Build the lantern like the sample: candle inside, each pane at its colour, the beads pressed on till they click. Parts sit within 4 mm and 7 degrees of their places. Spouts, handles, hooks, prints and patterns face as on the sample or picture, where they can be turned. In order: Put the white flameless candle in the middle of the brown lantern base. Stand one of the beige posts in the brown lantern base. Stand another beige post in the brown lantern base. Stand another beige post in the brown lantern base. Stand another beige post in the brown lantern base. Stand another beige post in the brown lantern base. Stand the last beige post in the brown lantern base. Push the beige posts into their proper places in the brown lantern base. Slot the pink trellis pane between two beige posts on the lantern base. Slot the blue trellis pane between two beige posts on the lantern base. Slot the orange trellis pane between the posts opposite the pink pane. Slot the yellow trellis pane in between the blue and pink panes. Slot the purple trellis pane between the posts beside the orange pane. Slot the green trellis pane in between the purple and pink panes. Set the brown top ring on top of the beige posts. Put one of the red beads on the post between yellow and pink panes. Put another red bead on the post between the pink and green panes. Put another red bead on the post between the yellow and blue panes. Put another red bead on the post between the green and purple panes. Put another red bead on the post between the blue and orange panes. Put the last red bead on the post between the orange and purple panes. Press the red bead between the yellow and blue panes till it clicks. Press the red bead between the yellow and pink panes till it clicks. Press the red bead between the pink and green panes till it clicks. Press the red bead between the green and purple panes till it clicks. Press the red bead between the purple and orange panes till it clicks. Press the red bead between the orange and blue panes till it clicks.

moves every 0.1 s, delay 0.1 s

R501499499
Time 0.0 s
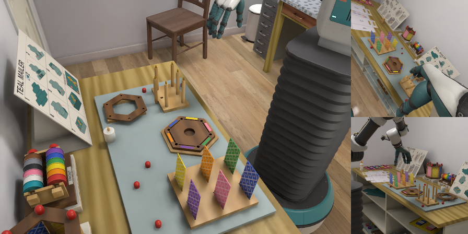C542 R543598467500600500428500431096t515488623i521606624m504606625r487607622l472604602e575510551

R501496499
R501489499e499494503
R502481499e500484502
R502473499e500477502
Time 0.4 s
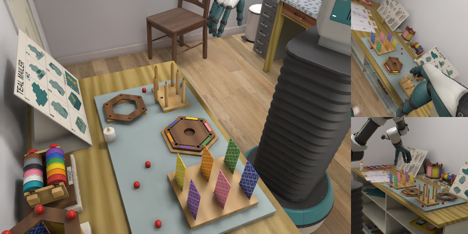C542 R543597467501600500428500431096t515488623i521606624m504606625r487607622l472604602e576510552

R502470499e501477504
R501473499e499479503
R500477499e498480502
R500479499e497480501
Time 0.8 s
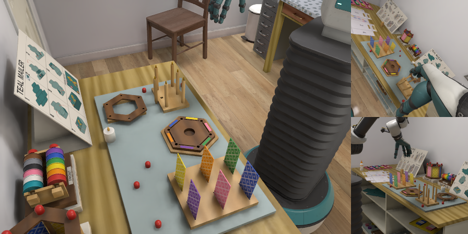C542 R544584467500600500428500431096t515488623i521606624m504606625r487607622l472604602e577499552

R500478499e498479501
R501478498e498479501
R501480498e497480501
R502486499e495483499
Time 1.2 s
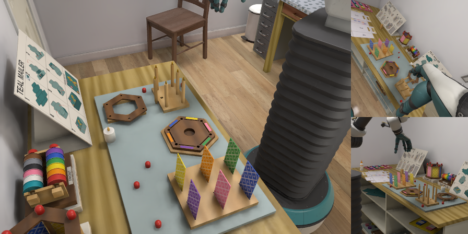C542 R543576467500600500428500431096t515488623i521606624m504606625r487607622l472604602e577489551

R501494499e495492501
hold
hold
hold
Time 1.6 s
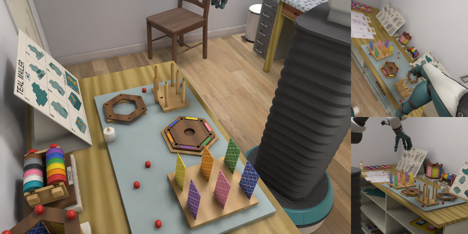C542 R543574467501600500428500431096t515488623i521606624m504606625r487607622l472604602e576484549

hold
hold
B503501500
B510503500
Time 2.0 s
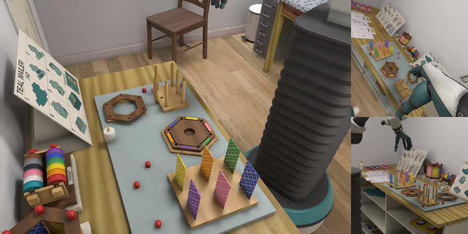C542 R543574467500600500428500431096t515488623i521606624m504606625r487607622l472604602e576484550

B520505500
B528508500
B535510500
B541512500
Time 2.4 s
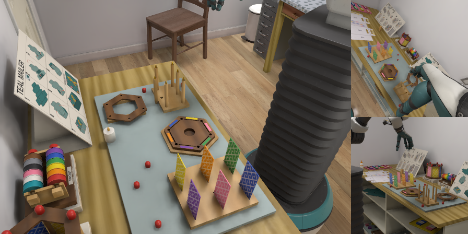C542 R539574460500600500428500431096t515488623i521606624m504606625r487607622l472604602e573484542

B546513500
B548513500
B549513500
B548513500
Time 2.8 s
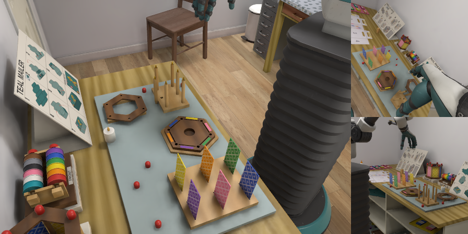C542 R529574442500600500428500431096t515488623i521606624m504606625r487607622l472604602e563484527

B545513500
B541511499
B534509499
B527508500
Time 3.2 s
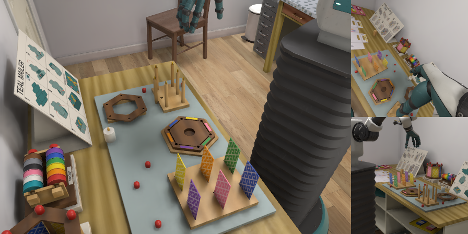C542 R518574425501600500428501431096t515488623i521606624m504606625r487607622l472604602e553484510

B519506500
B510503500
hold
hold
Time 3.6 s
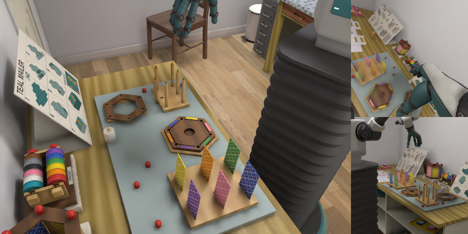C542 R515574419501600500428500431096t515488623i521606624m504606625r487607622l472604602e548485503

hold
hold
hold
hold
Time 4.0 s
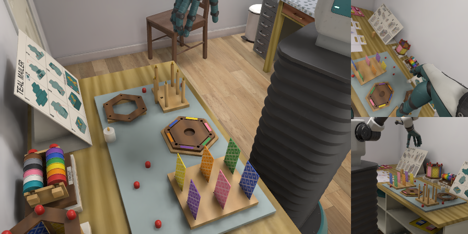C542 R515574420500600500428500431096t515488623i521606624m504606625r487607622l472604602e548484502

hold
hold
hold
hold
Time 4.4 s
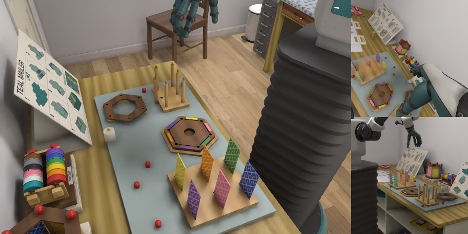C542 R515574419500600500428500431096t515488623i521606624m504606625r487607622l472604602e548484502

Rr500499500
Ri501500500m501500500r500480501l501492504
Ri502500500m502500500r501448487l503463506
Rr502437457l507439486
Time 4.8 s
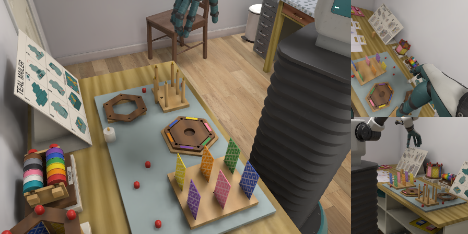C542 R515574420500600500428500431096t515488623i522605624m504606625r487594623l472600605e548484502

Ri502500500r502457447l506446460
Rr502485460l505472455
Rr501499486l501496473
Rr500500498l500500491
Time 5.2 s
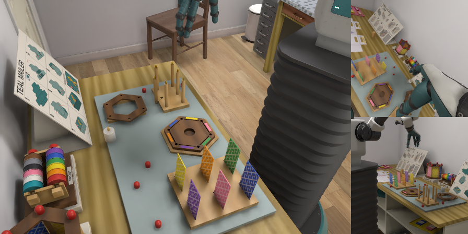C542 R515574420500600500428500431096t515488623i524605624m506606625r490540570l479538567e548484502

Rr500500498
Rr500501497l500500498
R501498498499501499500r500500498
R500497497498502499500r500500498l500500498
R499496496496503498500r500500499l500500498
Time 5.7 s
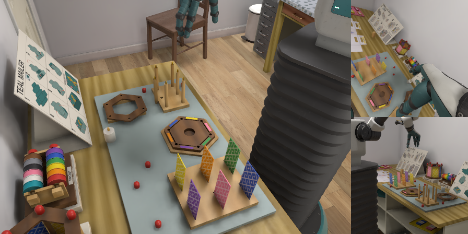C542 R515574419501600500428500431096t515488623i524605624m506606625r490540567l479539562e548485502

R498495495495503497500
R497494494494504496500
R496493493492505496500
R496491492491507495500
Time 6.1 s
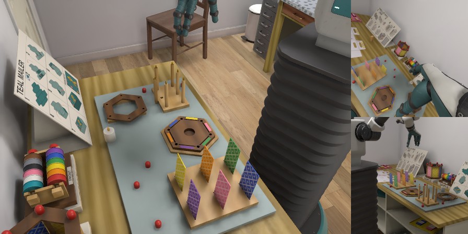C542 R514572418505600493425499434096t515488623i524605624m506606625r490540566l478539560e547487505

R495490492490507494500
R494489491489508493500
R493488491487509492500
R491487491486509491500
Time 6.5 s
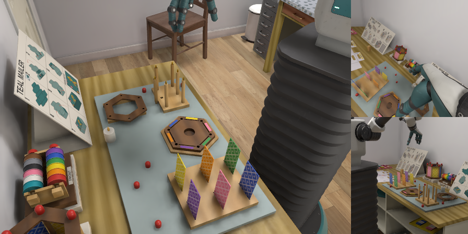C542 R512569414511597478418496443096t515488623i524605624m506606625r490540566l478539560e544492509

R490486491485510490500
R489485491484511488500
R488484492483511487500
R487483492482511486500
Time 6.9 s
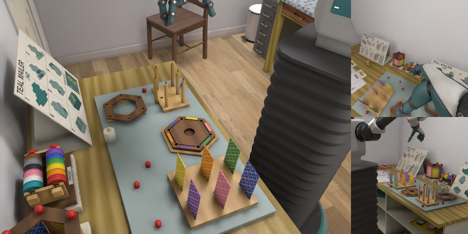C542 R508564411519589459411497454096t515488623i524605624m506606625r490540566l478539560e541500516

R485482493481512486500
R483482494480512484500
R482482496479512483500
R480482497479512481500
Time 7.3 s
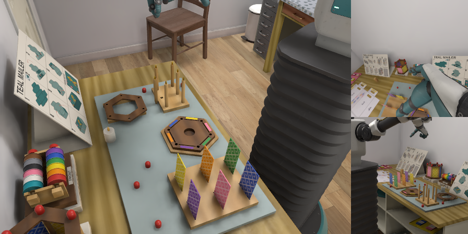C542 R502556407527568431405507470096t515488623i524605624m506606625r490540566l478539560e536513522

R478483498479512480500
R476484500478512478500
R475485501477512477500
R475487502476511476500
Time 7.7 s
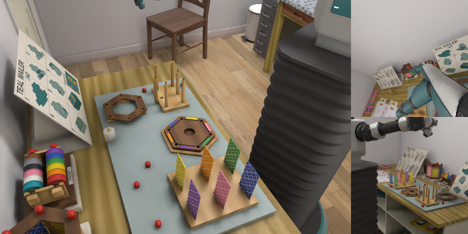C542 R493548406528535411405527481096t515488623i524605624m506606625r490540566l478539560e533529526

R473490503476511475500
R472493505475510474500e494557496
R471496505476509473500e497559494
R471500505475509472500e498559488
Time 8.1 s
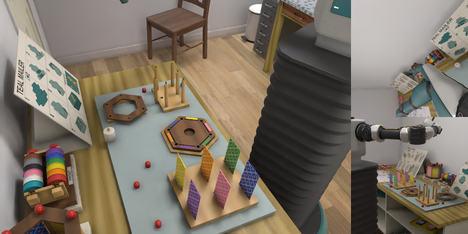C542 R481543408519495402417552481096t515488623i524605624m506606625r490540566l478539560e531548527

R469500505475508471500
R468507506474507470500
R467507506473506469500
R469511504473505469500
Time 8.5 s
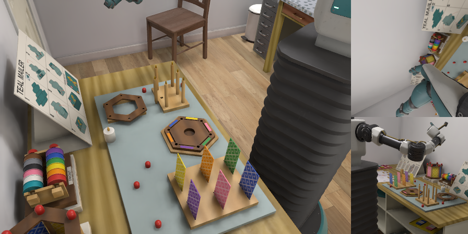C542 R468542412498456410440573466096t515488623i524605624m506606625r490540566l478539560e530571521

R470516501473504467500
R472520498472503466500
R473517497468502463500
R473507498461501459500
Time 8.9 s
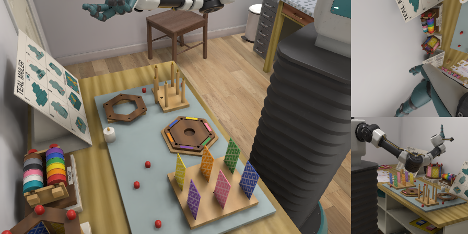C542 R454548414467434433472575440096t515488623i524605624m506606625r490540566l478539560e532589509

R475497500456501457500
R477494501454499456500
R480497500455497457500
R482502497454495457500
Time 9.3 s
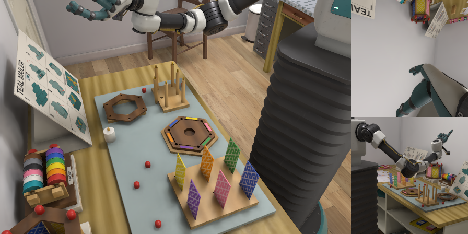C542 R442550416432434468502541409096t515488623i524605624m506606625r490540566l478539560e534601494

R484507493454494457500
R485509491453495457500
R485508496458499461500
R487509502467503466500
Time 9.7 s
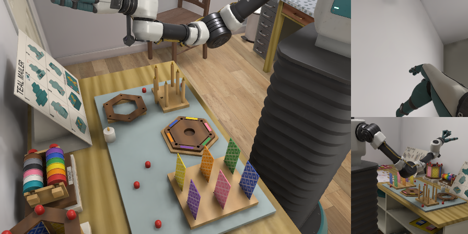C542 R432555415402480495512463408096t515488623i524605624m506606625r490540566l478539560e535606480

R490510506476505471500
R494512506481505473500
R498515503483505473500
R502518498484504473500
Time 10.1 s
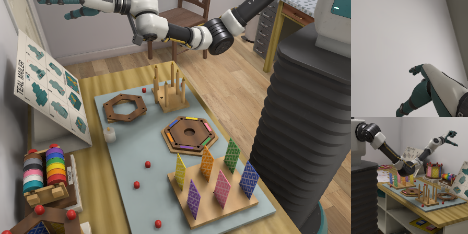C542 R427562417403523499484431430096t515488623i524605624m506606625r490540566l478539560e535607471

R504520495486503474500
R504522494490502475500
R502524496494503475500
R500525498497503475500
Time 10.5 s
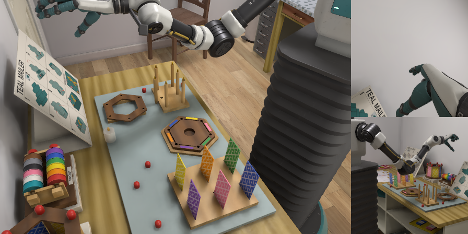C542 R428572415418556495455429445096t515488623i524605624m506606625r490540566l478539560e534606466

R501525499499503476500
R503524499500502477500
R506522498501502479500
R509519497501501480500
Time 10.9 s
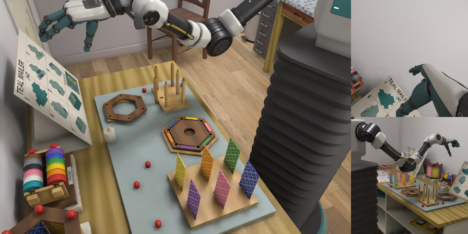C542 R428583414438578495434444450096t515488623i524605624m506606625r490540566l478539560e531602461

R511516496501500481500
R512514497501499482500
R513512497502499484500
R513509497502499485500
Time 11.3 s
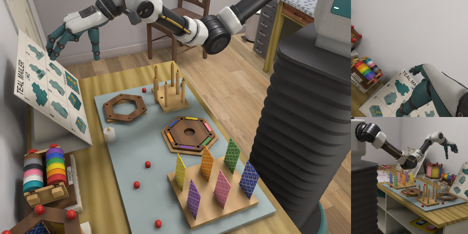C542 R432592413462592497421465450096t515488623i524605624m506606625r490540566l478539560e529598457

R513507497502498486500
R513505497501498487500
R513504497501498489500
R512503497501498491500
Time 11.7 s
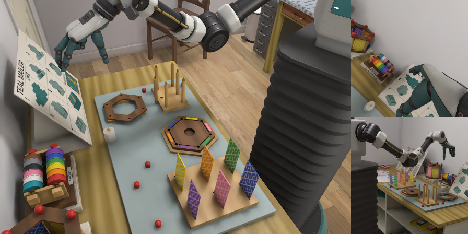C542 R438597412484599498416486447096t515488623i524605624m506606625r490540566l478539560e527594455

R511502498501498492500
R509501498501499493500
R507499499501499495500
R506499499501499496500
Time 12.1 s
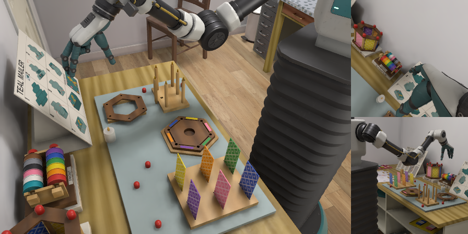C542 R443599411496600499417496445096t515488623i524605624m506606625r490540566l478539560e526592453

R505499500
R503498500500500499500
R502498500
R502498500
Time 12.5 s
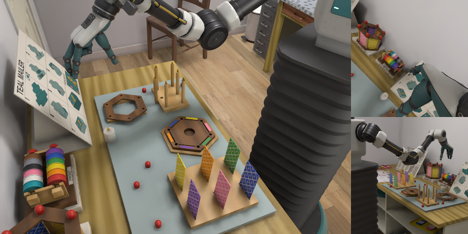C542 R444599411500600500417500444096t515488623i524605624m506606625r490540566l478539560e526592453

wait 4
R502497500
R503496500
hold
hold
hold
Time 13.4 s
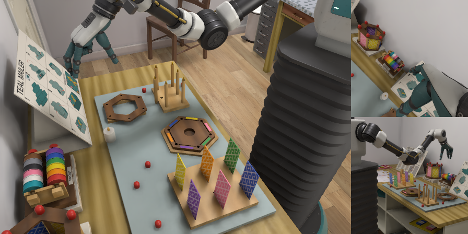C542 R444599411500600500417500444096t515488623i524605624m506606625r490540566l478539560e526592453

R502505500t500509501i500488501m500491500
R502513499t500512501i500485501m500488500
R502528499t500513501i500487500m500488500
R501540499t500512500i500489500m500488500
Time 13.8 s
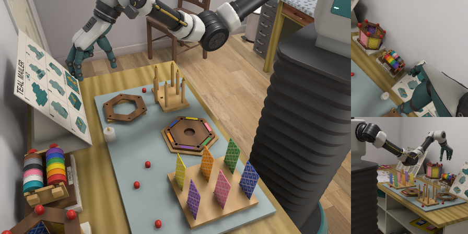C542 R445601410500600500417500444086t515495624i524595626m506599625r490540566l478539560e527593453

R501551500t500513500i500489500m500488500
R500556500t500511500i500495500m500488500
R501557500t500505500i500496500m500495500
R501557499t500501500i500499500m501500500
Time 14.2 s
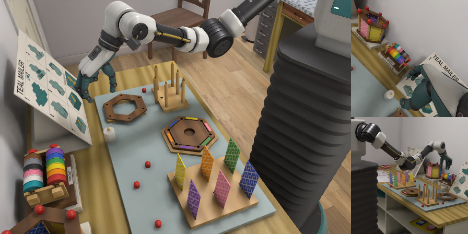C542 R444624410500600500417500444056t515511624i524582625m506583625r490540566l478539560e531600456

R501554499t500508499i499494499m500497499r500500499l501501499
R501548500t500501500i500499500m500498500r500500501l501500500
R501535500t500509499i500495499m500494499r500500499l500500499
R502521500t500497500i500502500m500500501r500500501l500500501
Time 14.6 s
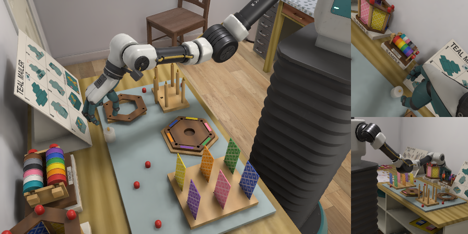C542 R444646410501600500417501444049t515515624i523579625m506580625r490540566l479539560e536605457

R502508500i500502500m500501500l500501500
Rl501500500
R501498500
hold
hold
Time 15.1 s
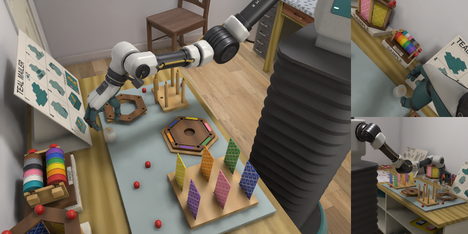C542 R444650410500600500417500444052t515513624i524580625m506581625r490540566l479539560e537606456

R501500500
R501504500
R501511500
R501517500
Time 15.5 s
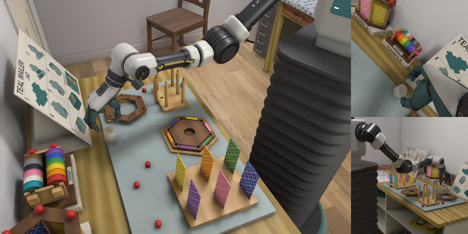C542 R444652410500600500417500444053t515513624i524581625m506581625r490540566l479539560e537606456

R502520500
R502518500
R502513500
R501508500
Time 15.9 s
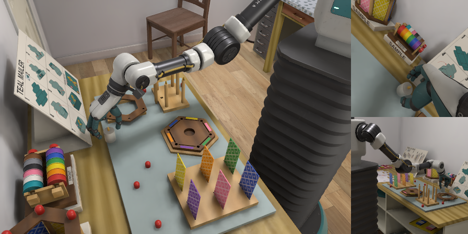C542 R444660410500600500417500444053t515513624i524581625m506581625r490540566l479539560e537606455

R501503500
hold
hold
Rt500506500i500495500m500495500
hold
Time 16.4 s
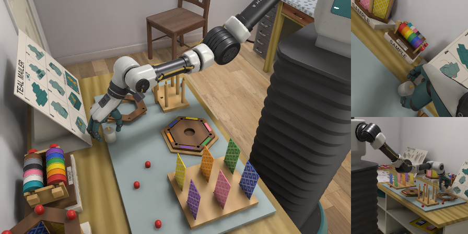C542 R444662410500600500417500444053t515513624i524581625m506581625r490540566l479539560e537606454

hold
Rt500504500i500496500m500495500
Rt500503500i500496500
Rt500503500i500496500m500496500
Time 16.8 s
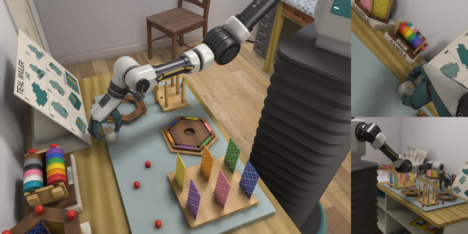C542 R444662410500600500417500444041t515519624i524575625m506575625r490540566l479539560e537606454

Rt500503500i500496500m500496500
Rt500503500i500496500m500496500
Rt500503500i500496500m500496500
Rt500499500i500496500m500495500
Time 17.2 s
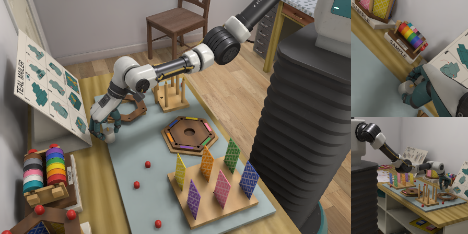C542 R444662410500600500417500444033t515522624i524570625m506570625r490540566l479539560e537606454

Rt500502500i500499500m500499500
Rt501509498i500498499m500497498r500500498l500500499
Rt501517497i499496499m500495498r500500497l500500497
Rt501518496i499493499m500493498
Ri499492498m500492497r500500497l501500497
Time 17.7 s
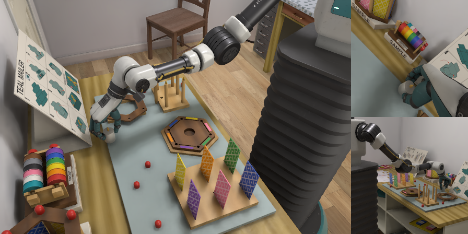C542 R444662410500600500417500444030t515523624i524569625m506568625r490540565l479539558e537606454

Rt501516496i499490498m500491497r500500497l501500497
Rr500500497
Ri499491498r500500497l500500498
Rr500500497l500500498
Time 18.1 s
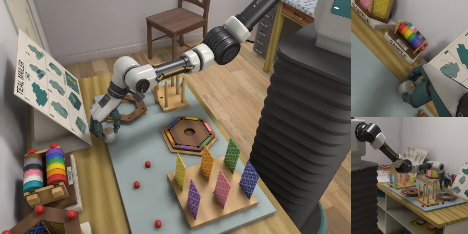C542 R444662410500600500417500444029t515524624i524568625m506568625r490540561l479539555e537606454

hold
R502495500
R502489500r499501498l500501499
R503478500
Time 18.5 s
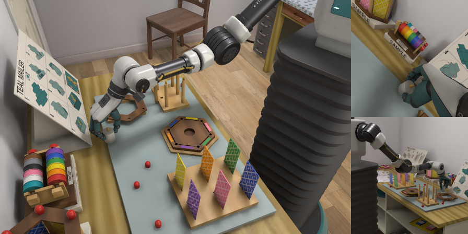C542 R444662410500600500417500444029t515524624i524568625m506568625r491540559l479539553e537606454

R506466500500499500500
R518465501500496500500r500501499l500501499
R534473503500492500500
R548483504500490500500
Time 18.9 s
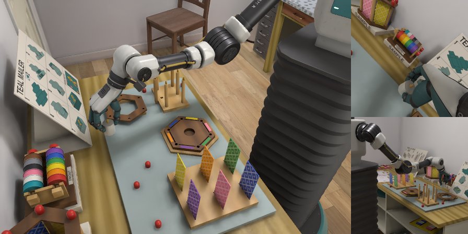C542 R446651410500600500418500443029t515524624i524568625m506568625r490541557l478540552e538608458

R555489504500488500500r500502499l500501499
R559492504500487499500
R559492504500487499500
R559492504500487499500
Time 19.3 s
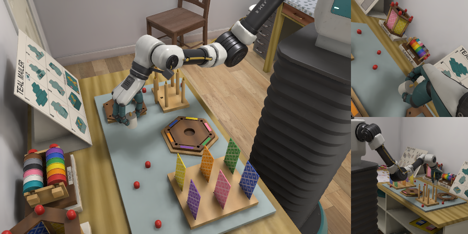C542 R467646412499600500428499431029t515524624i524568625m506568625r490542556l478542551e549618470

R558493504500487499500
R559493504500486499500
R559493503500486499500
R555496503500488499500
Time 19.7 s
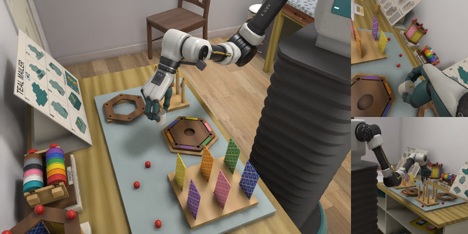C542 R487643413499600500440500420029t515524624i524568625m506568625r490543556l478542550e561624480

R549502502500489499500
R536513502500492499500
R521527500500495499500
R508532499
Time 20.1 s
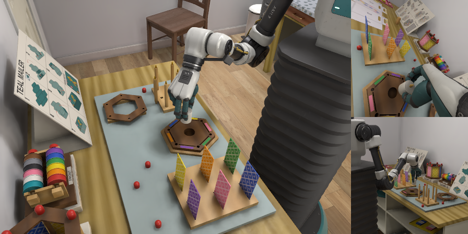C542 R509644415500600500454500411029t515524624i524568625m506568625r490543556l478542550e573627484

R502527499
R500515499
hold
R501500499
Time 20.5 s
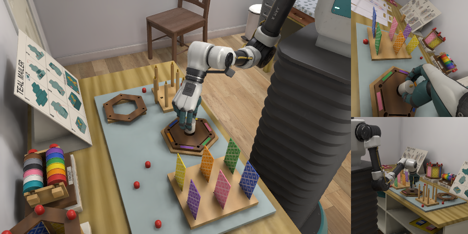C542 R511654415500600500456500410029t515524624i524568625m506568625r490543556l478542550e579628485

hold
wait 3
R500499499
R499499499
hold
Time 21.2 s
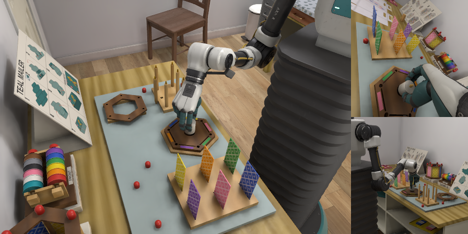C542 R511655415500600500456500410029t515524624i524568625m506568625r490543556l478542550e579629485

hold
hold
R501501500500500499500
R501503501499500498500
R501504501
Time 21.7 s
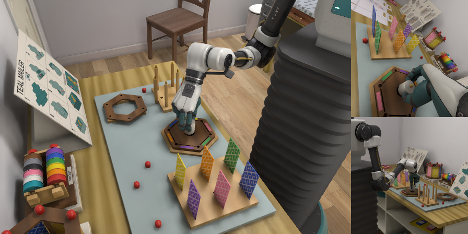C542 R511656414501600500456500410029t515524624i524568625m506568625r490543556l478542550e579628485

R501505500t502516496
R501506499
R501506499
R500506499
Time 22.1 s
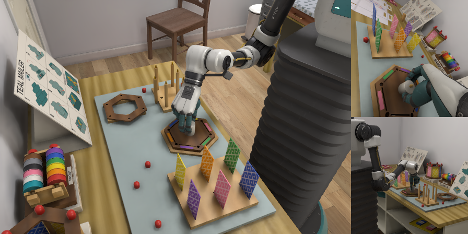C542 R511658415502600499456500410029t515524624i524568625m506568625r490543556l478542550e579628486

R500505499
R501503499
hold
hold
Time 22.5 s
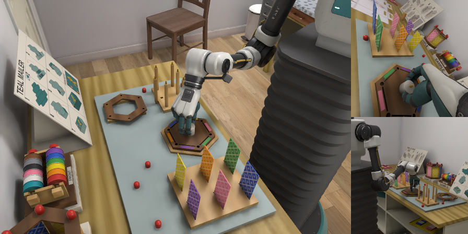C542 R511660415502600499456500410029t516524624i524568625m506568625r490543556l478542550e579628486

Rt501508498i499495499m500496499
Rt500499500i500499500m500499500
Rt500498500i500502500m500502500
Rt500497500i500505500m500505500
Rt500496500i500508500m500507500r500499502l500499501
Rt500496500i500506500r500497503l501498505
Rt500498500i500503500r500498506l500499504
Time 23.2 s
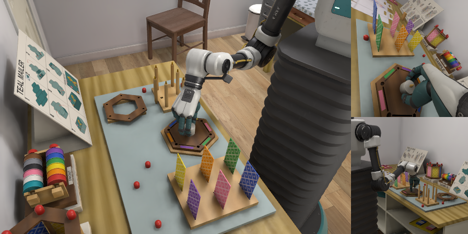C542 R511661415502600499456500410036t516521624i524571625m506571625r490543556l478542550e580628486

Rr500499504l501499506
hold
Rr500500502l501499504
Rt499500500r500500502
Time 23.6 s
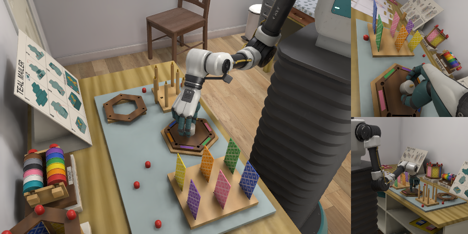C542 R511661415502600499456500410043t516518624i524576625m506576625r490540562l479540557e580628486

Rr500500502
Rr500500502
R500498500r500500502
R500493500r500500502
R501486499
R501474499
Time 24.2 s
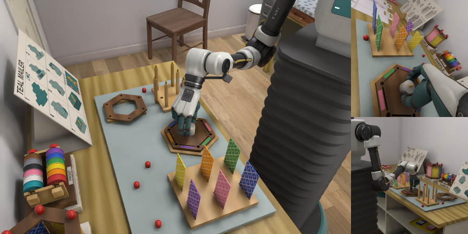C542 R511660415502600499456500410043t515518624i524576625m506576625r490540565l479539559e579628486

R501463499
R500457499
R501459499
R501467499
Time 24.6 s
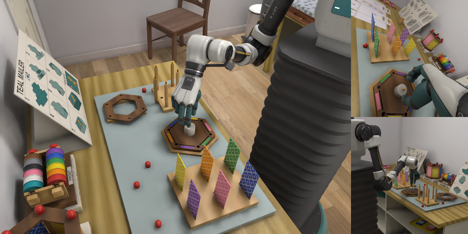C542 R511649415502600499456500410043t515518624i524576625m506576625r490540566l479539559e575627487

R501479499
R501490499
R501496499
hold
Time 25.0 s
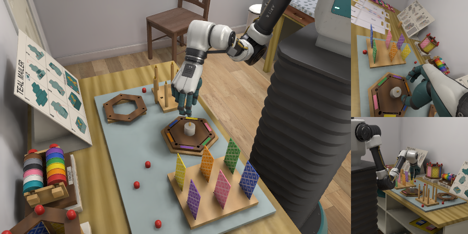C542 R511638415502600499456500410043t515518624i524576625m506576625r490540566l479539559e570626486

hold
B499502500
B497508500
B493517500
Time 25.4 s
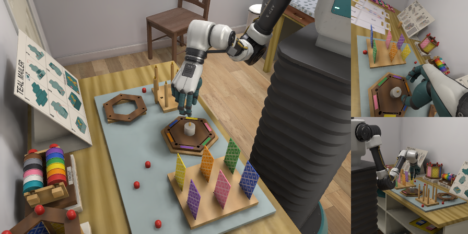C542 R511638415502600499456500410043t515518624i524576625m506576625r490540566l479539559e570626486

B489526500
B486533500
B483540500
B480546501
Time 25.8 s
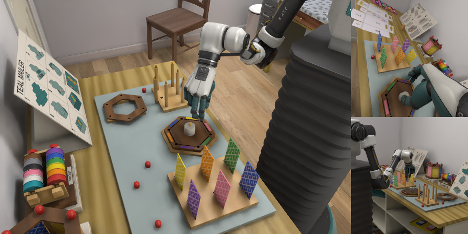C542 R523638410502600499456500410043t515518624i524576625m506576625r490540566l479539559e580627481

B479549501
B478551500
B478551500
B478550500
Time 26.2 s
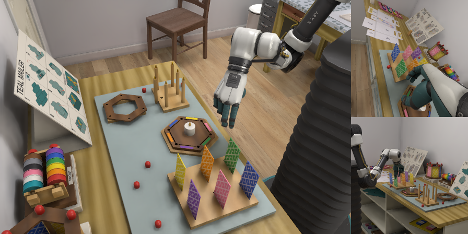C542 R544638401502600499456500410043t515518624i524576625m506576625r490540566l479539559e600626473

B479548500
B481544500
B483540500
B487532500
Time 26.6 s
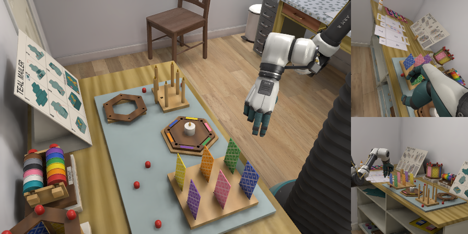C542 R564638393502600499456500410043t515518624i524576625m506576625r490540566l479539559e620626465

B490523500
R497500500 B493515501
hold
hold
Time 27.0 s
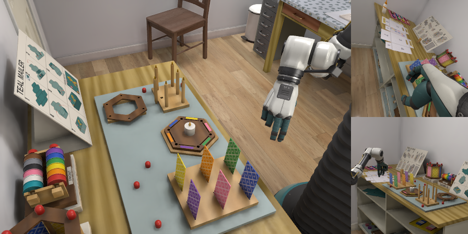C542 R573638388502600499456500410043t515518624i524576625m506576625r490540566l479539559e631626461

hold
R494498503500501500500t500505500i499495500m500495500 B500501500
R490496507
R480494515500503500500i500495500m500495500
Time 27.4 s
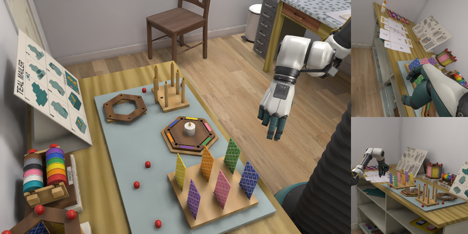C542 R570638390502600499455500410038t515520624i524574626m506573625r490540566l479539559e630625462

R468493524500504500500t500504500i500495500m500495500
R457492533500505500500i500495500m500495500
R453491535500506501500t500503500
R452490535500506501500t501500500i500499500m500499500
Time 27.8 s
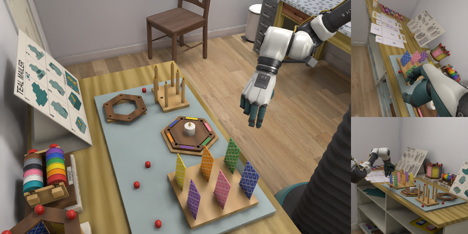C542 R560636398502600499452500412029t515524624i524568626m506568625r490540566l479539559e616613480

R453490534501506501500t501505499i500497499m500498499r500500499
R453489534501506501500t500502500i500499500m500499500r499500500
R453490534500506500500t500505499i500497499m500497499
R453490534500506501500t500510498i499495499m500495499r500500498l500500498
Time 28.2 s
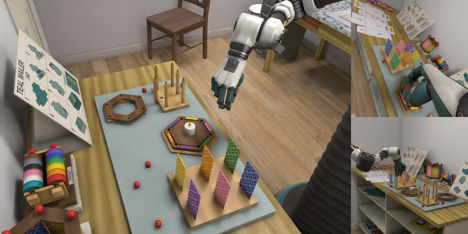C542 R538632415501600500443500417022t516528624i523565625m506565625r490540565l479539559e603589496

R453491535500506501500t500500501i500501500m500501500r500500501l500500501
R452490535501506501500m500503501l500500501
R452490535501506501500
R453490534500506500500
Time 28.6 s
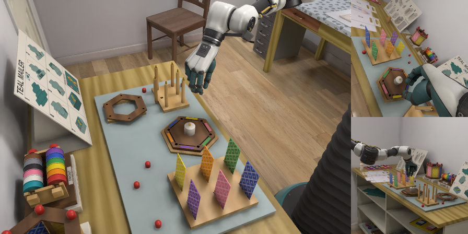C542 R521629428501600500438500422019t515530624i523564625m506565625r490540566l479539560e597578498

R453491535500506500500
R454491534501506501500
R457493533501506501500
R466504526501504501500
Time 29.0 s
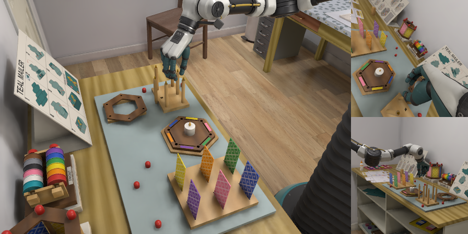C542 R499625444501600499431500428022t515528625i523566625m506566625r490540566l478539560e592583487

R477516518501503501500
R490521507
R498517502
R502509500
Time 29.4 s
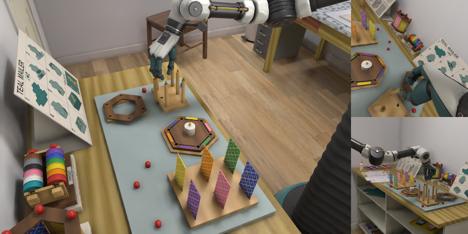C542 R490632451501600500428500431023t515528625i523566625m506566625r490540566l478539560e586584475

hold
hold
hold
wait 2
R503497500
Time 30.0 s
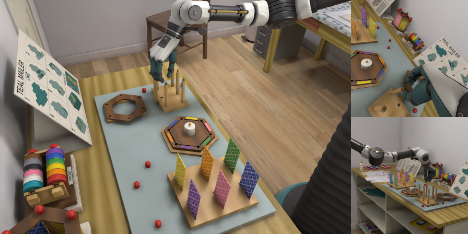C542 R490633451500600500428500431023t515528625i523566625m506566625r490540566l478539560e586585474

hold
R503497501
hold
hold
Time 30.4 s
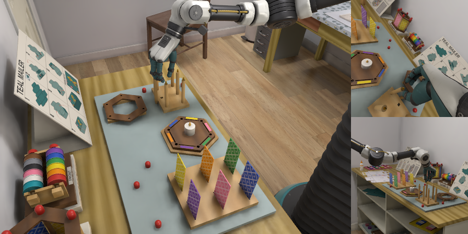C542 R490633451500600500428500431023t515528625i523566625m506566625r490540566l478539560e586585474

hold
R503501499
R503505499
R503511499
R503516499
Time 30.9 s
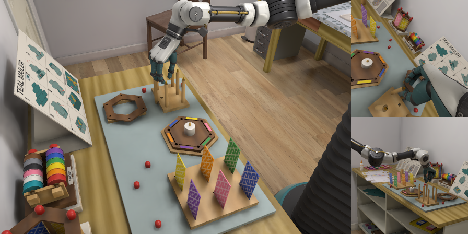C542 R490635451500600500428500431023t515528625i523566625m506566625r490540566l478539560e586586474

R503519499
R503519499
R502514500500500500500
R502509499
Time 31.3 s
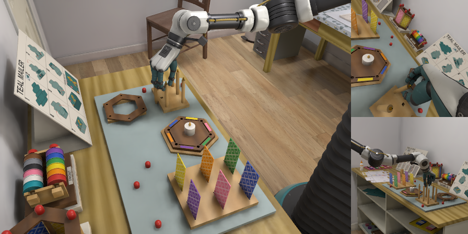C542 R491643451500600500428500431023t515528625i523566625m506566625r490540566l478539560e587588471

hold
hold
hold
Rt500507499i500496500m500495500
hold
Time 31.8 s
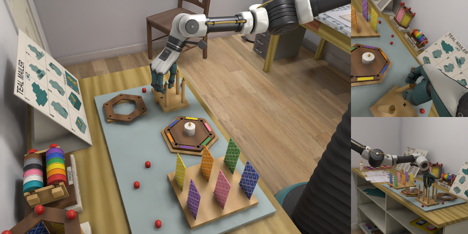C542 R490645451500600500428500431023t515528625i523566625m506566625r490540566l478539560e586588469

R503498500t500506500i500496500m500495500
Rt500504500i500496500m500495500
Rt500503500i500496500m500495500
Rt500504500i500496500m500495500
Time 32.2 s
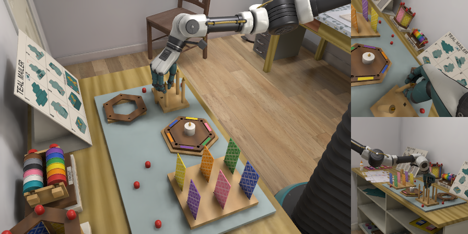C542 R490645451500600500428500431011t515535624i523562625m506561625r490540566l478539560e586588470

Rt500499500i500495500m500495500
Rt500503499i500499500m500499499r500500499
Rt500507497i499499499m500499498r500500497l501500497
Rt500509497
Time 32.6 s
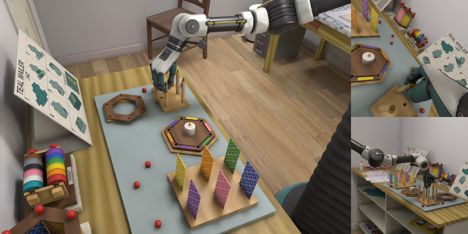C542 R490645451500600500428500431007t515534625i524557626m506556626r490540566l478539560e586588470

Rt501508498i499497499m500497499r500500497
Ri500495499r500500497l500500497
Rt501506499
Rr500500497
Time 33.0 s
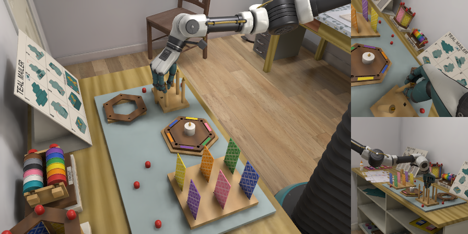C542 R490645451500600500428500431005t515537624i524559626m506557625r490540563l479539557e586588470

Rr500501498l501501498
R502497500
R502491500
R502482499r500501499l500501499
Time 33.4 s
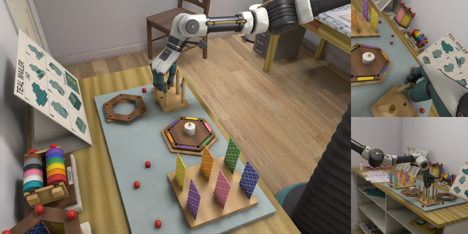C542 R490645451500600500428500431005t515537624i524558626m506556625r490540560l479540554e586588470

R503467499
R505456496
R510454485
R518462471
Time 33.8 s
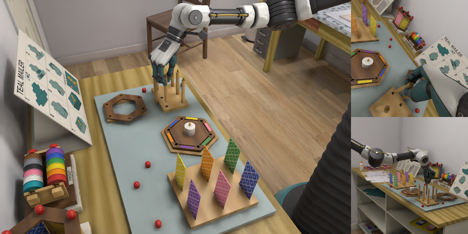C542 R491634450500600500428500431005t515537624i524558626m506556625r490541559l479541553e587586475

R525476457
R528489450
R529497446
R529498445
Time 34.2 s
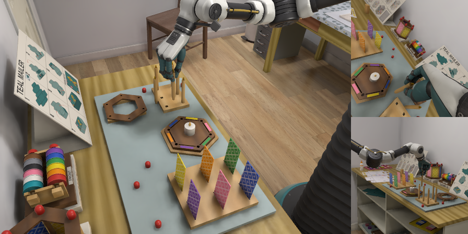C542 R499624435500600500428500431005t515537624i524558626m506556625r490541559l479541553e590588479

R529498445
R529498446
R528503449
R526511453500500499500
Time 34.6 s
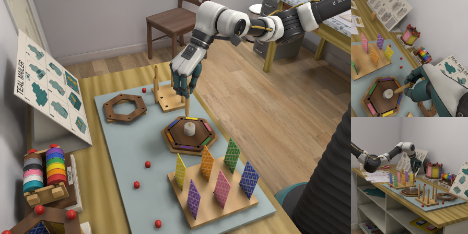C542 R510624413500600500428500431005t515537624i524558626m506556625r490541559l479541553e593599468

R519525466
R511535481
R505534494
R503523499
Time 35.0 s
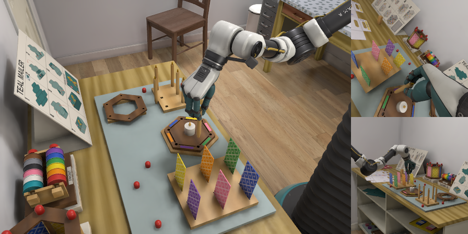C542 R517633399501600500428501431005t515537624i524558626m506556625r490541559l479541553e599608455

R502510500
hold
Rt502507498i498495498m500498500r500501499
hold
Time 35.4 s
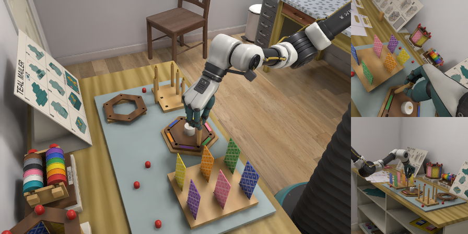C542 R518640398501600500428501431005t515537624i524558626m506556625r490541559l479541553e601610454

hold
hold
hold
R500498501
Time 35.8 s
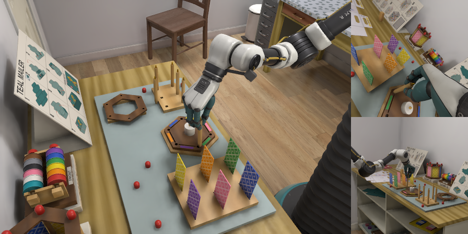C542 R518640398501600500428501431005t516537624i523559625m506556626r490542558l479541553e601610454

hold
hold
hold
R502499501500500503500
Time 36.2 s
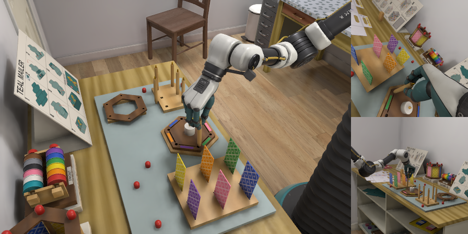C542 R517640399501600500428501431005t516537624i523559625m506556626r490542558l479541553e601610454

R503499501500500506500
R503500501
R503500500499500502500
hold
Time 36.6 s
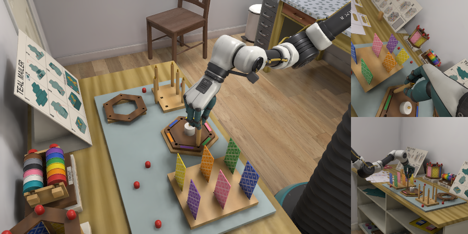C542 R517640399496600500428497431005t516537624i523559625m506556626r490542558l479541553e603611456

R501500500
R500500500
R501500499
R502500499
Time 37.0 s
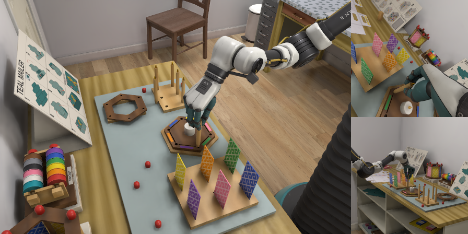C542 R517641399496600499428496431005t516537624i523559625m506556626r490542558l479541553e603612457

R502500500
hold
hold
R501499500
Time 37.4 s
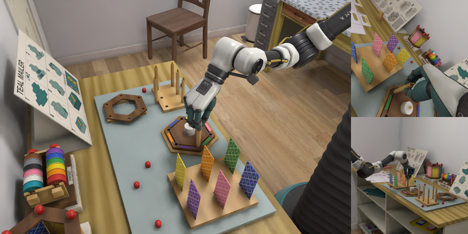C542 R518641399496600499428496431005t516537624i523559625m506556626r490542558l479541553e603612457

Rt500506498
hold
Rt501510497i499493498m500497498
R501500500t501512496m500496498r499501499l500500499
R502502500r499501498
R502505500l500500498
R502507500
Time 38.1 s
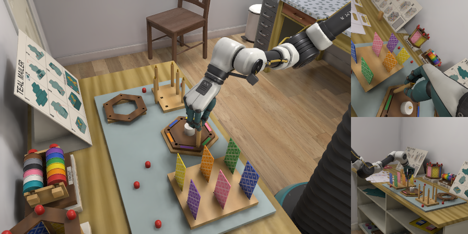C542 R518642399496600499428496431004t516538624i524558625m507556625r490543557l478541552e603612457

R502509500
R501508500
R502508500i498491497
R502507500t502510497m499500500
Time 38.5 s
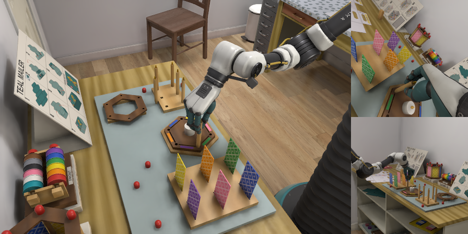C542 R518645399496600499428496431002t514539624i524560626m506553624r489543556l478541551e604612456

hold
Rt505508497m500499499
hold
hold
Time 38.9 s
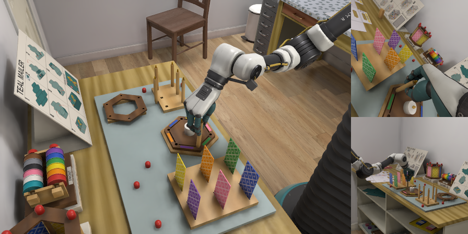C542 R518646399496600499428496431002t513539623i524560626m506552624r489543556l478541551e605613456

R501500499t506514495i497487495m500496498
R500501499t507519493i497485494m499494497
R501503499
R501505500i497485494
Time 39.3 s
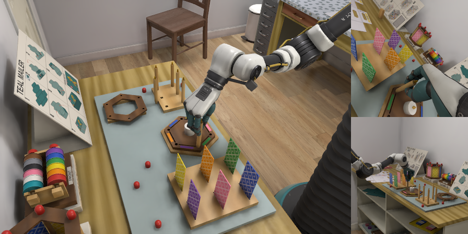C542 R518646399496600499428496431000t513540623i524559626m506550622r489543556l478541551e605613456

R502508500i497484494
R502509501
R502508500
R501506500
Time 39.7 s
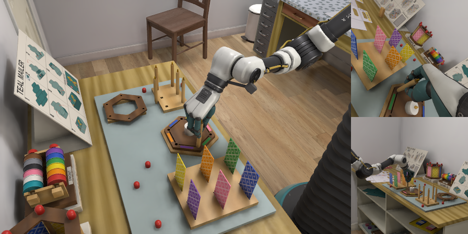C542 R518649399496600499428496431000t513540623i524560626m505549622r489543556l478541551e605614456

R502507500
R502506501
R502504501t508518493i497483493
R501502500
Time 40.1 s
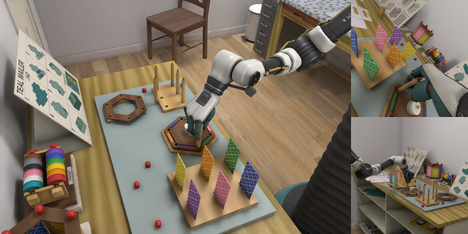C542 R518651399496600499428496431000t513540623i524560626m505549622r489543556l478541551e606614455

hold
hold
hold
R501502500t509527487i494478490m500493496
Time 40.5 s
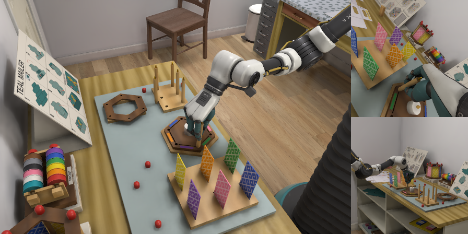C542 R518652399495600499428496431000t514540623i526559626m505549622r489543556l478541551e606614455

R500503499t510530485i494477489m500491495
R500504499t510531484i493476488
R501507500
R502509501
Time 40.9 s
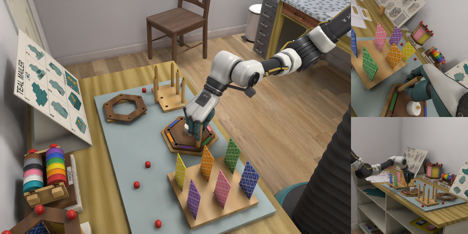C542 R517652399495600499428496431000t515541623i526559626m507548622r489543556l478541551e606614455

R503510501i493475488
R502511500i492475488
R502512501
R503512501
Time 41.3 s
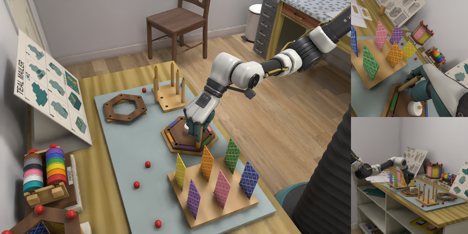C542 R518653399495600499428495431000t515541623i525560626m507547621r489543556l478541551e606614455

R503512501
R502508499
hold
hold
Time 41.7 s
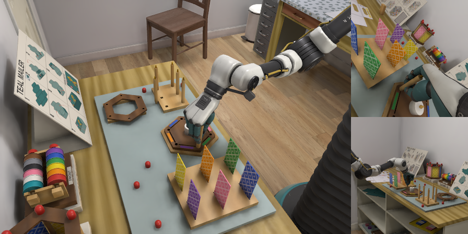C542 R518655399495600499428495431000t515541623i526559626m507547621r489543556l478541551e607615455

R499503503
R496500505t508524489i495480491m498494496
Rt503508497i498493498m499498499
R499500502501500500500t499499500i499501500m500501500
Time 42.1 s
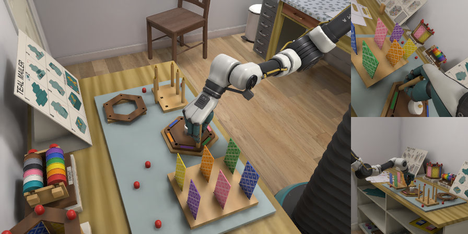C542 R517655400496600499428496431000t516540623i527559626m506547621r489543556l478541551e606614455

Rt499497500i499503500m501504501
Rt500495500i500505500m501506500
Rt499490500i500508499m502514502r500498503l500500503
Rt500490501i497507500m500513503r501497504l500499503
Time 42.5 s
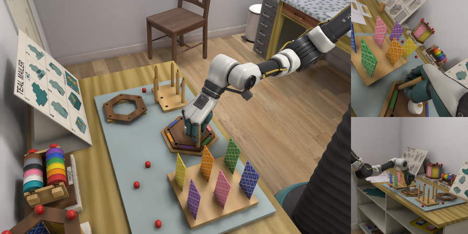C542 R517656401496600500428497431006t516536624i527564626m507552621r489543556l478541551e606614455

Rt500494501i497501500m499510503r500498506l501498506
Ri498497500m498505502l500499504
Rr500500503l500500503
Rr500500502l500500502
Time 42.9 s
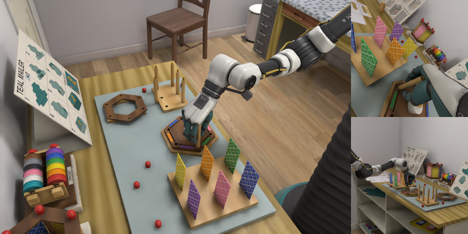C542 R517655401496600500428497431022t515528625i524567626m507564625r490540562l478539556e606614455

Ri500499500r500500502
Rr500500502
Rr500500502l501500501
R502498498
R504498494l501500501
R505498492t500506500i500495500m500495500
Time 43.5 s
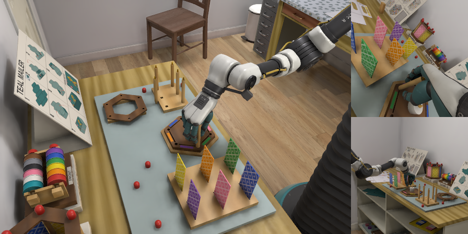C542 R517655400496600500428497431021t515529625i524565626m506565625r490540566l479539559e606614455

hold
Rt500506500i500494500m500495500
Rt500505500i500494500m500495500
Rt499500500i500494500m500495500
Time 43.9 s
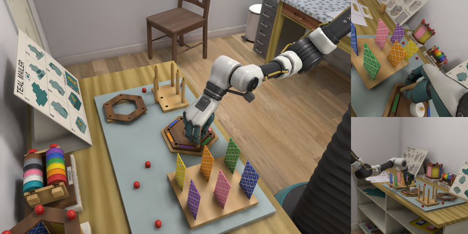C542 R518655398496600500428497431010t516534625i524559626m506559625r490540566l479539559e607615453

Ri500494500m500497500
Ri500494499m500500499
Rt500508498i499498499m500498499
Rt501509498m500497499r500500497l500500498
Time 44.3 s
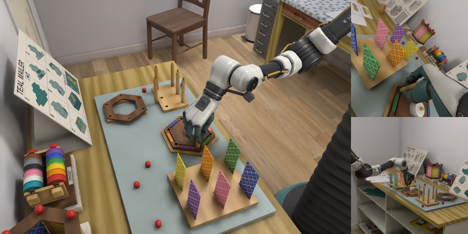C542 R517655398496600500428497431007t515533625i524553626m506558625r490540566l479539559e606615453

Rt501508498
Rt501505498m500496498r500500497l500500497
Rr500500497
Rt500505499i500498499r500501498l500501498
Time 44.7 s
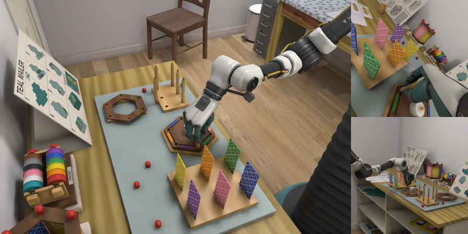C542 R517655398496600500428497431006t515536624i523554625m507558626r490540563l479540557e607615453

hold
hold
R503498499
R504499498t500504499i500499500m500497499r500500499
Rt500501500i500499500m500499500r500500499
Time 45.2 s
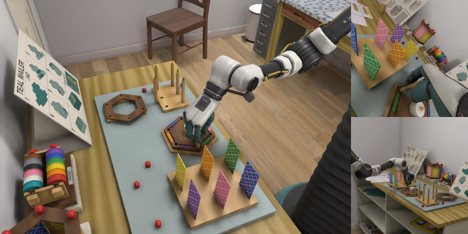C542 R518655398496600500428497431005t515535625i524554625m507558625r490541561l478540555e607615453

Rt500499500i500501500m500501500r500500501
Rt500497500i500503500m500503500r500500501
Rt500495500i500506500m500505500
Rt500493499i500510500m500508499r500500502l500500502
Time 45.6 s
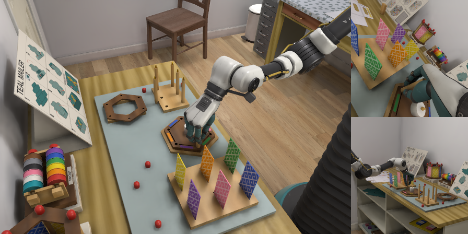C542 R518656398496600500428497431008t515534625i524555625m507559626r490541561l478540555e607615453

Rt500495499m500505499
Rt500498500m500502500r500499503
Rr500500502l500500502
Rr500500502
hold
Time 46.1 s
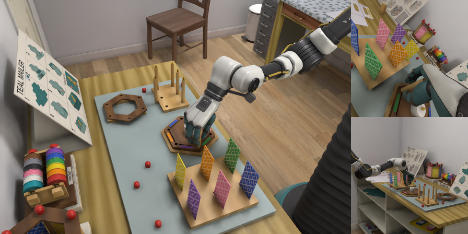C542 R518656398496600500428497431022t515528624i524565625m507566625r490540564l478540557e607615453

Rr500500501l500499501
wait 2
R501491500l501499501
R501483500
R501469500l501500500
R501459500
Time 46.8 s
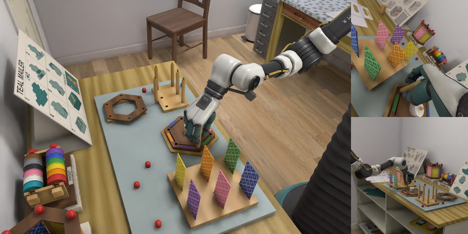C542 R518653398496600500428497431022t515528625i524565625m507565625r490540566l479539560e606615454

R501451500
R501453503500499500500t500499500i500501501m500501500
R499464514500496500500
R495478528500493499500i500501500
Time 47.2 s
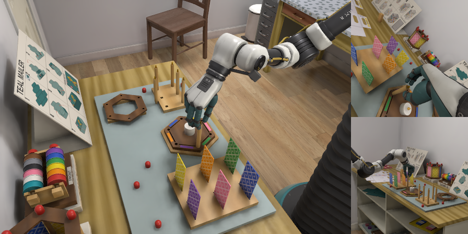C542 R518636398495600499428496431022t515528625i524565625m507565625r490540566l479539560e602611457

R492490542501489498500
R490493551500487499500
R489494557500486499500
R490494557500486499500
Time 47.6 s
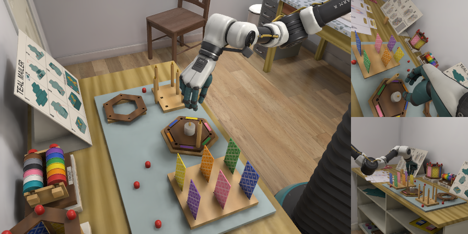C542 R515630414497600500438498421024t515527625i524566625m507566625r490540566l479539559e597599475

R489494556500485498500
R490494554500485498500
R489493554500486499500
R490495553500487499500
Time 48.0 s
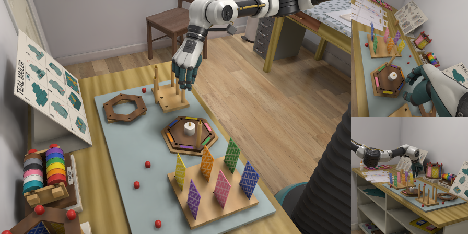C542 R511629434498600500453499412024t515527625i524566625m507566625r490540566l479539560e593581491

R492499544500488499500
R495505533500491499500
R499511517501495499500
R501512505501498500500
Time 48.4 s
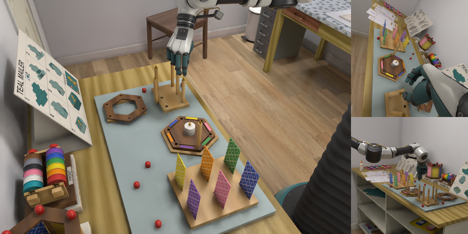C542 R506629455500600499470499404024t515527625i524566625m507566625r490540566l479539559e590577489

R503508500
hold
hold
R502498499
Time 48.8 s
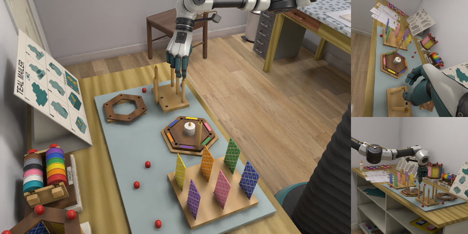C542 R506633457500600500472500404024t515527625i524566625m507566625r490540566l479539559e590578487

hold
R502500499
R502502499
R502508499
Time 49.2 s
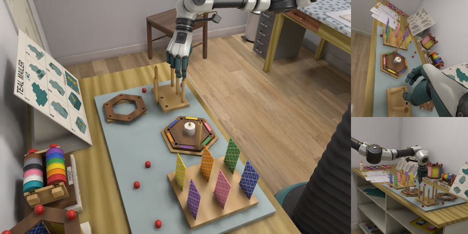C542 R506633457500600500472500404024t515527625i524566625m507566625r490540566l479539559e590579487

R502514499
R502519499
R502520499
R502517499
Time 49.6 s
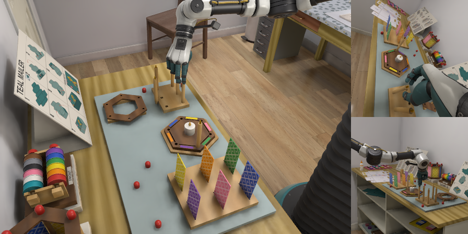C542 R506640457500600500472500404024t515527625i524566625m507566625r490540566l479539559e589581484

R502511500
R503506500
hold
hold
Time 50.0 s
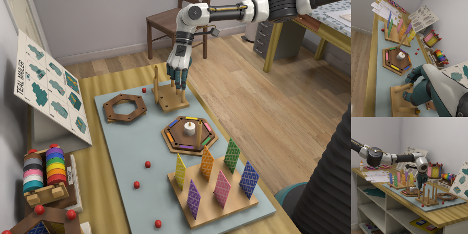C542 R506645457500600500472500404024t515527625i524566625m507566625r490540566l479539559e589584481

hold
Rt500507500i500495500m500495500
hold
Rt500507500i500495500m500494500
Rt500506500i500495500m500494500
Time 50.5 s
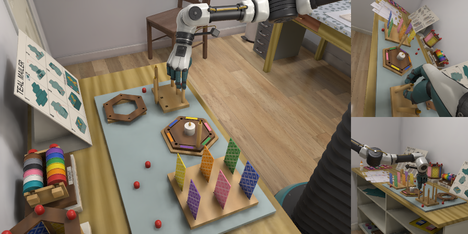C542 R506645457500600500472500404014t515533625i524562625m507562626r490540566l479539559e589584481

Rt500506500i500495500m500494500
Rt500506500i500495500m500494500
Rt500503499i499499500m500499500
Rt501508497i499497498m499498498r500500499l500500499
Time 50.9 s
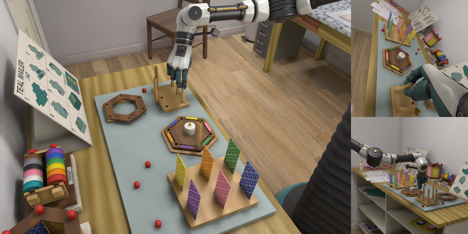C542 R506645457500600500472500404006t515536626i524558626m507556626r490540566l479539559e589584481

Rt501509496r500500497l500500497
R502498499t501510497i499494498m500495498
Rt501508498r500500497
Ri499493499m500496499r500500497l501500498
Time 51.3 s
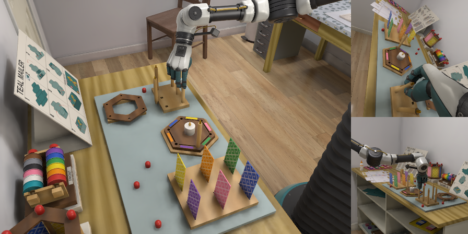C542 R506645457500600500472500404004t515538624i524559625m506556625r490540563l479539557e589584481

hold
Rr500500497l500501498
hold
hold
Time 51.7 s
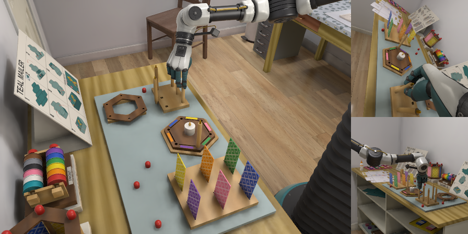C542 R506645457500600500472500404004t514537625i525558626m506556625r490540560l479540555e589584481

Rr500501499l500501498
hold
R503497499
Rr499501499
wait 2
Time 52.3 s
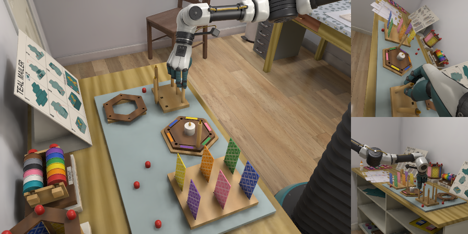C542 R506645457500600500472500404004t514537625i525558626m506555625r490542558l478541553e589584482

R503492500
R503484499
R502470498
R501461495
R500463482500502500500
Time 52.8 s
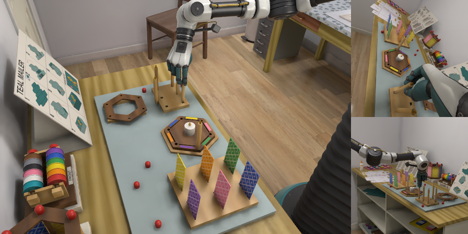C542 R506641456500600500472500404004t514537625i525558626m506555625r490542558l478541553e590582485

R499474466500503500500
R497485452500504500500
R496492444500505500500
R495495441500505500500
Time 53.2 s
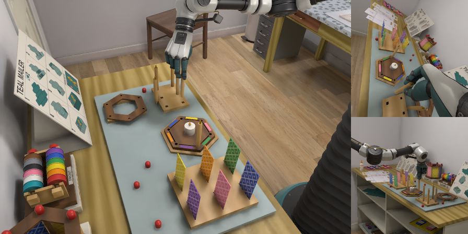C542 R505629448500600500470500405004t514537625i525558626m506555625r490542558l478541552e589582483

R495495441500505500500
R495495442500505500500
R496495442500505500500
R496498446500505500500t502509497i498493497m500498499
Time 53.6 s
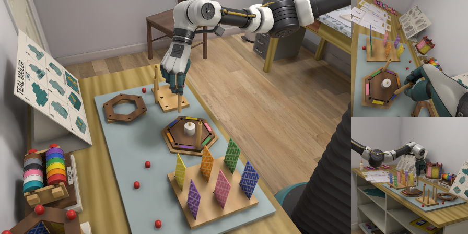C542 R502627422501600500462500408004t514537625i525558626m506555625r490542558l478541552e586590464

R497503452500505501500
R499517468
R500528483
R501528495
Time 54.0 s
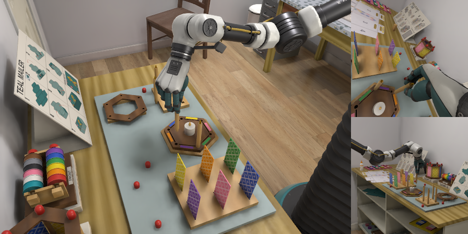C542 R500628403500600500457500410004t514537625i524558626m506556625r490542558l478541552e585592446

R501518499
R502508501
hold
hold
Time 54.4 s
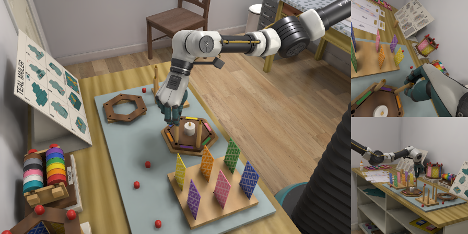C542 R500639401500600500456500410004t514537625i524558626m506556625r490542558l478541552e586593443

hold
R502498500
hold
R502499502498501500500
R502499503497501501500
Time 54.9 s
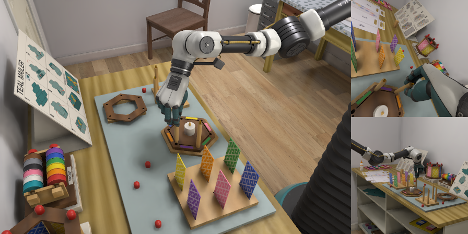C542 R500639401500600500456500410004t514537625i524558626m506556625r490542558l478541552e586593443

R502500503497500501500
R502500501
R502500500
R502500499
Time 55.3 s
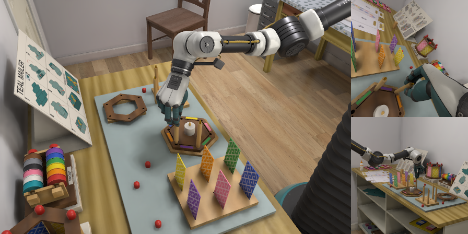C542 R500640402499600496456496410004t514537625i524558626m506556625r490542558l478541552e586594445

R502500499
R502500500
R502500500
hold
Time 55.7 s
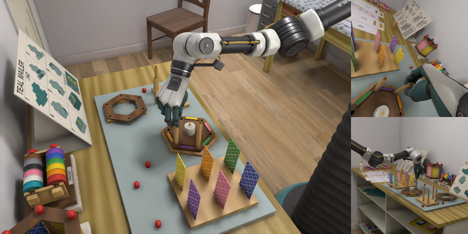C542 R500641402499600496456496410004t514537625i524558626m506556625r490542558l478541552e586594445

R502499500
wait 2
R502499500t502511497m500497499
R502500500t503518494i498489496m500494497
R502502500t504525490i497486495m499491496
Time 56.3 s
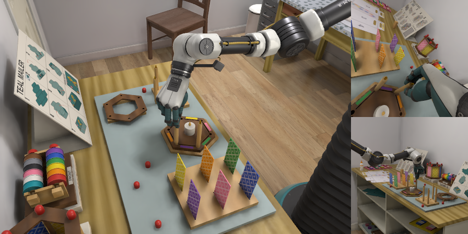C542 R500641402499600496456496410004t514538625i524558626m506555625r490542558l478541552e586594445

R502504500r500501499l500500499
R503506501i496484494r500501498
R503508501t504520491i495482492m500496498
R503509502t505519492i495481492l500501499
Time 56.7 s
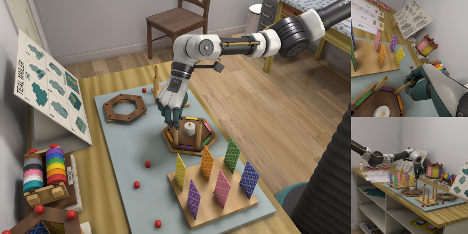C542 R500642401499600496456496410000t514542623i525559626m505551623r490542557l478541552e586594445

R503510502i495483493
R503512502
R503513502m500498499
R502511501
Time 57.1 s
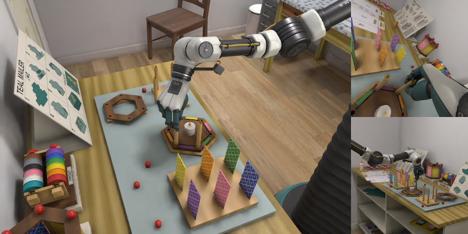C542 R500645402499600496456496410000t514543623i524561626m505550623r490543556l478542551e586594444

R502510501
R503510501
hold
R503505502m501499501
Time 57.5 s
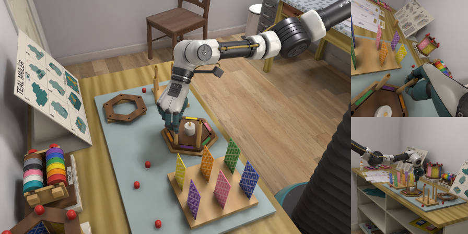C542 R500646401499600495456495410000t514543623i524561626m505550623r490543556l478542551e586594444

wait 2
R503506501t505527486i495473487m500495497
R502507501t505530484i495471486m500494496
R502509501m500494497
R503510502
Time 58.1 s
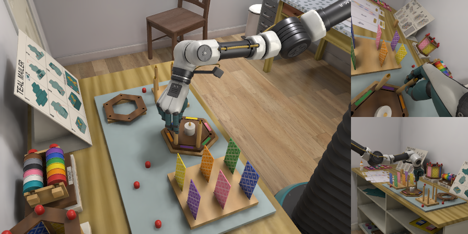C542 R500646401499600495456495410000t515543623i525560626m506550623r490543556l478542551e586594443

R504512502i495474488
R504514503
R504515503i495474488m500495498
R504515503
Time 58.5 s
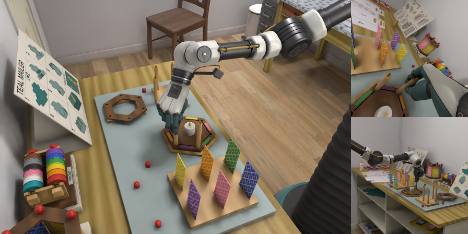C542 R500647401498600495456495410000t515543623i523562627m506550623r490543556l478542551e586594443

Rt504531482i497476490m499489493
hold
hold
Rt503525485i493491496
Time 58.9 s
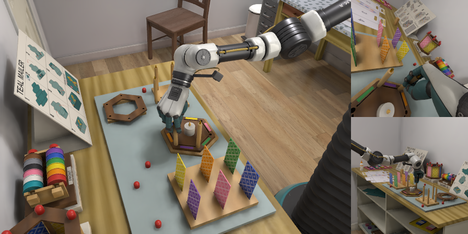C542 R500650403499600496456496410000t516549621i527549622m506550623r490543556l478542551e586594443

hold
R503502499
R501500502
R500499503t504520489i497490496m500490495l500499501
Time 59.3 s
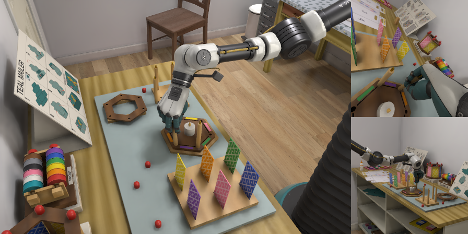C542 R500650403498600497456496410000t515550620i524552624m505550623r490543556l478542551e587595443

R500499502t502504497i498498498m501499498r500500503l501498503
Rt501485503i500508501m502510502r500498508l501498506
Rt501479504i501513502m501514503r500499506l501498507
Ri501514502m501514503r500499503
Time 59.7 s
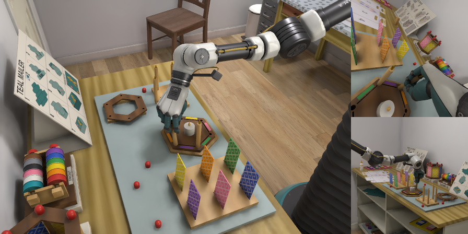C542 R499650404499600496456496410000t515545621i525555624m505556623r490541561l478540555e586594443

Ri500512501m502511501r500500502
Ri499510501m503508501r500500502l500500502
Ri498508501m502506501r500500502
Ri497507502m503505501
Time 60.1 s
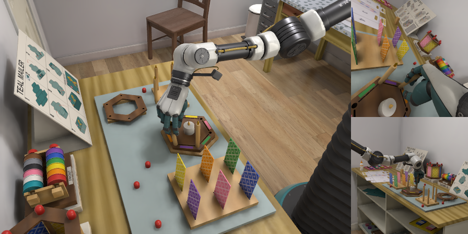C542 R500650404499600497456497410021t515529624i526564624m505566625r490541564l478539559e586594443

Rm503504501r500499501l501500500
Ri496506502
Rm503503501
Ri495506501
R500499497m504502501
R500499492i495506501
R500499487t499504500i496499501m503503501
R500499488i498497501m502502501
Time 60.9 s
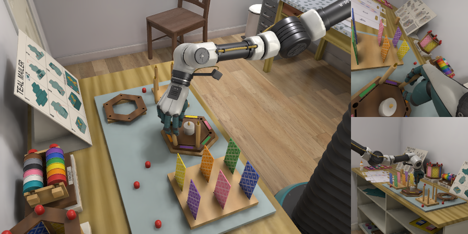C542 R500650404500600497456497410022t516529624i525565625m505566625r490540566l479539560e586594443

Rt500504500i498497501m502503501
Rt500504500i499495500m502504501
R502499497t500504500i498494500
Rt500504500i498494500
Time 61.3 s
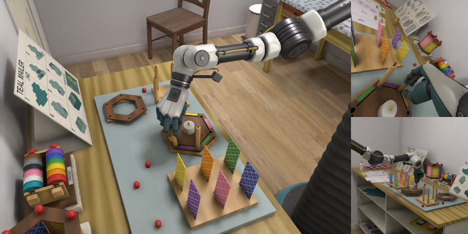C542 R499650401499600497456497410014t515533624i525561626m505563624r490540566l479539560e586593441

Rt500504500i498493499
Rt500504500i498491499
Rt500504500
Rt500504500
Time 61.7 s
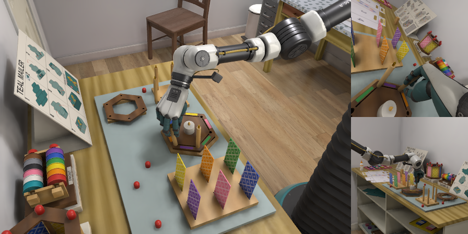C542 R499650401499600497456497410007t515538624i526557626m505563624r490540566l479539560e586594441

Rt500502500i499498499m501502501
Rt500503498i499498499m500498500r500500499l500500499
Rt501506498i499497499m500496500r500500497l500500497
Rl501500497
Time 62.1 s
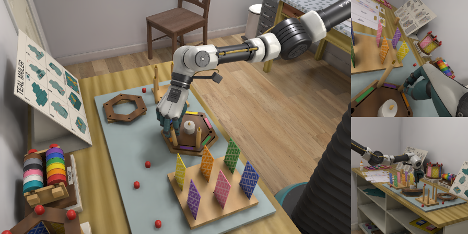C542 R499650401499600496456496410002t515541624i524550625m506566625r490540565l479539560e586594441

Rt501503500i500498500m501498500r500500497
Rt501502499r500501498l500501498
Rt501503499i499497499r500501498
Ri499498499m500499500
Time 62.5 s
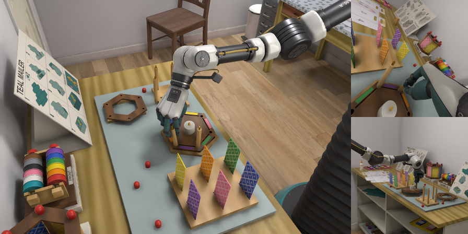C542 R499650401499600496456496410000t515542624i524550626m506563625r490540562l479539557e586594441

Rl500500499
hold
R501498499
Rt501501500i500501500r500500501l501500501
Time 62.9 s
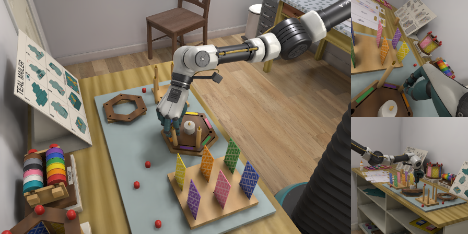C542 R500650401499600496456496410000t515542624i524550625m506562625r490541561l478540555e586594441

Rt501493500i501510501m500501500r500500502
Rt500488500i500509499m500503500l500500502
Rt500488500i501515501r500500502
Ri501513500r500500502l500500502
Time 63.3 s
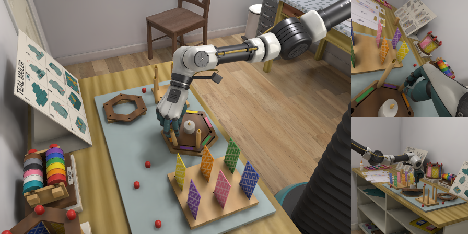C542 R499651401499600496456496410007t515537624i524554625m506564625r490541562l479540556e586593441

Ri500513501r500500502
Ri499510500r500500502l500500502
Ri499508500
Rr500499501
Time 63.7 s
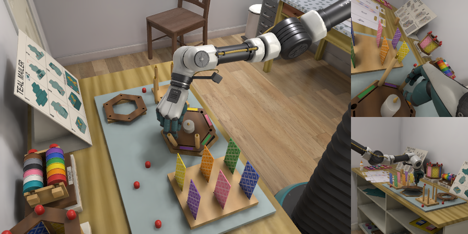C542 R499651401499600496456496410021t515529624i524565625m506565625r490541565l478540558e586593441

R502498500i500504501r500499501l501499501
hold
Ri500502501
Ri500502501
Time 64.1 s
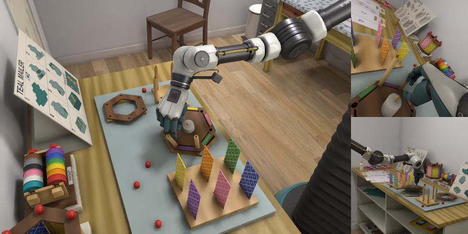C542 R499650401499600496456496410023t515529624i523568625m506565625r490540566l479539560e586593441

R501496500i501501501
R501490500
R501481499501501500500i501501501
R501468497501504500500
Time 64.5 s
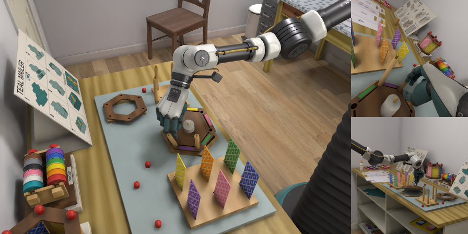C542 R499649401499600496456496410022t515529624i524567625m506565625r490540566l479539560e586593441

R500462493502508500500t500497501i500503501m500502501
R498466488503513500500t500497500
R496475484505517499500i500504500m500502500
R495482481505519499500
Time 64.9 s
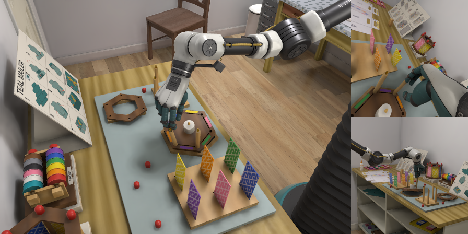C542 R499637399499600499447499415025t515527624i524567626m506567626r490540566l479539560e587594442

R495486481506520500500i500501500
R495488482506520500500i500498499
R495487483505520500500
R495488483505520500500
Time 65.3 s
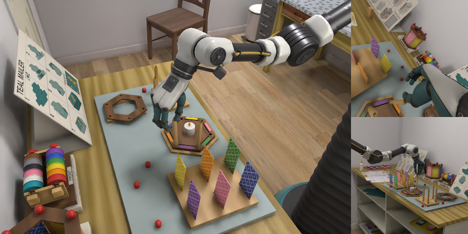C542 R496632391502600507427506432027t515526624i524569626m506567625r490540566l479539560e587593430

R496493484505519500500
R496503485505517500500
R497512488504513500500
R500515493
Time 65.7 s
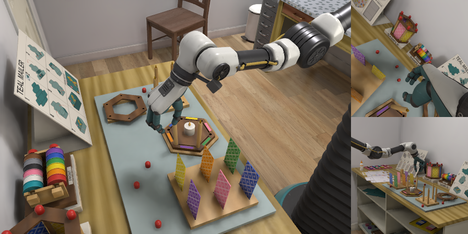C542 R493630385505599512411510455026t515526624i524568625m506567625r490540566l479539560e587586418

R502512498501502500500
R502506502
hold
hold
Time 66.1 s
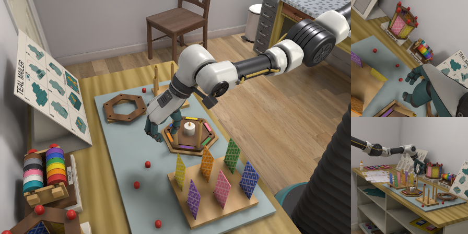C542 R493636383506599514409511460026t515526624i524568625m506567625r490540566l479539560e587583414

hold
R503495503499498501500t500502500i500498500m500498500
R505492509498495501500t501503500i500499500m500499500l500500499
R507486518496491501500t500501500i500498500m500499500
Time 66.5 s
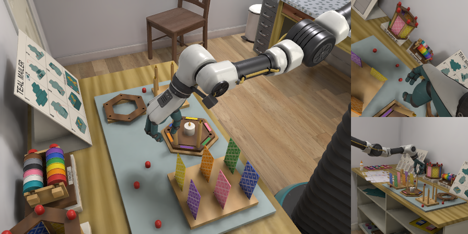C542 R493635384506599514409511460026t515526624i524567625m506567625r490540566l479539560e587584415

R509482524494488501500t500503500m500499500r500500499
R510480529493485501500t500499500i500501500m501500500r500501500
R511483530493484501500t500503500i500499500m500498500r500500499
R510491527494485501500t500499500i500500501m500500501r500500501l500500501
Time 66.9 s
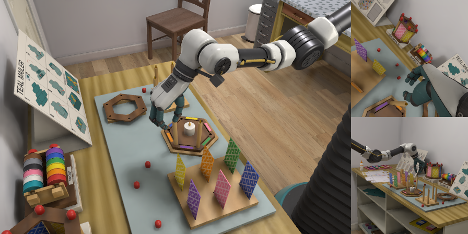C542 R495630392502600507416506446022t515529624i524566625m506566625r490540565l479539559e588594429

R509500522495487501500m500501500
R506507513496492500500m500501500
R504509505498496500500
hold
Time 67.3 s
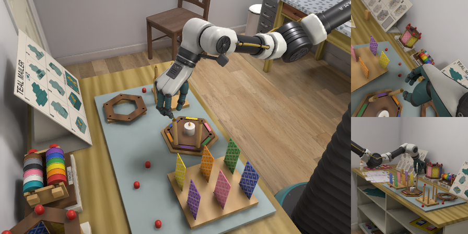C542 R498630401500600501427500431023t515528624i524566626m506566625r490540566l479539560e589598444

R502501500
hold
hold
hold
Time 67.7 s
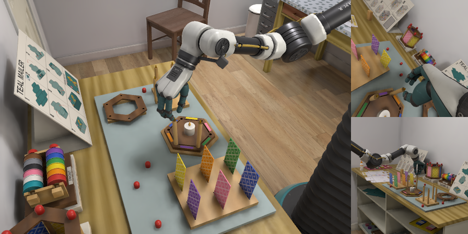C542 R498632401500600500428500431023t515528624i524566626m506566625r490540566l479539560e589598445

hold
R502502500t500503500i500497499m500497500
R502507500i499496499m500498499r500500499l500500499
R502510500i500497500m500497500
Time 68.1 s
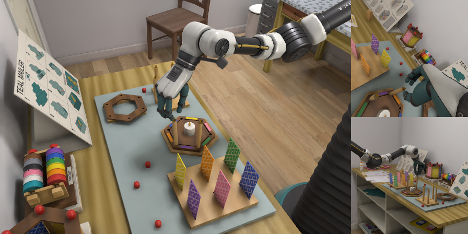C542 R498633401500600500428500431020t515529624i524564625m506565625r490540566l479539560e589598445

R502508500t500504499i500497499m500498499
R502504500t500499500i500501500m500501500l501500500
Rt501505499i500497499m500498499
Rt500497501i500502501m500501501r500500501
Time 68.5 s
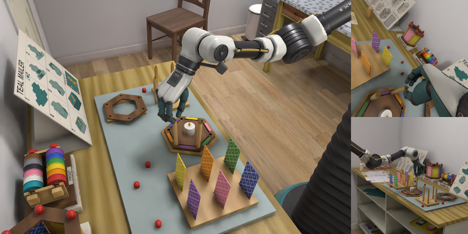C542 R499636401500600500428500431015t515532623i524561625m506563624r490540566l478539559e590599444

Rt500503500i500499500m500498500r500500499
Rt500501501i500497501m500497501r500500501
Rt500503500i500495500m500496500
Rt500503500i500495500m500496500
Rt500504500i500494500m500495500
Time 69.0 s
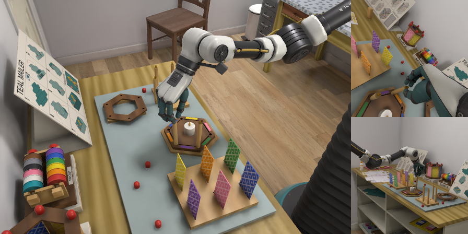C542 R499636401500600500428500431009t515534624i524558626m506560625r490540566l479539559e590599444

Ri500495500m500495500
Rt500503500i500494500m500495500
Rt500504500m500495500
Rm500496500
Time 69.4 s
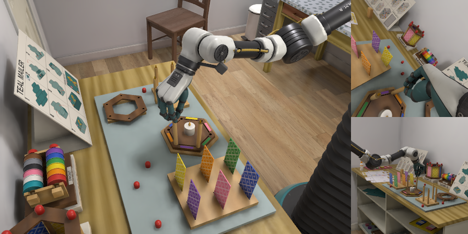C542 R499636401500600500428500431000t515538624i524552626m506554625r490540566l479539559e590599444

Rt500501500i500498499m500499500
Rt500504498i499496498m500498498r500500499
Rt500509496i498495498m500496497r500500497l500500497
hold
Rt500505498i499499499r500500497
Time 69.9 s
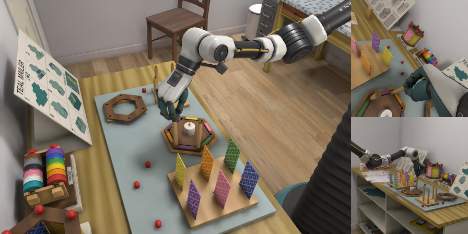C542 R499636401500600500428500431000t516542623i523548624m506551624r490540565l479539559e590599444

R502499500t501502499i500499499m499500500r500500497l501501497
R504499499t501502500r500500497
R505499499t502503499i500497499r500500497
R505499499t502505499i499496499m500499500r500500497l500500498
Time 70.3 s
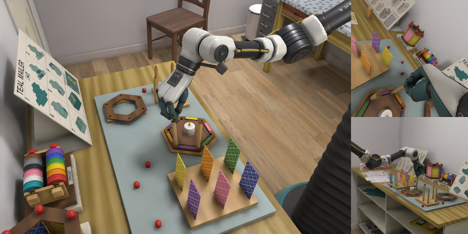C542 R499636401500600500428500431000t514543622i523549625m506549623r491540561l479540555e590599445

R505500500t502507497i498495498m500498499l500500498
R504502500t502508497i498494498m500497499r500501497
R503503500t502510496i498493497m500496498l500501499
R502504500t502511496m500495498l500501499
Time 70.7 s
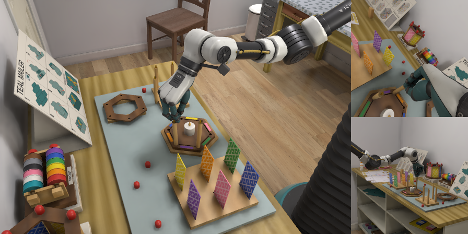C542 R500637401500600500428500431000t515544622i523549625m505550624r491540559l479540553e591600445

R502505501t501504499i499497499m500499500r499501498l500501498
R502507501t501498501i499499500m501502501r499501499l500501499
R502507501t500498500i499500500m500503501r499502500l500500501
Ri500500499m500502501r500501502l500500502
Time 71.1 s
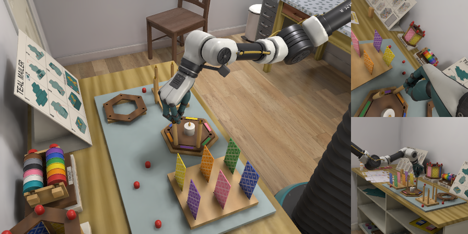C542 R500638401500600500428500431000t515543623i524549625m506549624r490541556l479541551e591601445

R502502499i500500499r500500503l500499503
Ri501500500
Ri500500501r500500502
Rr500500501l501500501
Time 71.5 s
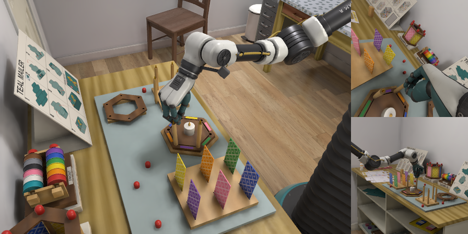C542 R500639401500600500428500431000t515542623i524549625m505550624r490542559l478541554e591601445

hold
hold
R502496500
R503494501
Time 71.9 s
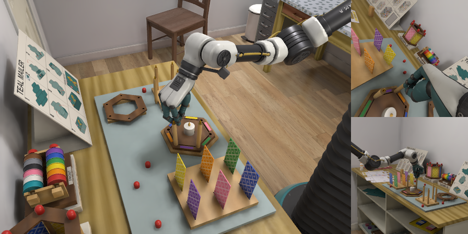C542 R500640401500600500428500431000t515541623i524549625m505550624r490542560l479541555e591601445

R503491502
R503489501t500501500
R503486501
R502485500i499499499m501500500
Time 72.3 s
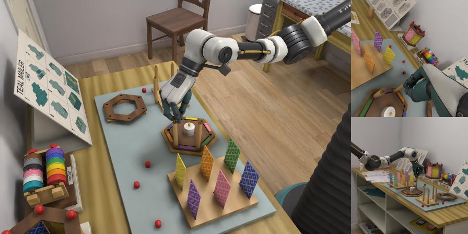C542 R501637402500600500428500431000t515541623i524550626m506551624r490542560l479541555e591601447

R499486499t501501500
R498488497
R497492496
R497494495
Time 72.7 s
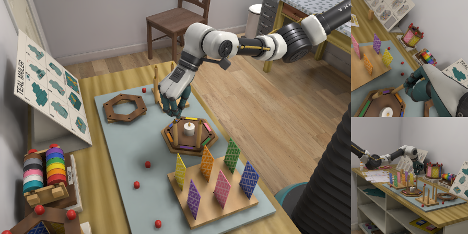C542 R500633401500600500428500431000t515541623i523550625m506551624r490542560l479541555e590600446

Rt500497501i500503501m500504501r500500502l500500501
Rt500490501i501509500m500511501l500500502
Rt500486501i502516501m500514500
Ri500515501m500511500r500500502l500500502
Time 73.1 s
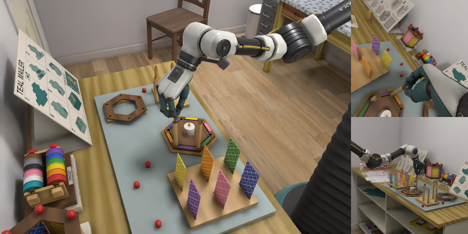C542 R499632400500600500428500431005t515536624i524555625m507558625r490542562l479540556e589599444

Ri500508500r500500502
Ri499502499r500500502l500500502
Rr500500502
Rl500499501
Rr500499501
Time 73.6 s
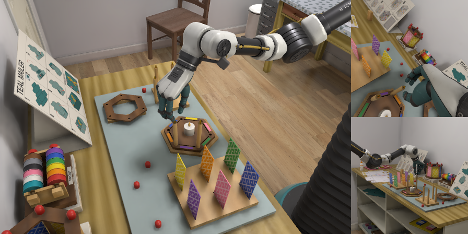C542 R499632400500600500428500431024t515527624i524566625m507566625r490541565l478540559e589599444

Rr500499501
Rl501499501
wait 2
R501500499
R501503498
R501508498
R501513498
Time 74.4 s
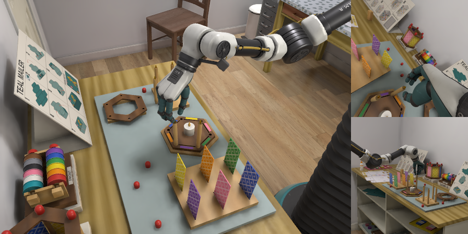C542 R499633400500600500428500431024t515527624i524566625m507566625r490540566l479539560e589599444

R501517499
R502518500
R503516500
R502511500
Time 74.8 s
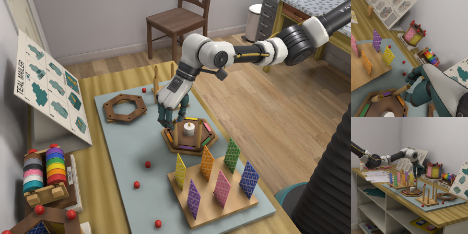C542 R499641399500600500428500431024t515527624i524566625m507566625r490540566l479539560e590600442

R502505500
hold
hold
Rm500499500
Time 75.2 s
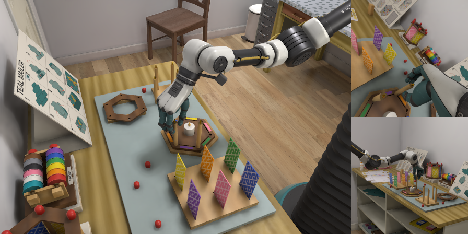C542 R499643399500600500428500431024t515527624i524566625m507566625r490540566l479539560e591601442

Rt500504500i500496500m500495500
hold
Rt500504500i500496500m500495500
Rt500504500i500495500m500495500
Rm500495500
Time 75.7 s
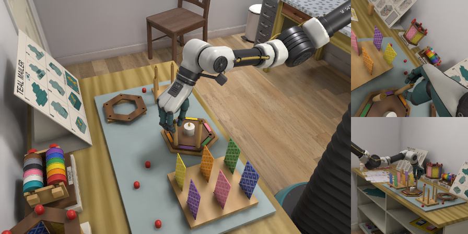C542 R499643399500600500428500431016t515531624i524562625m507561625r490540566l479539560e591601442

Rt500504500i500495500m500495500
Rt500504500i500495500m500495500
Rt500499500i500495500m500500499
Ri500495500m500500499
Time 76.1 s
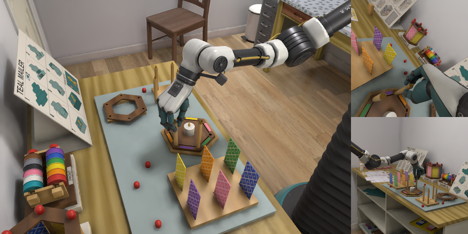C542 R499643399500600500428500431007t515534625i524556626m507556626r490540566l479539560e591601442

Rt500502500i500499500m500497499
Rt500508499i499498499m499495499r500500499l500501499
Rt500507499r500500497l500500498
Rl500500497
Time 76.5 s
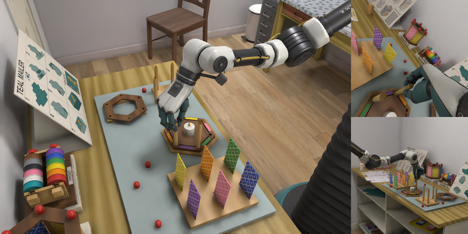C542 R499643399500600500428500431006t515534625i524554626m506556626r490540565l479539559e591601442

Rr500500497l500500497
R501498500r500500497
Rr500501498l500501498
hold
Rr500501499
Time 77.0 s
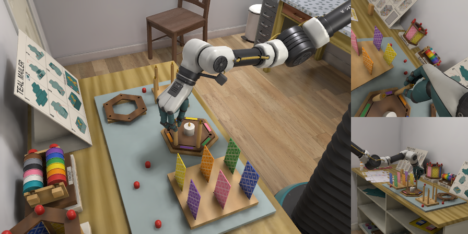C542 R499643399500600500428500431006t515534625i524555625m506556626r490540562l478539556e591600442

R502498501t500506498
R503498503m500496498r500500499l500500499
R504498504
R504498503i499497499r500500499
R503498502
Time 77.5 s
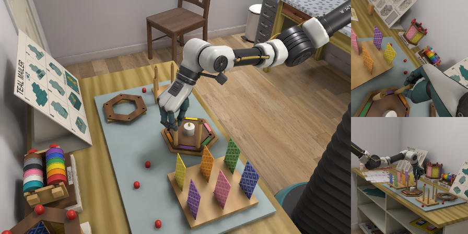C542 R499643400500600500428500431005t515535625i524555625m506555626r490541560l478540554e591601443

Rl501501499
hold
Rt500507498r499501499
Rm500496498
Rt500513496i499495498m500493497
R501499500t501521492i498491496m500489495r500500499
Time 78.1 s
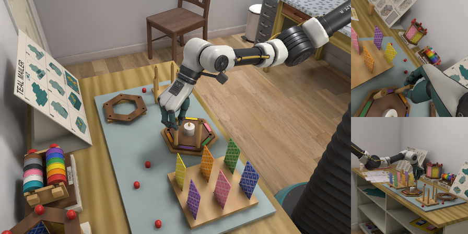C542 R500643401500600500428500431005t515534625i523554625m506555625r490542559l479541553e592601444

Rt502523491i498490496m499488494r500501498l500500499
hold
R502500499i498491496r500501498l500501498
R502502499
R503504500t501521492
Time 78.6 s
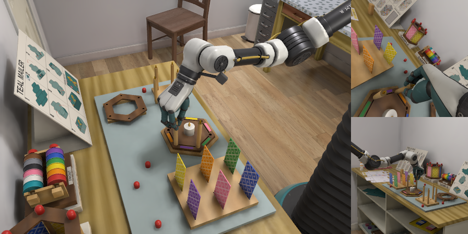C542 R499643401500600500428500431002t515536624i524553625m505554625r490543557l478542551e591601444

R503506500
R503507501
hold
hold
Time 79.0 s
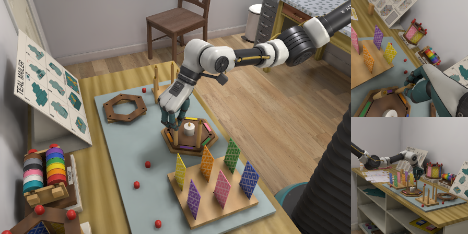C542 R500644400499600500428499431002t515537624i524554625m505554625r490543556l478542551e592601443

R503507501
R504508501
R504509501
R504510501
hold
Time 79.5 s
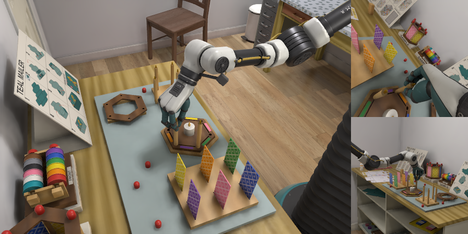C542 R500644401499600500428499431001t515538624i524554625m505554624r490543556l478542551e592602444

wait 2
Rt500519492i497489495
hold
R503505500
R502501500
R501499500t500510497i499494498m501495498
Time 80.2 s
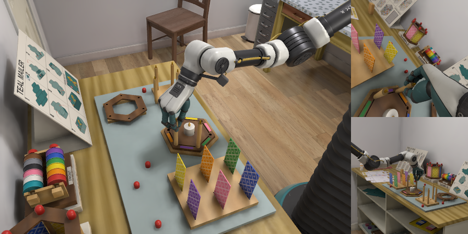C542 R500645401499600500428499431001t515538623i524555625m505553624r490543556l478542551e592602444

Rt500499500i500499500m500499500
Rt500498500i500502500m500502500
Rt500496500i500504500m499504500
Rt500493500i500508500m500510500r500499502l500499501
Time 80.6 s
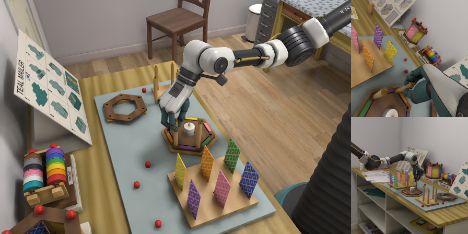C542 R500645401500600500428500431005t515536624i525557625m505555625r490543556l478542551e592601444

Rt500492500i499509500m501511500r500498504l500500503
Rt500495500r500499503l500499503
Ri499502500m501503500r500499507l501498506
hold
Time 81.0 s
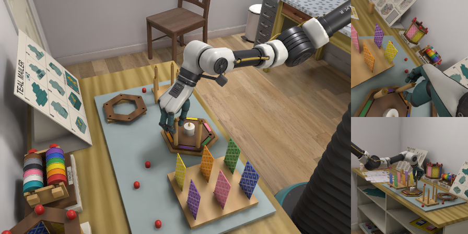C542 R500645401500600500428500431022t515528624i524565625m505565625r490541559l478542553e592602444

Ri500499500r500499505l500500503
Rt500500501m501499501l500500502
hold
hold
R502491500
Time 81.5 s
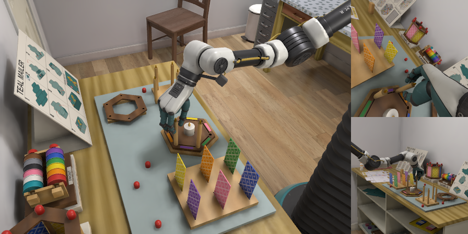C542 R500645401500600500428500431022t515528625i524565625m506565626r490540566l478540559e592602444

R502482500
R502469500
R501461502500501500500
R498465511500504500500
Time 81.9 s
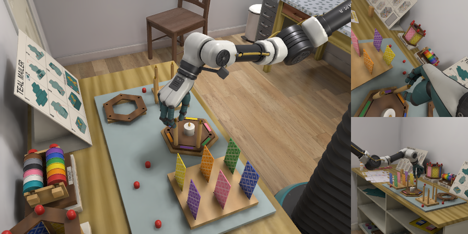C542 R500637401500600500428500431022t515528625i524565625m507565626r490540566l478540559e591601445

R494476522500508500500t500499500i500501500m500501500
R489488538500513500500
R485493549500517500500
R482496556500519500500
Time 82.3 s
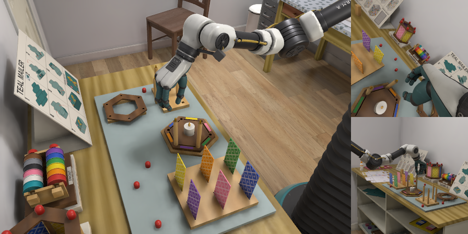C542 R496629412500600500419500441023t515527625i524566625m507566626r490540566l478540559e589598451

R482497557500519500500
R482497557500520500500
R483496557500520500500
R483496556500520500500
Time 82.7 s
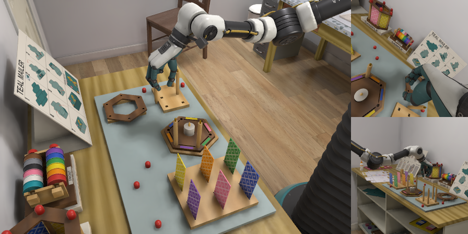C542 R488629435500600500406500465024t515527625i524566625m507566626r490540566l478540559e588594463

R483497554501519500500
R486501546501516501500
R490505535501512501500
R495510520500507500500
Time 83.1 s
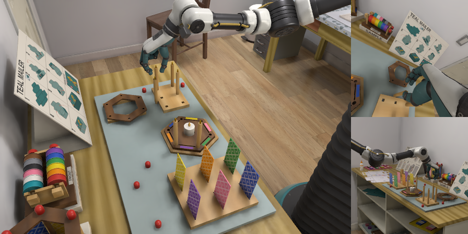C542 R482628453500600500401500487024t515527625i524566625m507566626r490540566l478540559e586589467

R499511507500503500500
R502508500
hold
hold
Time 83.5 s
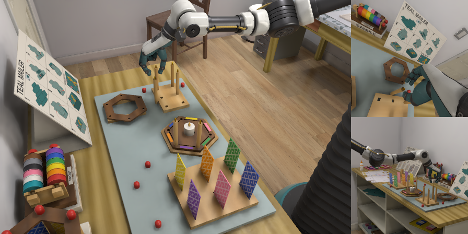C542 R480633459501600500400500493024t515527625i524566625m507566626r490540566l478540559e585588466

hold
R502501499
R502505499
R502511499
R502516500
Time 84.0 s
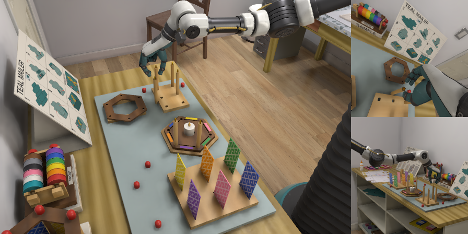C542 R480635459500600500400500493024t515527625i524566625m507566626r490540566l478540559e585589465

R503519500
R502518500
R502514500
R502508499
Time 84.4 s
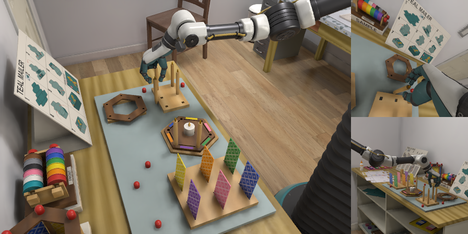C542 R480643459501600500400501493024t515527625i524566625m507566626r490540566l478540559e585590462

R503503500
hold
hold
Rt500506500i500496500m500494500
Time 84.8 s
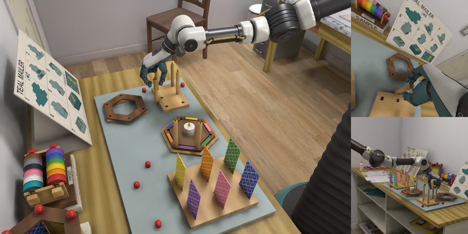C542 R480646459500600500400500493024t515527625i524566625m507566626r490540566l478540559e585590461

hold
Rt500506500i500495500m500494500
Rt500506499i500495500m500494499
Rt500505500i500495500m500494500
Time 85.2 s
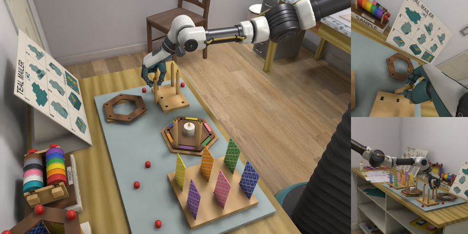C542 R480646459500600500400500493012t515533625i524561625m507560626r490540566l478540559e585590461

Rt500505500i500495500m500494500
Rt500501500i500499500m500499500
Rt501505498i499498499m500499498r500500499
Rt501507497m499498498r500500497l501500498
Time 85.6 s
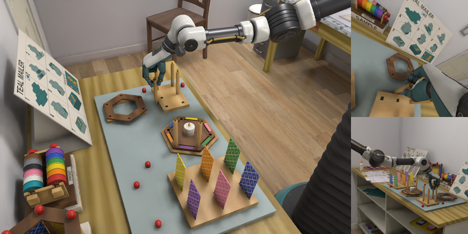C542 R480645459500600500400500493007t515535625i524558626m507555626r490540566l478540559e585590461

Rt501509497i499495498m499496498
Rt501507498r500500497l501500497
Rt500504499i500495499m500498500r500500497
Rl500500498
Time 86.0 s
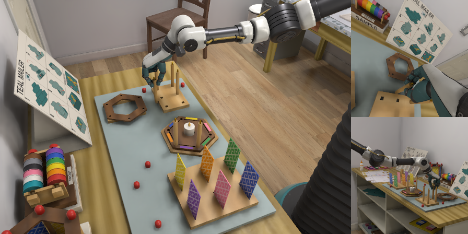C542 R480646459500600500400500493005t515537624i524558625m506554625r490540562l479540556e585590461

Ri499496499r500501498l500501498
R503494500t501505499
R503488500
R503477500
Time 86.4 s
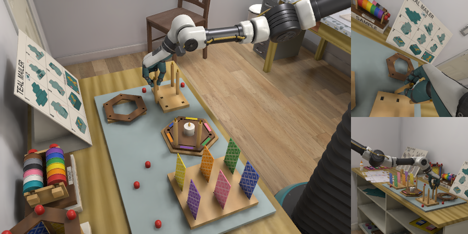C542 R480645459500600500400500493005t515536624i524558626m506554625r490541560l479541554e585590461

R504464499
R510461493
R520468483500498500500
R531480471500497500500t501506498i499496499
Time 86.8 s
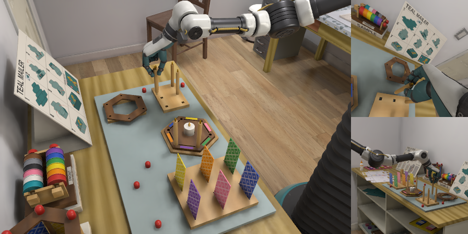C542 R482632457500600500400500493005t515536625i524558626m506554625r490541560l479541554e586590467

R539488464500496500500t501507498
R543494460500496500500i499495499m500498499r500501499
R544495460499495499500l500500499
R544496458499495499500
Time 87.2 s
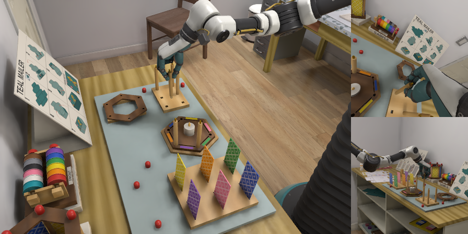C542 R497628443499600500401499488005t515537624i524558626m506555625r490541560l479541554e594594478

R543496459499495499500i499495498r499501499
R543497459500496499500
R543496459500496500500
R540497461500496500500
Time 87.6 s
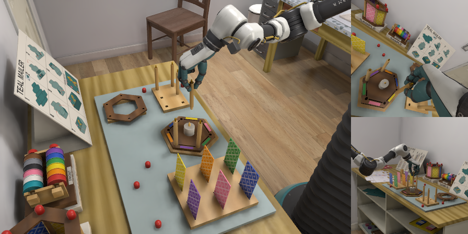C542 R514627426500600500402500482004t515537624i524558626m506554625r490542559l478541553e600600479

R538500463500496499500
R530511471500496499500
R519525481t501506498
R509530492t501505499m500499500
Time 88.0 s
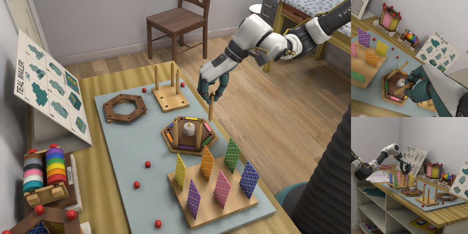C542 R528630413500600500403500477004t515537624i524558626m506554625r490542559l478541553e606611469

R503524498r500499501l500500501
R501514500
hold
R501500499
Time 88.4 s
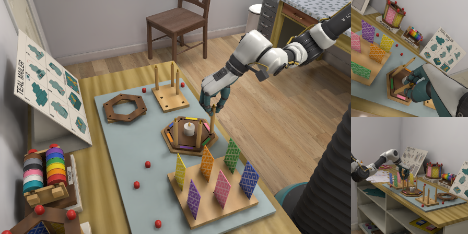C542 R529639412501600500403501476005t514536625i524558626m506555626r490541559l478541554e612616466

hold
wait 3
R500498499
hold
R500499499
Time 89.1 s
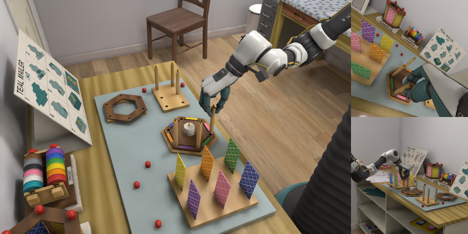C542 R529639412500600500403500476005t514536625i524558626m506555626r490541560l478541554e612616466

hold
hold
hold
R501499501498500501500
R502499502497500503500
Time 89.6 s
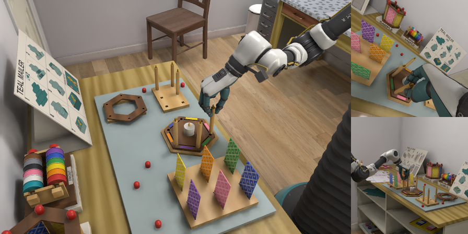C542 R528639412500600500403500476005t514536625i524558626m506555626r490541560l478541554e612616466

R502500502
R502501501
hold
R501501499
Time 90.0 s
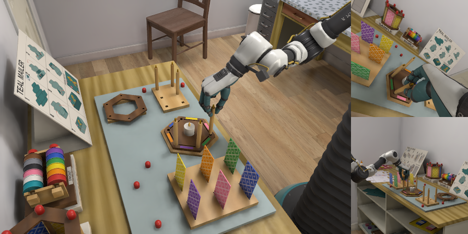C542 R529640412498600497403497476005t514536625i524558626m506555626r490541560l478541554e613616469

R501501499
R501501500
R501501500
hold
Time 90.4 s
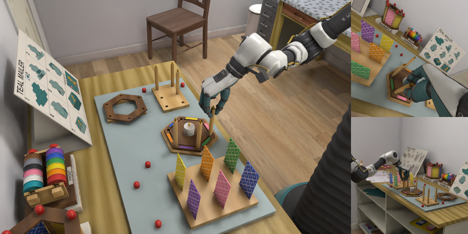C542 R529641412498600497403497476005t514536625i524558626m506555626r490541560l478541554e613616469

R501500499
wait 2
R501500500t502507498m500498499r500500501
R501501500t502512496i498493498m500496498r500501500l501500500
R501503500t503518493i498490496m500493496r500501499l501500499
R501505499t503520492i498489496m500492496r500501497l501501498
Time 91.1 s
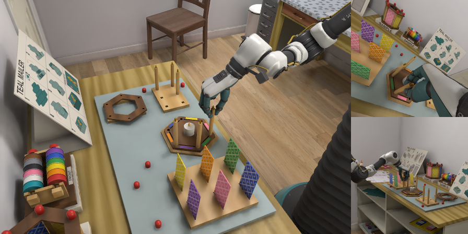C542 R529641412498600497403497476004t515537624i524558626m506554625r490541560l478541554e614616469

R502506499t503521492i498487495m499491496
R502507499t503520492i497485494m499495498r500501497l500501498
R502508500i496483493m500498499
R502509500i495482493
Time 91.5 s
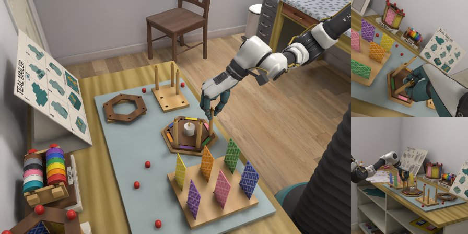C542 R529643412497600497403497476000t514542623i526559626m505548623r490543557l478542552e614617468

R502510500
R502511500i495485494
R502512501
R502511500m500500501
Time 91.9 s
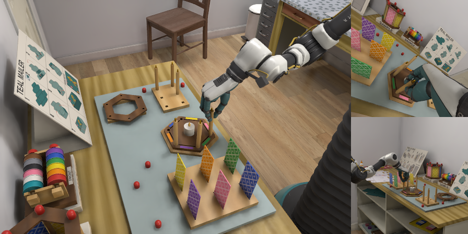C542 R529645412497600497403496476000t515542623i525560626m506549622r490543556l478542551e615617468

hold
hold
Rt503516493i497481493
hold
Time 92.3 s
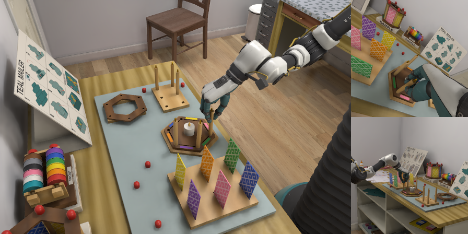C542 R529646412497600497403496476000t515542623i524561626m506549623r490543556l478542551e616618468

Ri496479491
R501502500t502511496i495484494m500501501
R500500499t502508497i495486495m501503501
R500498499t501504499i498493498m500501501
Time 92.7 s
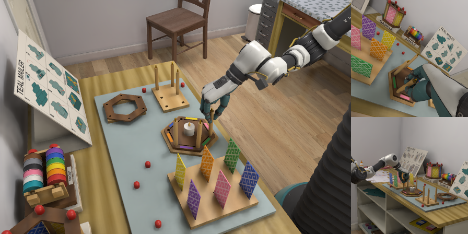C542 R529646412497600497403497476000t515542623i525560626m506549624r490543556l478542551e616618468

Rt500501500i501500500m500500499
Rt500499500i501502500m500502500
Rt500497499i501504499m500505500
Rt500491500i500506499m500513501r500499502l500499501
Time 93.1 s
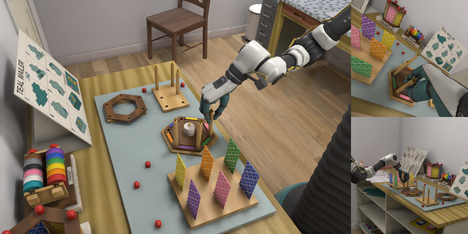C542 R529646412498600497403497476000t515540623i526562627m506550623r490543556l478542551e616618468

Rt500491501i499505499m500516502r500500504l501498505
Rt500492502i498502500m501515502r500499504l500499503
Rt500496501i498498500m501505501r500497504l501498504
Ri499497500m501499501r500498504l501498503
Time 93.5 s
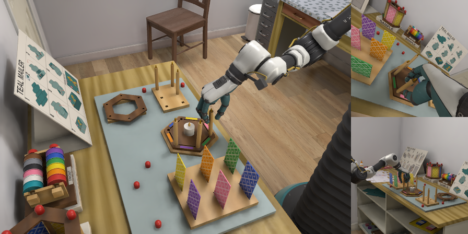C542 R529646412498600497403497476021t515531624i525568626m506567625r490542560l478540555e616618467

Rt500499500m500497500r500499505
Rl500500502
Rr500500502
Rr500500501l500500501
R500498499l500500501
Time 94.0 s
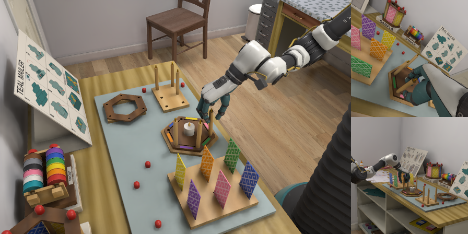C542 R529646412498600497403497476020t515530624i524565626m506565625r490540565l479539558e616618467

R499495498501500499500
R498491497
R497489496502500499500
R497489496502500499500
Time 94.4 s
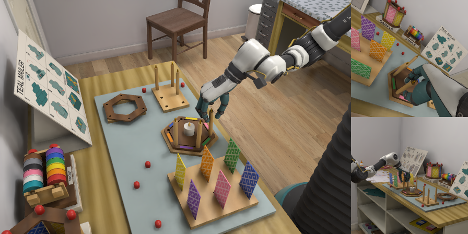C542 R528644411499600498403499476020t515530624i524565626m506565625r490540566l478539559e614617466

hold
hold
hold
R501498500t500505500i500494500m500495500
hold
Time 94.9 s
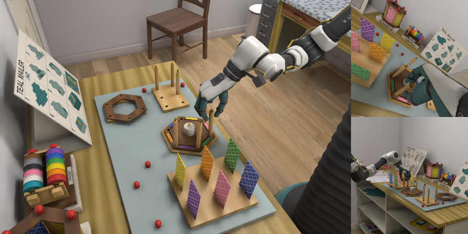C542 R527642411500600500403500476020t515530624i524565626m506564625r490540566l478539559e613617464

Ri500494500m500495500
Rt500504500i500494500m500495500
Rt500499500i500494500m500495500
Ri499493500m500495500
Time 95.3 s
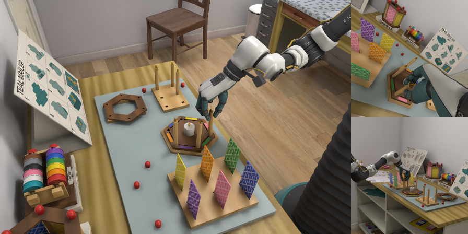C542 R527642411500600500403500476008t515534625i524557626m506558625r490540566l478539559e613617464

Rt500501499i499498499m500499499
Rt501508498i499497498m500499499r500500499
Rt501511498m500499499r500500497l501501498
Rt501509498
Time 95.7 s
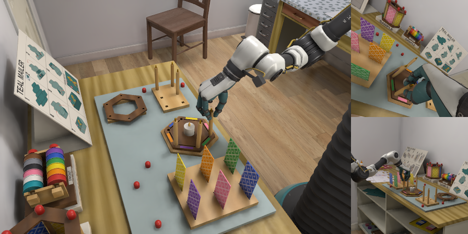C542 R527642411500600500403500476006t515534624i524555626m506556625r490540565l478539559e613617464

Ri499496499r500500497l501501497
Rm500497498r500500497
Rl500500498
Rr500500497l500500498
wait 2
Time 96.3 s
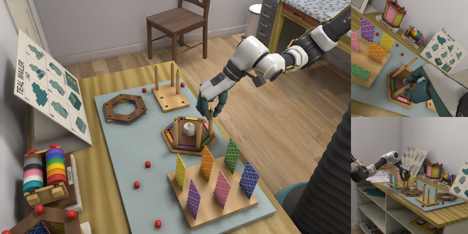C542 R527642411500600500403500476005t515535624i524555626m507556625r490540560l479540555e613617464

R503498500r500501499l500501499
R504498501
R504499503
R504499503r499501499
hold
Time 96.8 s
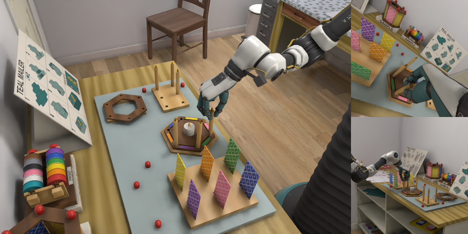C542 R528642411500600500403500476005t515535624i524555626m507556625r490541559l478541553e613617465

hold
hold
R502499500t501508498i499495498m499496499
Rt501515495i498491497m499493498
R502499500t502522491i497488495m499490495r500501499l500500499
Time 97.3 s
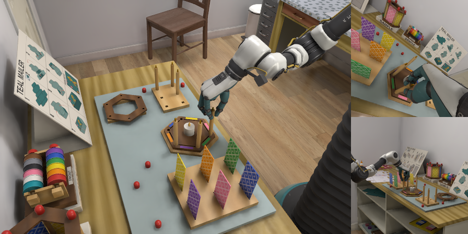C542 R529642412500600500403500476005t515536624i524555626m506556625r490542558l478541553e613617466

R502500500l500501498
R502501500t503522491i497488495m500490495r500501498
R502503500
R503504499
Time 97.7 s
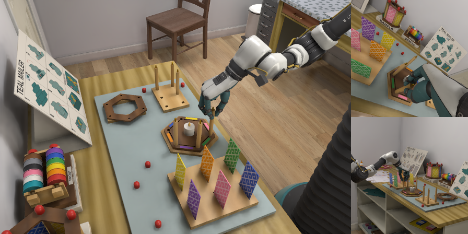C542 R529643412499600500403499476003t515537624i525554625m506556625r490543557l478542552e614617466

R503506499
R503507499
R502508500
R502508500
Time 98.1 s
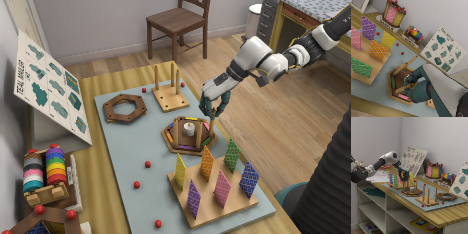C542 R529643412499600500403499476002t516538624i525553625m507557625r490543556l478542551e614617466

R501507499t501520492i497493497m499486493
hold
Rm499487494
hold
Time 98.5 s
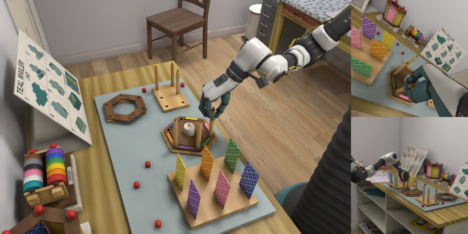C542 R529644412499600499403499476001t516538623i523551624m507558626r490543556l478542551e615618466

hold
R501502499
R500500498t500515495i499495498m499490496
Rt500505498i500498499m500496498
Rt500499500i500501500m500501500
R501500499t500497500i500503500m500503500
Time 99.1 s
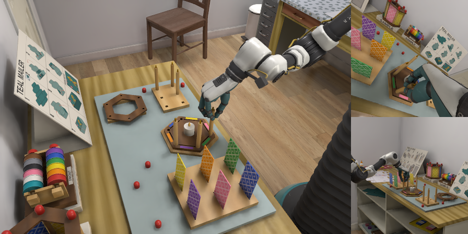C542 R529644412499600500403499476002t516538624i524551625m507558626r490543556l478542551e614617465

Rt500495500i500505500m500505500
Rt500491500i501514500m500507499r500499502l501498502
Rt500493500i500513500r500498506l500499503
Rt499497501i500508501m500502500r500500505l501498506
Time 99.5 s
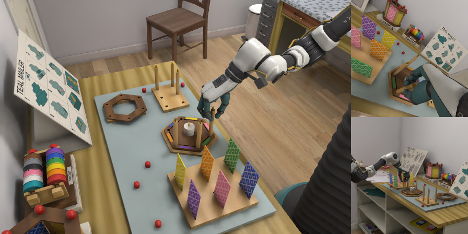C542 R529644412500600500403500476010t516534624i524555624m507562626r490543556l478542551e614618465

Ri499502501r500499503
Rr500500502l500500503
Rr500500502l500500502
Rr500500502
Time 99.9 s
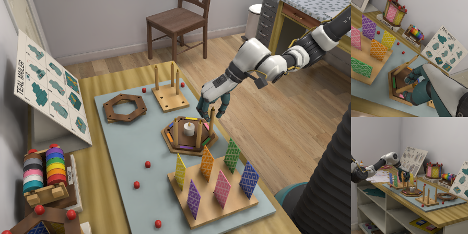C542 R529644412500600500403500476021t515529625i524565625m507565626r490541563l478540558e614618465

Rr500500502
Rr500500502l501500501
R501495499r500500502
R501488499r500499501
R501477500r500499501
R501466500
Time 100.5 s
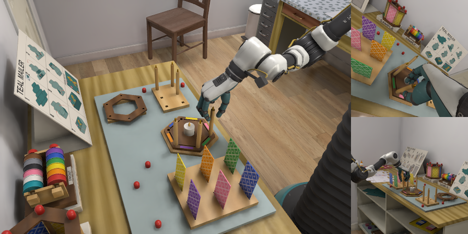C542 R529643411500600500403500476021t515529625i523565625m507565626r490541566l479539559e614617465

R499464505500502500500
R494470513500506500500
R488482525500511499500t500499500i500501500m499501500
R483491536500516500500
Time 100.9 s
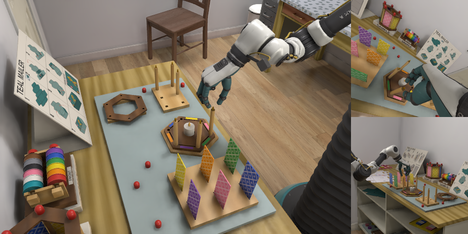C542 R528631413500600500402499478021t515529625i523565625m507565626r490540566l479539559e608612469

R480496544501519500500
R479497546500520500500
R478497546500520500500
R478497546500520500500
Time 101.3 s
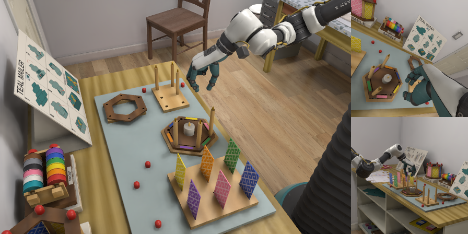C542 R520628431500600500400500504023t515528625i524566625m506566626r490540566l479539559e603602481

R478497546501520500500
R478497546501520500500
R478497546501520500500
R478497545500520501500
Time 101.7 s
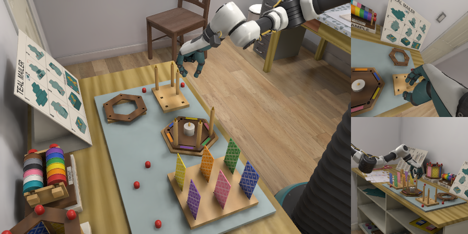C542 R511628450501600500405501532023t515528625i524566625m506566626r490540566l479539559e600593489

R481500542500519501500
R484504535500516500500
R490508523501511500500
R496512510
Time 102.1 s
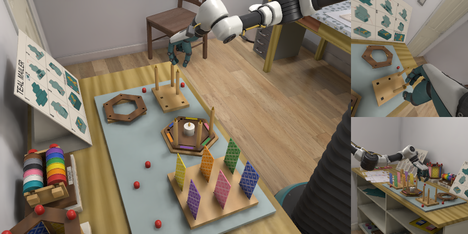C542 R503628465500600499415500553023t515528625i524566625m506566626r490540566l479539559e597589489

R500510502
R501505500
hold
hold
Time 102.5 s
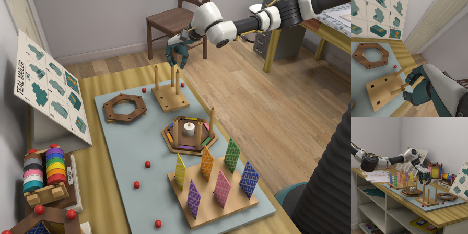C542 R501633470500600500419500559023t515528625i524566625m506566626r490540566l479539559e597592486

hold
R502501499
R502505499
R501512499
R501517499
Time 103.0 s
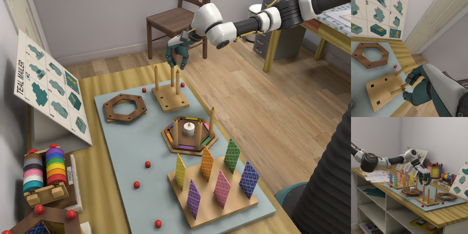C542 R501634470500600500419500559023t515528625i524566625m506566626r490540566l479539559e597593486

R501520499
R501519499
R501514499
R501509499
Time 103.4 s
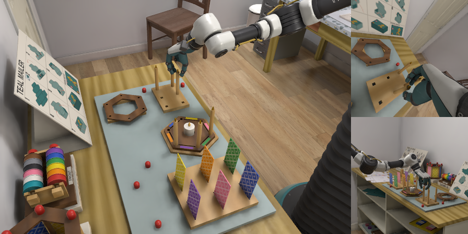C542 R501641470500600500419500559023t515528625i524566625m506566626r490540566l479539559e599597482

R501503500
hold
hold
Rt500506500i500495500m500495500
hold
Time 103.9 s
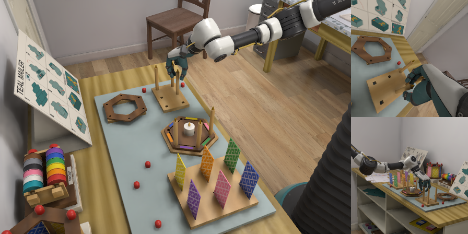C542 R501645470500600500419500559023t515528625i524566625m506566626r490540566l479539559e599598481

Rt500506500i500495500m500494500
Rt500506500i500494500m500494500
Rt500505500i500495500m500494500
Rt500506500i500494500m500494500
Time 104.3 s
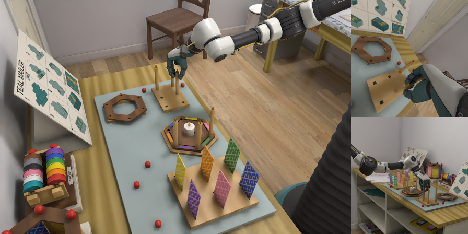C542 R501645470500600500419500559010t515535625i524560626m506560626r490540566l479539559e599598481

Rt500503499i500498499m500499499
Rt501507497i499497498m500498498r500500499l500500499
Rt501509497m500497498r500500497l500500497
Ri499496499m500496498
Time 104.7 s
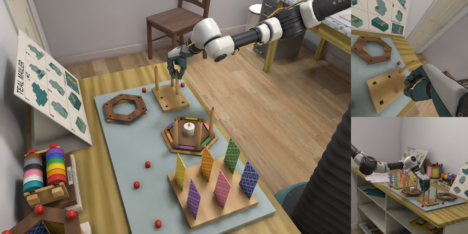C542 R501645470500600500419500559006t515536625i524558625m506558626r490540566l479539559e599598481

Ri499495499r500500497
Rr500500497l501501498
hold
Rr500500497l500501498
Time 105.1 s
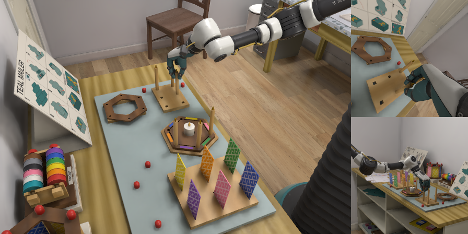C542 R501645470500600500419500559005t515538625i524558626m506557625r490540562l479540556e599598481

hold
R501497500r500501498l500500498
R501492500
R501484499
R502470498
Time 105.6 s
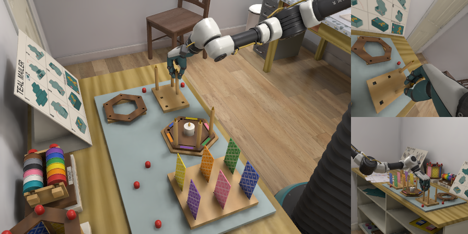C542 R501644470500600500419500559005t515537625i524558626m506557625r490541559l479541553e599598481

R501461495500498500500r500501499
R499464484500492500500
R497475471500486500500
R496486461500482500500
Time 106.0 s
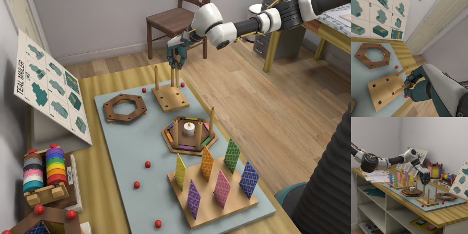C542 R501632467500600500417500555005t515537625i524558626m506557625r490542558l479540553e597593485

R495492458500481500500
R495496456500480500500
R495496457500479500500
R495496458500480500500
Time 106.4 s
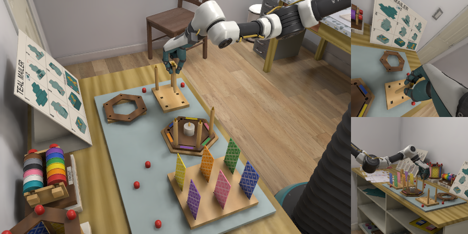C542 R498628451500600500405500532005t515537625i524558626m506557625r490542558l479540553e595597475

R495495458500480500500
R495496456499480500500
R496496457499479500500
R496499458500480501500
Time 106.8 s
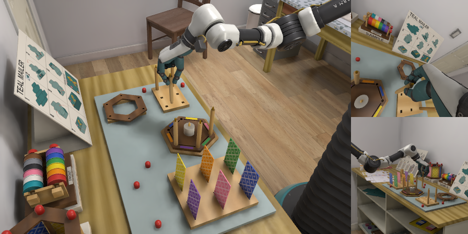C542 R495627434501600500400501504005t515537625i524558626m506557625r490542558l479540553e592600463

R496504462500482501500
R498517472500487500500
R499527485500492500500
R501528494
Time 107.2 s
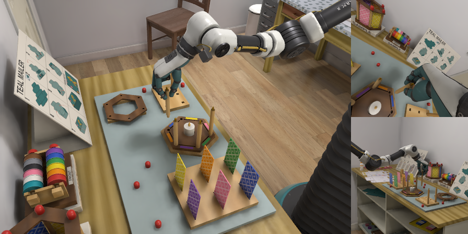C542 R493630419500600500402500479005t515537625i524558626m506557625r490542558l479540553e591600451

R501519499
R502509501
hold
R502498500
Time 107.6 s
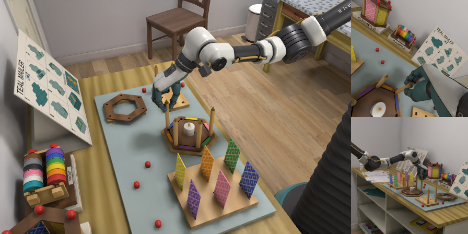C542 R493639417500600500403500476005t515537625i524558626m506557625r490542558l479540553e592602449

hold
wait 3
R502497501m500497499
hold
hold
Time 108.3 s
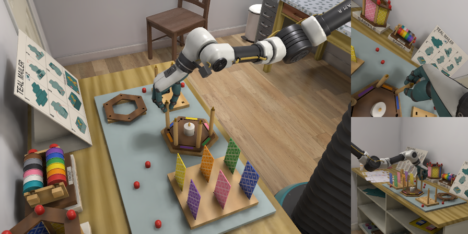C542 R493639417500600500403500476005t515537625i524558626m506557625r490542558l479540553e592602449

hold
R503499501498500501500
R504499501496500502500
R504500501
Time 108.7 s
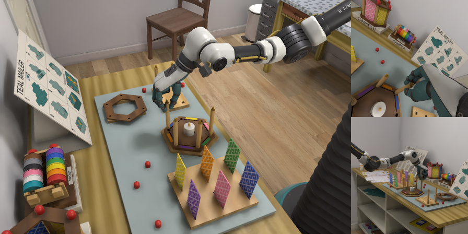C542 R493639417500600499403500476005t515537625i524558626m506557625r490542558l479540553e592602450

R503500500498500501500
R502500500
R501500500
R501500500
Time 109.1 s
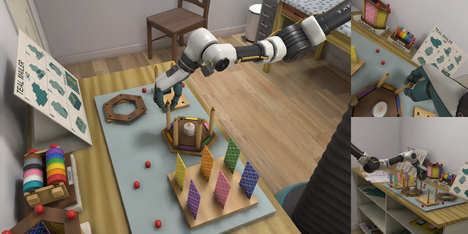C542 R494640418498600496403497476005t515537625i524558626m506557625r490542558l479540553e594603452

R502500500
R502500500
R502500500
hold
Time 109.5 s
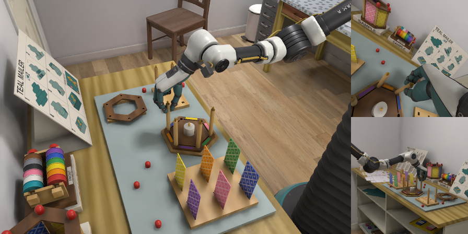C542 R494641418498600496403497476005t515537625i524558626m506557625r490542558l479540553e594603452

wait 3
R502499500
hold
hold
R501500500t501512495i499492497m500495498
R501501500t501519493i498489496m500492497
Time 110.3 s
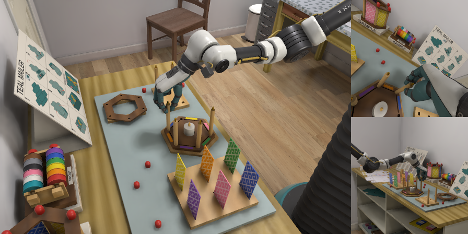C542 R494641418498600496403497476005t515537625i524558626m506557625r490542558l479540553e594603452

R502502499t502520492i498488495m500491496r500501499l500501499
R502503499
R503505499r499501498l500501499
R503506500
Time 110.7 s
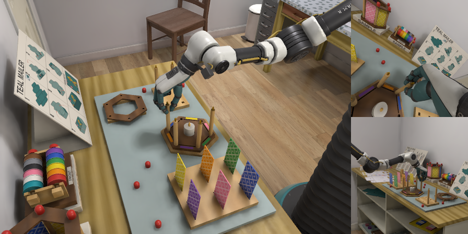C542 R494642418498600496403497476002t515539624i525556625m506557625r490543557l478541552e594604452

R503507500
R502508500
hold
hold
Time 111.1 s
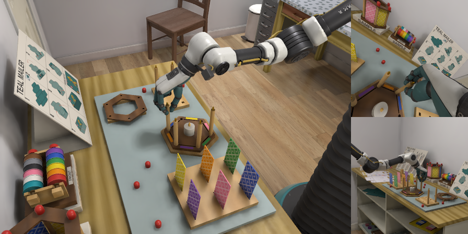C542 R494643418497600496403496476002t515540624i525556625m506557625r489543556l478542552e594604452

R503506500
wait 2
R504507500t503520492i496488495m499489495l500500499
R506509500
hold
Rt504520492i496487495
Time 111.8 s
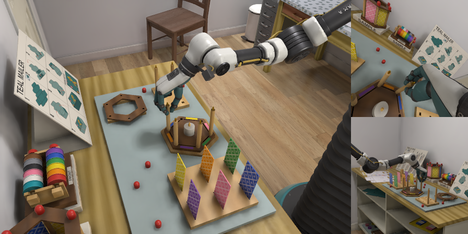C542 R494643418497600496403496476001t514540624i525556625m505557625r489543556l478542551e595604452

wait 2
R502503500
R501500500t503515494i497490496m500492496
Rt501505499i499497499m500497499
R501500499t500499500i500501500m500501500
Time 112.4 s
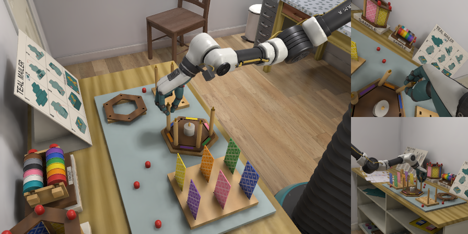C542 R494643418498600496403497476001t514540624i524556625m505557625r489543556l478542551e595604453

Rt500497500i500503500m500503500
Rt500495500i500505500m500505500
Rt501490500i500508500m501509500r500499502l501499504
Ri499508500r500498506l500499503
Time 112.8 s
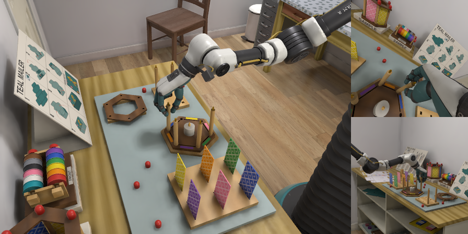C542 R494644418498600496403497476010t514536624i525561625m505561625r489543556l478542551e595604452

R502497500i499503500m501503500r500499504l501498506
Rl500500503
Rr500500502l500500503
Rm501499500l500500502
hold
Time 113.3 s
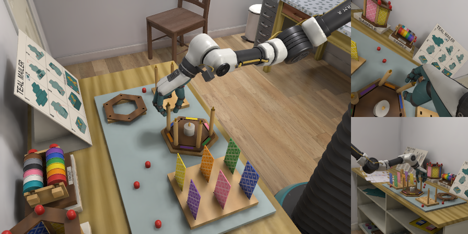C542 R495644418498600496403497476022t515529624i524565625m506565625r490541562l478540557e595605452

Rr500500502
Rl501500501
Rr500500502
Rr500500502
R502494500l500499501
R502488500r500499501
R501478500
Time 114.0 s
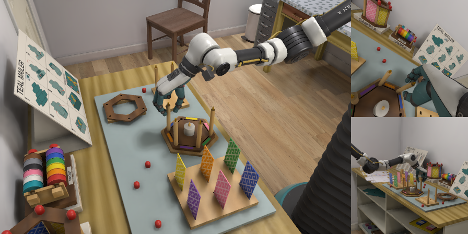C542 R495644418498600496403497476021t515529624i524565625m507565625r490541565l478540559e595604452

R501466500l501500500
R500464508500502500500
R497473520501505500500
R493486534501508499500t500499500i500501500m500501500
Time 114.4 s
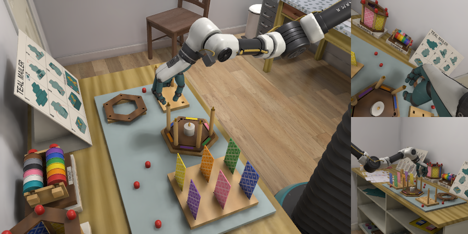C542 R494632420498600496402497478021t515529624i524565625m507565625r490540566l479539559e593602455

R490492546501512499500
R488495555501514499500
R488495557501514500500
R488495557501514500500
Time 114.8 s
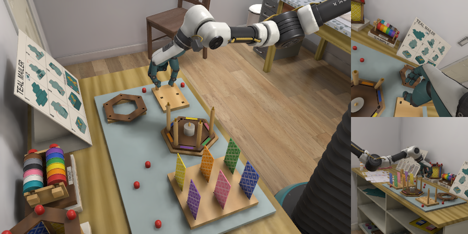C542 R489629439499600498400499494023t515528624i524566625m507566625r490540566l479539559e591597464

R488496557501515500500
R487495556501515499500
R488496555501514499500
R489498549501513500500
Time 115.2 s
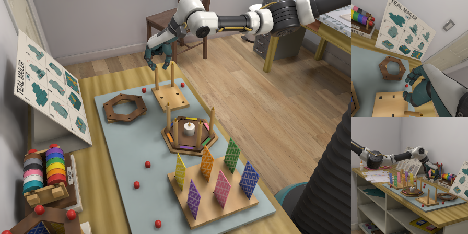C542 R485628459500600499401500512023t515528624i524566625m507566626r490540566l479539559e589591472

R492503541501511500500
R496507526501507500500
R499511512
R501510502
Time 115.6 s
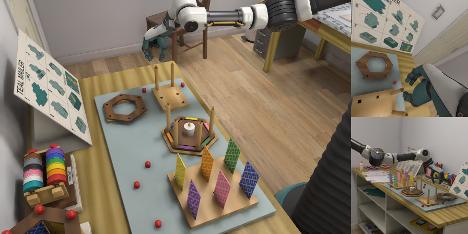C542 R480630477500600500404500528023t515528624i524566625m507566626r490540566l479539559e586586471

hold
hold
R503498500
hold
R503499500
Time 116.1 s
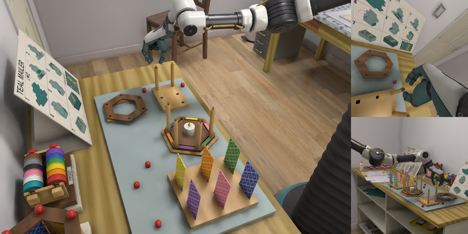C542 R480633477500600500404500528023t515528624i524566625m507566626r490540566l479539559e585587470

R502501500
R502504499
R503511499
R503516499
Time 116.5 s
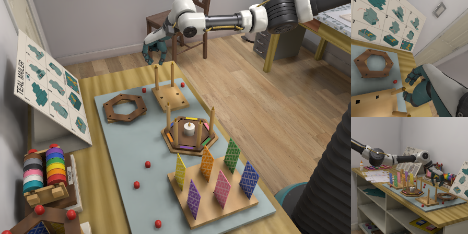C542 R480634477500600500404500528023t515528624i524566625m507566626r490540566l479539559e585587469

R503520500
R502519499
R502513499
R503508499
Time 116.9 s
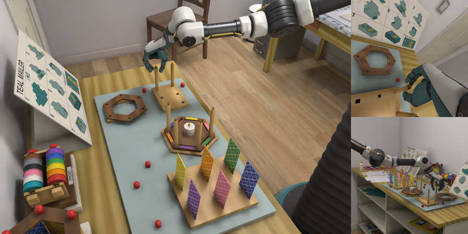C542 R480643477500600500404500528023t515528624i524566625m507566626r490540566l479539559e585588465

R503502499
hold
hold
Rt500504500i500495500m500494500
hold
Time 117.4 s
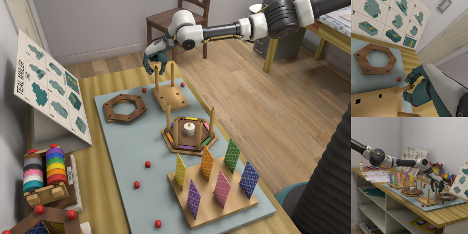C542 R480645477500600500404500528023t515528624i524566625m507566626r490540566l479539559e584588463

Ri500495500m500494500
Rt500503501i500495500m500494500
Rt500503501i500495500m500494500
Rt500504500i500495500m500494500
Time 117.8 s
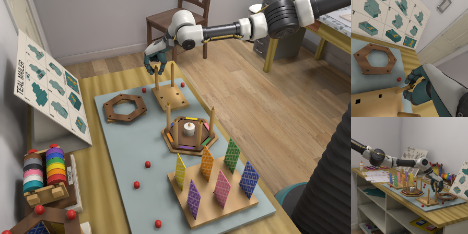C542 R480645477500600500404500528013t515532624i524560625m507559626r490540566l479539559e584588463

Rt500506500i500495500m500494500
Rt500501499i500495500m500499499
Rt500503499i500497500m499497499
Rt500508498i499498499m499495498r500500499l500500499
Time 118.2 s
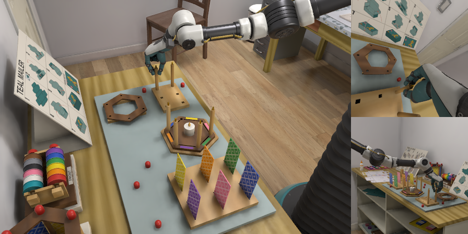C542 R480645477500600500404500528007t515533625i524555626m507555627r490540566l479539559e584588464

Rt500509498m499495498r500500497l500500497
Rt500507498i499500499m500496498
Ri499499499r500500497
Rr500501498l501501498
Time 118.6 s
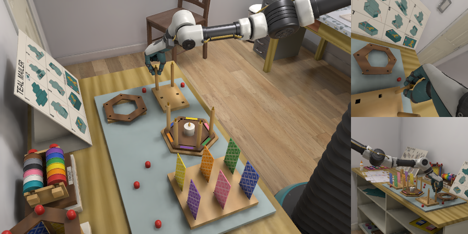C542 R480645477500600500404500528005t515534625i524555626m506554626r490540563l479539557e584588464

Ri500498499r500501498
hold
hold
hold
R504497500
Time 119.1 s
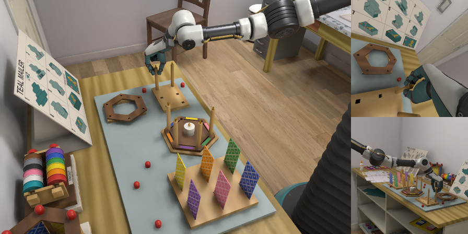C542 R480645477500600500404500528006t515534625i524555625m506554626r490541561l479540555e584588464

hold
R504496500
R503496499
hold
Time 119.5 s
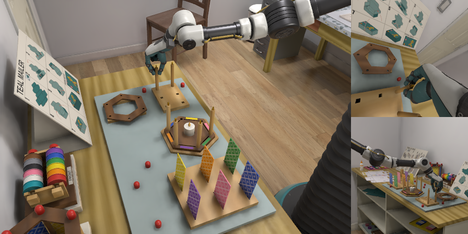C542 R480645477500600500404500528006t516534625i524555625m506554626r490541561l479540555e585589464

hold
R503492499
R503485499
R504474499
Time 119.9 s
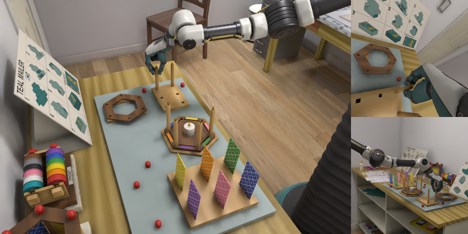C542 R480645477500600500404500528006t516534625i524555625m506554626r490541561l479540555e585589465

R506468497500499500500
R513472489500496500500
R522483478499493500500
R531491468500490500500
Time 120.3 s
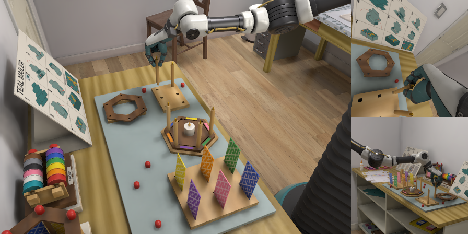C542 R482634475500600500403500526006t516534625i524555625m506554626r490541561l479540555e588589473

R536493461500488500500t499507498m500495497r500501499l500500499
R538495458500487499500
R539496457499487499500t499508498r500501498l500501498
R539496456499487499500
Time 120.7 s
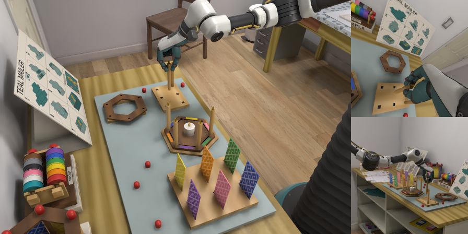C542 R495632461499600501401499511006t515534625i524555625m507554626r490541560l479540554e596590487

R538496457499487500500
R537496457499486500500r500500499
R536496458500486499500
R534496461500488499500
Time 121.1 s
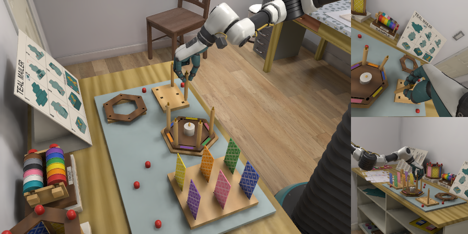C542 R510631443499600500400499492005t515534625i524555625m507555626r490542559l479541553e600588494

R530498466500490500500
R521509476499493500500
R512519486499496499500
R505521494500498499500
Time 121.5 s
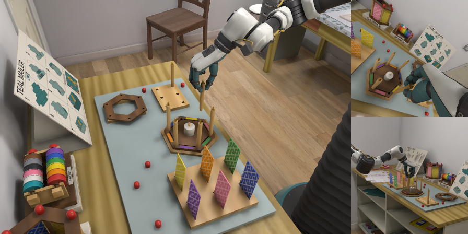C542 R522631430499600500403500478005t515534625i524555625m507555626r490542558l479541553e604595492

R502516498
R501509499
hold
hold
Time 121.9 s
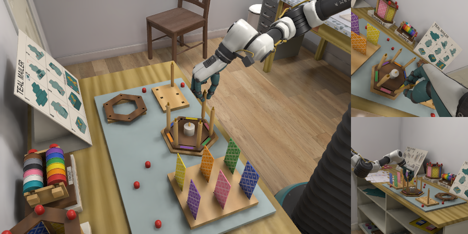C542 R523639429500600500403501476005t515534625i524555625m507555626r490542558l479541553e607601488

hold
hold
R500498499
R498499499
hold
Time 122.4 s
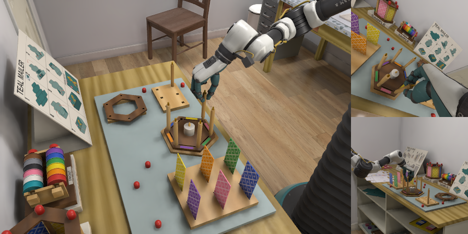C542 R523639429500600500403500476005t515534625i524555625m507555626r490542558l479541553e607601488

hold
hold
R501499499500500501500
R501500499501500502500
R501501499
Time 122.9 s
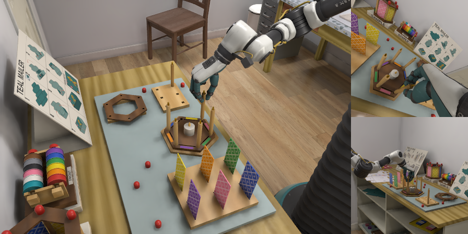C542 R522639428500600500403500476005t515534625i524555625m507555626r490542558l479541553e607602487

hold
R500500499
R500501499
R501501499
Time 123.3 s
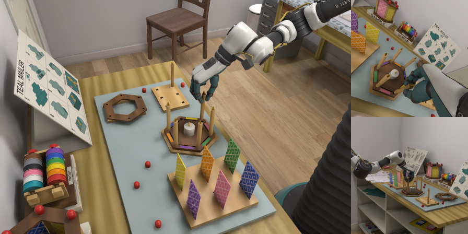C542 R522640428499600501403499476005t515534625i524555625m507555626r490542558l479541553e607603486

R501501499
R501500500
R501500500
hold
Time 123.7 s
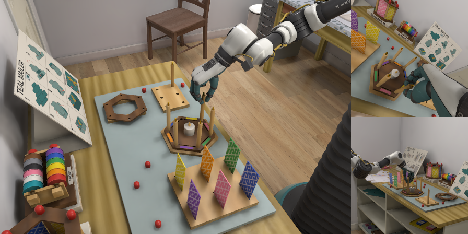C542 R522641428499600501403499476005t515534625i524555625m507555626r490542558l479541553e608604486

R501499499
R501499499
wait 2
R501499499t499513496i499496499m499492497
R501500499t500519493i498493498m498489495
R501502499t501521492i498492497m498488494r500501499l500500499
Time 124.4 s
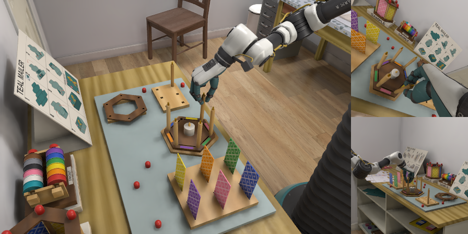C542 R522641428499600501403499476005t515535625i524555625m507555626r490542558l479541553e608604486

R501503499t500517494i498493498r500501498
R501504500t500514495i499494498m500490495l500501498
R502505500t500515495i498492497
R502506500t500517494i498490496m500490495
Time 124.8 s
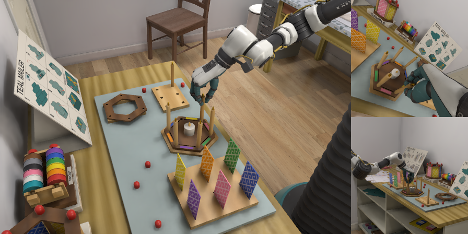C542 R522642428498600501403499476002t515537624i524555626m505553625r490543557l478541552e608605485

R502506499t500518493
hold
R501504500
R501504500
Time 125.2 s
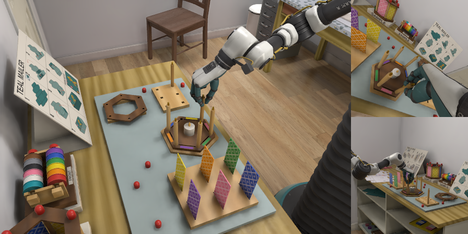C542 R522643428498600501403498476001t515537624i525554625m505553625r490543556l478542551e609605485

hold
hold
R502501500
R502499501t500513496i497492497m500492496
Rt500504499i499497499m500497499
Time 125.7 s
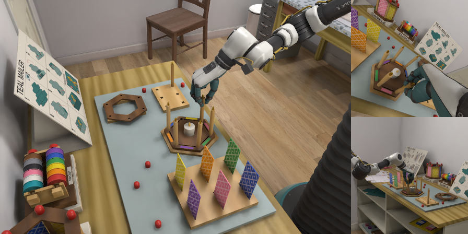C542 R522643428498600501403498476001t515538623i525555625m505553625r490543556l478542551e609605485

Rt500499500i500501500m500501500
Rt500497500i501503500m500503500
Rt500495500i500505500m500505500
Rt500491500i500511500m501513500r500499502l501498502
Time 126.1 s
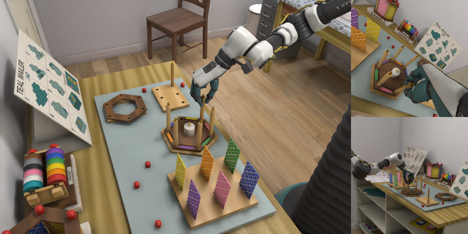C542 R522643429499600501403499476004t515536624i525556626m504554626r490543556l478542551e609605486

Rt500494500i499510499m501513499r500498507l500499503
R501498499i499505499m502507499l501498506
Ri499500500m501501500r500499504l500499504
Rr500500502
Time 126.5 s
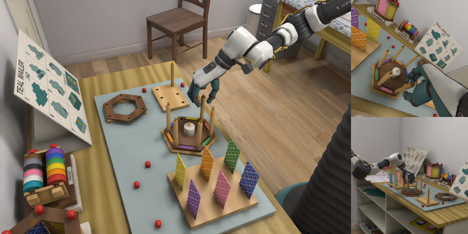C542 R523643429499600501403499476023t515529624i525566625m505566625r490541561l478541553e609605485

Rr500500502l500500502
Rm500499500
Rr500500502
Rl500500501
Rl500500501
hold
R501495499
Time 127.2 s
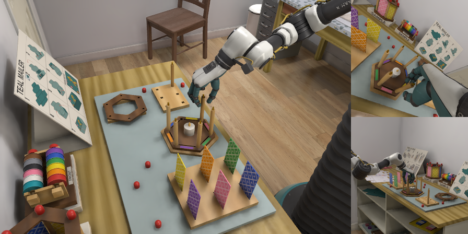C542 R523643429499600501403499476022t515528624i524565625m506565625r490540566l478540559e609605486

R501489499l501499501
R501479500
R500468500
R498466506500503500500
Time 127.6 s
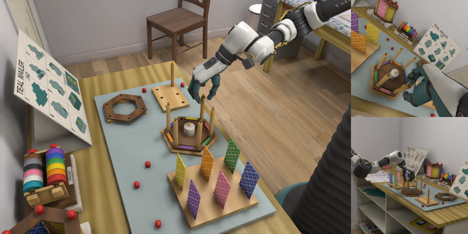C542 R523638429499600501403499476022t515528624i524565625m506565625r490540566l479539560e608602487

R493474515500508500500
R487486526500513500500t500499501i500501500m500501500
R482493535500516500500
R480496540499519500500
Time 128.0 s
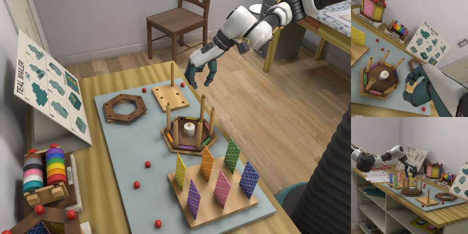C542 R520629434499600501401499486022t515528624i524565625m506565625r490540566l479539560e602590495

R479496542499520500500
R480496542500520500500
R479496543500520500500
R480496542500520500500
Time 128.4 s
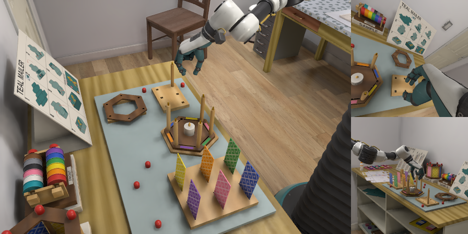C542 R510628454499600500401499516024t515527625i524566625m506566625r490540566l479539560e599577501

R480496542500519500500
R480497542500520500500
R480497543500520500500
R482499538500518500500
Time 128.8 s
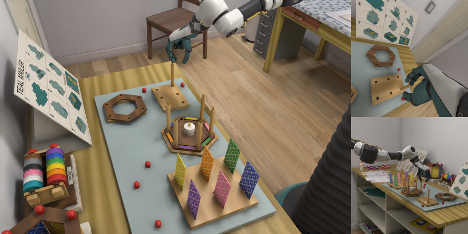C542 R501628471500600499410500543024t515527625i524566625m506566625r490540566l479539560e598576499

R485503532501515500500
R491509520501510500500
R497513509501505500500
R501510502
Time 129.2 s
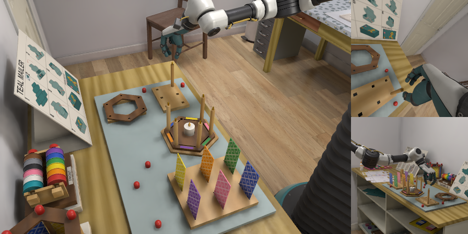C542 R496630483500600500419500559024t515527625i524566625m506566625r490540566l479539560e595584491

hold
R502500499
hold
hold
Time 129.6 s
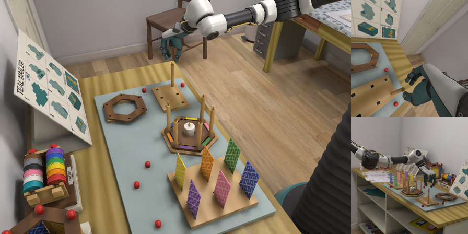C542 R496633483500600500419500559024t515527625i524566625m506566625r490540566l479539560e596587489

R501500499
R501504499
R501511499
R501517499
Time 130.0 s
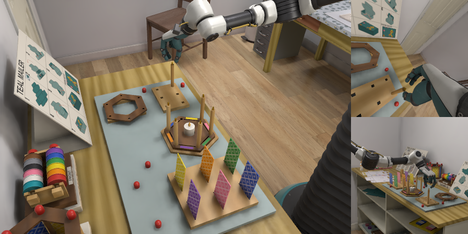C542 R496635483500600500419500559024t515527625i524566625m506566625r490540566l479539560e596588489

R502520499
R502519500
R502514500
R502509499
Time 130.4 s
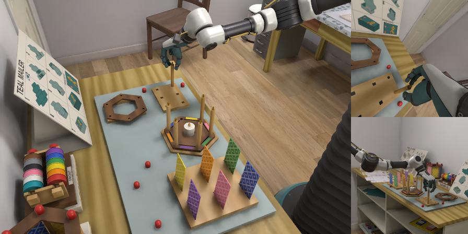C542 R496642483500600500419500559024t515527625i524566625m506566625r490540566l479539560e596592485

R501503499
hold
hold
Rt500507500i500495500m500495500
hold
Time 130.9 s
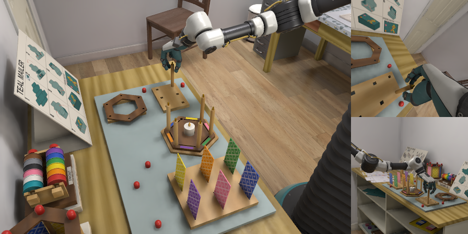C542 R496645483500600500419500559024t515527625i524566625m506566625r490540566l479539560e597594483

Rt500507500i500495500m500495500
Rt500506500i500494500m500495500
Rt500506500i500495500m500495500
Rt500506500i500494500m500495500
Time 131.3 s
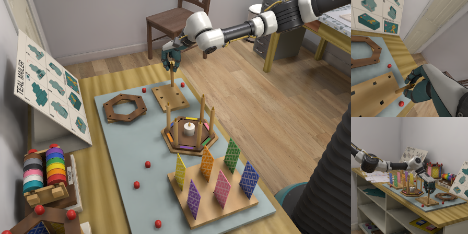C542 R496645483500600500419500559010t515535625i524560626m506560625r490540566l479539560e597594483

Rt500503499i500497500m500499500
Rt501507497i499497498m500498498r500500499l500501499
Rt501509497i499497498m500497498r500500497l500500497
Rt501508497
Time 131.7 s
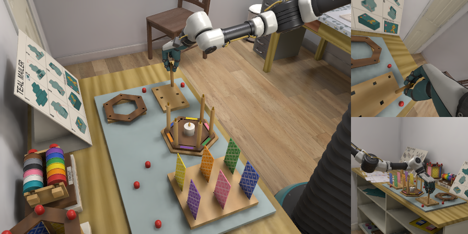C542 R496645483500600500419500559006t515537625i524557626m506558626r490540566l479539560e597594483

Rt501505498i499497499m500498499r500500497l500500497
Rr500500497
Rl500501498
Rr499501498
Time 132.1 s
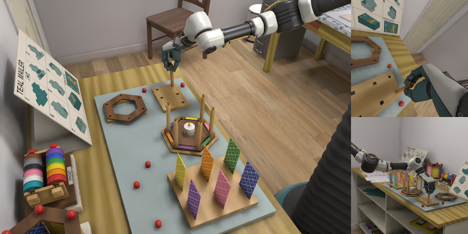C542 R496645483500600500419500559006t515537624i524558625m506558625r490540562l479539556e597594483

hold
R502498500
R503498500
hold
hold
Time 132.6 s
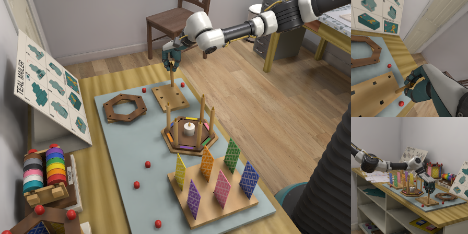C542 R496645483500600500419500559006t515537624i524558625m506558625r490541560l478540555e597594484

hold
R501491500
R501484499
R502473498500499500500
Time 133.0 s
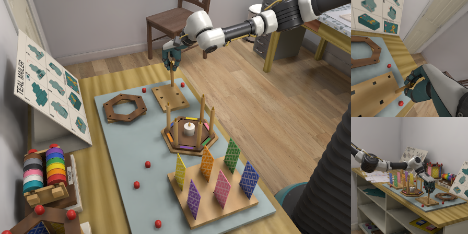C542 R496643483500600500419500559006t515537624i524558625m506558625r490541560l478540555e597593484

R503468494500497500500
R505473484500492500500
R507484471500486500500
R508492462500482500500
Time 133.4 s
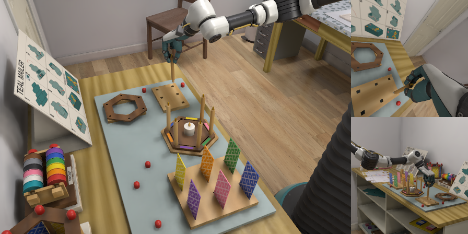C542 R497634479500600500415500553005t515537624i524558625m506558625r490541560l478540555e596587490

R508495459500481500500
R508496458499480500500
R508496458499480500500
R508496459500480500500
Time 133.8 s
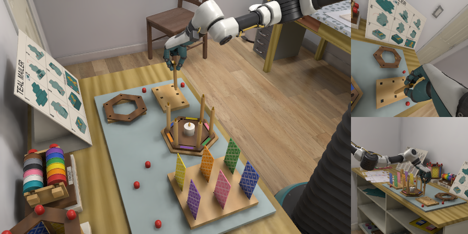C542 R499632464500600500405500531005t515537624i524558625m506558625r490541560l478540555e598589490

R508496458500480500500t500505499
R508495458500480500500
R509496458500480500500
R509497459500480500500
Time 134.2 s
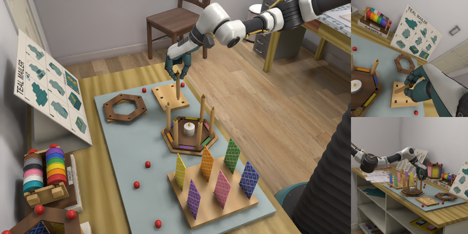C542 R502631448500600500400500504005t515537624i524558625m506558625r490541560l478540555e598593485

R508498462500482500500
R506507471499487500500
R504518482499492500500
R502521493500496500500
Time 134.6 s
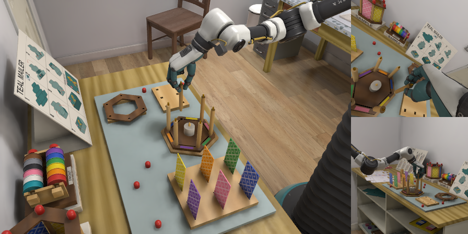C542 R504632433500600500402500479005t515537625i524558625m506558625r490541560l478540555e598599477

R501516498
R501508500
hold
hold
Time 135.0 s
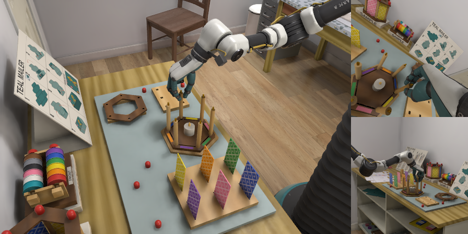C542 R504639431500600500403500476005t515537625i524558625m506558625r490541560l478540555e599603474

hold
R501499502498500499500
R501499503496500498500
R501500503
R501500501
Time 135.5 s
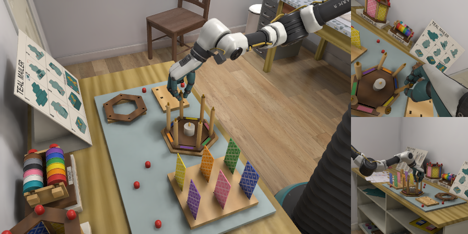C542 R505639432501600497403501476005t515537625i524558625m506558625r490541560l478540555e599602476

R502501499
R501500499
R501501499
R501501500
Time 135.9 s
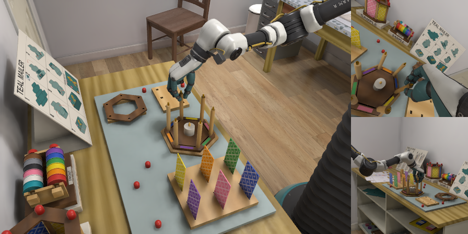C542 R505640432501600497403501476005t515537625i524558625m506558625r490541560l478540555e599602476

R502502500
Ri499496499
R501501500t500506498m500498499r500501499l500501499
Rt501507498
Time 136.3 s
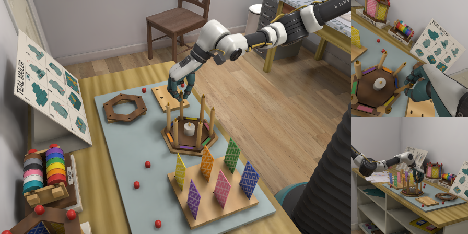C542 R505641432501600496403500476005t514537624i524558625m506558625r490541560l478540555e599602476

R501500499r500501498l500501499
Ri499495498l501500499
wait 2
R501498500
R502496500
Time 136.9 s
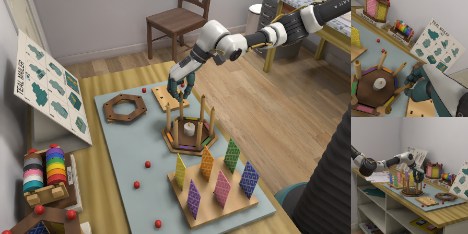C542 R505641432501600496403501476005t514538624i524557625m506558625r490542558l479541553e599602476

R501495499
R501495499t501504499i499497499m500499500
Rr500500501l500500501
hold
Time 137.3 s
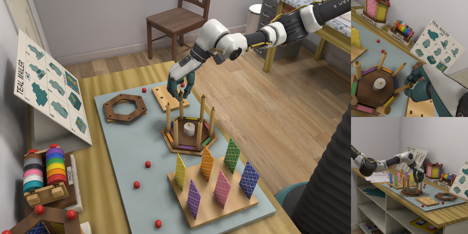C542 R504640432502600496403501476005t514538624i524557625m506558625r490542558l479541553e599602476

Rt501505499
hold
hold
hold
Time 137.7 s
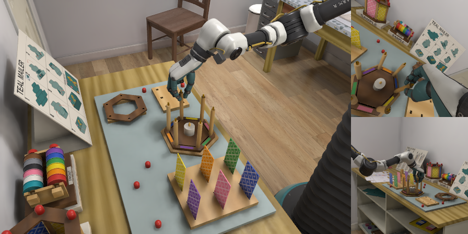C542 R505640432502600497403501476005t514537625i524558625m506558625r490542559l478541554e599601476

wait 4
R502499499502500501500
R503499498504500502500
R503498497504500502500
hold
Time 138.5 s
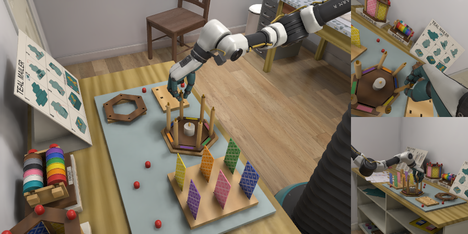C542 R505640432500600499403500476005t514537625i524558625m506558625r490542559l478541554e600602475

hold
hold
R501499500
R501500500
R501500500
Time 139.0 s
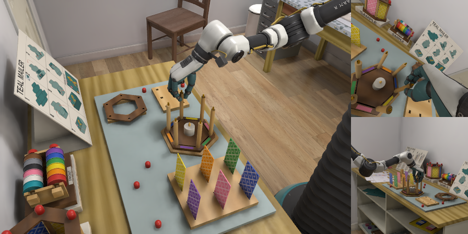C542 R505640431500600501403500476005t514537625i524558625m506558625r490542559l478541554e600603475

R501500500
R501501500
hold
R502500500
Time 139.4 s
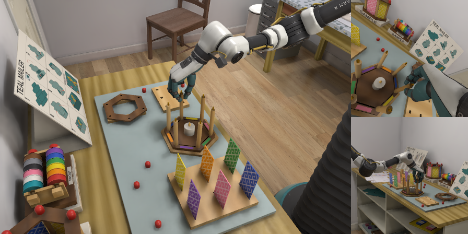C542 R505641432499600501403500476005t514537625i524558625m506558625r490542559l478541554e600603474

Rt502506499i499496499
Rt502506498m500498499
Rt502507498i499495499
Rm500497499r500500499l501500499
hold
R501497500i499495498
R501496500
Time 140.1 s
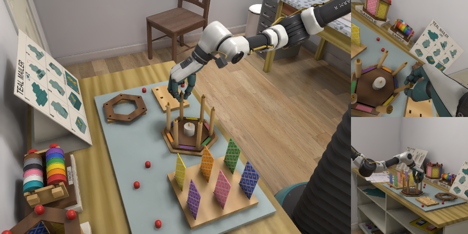C542 R505641432499600501403500476005t515538625i524557626m506558625r490542559l479541553e600603474

R501495499t502506498i499496498m500498499
Rt501505499m500499500
Ri499496499r500500501l500500501
hold
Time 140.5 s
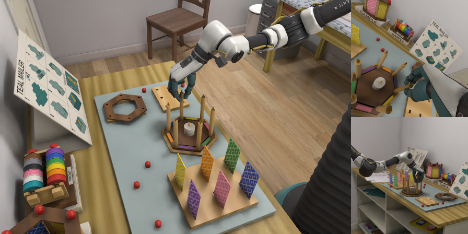C542 R505640432500600501403500476005t515538625i524557625m506558625r490542559l479541553e600603475

Rl500499501
R501498500
hold
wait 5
R501499499501500500500
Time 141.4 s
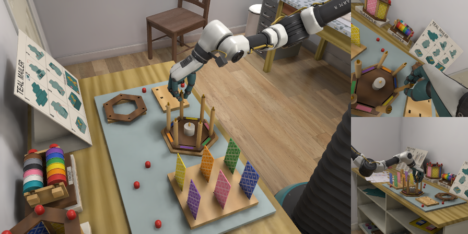C542 R505640432500600501403500476005t515537625i524558626m506558625r490542560l478540554e600603475

R502498499502500501500
R502498499
hold
hold
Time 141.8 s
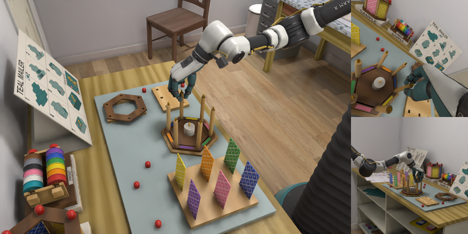C542 R505640432499600503403499476005t515537625i524558626m506558625r490542560l478540554e600603474

R501499500
R501500500
hold
R501500499
R501500499
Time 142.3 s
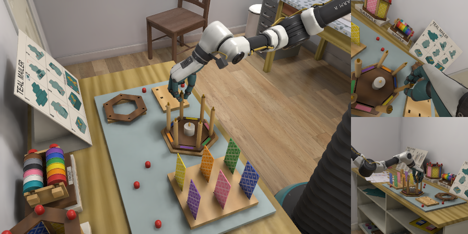C542 R505640432499600502403499476005t515537625i524558626m506558625r490542560l478540554e600604474

R501501500
hold
hold
Rt501506498m500498499
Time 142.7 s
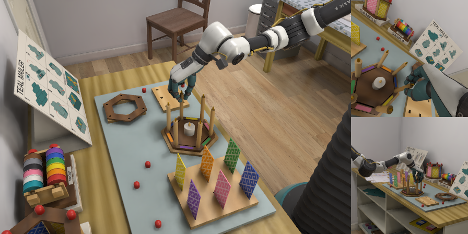C542 R505641432499600502403499476005t515538625i524557626m506558625r490542560l478540554e600604474

hold
Rt501507498i499495498r500500499l501501499
Rt502512496i498493497m500496498
R502501500t502518493i498490496m500493497l500501499
R502502499t503520492i497489496m500492496r500501498l500501498
R502503499
R501504499m500491496r500501498
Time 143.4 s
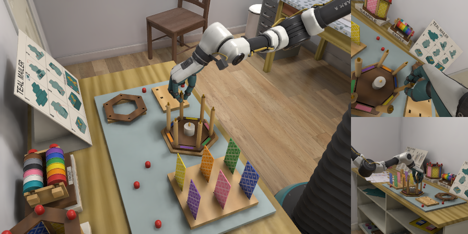C542 R505641432499600502403499476003t515539624i524557625m506558625r490542558l478541552e600604474

R501505500l500500499
R502506500
R503507500
R502507499
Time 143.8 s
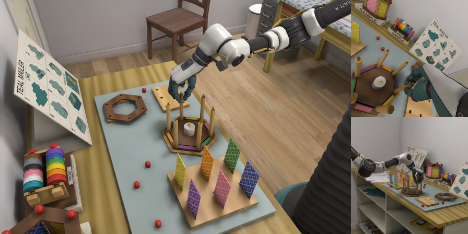C542 R505642432498600502403499476003t515540624i524557625m506558625r490543556l478542551e601604473

R502506499
hold
hold
R503502499
R503500499t501513495i498491497m500494498
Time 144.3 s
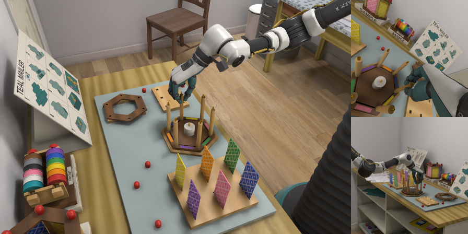C542 R505642432498600502403498476003t515540624i524557625m506558625r490543556l478542551e601605473

R503499499t500505499i499497499m500498499
Rt500499500i500501500m500501500
Rt500497500i500503500m500503500
Rt500495500i500505500m500505500
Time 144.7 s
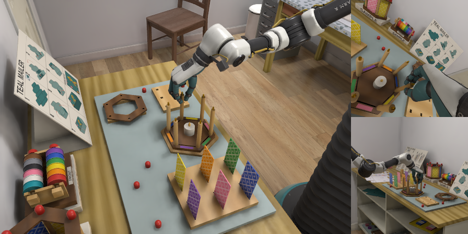C542 R506642432499600502403499476006t515538625i524558626m506559625r490543556l478542551e601604474

Rt500490500i500508500m500509500r500499502l501498502
R501498499i499507500r500498506l501498505
Rt500495500i500503500m500502500r500498506l500499504
Ri500499500r500499503l500499503
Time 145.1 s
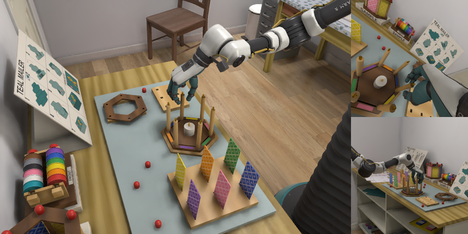C542 R506643431499600503403500476023t515529624i524566626m506567625r490541560l479540554e601605474

Rr500500502l500500502
Rr500500502
Rl500500502
Rr500500502
Rr500500502l500500502
R501496499
R501492499l501500501
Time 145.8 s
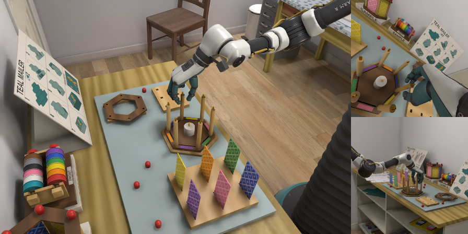C542 R506643431499600502403499476022t515528624i524565626m506565625r490541565l478539558e601605474

R501486500
R501480500
R501478500
R501482499
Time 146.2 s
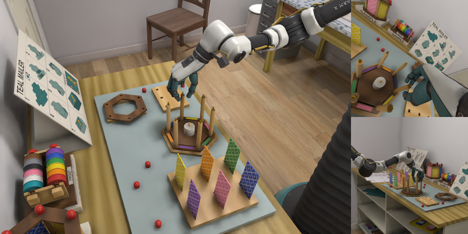C542 R506638431499600503403499476022t515528624i524565626m506565625r490541566l479539559e600603475

R502489500
hold
hold
R501498499
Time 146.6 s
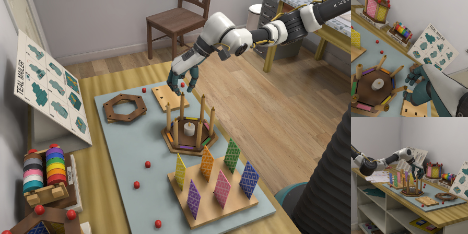C542 R506634431499600503403499476022t515528624i524565626m506565625r490541566l479539559e599601476

hold
Ri500501500
Rt515506500i501513501m501505502r500499501
Rt539523492i502537498m501522505r500498515l500498505
Rt549541477i503563483m500555499r496523547l496506529
Rt536555462i502561474m498576479r492575548l487541544
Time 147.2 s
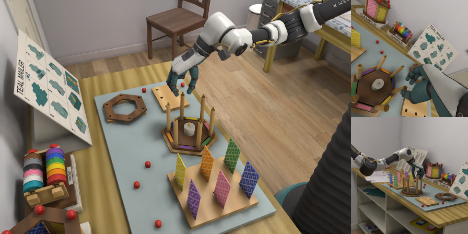C542 R506634431499600503403499476026t531534624i525579627m507572628r491539569l479539560e599601476

Rt504556456i500540475m497562473r491604513l479577524
Rt491537469m498533478r496582485l483575498
Rt493515487i499502498m499505496r500529486l494537490
Rt499500501i497492508m500490508r501503498l499509493
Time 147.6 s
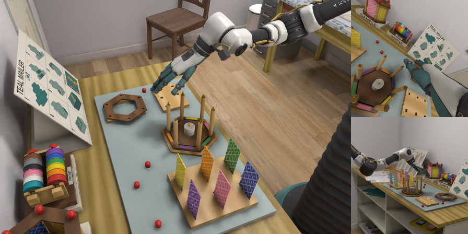C542 R506634431499600502403499476032t563598579i526640600m504650606r482635606l460607598e599601476

Rt498485510i491462525m499450521r501477515l500495503
Rt487472513i491430526m500410500r504428510l506465511
Rt474460507i495420514m502411467r507406475l516431494
Rt468458495i499447502m503445450r506430453l518432467
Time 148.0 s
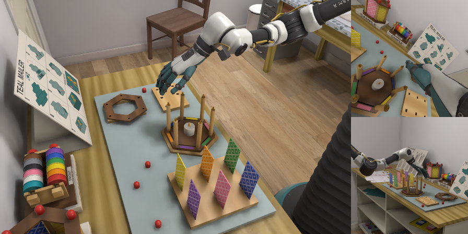C542 R506634431499600503403499476000t556588587i518605624m503598625r484611618l460606598e599601476

Rt476469494i501470495r504472456l506461459
Rt487484494i500490498r501496481l504490474
Rt494496496i500496499m500499496r500499493l504500493
Rt497499498i500498499r500500495l502500496
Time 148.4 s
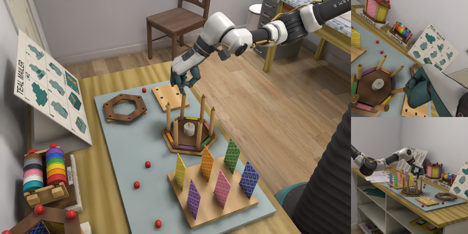C542 R506634431499600502403499476000t525546583i517550625m506544576r490540571l476539564e599601476

Rt497499499m500500499
R501494500500501501500
R501488500499502503500i500499500l500500499
R502483501498505508500i500498500
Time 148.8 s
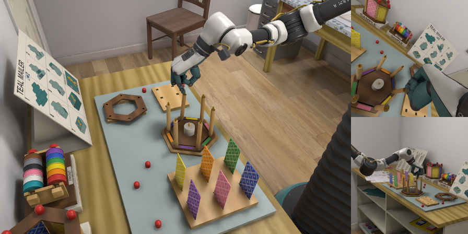C542 R506634431499600502403499476000t521545581i517548624m506543574r490540566l478539560e599601476

R502481501497508512500i500499500
R503482501496509515500
R503485501496509515500i500501500
R502496501497507511500
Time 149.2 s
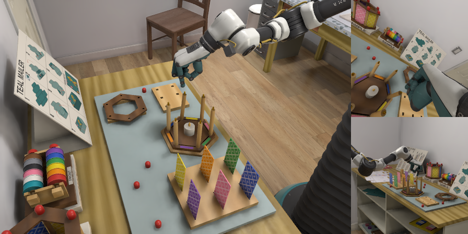C542 R505627432484599499402484486000t521545581i517548624m506543574r490540566l478539560e601600482

R501508500498505507500
R501514499
R501513499
R501507499i500502501
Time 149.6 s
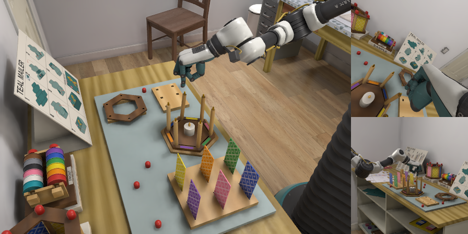C542 R505628432473596498404473494000t521544580i518546624m506543574r490540566l478539560e606603483

hold
hold
hold
R502500500
R504502501
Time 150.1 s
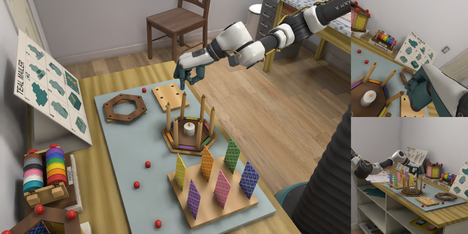C542 R505631432473596498404473494000t521544581i518548625m506543574r490540566l478539560e606605482

R505503501
R505503501
R504503500
R502504499
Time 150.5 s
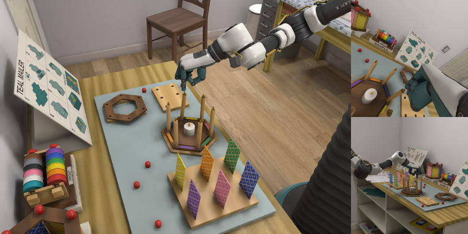C542 R507632433473596498404473494000t521545581i518548625m506543574r490540566l478539560e607605484

R500504499
R499504499
R499504499i499500500
hold
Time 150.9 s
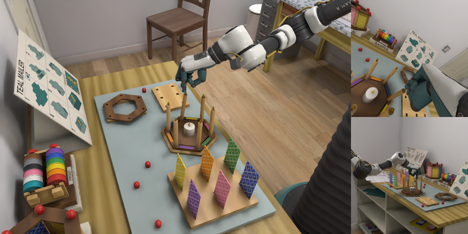C542 R507634433473596498404473494000t521545581i518548625m506543574r490540566l478539560e608606483

R499498498
R499498498
R498498499
R499499499
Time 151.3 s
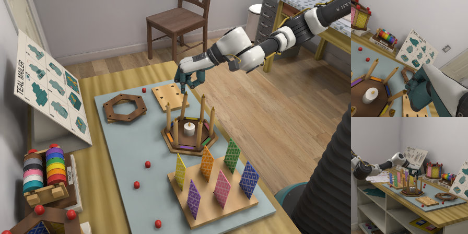C542 R506635432473596498404473494000t521545581i517548625m506543574r490540566l478539560e608606482

R499499499
R499501499
R500503499
R501505499
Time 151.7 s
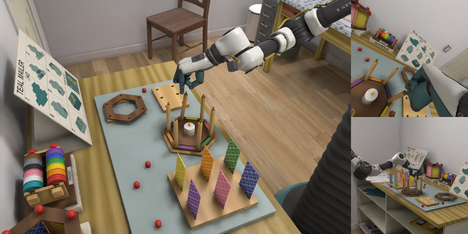C542 R505635432473596498404473494000t521545581i517548625m506543574r490540566l478539560e608607480

R502504499
R501503499
hold
R501498499
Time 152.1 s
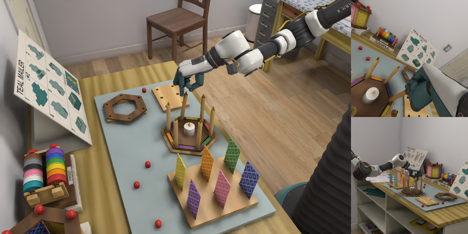C542 R505637432473596498404473494000t521545581i517548625m506543574r490540566l478539560e608608480

R501494500
R501490500
R502487500
R505486501
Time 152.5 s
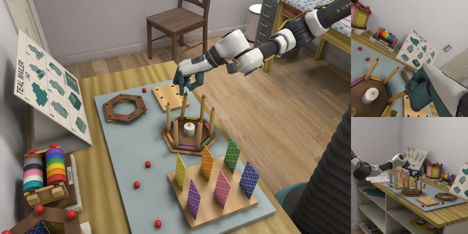C542 R505636432473596498404473494000t521545581i517548625m506543574r490540566l478539560e608607480

R506487502
R506488501
R504491500
hold
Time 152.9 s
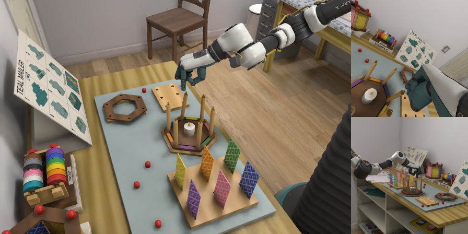C542 R507631433473596498404473494000t521545581i517548625m506543574r490540566l478539560e607604484

hold
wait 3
R500499500
hold
R501499499
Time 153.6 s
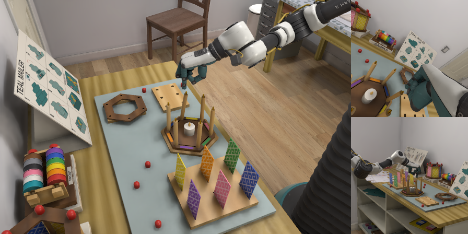C542 R507631433473596498404473494000t521545581i517548625m506543574r490540566l478539560e607604485

hold
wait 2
R507498501
R512500503
R514507504
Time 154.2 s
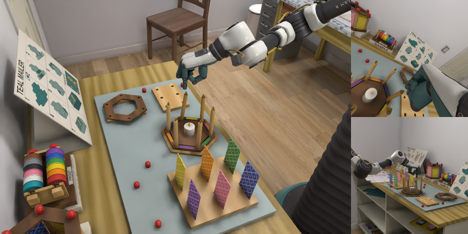C542 R508631433473596498404473494000t521545581i517548625m506543574r490540566l478539560e607603485

R511514503
R506518500
R501517498
R496510497
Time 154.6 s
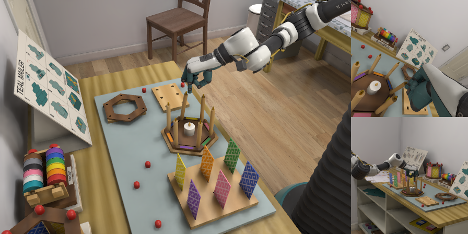C542 R512637434473596498404473494000t521545581i517548625m506543574r490540566l478539560e611604488

R492503496
R491499496
R492499496
hold
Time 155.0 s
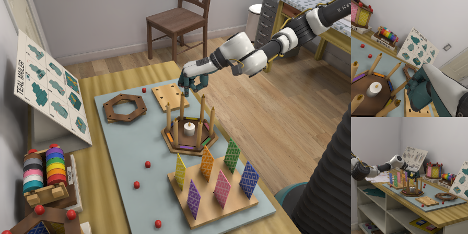C542 R509639433473596498404473494000t521545581i517548624m506543574r490540566l478539560e611607483

R499497499
R502493500
R502488500
R500482500
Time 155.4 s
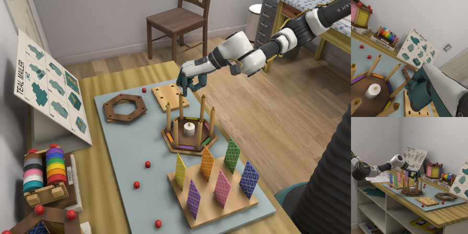C542 R508638433473596498404473494000t521545581i517548625m506543574r490540566l478539560e610607482

R497480498
R493485497
R491492496
R494497497
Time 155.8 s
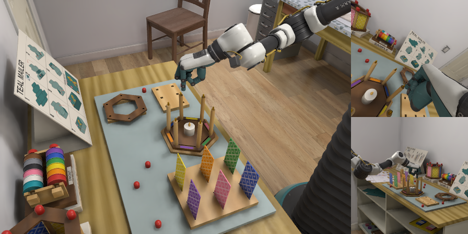C542 R506632432473596498404473494000t521545581i517548625m506543574r490540566l478539560e607605483

hold
hold
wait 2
R500500498
R499501497
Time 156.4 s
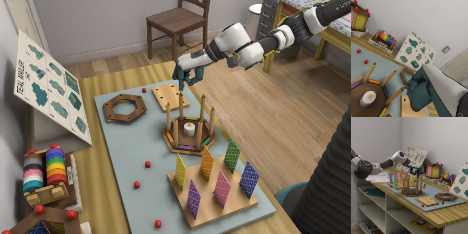C542 R505632432473596498404473494000t521545581i517548625m506543574r490540566l478539560e606605481

R499501497
R500501499
R501501500
R502503500
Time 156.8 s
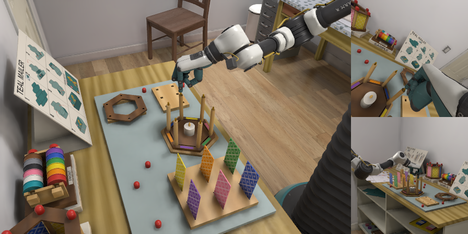C542 R504633431473596498404473494000t521545581i517548625m506543574r490540566l478539560e606606479

R502506499
R502508500
R503511500
R503514501
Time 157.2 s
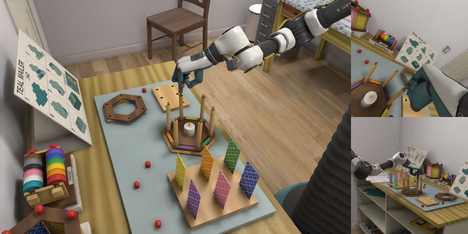C542 R504633431472596498404472494000t521545581i517548625m506543574r490540566l478539560e607607479

hold
hold
R500504501
R500500501
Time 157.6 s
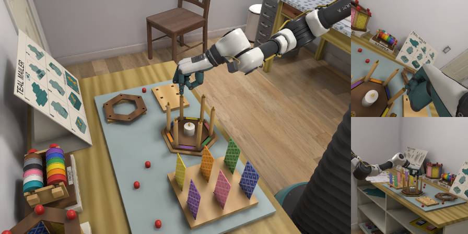C542 R505635431471596498404471494000t521545581i517548625m506543574r490540566l478539560e608607479

R500497500
R500493499
R500490499
R500489498
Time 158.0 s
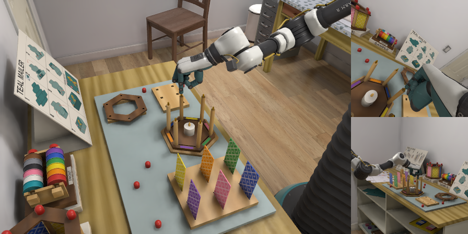C542 R504634431473596498404473494000t521545581i517548624m506543574r490540566l478539560e607607480

R501492499
R501496499
hold
hold
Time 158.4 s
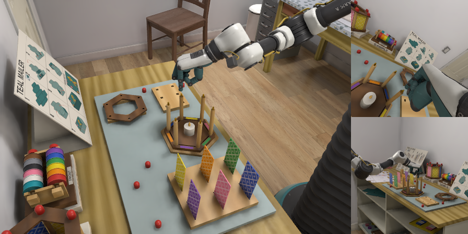C542 R504631431473596498404473494000t521545581i517548625m506543574r490540566l478539560e606606480

R500494498
R498491496
R492492489
R486498480
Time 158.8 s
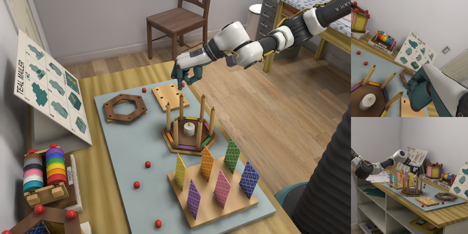C542 R504630431473596498404473494000t521545581i517548625m506543574r490540566l478539560e605606479

R481501473
R480503471
R485503477
R492503486
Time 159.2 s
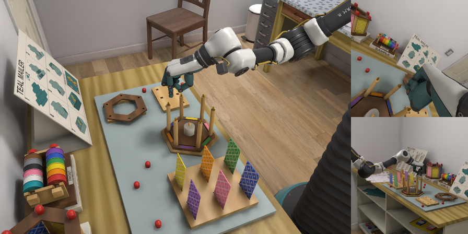C542 R495631420473596498404473494000t521545581i517548625m506543574r490540566l478539560e602609462

R498501495
hold
hold
hold
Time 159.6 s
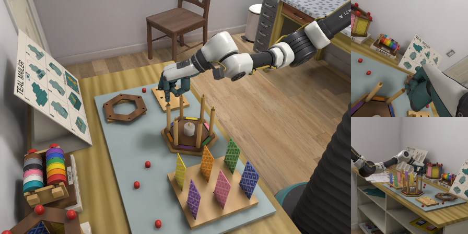C542 R494632418473596498404473494000t521545581i517548625m506543574r490540566l478539560e601610456

hold
hold
R502498500
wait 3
R502499500
R502500500
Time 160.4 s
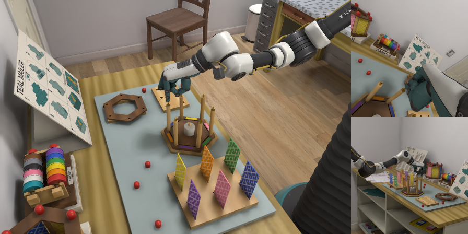C542 R494632418473596498404473494000t521545581i517548625m506543574r490540566l478539560e601610456

R502502500
R502503500
R502505500
R502508500
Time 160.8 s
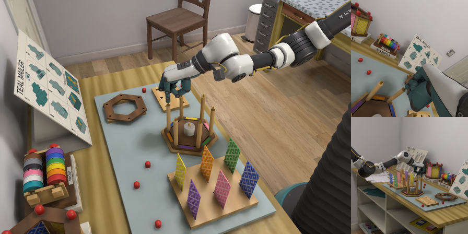C542 R494633418473596498404473494000t521545581i517548625m506543574r490540566l478539560e601610456

R502511499
R502514499
hold
hold
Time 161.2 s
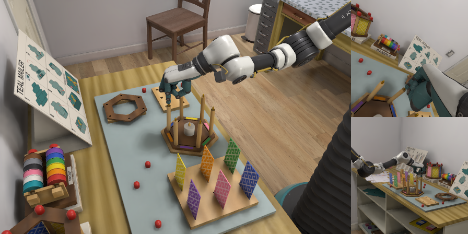C542 R494634418471596498405471494000t521545581i517547624m506543574r490540566l478539560e602611456

R501508501i500501500
R501503501
R501498500
R502493496
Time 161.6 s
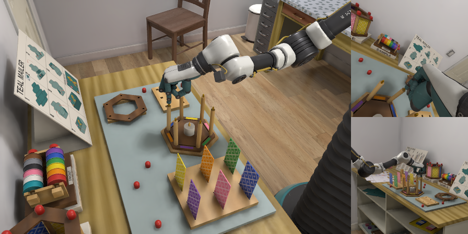C542 R494634418472596498404472494000t521544580i518546624m506543574r490540566l478539560e602611456

R506492486
R510493475
R514496465
R515498463i500502501
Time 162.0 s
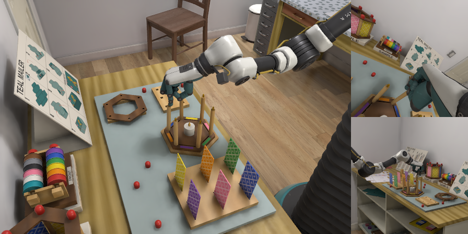C542 R496632412473596498404473494000t521544580i518546624m506543574r490540566l478539560e602611452

R512500470
R507502483
R503501494
hold
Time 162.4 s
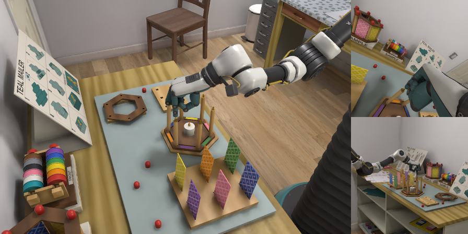C542 R500633401473596498404473494000t521544581i518548625m506543574r490540566l478539560e605614442

hold
R502498500
hold
R502499499
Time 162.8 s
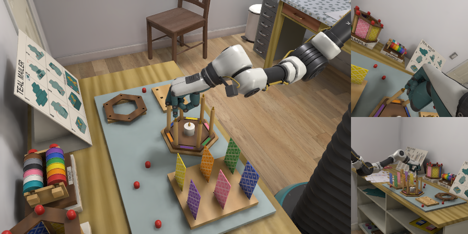C542 R500633401473596498404473494000t521544581i518548625m506543574r490540566l478539560e605614441

hold
R502501500
R502502500
R502504500
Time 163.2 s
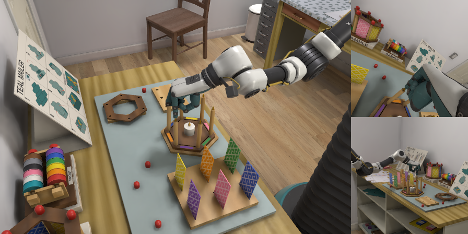C542 R500634401473596498404473494000t521545581i518548625m506543574r490540566l478539560e605614441

R502505500
R503507501i499500500
R503510501
R503510501
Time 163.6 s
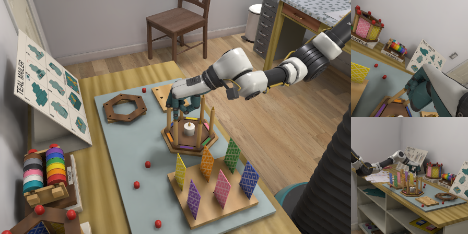C542 R501636401473596498404473494000t521545581i517548625m506543574r490540566l478539560e606614441

hold
R502498500
R501494499
R501489499
R501484499
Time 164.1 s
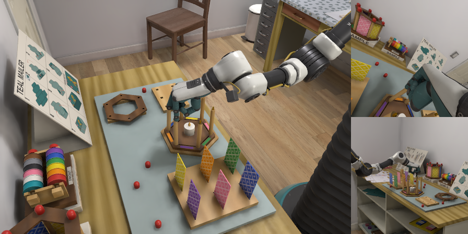C542 R501637401473596498404473494000t521545581i517548625m506543574r490540566l478539560e606615442

R508485499
R519489498
R532494497
R541497495
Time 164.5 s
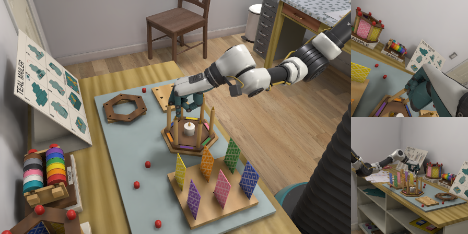C542 R502633401473596498404473494000t521545581i517548625m506543574r490540566l478539560e607615442

R539499495
R528502497
R514502499
R506501499
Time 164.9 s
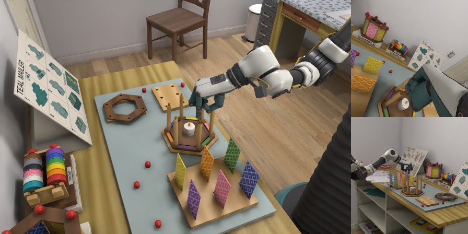C542 R517632399472596498404472494000t521545581i517548625m506543574r490540566l478539560e616621444

hold
hold
hold
R502494501
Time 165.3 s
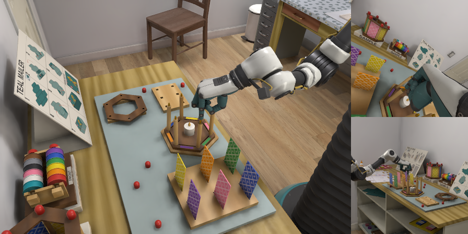C542 R519633399473596498404473494000t521545581i517548625m506543574r490540566l478539560e617622444

R504491504
R510492513
R517496522
R521499529
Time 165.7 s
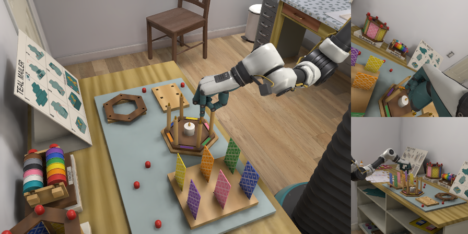C542 R520631401473596498404473494000t521545581i517548625m506543574r490540566l478539560e617622447

R523500530
R518501524
R512502514
hold
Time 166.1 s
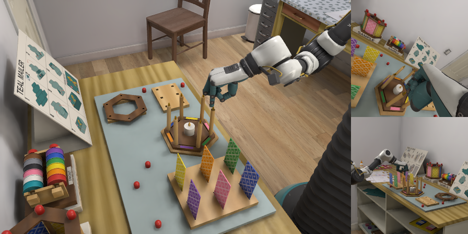C542 R528631412473596498404472494000t521545581i517548625m506543574r490540566l478539560e621621464

hold
hold
hold
R501499500
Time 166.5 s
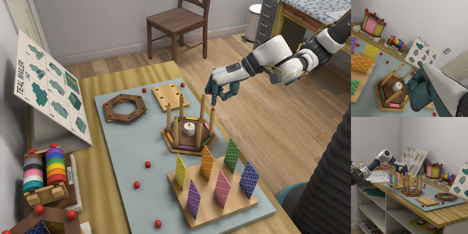C542 R529632413473596498404473494000t521545581i517548625m506543574r490540566l478539560e622621466

R500499500
R500499500
hold
hold
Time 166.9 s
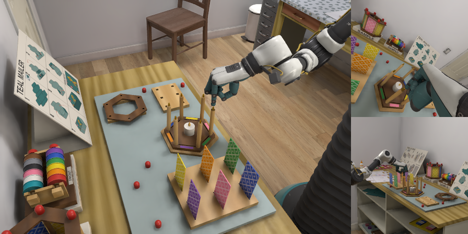C542 R529632414473596498404473494000t521545581i517548625m506543574r490540566l478539560e622621466

R502499498
hold
R502500498
R501500499
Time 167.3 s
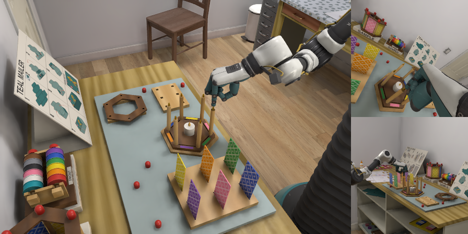C542 R529632413473596498404473494000t521545581i517548625m506543574r490540566l478539560e622621466

R501502499
R501503499
R501506499
R502509500
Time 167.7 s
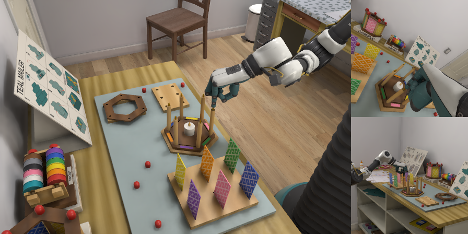C542 R529633413472596498404472494000t521545581i517548625m506543574r490540566l478539560e622622466

R502512500
R502514500
R501514500
Ri500501500
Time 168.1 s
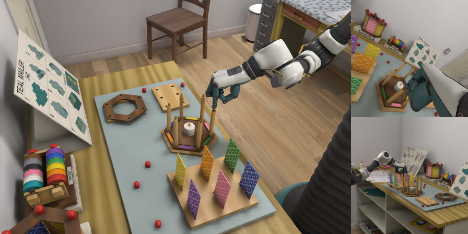C542 R530635413471596498404471494000t521545581i517547624m506543574r490540566l478539560e624622466

R499506500
R499500500
R500495500
R500490501
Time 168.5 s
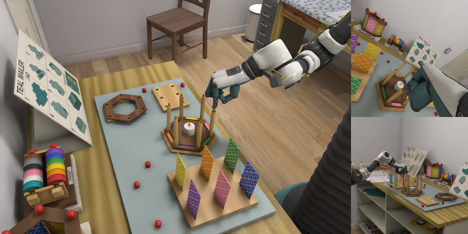C542 R529635413473596498404472494000t521544580i518546624m506543574r490540566l478539560e623622466

R496488509
R492490520
R488495531i500502501
R486498537
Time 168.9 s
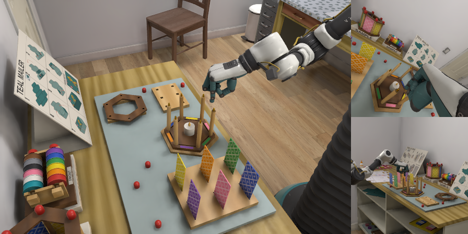C542 R527631418473596498404473494000t521544580i518546624m506543574r490540566l478539560e620618472

R489500530
R493501518
R498500506
R500499500
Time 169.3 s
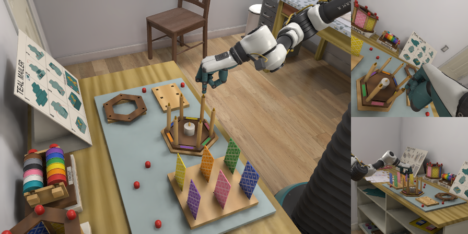C542 R523632430473596498404473494000t521544581i518548625m506543574r490540566l478539560e614606490

hold
hold
hold
R500500500
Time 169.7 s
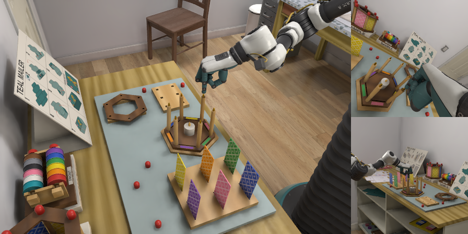C542 R523632429473596498404473494000t521544581i518548625m506543574r490540566l478539560e614605491

R500501500
R501502499
R501503499
R501506499
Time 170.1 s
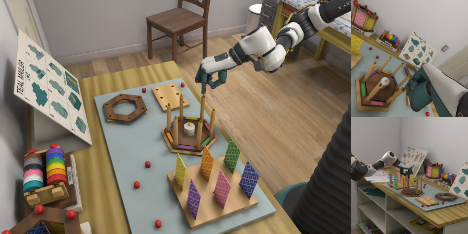C542 R523633430473596498404473494000t521544581i518548625m506543574r490540566l478539560e614605490

R501509499i499500500
R502512500
R501513500
hold
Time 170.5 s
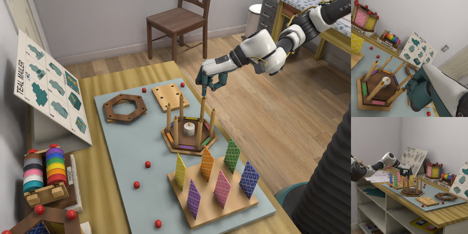C542 R523635429472596498404472494000t521544581i517548624m506543574r490540566l478539560e616607489

hold
R500505501
R499500501
R499494500
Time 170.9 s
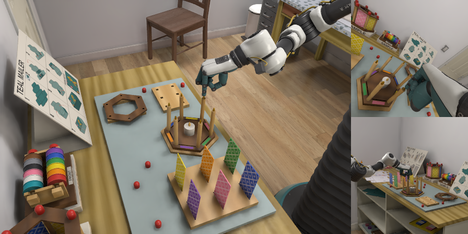C542 R523635429472596498404472494000t521544581i517548625m506543574r490540566l478539560e616607489

R498489498
R489489494
R478491489
R464495484
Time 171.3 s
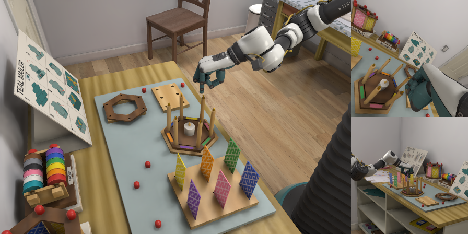C542 R521632429473596498404473494000t521545581i517548625m506543574r490540566l478539560e614606489

R456498480
R453499479
R456499480
R468500486
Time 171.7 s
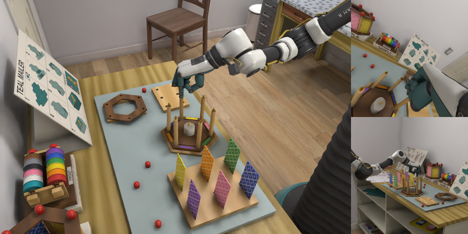C542 R502632421474596498404473494000t521545581i517548625m506543574r490540566l478539560e606611468

R481501492
R493500497
R499498500
hold
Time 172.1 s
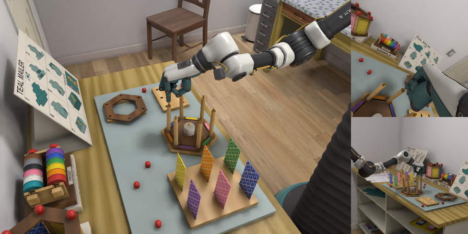C542 R494632418473596498404473494000t521545581i517548625m506543574r490540566l478539560e601610457

hold
hold
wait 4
R503499500
R503500500
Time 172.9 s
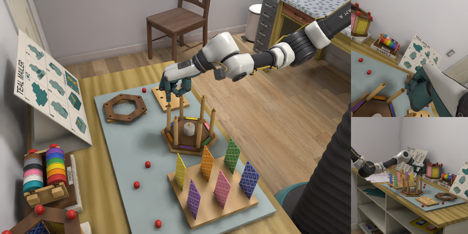C542 R494632418473596498404473494000t521545581i517548625m506543574r490540566l478539560e601610457

R503502499
R502503499
R502506500
R502509500
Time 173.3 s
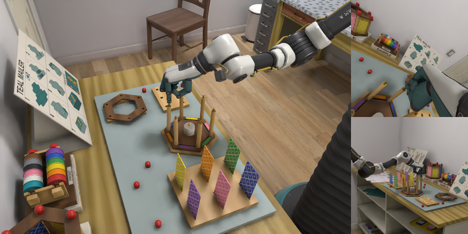C542 R495633418473596498404473494000t521545581i517548625m506543574r490540566l478539560e602611457

R502512500
R502515500
R501515501i500501500
hold
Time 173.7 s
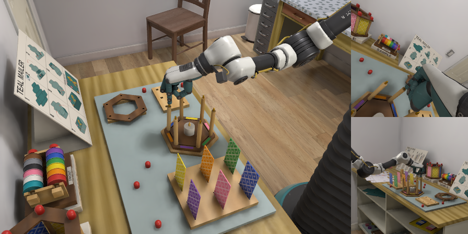C542 R495635418471596498405471494000t521545581i517547624m506543574r490540566l478539560e602611457

R500507501
R500501501
R501498500
R501495499
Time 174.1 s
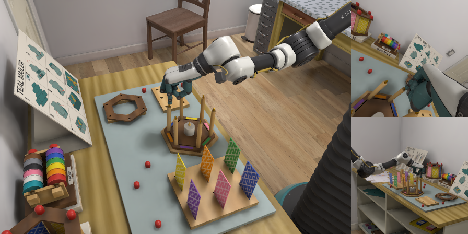C542 R495635418472596498404472494000t521544580i518546624m506543574r490540566l478539560e602611457

R502492499
R502490499i499503501
R502492500i500502501
hold
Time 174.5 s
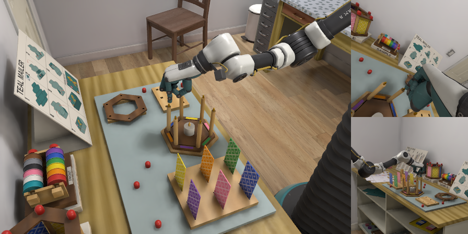C542 R495633418473596498404473494000t521544580i517546624m506543574r490540566l478539560e602611457

R501497500
hold
hold
R507499501
R512501502
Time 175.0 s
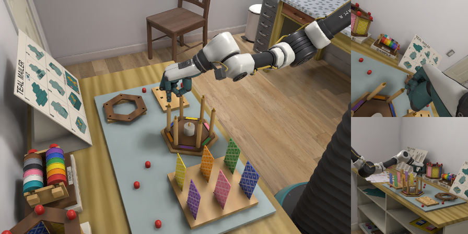C542 R495632418473596498404473494000t521545581i518548625m506543574r490540566l478539560e601610457

R513508503
R509514502
R505516501
R501513500
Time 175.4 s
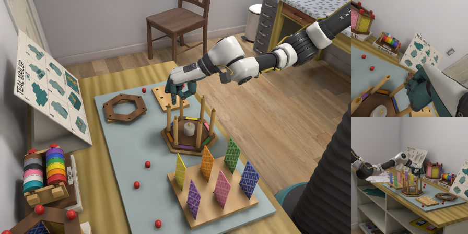C542 R499636419473596498404473494000t521545581i518548625m506543574r490540566l478539560e605612460

R498507499
R497502498
R498498499
R500497500
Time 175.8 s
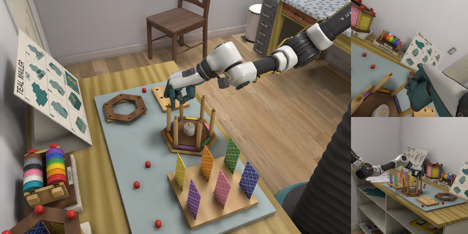C542 R498640419473596498404473494000t521545581i518548624m506543574r490540566l478539560e605613459

R502491500
R503485500i499501500
R503481500
R502482499
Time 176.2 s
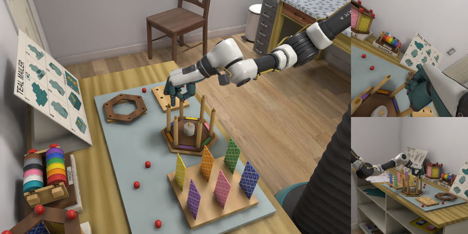C542 R498637419473596498404473494000t521545581i517548625m506543574r490540566l478539560e605612459

R502487494
R502493488
R503497479
R504499473
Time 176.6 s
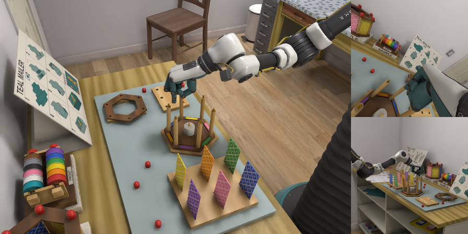C542 R498632416473596498404473494000t521544580i517546624m506543574r490540566l478539560e603612458

R504505476
R503511485
R502515494
R502514498
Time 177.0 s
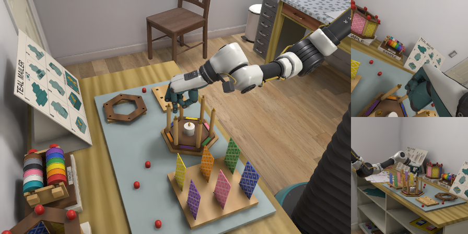C542 R499636408473596498404473494000t521544580i517546624m506543574r490540566l478539560e605614448

R502508498
R503503495
R503498493
R503498494
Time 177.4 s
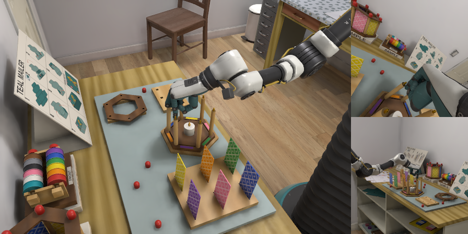C542 R499640406473596498404473494000t521544580i517546624m506543574r490540566l478539560e606615447

hold
R501497499
R501491500
R501485501
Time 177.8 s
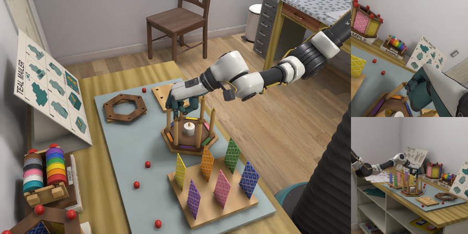C542 R500639405473596498404473494000t521544580i517546624m506543574r490540566l478539560e606615445

R501481501
R501481501
R502487501
R502494500
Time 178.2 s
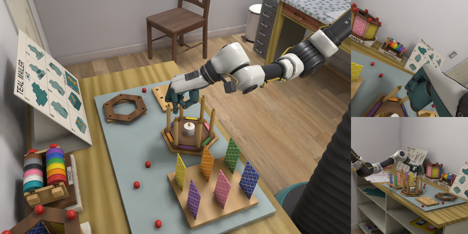C542 R499633406473596498404473494000t521544580i517546624m506543574r490540566l478539560e605614446

hold
hold
R501494500
R501489500
R501485500
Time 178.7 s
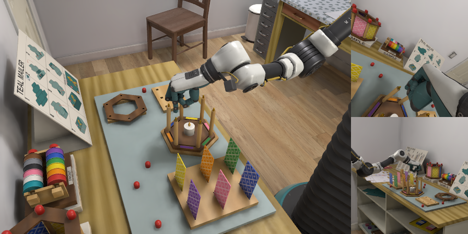C542 R500632406473596498404473494000t521544580i517546624m506543574r490540566l478539560e604613446

R502486500
R502490500
hold
hold
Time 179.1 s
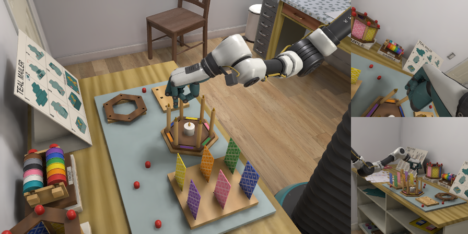C542 R500628406473596498404473494000t521544580i517546624m506543574r490540566l478539560e603612446

hold
Rt500500502i499505502m500500501
Rt500498517i498517504m499501511
Rt497481538i500537505m498514534
Rt495454541i502545502m499537547
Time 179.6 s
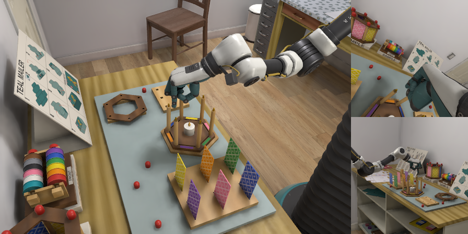C542 R500628406473596498404473494000t521544590i516555626m506543581r490540566l478539560e603612446

Rt495450526i507542498m499557538l501500500
Rt497461506i506526495m502544517
Ri505514497m502527502
Rt500493498m501512499
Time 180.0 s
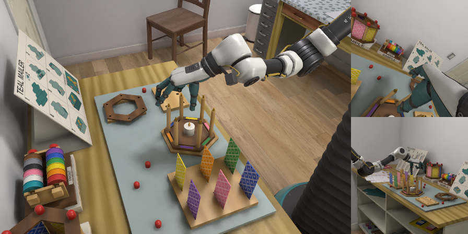C542 R500628406473596498404473494087t515495625i522599626m505594626r490540566l478539560e603612446

hold
hold
hold
R504497495500499500500t500516501i500484501m500488500
R508496488500498499500
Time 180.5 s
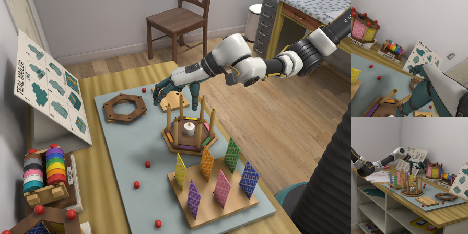C542 R500628406473596498404473494096t515488623i524606624m506606625r490540566l479539560e603612446

R515494475501496497500t500514501i500486501m500488500
R521493465501494496500t500511500i500487500m500488500
R526492456501493495500t500513500i500487500m500488500
R528491452501492495500t500513500i500489500m500488500
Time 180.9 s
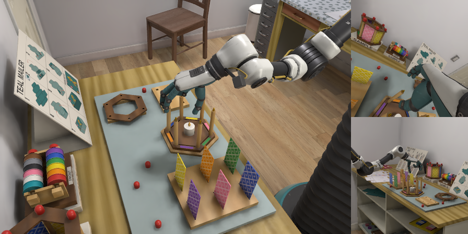C542 R504626397476597498404476489068t515506625i524587626m506591625r490540566l479539560e604613439

R529491450501492494500t500511500i500488500m500488500
R529491451502492494500t500509500i500488500m500488500
R529491449502492494500t500509500i500488500m500488500
R529492449501492495500t500510500i500495500m500488500
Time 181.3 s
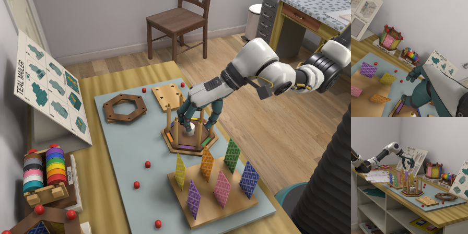C542 R516624377484599497404484478038t515520625i524571625m506575626r490540566l479539560e609612422

R529499451501492495500t500509500i500495500m500495500
R528507454501492494500t500504500m500494500
R521520464501494495500t500501499i500498499m500498499
R514529476t500506498i499496499m500495499r500500499l500500499
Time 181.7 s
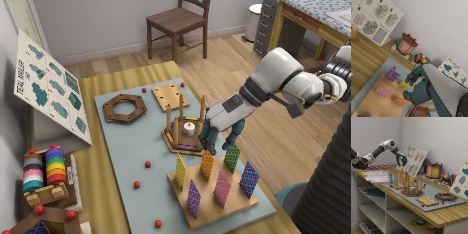C542 R527624357492600498406492467019t515530625i524563626m506565626r490540566l479539560e614609407

R507529490500499499500t500504499i500498500m500498499r500501500
R504520497t501509498i499496499m500496499r500501498l500501498
R501508500t501513496i499494498m500495498r500500497l501500497
Rt500497501i500502501m500501501r500500501l501500501
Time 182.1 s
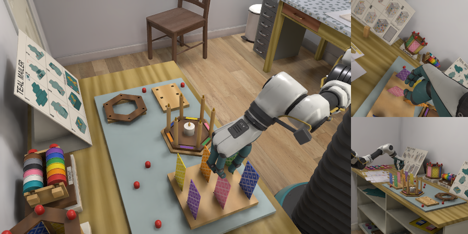C542 R530634350495600498407495464010t515535623i523560625m506561624r490541565l478539559e618609405

R501498500
Rr500500502l500500502
Rr500500501
R501501500
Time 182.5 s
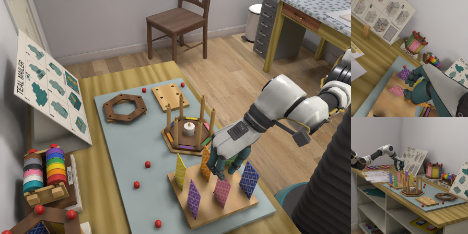C542 R530635350495600498407495464013t515533624i523562626m506561625r490540566l479539560e618610405

R502505500
R501511500
R499518499
R497519498
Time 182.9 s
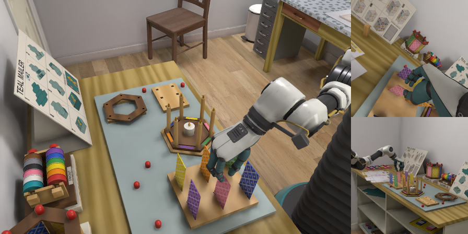C542 R530638350495600498407495464014t515532624i523562626m506562625r490540566l479539560e618610406

R497515498
R497507498
hold
R501499500
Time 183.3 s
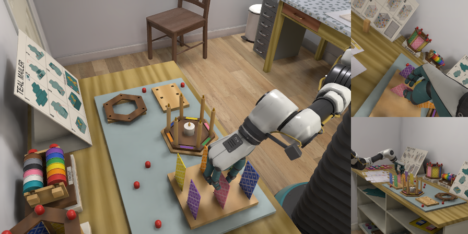C542 R528645350495600498407495464015t515532624i523562626m506562625r490540566l479539560e618610406

hold
Rt500505500i500494500m500495500
hold
Ri500493499m500495500
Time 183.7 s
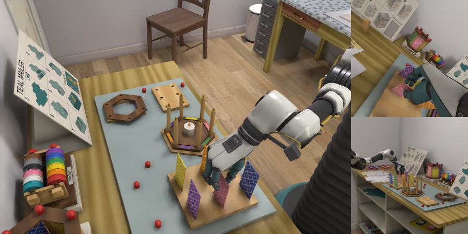C542 R528645350495600498407495464013t515533624i524561626m506561626r490540566l479539560e618610406

Rt500504500i500493499m500495500
Rt500504500i500494500m500495500
Ri500496500m500495500
Rt500502499i499499499m500499499
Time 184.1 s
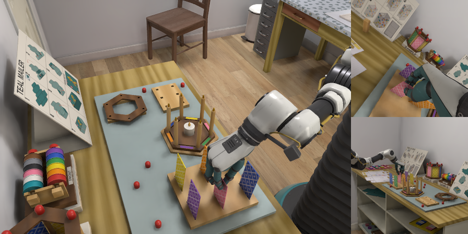C542 R528645350495600498407495464001t515538624i524553626m506554626r490540566l479539560e618610406

Rt500505498i499497498m500498498r500500497l500500498
Rt501507497i500501499m500499498
Rt501509498i500499499m500497499r500500497l501500497
Rt501508498r500500497
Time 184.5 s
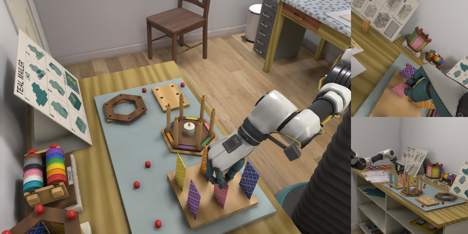C542 R528645350495600498407495464000t515537624i523550626m506552625r490540564l479539558e618610406

R501497500r500500497l501501498
R501492500
R501484500r500501498l500501498
R502469500
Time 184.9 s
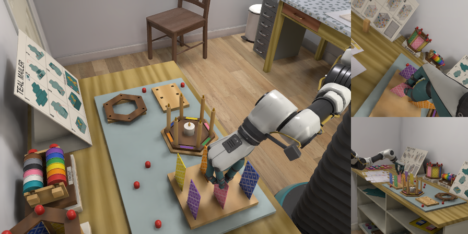C542 R528644350495600498407495464000t515537625i523550626m506552625r490540561l479540556e617610406

R502457500
R501447503
R500445509
R498449522500500499500
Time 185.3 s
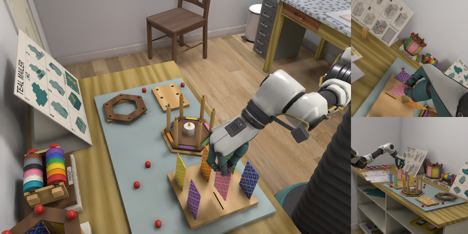C542 R528629350495600498407494464000t515537625i523550625m506552625r491541560l479540554e615607404

R497457535500500498500
R496472547500500498500
R495483554500500498500
R495492557500500497500
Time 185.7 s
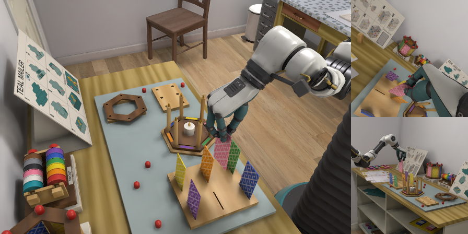C542 R527612363496600497407496464000t515537625i523550625m506552625r491541560l479540554e609606409

R494493558500500497500
R494495557500500497500
R494495557500500497500
R494496558
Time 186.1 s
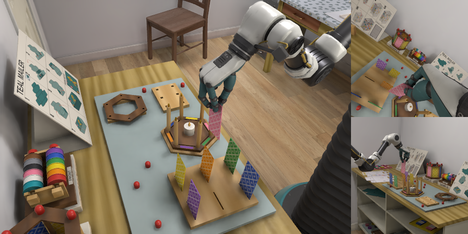C542 R524610386500600497407499464000t515537625i523550625m506552625r491541560l479540554e601609432

R494498558500500498500
R495507555500500498500
R496518548499500498500
R498535535499500498500t502509498r499501499l500500499
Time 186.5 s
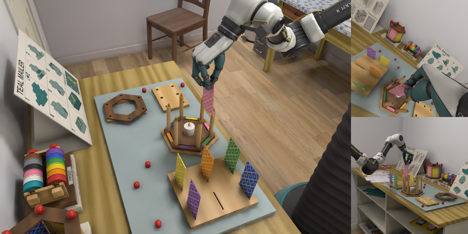C542 R522611409503600497407502464000t515537625i523550625m506552625r491541560l479540554e596603465

R499545520
R500551508
R500546501
R501535499
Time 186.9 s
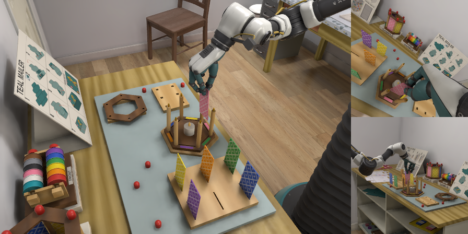C542 R521628420505600496407503464000t515538625i523549625m506552625r490542559l478540553e601600481

R501522499
R501509500
hold
hold
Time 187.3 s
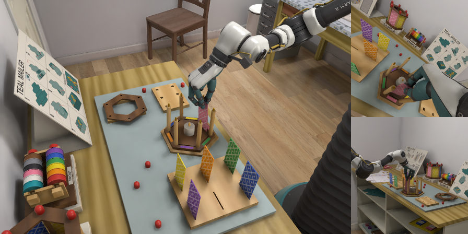C542 R521639420505600496407503464000t515537625i523549625m506552625r490542559l478540553e605605478

hold
R502498499502504498500
R504499500503507497500
R504499499503508497500
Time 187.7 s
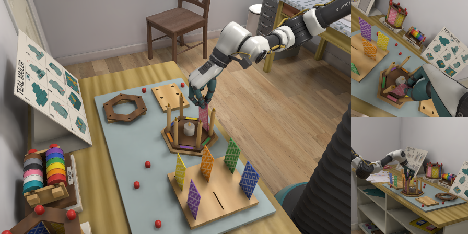C542 R521639420506600497406505467000t515537625i523549625m506552625r490542559l478540553e605606478

R505499500502508497500t502509497i501501500
R503499500
R502500500501502499500
hold
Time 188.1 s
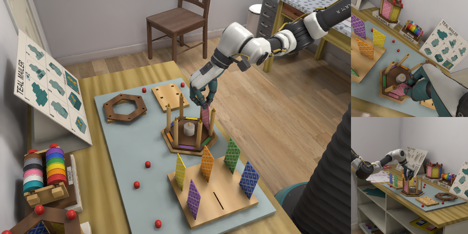C542 R522639420509600499403509476000t515538625i524550625m506552625r490542559l478540553e605608474

hold
hold
R501499499499499501500
R501500500499498501500
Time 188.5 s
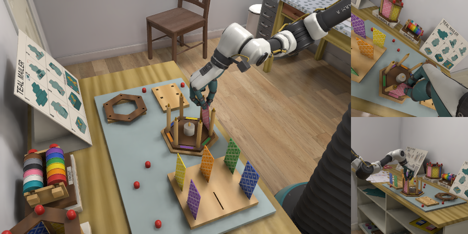C542 R522639420510600499403509476000t515538625i524550625m506552625r490542559l478540553e605608473

R502500500
R502500500
R501500499
R501500500
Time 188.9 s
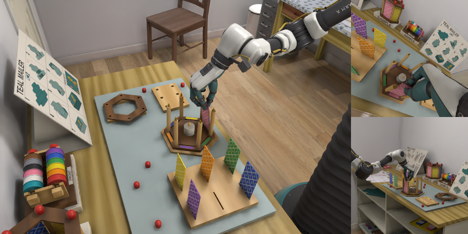C542 R522640420509600499404508474000t515538625i524550625m506552625r490542559l478540553e605608474

R500500501
hold
R502500500501500501500
R503501498502500502500
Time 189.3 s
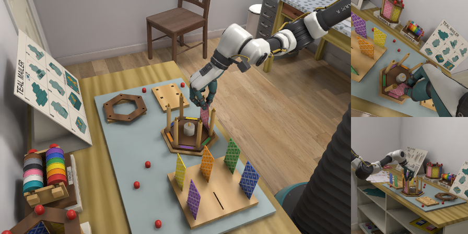C542 R522640421509600499404508474000t515538625i524550625m506552625r490542559l478540553e605608474

R504501497502500502500
R503501497502500502500
hold
hold
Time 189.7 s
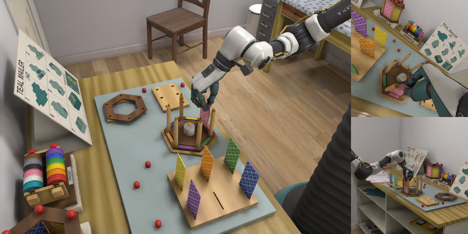C542 R523641420506600501404506474000t515538625i524550625m506552625r490542559l478540553e607610473

hold
R502501500500500502500
R504503500499500503500
R506504500499500504500
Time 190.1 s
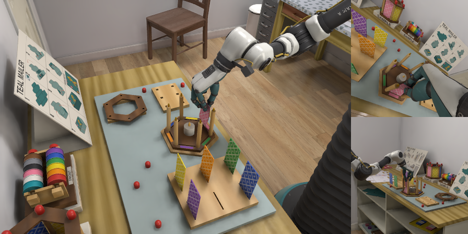C542 R523642420505600501404505474000t515538625i524550625m506553625r490542559l478540553e607610473

R506504501499500505500
R505503500
R503502500499500502500
hold
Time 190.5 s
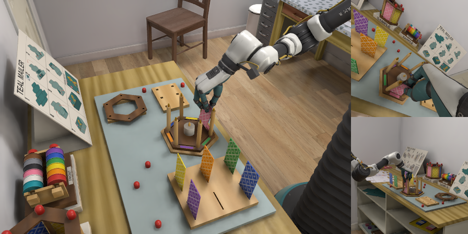C542 R525643420499600500403499474000t515538625i524550625m506552625r490542559l478540553e610611476

hold
R501501499
hold
hold
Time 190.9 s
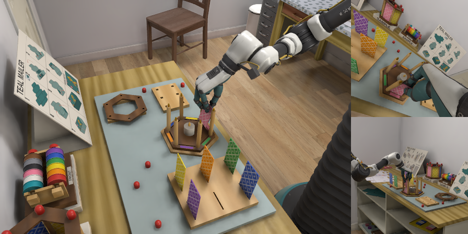C542 R525643420499600499403499474000t515538625i524550625m506552625r490542559l478540553e611611477

R499498499501500498500
R496495499501500496500
R494492499501500495500
R495491499500500495500
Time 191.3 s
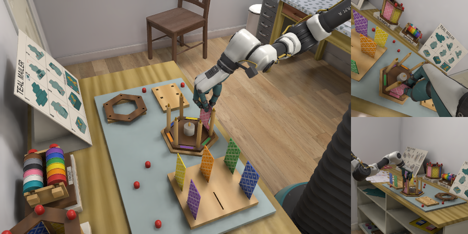C542 R524642420502600500403502474000t515538625i524550626m506552625r490542559l478540553e609611475

R497491500499500495500
R498492500498500496500
R499495500
hold
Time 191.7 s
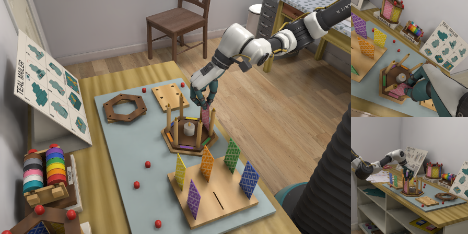C542 R523640420509600499404508474000t515538625i524550626m506552625r490542559l478540553e605608475

hold
hold
hold
R501499499
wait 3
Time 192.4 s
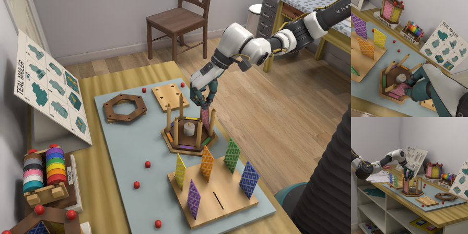C542 R522640420509600499404508474000t515538625i524550626m506552625r490542559l478540553e605608474

R501499499
R501500499
R501501499
hold
R501500500
R501500501
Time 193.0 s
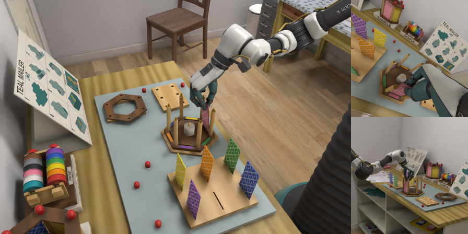C542 R522640420509600498404508474000t515538625i524550626m506552625r490542559l478540553e605608474

hold
R501499501501500500500
R502499499
R503500498502500502500
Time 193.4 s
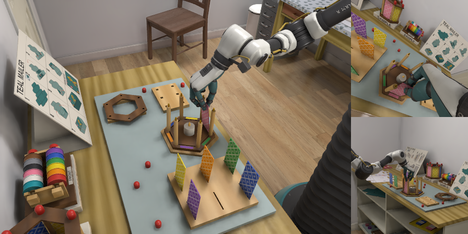C542 R522641421509600499404508474000t515538625i524550626m506552625r490542559l478540553e605608474

R503500497
R503500498502499502500
R502499498
hold
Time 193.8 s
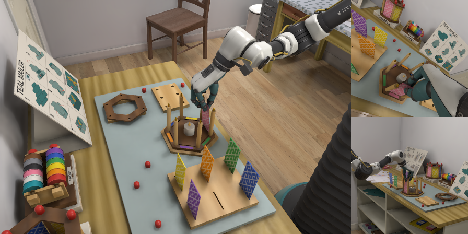C542 R523641420507600501404507474000t515538625i524550626m506552625r490542559l478540553e607610473

hold
hold
R503500500500500502500
R505502500499500503500
R506503500499500504500
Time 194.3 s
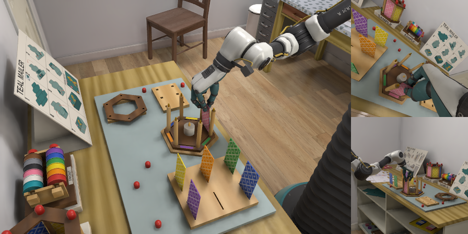C542 R523642420505600502404506473000t515538625i524550626m506552625r490542559l478540553e607610473

R505503501499500505500
R505502500
R503500500499500502500
hold
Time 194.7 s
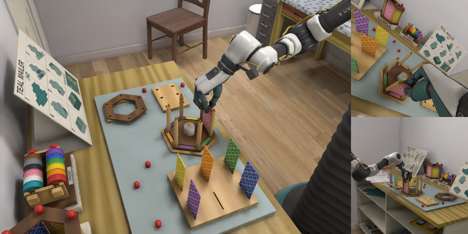C542 R525643420500600500404500473000t515538625i524550626m506552625r490542559l478540553e610611476

hold
R501499499
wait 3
Rt501506498m500498499
Rt500502499m500499500
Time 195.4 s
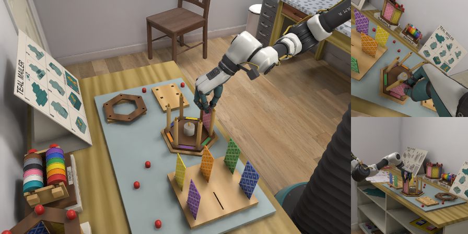C542 R525644420499600500404499473000t515538625i524550626m506552625r490542559l478540553e611611477

Rt500499500i500501500m500501500
Rt500497500i500504501m500503500
Rt500496500i501506501m500506500
Rt500493500i500511500m500508500r500499503l500499502
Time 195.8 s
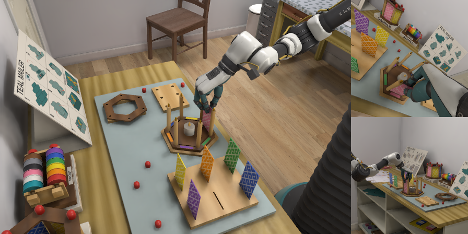C542 R525644420499600500404499473001t515535625i523550625m506553625r490542559l478540553e611611477

Rt500495500i500513500r500498503l501498503
Rt500499500i500510500r500498504l501498503
Ri500504500r500499503l501499503
Rt500502500
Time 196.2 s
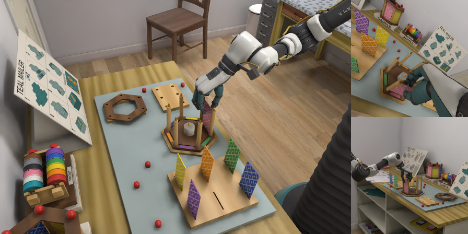C542 R525644420499600500404499473016t515530625i523560626m506561625r490540562l479539556e611611477

Ri500499499r500500502
Rr500500502l500501501
hold
Rl500501501
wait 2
R501493499
R501485499
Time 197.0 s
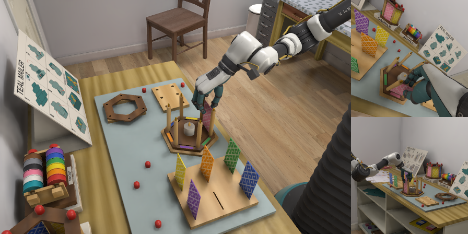C542 R525644420499600500404499473015t515532625i524562625m506561625r490540566l479539559e611611477

R501472499
R502463496
R507465485
R512473472500499501500
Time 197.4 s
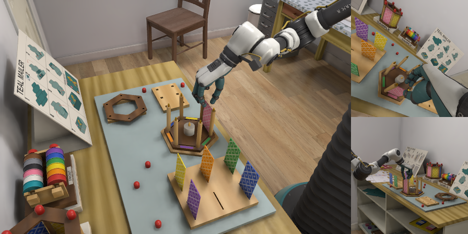C542 R525634420499600499404499473015t515532625i524562625m506561625r490540566l479539559e607608479

R518485458500498501500
R520492451500497501500
R522496447500497501500
R522496447500497501500
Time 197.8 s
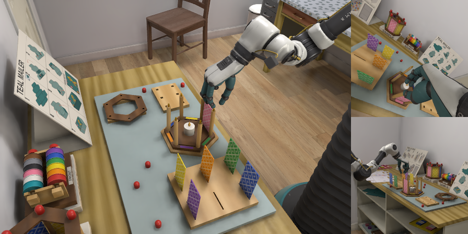C542 R531627405498600499404498471015t515532625i524562625m506561625r490540566l479539559e609616459

R522496448
R522496449500498501500
R522497448500497501500
R522496448500497501500
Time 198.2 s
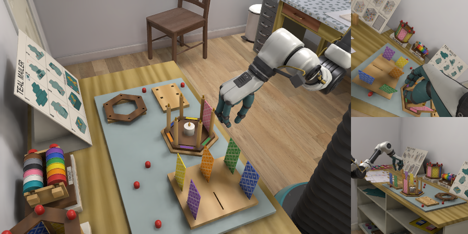C542 R539626384497600499405497468015t515532625i524562625m506561625r490540566l479539559e619621431

R521497450499498501500
R520501455499498501500
R515513467500498501500
R510522480
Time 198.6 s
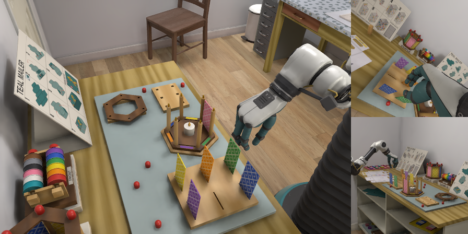C542 R547626363496600498406495465015t515532625i524562625m506561625r490540566l479539559e630618410

R505523491
R502516498
R502508500
hold
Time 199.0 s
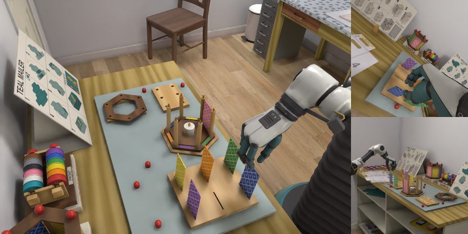C542 R549634358495600499407495464015t515532625i524562625m506561625r490540566l479539559e634619409

hold
hold
R501499500
R501501500
R501505500
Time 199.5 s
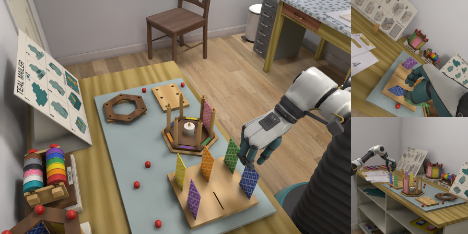C542 R549635358495600498407495464015t515532625i524562625m506561625r490540566l479539559e635619409

R500511500
R499518499
R498520498
R497515498
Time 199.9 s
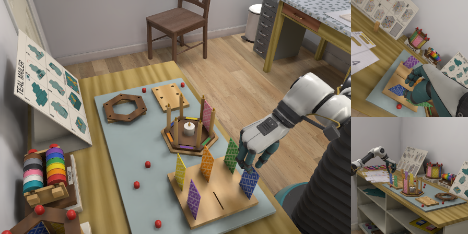C542 R549640358495600498407495464015t515532625i524562625m506561625r490540566l479539559e635620410

R497508499
hold
hold
hold
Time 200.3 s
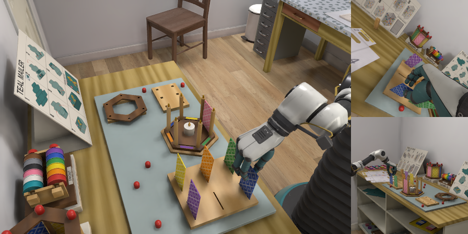C542 R547645357495600498407495464015t515532625i524562625m506561625r490540566l479539559e634620411

Rt500507500i500495500m500495500
hold
Rt500507499i500495500m500495500
Rt500507499i500495500m500495500
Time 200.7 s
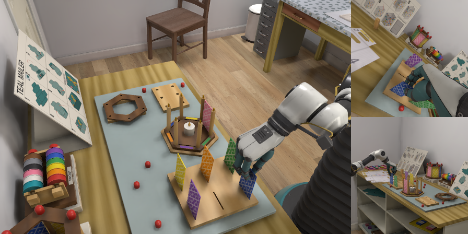C542 R547645357495600498407495464005t515537625i524558625m506557625r490540566l479539559e634620411

Ri500495500m500495500
Rt500502500i500495500m500495500
Rt500504499i499498499m500498499
Rt501507497m500498498r500501498l500500498
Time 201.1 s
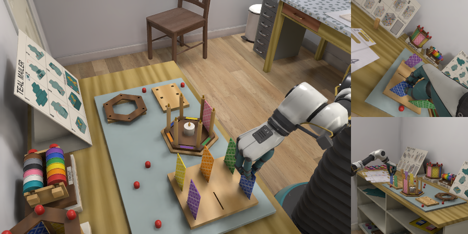C542 R547645357495600498407495464000t515539625i524554626m506553626r490540566l479539559e634620411

Rr500500497
Rt501509498i500496499m500496498l501500497
Rt500507498r500500497
Rr500500497l501501498
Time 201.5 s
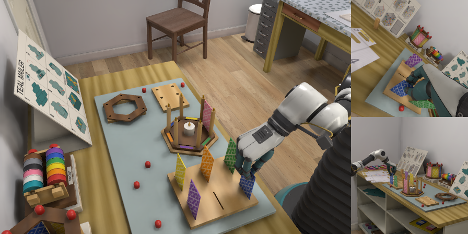C542 R547645357495600498407495464000t515541625i524555626m507554626r490540563l479539557e634620411

hold
R501497499
R501492499t501508498r500501498l500501498
R501484500
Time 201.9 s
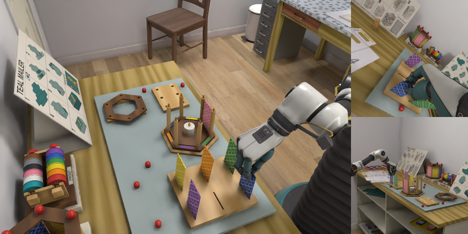C542 R547645357495600498407495464000t515541625i524554626m507554626r490540561l479540555e634620411

R501470500
R501458501
R498448504499501500500
R494446510500504500500
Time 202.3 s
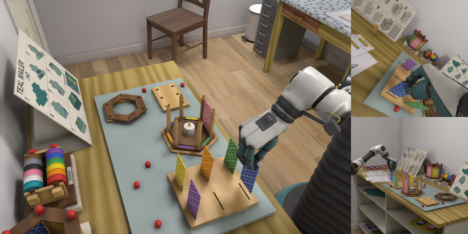C542 R547632357495600498407495464000t515541625i524554626m507554626r490541559l479541553e632618409

R485450521500509500500
R479461531499513499500
R472473540499517498500
R469482544499519498500
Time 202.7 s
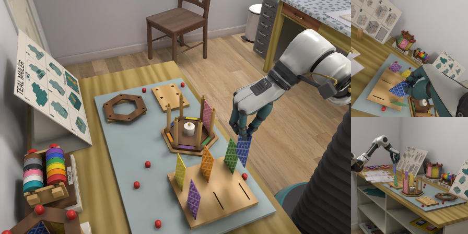C542 R540615367496600497403495477000t515541625i524554626m507554626r490541559l479541553e622614408

R467487546499520498500
R468488546499520499500
R468488545499520499500
R468489545499519499500
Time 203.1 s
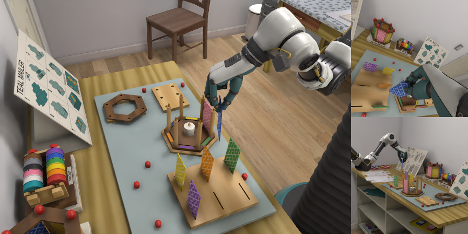C542 R527610386498600497400498505000t515541625i524554626m507554626r490541559l479541553e608610418

R467489546500520498500
R468489546500520498500
R468488546499520499500
R468489546499520499500
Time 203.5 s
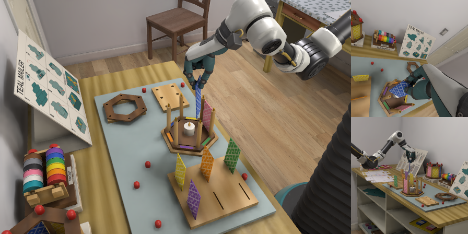C542 R513606404500600496405501532000t515541625i524554626m507554626r490541559l479541553e596604429

R468494545499519499500
R470501544499519499500
R475518536500516499500
R482534526500512500500
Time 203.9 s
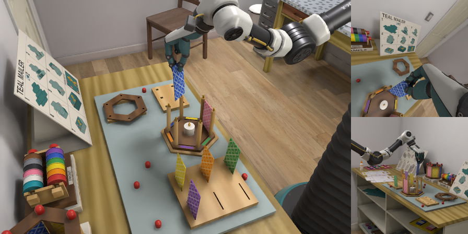C542 R501605420500600494416504554000t515541625i524554626m507554626r490541559l479541553e587595437

R491548515
R498554506500502501500
R502551501
R502545499
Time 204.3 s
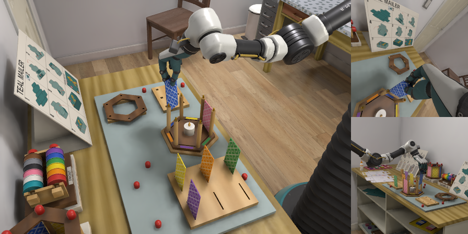C542 R496626428500600494422504563000t515541625i524554626m507554626r490541559l479541553e589597440

R502533500t502508497i498495498r500501500
R502521500
R501508500
hold
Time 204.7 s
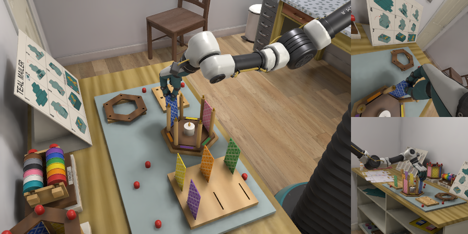C542 R496639428500600494422504563000t516541625i524554626m507554626r490541559l479541553e592601440

hold
hold
hold
R504498498501501500500
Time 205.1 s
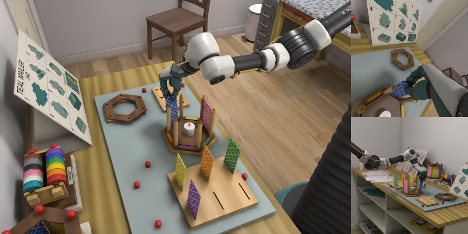C542 R496639428500600494422504563000t516541625i524554626m507554626r490541559l479541553e592602440

R506498496501501501500
R507499495501500502500
R506499497501500502500i500496499
R505499498
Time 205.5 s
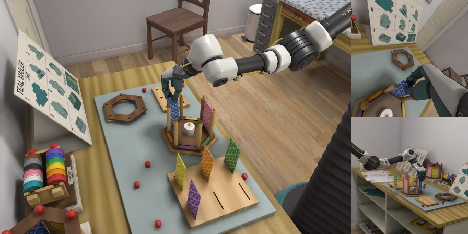C542 R497639427498600495423502563000t516541625i524554626m507554626r490541559l479541553e593603440

R503498499501500500500
R502499500
hold
hold
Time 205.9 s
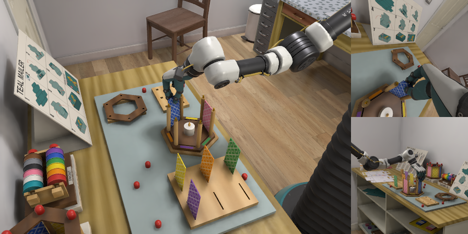C542 R498640426498600496423501563000t516541625i525554626m507554626r490541559l479541553e594604439

hold
R502497500499499501500
R502497500498499501500
hold
hold
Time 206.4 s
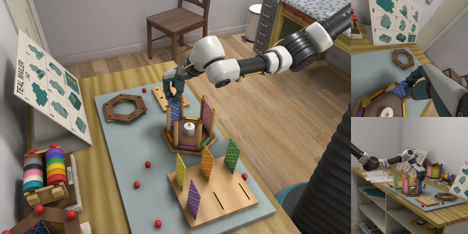C542 R498639426497600495422501563000t516541625i525554626m507554626r490541559l479541553e594604440

hold
R501499500
R501500500
hold
R502500501
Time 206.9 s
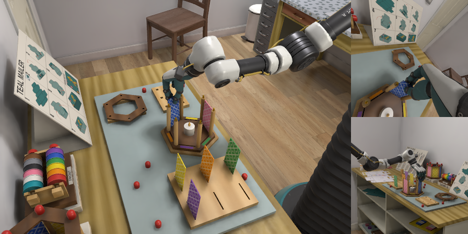C542 R498640426497600495422501563000t516541625i525554626m507554626r490541559l479541553e594604441

hold
R502499501
R502499501
hold
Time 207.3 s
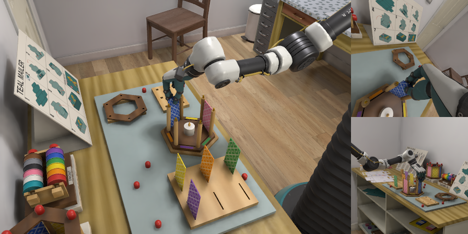C542 R498640427498600495422501563000t516541625i525554626m507554626r490541559l479541553e594604441

R502499499501500500500
R501499498502499500500
R501499496503499500500
R501499497503500500500
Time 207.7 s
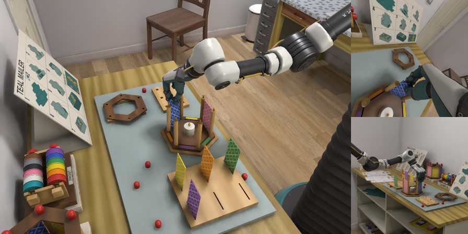C542 R498641427498600496422501562000t516541625i525554626m507554626r490541559l479541553e594604440

R502499498
hold
hold
hold
hold
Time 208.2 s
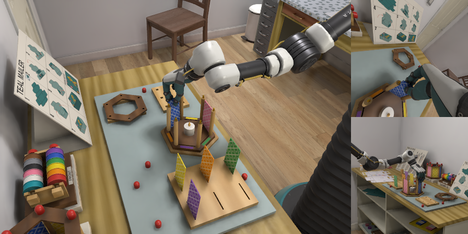C542 R498641426498600498422499562000t516541625i525554626m507554626r490541559l479541553e594604438

R502500499501500501500
R503502497502500502500
R504503496503500503500
R505502496503500503500
R504502497503500502500
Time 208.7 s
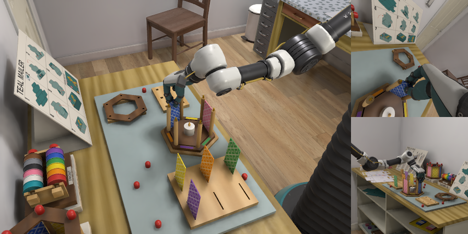C542 R498642425496600501422496562000t516541625i525554626m507554626r490541559l479541553e596605437

R503500499502500502500
hold
hold
hold
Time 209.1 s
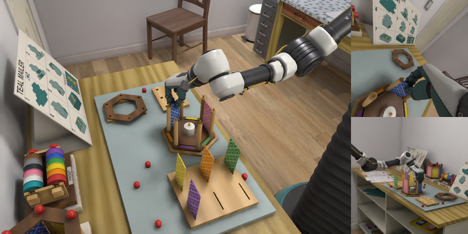C542 R499643424493600504422492562000t516541625i525554626m507554626r490541559l479541553e597606437

Rt501506498m499497499
R502498499t500502500i500499500m500499500
Rt500499500i500501500m500501500
Rt500497500i500504500m500503500
Rt500495499i500507500m500505499
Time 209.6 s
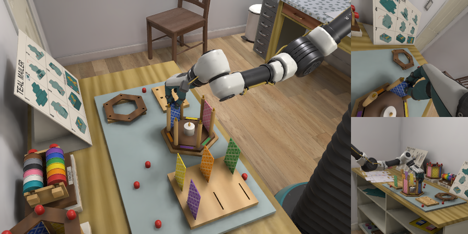C542 R499643424493600504422492562000t516540625i525554626m507555626r490541559l479541553e597606437

Rt500492499i499508499m500507499r500500502l500499502
Rt500494500i499505500m500505500r500500503l500500503
Ri499502499r500500504l500498505
Ri500499500
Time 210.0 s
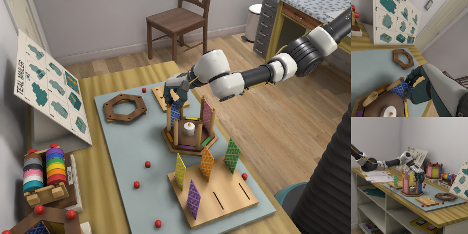C542 R499644424493600504422492562014t516533624i524562626m507561625r490541561l478540555e597606437

hold
Rr500500502l500500502
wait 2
R501494500r500499501
R501489500
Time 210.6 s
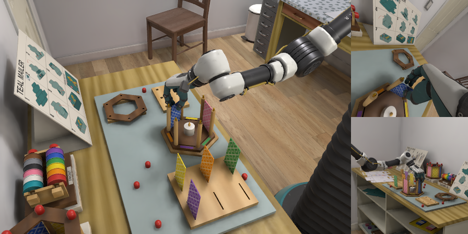C542 R499644424493600504422492562015t516532625i524561626m507562626r490541565l478539560e597606437

R501479500
R502472501
R502467501
R502469501t499501500
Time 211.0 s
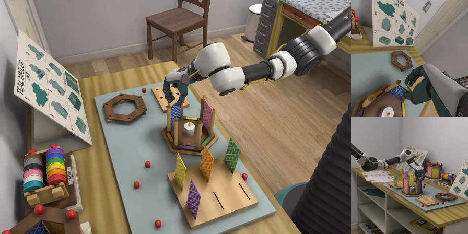C542 R499637424493600504422492562015t516532625i524561626m507562626r490540566l478539560e596605437

R501475500
R501483499
hold
R502496500
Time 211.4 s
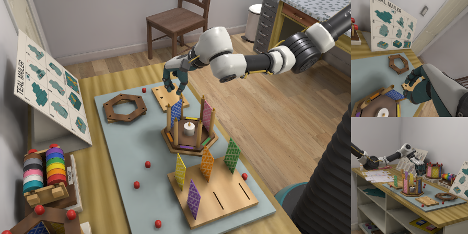C542 R499628424493600504422492562014t515532625i524561626m507562626r490540566l478539560e594603437

hold
hold
hold
B502502496
B509509482
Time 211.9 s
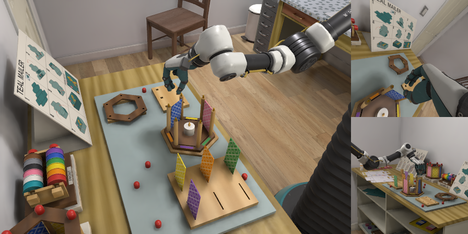C542 R499627424493600504422492562014t515533625i524561626m507562626r490540566l478539560e594603437

B518518464
B526526448
B531530440
B532531438
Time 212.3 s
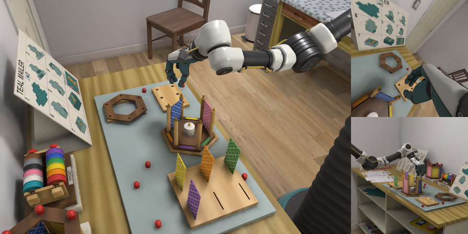C542 R501627435493600504430492571014t515533625i524561626m507562626r490540566l478539560e596603436

B529528444
B523522455
B513513474
hold
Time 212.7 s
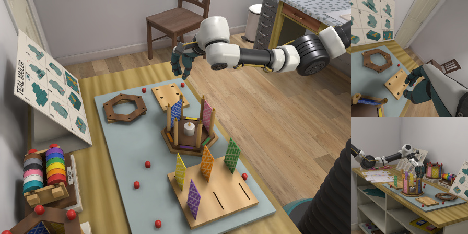C542 R504627446494600506441492580014t515533625i524561626m507562626r490540566l478539560e599603434

hold
hold
hold
hold
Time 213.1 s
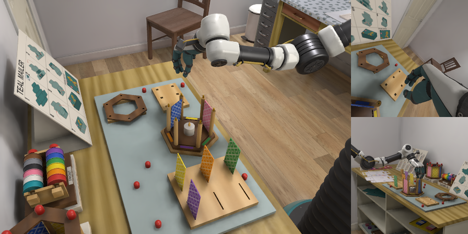C542 R505627449494600505442493581014t515533625i524561626m507562626r490540566l478539560e600603435

hold
hold
hold
hold
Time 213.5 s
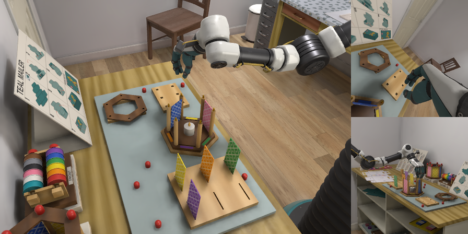C542 R505627447494600506441492581014t515533625i524561626m507562626r490540566l478539560e600603434

hold
R503498494500497500500t500499500i500501500
R504498487500494500500
R507498477500489500500
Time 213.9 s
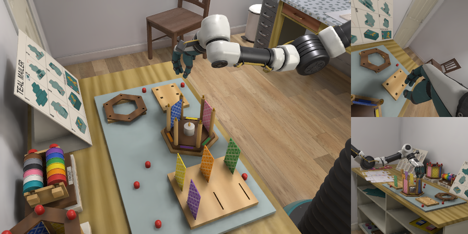C542 R505627446494600505439492579014t515532625i524561626m507562626r490540566l478539560e600603434

R509497469500485500500
R510497464500482500500
R511497462500481500500
R511498462500481499500
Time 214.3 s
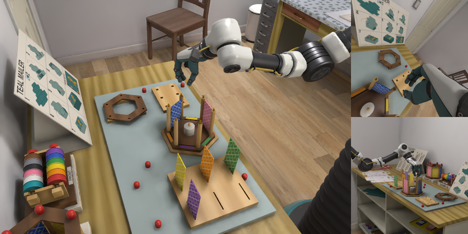C542 R507627436494600504426492567015t515532625i524562626m507562626r490540566l478539560e604608432

R511498461500481499500
R510497461500481500500
R510497462500481500500
R510498463500481500500
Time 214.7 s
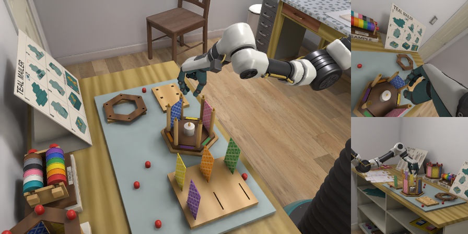C542 R512626418493600503410493542015t515532625i524562626m507562626r490540566l478539560e608612426

R510498462500481500500
R511498461500481499500
R511497461500481499500
R510497461500480500500
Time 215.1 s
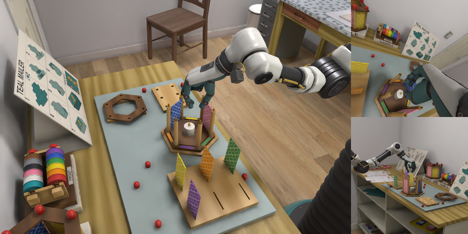C542 R515626403494600501402494517015t515532625i524562626m507562626r490540566l478539560e611614420

R510498462499480500500
R510498462499481500500
R510498462500481499500
R511498461500481499500
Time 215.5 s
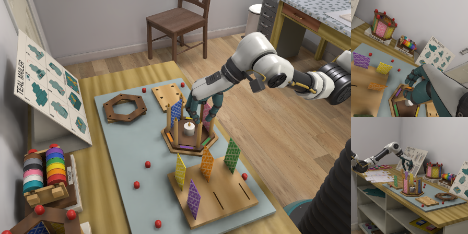C542 R518626387494600499401494489015t515532625i524562626m507562626r490540566l478539560e614614413

R510501463500482500500
R509511470500485500500
R507521479500489500500
R504522490
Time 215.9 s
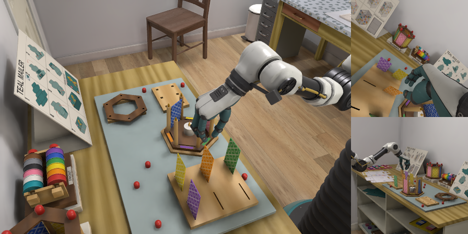C542 R521628374495600499405494468015t515532625i524562626m507562626r490540566l478539560e615614405

R502516496499498500500
R501507499
hold
hold
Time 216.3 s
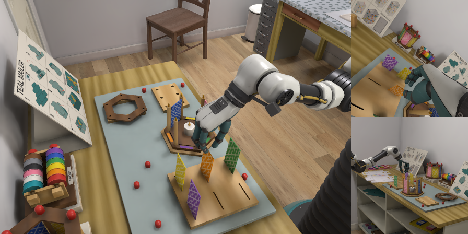C542 R522635372495600498407495463015t515532625i524562626m507562626r490540566l478539560e618615405

R502498500
hold
R501501500
R501505500
R500512499
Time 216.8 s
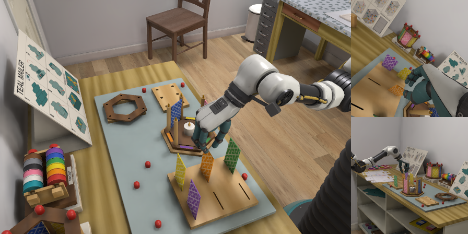C542 R522636372495600498407495464015t515532625i524562626m507562626r490540566l478539560e618615406

R499518498
R498519497
R497515497
R497507498
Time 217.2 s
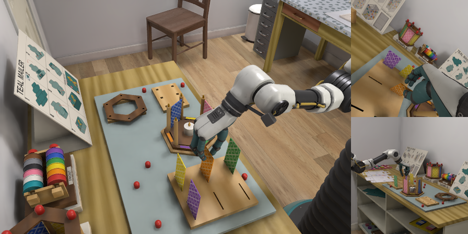C542 R521643371495600498407495464015t515532625i524562626m507562626r490540566l478539560e619616406

hold
hold
hold
Rt500506500i500494500m500494500
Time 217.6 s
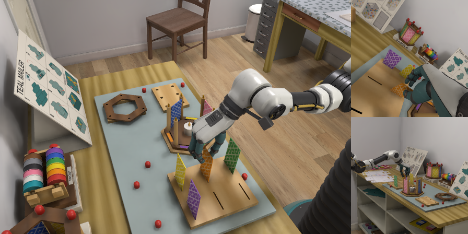C542 R520645371495600498407495464015t515532625i524562626m507562626r490540566l478539560e618616406

hold
Rt500506500i500494500m500494500
Rt500506500i500494500m499494500
Rt500505500i500494500m500494500
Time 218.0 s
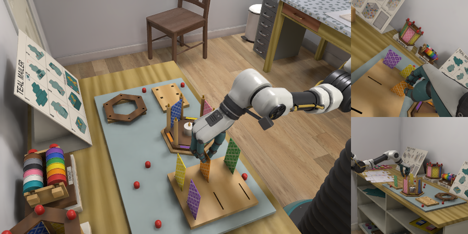C542 R520645371495600498407495464003t515538625i524556626m507556626r490540566l478539560e618616406

Rt500503499i500497499m500498499
Rt501506498i499498499m500498498r500500499l501500499
Rt501507497m499498498r500500497l501500497
Rt501508498i499497499m499495498
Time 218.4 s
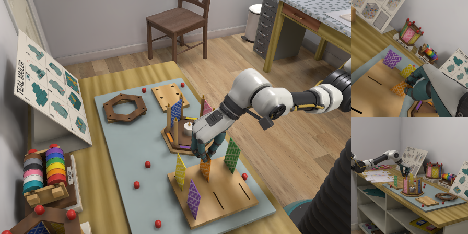C542 R520645371495600498407495464000t515539625i524553626m507554626r490540565l478539560e618616406

Rt501507498i499496498r500500497
Rr500500497l500500498
hold
R501493500i499496499m500496498r499501498l500501498
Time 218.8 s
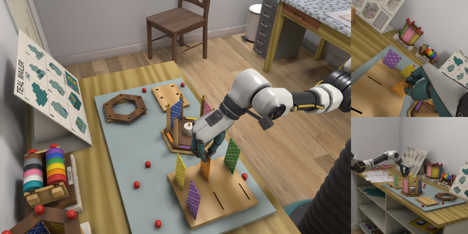C542 R520645371495600498407495464000t515540625i524553625m506553626r491540562l479539557e618616406

R501485500
R501472499
R501461500
R498451504
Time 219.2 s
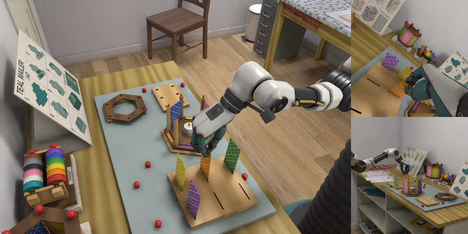C542 R520638371495600498407494464000t515540625i524553626m506553626r490541560l479540555e617615405

R494448509500500499500
R487451518500500498500
R480456527500500498500
R475465535500500497500
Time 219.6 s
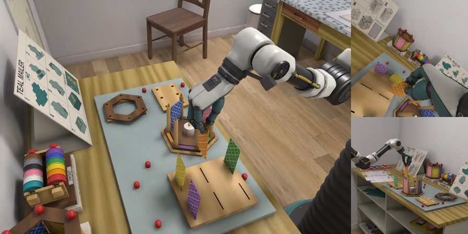C542 R516619376496600498407496464000t515540625i524553626m506553626r490541560l479540555e609609406

R472473538500500497500
R470478541500501497500
R470481541500501497500
R470487541499500497500
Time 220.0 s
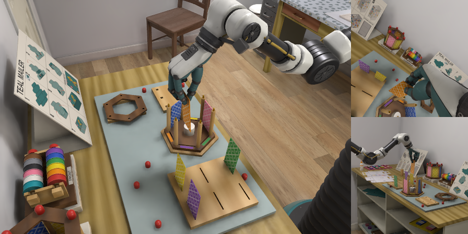C542 R506609390500600498407499464000t515540625i524553626m506553626r490541560l478540555e596598416

R470496539499500498500
R476515532500500498500
R485533522
R494546510
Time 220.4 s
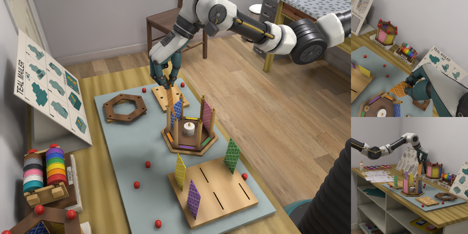C542 R493611407505600497407504464000t515540625i524553626m506553626r490541560l478540555e588587424

R499550503
R502550499
R502544499
R502531500
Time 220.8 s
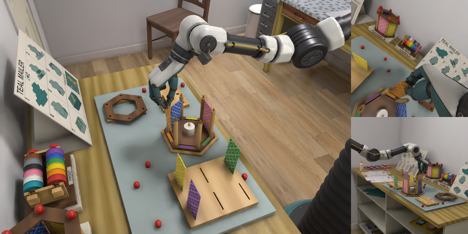C542 R492631408505600497407504464000t515540625i524553626m506553626r490541560l478540555e590591425

R502518500
R502507500
hold
hold
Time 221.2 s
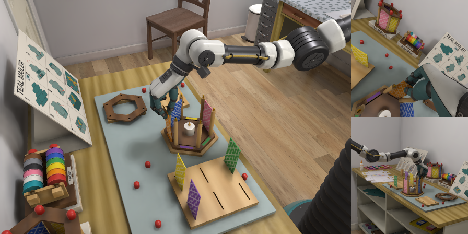C542 R492639409505600497407503464000t515540625i524553626m506553626r490541560l478540555e591593424

hold
hold
hold
R502497499
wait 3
R504498500
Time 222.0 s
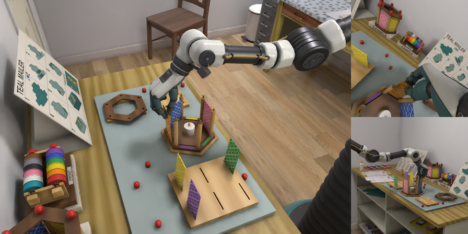C542 R492639408505600497407503464000t515540625i524553626m506553626r490541560l478540555e592593424

R506499501499499500500
R507499502
R507498502499499501500
R505499501
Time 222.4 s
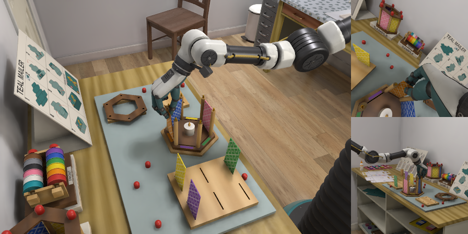C542 R493639409505600496407503463000t515540625i524553626m506553626r490541560l478540555e593595426

R503499500
Rt500507498i499497499m500497499r500501499l500500499
hold
hold
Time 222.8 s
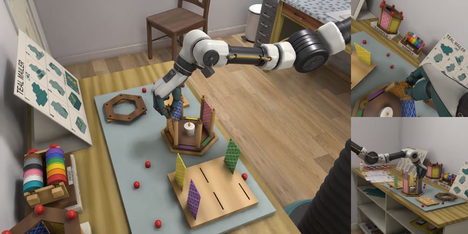C542 R494639409504600496407502463000t515540625i524553626m507553626r490541560l478540555e594596427

R502499500
R502500500
hold
R501499499
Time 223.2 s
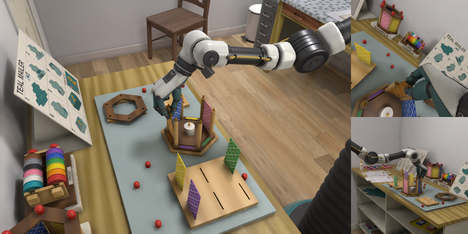C542 R494640409504600496407502463000t515540625i524553626m507553626r490542559l478540554e594596427

R501499499
R501499500
R502499501
R502499501501500500500
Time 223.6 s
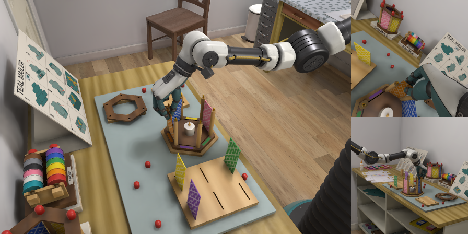C542 R494640409504600496407502463000t515540625i524553626m507553626r490542559l478540554e594596427

R503500500502500501500
R503501498502500502500
R504501498502500502500
R504501498502500502500
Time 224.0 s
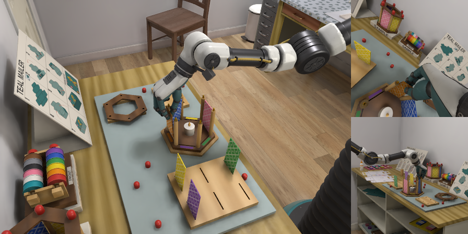C542 R494640409503600498407502463000t515540625i524553626m507553626r490542559l478540554e594597426

hold
hold
hold
R501497500499500499500
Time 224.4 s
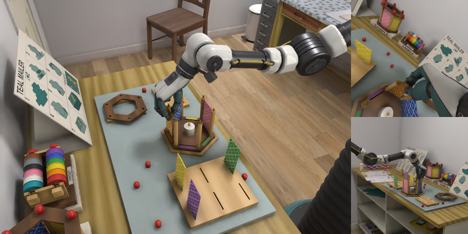C542 R495641409501600499407501463000t515540625i524553626m507553626r490542559l478540554e595598426

R501495501498500498500
R500494501498500498500i500497499m499496498
R500494501498500498500
R500495500
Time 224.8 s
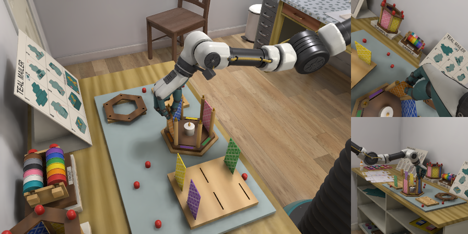C542 R494640409503600497407502463000t515540625i524553626m507553626r490542559l478540554e594597427

hold
hold
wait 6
R502498499500501500500
R502498499501502499500
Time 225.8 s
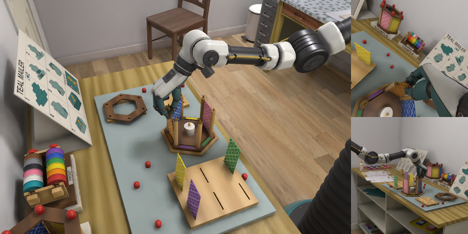C542 R494639409504600496407502463000t514540625i524553626m506553626r490542559l478540554e594596427

hold
R501498500
hold
hold
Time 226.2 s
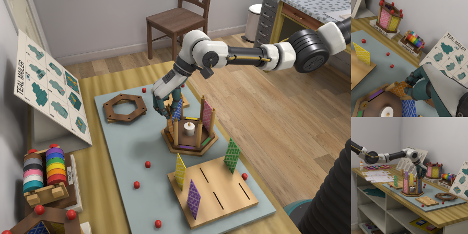C542 R494639409505600497407504464000t514540625i524553626m506553626r490542559l478540554e593596426

hold
R502498499
R502499499
R502500499
R501500500
hold
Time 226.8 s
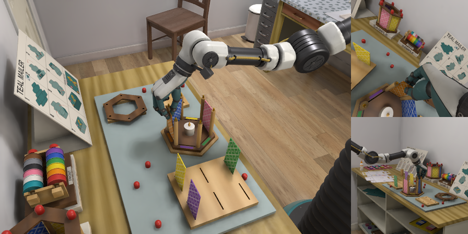C542 R494640409505600497407504464000t514540625i524553626m506553626r490542559l478540554e593596426

R501499500
R502499501501499500500
hold
R502498500501500501500
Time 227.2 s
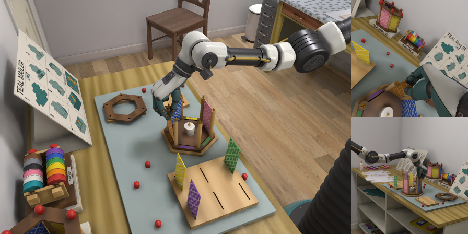C542 R494641409505600497407504464000t514540625i524553626m506553626r490542559l478540554e593595426

R503499498502500502500
R504500497502500502500
R504500497502500502500
hold
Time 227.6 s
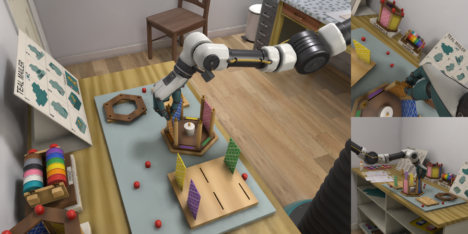C542 R494641409503600500407503464000t514540625i524553626m506553626r490542559l478540554e594597425

hold
R502498500
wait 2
R503500500500500502500
R505502500499500503500
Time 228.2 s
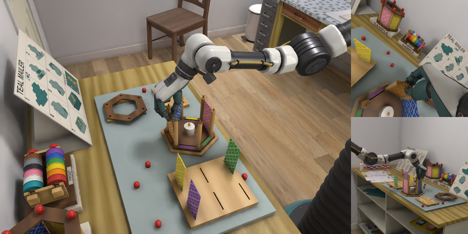C542 R495641409503600500407503464000t514540625i524553626m506553626r490542559l478540554e595598425

R507503500499500504500
R506502500499500504500
R505501500499500504500
R503500500
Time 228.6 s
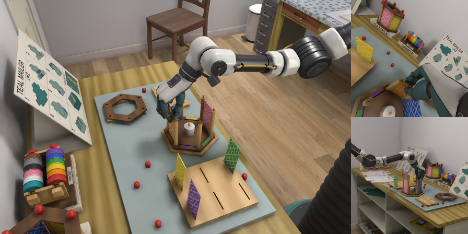C542 R496643409498600500407498464000t514540625i524553626m506553626r490542559l478540554e598602428

hold
hold
R502498500
Rt501506498i499498499m500497498
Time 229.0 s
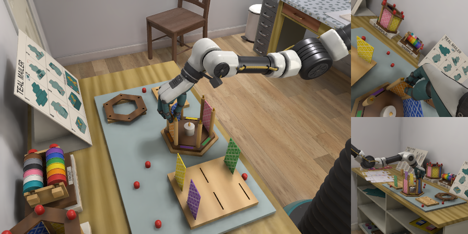C542 R496643409496600499407495464000t514540625i524553626m506553626r490542559l478540554e600603429

Rt500502500i500499500m500499500
Rt500499500i500501500m500501500
Rt500497500i500503500m500503500
Rt500495500i500506500m500505500
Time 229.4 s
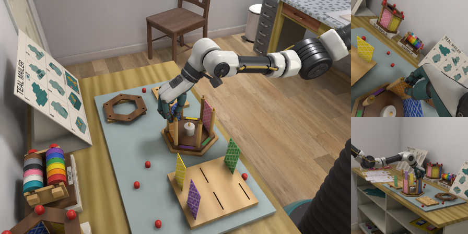C542 R496643409496600499407495464000t514539625i524554626m506554626r490542559l478540554e600603429

Rt500492499i500508499m500508499r500499503l500500502
Rt500495500i500505500m500506500r500499505l500500503
hold
Rr500499503
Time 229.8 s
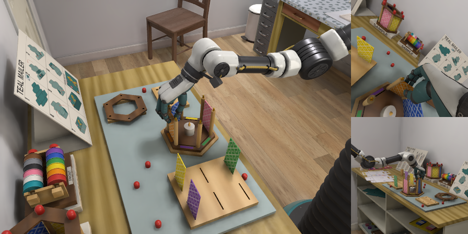C542 R496643409496600499407496464012t514533625i524560625m506560625r490541560l478540555e600603429

Ri499500500r500500502l500500502
Rm500499500r500500502
hold
Rl501500501
hold
R502495499l501499501
R502489499
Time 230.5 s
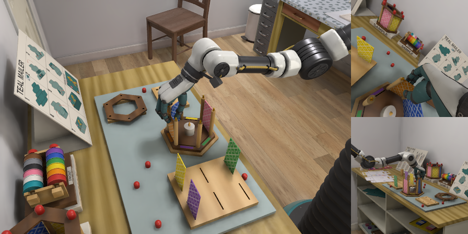C542 R496643409496600499407496464015t515532625i523561626m506561626r490541566l478540559e600603429

R502478499
R501465499
R503462490
R505467476
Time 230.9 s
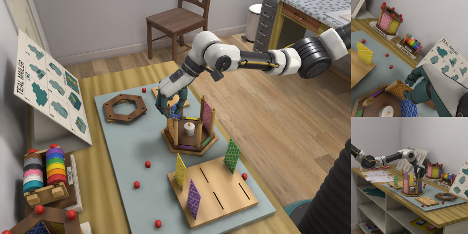C542 R497636409496600499407495464015t515532625i523561626m506561626r490541566l479539559e599603429

R508478460m500501500
R509487450
R510493444
R511495443
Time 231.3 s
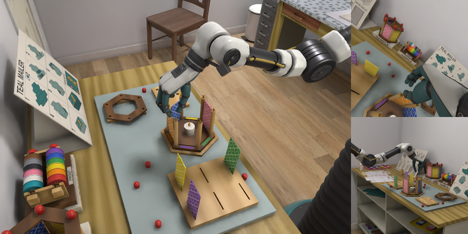C542 R498627395496600499407495464015t514532625i523561626m506562626r490541566l479539559e598601420

R510495445
R510497447499500501500
R509505456
R507517469
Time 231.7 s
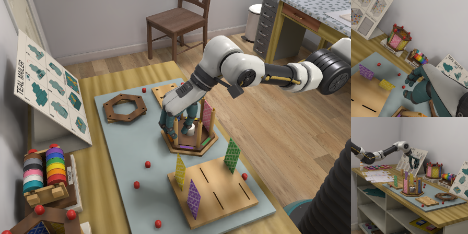C542 R502626373495600498407495464015t514532625i523561626m506562626r490541566l479539559e600599404

R504523484
R502521494
R501513499
hold
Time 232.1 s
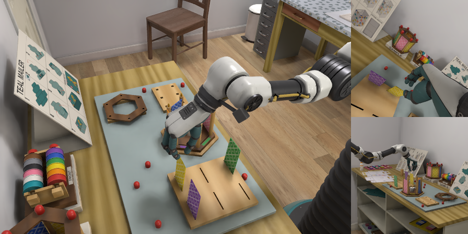C542 R503634364495600498407495464015t514532625i523561626m506562626r490541566l479539559e603599399

hold
hold
R502498500
R502499500
R501502500
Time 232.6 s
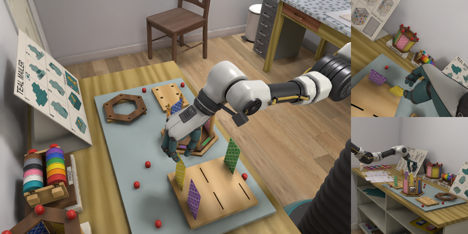C542 R503635364495600498407495464015t514532625i523561626m506562626r490541566l479539559e603600399

R501507500
R500515499
R499520498
R497517497
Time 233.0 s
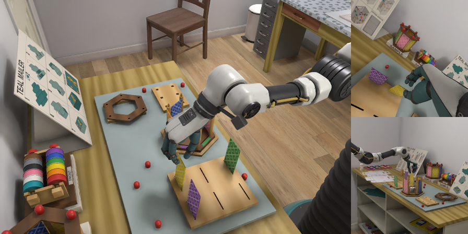C542 R503639364495600498407495464015t514532625i523561626m506562626r490541566l479539559e603600399

R497511498
R498504498
hold
hold
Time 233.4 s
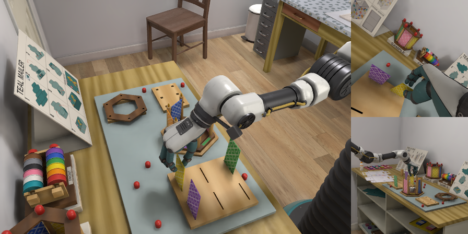C542 R501645364495600498407495464015t514532625i523561626m506562626r490541566l479539559e602598398

R502498500t501507500i500494500m500494500
hold
Rt500507499i500494499m500494499
Rt500507499i500493499m500494499
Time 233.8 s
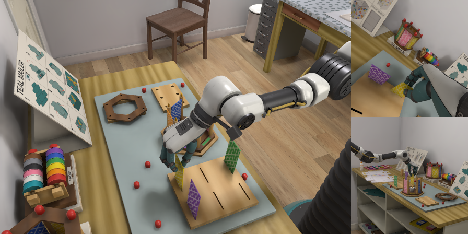C542 R501645363495600498407495464006t515536625i524557626m506558626r490541566l479539559e602598398

Rt500503500i500497500m500499500
Rt500505498i500498499m500498499r500500499l500500499
Rt501506498i499499499r500500497l500500497
Rt501508498i499496499m500495499
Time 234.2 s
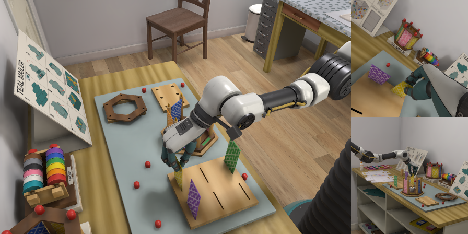C542 R501645363495600498407495464000t515540625i524554626m506555626r490541566l479539559e602598398

Rt501507498r500500497
Rr500500497l501501498
R502495500l501501498
R501489499
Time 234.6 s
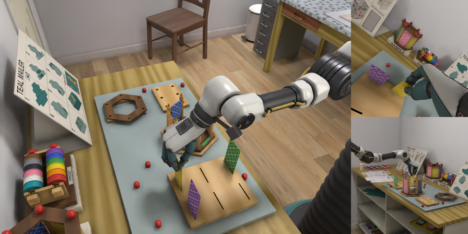C542 R501645364495600498407495464000t515540625i524554626m507554626r490540562l479540556e602598398

R501477499m499497498r500501498l500501498
R501462499
R502451501
R502443503500499500500
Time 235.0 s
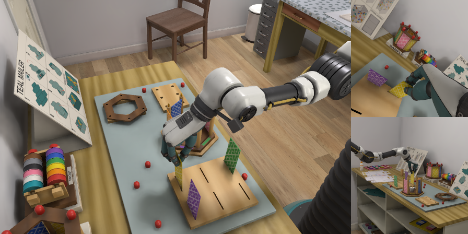C542 R501639363495600498407494464000t515540625i524553626m507553626r490541560l479541554e602598398

R503444511501495499500
R504450522501489498500
R506463532501484498500
R507476539500481498500
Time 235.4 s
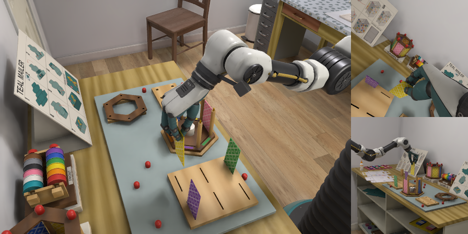C542 R502616368496600498410496458000t515540625i524553626m506554626r490541559l479541553e598594400

R508490541500480498500
R508495542501480498500
R508498542501480498500
R508498541501480498500
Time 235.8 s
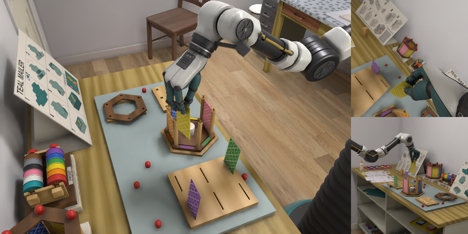C542 R504610384499600498424498435000t515540625i524553626m506553626r490541559l479541553e593594416

R508498541500480498500
R508498541500480498500
R508498541501480497500
R508498541501480498500
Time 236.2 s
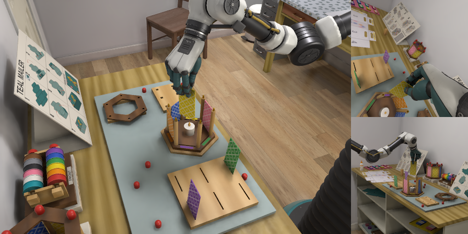C542 R507610401501600499445500416000t515540625i524553626m506553626r490541559l479541553e591592432

R508503540500480498500
R508512540500480498500
R507524535501483498500
R506538527501487499500
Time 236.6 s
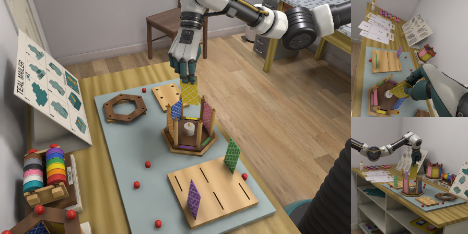C542 R510613418504600501471502404000t515540625i524553626m506554626r490541559l479541553e589585442

R505548516501492499500
R503549507
R502539501500499500500
R503527499
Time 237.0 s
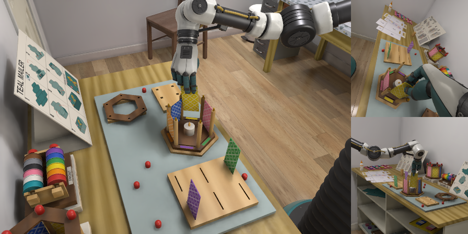C542 R511630426506600502484503401000t515540625i524553626m506554626r490541559l479541553e588585442

R502513500
hold
R502499499
hold
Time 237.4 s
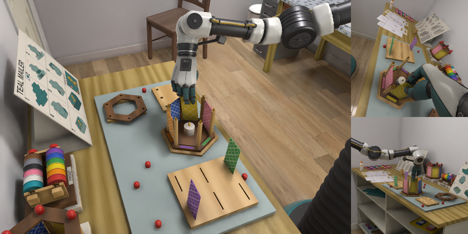C542 R511639426506600502484503401000t515540625i524553626m506554626r490541559l479541553e588585440

hold
Rt500506498i499495498
hold
R504498501500499501500
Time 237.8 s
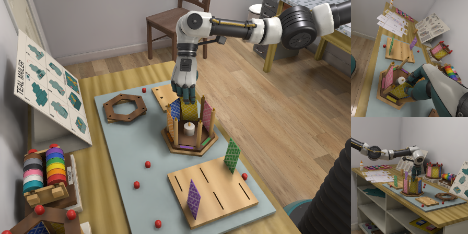C542 R511639426506600502484503401000t515540625i524553626m506553626r490541559l479541553e588585440

R506498503499498502500
R508498505499497503500
R508497506499497503500
R507498505499497502500
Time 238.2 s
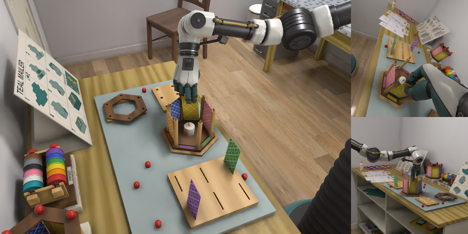C542 R513639427503600501487502401000t515540625i524552625m506553626r490541559l479541553e590587443

hold
hold
R502498499
hold
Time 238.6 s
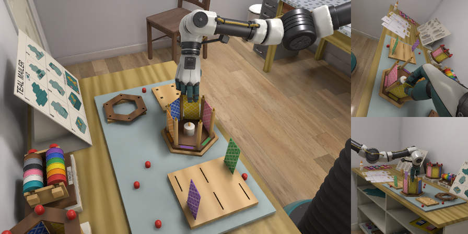C542 R514639428502600501489501401000t515540625i524552625m506553625r490541559l479541553e591589445

hold
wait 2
R503498500
hold
hold
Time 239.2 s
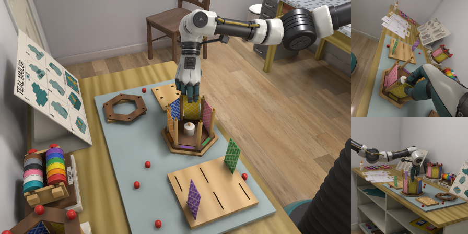C542 R514639428502600501489501401000t515540625i524552625m506553625r490541559l479541553e591589445

hold
R502499499500502500500
R502500499501504501500
R502500499501504501500
R502499499
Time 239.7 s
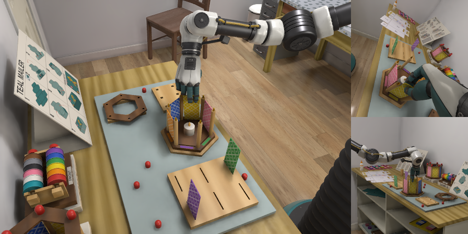C542 R514640428502600501486501401000t515540625i524552625m506553625r490541559l479541553e592590446

R502499499
R501499499
R501499500
R501499500
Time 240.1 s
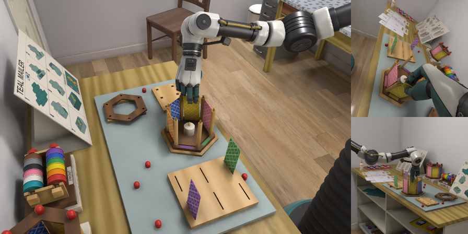C542 R514640428501600501485502401000t515540625i524552625m506553625r490541559l479541553e593591446

R502499500500500502500
R504499500500500503500
R506500501499500503500
R505500501
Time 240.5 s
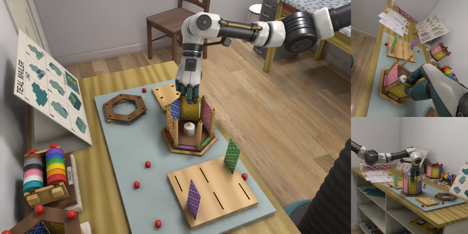C542 R513640428500600501485501401000t515540625i524552625m506553625r490541559l479541553e594592448

R504499500
hold
hold
hold
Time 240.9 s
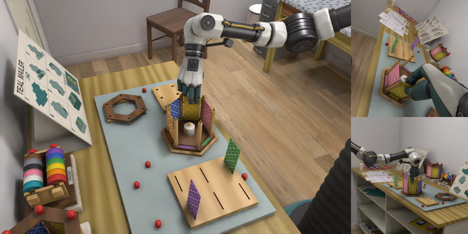C542 R514641428498600500485500401000t515540625i524552625m506553625r490541559l479541553e596593450

hold
R502500501499500501500
R503502503497500502500
R504503504496500502500
R504502505496500501500
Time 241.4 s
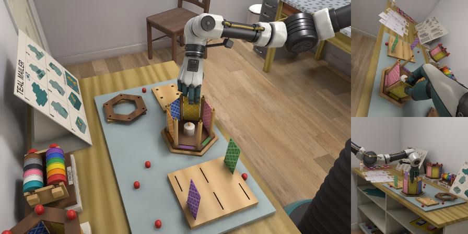C542 R515642429497600499485498401000t515540625i524552625m506553625r490541559l479541553e596594451

R503501503496500501500
R502500501
hold
hold
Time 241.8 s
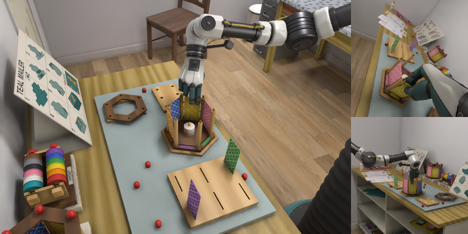C542 R515643430495600494485493401000t515540625i524552625m506553625r490541559l479541553e597594453

hold
R502498500t500503499i500498499m500499499
Rt500501500i500499500m500499500
Rt500498500i500502500m500502500
Rt500496500i500504500m500504500
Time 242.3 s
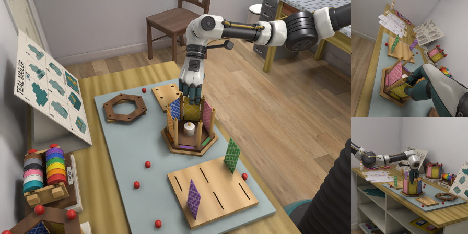C542 R515643430495600494485493401000t515539625i524553625m506554625r490541559l479541553e597594453

Rt500492500i501509500m500508500r500500502l500499501
Ri500508500r500500503l500499504
Rt500496500i500505500m500504500r500500503l500499504
Ri499501500r500500503l500499504
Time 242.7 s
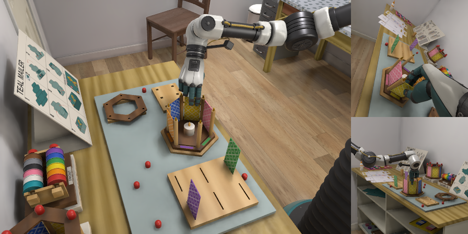C542 R515643430495600494485493401013t515533625i524560626m506561626r490541561l478540555e597594453

Rt500501500
Rr500500502
Rr500500502l501500501
hold
Rr500499501
Rr500499501
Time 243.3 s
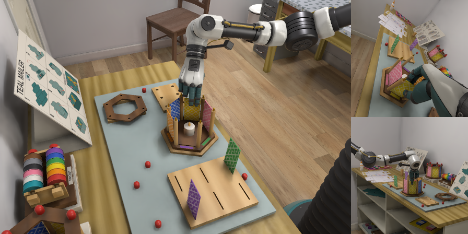C542 R515643430495600494485493401014t515532625i524561626m506562625r490541565l479539559e597594453

hold
R502497499
R502492499
R502484499
R502472500
R502463497500501500500
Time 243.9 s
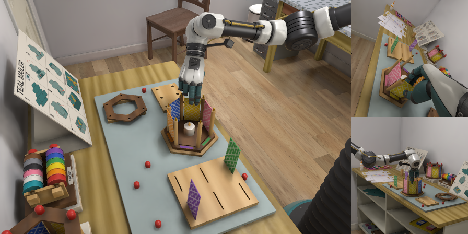C542 R515641430495600494485493401014t515532625i524561626m506562625r490540566l479539559e597593454

R502463487500505500500
R501471473500509499500
R501483458500514499500
R499491448500517499500
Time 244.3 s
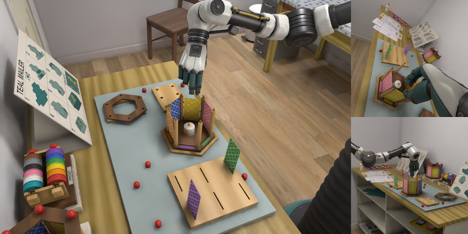C542 R515628425495600494479493403014t515532625i524561626m506562625r490540566l479539559e598593456

R500496443499519500500
R499496443499519500500
R500496443500520500500
R500496443500520499500
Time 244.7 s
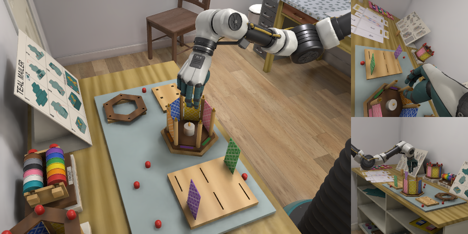C542 R514626404495600495455493411014t515532625i524561626m506562625r490540566l479539559e600601443

R500496444500519499500
R500496444500519500500
R500497444500519500500
R500497444500519500500
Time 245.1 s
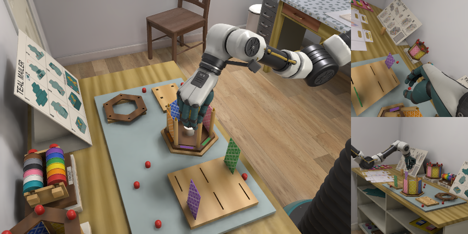C542 R513625381495600496432494427014t515532625i524561626m506562625r490540566l479539559e602606420

R499496444501520500500
R499497445501520500500
R500499447500518500500
R500503453500516500500
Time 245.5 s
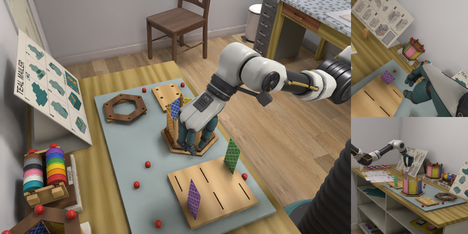C542 R512624358495600497415495448014t515532625i524561626m506562625r490540566l479539559e606602397

R500514467500512500500
R501525482500507500500
R501526493
R502518498
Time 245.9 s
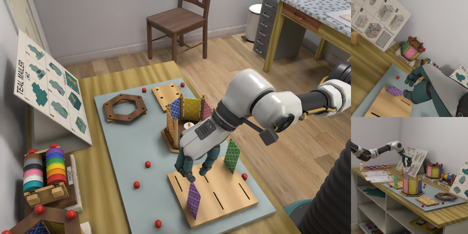C542 R512628344496600498407495462014t515532625i524561626m506562625r490540566l479539559e608596386

R501507500
R502502500
hold
hold
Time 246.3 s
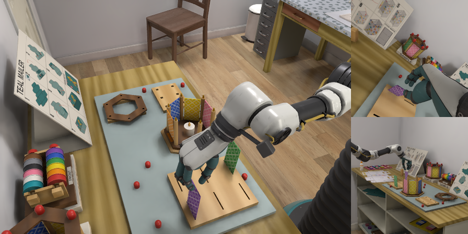C542 R512635343496600498407495464014t515532625i524561626m506562625r490540566l479539559e608597386

hold
R501498500
R500498500
hold
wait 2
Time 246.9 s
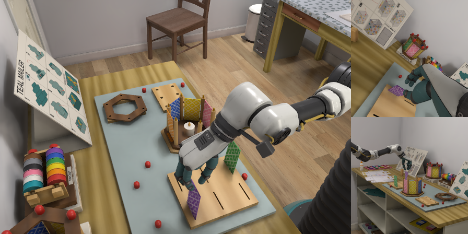C542 R511635343496600498407495464014t515532625i524561626m506562625r490540566l479539559e608597386

R502502500
R501508500
R500516499
R498520498
R497517497
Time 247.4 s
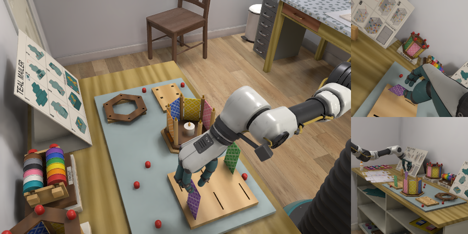C542 R511639343496600498407495464014t515532625i524561626m506562625r490540566l479539559e608597386

R497511498
R498504499
hold
hold
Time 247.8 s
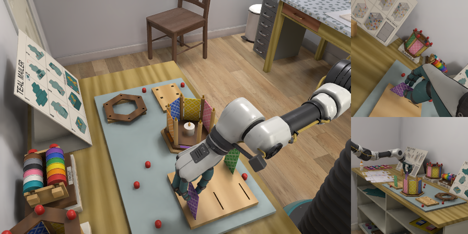C542 R509645342496600498407495464014t515532625i524561626m506562625r490540566l479539559e606595386

Rt500507500i500495500m500495500
hold
Rt500507500i500494500m500494500
Rt500507500i500494500m500494500
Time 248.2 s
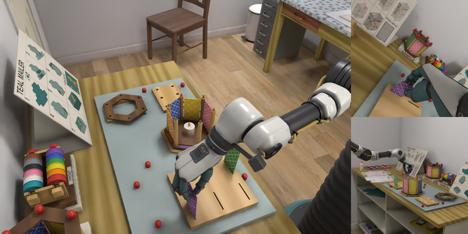C542 R509645343496600498407495464006t515537625i524558626m506558626r490540566l479539559e606595386

Ri500494500m500494500
Rt500504499i500498499m500499499
Rt501508497i499498498m500498498r500500498l500500499
Rt501509496r500500497l500500497
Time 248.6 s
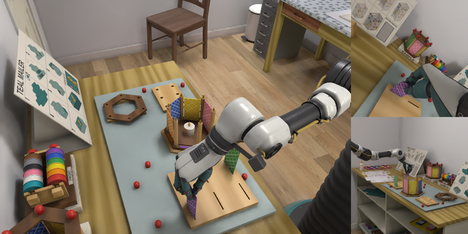C542 R509645343495600498407495464000t515540626i524554626m506554626r490540566l479539559e606595386

Rt501509497i499496499m500496498
Rt501507498i499495499r500500497
R503497498r500500497l500500498
R505498496 B501497500
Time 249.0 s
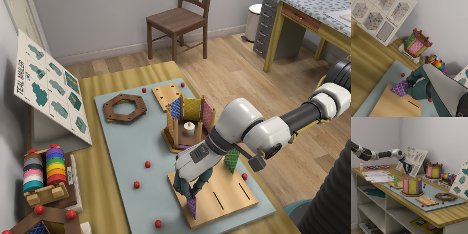C542 R509645343496600498407495464000t515541625i524555626m507555625r490540563l479539557e606595386

R507498494 B502493500
R508499493r500501498l500501498 B503489500
R508499493 B503488500
R509499492 B503488500
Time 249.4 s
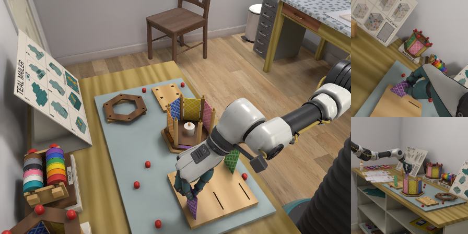C542 R510645342495600498407495464000t515541625i524554626m507555625r490540560l478540555e606596387

R509498492 B503489500
R509497492 B503492500
R506497495 B501496500
hold
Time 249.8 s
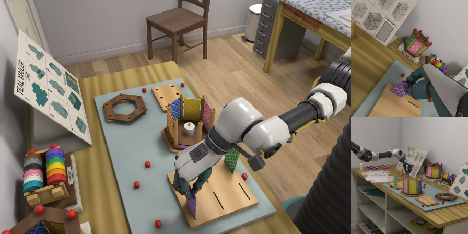C542 R509645343496600497407495464000t515541625i524554626m507555625r491541559l478540553e605597389

hold
R502498500
hold
hold
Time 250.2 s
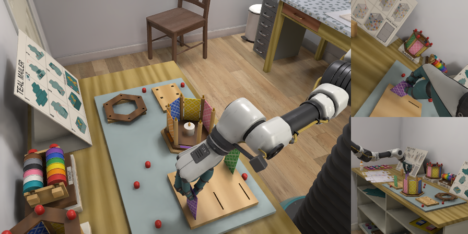C542 R510645342495600498407495464000t515541625i524554626m507555625r491541559l478540553e605597389

hold
hold
hold
R502491499
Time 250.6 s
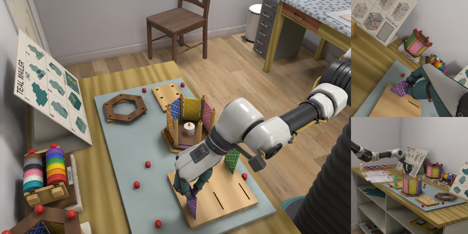C542 R509645342496600498407495464000t515541625i524554626m507555625r491541559l478540553e605597389

R502484500
R502473502501499501500
R502468505501497500500
R500473515500491499500
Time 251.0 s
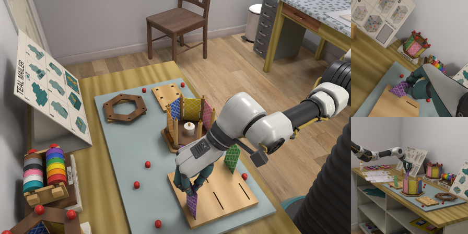C542 R509641342495600498407495464000t515541625i524554626m507555625r491541559l478540553e606597389

R499485526500485498500
R499494534501481498500
R499495536501480498500
R499495535501480498500
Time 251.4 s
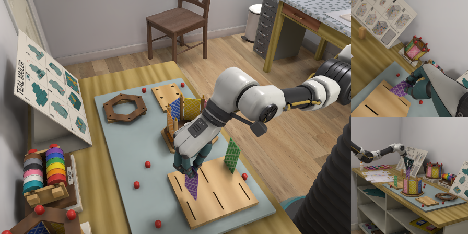C542 R509633350497600498413496450000t515541625i524554626m507555625r491541559l478540553e603600395

R499495535501480498500t502509498r499501500
R499496534501480498500
R499495535501480498500
R499495535500479498500
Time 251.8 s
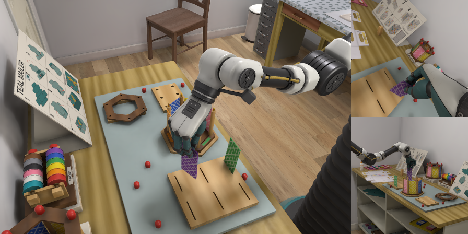C542 R508632366500600499433500426000t515541625i524554626m507555625r490541559l478540553e597601408

R499495536500479498500
R499496536501480498500
R499495534501481498500
R500495534501480498500
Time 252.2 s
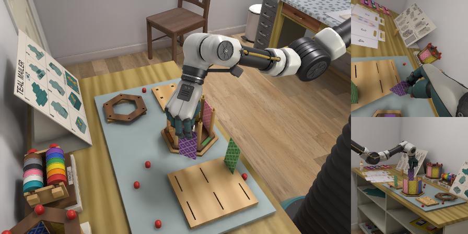C542 R507631381503600501457502410000t515541625i524554626m507555625r490542559l478540553e590597419

R500497532501481498500
R500509524501486498500
R501519514500492499500
R502522506500496499500
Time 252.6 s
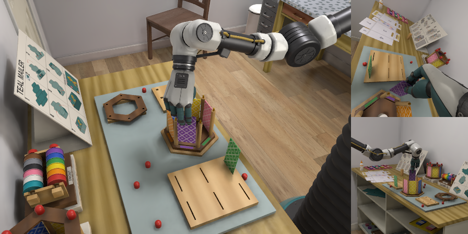C542 R507630393505600503479503402000t515541625i524554626m507555625r490542559l478540553e584589425

R502516502
R501507500
R502501499
hold
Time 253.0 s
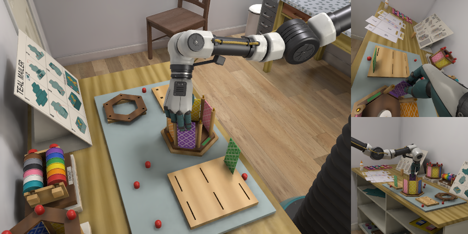C542 R507639395506600503484504401000t515541625i524554626m507555625r490542559l478540553e584588425

hold
hold
R502499502501501500500
R502499505
R503499507501502499500
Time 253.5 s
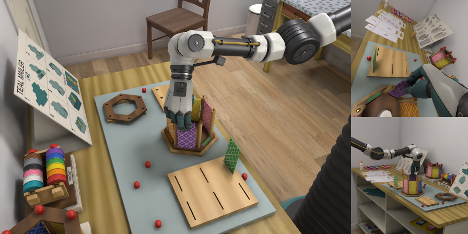C542 R507639395506600503484504401000t515541625i524554626m507555625r490542559l478540553e584588425

R503498506501502499500
R503499504
hold
R502499500
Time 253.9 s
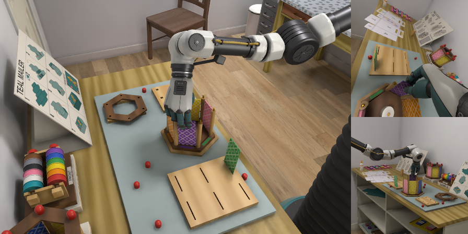C542 R507639398507600504482505402000t515541625i524554626m507555625r490542559l478540553e584589426

hold
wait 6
R503499499
hold
R502500500
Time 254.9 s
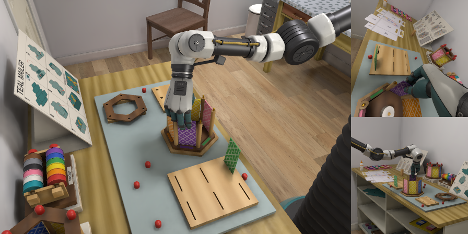C542 R507640398507600504482506402000t515541625i524554626m507555625r490542559l478540553e584589426

hold
R501499500
R501499500
hold
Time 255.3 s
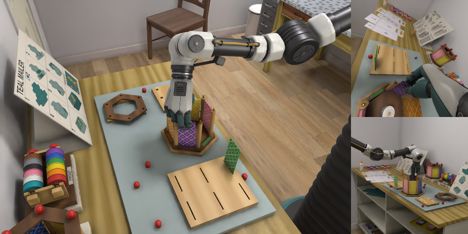C542 R507640398507600504482506402000t515541625i524554626m507555625r490542559l478540553e584589426

R501499500
R502499500500499502500
R504500500
R506500500499500503500
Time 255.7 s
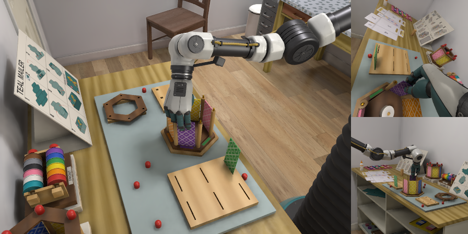C542 R507641398506600504483505402000t515541625i524554626m507555625r490542559l478540553e584589426

R505499500
R504499501499500502500
hold
hold
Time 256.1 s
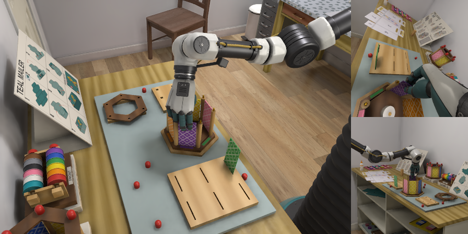C542 R508641398503600503482504402000t515541625i524554626m507555625r490542559l478540553e586593429

Rt501509497i500497499m499497499
hold
R502499500
R503501501498500500500
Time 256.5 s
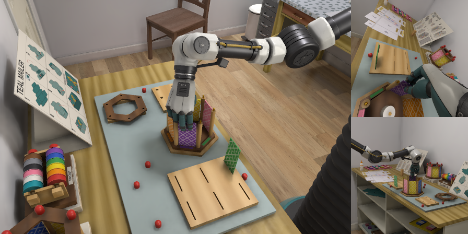C542 R508641398503600503482504402000t515542625i524555626m506555626r490542559l478540553e587593429

R504503503497500501500
R504503505496500502500
R503502504496500501500
R502500503497500501500
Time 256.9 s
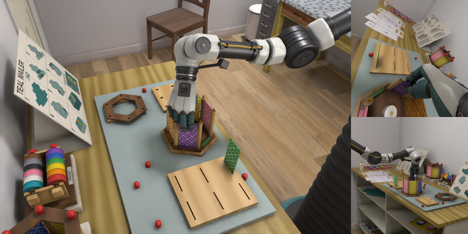C542 R509643399502600500483500402000t515542625i525555626m506555626r490542559l478540553e588595431

R502499501498500500500
hold
hold
hold
Rt500504498i499498499m500498499
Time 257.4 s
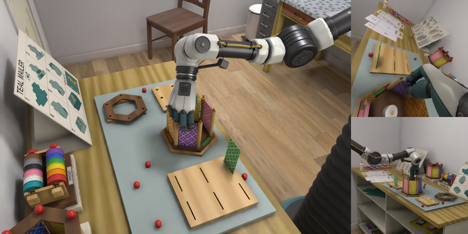C542 R509644400502600496483497402000t515542625i525555626m506555626r490542559l478540553e588596433

Rt500499500i500499500m500499500
Rt500498500i500502500m500502500
Rt500496500i500505500m500505500
Rt500491500i501509500m500510500r500500502l500500502
Ri500506500m500506500r500498503l500500503
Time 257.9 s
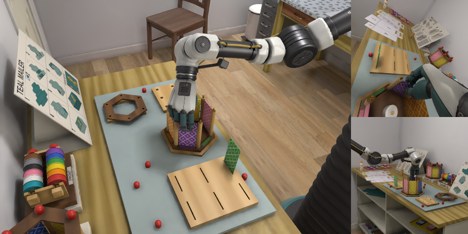C542 R509644400502600496483497402002t515539625i524556626m506556626r490542559l478540553e588596433

Rt500495499m500502499r500498503l500500503
Ri499499499r500498503
Rr500500502l500500502
Rm500499500r500500502
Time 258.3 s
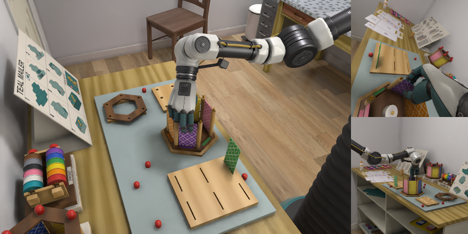C542 R509644400502600496483497402015t515532624i524562625m506562625r490539563l478540557e588596433

Rr500500502
Rr500500502l501500501
hold
Rr500501501l501499501
hold
R502497499
R502492499
R502485499
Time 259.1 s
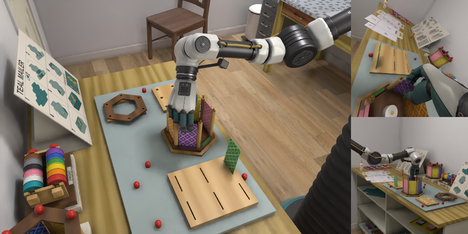C542 R509643400502600496483497402014t515532624i524561625m506562625r490540566l479539559e588596433

R502473499500501501500
R504465498500503501500
R511467495500508500500
R517475491500514500500i500501500
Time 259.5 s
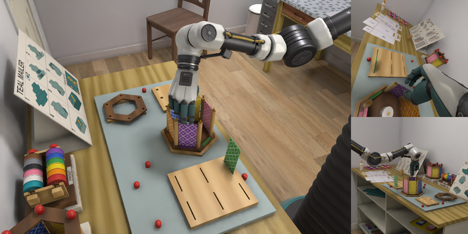C542 R509635399501600496481497402014t515532624i524561625m506562625r490540566l479539559e589596435

R522486487500518500500
R523493485500519501500
R523497485500519500500
R523497486500519500500
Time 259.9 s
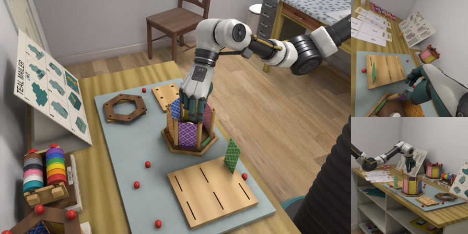C542 R516628395500600497460497409015t515532624i524562625m506562625r490540566l479539559e597606438

R522496486500519500500
R522496486500519501500
R523497486500519501500
R523497486500518501500
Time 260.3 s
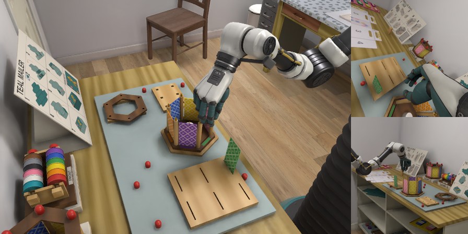C542 R526627389498600496434496425015t515532624i524562625m506562625r490540566l479539559e607615434

R522496486500518500500
R522496486500519500500
R523498486500519500500
R522501487501519501500
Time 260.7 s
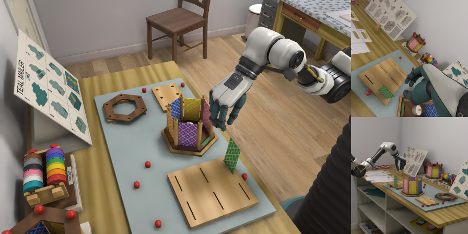C542 R533627384496600497419495442015t515532624i524562625m506562625r490540566l479539559e618621422

R519510489501516501500
R515519491501512500500
R508521495500507500500
R503516498
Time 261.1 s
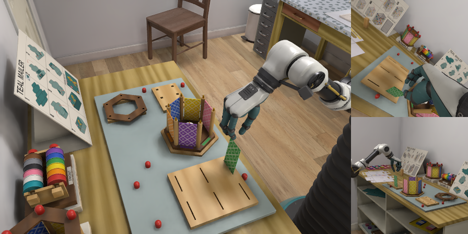C542 R541632379495600498407495463015t515532624i524562625m506562625r490540566l479539559e630623409

R501508500
R501502500
hold
hold
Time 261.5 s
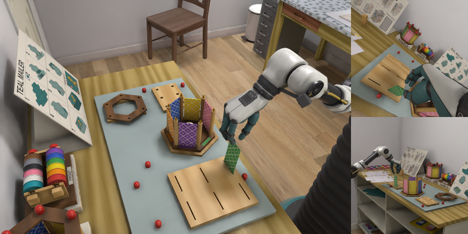C542 R541635379495600498407495464015t515532624i524562625m506562625r490540566l479539559e633624409

hold
hold
hold
R500499499
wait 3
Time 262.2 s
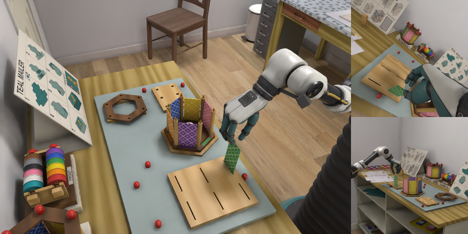C542 R541636379495600498407495464015t515532624i524562625m506562625r490540566l479539559e633624409

R501502500
R501508500
R500516499
R498521498
R496518498
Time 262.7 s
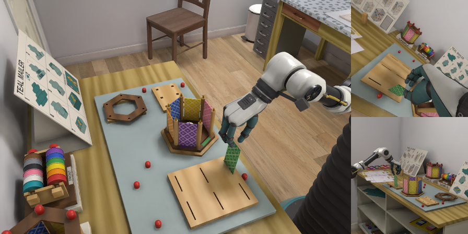C542 R541638379495600498407494464015t515532624i524562625m506562625r490540566l479539559e634625410

R496511498
R498504498
hold
hold
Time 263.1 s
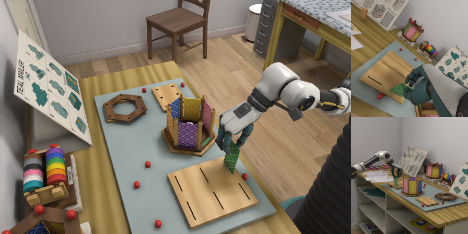C542 R539645378495600498407495464015t515532624i524562625m506562625r490540566l479539559e634625412

R501498499t500504500i500496500m500495500
hold
Rt500504500i500496500m500495500
Rt500504500i500496500m500495500
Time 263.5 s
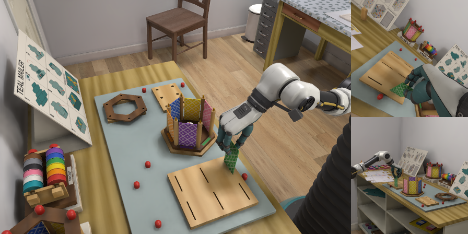C542 R539645378495600498407495464009t515534624i524559625m506558625r490540566l479539559e634625411

Rt500504500i500496500m500495500
Rt500504500i500496500m500495500
Rt500504500i500495500
Rt500501500m500499499
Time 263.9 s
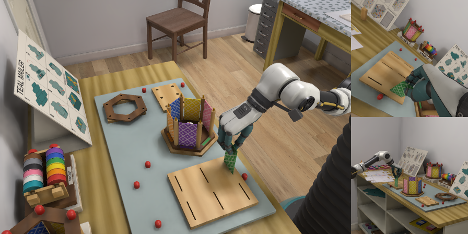C542 R539645378495600498407495464001t515538624i524555625m506553626r490540566l479539559e634625411

Rt500505498i499499499m500497498r500500499
Rt501506498r500500497l500500497
Rt501508498i499499499m500495499
Ri499497499r500500497
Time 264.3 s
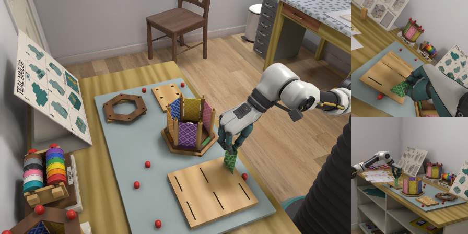C542 R539645378495600498407495464000t515538624i524553625m507552625r490540566l479539559e634625411

Rr500500497l501501498
Rm499496498l501501498
hold
Rr500501498l500500498
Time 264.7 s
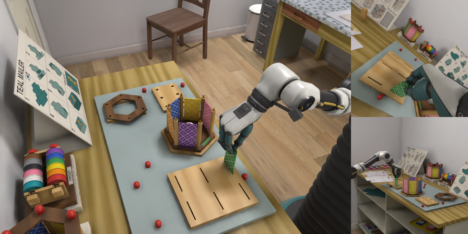C542 R539645378495600498407495464000t515539625i523553625m507552626r490540561l479540555e634625411

R501495499
R501490499
R500478500
R500465502501502500500
R497457506500506500500
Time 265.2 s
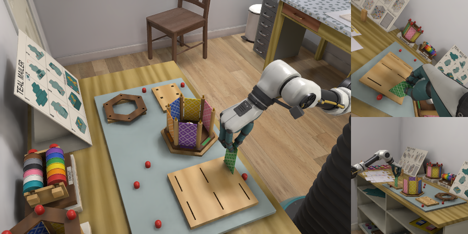C542 R539643378495600498407495464000t515539625i523553625m506552626r490541560l479540553e633624411

R493458511499512499500
R490465517499517498500
R489473519499520498500t500507498i500498500r500501499
R489480519499520499500
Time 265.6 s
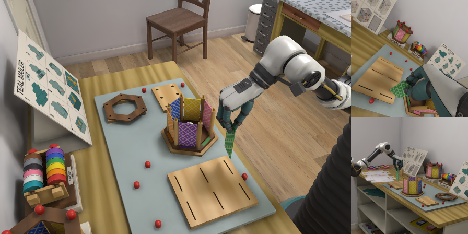C542 R537627382495600498403495475000t515539625i523553625m506552626r490541560l479540553e626621408

R489482519499519499500
R489482519499519499500
R489482519499520498500
R489483519500520498500
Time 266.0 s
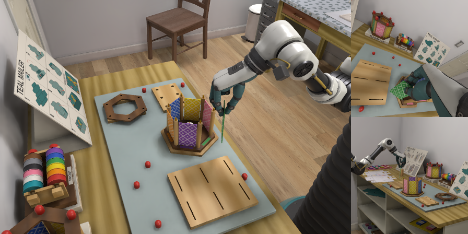C542 R531619391497600496400497505000t515539625i524554626m506552626r490542559l479540553e618618409

R489483519500519499500
R489483519499519499500
R489482519499519499500
R489485518499519498500
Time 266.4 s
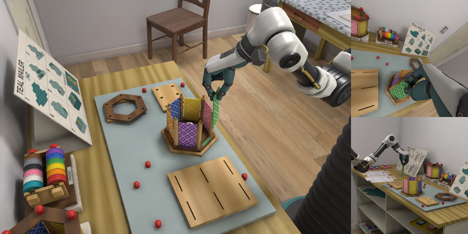C542 R526612399498600496405500533000t515539625i524554626m506552626r490542559l479540553e610613410

R489488519499520499500
R491500517499518499500
R493516514500514499500
R496533509500509499500
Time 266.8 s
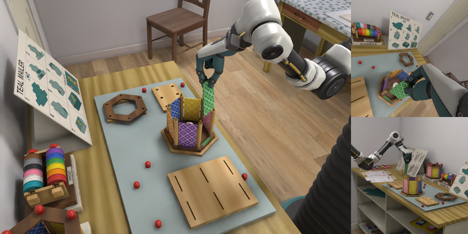C542 R521609406499600494418502557000t515539625i524554626m506552626r490542559l479540553e603609412

R498545504500505500500
R501551501
R502549499
R502538499
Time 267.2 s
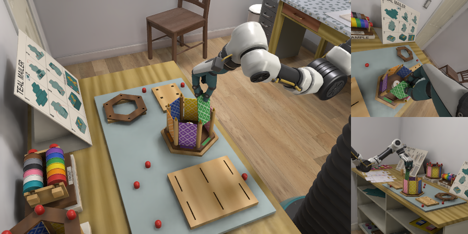C542 R520626409499600494423503564000t515539625i524554626m506552626r490542559l479540553e608613416

R502526500
R501513500
hold
R501499499
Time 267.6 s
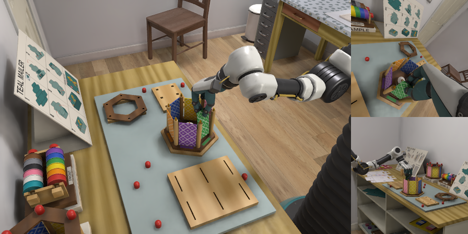C542 R520638409499600494423503564000t515539625i524554626m506552626r490542559l479540553e612617418

hold
hold
R503498498500497501500
R505498497499494503500
R506499496499492504500
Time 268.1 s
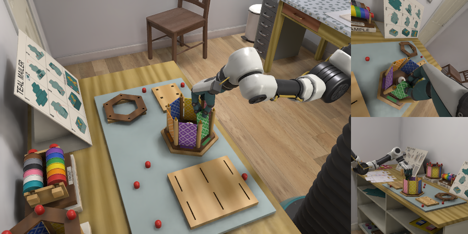C542 R520639409499600494422503563000t515539625i524554626m506552626r490542559l479540553e613617418

R506499496499493503500
R504500497499495502500
hold
hold
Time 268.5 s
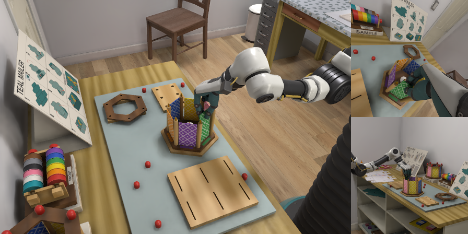C542 R521639407495600493417500556000t515539625i524554626m506552626r490542559l479540553e616620420

hold
R501499500
hold
R502500499
R502500499
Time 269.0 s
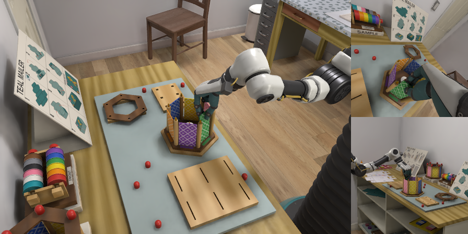C542 R521640407495600492416500555000t515539625i524554626m506552626r490542559l479540553e617620420

hold
R502500500
R502500501
hold
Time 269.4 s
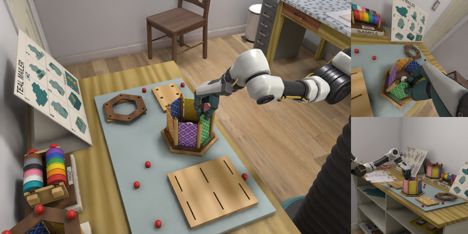C542 R522640407495600492416500555000t515539625i524554626m506552626r490542559l479540553e617620420

R501499499501500500500
R501499497502500499500
R501500496503500499500
R501500497
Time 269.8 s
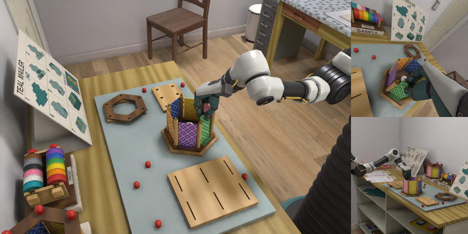C542 R522641407496600494416500555000t515539625i524554626m506552626r490542559l479540553e617620419

R501499498502500500500
hold
hold
hold
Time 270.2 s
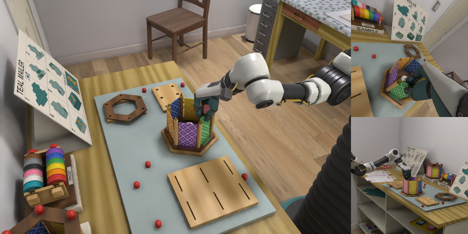C542 R522641406496600496416499555000t515539625i524554626m506552626r490542559l479540553e617619418

R502500498501500501500
R503502497502500502500
R504504496503500503500
R505503495503500504500
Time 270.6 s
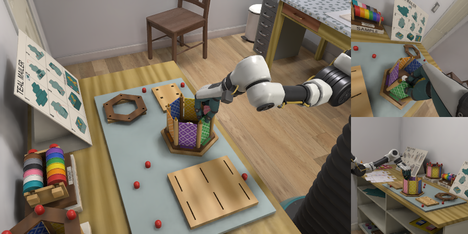C542 R522642406495600498416497555000t515539625i524554626m506552626r490542559l479540553e618620417

hold
R503500498501500502500
hold
hold
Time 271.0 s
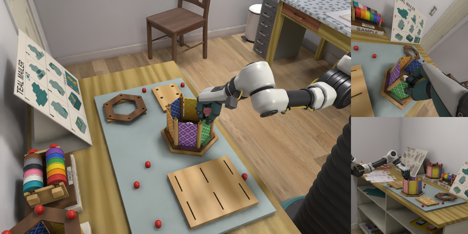C542 R523643405491600501417492555000t515539625i524554626m506552626r490542559l479540553e620621416

hold
Rt500503499i500499499m500498499
Rt501500500i500499500m500499500
Rt500498500i500502500m500502500
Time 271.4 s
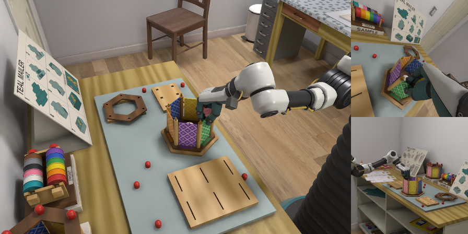C542 R523643405491600501417492555000t515539625i524554626m507552626r490542559l479540553e621621416

Rt500496500i500504500m500505500
Rt500492499i501509499m500511499r500500502l500500502
Rt500494500i500507500m500509500l500498503
Rt500497500i500504500m500505500l501498503
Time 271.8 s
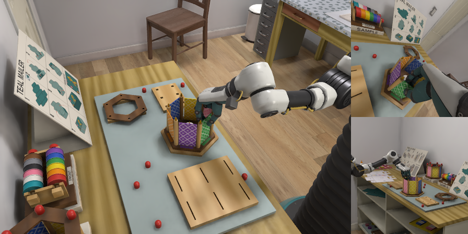C542 R523643405491600501417492555011t515533624i524560625m507559625r490542560l479540554e621621416

Ri499500500r500500502l501499503
hold
Rr500500502l500500502
Rr500500502
Rl500500501
Rr500500502l500501501
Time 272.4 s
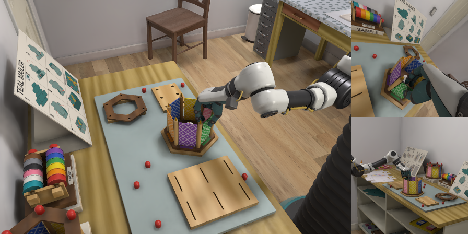C542 R523643405491600501417492555015t515532625i524561625m507562626r490542563l479538558e621621416

Rr500499501
R501494500r500499501
R501489500r500499501l500500501
R501480500
R502473499
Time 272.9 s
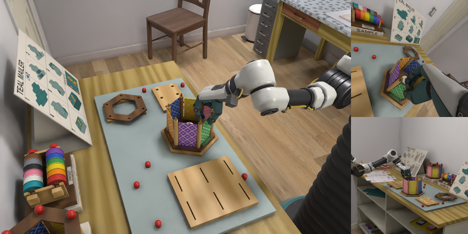C542 R523641405491600501417492555015t515532625i524561625m507562626r490541565l479539559e620621416

R502468499
R502469499
R501475500
R501484500
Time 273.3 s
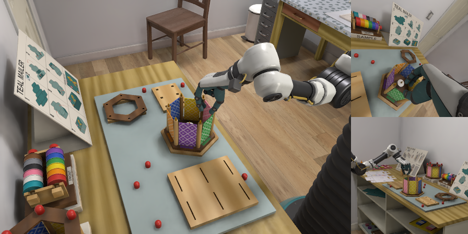C542 R523630405491600501417492555015t515532625i524561625m507562626r490540566l478539560e617619414

hold
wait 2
R502498499
hold
hold
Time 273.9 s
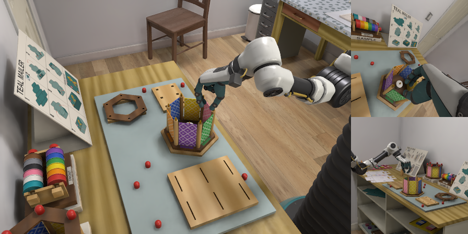C542 R523627405491600501417492555015t515532625i524561625m507562626r490540566l478539560e615618413

R502498499
hold
R502498500
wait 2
B503498500
B510490500
B521479500
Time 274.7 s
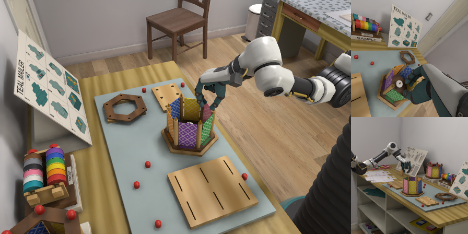C542 R523627405491600501417492555015t515532625i524561625m507562626r490540566l478539560e615618413

B531469501
B538463501
B541460501
B541460500
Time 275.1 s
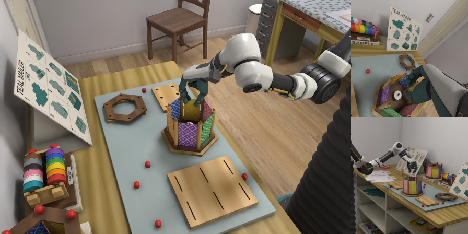C542 R508627409491600501417492554015t515532625i524561625m507562626r490540566l478539560e599617418

B536464500
B528472500
B519482501
hold
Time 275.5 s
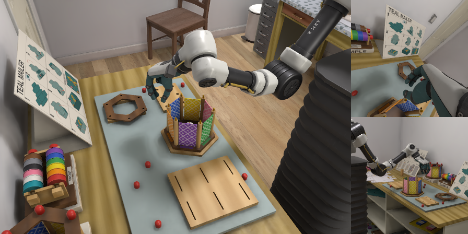C542 R485628415492600501416493554015t515532625i524561625m507562626r490540566l478539560e579618423

hold
hold
hold
hold
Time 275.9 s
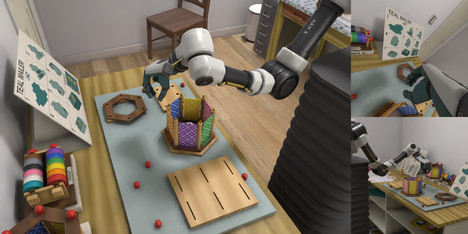C542 R485627415491600501416492554015t515532625i524561625m507562626r490540566l478539560e577618423

hold
hold
hold
hold
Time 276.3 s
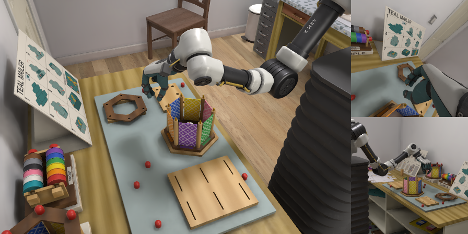C542 R483627416491600501416492554015t515532625i524561625m507562626r490540566l478539560e576618424

hold
hold
R498500504500497500500t500489500i500512500m500511500
R495502510500493499500t500486500i500514500m500514500
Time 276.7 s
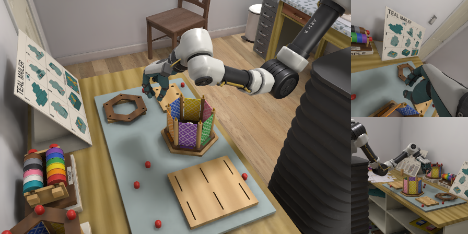C542 R484627415491600501416492554015t515532625i524561625m507562626r490540566l478539560e577618424

R492505518500488499500
R490507524501484499500
R489508527501481499500
R488508528501480499500
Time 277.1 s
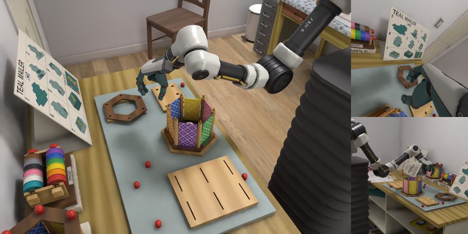C542 R481629420492600500410493544041t515519625i524575625m507575626r490540566l478539560e575619434

R488508527500481499500
R487508527500481498500
R487509527501481498500
R487508527501481499500
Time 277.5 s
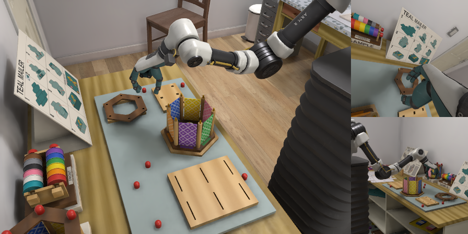C542 R475634433495600499401496515043t515518625i524575625m507576626r490540566l478539560e573617453

R488510527500481499500
R488512527500481499500
R488518527501481499500
R488525525501482499500
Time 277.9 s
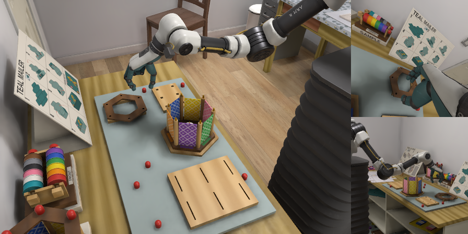C542 R470639445498600499401498487043t515518625i524575625m507576626r490540566l478539560e570611469

R491533520500486499500
R494536514500490499500
R498530506
R500518501
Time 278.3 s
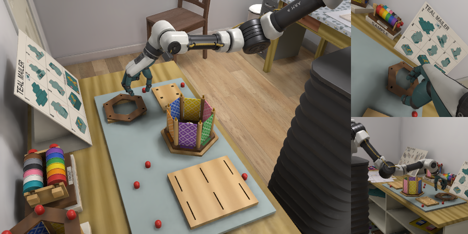C542 R466652453500600500405500467043t515518625i524575625m507576626r490540566l478539560e568608473

R502508499
hold
hold
hold
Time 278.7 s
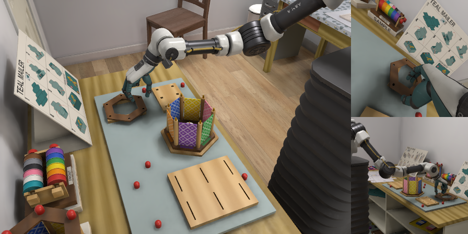C542 R465657454500600500406500466043t515518625i524575625m507576626r490540566l478539560e568608471

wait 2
R500498499
hold
R500498500
hold
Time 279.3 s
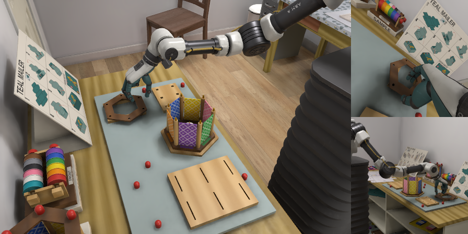C542 R465657454500600500406500466043t515518625i524575625m507576626r490540566l478539560e567608471

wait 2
R501501499
R501505499
R502512499
R502516499
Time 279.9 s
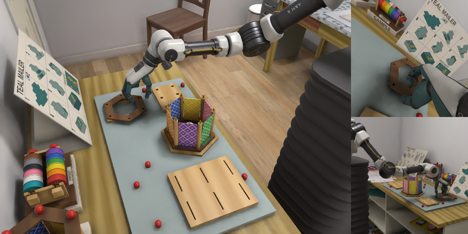C542 R465659454500600500406500466043t515518625i524575625m507576626r490540566l478539560e567608470

R502515499500499500500
R501510499
hold
R501500499
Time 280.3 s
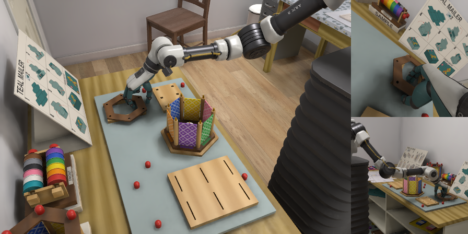C542 R465665454500600500406500465043t515518625i524575625m507576626r490540566l478539560e567609468

hold
Rt500508500i500495500m500494500
hold
Ri500495500m500494500
Rt500506500i500495500m500494500
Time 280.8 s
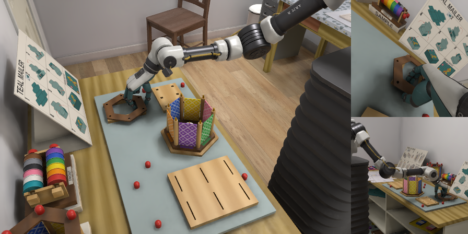C542 R465665454500600500406500465032t515524625i524571625m507571626r490540566l478539560e567609468

Rt500505500i500495500m500494500
Rt500501500i500495500m500499500
Rt500505499i500499500m500498499
Rt501513497i499497499m499495498r500500498l501500498
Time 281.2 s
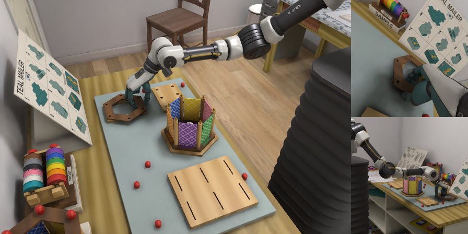C542 R465665454500600500406500465027t515525625i524567626m507568626r490540566l478539560e567609468

Rt502519494i499494498m499492497r500500497
Rt502519494i499492497m499491496l501500497
Ri499490497m500489496r500500497l501500497
Rr500500497
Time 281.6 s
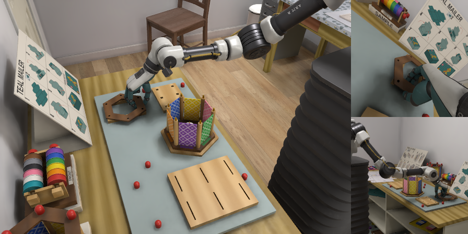C542 R465665454500600500406500465025t515528624i523568625m506567625r490540563l479539557e567609468

Rt501518495i499491498m500490497l500500498
Rr500500497l500500498
hold
R501496499r500501497l500501498
R501492499
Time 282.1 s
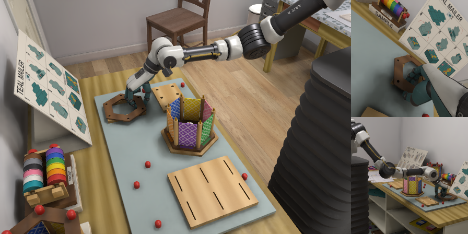C542 R465665454500600500406500465025t515528624i523567625m506567626r491540559l479539554e567609468

R502484500
R502471500r499501498l500501498
R502459500
R502450499
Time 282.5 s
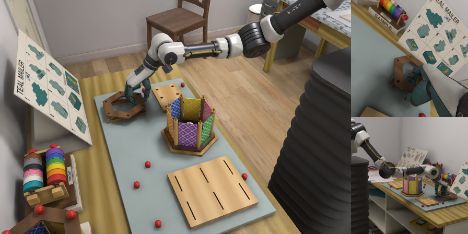C542 R465662454500600500406500465025t515528624i523567625m506567626r491541557l479540553e568609470

R506447497r500502499l500501499
R518455490
R531467483
R542478477
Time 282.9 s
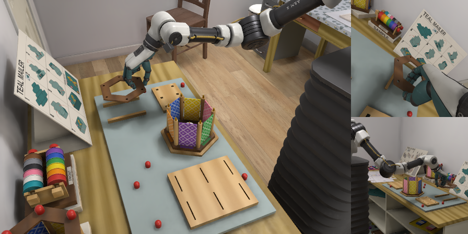C542 R466643453500600500406500466025t515528624i523567625m506567626r490543556l478541551e568605478

R547482474
R549486473500499500500
R550487472
R549487472499499499500
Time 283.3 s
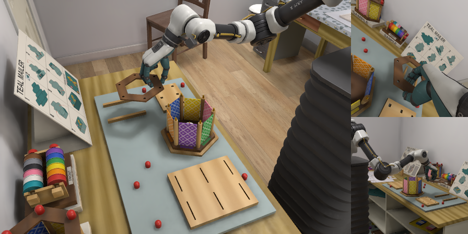C542 R485633442499600500406499465025t515528624i523567625m506567626r490543555l478542551e577607486

R549487472499499499500
R549486472
R548487472
R547488472500499500500
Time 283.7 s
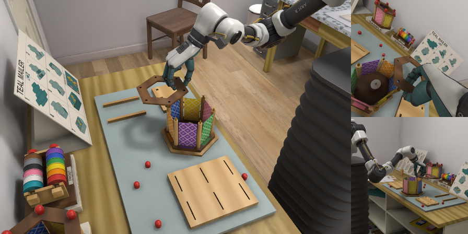C542 R505628432499600500407499464025t515528624i523567625m506567626r490543555l478542551e586612486

R544492474
R534504479
R523516485
R511520492
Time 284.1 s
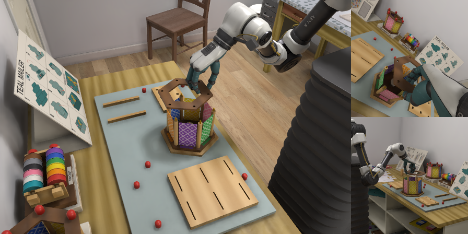C542 R522626422499600499407499463025t515528624i523567625m506567626r490543555l478542551e598625467

R504516497
R500509500
R500503499
hold
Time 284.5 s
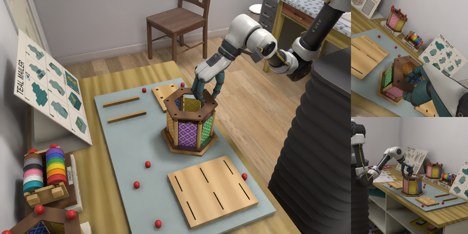C542 R525633421500600500407499463025t515528624i523567625m506567626r490543555l478542551e605628462

hold
hold
hold
hold
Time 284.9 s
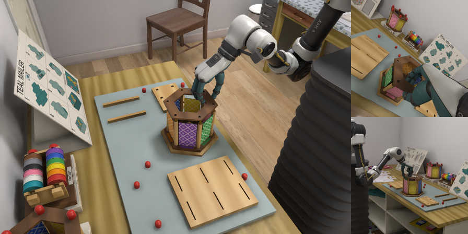C542 R525633420500600500407499463025t515528624i523567625m506567626r490543555l478542551e606628461

R500499499
R500499498
R500499498
R500499498
hold
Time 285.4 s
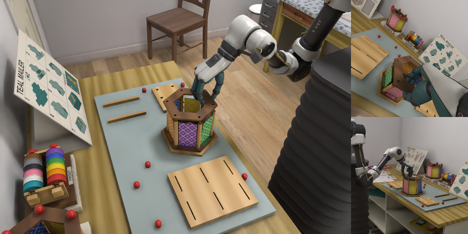C542 R524633420500600500407500463025t515528624i523567625m506567626r490543555l478542551e606628461

hold
R501500499500499501500
R502500499500498503500
R503501499499498504500
R503501499499499504500
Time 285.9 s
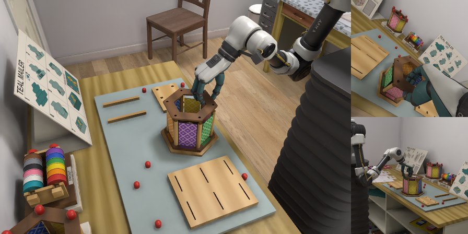C542 R525633420497600499408497462025t515528624i523567625m506567626r490543555l478542551e607628462

hold
R501500499
hold
hold
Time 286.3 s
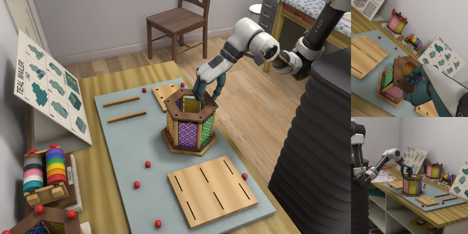C542 R525634421495600499408494461025t515528624i523567625m506567626r490543555l478542551e610628463

hold
R500500498
R500501498
R501502498
R501503498
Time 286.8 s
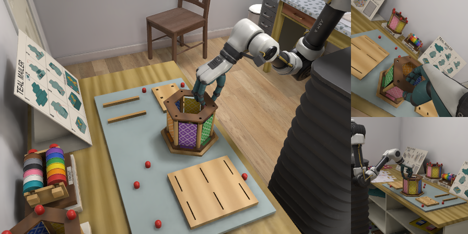C542 R525635420495600499408494461025t515528624i523567625m506567626r490543555l478542551e610628463

R501503498
R500503499
R500503499
R500504499
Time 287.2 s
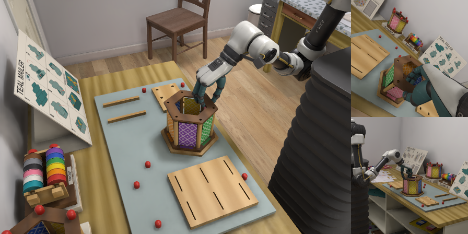C542 R525636420494600499408494461025t515528625i523567625m506567626r490543555l478542551e611628463

R501503499
R501502499
hold
hold
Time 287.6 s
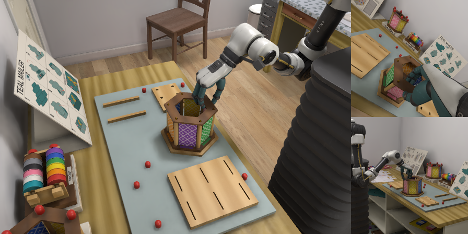C542 R525638420495600499408494461025t515527625i523567625m506567626r490543555l478542551e612628463

hold
Rt500509498i500496499m500495498
R500499498t500499500i500499500m500499500
Rt500498500i500502500m500502500
Rt500496500i500504500m500504500
Rt500493500i500508500m500508500r500499502l500499501
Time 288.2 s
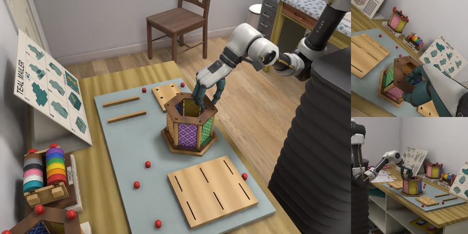C542 R525638420495600499408494461028t515525625i524568625m507568626r490543555l478542551e612628463

Ri500506500m500506500r500496504l501498505
Rt500496500i500502500r500499505l500499504
Rt500499500r500499503l501498504
Ri500499500m500500499r500500506l500499504
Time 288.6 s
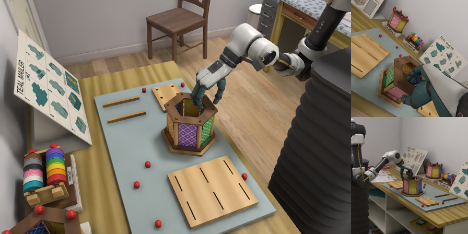C542 R525638420495600499408494461041t515519625i524575625m507575626r490541560l478540555e612628463

Rl501499504
hold
Rr500500502
Rl500500501
R500498499
R500493499
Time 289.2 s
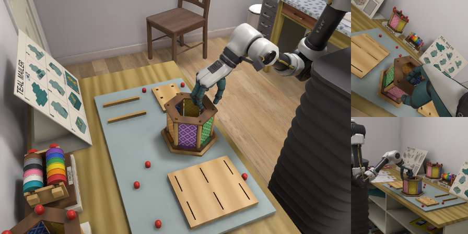C542 R525638420495600499408494461040t515519625i524574625m507575625r490540566l479539559e612628463

R501487499
R501484499
R501485498
R500489498
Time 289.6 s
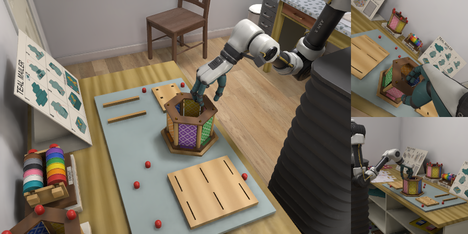C542 R525634421494600499408494461040t515519625i524574625m507575625r490540566l479539559e610628463

hold
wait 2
Ri500502501m500499500
Rt500493501i499510502m499490496
Rt500482501i496520501m498476480
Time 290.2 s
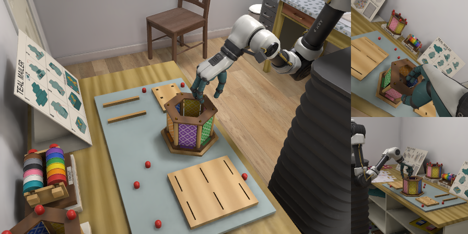C542 R525632420495600499408494461041t515519625i524574626m507575625r490540566l479539559e608628463

Rt500474499i493523499m499471459
Rt500476497i494521496m501480459
Ri495513497m501493475
Rm501500488
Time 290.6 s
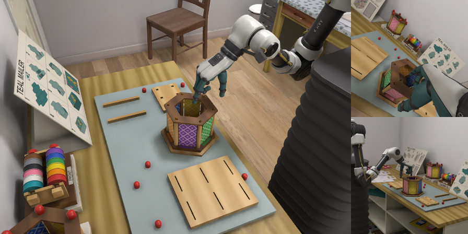C542 R525632420495600499408494461062t515495625i518599626m505544587r490540566l479539559e608628463

Rm500500495
Rm500500496
hold
hold
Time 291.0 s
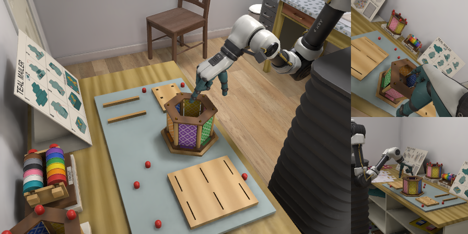C542 R525632420495600499408494461072t515488623i515606624m506544575r490540566l479539559e608628463

R496499495501499501500t500512502i500488502
R490499489503498502500t500517502i500483502
R479498480506496503500t500516501i500484501
R470497472508494504500t500511500i500488500
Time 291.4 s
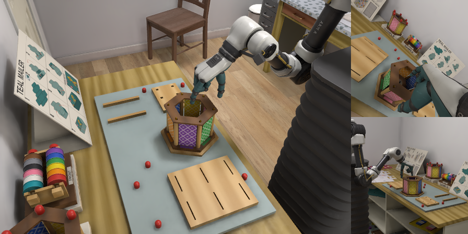C542 R522632418493600501409494459052t515501625i515592626m506544574r490540566l479539559e607629458

R463496464510492505500t500511500i500489500
R460497461512491506500t500514500i500488500
R457496460512490506500t500512500i500488500
R458497461512490506500t500509500i500488500
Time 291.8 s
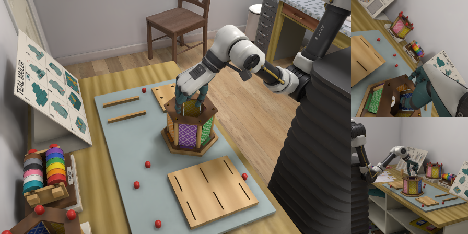C542 R507631405486598514414495448030t515515625i515578626m506544574r490540566l479539559e598628433

R458497461512490507500t500509500i500495500
R459499462511491507500t500507500i500494500
R461507464511491507500t501504500
R464519467510492506500t500502499i500495499
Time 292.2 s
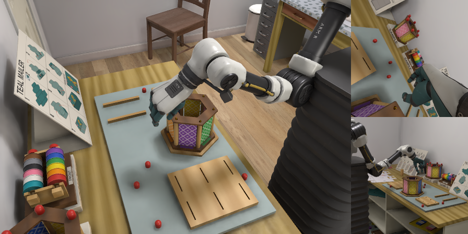C542 R489631390475593527423498437016t515525625i515569626m506543574r490540566l479539560e587620416

R474536475507494505500t501508498i501490498m500500498r500500498l500500499
R484547485504496504500t500501500i500499500m500500501r500500501l501500500
R495551495m500500501r500500501
R499547500l500500501
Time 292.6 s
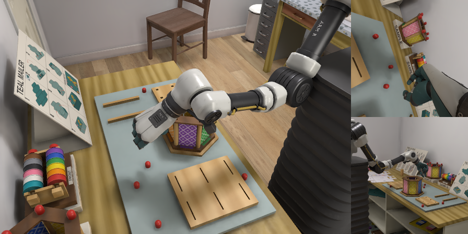C542 R478646381468588534428501431009t515529624i516563625m506543574r490540566l479539559e582615411

R502535502
R502521501
R502509500
hold
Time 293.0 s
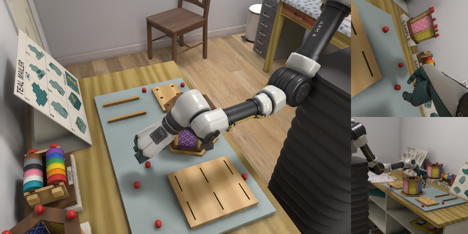C542 R478659381467588534428500431012t515527625i516566625m506543574r490540566l478539560e583617413

R501499500
hold
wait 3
R502497500
hold
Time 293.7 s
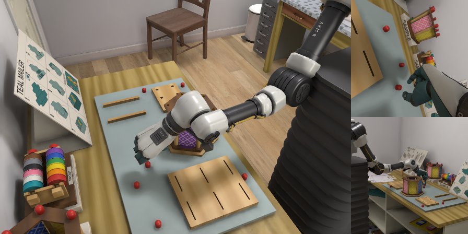C542 R478659381467588534428500431012t515527625i516566625m506543574r490540566l478539560e583617413

R502498500
hold
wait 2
R502502500
R502506500
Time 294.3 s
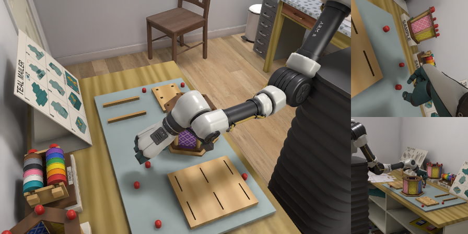C542 R478659382467588534428500431012t515527625i516566625m506543574r490540566l478539560e583617413

R501513500
R501516500
R501515500
R501510500
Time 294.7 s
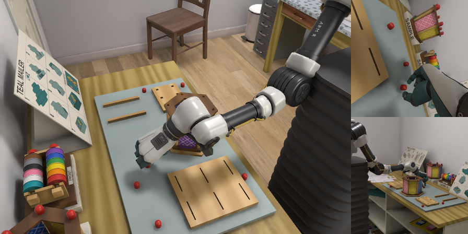C542 R478664382468588534428500431012t515527625i516566625m506543574r490540566l478539560e583617414

hold
R501500499
hold
Rt500507500i500495500
hold
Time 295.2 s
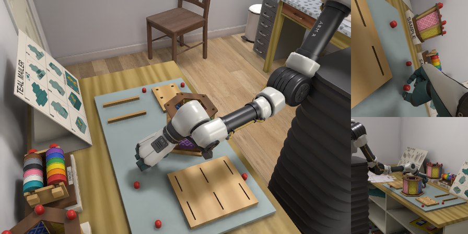C542 R478667382467588534428500431013t515527625i516566625m506543574r490540566l478539560e583617414

Ri500495500
Rt500506500i500494500
Rt500503499i500497499
Rt501507498i501493498m500500498r500500498l501500499
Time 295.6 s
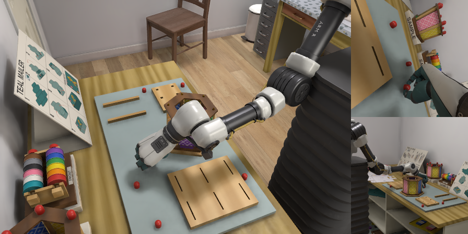C542 R478667381467588534428500431005t515533625i515562626m506543574r490540566l478539560e583617414

Rt502510496i502489496m500500497r500500497l501500497
Rt501507498i501493498
Rt501504498i501494498m500500497r500500497l501500497
Rm500500497r500500497l500500497
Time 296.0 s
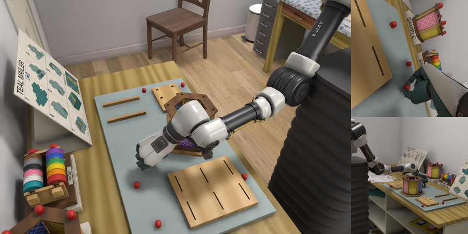C542 R478667381467588534428500431004t515534624i515561626m506544572r490540564l479539558e583617414

Rt500505499m500500497
Ri500495499m500500497r500501498l500501499
hold
R501497500
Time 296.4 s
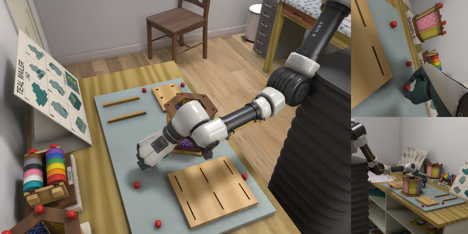C542 R478667382467588534428500431005t515533625i515561626m506544568r491541561l479539555e583617414

R501492500
R501485500
R501471499
R501459499
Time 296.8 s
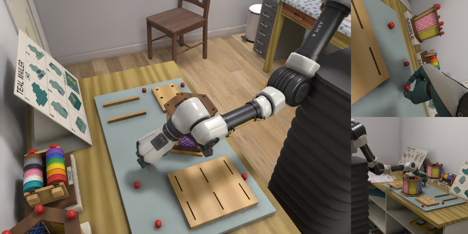C542 R478664382468588534428500431005t515533625i515561626m506544568r491541560l479540555e583617414

R501447499
R502444500
R507446505
R513454513t501507498i501494498m500500499r499501499l500501499
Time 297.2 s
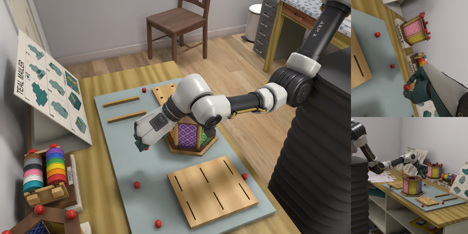C542 R478644382467588533428499431005t515533625i515561626m506544568r491541560l479540555e582616412

R524468525t501506498
R533480535t501507498i501493498m500500498r499501498l500501499
R539487541t501508498i501492498l500500498
R539488541t501510497i501491497m500501497r500501498l500500498
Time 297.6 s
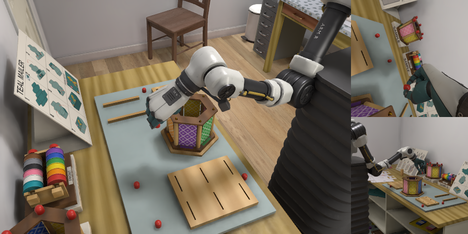C542 R489632393467588533428499431004t515533624i515561625m506544566r490542559l478541554e587620415

R540488541t501511497i501490497r500501498
R539489540t502512496i502489496m500501498r500501498l500501499
R539489540l500501499
R539489541m500500499
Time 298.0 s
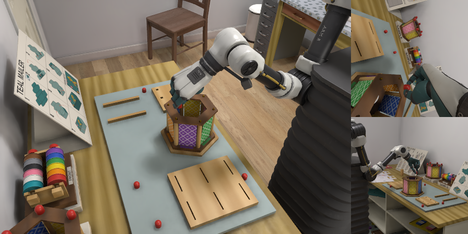C542 R504628409467588533428499431004t515534624i516560625m506545564r490543557l478541552e598627426

R538489540t501511497r500500499
R536492538
R528503529
R520515520
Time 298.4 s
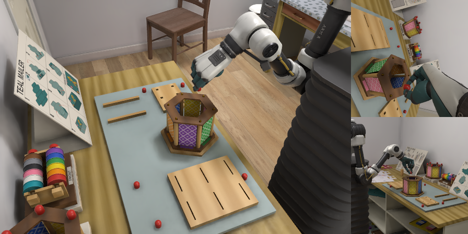C542 R519624425467588533428499431004t515533624i516560625m506545563r490543556l478542551e607630444

R510519509t501508498i501493498
R504517502t501505499i501496499m500500501r500500501
R500510498m500499502r500499502l501499502
R499505498i500496499m500499503
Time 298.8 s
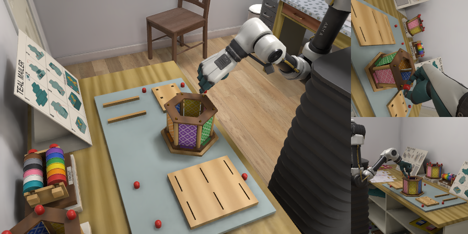C542 R523632429467588533428500431005t515533624i516561625m506545563r490543557l478542551e615630456

Rr500499502
hold
hold
hold
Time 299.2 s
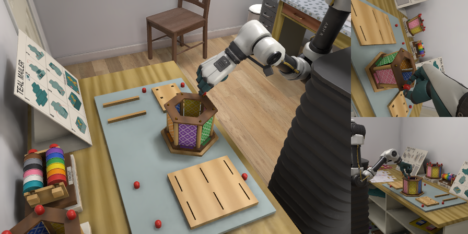C542 R523632429467588534428500431004t515533624i515561625m506544566r490542559l478541553e616630457

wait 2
R500499498
R500499497
hold
R500499498
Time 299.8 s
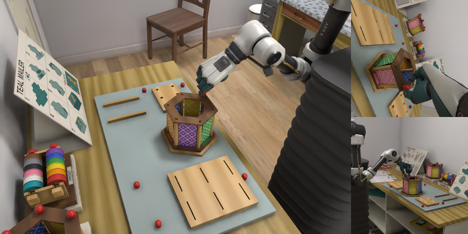C542 R523633429467588534428500431004t515533624i515561625m506544566r490542559l478541553e616630456

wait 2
R500500499
R500501499
R500502499501500500500
R500503499
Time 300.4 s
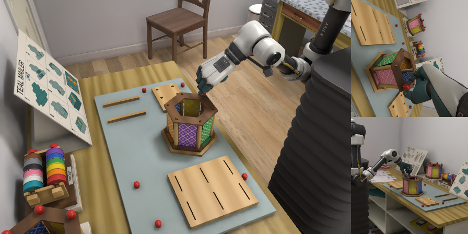C542 R523633429467588534428500431004t515533624i515561625m506544566r490542559l478541553e616630456

R500503498
R501503498
hold
hold
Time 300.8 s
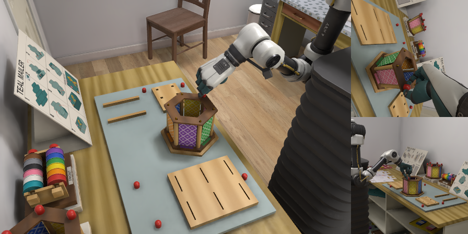C542 R522634428467588534428500431004t515533624i515561625m506544566r490542559l478541553e617630455

hold
Rt500502499i500497499
Rt499500500i500499500
Rt500498500i500502500
Rt500496500i499504500
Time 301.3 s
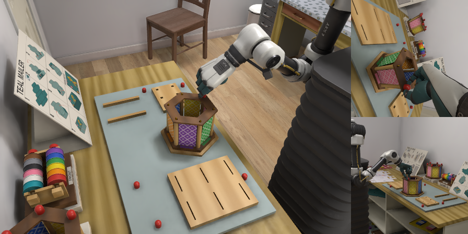C542 R523635428467588534428500431006t515532625i515562626m506544566r490542559l478541553e617630455

Ri500504500
Rt501497500i500502500m500500501r500500501l500500501
Rt500498500m500500502r500500502l500499503
Rt500499500r500501503l500499504
Rm500500502r500501503l501499504
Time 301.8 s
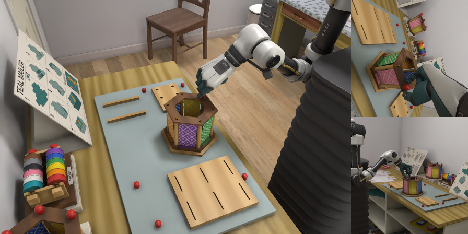C542 R523635428467588534428500431011t515528624i515566626m507544567r490542560l478540554e617630455

Rm500500502r500500502l501499503
Rm500500502r500500502l501499502
Rm500500502l500500502
Rm500500502r500499501
R500498499m500500502r500499501
R500493499m500500502
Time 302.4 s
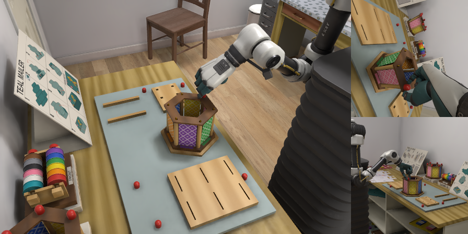C542 R523635428467588534428500431012t515528624i515566626m507544570r490542564l479539559e617630455

R500486499m500500502r500499501
R499474497m500500502
R496466493500499500500m500500502r500499501
R488470482500497500500
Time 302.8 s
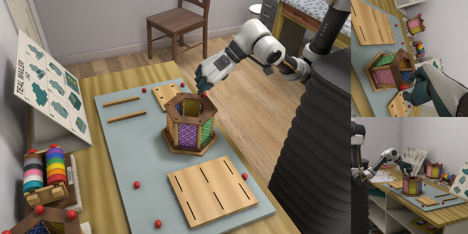C542 R522630428467588534428500431012t515528624i515566626m507544573r490541565l478539560e614630454

R480482472500496500500t500499500i500501500
R473497463500495500500
R470507459500494500500
R469513456500493500500
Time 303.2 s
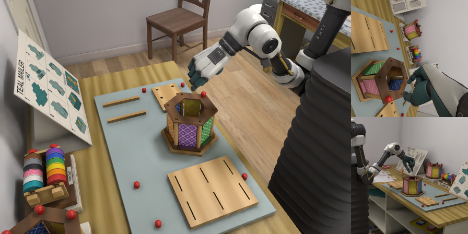C542 R517622421466588533431500428012t515528624i515566626m507544574r490540566l478539560e603629438

R469514457500493500500
R469514458500494500500
R469514458500494501500
R469514457500493501500
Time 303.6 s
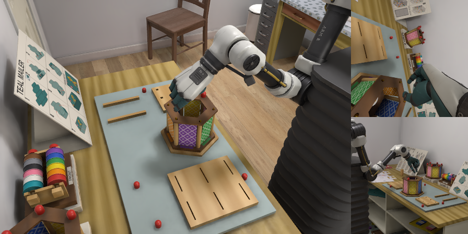C542 R502628402464588529438501421013t515527624i515567626m507544574r490540566l478539560e596626424

R468514456499493501500
R469513458499493500500
R469514458499493500500
R469514458500494501500
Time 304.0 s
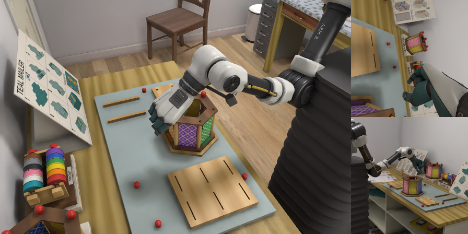C542 R488634384461588526446501416013t515527624i515567626m507544574r490540566l478539560e587620415

R470516459499494501500
R473523463499494501500
R478533470499495501500
R487540482
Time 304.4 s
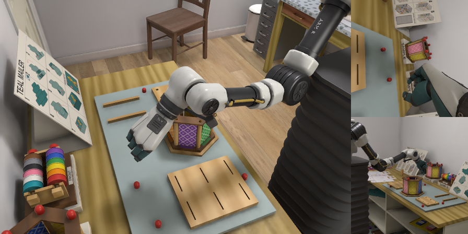C542 R476641368459588522454501411013t515527624i515567626m507544574r490540566l478539560e577611408

R494540492
R499531499
R501520501
R502509501500499500500
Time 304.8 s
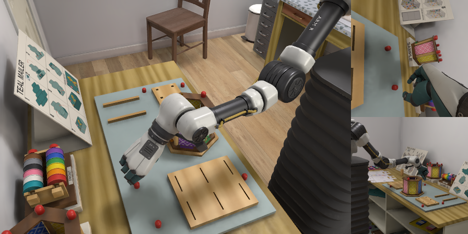C542 R471656363458588521456500410013t515527624i515567626m507544574r490540566l478539560e573608406

hold
R501499500
hold
hold
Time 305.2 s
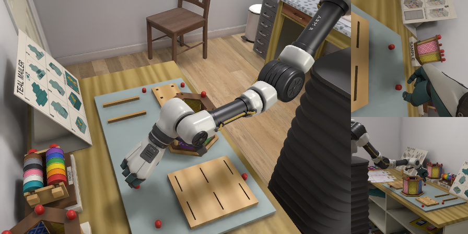C542 R472659363458588521456500410013t515527624i515567626m507544574r490540566l478539560e572608407

hold
hold
R502497500
hold
R502498500
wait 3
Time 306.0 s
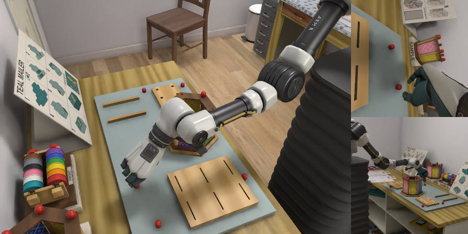C542 R472659363458588521456500410013t515527624i515567626m507544574r490540566l478539560e573608407

R501502500
R501506500
R501512500
R501516500
R502515500
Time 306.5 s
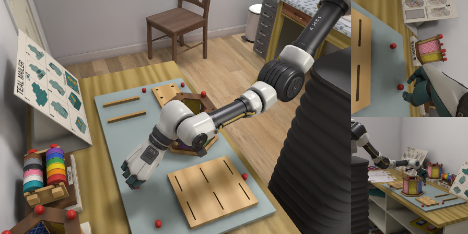C542 R472661363458588521456500410013t515527624i515567626m507544574r490540566l478539560e572608407

R501509500
R501503500
hold
hold
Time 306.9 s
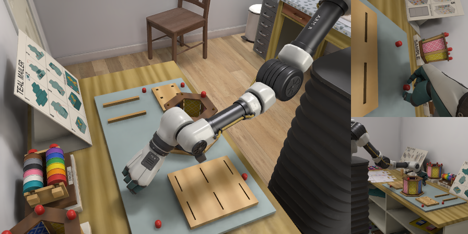C542 R472667363458588521456500410013t515527624i515566626m507544574r490540566l478539560e571607407

Rt500506500i500495500
hold
Ri500494500
Rt500505500i501493500
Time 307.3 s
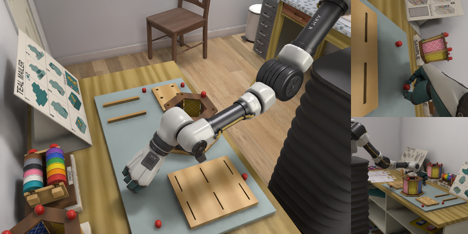C542 R472667363458588521456500410008t515531625i515564626m507544574r490540566l478539560e571607407

Rt500505500i501493500
Rt500502499i501495498
Rt501506498i501492497m500500499r500500499l500500499
Rt501511496i502488495m500500497r500500497l501500497
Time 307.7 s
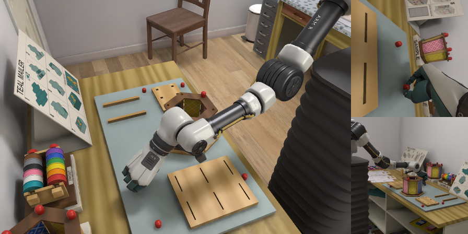C542 R472667363458588521456500410005t515532625i515561626m507544574r490540566l478539560e571607407

Rt501509497i501491497
Rt501509497i502490497m500500497r500500497
Rt501505498i501494498m500500497r500500497l501500498
Rt501505499m500500497l500500498
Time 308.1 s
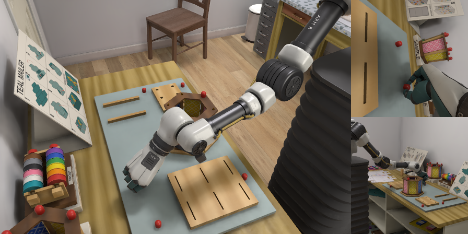C542 R472667363458588521456500410004t515533624i515561626m507544571r490540563l479539557e571607407

Rm500500497r500501498l500500498
R502498499i501494499m500500497l500501498
R502492499
R501484499
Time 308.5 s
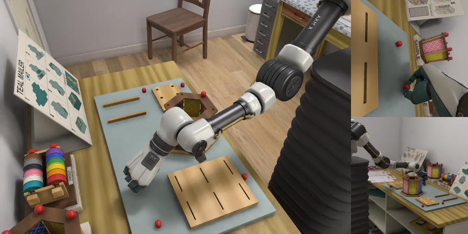C542 R472667363458588521456500410005t515533624i516561626m507544567r490541560l479540554e571607407

R501468500
R503458502
R512455509500496500500
R522459518500491500500t501508498i501493498r500501499
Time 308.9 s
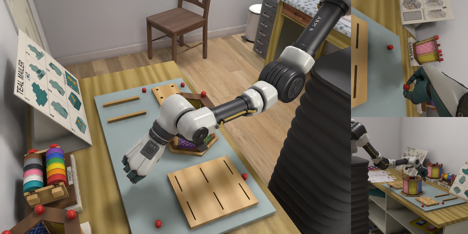C542 R472654364458588520457500410005t515533624i516561626m507544566r490541560l479540554e573609407

R532468528500487500500t501509497i501492497m500500499r500501498l500501499
R539474535500483500500t501510497i501491497m500501498l500501498
R543478538500482500500t501511497i501490497r499501498
R544478538501481500500i502488496m500501498r499501498
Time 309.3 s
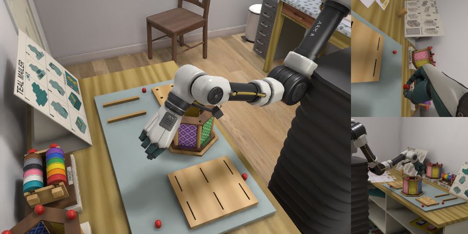C542 R485642375454588511475500403004t515533624i515561626m507545565r490542558l479541552e582618416

R543478538501481499500l500500499
R542479537500481499500
R542479538500482499500t501512496
R542479538500482499500
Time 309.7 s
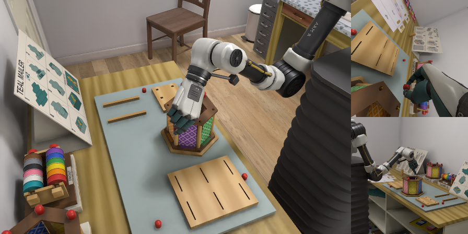C542 R502634390452588499501500400005t515533624i516560625m507545564r490543557l478541551e588625435

R538480534500483499500
R534482530501484499500
R530485526500487499500
R526488522500489499500
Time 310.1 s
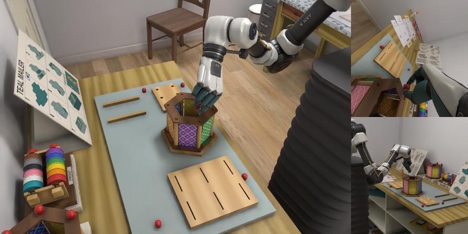C542 R516627402453588490521501402004t515533624i516560625m507545563r490543557l478541551e588622466

R522491518500491499500
R518492515500491499500
R516499513500492499500
R514512511500494499500
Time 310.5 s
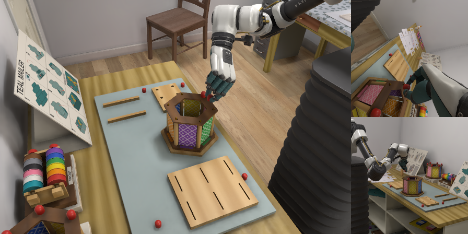C542 R526623410456588484536501407004t515533624i516560625m507545563r490543557l478541551e585604495

R510522507500496500500t501509497i501491497m500500499r500501499
R505522502t501506499i501494499
R501516498t501505499i500495499m500499501r500500501l501500501
R499508498500500500500m499499503r500499502
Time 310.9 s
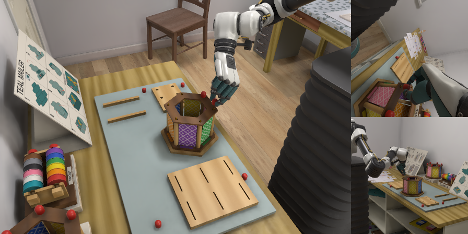C542 R530631413457588481540501409005t515533624i516561626m507545563r490543556l478541551e588596504

R499503498l501499502
Rr500499502
hold
hold
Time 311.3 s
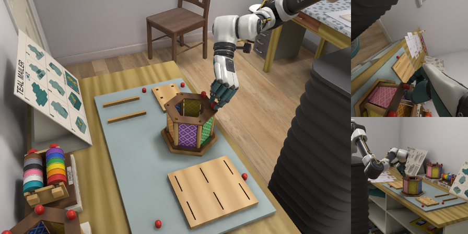C542 R529632413457588481541501409005t516533624i515561626m506544566r490542559l479540553e590600502

hold
hold
R500499497
R500500497
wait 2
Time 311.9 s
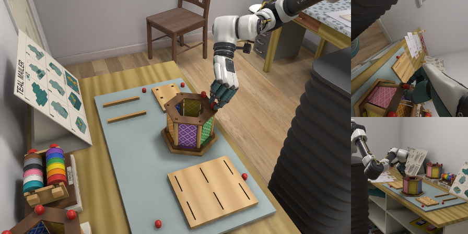C542 R529633413457588481540501409005t516533624i515561626m506544566r490542559l479540553e590601501

hold
R500500498
R500501498500500501500
R500501498
R501502498
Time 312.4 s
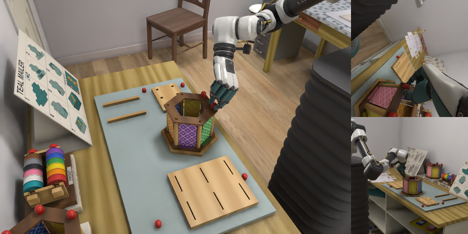C542 R529633413456588481540501409005t516533624i515561626m506544566r490542559l479540553e590602501

R501503498
R500503498
hold
hold
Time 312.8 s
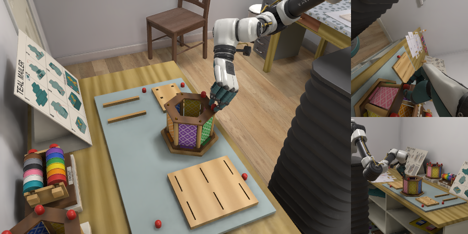C542 R529634413456588481540501409005t516533624i515561626m506544566r490542559l479540553e591603500

hold
Rt500503499i500497499
Rt499500500i500499500
Rt500498500i500502500
Rt500496500i499504500
Rt500495500i499505500
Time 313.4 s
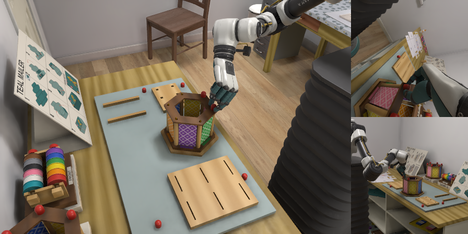C542 R529634413456588481540501409006t515532625i515562626m506544566r490542559l479540553e591603499

Rt500497500m500500501r500500501l500500501
Ri500502500m500500502r500499503
Ri500500499r500499505l500499502
Ri500499499m500500502
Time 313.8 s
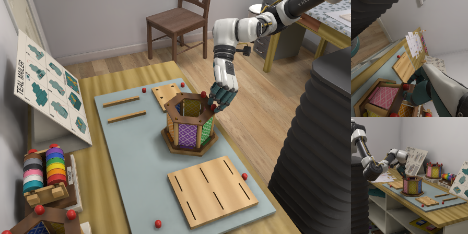C542 R529634413456588481540501409013t515528624i515567626m506544567r490541560l478540554e591603499

Rm500500502r500499503l500500502
Rm500500502r500500502l500500502
Rm500500502r500500502
Rm500500502l500500502
Rm500500502
R501493498m500500502l501500502
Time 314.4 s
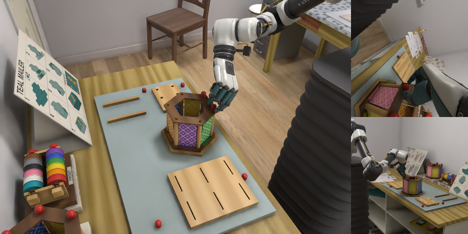C542 R529634413456588481540501409012t515528624i515566625m506544570r490540566l478540558e591603499

R500485499m500500502
R497472501501501500500m500500502
R492465504501502500500t500499500i500501500m500500502
R480472509500504500500m500500502
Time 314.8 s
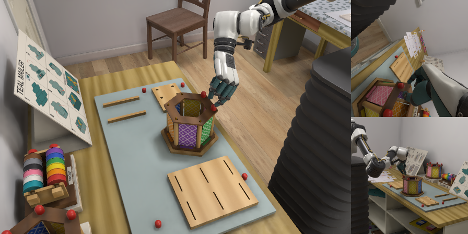C542 R529627413456588482540501408012t515528624i515566625m506544572r490540566l479539559e587597503

R468486516499506500500
R458501522499507500500
R454510525500508500500i500499500
R452515526500509500500
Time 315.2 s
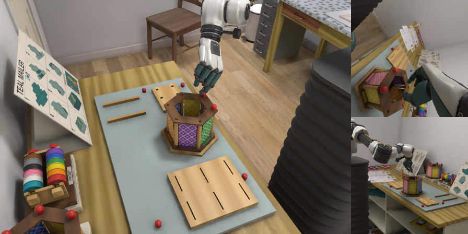C542 R515623421455588485532501405014t515527624i515567625m506544574r490540566l479540559e578574512

R454516528500509500500
R457516531500509500500
R458516534500509500500
R461515537500510500500
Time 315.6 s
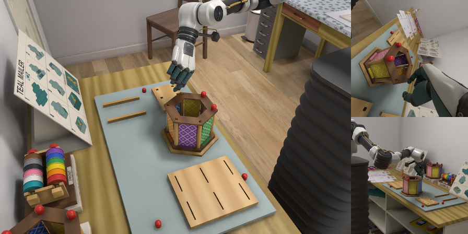C542 R497630434454588491520500402013t515527624i515567625m506544574r490540566l479540559e577583507

R464515539501510500500
R467515542501509501500
R469515544500509501500
R472514546500509500500
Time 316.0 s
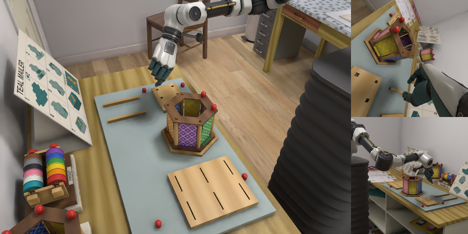C542 R482637451453588497507500400013t515527624i515567625m506544574r490540566l479540559e575586504

R474515546500509500500
R475518546501509500500
R477523543501508500500
R483531532501506500500
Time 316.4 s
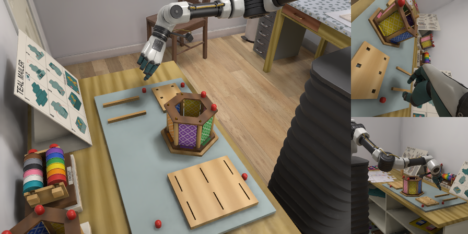C542 R471644471453588502494500400013t515527624i515567625m506544574r490540566l479540559e572588500

R491537519500504500500
R497531507
R500520502
R501507499
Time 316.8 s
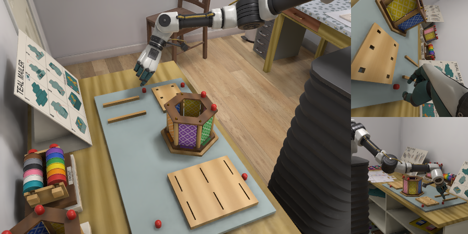C542 R467658478454589504490499401013t515527624i515567625m506544574r490540566l479540559e566594490

R502501499
hold
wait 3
R502497500
R503497501
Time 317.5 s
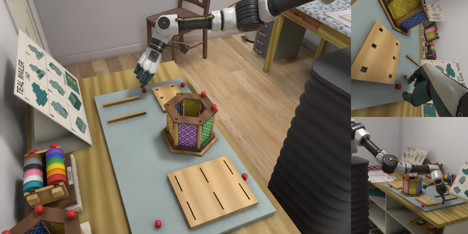C542 R467659478454589505490500401013t515527624i515567625m506544574r490540566l479540559e565595488

hold
hold
hold
R502501498
R502505498
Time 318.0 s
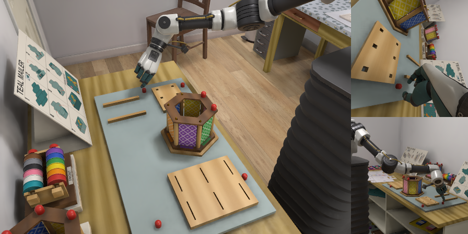C542 R467659479454588505490500401013t515527624i515567625m506544574r490540566l479540559e565594489

R502512498
R502516499
R502515498
R502509499
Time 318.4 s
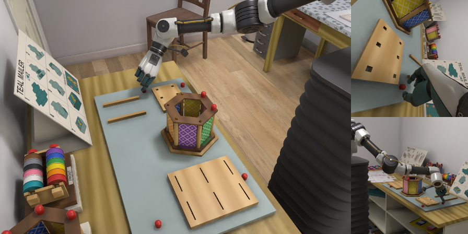C542 R467664478454589504490500401013t515527624i515567625m506544574r490540566l479540559e564596486

R502503498
hold
R502498499
Rt500505500i500495500
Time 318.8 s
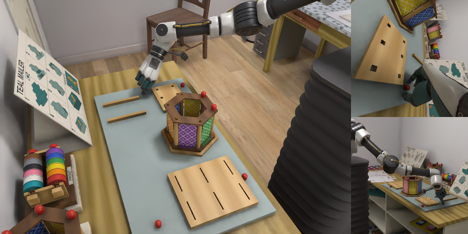C542 R467667478454588505490500401013t515527624i515567625m506544574r490540566l479540559e563596483

hold
Rt500506500i500495500
Rt501506500i501495500
Ri501494500
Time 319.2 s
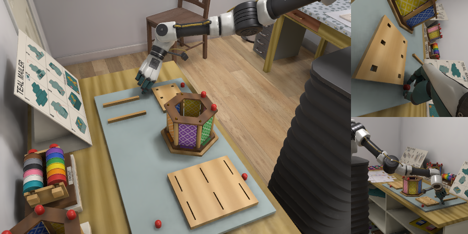C542 R467667478454588505490500401007t515531625i515562626m506544574r490540566l479540559e563596483

Rt500501499i500498499
Rt501505498i501494498m500500499r500500499
Rt501510497i502490497m500500497r500500497l500500498
Rt501511497i502490497
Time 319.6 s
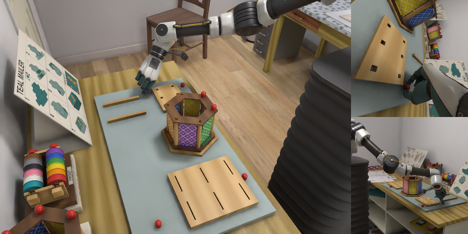C542 R467667478454588505490500401005t515532624i515561626m506544574r490540566l479540559e563596483

Ri502489496m500500497r500500497l501500497
Rt501511497i502488496m500500497r500500497
Rt501509497i501490497m500500497l501501498
Rt500506498i500494498m500500497r500500497l500500498
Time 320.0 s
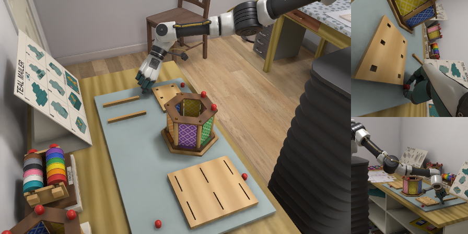C542 R467667478454588504490500401004t515533624i516560625m506544570r490540562l479540556e563596483

Rt500505499i500495499m500500497l500500498
R501495500m500500497r500501498l500500498
R501489500t501505499l500501499
R504481496501501501500
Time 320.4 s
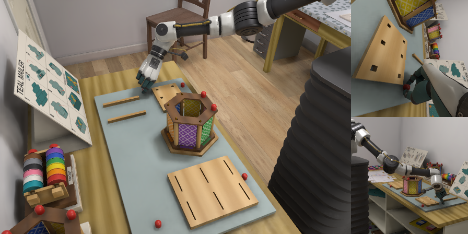C542 R467667478454589505490500401005t515533624i515561626m507544567r490540560l479540554e563596483

R511475488501502501500m500500501
R518472480500502500500
R523471473499503500500
R527473468500503500500t500507498i501493498
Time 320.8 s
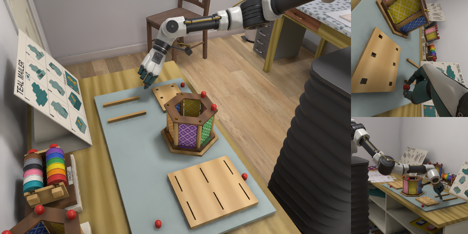C542 R472657473454588507487501401005t515532624i515561626m507544567r490541559l479541553e571595493

R530473463500503500500t500505498i501495498
R531471460499504500500
R532470459499504500500
R532470459499504500500t501507499i501494499
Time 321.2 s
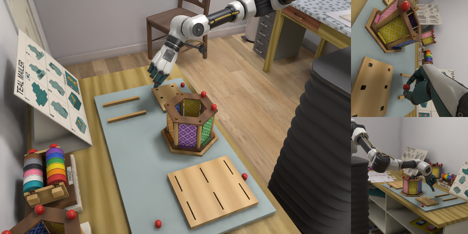C542 R483646459454588509482501402005t515532624i516560625m507544567r490541559l479541553e580588506

R532470459499504500500t501506499i501495499
R532471460499504500500t501505499
R532471461500504500500
R529474464500504500500i500495498
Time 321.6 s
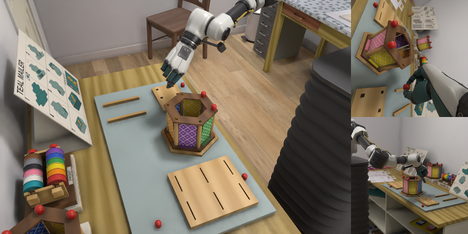C542 R496635443454588511477500403005t515533624i516561626m507544567r490541559l479541553e583581511

R523482470500504500500
R517491477
R510502486
R504509493
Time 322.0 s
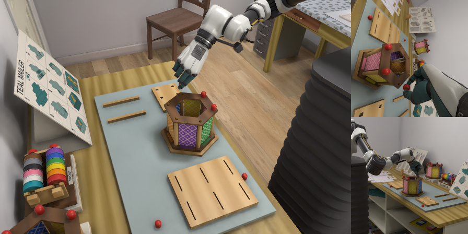C542 R505629433454588513473500404005t515532624i516560625m507544567r490541559l479541553e587592507

R501510498
R500505499
R500501499
hold
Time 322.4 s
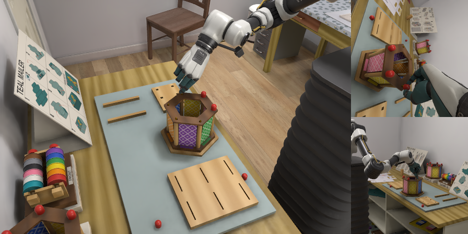C542 R505632432454588513473500404005t515532624i516560625m507544567r490541559l479541553e590599503

R500499498
hold
hold
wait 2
R499500498
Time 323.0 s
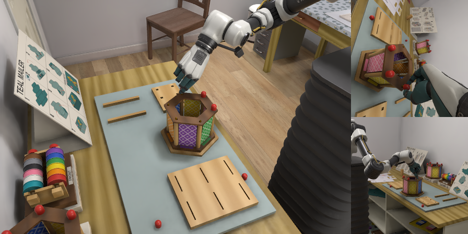C542 R505632432454588513473500404005t515532624i516560625m507544567r490541559l479541553e590599502

hold
hold
hold
R501500497500501500500
R502500497501501501500
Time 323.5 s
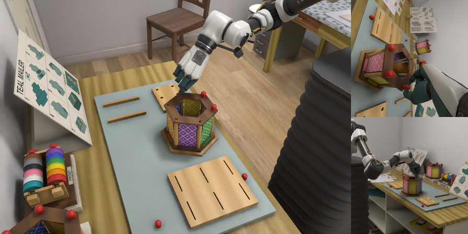C542 R505633432454588513473500404005t515532624i516560625m507544567r490541559l479541553e590600502

R501500497
R501500498
R500502499
R500503499
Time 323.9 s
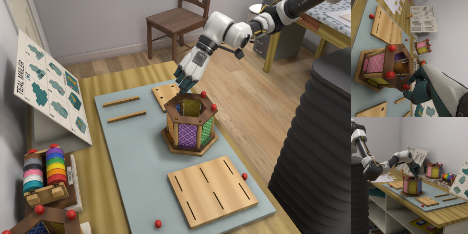C542 R505633431454587514472501404005t515532624i516560625m507544567r490541559l479541553e591603499

R500503499
R500502498
hold
hold
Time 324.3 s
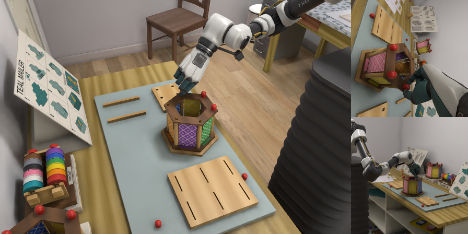C542 R505634431454588514472501404005t515532624i516561625m507544567r490541559l479541553e592604499

R501499499
hold
hold
Rt500503499i500498499
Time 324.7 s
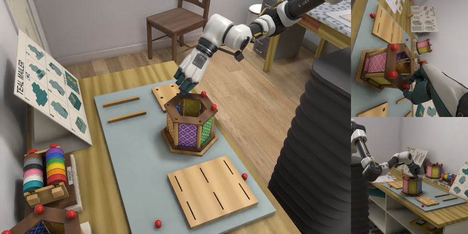C542 R505635431454587514472501404005t515532624i516561625m507544567r490541559l479541553e592604499

Rt500499500i500499500
Rt500498500i500502500
Rt500497500i500503500
Ri500503500
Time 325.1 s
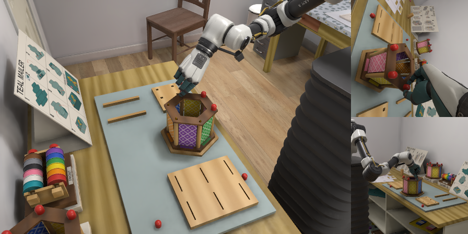C542 R505635431454587514472501404007t515531624i515561625m507544567r490541559l479541553e592604499

Rt500498500m500500501r500500501l500500501
Rm500500502r500499503l500499502
Ri499501500r500498503l500498503
Rm500500502r500498503l501498503
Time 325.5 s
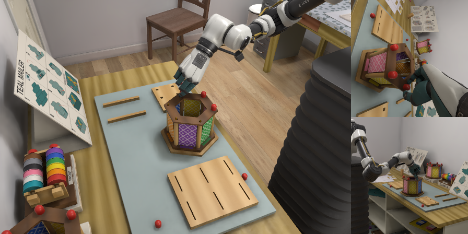C542 R505635431454587514472501404011t515529624i515564625m507544568r490540561l478540555e592604499

Rm500500502r500500502l501499503
Rr500500502
Rm499500502r500500502
Rm499500502r500500502l500500501
R500498498m500500502l500500501
R500493498m500500502
R500486498m500500502r500501501
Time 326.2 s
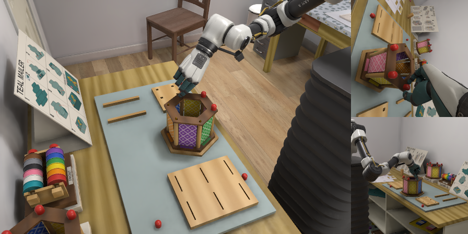C542 R505635431454587514472501404011t515528624i515565625m506544571r491539565l479539559e592604498

R500474496m500500502
R499467492500499500500
R497471482500497500500
R495482472500496499500t500499500i500501500
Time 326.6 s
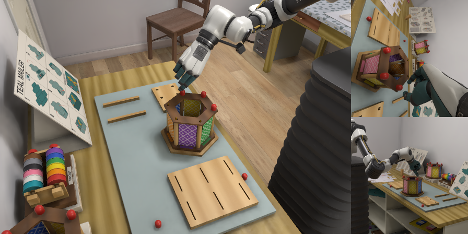C542 R505626430453587514472501404011t515528624i515565625m506543574r491540566l479539559e587598502

R494494463500495499500
R494503458500494500500
R494509457500493500500t500499500
R494511453500493500500
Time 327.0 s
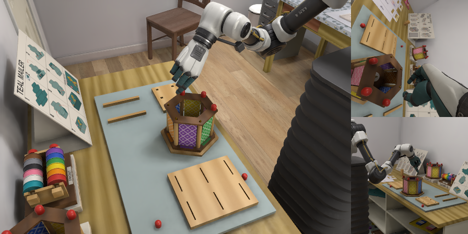C542 R503623418453588510479500402012t515528624i515566625m506544574r491540566l479539559e584617476

R493512450500492500500
R493513447500492500500
R493514447500492500500
R493514446500492500500
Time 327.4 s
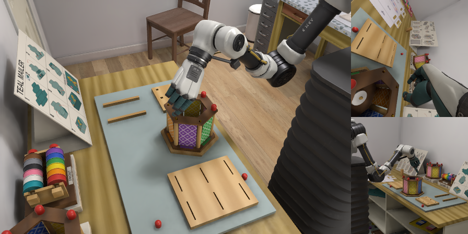C542 R499628398453588505490500401013t515527624i515566625m506544574r491540566l479539559e584624444

R493513447500492500500
R492513447500491500500
R492513448500492500500
R493512448500492500500
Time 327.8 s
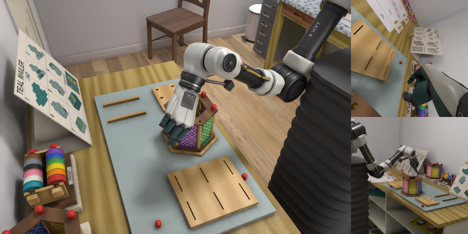C542 R496634376453588500502501400013t515527624i515566625m506544574r491540566l479539559e583621422

R493512447499492500500
R493512448499492501500
R493514449499492501500
R494518450500492500500
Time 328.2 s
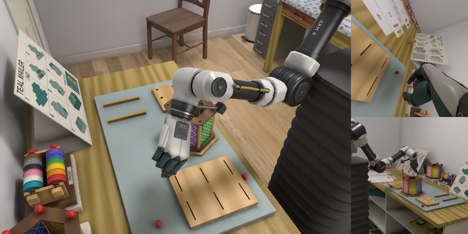C542 R492640354454588494513500401013t515527624i515566625m506544574r491540566l479539559e579613408

R494523455500493500500
R496530467499495500500
R498534481499497500500
R500530493
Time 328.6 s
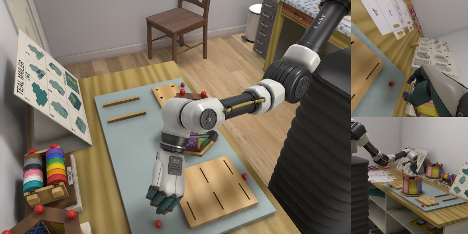C542 R489650336455589490523501403013t515527624i515566625m506544574r491540566l479539559e573603400

R500519499
R500508501
hold
hold
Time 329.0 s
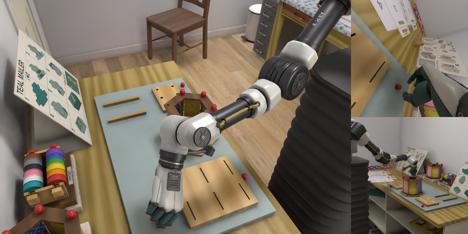C542 R488659334455589489524500403013t515527624i515566625m506544574r491540566l479539559e570600399

hold
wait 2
R503498501
hold
hold
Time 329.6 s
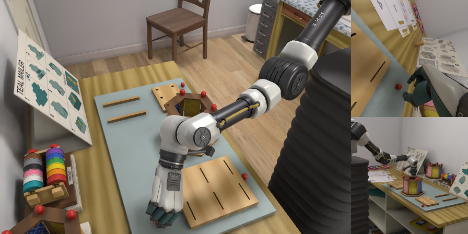C542 R488659334455589489524500403013t515527624i515566625m506544574r491540566l479539559e570600399

hold
R501501499
R501506500
R501512500
R501516500
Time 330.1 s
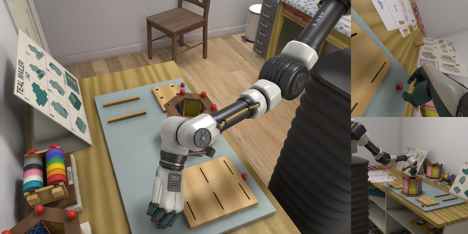C542 R489661334455589489524500403013t515527624i515566625m506544574r491540566l479539559e570600399

R501515500
R501510500
R501503500
R502500500
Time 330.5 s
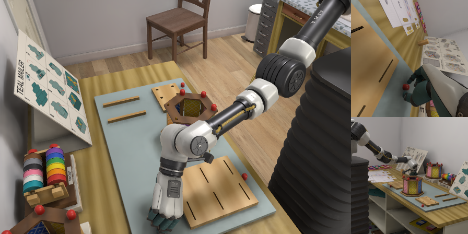C542 R488667334455589489524500403013t515527624i515566625m506544574r491540566l479539559e567597399

hold
Rt500505500i500495500
hold
Rt501505500i501495500
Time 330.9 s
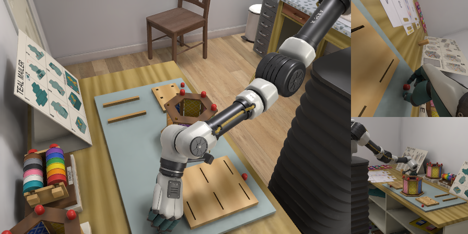C542 R488667334455589489524500403012t514527624i515566625m506544574r491540566l479539559e567597399

Rt501505500i501493500
Rt500504500i501493500
Rt500504500i501492499
Rt500502499i501493498
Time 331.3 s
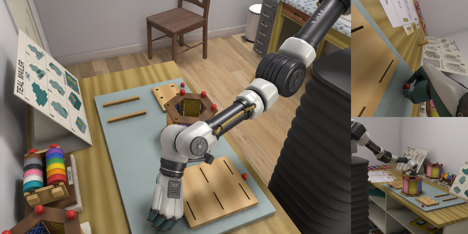C542 R489667334455589488524500403005t515533625i515563627m506544574r491540566l479539559e567597399

Rt501507497i502490496m500500498r499500498l500501499
Rt501511496i502486495m500500497r500500497l501500497
Rt501512496
Rm500500497r500500497l501500497
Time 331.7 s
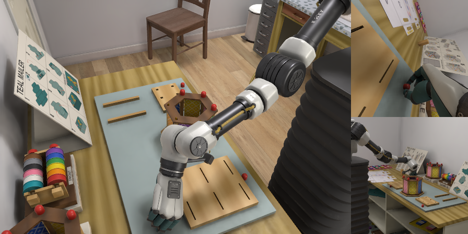C542 R489667334455589489524500403004t515534624i515561626m507544572r490540564l479539557e567597399

Rm500500497r500500497
Rm500500497l500500498
Rm500500497r500500497l500500498
hold
Rm500500497r500500497l500501498
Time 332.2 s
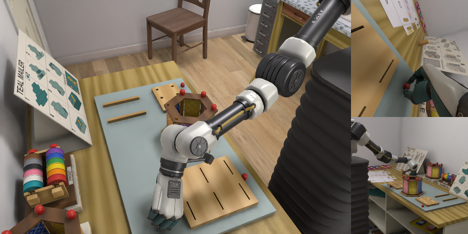C542 R489667334455589489524500403003t515534624i515561626m507544568r491540560l479539554e567597399

R501496500
R501491500m500500497r499501498l500501498
R503483504t501509498i502489497m500500497l500501499
R508477512t501505499i501493498m500501498
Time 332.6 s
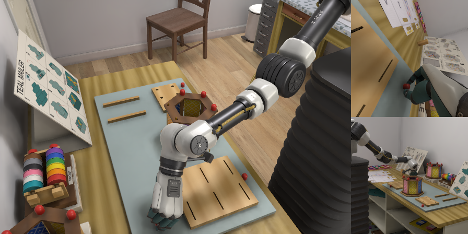C542 R488665334455589489524500403003t515534624i515560626m507544565r490540558l479540552e568598399

R512474521m500500501r500502500
R516474531t501507498l500500501
R518475539t500509497i501492497
R519476544t501510497i502490497m500500499r500501499l500501500
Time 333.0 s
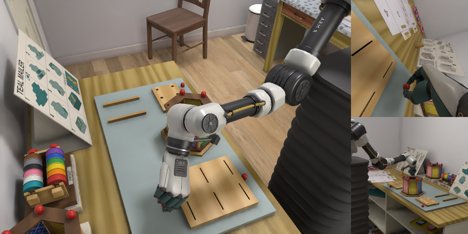C542 R493656344455588489524500403004t515533624i515560626m507544565r490542557l478541552e577609404

R520474546t501511497i502489497
R521474545500500500500t501511497i502488497m500501498l500501499
R521474546i502488496
R521474546r500500499
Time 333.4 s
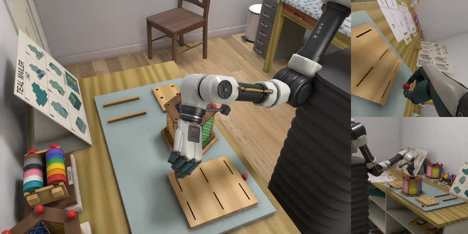C542 R500647360454588489524500403004t515534624i516561626m507544563r490543557l478542552e586619415

R521473546
R521474546
R520475545
R519475545
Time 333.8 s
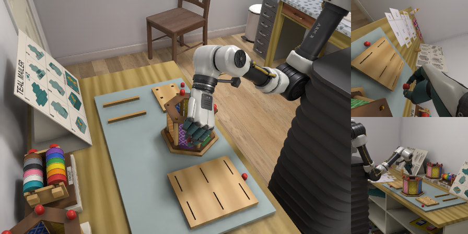C542 R510636381454588489524500403004t515534624i516560626m507545563r490543556l478542551e590625431

R519476542500500500500
R516484533
R512494523
R506504512
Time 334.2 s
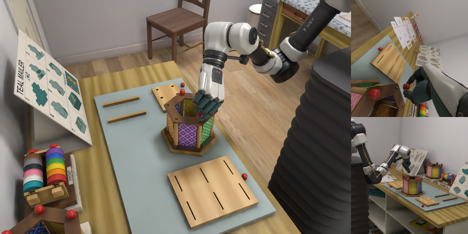C542 R517629397454588489524500403004t515534624i516560626m507545563r490543556l478542551e590625455

R503509504t501508498i500492498
R500508499t502506499i500495499m500500501r500500501
R500505498m500499502r500499502l501499501
Rm500499503l501499502
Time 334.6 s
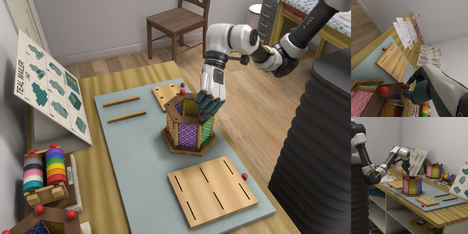C542 R518632399454588489524500403005t516533624i515561626m507545563r490543557l478542551e592624462

Rt500505498r500499502
hold
hold
hold
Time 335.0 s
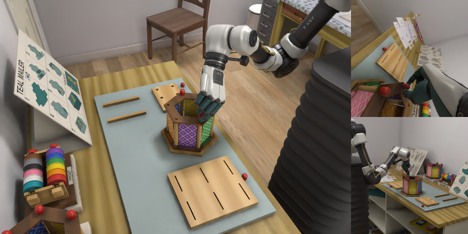C542 R518632399454588489524500403004t516533624i515561626m507544566r490542559l478541553e592624462

hold
hold
R500499498
hold
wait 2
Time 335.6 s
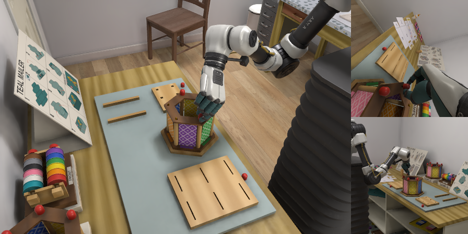C542 R518632399454588489524500403004t516533624i515561626m507544566r490542559l479541553e592625462

R501499499
R501501498
R501502498
R501503499
R501502499
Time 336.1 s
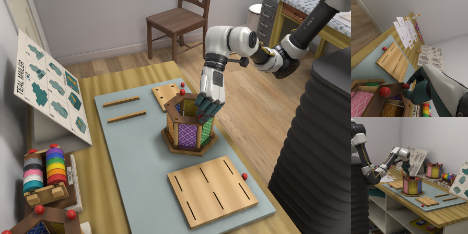C542 R518633399454588489524500403004t516533624i515561626m507544566r490542559l479541553e592625461

R501502499
R501501499
Rt499505499m500500501l500500501
hold
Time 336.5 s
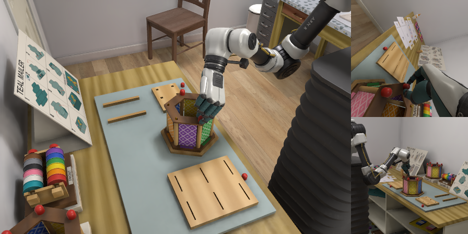C542 R518634399454588488524500403004t516533624i515561626m507544566r490542559l479541553e593625461

hold
Rt500503499i500497499
R500499499t501500500i500500501m500500499l500500499
Rt501498500i500502500
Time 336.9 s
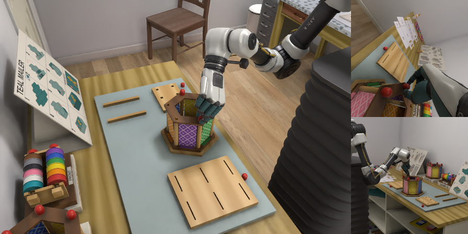C542 R518634399454588489524500403005t515533624i515561626m507544566r490542559l478541554e593625461

Rt501496500i500504500
Rt500495500
Rt500497500i500505499m500500502r500500501l501500501
Rt499499500i499502499m500498503r500498503l500500502
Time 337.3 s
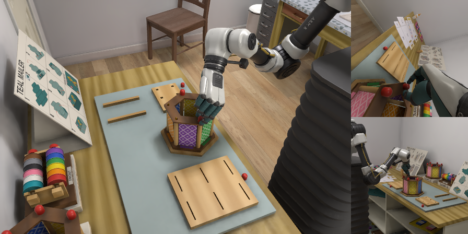C542 R518634399454588489524500403011t516529624i515565626m507544566r490542559l478541553e593625461

Rm500498504l500500503
Ri500499500m499498504r500498503l500500503
Rm499500502r500500502
Rm500500502r500500502l500500502
Rm500500502r500500502
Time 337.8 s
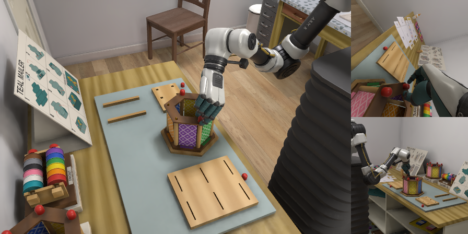C542 R518634399454588489524500403011t515529624i515566626m506542570r490540563l478541557e593625461

Rm500500502r500500502
R501498499m500501502r500501502l501498502
R501495499
R501491499l500499501
R501484499m500501501
R501480499
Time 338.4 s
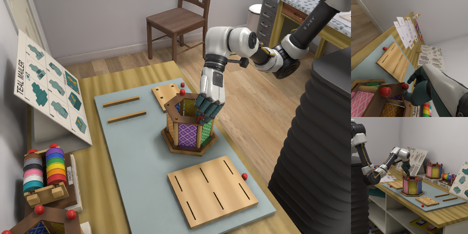C542 R518633399454588489524500403011t515529624i515566626m507542573r490540566l479539559e592625461

R500482499l501500500
R500487499
hold
hold
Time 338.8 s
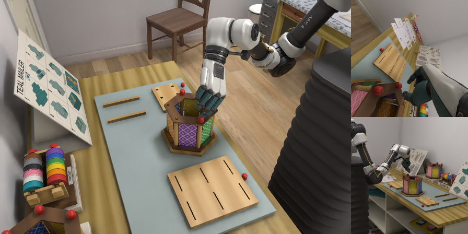C542 R518627399454588489524500403011t515529624i515566626m507543574r490540566l479539559e589623462

hold
R501498499
B493503500
B481508500
R504498499500500501500 B466514500
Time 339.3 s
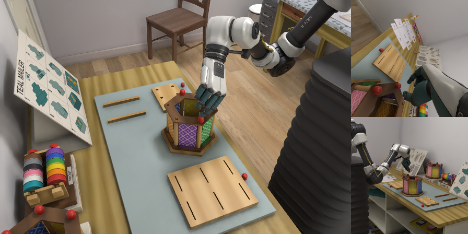C542 R518626399454588489524500403011t515529624i515566626m507543574r490540566l479539559e589623462

B455519500
B447522499
B443524499
B443524500
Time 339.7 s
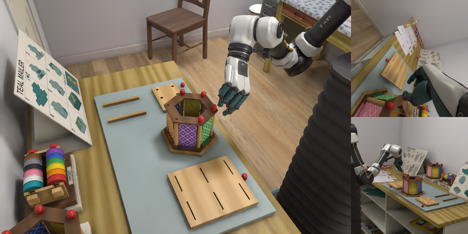C542 R538626401454588488524500403011t515529624i515566626m507543574r490540566l479539559e609624464

B448522500
B455518500
B465514499
B480509500
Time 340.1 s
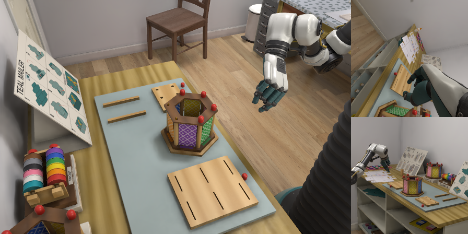C542 R560626403453588489524500403011t515529624i515566626m507543574r490540566l479539559e632623467

hold
hold
hold
hold
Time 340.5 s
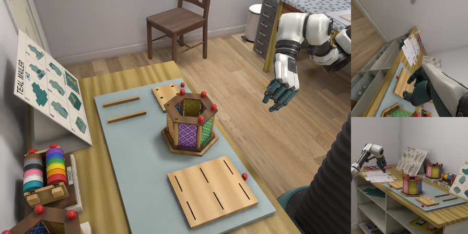C542 R567626404454588489524500403011t515529624i515566626m507543574r490540566l479539559e637623467

hold
hold
hold
R500499499
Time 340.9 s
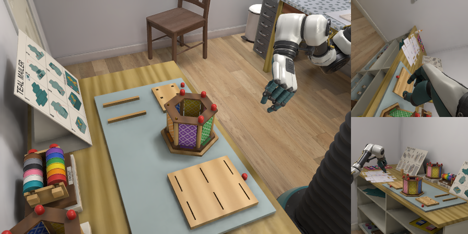C542 R567626404454588489524500403011t515529624i515566626m507543574r490540566l479539559e638624467

hold
hold
R498503494500499500500t500498500i500501500
R496507487500498500500
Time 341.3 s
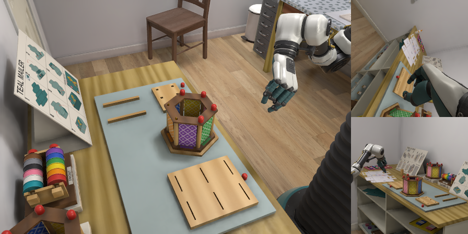C542 R567626404454588489524500403011t515529624i515566626m507543574r490540566l479539559e638623467

R490515476500497500500
R485521466500495500500
R481527459501494500500
R480530455501493500500
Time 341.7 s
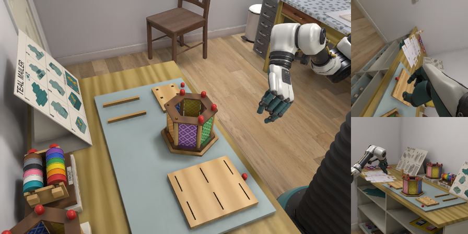C542 R564631398454588487527499404013t515527624i515567626m507543574r490540566l479539559e638626453

R479531454500493500500
R480531456500493500500
R484535465500494500500
R489537476500496501500
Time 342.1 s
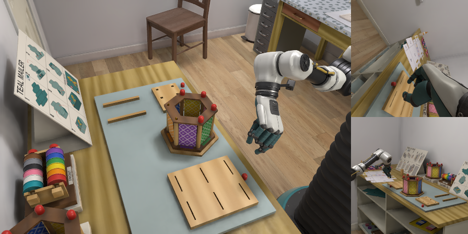C542 R555644380457588483536500407013t515527624i515567626m507543574r490540566l479539559e634623433

R495532488
R499520496
R501509500
hold
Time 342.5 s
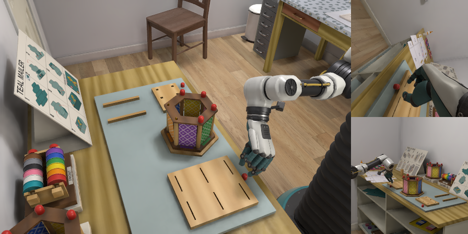C542 R550658371457588481541500409013t515527624i515567626m507543574r490540566l479539559e632621428

R501499500
hold
hold
hold
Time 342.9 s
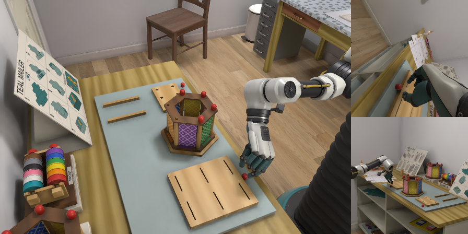C542 R551659371457588481541500409013t515527624i515567626m507543574r490540566l479539559e632621428

hold
R502497501
hold
hold
hold
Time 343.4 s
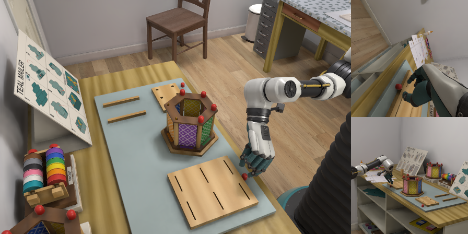C542 R551659371457588481541500409013t515527624i515567626m507543574r490540566l479539559e632621429

R502502500
R502506500
R502513500
R502517500
R502516500
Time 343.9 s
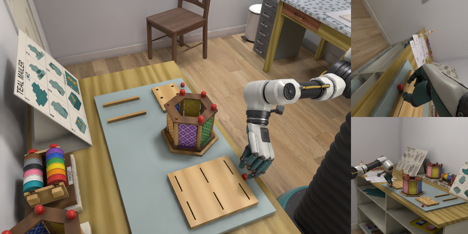C542 R551662371457588481541500409013t515527624i515567626m507543574r490540566l479539559e633621429

R501510500
R501504500500500500500
hold
hold
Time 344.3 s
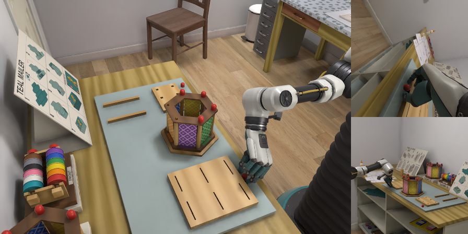C542 R551667371457588481541500409013t515527624i515567626m507543574r490540566l479539559e633621429

Rt500505500i500494500
hold
Ri500494500
Rt500504500i501492499
Rt500504500i501492499
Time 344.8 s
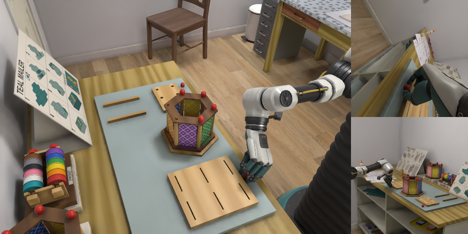C542 R551667371457588481541500409008t515531624i515564626m507543574r490540566l479539559e633621429

Ri501492499
Rt500502499i501494498
Rt501507498i502490497m500500498r500500498l500500498
Rt501511496i502487495m500500497r500500497
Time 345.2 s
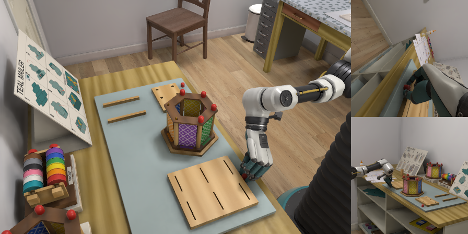C542 R551667371457588481541500409005t515532625i515561626m507543574r490540566l479539559e633621429

Rm500500497l501500497
Rt501512497i502487496m500500497r500500497
Rm500500497r500500497l501500498
Rm500500497l500500498
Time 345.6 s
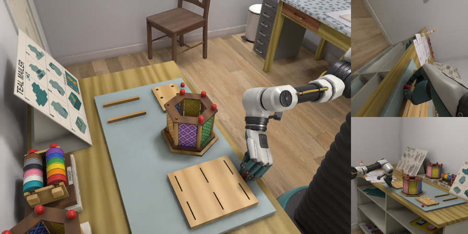C542 R551667371457588481540500409004t515533624i516560626m507543571r490540563l479539556e633621429

Rm500500497r500500497l500500498
hold
Rm500500497r500500497l500501498
R501496499
R501490499m500500497r499501498l500501498
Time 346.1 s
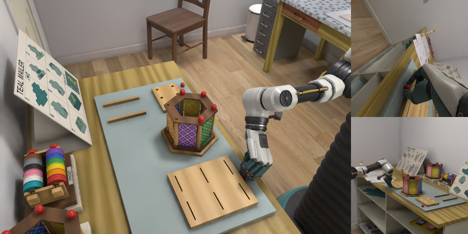C542 R551667371457588481540500409004t515533624i515560626m507544567r491540559l479540554e633621429

R501478499t502509497i502489497
R501463499t501506498i501493498m500501498r499501499l500501499
R499452501i501494498m500501500r500502500l500501500
R495445504500502500500m500500502r500501501l500500501
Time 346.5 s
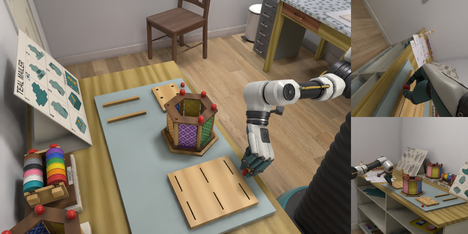C542 R551659371457588481540500409005t515532624i516560626m507544564r490541557l479541552e633621429

R487446510500504500500t501508498i501493498
R478452517500506500500t501509497i501491497m499500500
R468462525500508500500t501508498i501492498r500501499l500500499
R462472531500510500500t501506498i501494498m499500500r500501500l501500500
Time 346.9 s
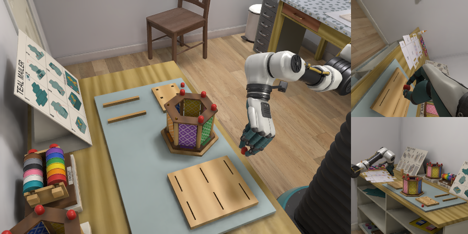C542 R546639375456588483536500407005t516532624i516560626m507544565r490542558l478541553e626618430

R459480533500511500500m500500501r500500501
R458484533500512500500m500500502l501500501
R458484534500512500500l500500501
R459484534500512501500
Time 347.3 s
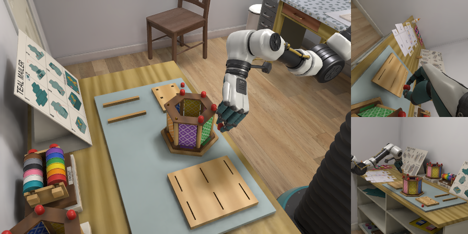C542 R529630389455588490522500402005t516532624i516560626m506544566r490542559l479541553e614612439

R458484534501511501500
R458484533501511501500
R457486534500512501500
R457490534500512501500t500508498i501492498
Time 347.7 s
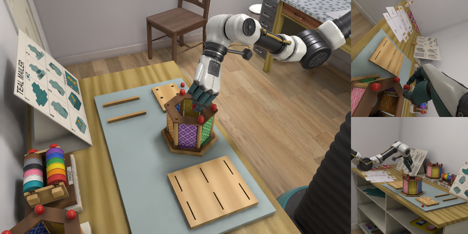C542 R512625403453588498506500400005t516532624i516560626m506544566r490542559l478541553e604603445

R463501530500511501500t500509498i501491498m500500499r500500499l500500499
R473515523500508501500t501510497i502490497m500500498r500501498
R485523514501505501500t501511497i502489496m500500497l500501498
R494520506t502512497i502488496r500501498
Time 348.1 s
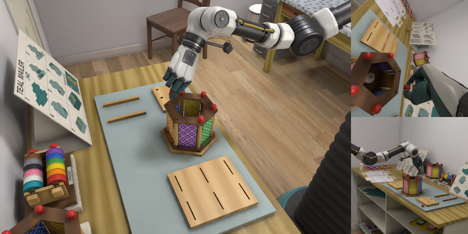C542 R496626416453588504491500400005t515533624i516560626m506544565r490542558l478541553e596593446

R500513500m500501498
R502506499500500500500t501509498i501492498
R502502499t500506499i500495499m500500501
Rm500499502r500499501l501499501
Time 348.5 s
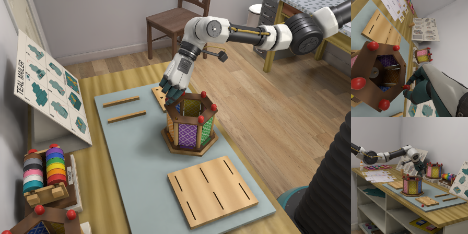C542 R494632418453588506489501401005t516533624i516560626m506545563r490543556l478542551e596592446

Ri501493498m500499503r500499502l501499502
Rt501505498
hold
hold
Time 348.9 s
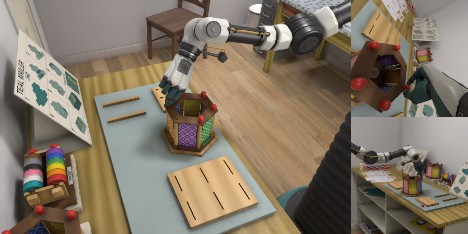C542 R494633418453588506489500401005t515533625i516560626m506544565r490542558l479541553e596592446

hold
hold
R503497499
hold
hold
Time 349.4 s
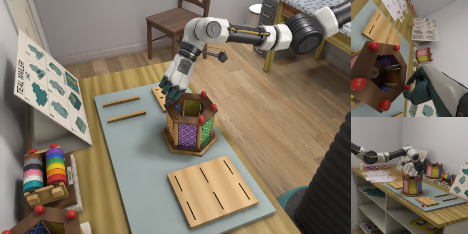C542 R494633418453588506489500401005t516532624i516560626m506544566r490542558l479541553e596592446

hold
R502500499
R502501499
R502502499
R501502499
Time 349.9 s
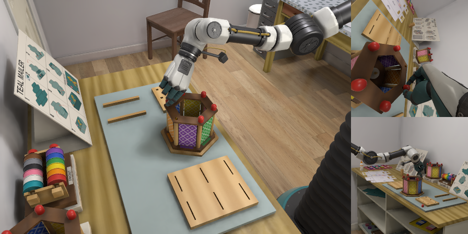C542 R494633417453588506489500401005t516532624i516560626m506544566r490542558l479541553e596592445

R502502499
R502501500
hold
hold
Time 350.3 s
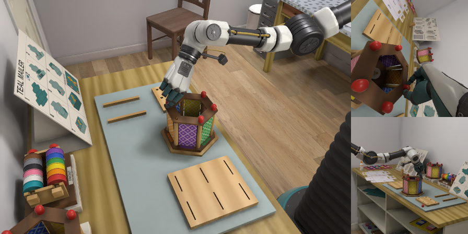C542 R494635417453588505489500401005t516532624i516560626m506544566r490542558l479541553e596592445

hold
Rt500505499i500496499m500500501r500500501l500500501
Rt500502500i500499500r500500501l500500501
Rt500499500i500501500m500500499r500500499l500500499
Rt500497500i500503500m500500499r500500499l500500499
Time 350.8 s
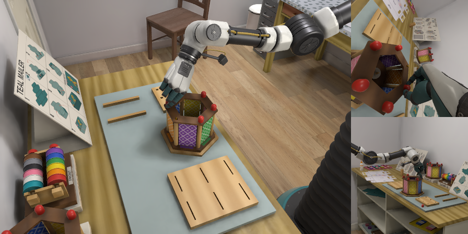C542 R494635417453588505489500401005t515532624i516560626m506544566r490542559l479541553e596592445

Rt501495500i500504500
R501498499
Rt500499500
Rt500501500i500503500
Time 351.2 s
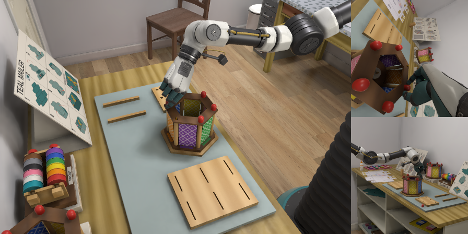C542 R494635417453588506489500401010t516528624i516562626m506544565r490542558l478541553e596592445

Ri500503500
Ri499503500
hold
hold
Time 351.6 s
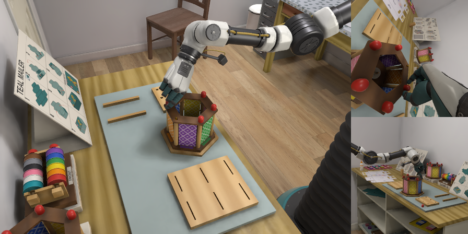C542 R494635417453588505489500401011t516528624i515565626m506544565r490542558l478541553e596592445

R502492500
R502484500
R502474504i500501500m500500502r500500502l500500502
R504471509500501500500t499499500m500498504r500500503l501498503
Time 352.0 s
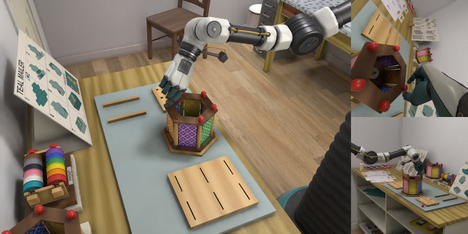C542 R494631417453588505489500401012t516528624i515566626m506544565r490542558l478541553e596592446

R506481523500504500500m500498504r500500504l501498503
R508498535500505500500m500498504l501498503
R509511547500507500500m500500502l500500502
R510516551499507500500t500499500m500500502r500500502l500500502
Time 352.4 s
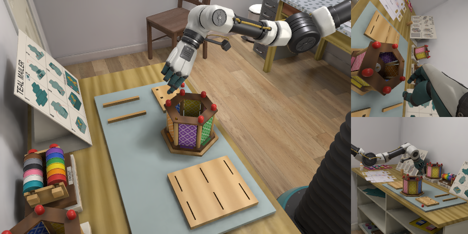C542 R496627428454588508484501401012t515528624i515567626m506542570r490542562l479538557e597594453

R511520554500508500500m500500502
R511519554500508500500m500500502l500500502
R511519553500508500500m500501502r500499501
R511518553500508500500
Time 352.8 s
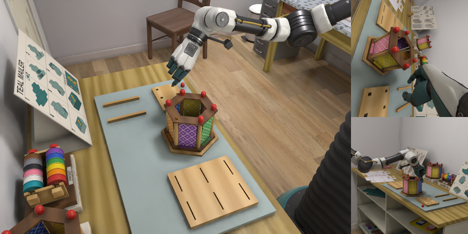C542 R500634447455588512475500403012t515527624i515567626m507542572r490542564l479539558e604599470

R511519552500508500500r500499501
R510519552500507500500m500501501r500499501
R510519554500507500500
R510520551500507501500
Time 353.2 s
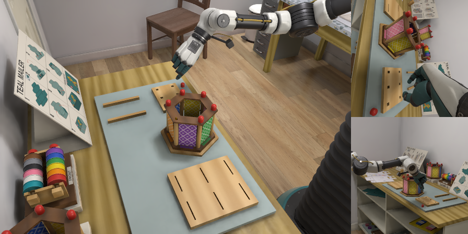C542 R504643469457588517464500407013t515527624i515567626m507543573r490541565l478539559e611598485

R509526541500506501500
R507531528500505500500
R504527513
R502519503
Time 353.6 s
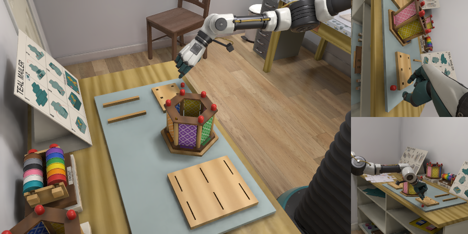C542 R507655487458588520456499410013t515527624i515567626m507543574r490540566l478539559e614596491

R501509498
hold
hold
hold
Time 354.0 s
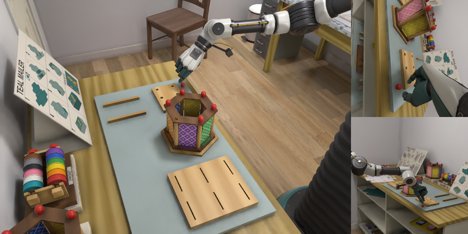C542 R507659487458588520456500410013t515527624i515567626m507543574r490540566l478539559e613597488

R503501499
R503505499
R503512499
R502516498
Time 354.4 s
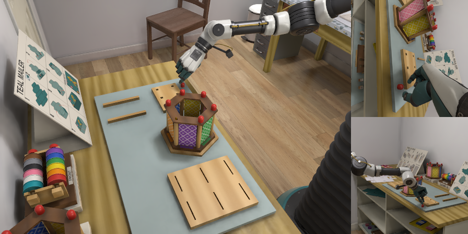C542 R507661488458588520456500410013t515527624i515567626m507543574r490540566l478539559e613598488

R502515498
R501508499
R502503499
hold
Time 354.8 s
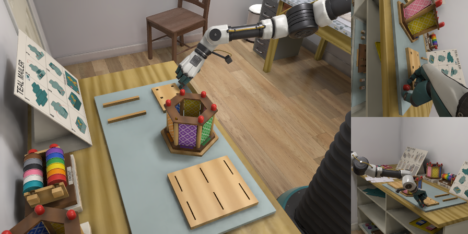C542 R507667487458588520456500410013t515527624i515567626m507543574r490540566l478539559e610598484

hold
Rt500505500i500493500
hold
Ri501492499
Rt500504500i501491499
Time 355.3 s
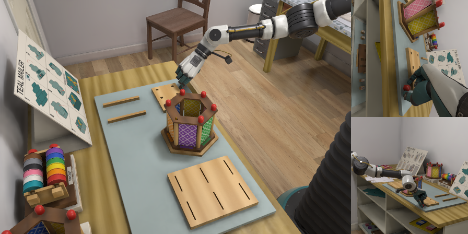C542 R507667487458588520456500410009t515530624i515565626m507543574r490540566l478539559e610598484

Rt500504500i501491499
Rt500502500i501494499
Rt500504499i501494498
Rt501508497i502490496m500500498r500500498l501501498
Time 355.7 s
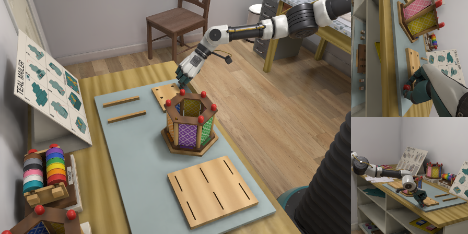C542 R507667487458588520456499410005t515532625i515561627m507543574r490540566l478539559e610598484

Rt501512496i502487495m500500497r500500497
Rm500500497l501501497
Ri502487496m500500497r500500497
Rm500500497r500500497l500500498
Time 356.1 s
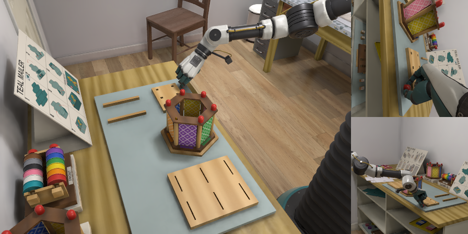C542 R507667487458588520456499410004t515533624i515560626m507543571r490540563l479540557e610598484

Rm500500497l500500498
Rm500500497r500500497l500500498
R502495500
R502489500m500500497r500501497l500501498
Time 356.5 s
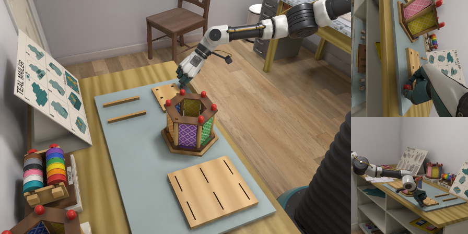C542 R507667487458588520456499410004t515533624i515560626m507544568r491540560l479540555e610598484

R501477500t501509497i502489496m500500497l500501498
R501464498t501506499i501492498r499501498
R502454492t501505499i501494499m500501499r499502500
R501449483m500501501r499501501l500500501
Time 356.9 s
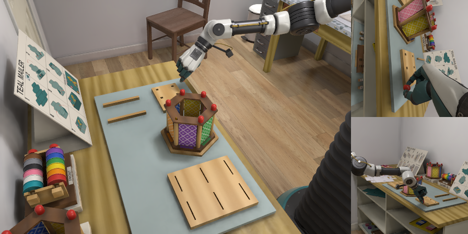C542 R507658487458588521456500410005t515532624i516560626m507544564r490541557l479541552e613598488

R500452471i501494498
R498460460m500500502r500500501
R498470451
R497477446
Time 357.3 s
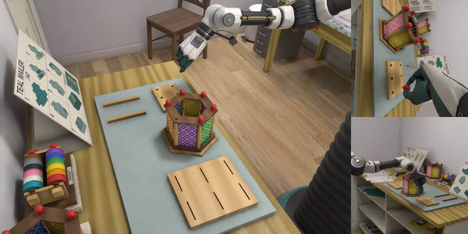C542 R506640475458588521456500410005t515532624i516560626m507544566r490542558l478541553e615596493

R497482445
R497483445
R497483444
R497483444
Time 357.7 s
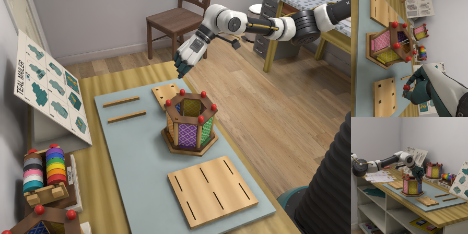C542 R505633453458588520456500410005t515532624i516560626m507544566r490542559l478541553e612602479

R498483444
R498483446
R498483446
R498482445
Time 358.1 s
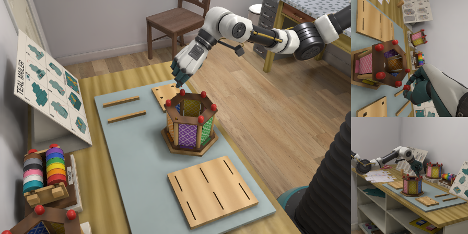C542 R503627431458588521456500410005t515532624i516560626m507544566r490542559l478541553e607605460

R498485445
R498490445
R498501452
R499515463
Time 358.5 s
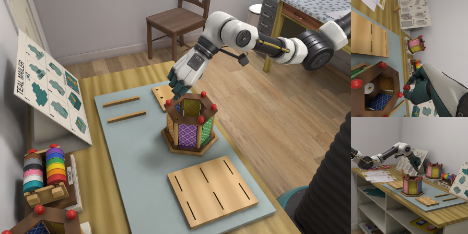C542 R501623411458589521456500410005t515532624i516560626m507544566r490542559l478541553e604602439

R500522478
R501520491t502507498r500500501
R501512498499500501500t501507498l501500501
R502506501
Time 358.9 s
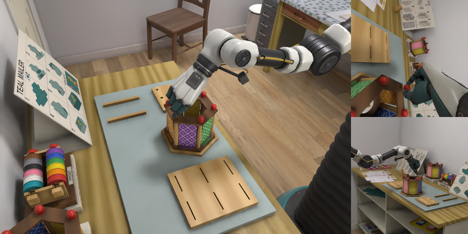C542 R500631401458588521456500410005t516532624i516560626m507544566r490542559l478541553e605601431

hold
hold
R501498499
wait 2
R502499499
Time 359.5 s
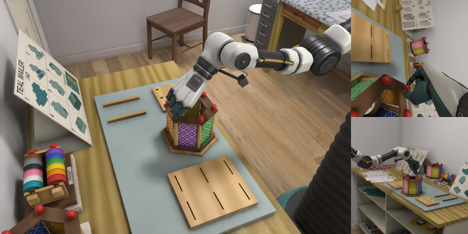C542 R500633401458588520456499410005t516532624i516560626m507544566r490542560l479541554e605602431

R502500499
R502502499
R502502500
R502502500
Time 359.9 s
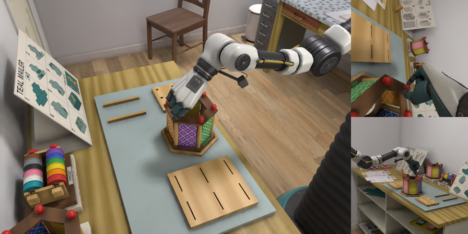C542 R501633400458588520456499410005t516532624i516560626m507544566r490542560l479541554e605602431

R501501500
hold
hold
hold
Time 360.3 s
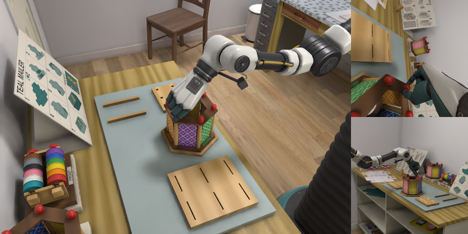C542 R500635401458588520456499410005t516532624i516560626m507544566r490542560l479541554e606602431

Rt501505499i501496499
Rt500502500i500499500
Rt500499500i500501500
Rt500497500i499503500
R502499499t500495500i499504500
hold
Rt500499500i500503500m500500502r500500502l500500502
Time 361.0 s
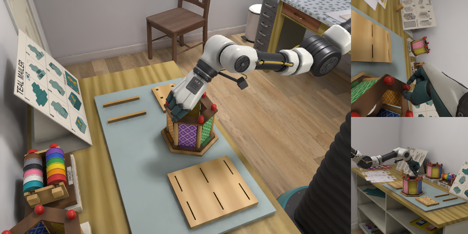C542 R500635401458588520456499410009t515529624i515563626m507544566r490542560l479541554e606602431

Rm499501503l500498503
Ri500501499m499501504l500499504
Rm500500502r500500502l500499503
Rm500500502
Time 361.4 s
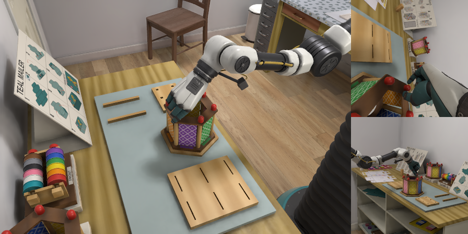C542 R501635400458588520456499410012t515528624i515566626m506545569r490542562l478539557e606602431

Rm500500502r500500502
Rr500500502l501500501
Ri500499500m500500502
Rr500499501
Rm500499501r500499501
R501496500m500499501
R501492500r500499501
R501486500m500500501
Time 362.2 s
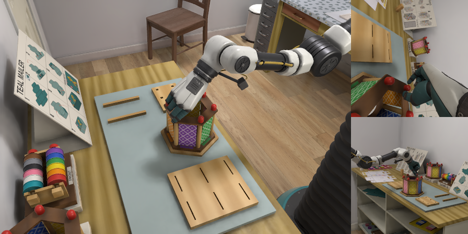C542 R501635400458588520456499410012t515528624i515565625m506544573r490541565l479539559e606602431

R502480500m500500501
R502479500
R502483500
R501490500
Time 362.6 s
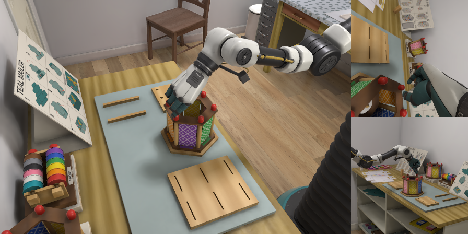C542 R501628401458588520456499410011t515528624i515565625m507544574r490540566l479539559e605601431

R501494500
hold
hold
Rt504502500i500504501m500500501
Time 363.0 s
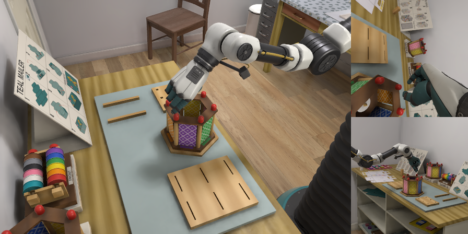C542 R500626401458588520456499410011t515528624i515565625m507544574r490540566l479539559e604601431

R502498499t527514497i499522500m499502517r500499505l500500501
Rt546533485i501551492m497527544r498509535l500499513
Rt546549469i509566477m496579544r493551554l492520540
Rt521557457i509550476m496605509r493595532l482562538
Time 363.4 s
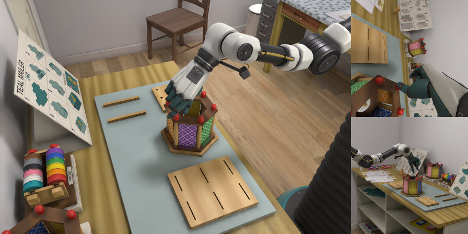C542 R501626401458588520456499410015t552548618i515601623m504555607r490541588l479538567e604601431

Rt496547462i509526482m501582484r494595497l481577515
Ri505509492r499558477l485561489
Rt492510492i502500501m502507493r500519484l496522489
Rt498494505i495478517m500479514r500498501l498506495
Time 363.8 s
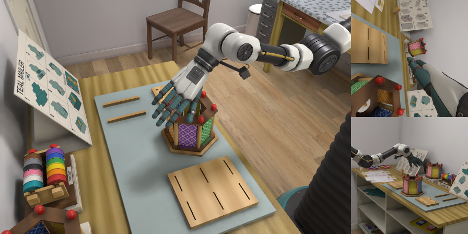C542 R501626400458588520456499410029t559602575i526640601m504651604r483643601l459615592e604601431

Rt495479513i491445527m499431519r502451521l501485508
Rt485465513i492421520m501401488r505410500l511444508
Rt472457503i497431506m503419459r507409462l518425479
Rt471461496i500462498m502460456r506448445l516442461
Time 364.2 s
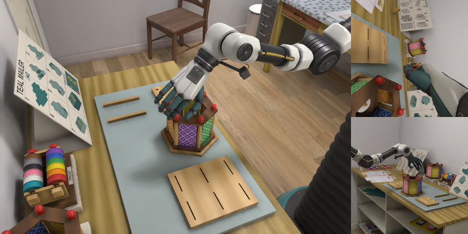C542 R501626400458588520456499410000t548578588i516575629m504564613r486570616l465579603e604601431

Rt479477494m501491477l510477465
Rt490490495m500498493
Rt496497497i500498499m500500495l501500495
R502497503498500499500i500497499r500500499l500501496
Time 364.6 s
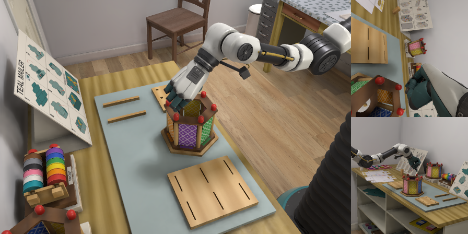C542 R501626401458588520456499410000t523547583i517552626m506543578r490541567l478538564e604601431

R502495508496502498500t498498498l500501496
R502491518492504496500i501497499
R504488527488506494500i500498499
R504486535486508493500
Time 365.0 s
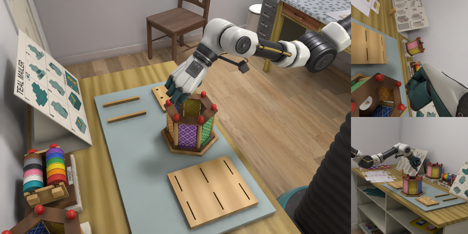C542 R501624405462591514452494412000t521545580i517549625m506544575r490541566l478539559e604601435

R505485538484509493500
R505486538484509492500
R505488537484509492500
R504493536484509492500
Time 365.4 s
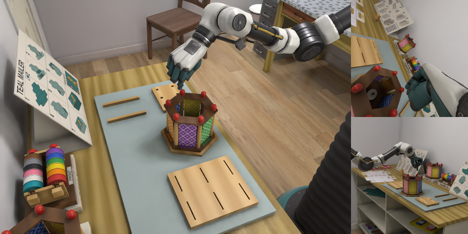C542 R503620420473596498441481422000t521545580i517548624m506544575r490541566l478539559e603602453

R504501534485508493500
R504508527488506495500
R503513515493504497500
R502511504
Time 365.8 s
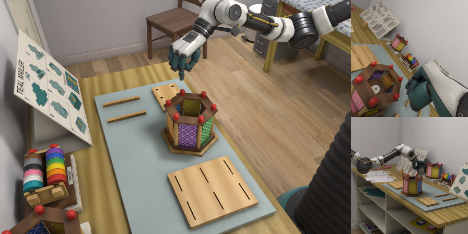C542 R504621432480596482431473433000t521545580i517548624m506544575r490541566l478539559e605601470

hold
hold
hold
hold
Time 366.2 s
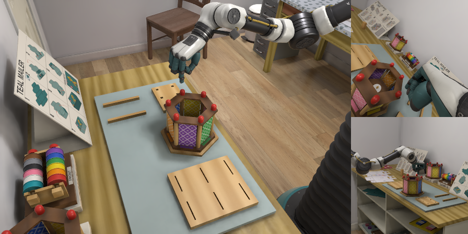C542 R504624432480596481431473434000t521545580i517548624m506544575r490541566l478539559e607601471

R502504501
R502511500
R503515499
R503514499
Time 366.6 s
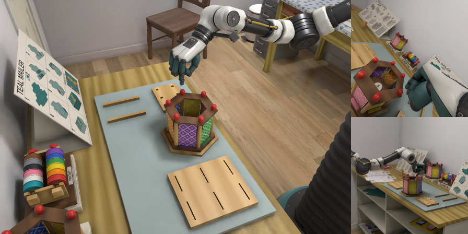C542 R505627432480596481431473433000t521545580i517548624m506544575r490541566l478539559e607602471

R502510500
R502506500
R501505500
R501506500
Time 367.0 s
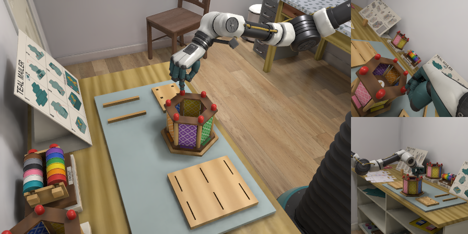C542 R505631432480596481431472433000t521545580i517548624m506544575r490541566l478539559e608603470

R501509500i499504502
R502511500i500499500
R502511500i499503501
R501506500i501494498
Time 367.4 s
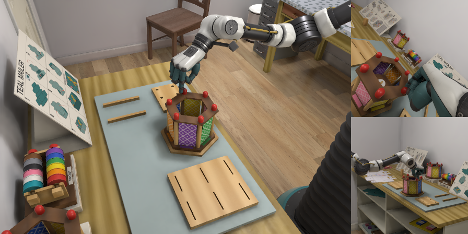C542 R505633432480596481431472433000t521545580i516552626m506544575r490541566l478539559e608603470

hold
R503497499i501495498
R503493499i501495499
R502489499i500499500
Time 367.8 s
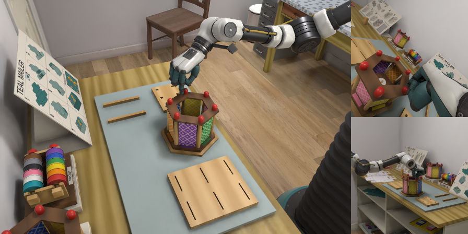C542 R505635432480596481431473433000t521545580i517549625m506544575r490541566l478539559e609604470

R501484500
R500481498i500499500
R493483489i500499500
R485487480
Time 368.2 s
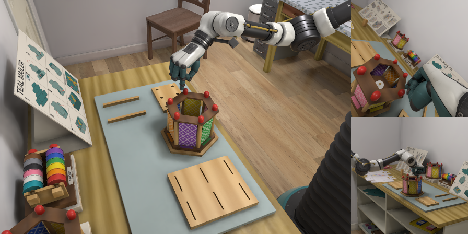C542 R504630432480596481431473433000t521545580i517547624m506544575r490541566l478539559e608603470

R478493470i500501500
R476497466
R482503472
R492507485i500502501
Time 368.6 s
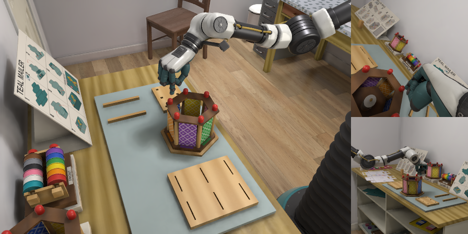C542 R495628420481596481431473433000t521544580i518546624m506544575r490541566l478539559e600598456

R499507497i500502501
R501505500
R502505500
R502506499
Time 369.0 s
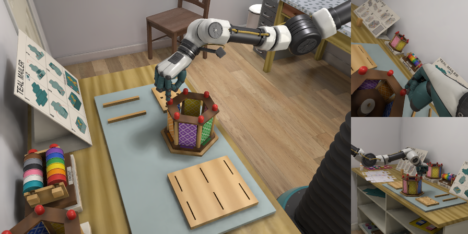C542 R493632419480596481431473433000t521544580i518548625m506544575r490541566l478539559e598595451

R502507499
R502507500
R502504501i500498499
R502501501
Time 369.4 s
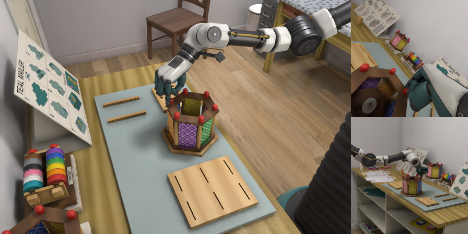C542 R493635418480596481431473433000t521544580i517549625m506544575r490541566l478539559e598596451

hold
Ri499500500
R502494500i499501500
R502489499i499500500
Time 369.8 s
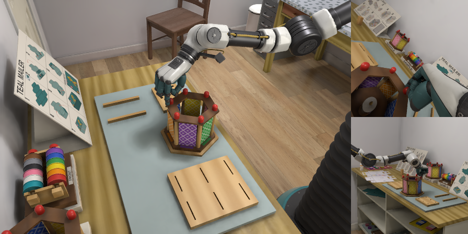C542 R493635418480596481431473433000t521544580i517550625m506544575r490541566l478539559e598596451

R501483499i500499500
R502481497i501495499
R506482488i500497499
R511487477
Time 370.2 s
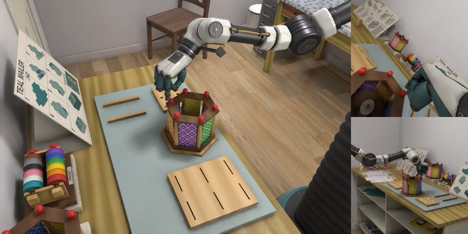C542 R493630418480596481431473434000t521544580i517548625m506544575r490541566l478539559e598595451

R516493465
R517497460
R513504469
R508507483
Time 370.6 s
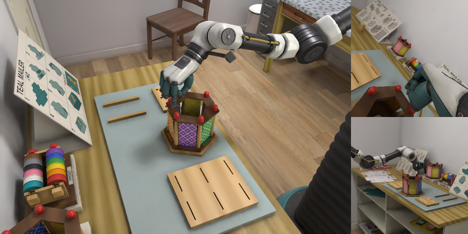C542 R499628404480596481431473433000t521544580i517547624m506544575r490541566l478539559e601600445

R504507495
R502506499
R502506500
R502506499
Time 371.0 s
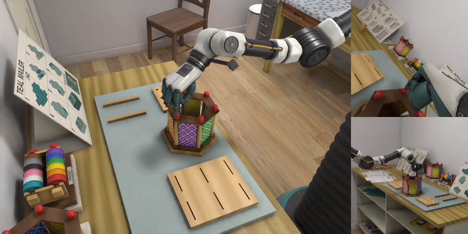C542 R500631402480596481431473434000t521544580i517547624m506544575r490541566l478539559e603601443

R503508500
R502510500
R502507501i500499500
Ri500498499
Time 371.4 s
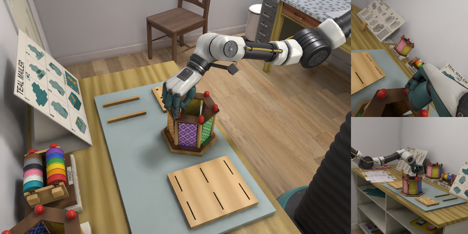C542 R500635401480596481431473433000t521544580i517550625m506544575r490541566l478539559e603602442

R502499501
Ri501496499
R501494501
R501489501i500499500
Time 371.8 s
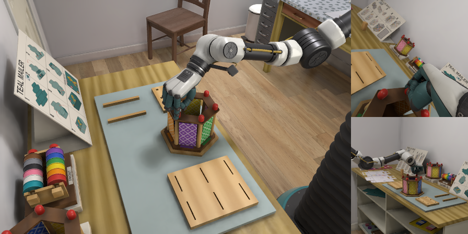C542 R500635401480596481431472433000t521544580i517548625m506544575r490541566l478539559e603602442

R501483501i500498499
R504481499
R515483497i500501500
R528488495
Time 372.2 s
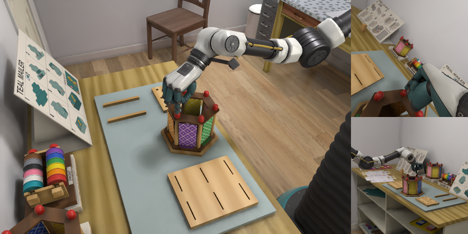C542 R500630402480596481431472434000t521544580i518545624m506544575r490541566l478539559e603602443

R539494493i500502501
R543497493
R533503496
R520508497
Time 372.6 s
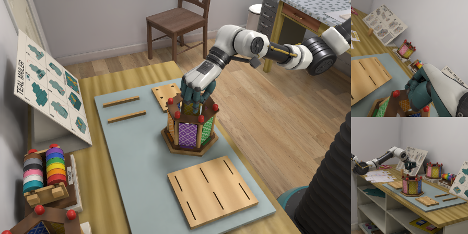C542 R515628400480596481431472434000t521544580i518547624m506544575r490541566l478539559e612611446

hold
R502503499
hold
hold
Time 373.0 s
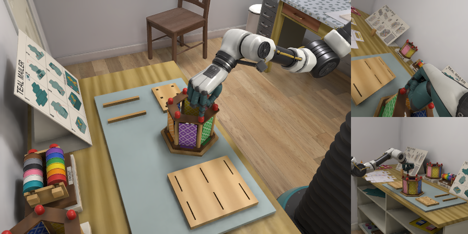C542 R518630399480596481431473434000t521544580i518547624m506544575r490541566l478539559e616614447

hold
R502500501
R503502502
R502504501
R501504500i499501500
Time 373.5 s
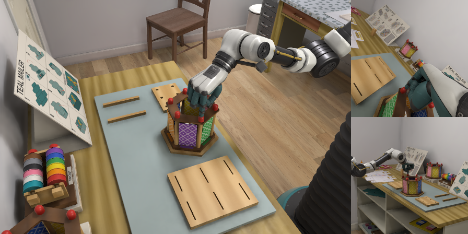C542 R518631400480596481431473434000t521544580i518547624m506544575r490541566l478539559e616614448

R500504498
hold
R500504497
R500506497
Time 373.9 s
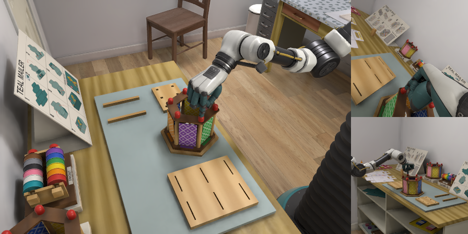C542 R518631399479596481431472434000t521544580i518546624m506544575r490541566l478539559e616614447

R501508498
R502511500
R502512500
Ri499504501
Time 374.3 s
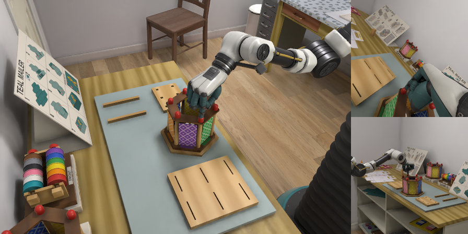C542 R517632399479596481431471434000t521544580i518545624m506544575r490541566l478539559e616614447

R501512500
R501511500
R501508500i499505502
R501503500
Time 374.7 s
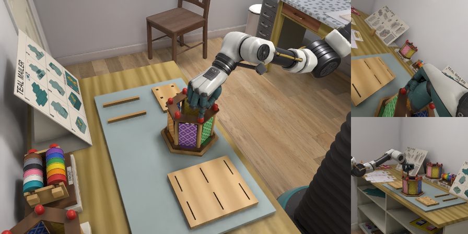C542 R517632399479596480431471434000t521544580i518546624m506544575r490541566l478539559e616614447

R501496500i499505502
R502490501
R510488509
R519489519i500499500
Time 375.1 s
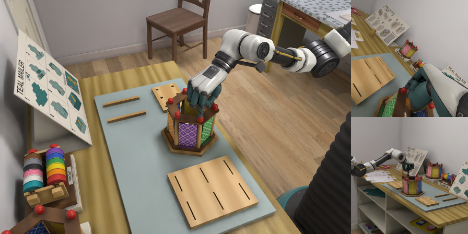C542 R518630399480596481431473434000t521544580i517550625m506544575r490541566l478539559e616614447

R528493530i500498499
R530496533i500497499
R524503526
R513508513
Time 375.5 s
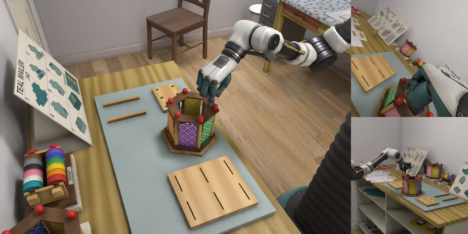C542 R527628410480596481431472434000t521544580i517547624m506544575r490541566l478539559e622617462

R505509503
R501506499
R500504499
R500504499
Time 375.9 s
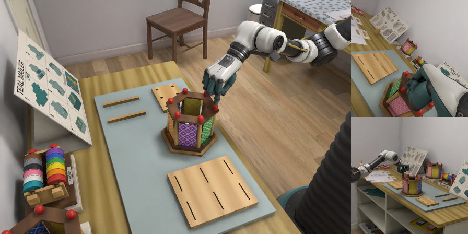C542 R530631413480596481431472434000t521544580i517547624m506544575r490541566l478539559e625617467

R499503500
R499503499i500502501
R498504499
R498506499
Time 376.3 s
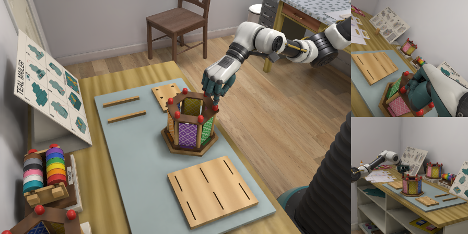C542 R530631413480596481431472434000t521544580i517547624m506544575r490541566l478539559e625617467

R499508499
R501511499
R502511500
R502512500i499501500
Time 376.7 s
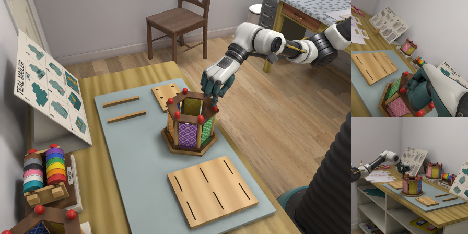C542 R529632413479596480431471434000t521544580i517548625m506544575r490541566l478539559e625617466

hold
R500511500
R500507500i499503501
R500502500i499504501
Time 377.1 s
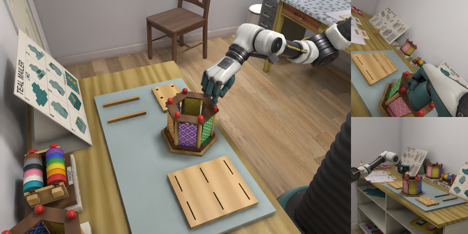C542 R529632413478596480431471434000t521544580i517549624m506544575r490541566l478539559e625618467

R500496500i499503501
R499489502
R497486511i499503501
R495487523i501496499
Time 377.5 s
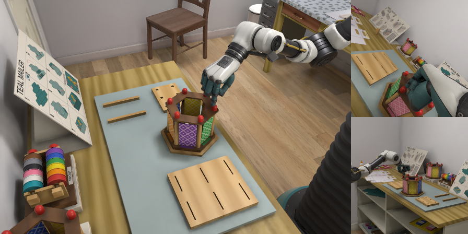C542 R529631413480596481431472433000t521544580i517552625m506544575r490541566l478539559e624617467

R493493535
R491497541
R493503532
R497507517
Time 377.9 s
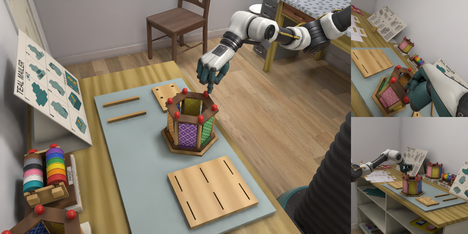C542 R526628426480596481431473433000t521544580i517548625m506544575r490541566l478539559e622610481

R500506505
hold
hold
hold
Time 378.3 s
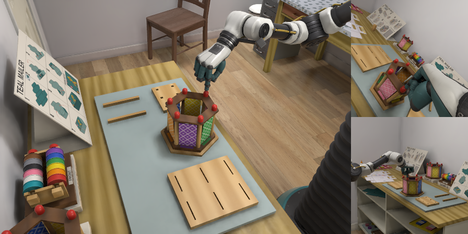C542 R525630431480596481431472433000t521544580i517548625m506544575r490541566l478539559e622608486

hold
hold
hold
R500499498
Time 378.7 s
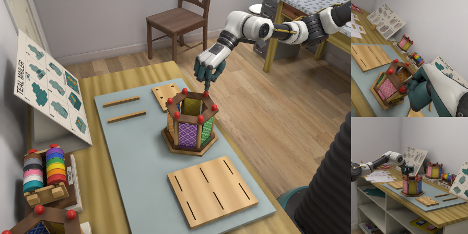C542 R524630431480596481431473433000t521544580i517548625m506544575r490541566l478539559e622608486

hold
hold
hold
R501500499
R500502499
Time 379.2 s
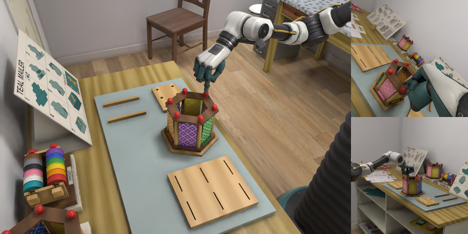C542 R524630430480596481431473433000t521544580i517548625m506544575r490541566l478539559e622608485

R500504499
R499504498
hold
R499503499
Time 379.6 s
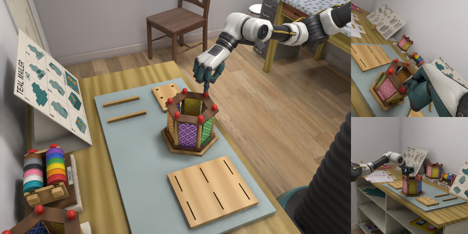C542 R524631430480596481431472434000t521544580i518548625m506544575r490541566l478539559e622609484

R499503499
R498503499i499501500
hold
R499503499
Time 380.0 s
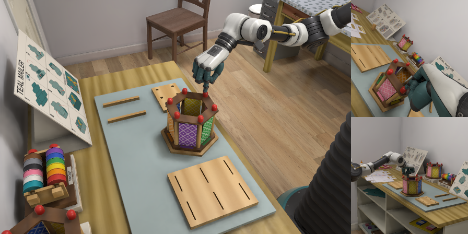C542 R523631430480596481431472434000t521544580i518547624m506544575r490541566l478539559e622609483

R499504499i500499500
R499505499i499500500
R500506499i500499500
R502506499
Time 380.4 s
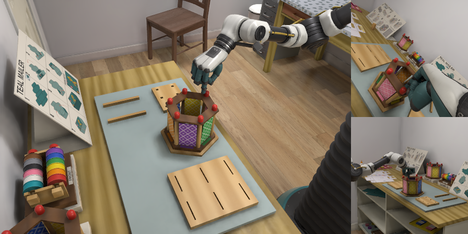C542 R522633430480596481431472434000t521544580i517549625m506544575r490541566l478539559e621609482

R503505500
R502502500
hold
R502498499i500497499
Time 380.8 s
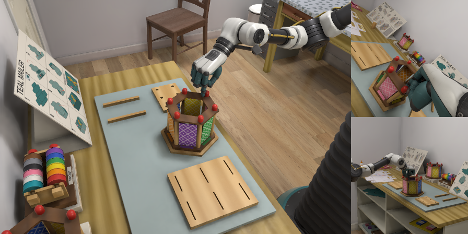C542 R522635430480596481431473433000t521544580i517550625m506544575r490541566l478539559e622610481

R502494499i500496499
R501490499
R501485499i500496499
R500481499i500497499
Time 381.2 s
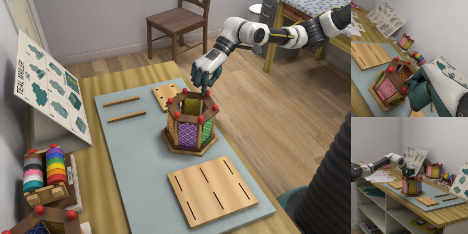C542 R522635430480596481431473433000t521544580i517549625m506544575r490541566l478539559e622610481

R493478501
R482478502i500501500
R468483504
R460490504
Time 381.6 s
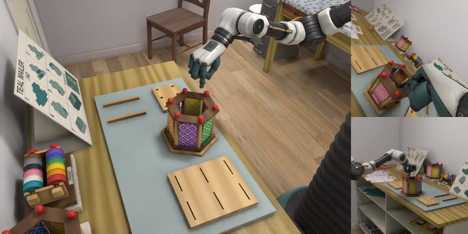C542 R519626430480596481431473434000t521544580i517546624m506544575r490541566l478539559e617607481

R465494504
R478496502500500500500
R491496501
hold
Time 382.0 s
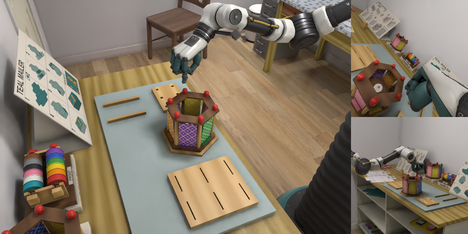C542 R505624432481596481431473433000t521544580i518546624m506544575r490541566l478539559e607601471

hold
R502498500
hold
R503500499499500501500
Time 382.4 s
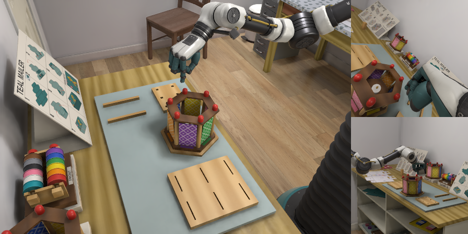C542 R504624432480596481431473433000t521544580i518546624m506544575r490541566l478539559e606601471

R507501499498500502500
R515503499497500503500
R522506499495500505500
R528509498494500507500
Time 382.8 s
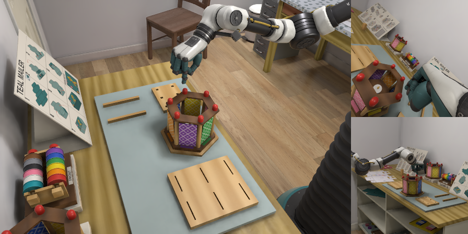C542 R506625432478595479431469434000t521544580i518546624m506544575r490541566l478539559e609603474

R530511497493500507500
R525512497494500506500
R515515498
R506515499499500502500
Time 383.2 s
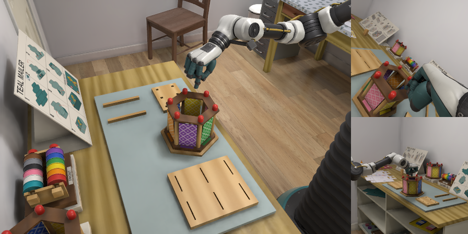C542 R517629431470591471434458437000t521544580i518546624m506544575r490541566l478539559e621607485

R502513498
R501509499
R501506499
R501504499
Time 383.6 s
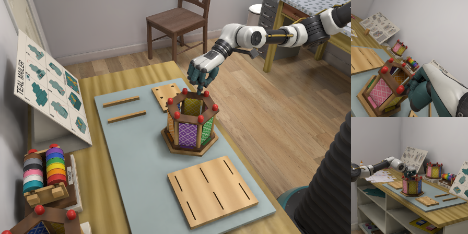C542 R518635431468590470435456438000t521544580i518546624m506544575r490541566l478539559e624609485

R501502499
R501503500
R501504500
R501505499500500499500
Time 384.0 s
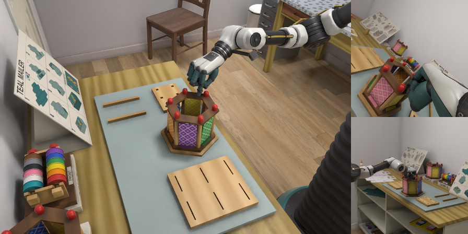C542 R518636431468590470435456438000t521544580i518546624m506544575r490541566l478539559e624609485

R500505498
hold
R499505498
R499505498
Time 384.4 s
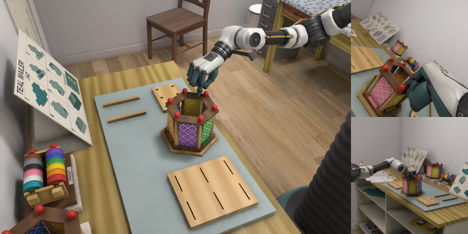C542 R518636430468590469435455438000t521544580i518546624m506544575r490541566l478539559e624609484

hold
hold
Ri499502501
R500503499
R500498499i499504501
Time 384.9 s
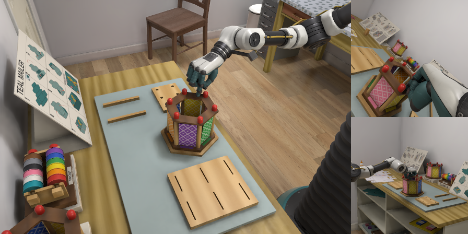C542 R517636430468590469435455438000t521544580i518546624m506544575r490541566l478539559e623610484

R500490499i499504501
R499479498i499504501
R496473498i499503501
R486479496i500502501
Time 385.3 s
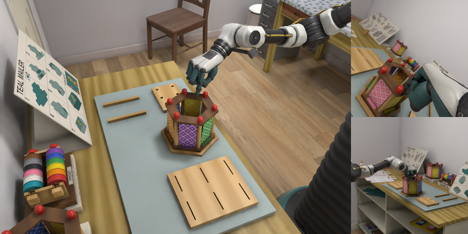C542 R517633430469590470435456438000t521544580i517547624m506544575r490541566l478539559e623609485

R475490494i500501500
R465497491i500499500
R464500491
R475507492
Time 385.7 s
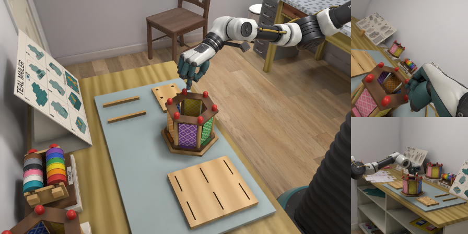C542 R508628428469590470435456438000t521544580i517548625m506544575r490541566l478539559e614606477

R488513496
R498516499
R501513501500500501500
R503510500
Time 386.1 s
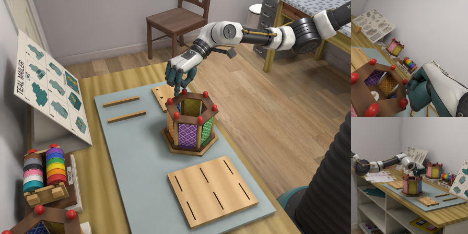C542 R500633426469590470435456438000t521544580i517548625m506544575r490541566l478539559e609605468

R502506499
R502505499
R501505500t500499501
R501506500i500499500
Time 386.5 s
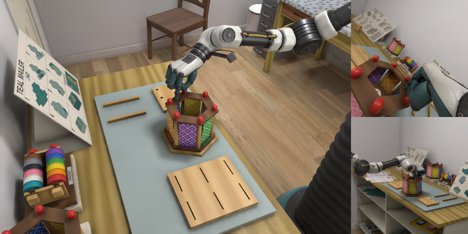C542 R500636426468590470435456438000t521545580i517548625m506544575r490541566l478539559e609605468

R501507500t500498501
R501507499
R501507498
R500507497t500497501
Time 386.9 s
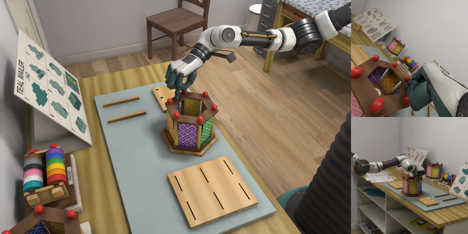C542 R500636427468590470435456438000t521545580i517547624m506544575r490541566l478539559e609605467

Ri500501500
R500507497t500497502
R500507497
R499507497
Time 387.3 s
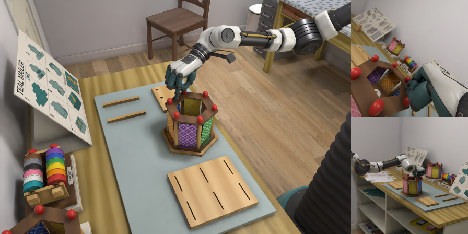C542 R500636426468590470435456438000t521544580i518546624m506544575r490541566l478539559e608605466

hold
R500506498
R500506498i499506502
Rt499499501i499507502
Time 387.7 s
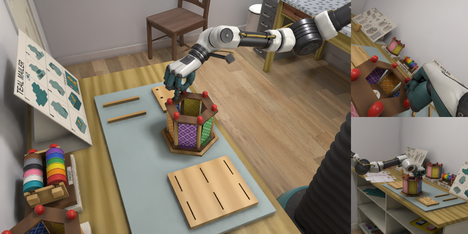C542 R499636425468590470435456438000t521543581i518545623m506544575r490541566l478539559e607604465

hold
Rt499500501i499505502
hold
Ri499505502
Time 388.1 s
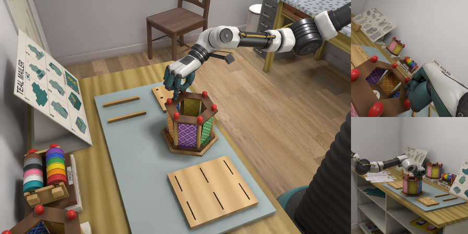C542 R499636425468590470435456438000t521543580i518546624m506544575r490541566l478539559e607604465

hold
R501506499
Rt500499501
hold
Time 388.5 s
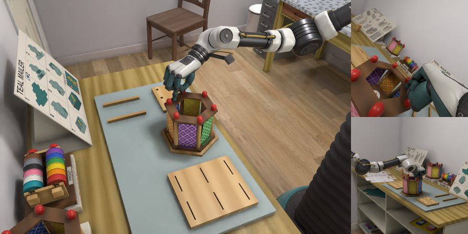C542 R499636425468590469435456438000t521544580i517549625m506544575r490541566l478539559e607604465

Ri500502500
R502504499500500500500
R502500500498500501500t501499501
R504497501495500504500i499503501
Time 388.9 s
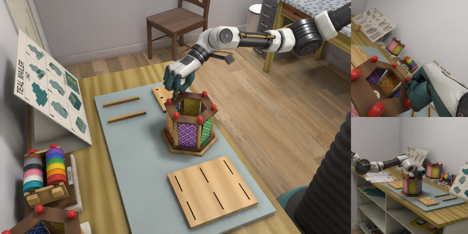C542 R499636425468590469435456438000t521544580i517549625m506544575r490541566l478539559e607604465

R505497503492500508500
R506498503489500511500i499503501
R506501503489500512500i500499500
R505504503491500510500t499499501i500497499
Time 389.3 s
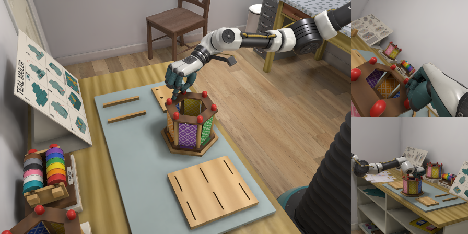C542 R499635425462585463439447442000t522544580i517551625m506544575r490541566l478539559e611606470

R503507502495500505500
R502510501
R501511500t499497502i500499500
R500511499
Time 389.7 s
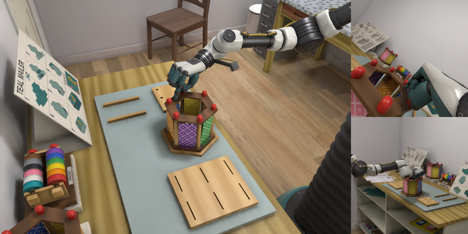C542 R500635426453576455445435448000t522547579i517548625m506544575r490541566l478539559e612606473

Rt499496502
R500503498
R500504497i501496499
R499504496
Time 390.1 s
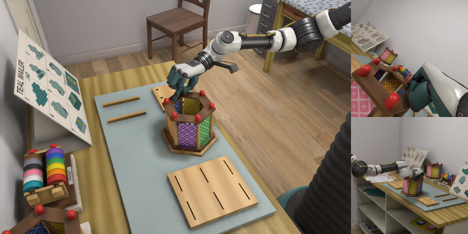C542 R499637425453575454445434448000t521543581i517550625m506544575r490541566l478539559e612606473

R500504496t499500500i501496499
R500504496
Rt499501500i500496499
Rt500501499
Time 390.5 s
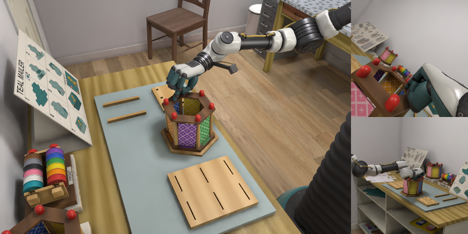C542 R499637425452575455446434448000t521542581i517549625m506544575r490541566l478539559e612606472

Rt500502499
Ri501496498
Ri501495498
hold
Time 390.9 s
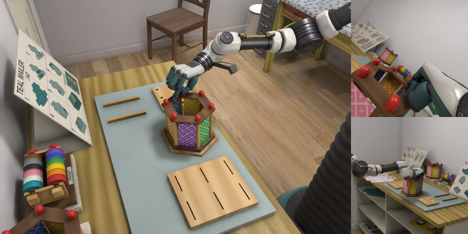C542 R499637424452575454446434448000t521544580i517549625m506544575r490541566l478539559e612606472

R501500499i501494498
R502496499i501493498
R502490499i501493498
R502486499501500499500
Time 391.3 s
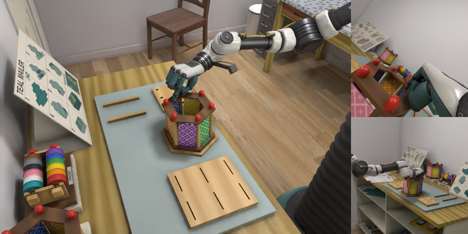C542 R499636424453575454446434448000t521544580i517548625m506544575r490541566l478539559e612606472

R504482502505499495500i500499500
R506481504509499491500i500501500
R506479507512500488500i500502501
R506481508513501487500i499504501
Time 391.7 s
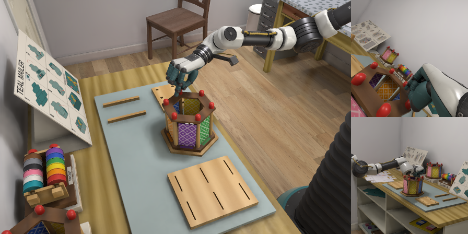C542 R500631425458581459442441443000t521544580i518544623m506544575r490541566l478539559e612606473

R505484507512501489500
R504488505509500492500
R503494502505500495500i500501501
hold
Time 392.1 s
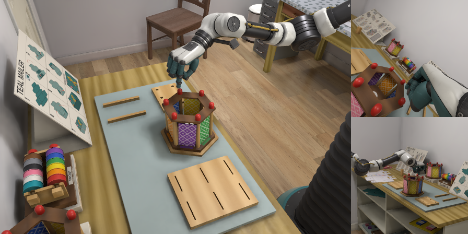C542 R502626429471592473434460436000t521544580i517547624m506544575r490541566l478539559e608603471

hold
hold
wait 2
R502497499
hold
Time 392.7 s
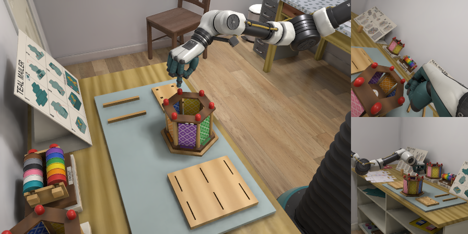C542 R502626429473593474433463436000t521544580i517548625m506544575r490541566l478539559e608603471

hold
hold
R505499496500502500500
R508499491500505499500
R514499483499510498500
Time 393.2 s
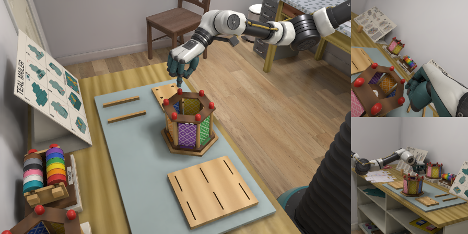C542 R502625429473593474433463436000t521544580i517548625m506544575r490541566l478539559e608603471

R519499477499514498500
R522499473499516498500
R523499471499517498500
R523499471499518498500
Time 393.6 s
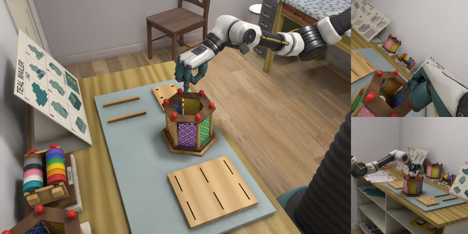C542 R509626421472593478421464449000t521544580i517548625m506544575r490541566l478539559e615611464

R522500472499518497500
R519500476499516498500
R516502480500513498500
R511510488500508499500
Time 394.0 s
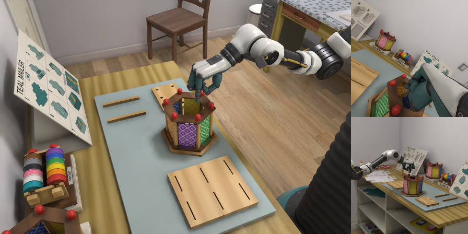C542 R516626411471594482411466468000t521544580i517548625m506544575r490541566l478539559e623619449

R505516494
R502517499
R501513500
R501508500
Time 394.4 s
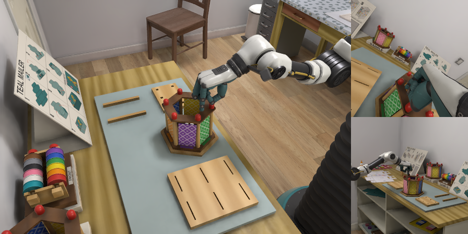C542 R519631406470594485408467477000t521544580i517548625m506544575r490541566l478539559e627621443

R502505499
R502503499
R502503500
R501503500
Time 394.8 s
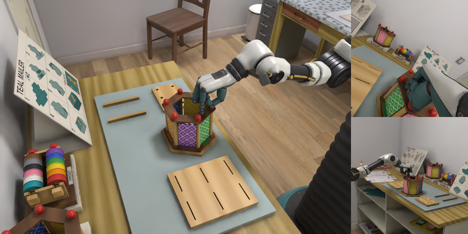C542 R519635407470594485408467477000t521544580i517548625m506544575r490541566l478539559e628622443

R501503500
R501503500
R501504500
R502504499
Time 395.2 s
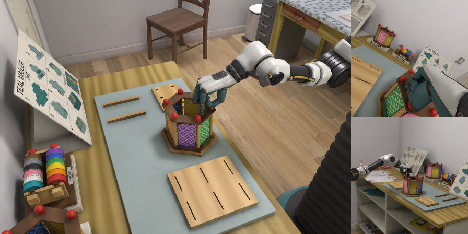C542 R519636407469594485409467477000t521544580i517548624m506544575r490541566l478539559e629622444

hold
R503504498
R503504498
hold
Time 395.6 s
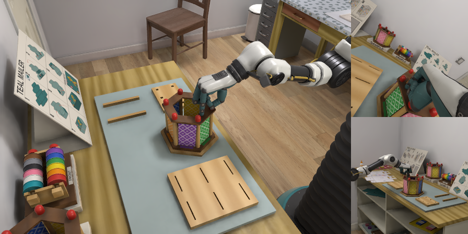C542 R520636406469594485409466477000t521544580i517548625m506544575r490541566l478539559e629622443

Ri500498499
hold
hold
R502499499
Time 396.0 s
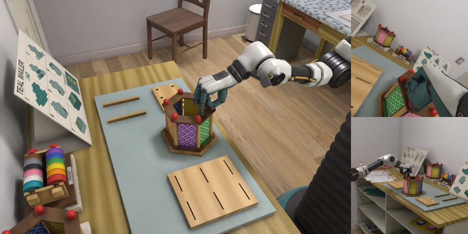C542 R520636406469594485409466477000t521544580i517549625m506544575r490541566l478539559e629622443

R502493499i499501500
R501482499
R499473500
R495478506500500501500i500498500
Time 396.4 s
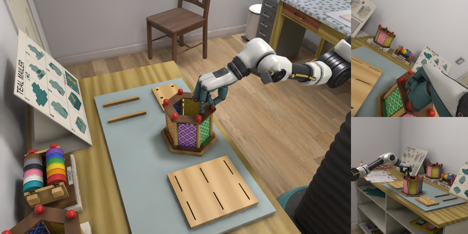C542 R520632406470594485408467477000t521544580i517550625m506544575r490541566l478539559e628622443

R489487513500500503500i500498500
R481495523499500505500
R476497528498500506500
R473498531498500506500
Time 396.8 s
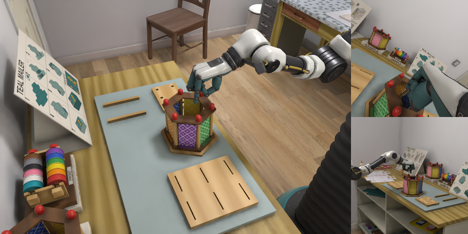C542 R515628411467593485410464477000t521544580i517549625m506544575r490541566l478539559e624620448

R473498530498500507500
R476499527499501507500
R482502521499501505500
R490508512499500503500
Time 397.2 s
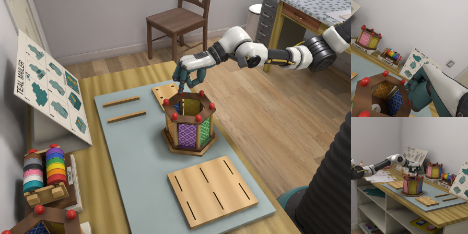C542 R503628425458589482413455479000t521544580i517548625m506544575r490541566l478539559e619616458

R496514505
R501517501
R502514500
R502509499
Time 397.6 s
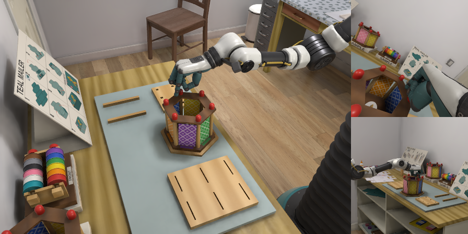C542 R501634427457588482414453479000t521544580i517548625m506544575r490541566l478539559e619615459

R501506499
R501504500
R502503500
R502504500
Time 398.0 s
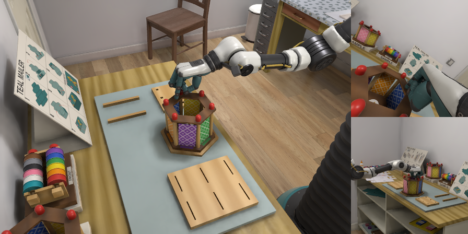C542 R500636427456588481414453479000t521544580i517548625m506544575r490541566l478539559e620616459

R501505500
R502506499i500499500
R503506498
hold
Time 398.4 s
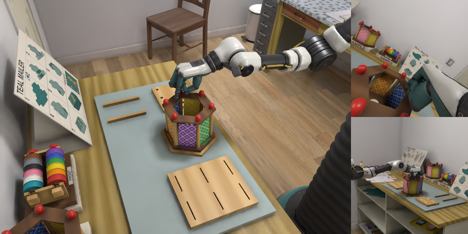C542 R501636427456588481415452479000t521544580i517549625m506544575r490541566l478539559e620616459

R503505497i501497499
R504505497
R504505497
Ri500496499
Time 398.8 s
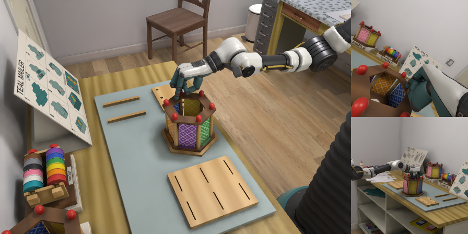C542 R501636426456588482415452479000t521544580i517552626m506544575r490541566l478539559e620616459

hold
Ri500495498
Ri501493498
hold
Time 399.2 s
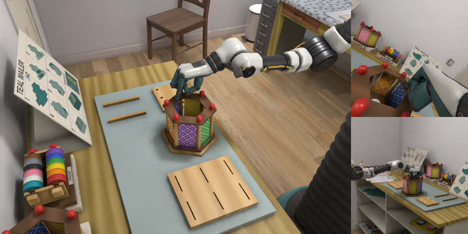C542 R502637426456588481415452479000t521544580i517550625m506544575r490541566l478539559e621617459

hold
Ri501495498
R503505499i501494498
R504505499
R504506498
R504505498i501493498
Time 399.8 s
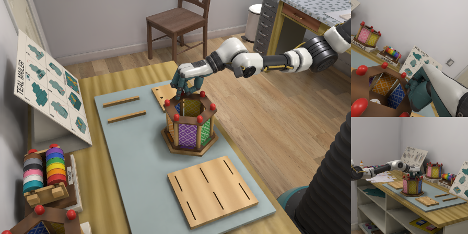C542 R502636426456588481415452479000t521544580i517549625m506544575r490541566l478539559e621617459

R504505498
R504505499
hold
hold
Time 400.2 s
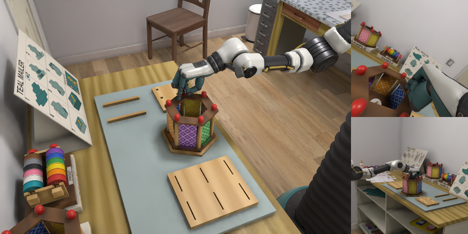C542 R503636426455588481415452479000t521544580i517549625m506544575r490541566l478539559e621617459

Ri501493497
hold
Ri501492497
R503504499
R503500499
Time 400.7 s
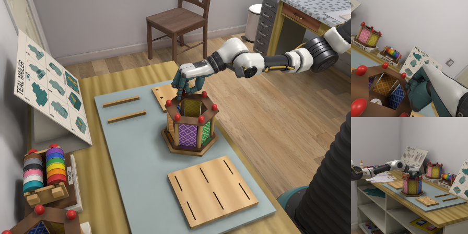C542 R503636426455588481415452479000t521544580i517549625m506544575r490541566l478539559e622617459

R502494499
R502488499
R504481499
R508479501i500502501
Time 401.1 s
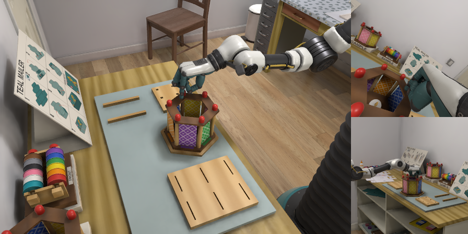C542 R503634426457588482414453479000t521544580i518542622m506544575r490541566l478539559e621617459

R517483503501500499500i499504501
R529491506501500497500
R537496507501500496500i500502501
R540498508501500496500
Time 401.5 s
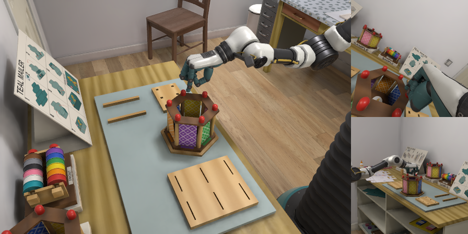C542 R509629427458589483413455479000t520544580i518545623m506544575r490541566l478539559e624618464

R534499506501500497500
R523501504i499502501
R511502501500500499500
R504501500
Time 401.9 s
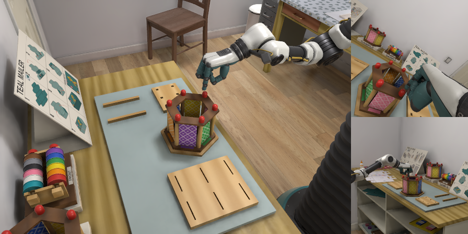C542 R523629430462591483412459478000t521544580i517547624m506544575r490541566l478539559e633620472

hold
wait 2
R501498499
hold
hold
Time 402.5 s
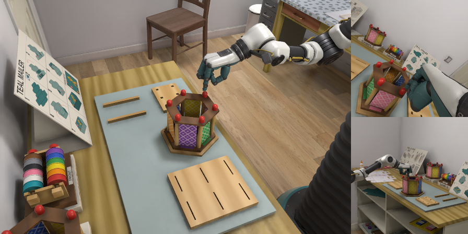C542 R523630430462591483411459478000t521544580i517548625m506544575r490541566l478539559e633620473

R502500499
hold
R502501499
R501501499
R501502499
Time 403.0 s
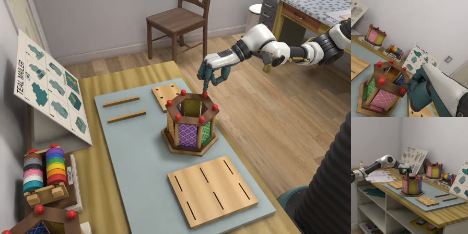C542 R524631430462591483411459478000t521544580i517548625m506544575r490541566l478539559e634620473

R501504499
R501506499i500499500
R502509499
R502512499i500499500
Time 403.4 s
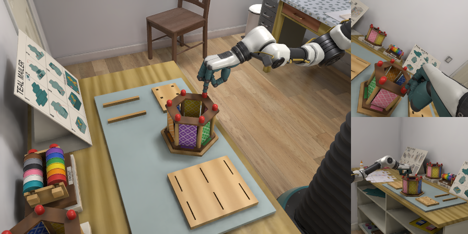C542 R524632429461591483412458478000t521544580i517549625m506544575r490541566l478539559e634621473

R501513500
R500513500
Ri501496499
R499512500
R499510500
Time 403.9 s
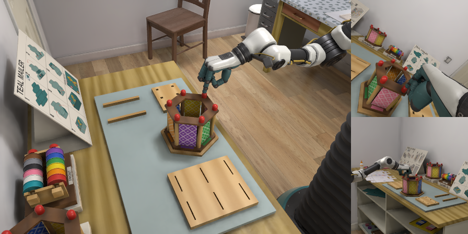C542 R524632429460590483412457478000t521544580i517551625m506544575r490541566l478539559e635621472

R499505500i501495498
R499499500
R498493500i500496499
R501490495
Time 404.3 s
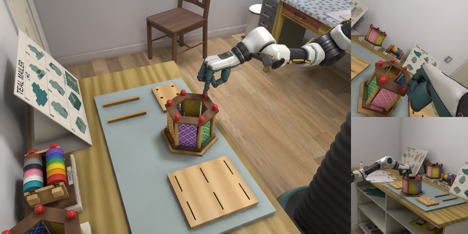C542 R524632430461591483412458478000t521544580i518546624m506544575r490541566l478539559e634621473

R506489486i500499500
R512492473i500502501
R517495462i499503501
R517498462
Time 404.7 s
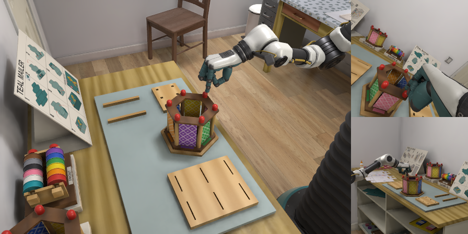C542 R525629425462591483411459478000t520544580i518545624m506544575r490541566l478539559e634622467

R512502472
R506502485
hold
hold
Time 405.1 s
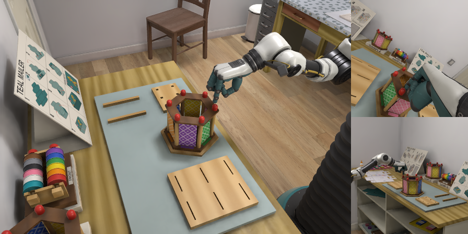C542 R530629414462591484411459478000t521544580i517548624m506544575r490541566l478539559e638626453

hold
hold
R502500498
hold
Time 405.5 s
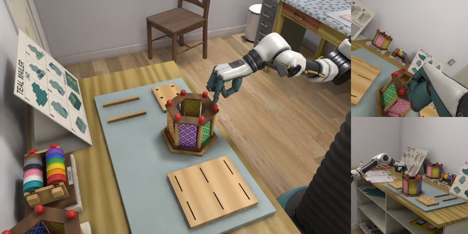C542 R530630413462591483411459478000t521544580i517548624m506544575r490541566l478539559e638626453

R502501499
R501501500
R501502500
R501503499
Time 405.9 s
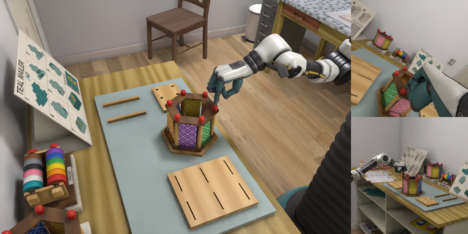C542 R530630413462591483411459478000t521544580i517548624m506544575r490541566l478539559e639626453

R502505499
R502508499
R501510499
R501513499
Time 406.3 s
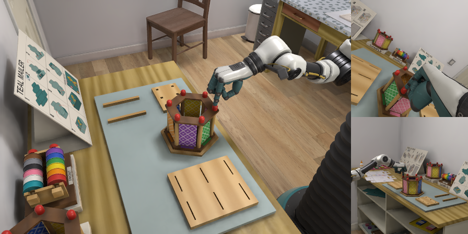C542 R530632413461591483412458478000t521544580i517548625m506544575r490541566l478539559e640626453

R500513500i500499500
R500513500
Ri501497499
R500511499
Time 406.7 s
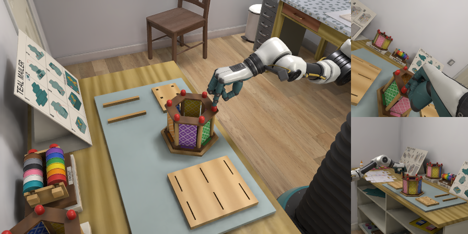C542 R530632413460590483412457479000t521544580i517551625m506544575r490541566l478539559e640626453

R500507499
R500502499
R499496499i500496499
R498490498
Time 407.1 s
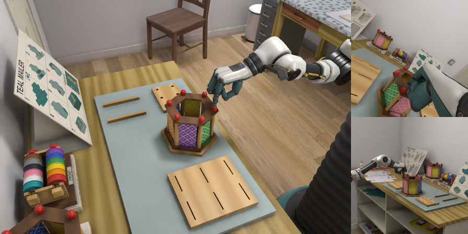C542 R530632413461591483412458479000t521544580i517550625m506544575r490541566l478539559e640626453

R494489491i500496498
R489490483i500499500
R481495473
R475497467
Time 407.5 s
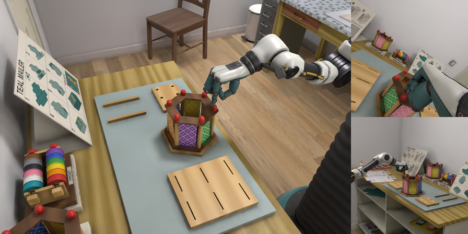C542 R526629409462591483411459478000t520544580i518545624m506544575r490541566l478539559e636625449

R479500472
R487501481i500502501
R495501493
R500499498
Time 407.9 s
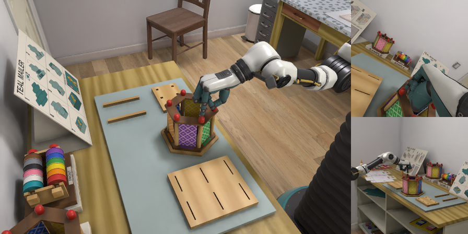C542 R518630399463591484411460478000t520544580i518547624m506544575r490541566l478539559e630622437

hold
hold
hold
R502499499
R503500499
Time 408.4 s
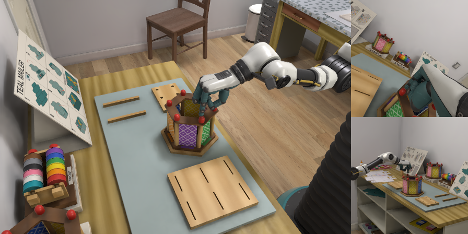C542 R518630399462591483411459478000t521544580i518548624m506544575r490541566l478539559e630621436

R503500500
R502500500
R502501500
R502503500
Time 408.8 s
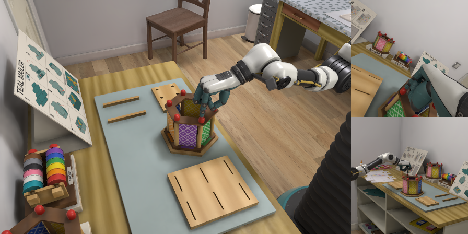C542 R519630399462591483411459478000t521544580i518548624m506544575r490541566l478539559e630622436

R502505500
R501507500
R501510499
R501512499i499500500
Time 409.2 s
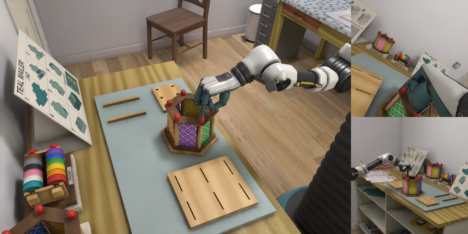C542 R519632399462591483412458478000t521544580i518548625m506544575r490541566l478539559e631622437

R501513499
R500512500i500497499
hold
Ri500496499
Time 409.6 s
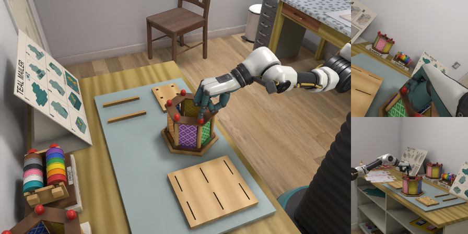C542 R519632399460590483412457479000t521544580i517551625m506544575r490541566l478539559e631622437

R500507500i501495498
R500501500
R500495500
R499490500
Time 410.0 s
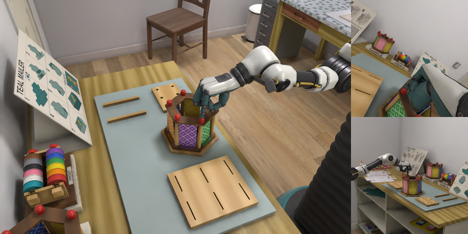C542 R518632399462591483412459479000t520544580i518546624m506544575r490541566l478539559e630622437

R491489501i500499500
R480490502
R467495504i500501500
R459497506i499503501
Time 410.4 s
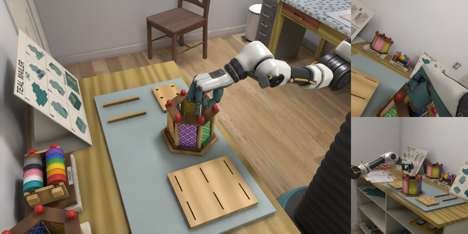C542 R513629400462591483411459478000t520544580i518545623m506544575r490541566l478539559e626620437

R465500505
R478501503
R492501501
hold
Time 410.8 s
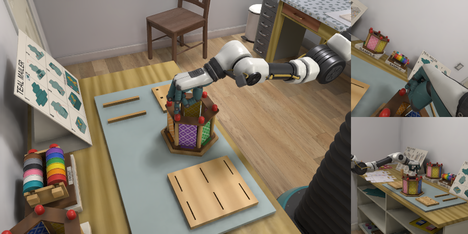C542 R500630402463591483411460478000t521544580i517548625m506544575r490541566l478539559e615612436

hold
hold
hold
R501498499
R502498499
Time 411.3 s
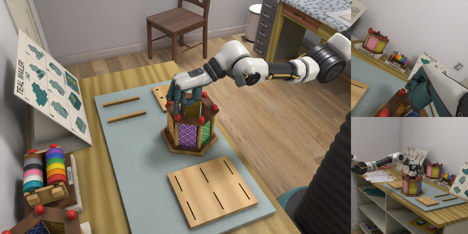C542 R500630402462591483411459478000t521544580i517548625m506544575r490541566l478539559e615612436

R504499499
R507500499
R506500498
R503500499
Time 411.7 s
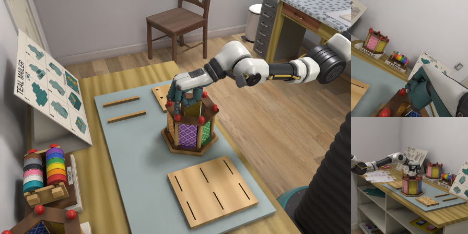C542 R501630402462591483411459478000t521544580i517548625m506544575r490541566l478539559e616613436

R501501499
R501503500
R502505499
R502507499
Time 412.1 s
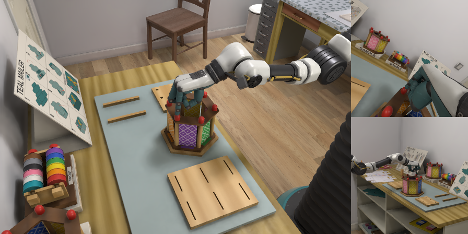C542 R501631401462591483411459478000t521544580i517548625m506544575r490541566l478539559e616613436

R501510499
R501513499i500499500
R501513500
R501513500i500498499
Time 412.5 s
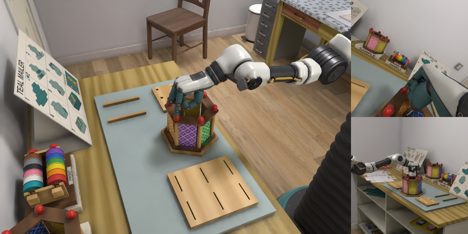C542 R501632401461590483412458479000t521544580i517550625m506544575r490541566l478539559e616613436

hold
R501512499
R501508499i500499500
R501503499
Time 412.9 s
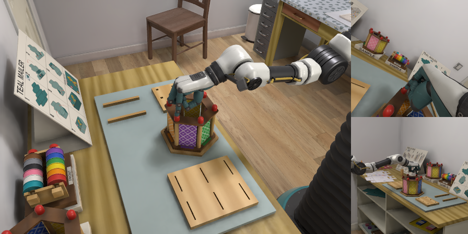C542 R501632401460590483412457479000t521544580i517547624m506544575r490541566l478539559e616613436

R501497500i500501500
R500491501
R498489508
R495490518
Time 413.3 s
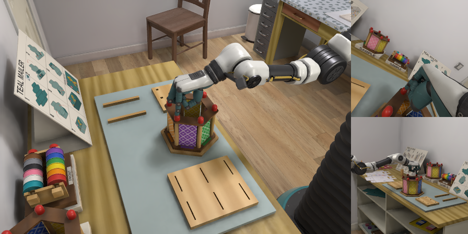C542 R500631401462591483411459478000t521544580i517546624m506544575r490541566l478539559e615613436

R492494532i500502501
R490497539
R491500534
R494502521
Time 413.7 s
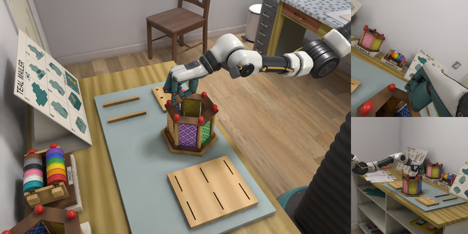C542 R497629413462591483411459478000t520544580i518547624m506544575r490541566l478539559e613611444

R498501508
hold
hold
hold
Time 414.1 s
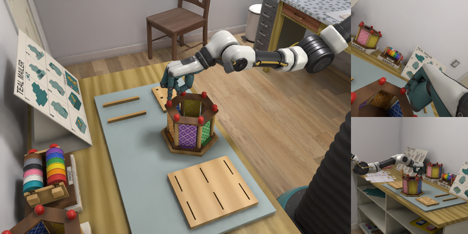C542 R495630418462591483411459478000t521544580i518547624m506544575r490541566l478539559e612611448

R502498500
hold
R501499500
R501501500
R501502500
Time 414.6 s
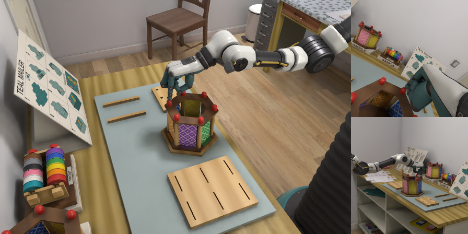C542 R495630418462591483411459478000t521544580i518547624m506544575r490541566l478539559e612611448

R502504499
R502506499
R502508499i499501500
R501511500
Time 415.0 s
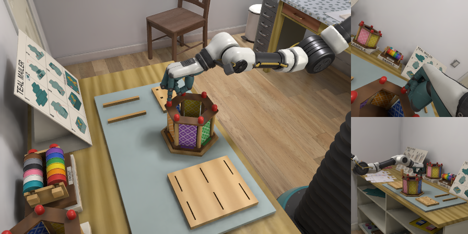C542 R495631418462591483412459478000t521544580i518548625m506544575r490541566l478539559e612611448

R501513500
Ri499502501
R501512500i500501500
hold
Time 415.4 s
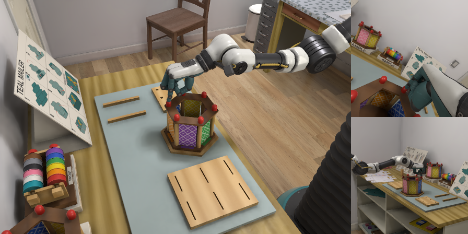C542 R495632418461590483412457479000t521544580i517548625m506544575r490541566l478539559e612611448

R501509500
R501504500i500496499
R500498499i500495499
R500492499i501495499
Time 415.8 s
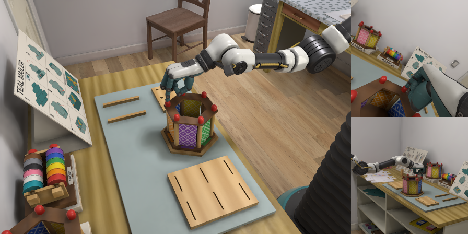C542 R495632419461590483412458479000t521544580i517552626m506544575r490541566l478539559e612611448

R504489503
R510489510
R519492520i500501500
R527496530
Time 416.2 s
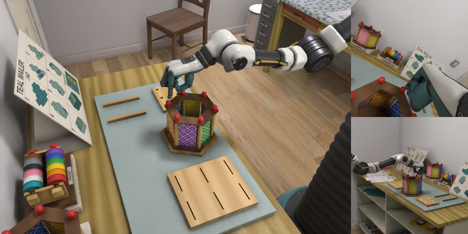C542 R496629420462591483411459478000t521544580i518546624m506544575r490541566l478539559e612611450

R527499531
R520502523
R511501511i500502501
R505501503
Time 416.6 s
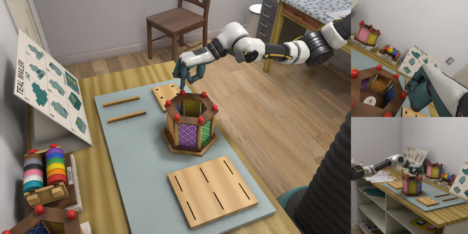C542 R505629431462591483411459478000t520544580i518546624m506544575r490541566l478539559e620615465

hold
Ri499501500
hold
hold
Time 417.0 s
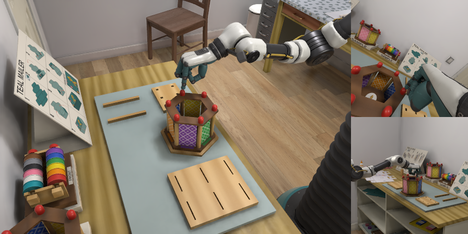C542 R506630432462591483411459478000t521544580i518547624m506544575r490541566l478539559e621615466

hold
R501498500
hold
R501498500
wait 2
R500499499
R498500499
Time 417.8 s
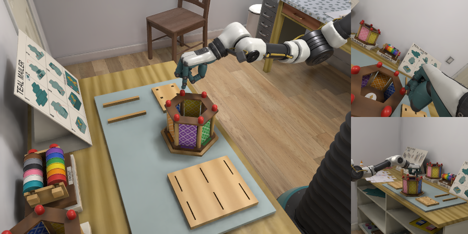C542 R506630432462591483411459478000t520544580i518546624m506544575r490541566l478539559e621615467

R498501499
R500501499
R502501499
R502503500
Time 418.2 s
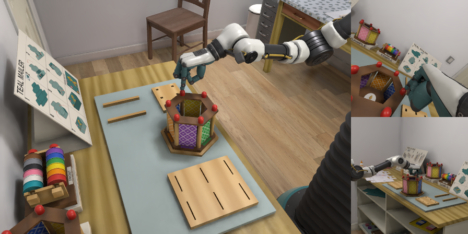C542 R505631432462591483411459478000t520544580i518546624m506544575r490541566l478539559e620615466

R502505500
R502507500
R502509500
R502511500i500503501
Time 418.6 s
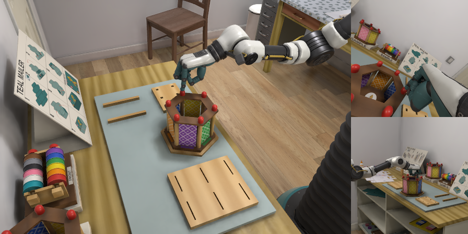C542 R505632432461591483412458478000t520544580i518546624m506544575r490541566l478539559e620615466

R502512500
R501512500i499503501
Ri499503501
Ri499501500
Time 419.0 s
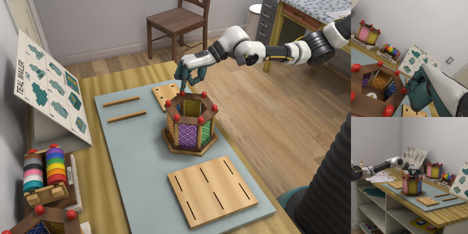C542 R505632432461590483412457478000t521544580i517549625m506544575r490541566l478539559e621615466

R500507500
R500503500
R499496500i501494498
R501488500i501493498
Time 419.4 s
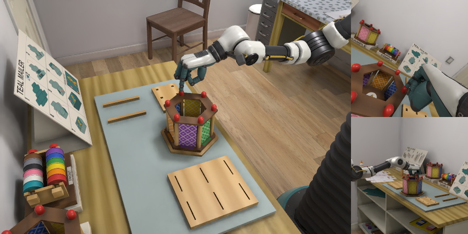C542 R505632432461591483412458478000t521544580i517551625m506544575r490541566l478539559e621615466

R509478501
R518471503i500501500
R522476505
R519485505i500502501
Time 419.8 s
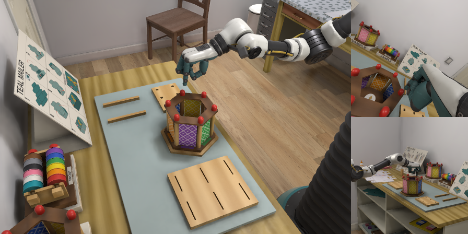C542 R508625433462591483411459478000t521544580i518545624m506544575r490541566l478539559e621614470

R512493503
hold
hold
R500499499
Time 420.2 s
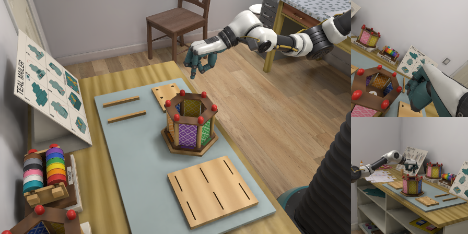C542 R513622435462591483411459478000t520544580i518547624m506544575r490541566l478539559e624614475

hold
hold
R505494500
R509488502
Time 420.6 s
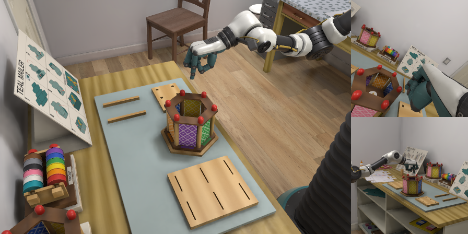C542 R513622434462591483411459478000t521544580i518547624m506544575r490541566l478539559e624614475

R517478504
R524471506
R528467506
R527468506
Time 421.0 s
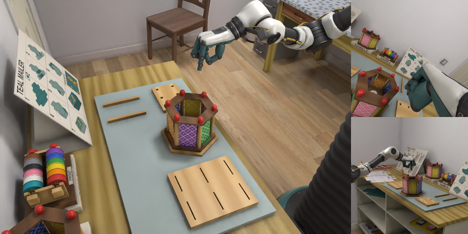C542 R520613437462591484411459478000t521544580i518547624m506544575r490541566l478539559e625612482

R521474504
R513483502
R506492499
hold
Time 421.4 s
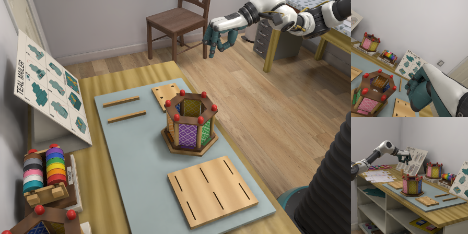C542 R527605438462591483411459478000t521544580i518547624m506544575r490541566l478539559e626604494

hold
hold
hold
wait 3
R500499498
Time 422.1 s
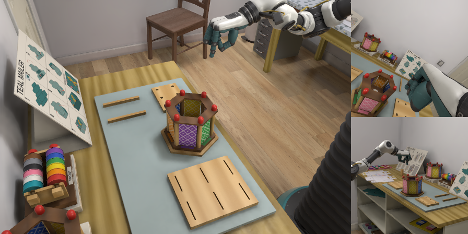C542 R527604438462591483411459478000t521544580i518547624m506544575r490541566l478539559e626604495

hold
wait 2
Rt500500502i499504501
Rt500499517i498518504m500501511r500499505l500500501
Rt497482538i498536504m499509531r499501525l501497514
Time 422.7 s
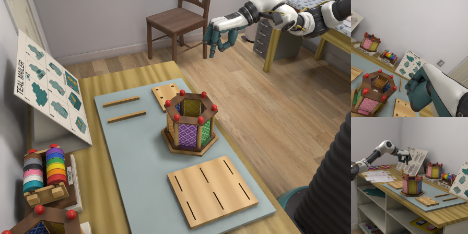C542 R527605438462591483411459478000t520544580i518547624m506544575r490541566l478539559e626604494

Rt495454541i501549501m498537547r497527550l499510539
Rt496449526i503543497m498559538r497554550l494543547
Rt498461507i504526496m499553519r498563528l494566528
Rt499482498i504513497m500528503r500536507l496551506
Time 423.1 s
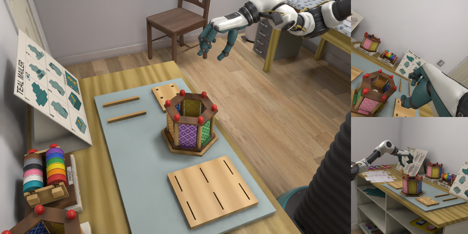C542 R527605438462591483411459478063t516507625i518593627m504576623r488563616l476548599e626604494

Rt499493498m500510499r501518498l499527493
Rr500508498l500509496
hold
Rl500502499
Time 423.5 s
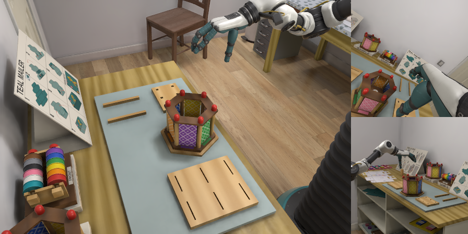C542 R527605438462591483411459478096t515488623i521604625m504605626r488604622l472602603e626604494

Rr500501500l500501499
hold
hold
hold
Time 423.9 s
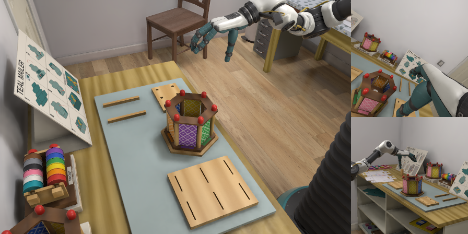C542 R527605438462591483411459478096t515488623i521604625m504606625r487607621l472602603e626604494

hold
hold
hold
hold
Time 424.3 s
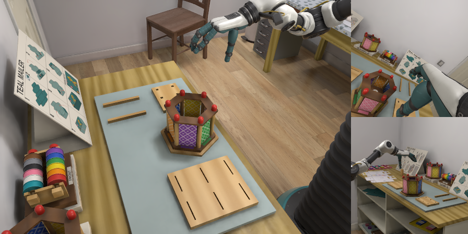C542 R527605438462591483411459478096t515488623i521604625m504606625r487607621l473601604e626604494

hold
hold
hold
hold
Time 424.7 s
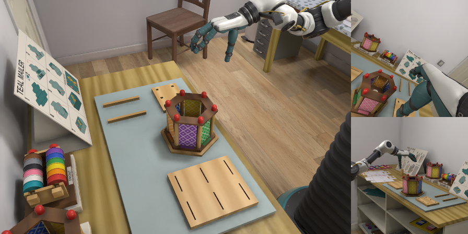C542 R527605438462591483411459478096t515488623i521604625m504606625r487607621l473601604e626604494

done
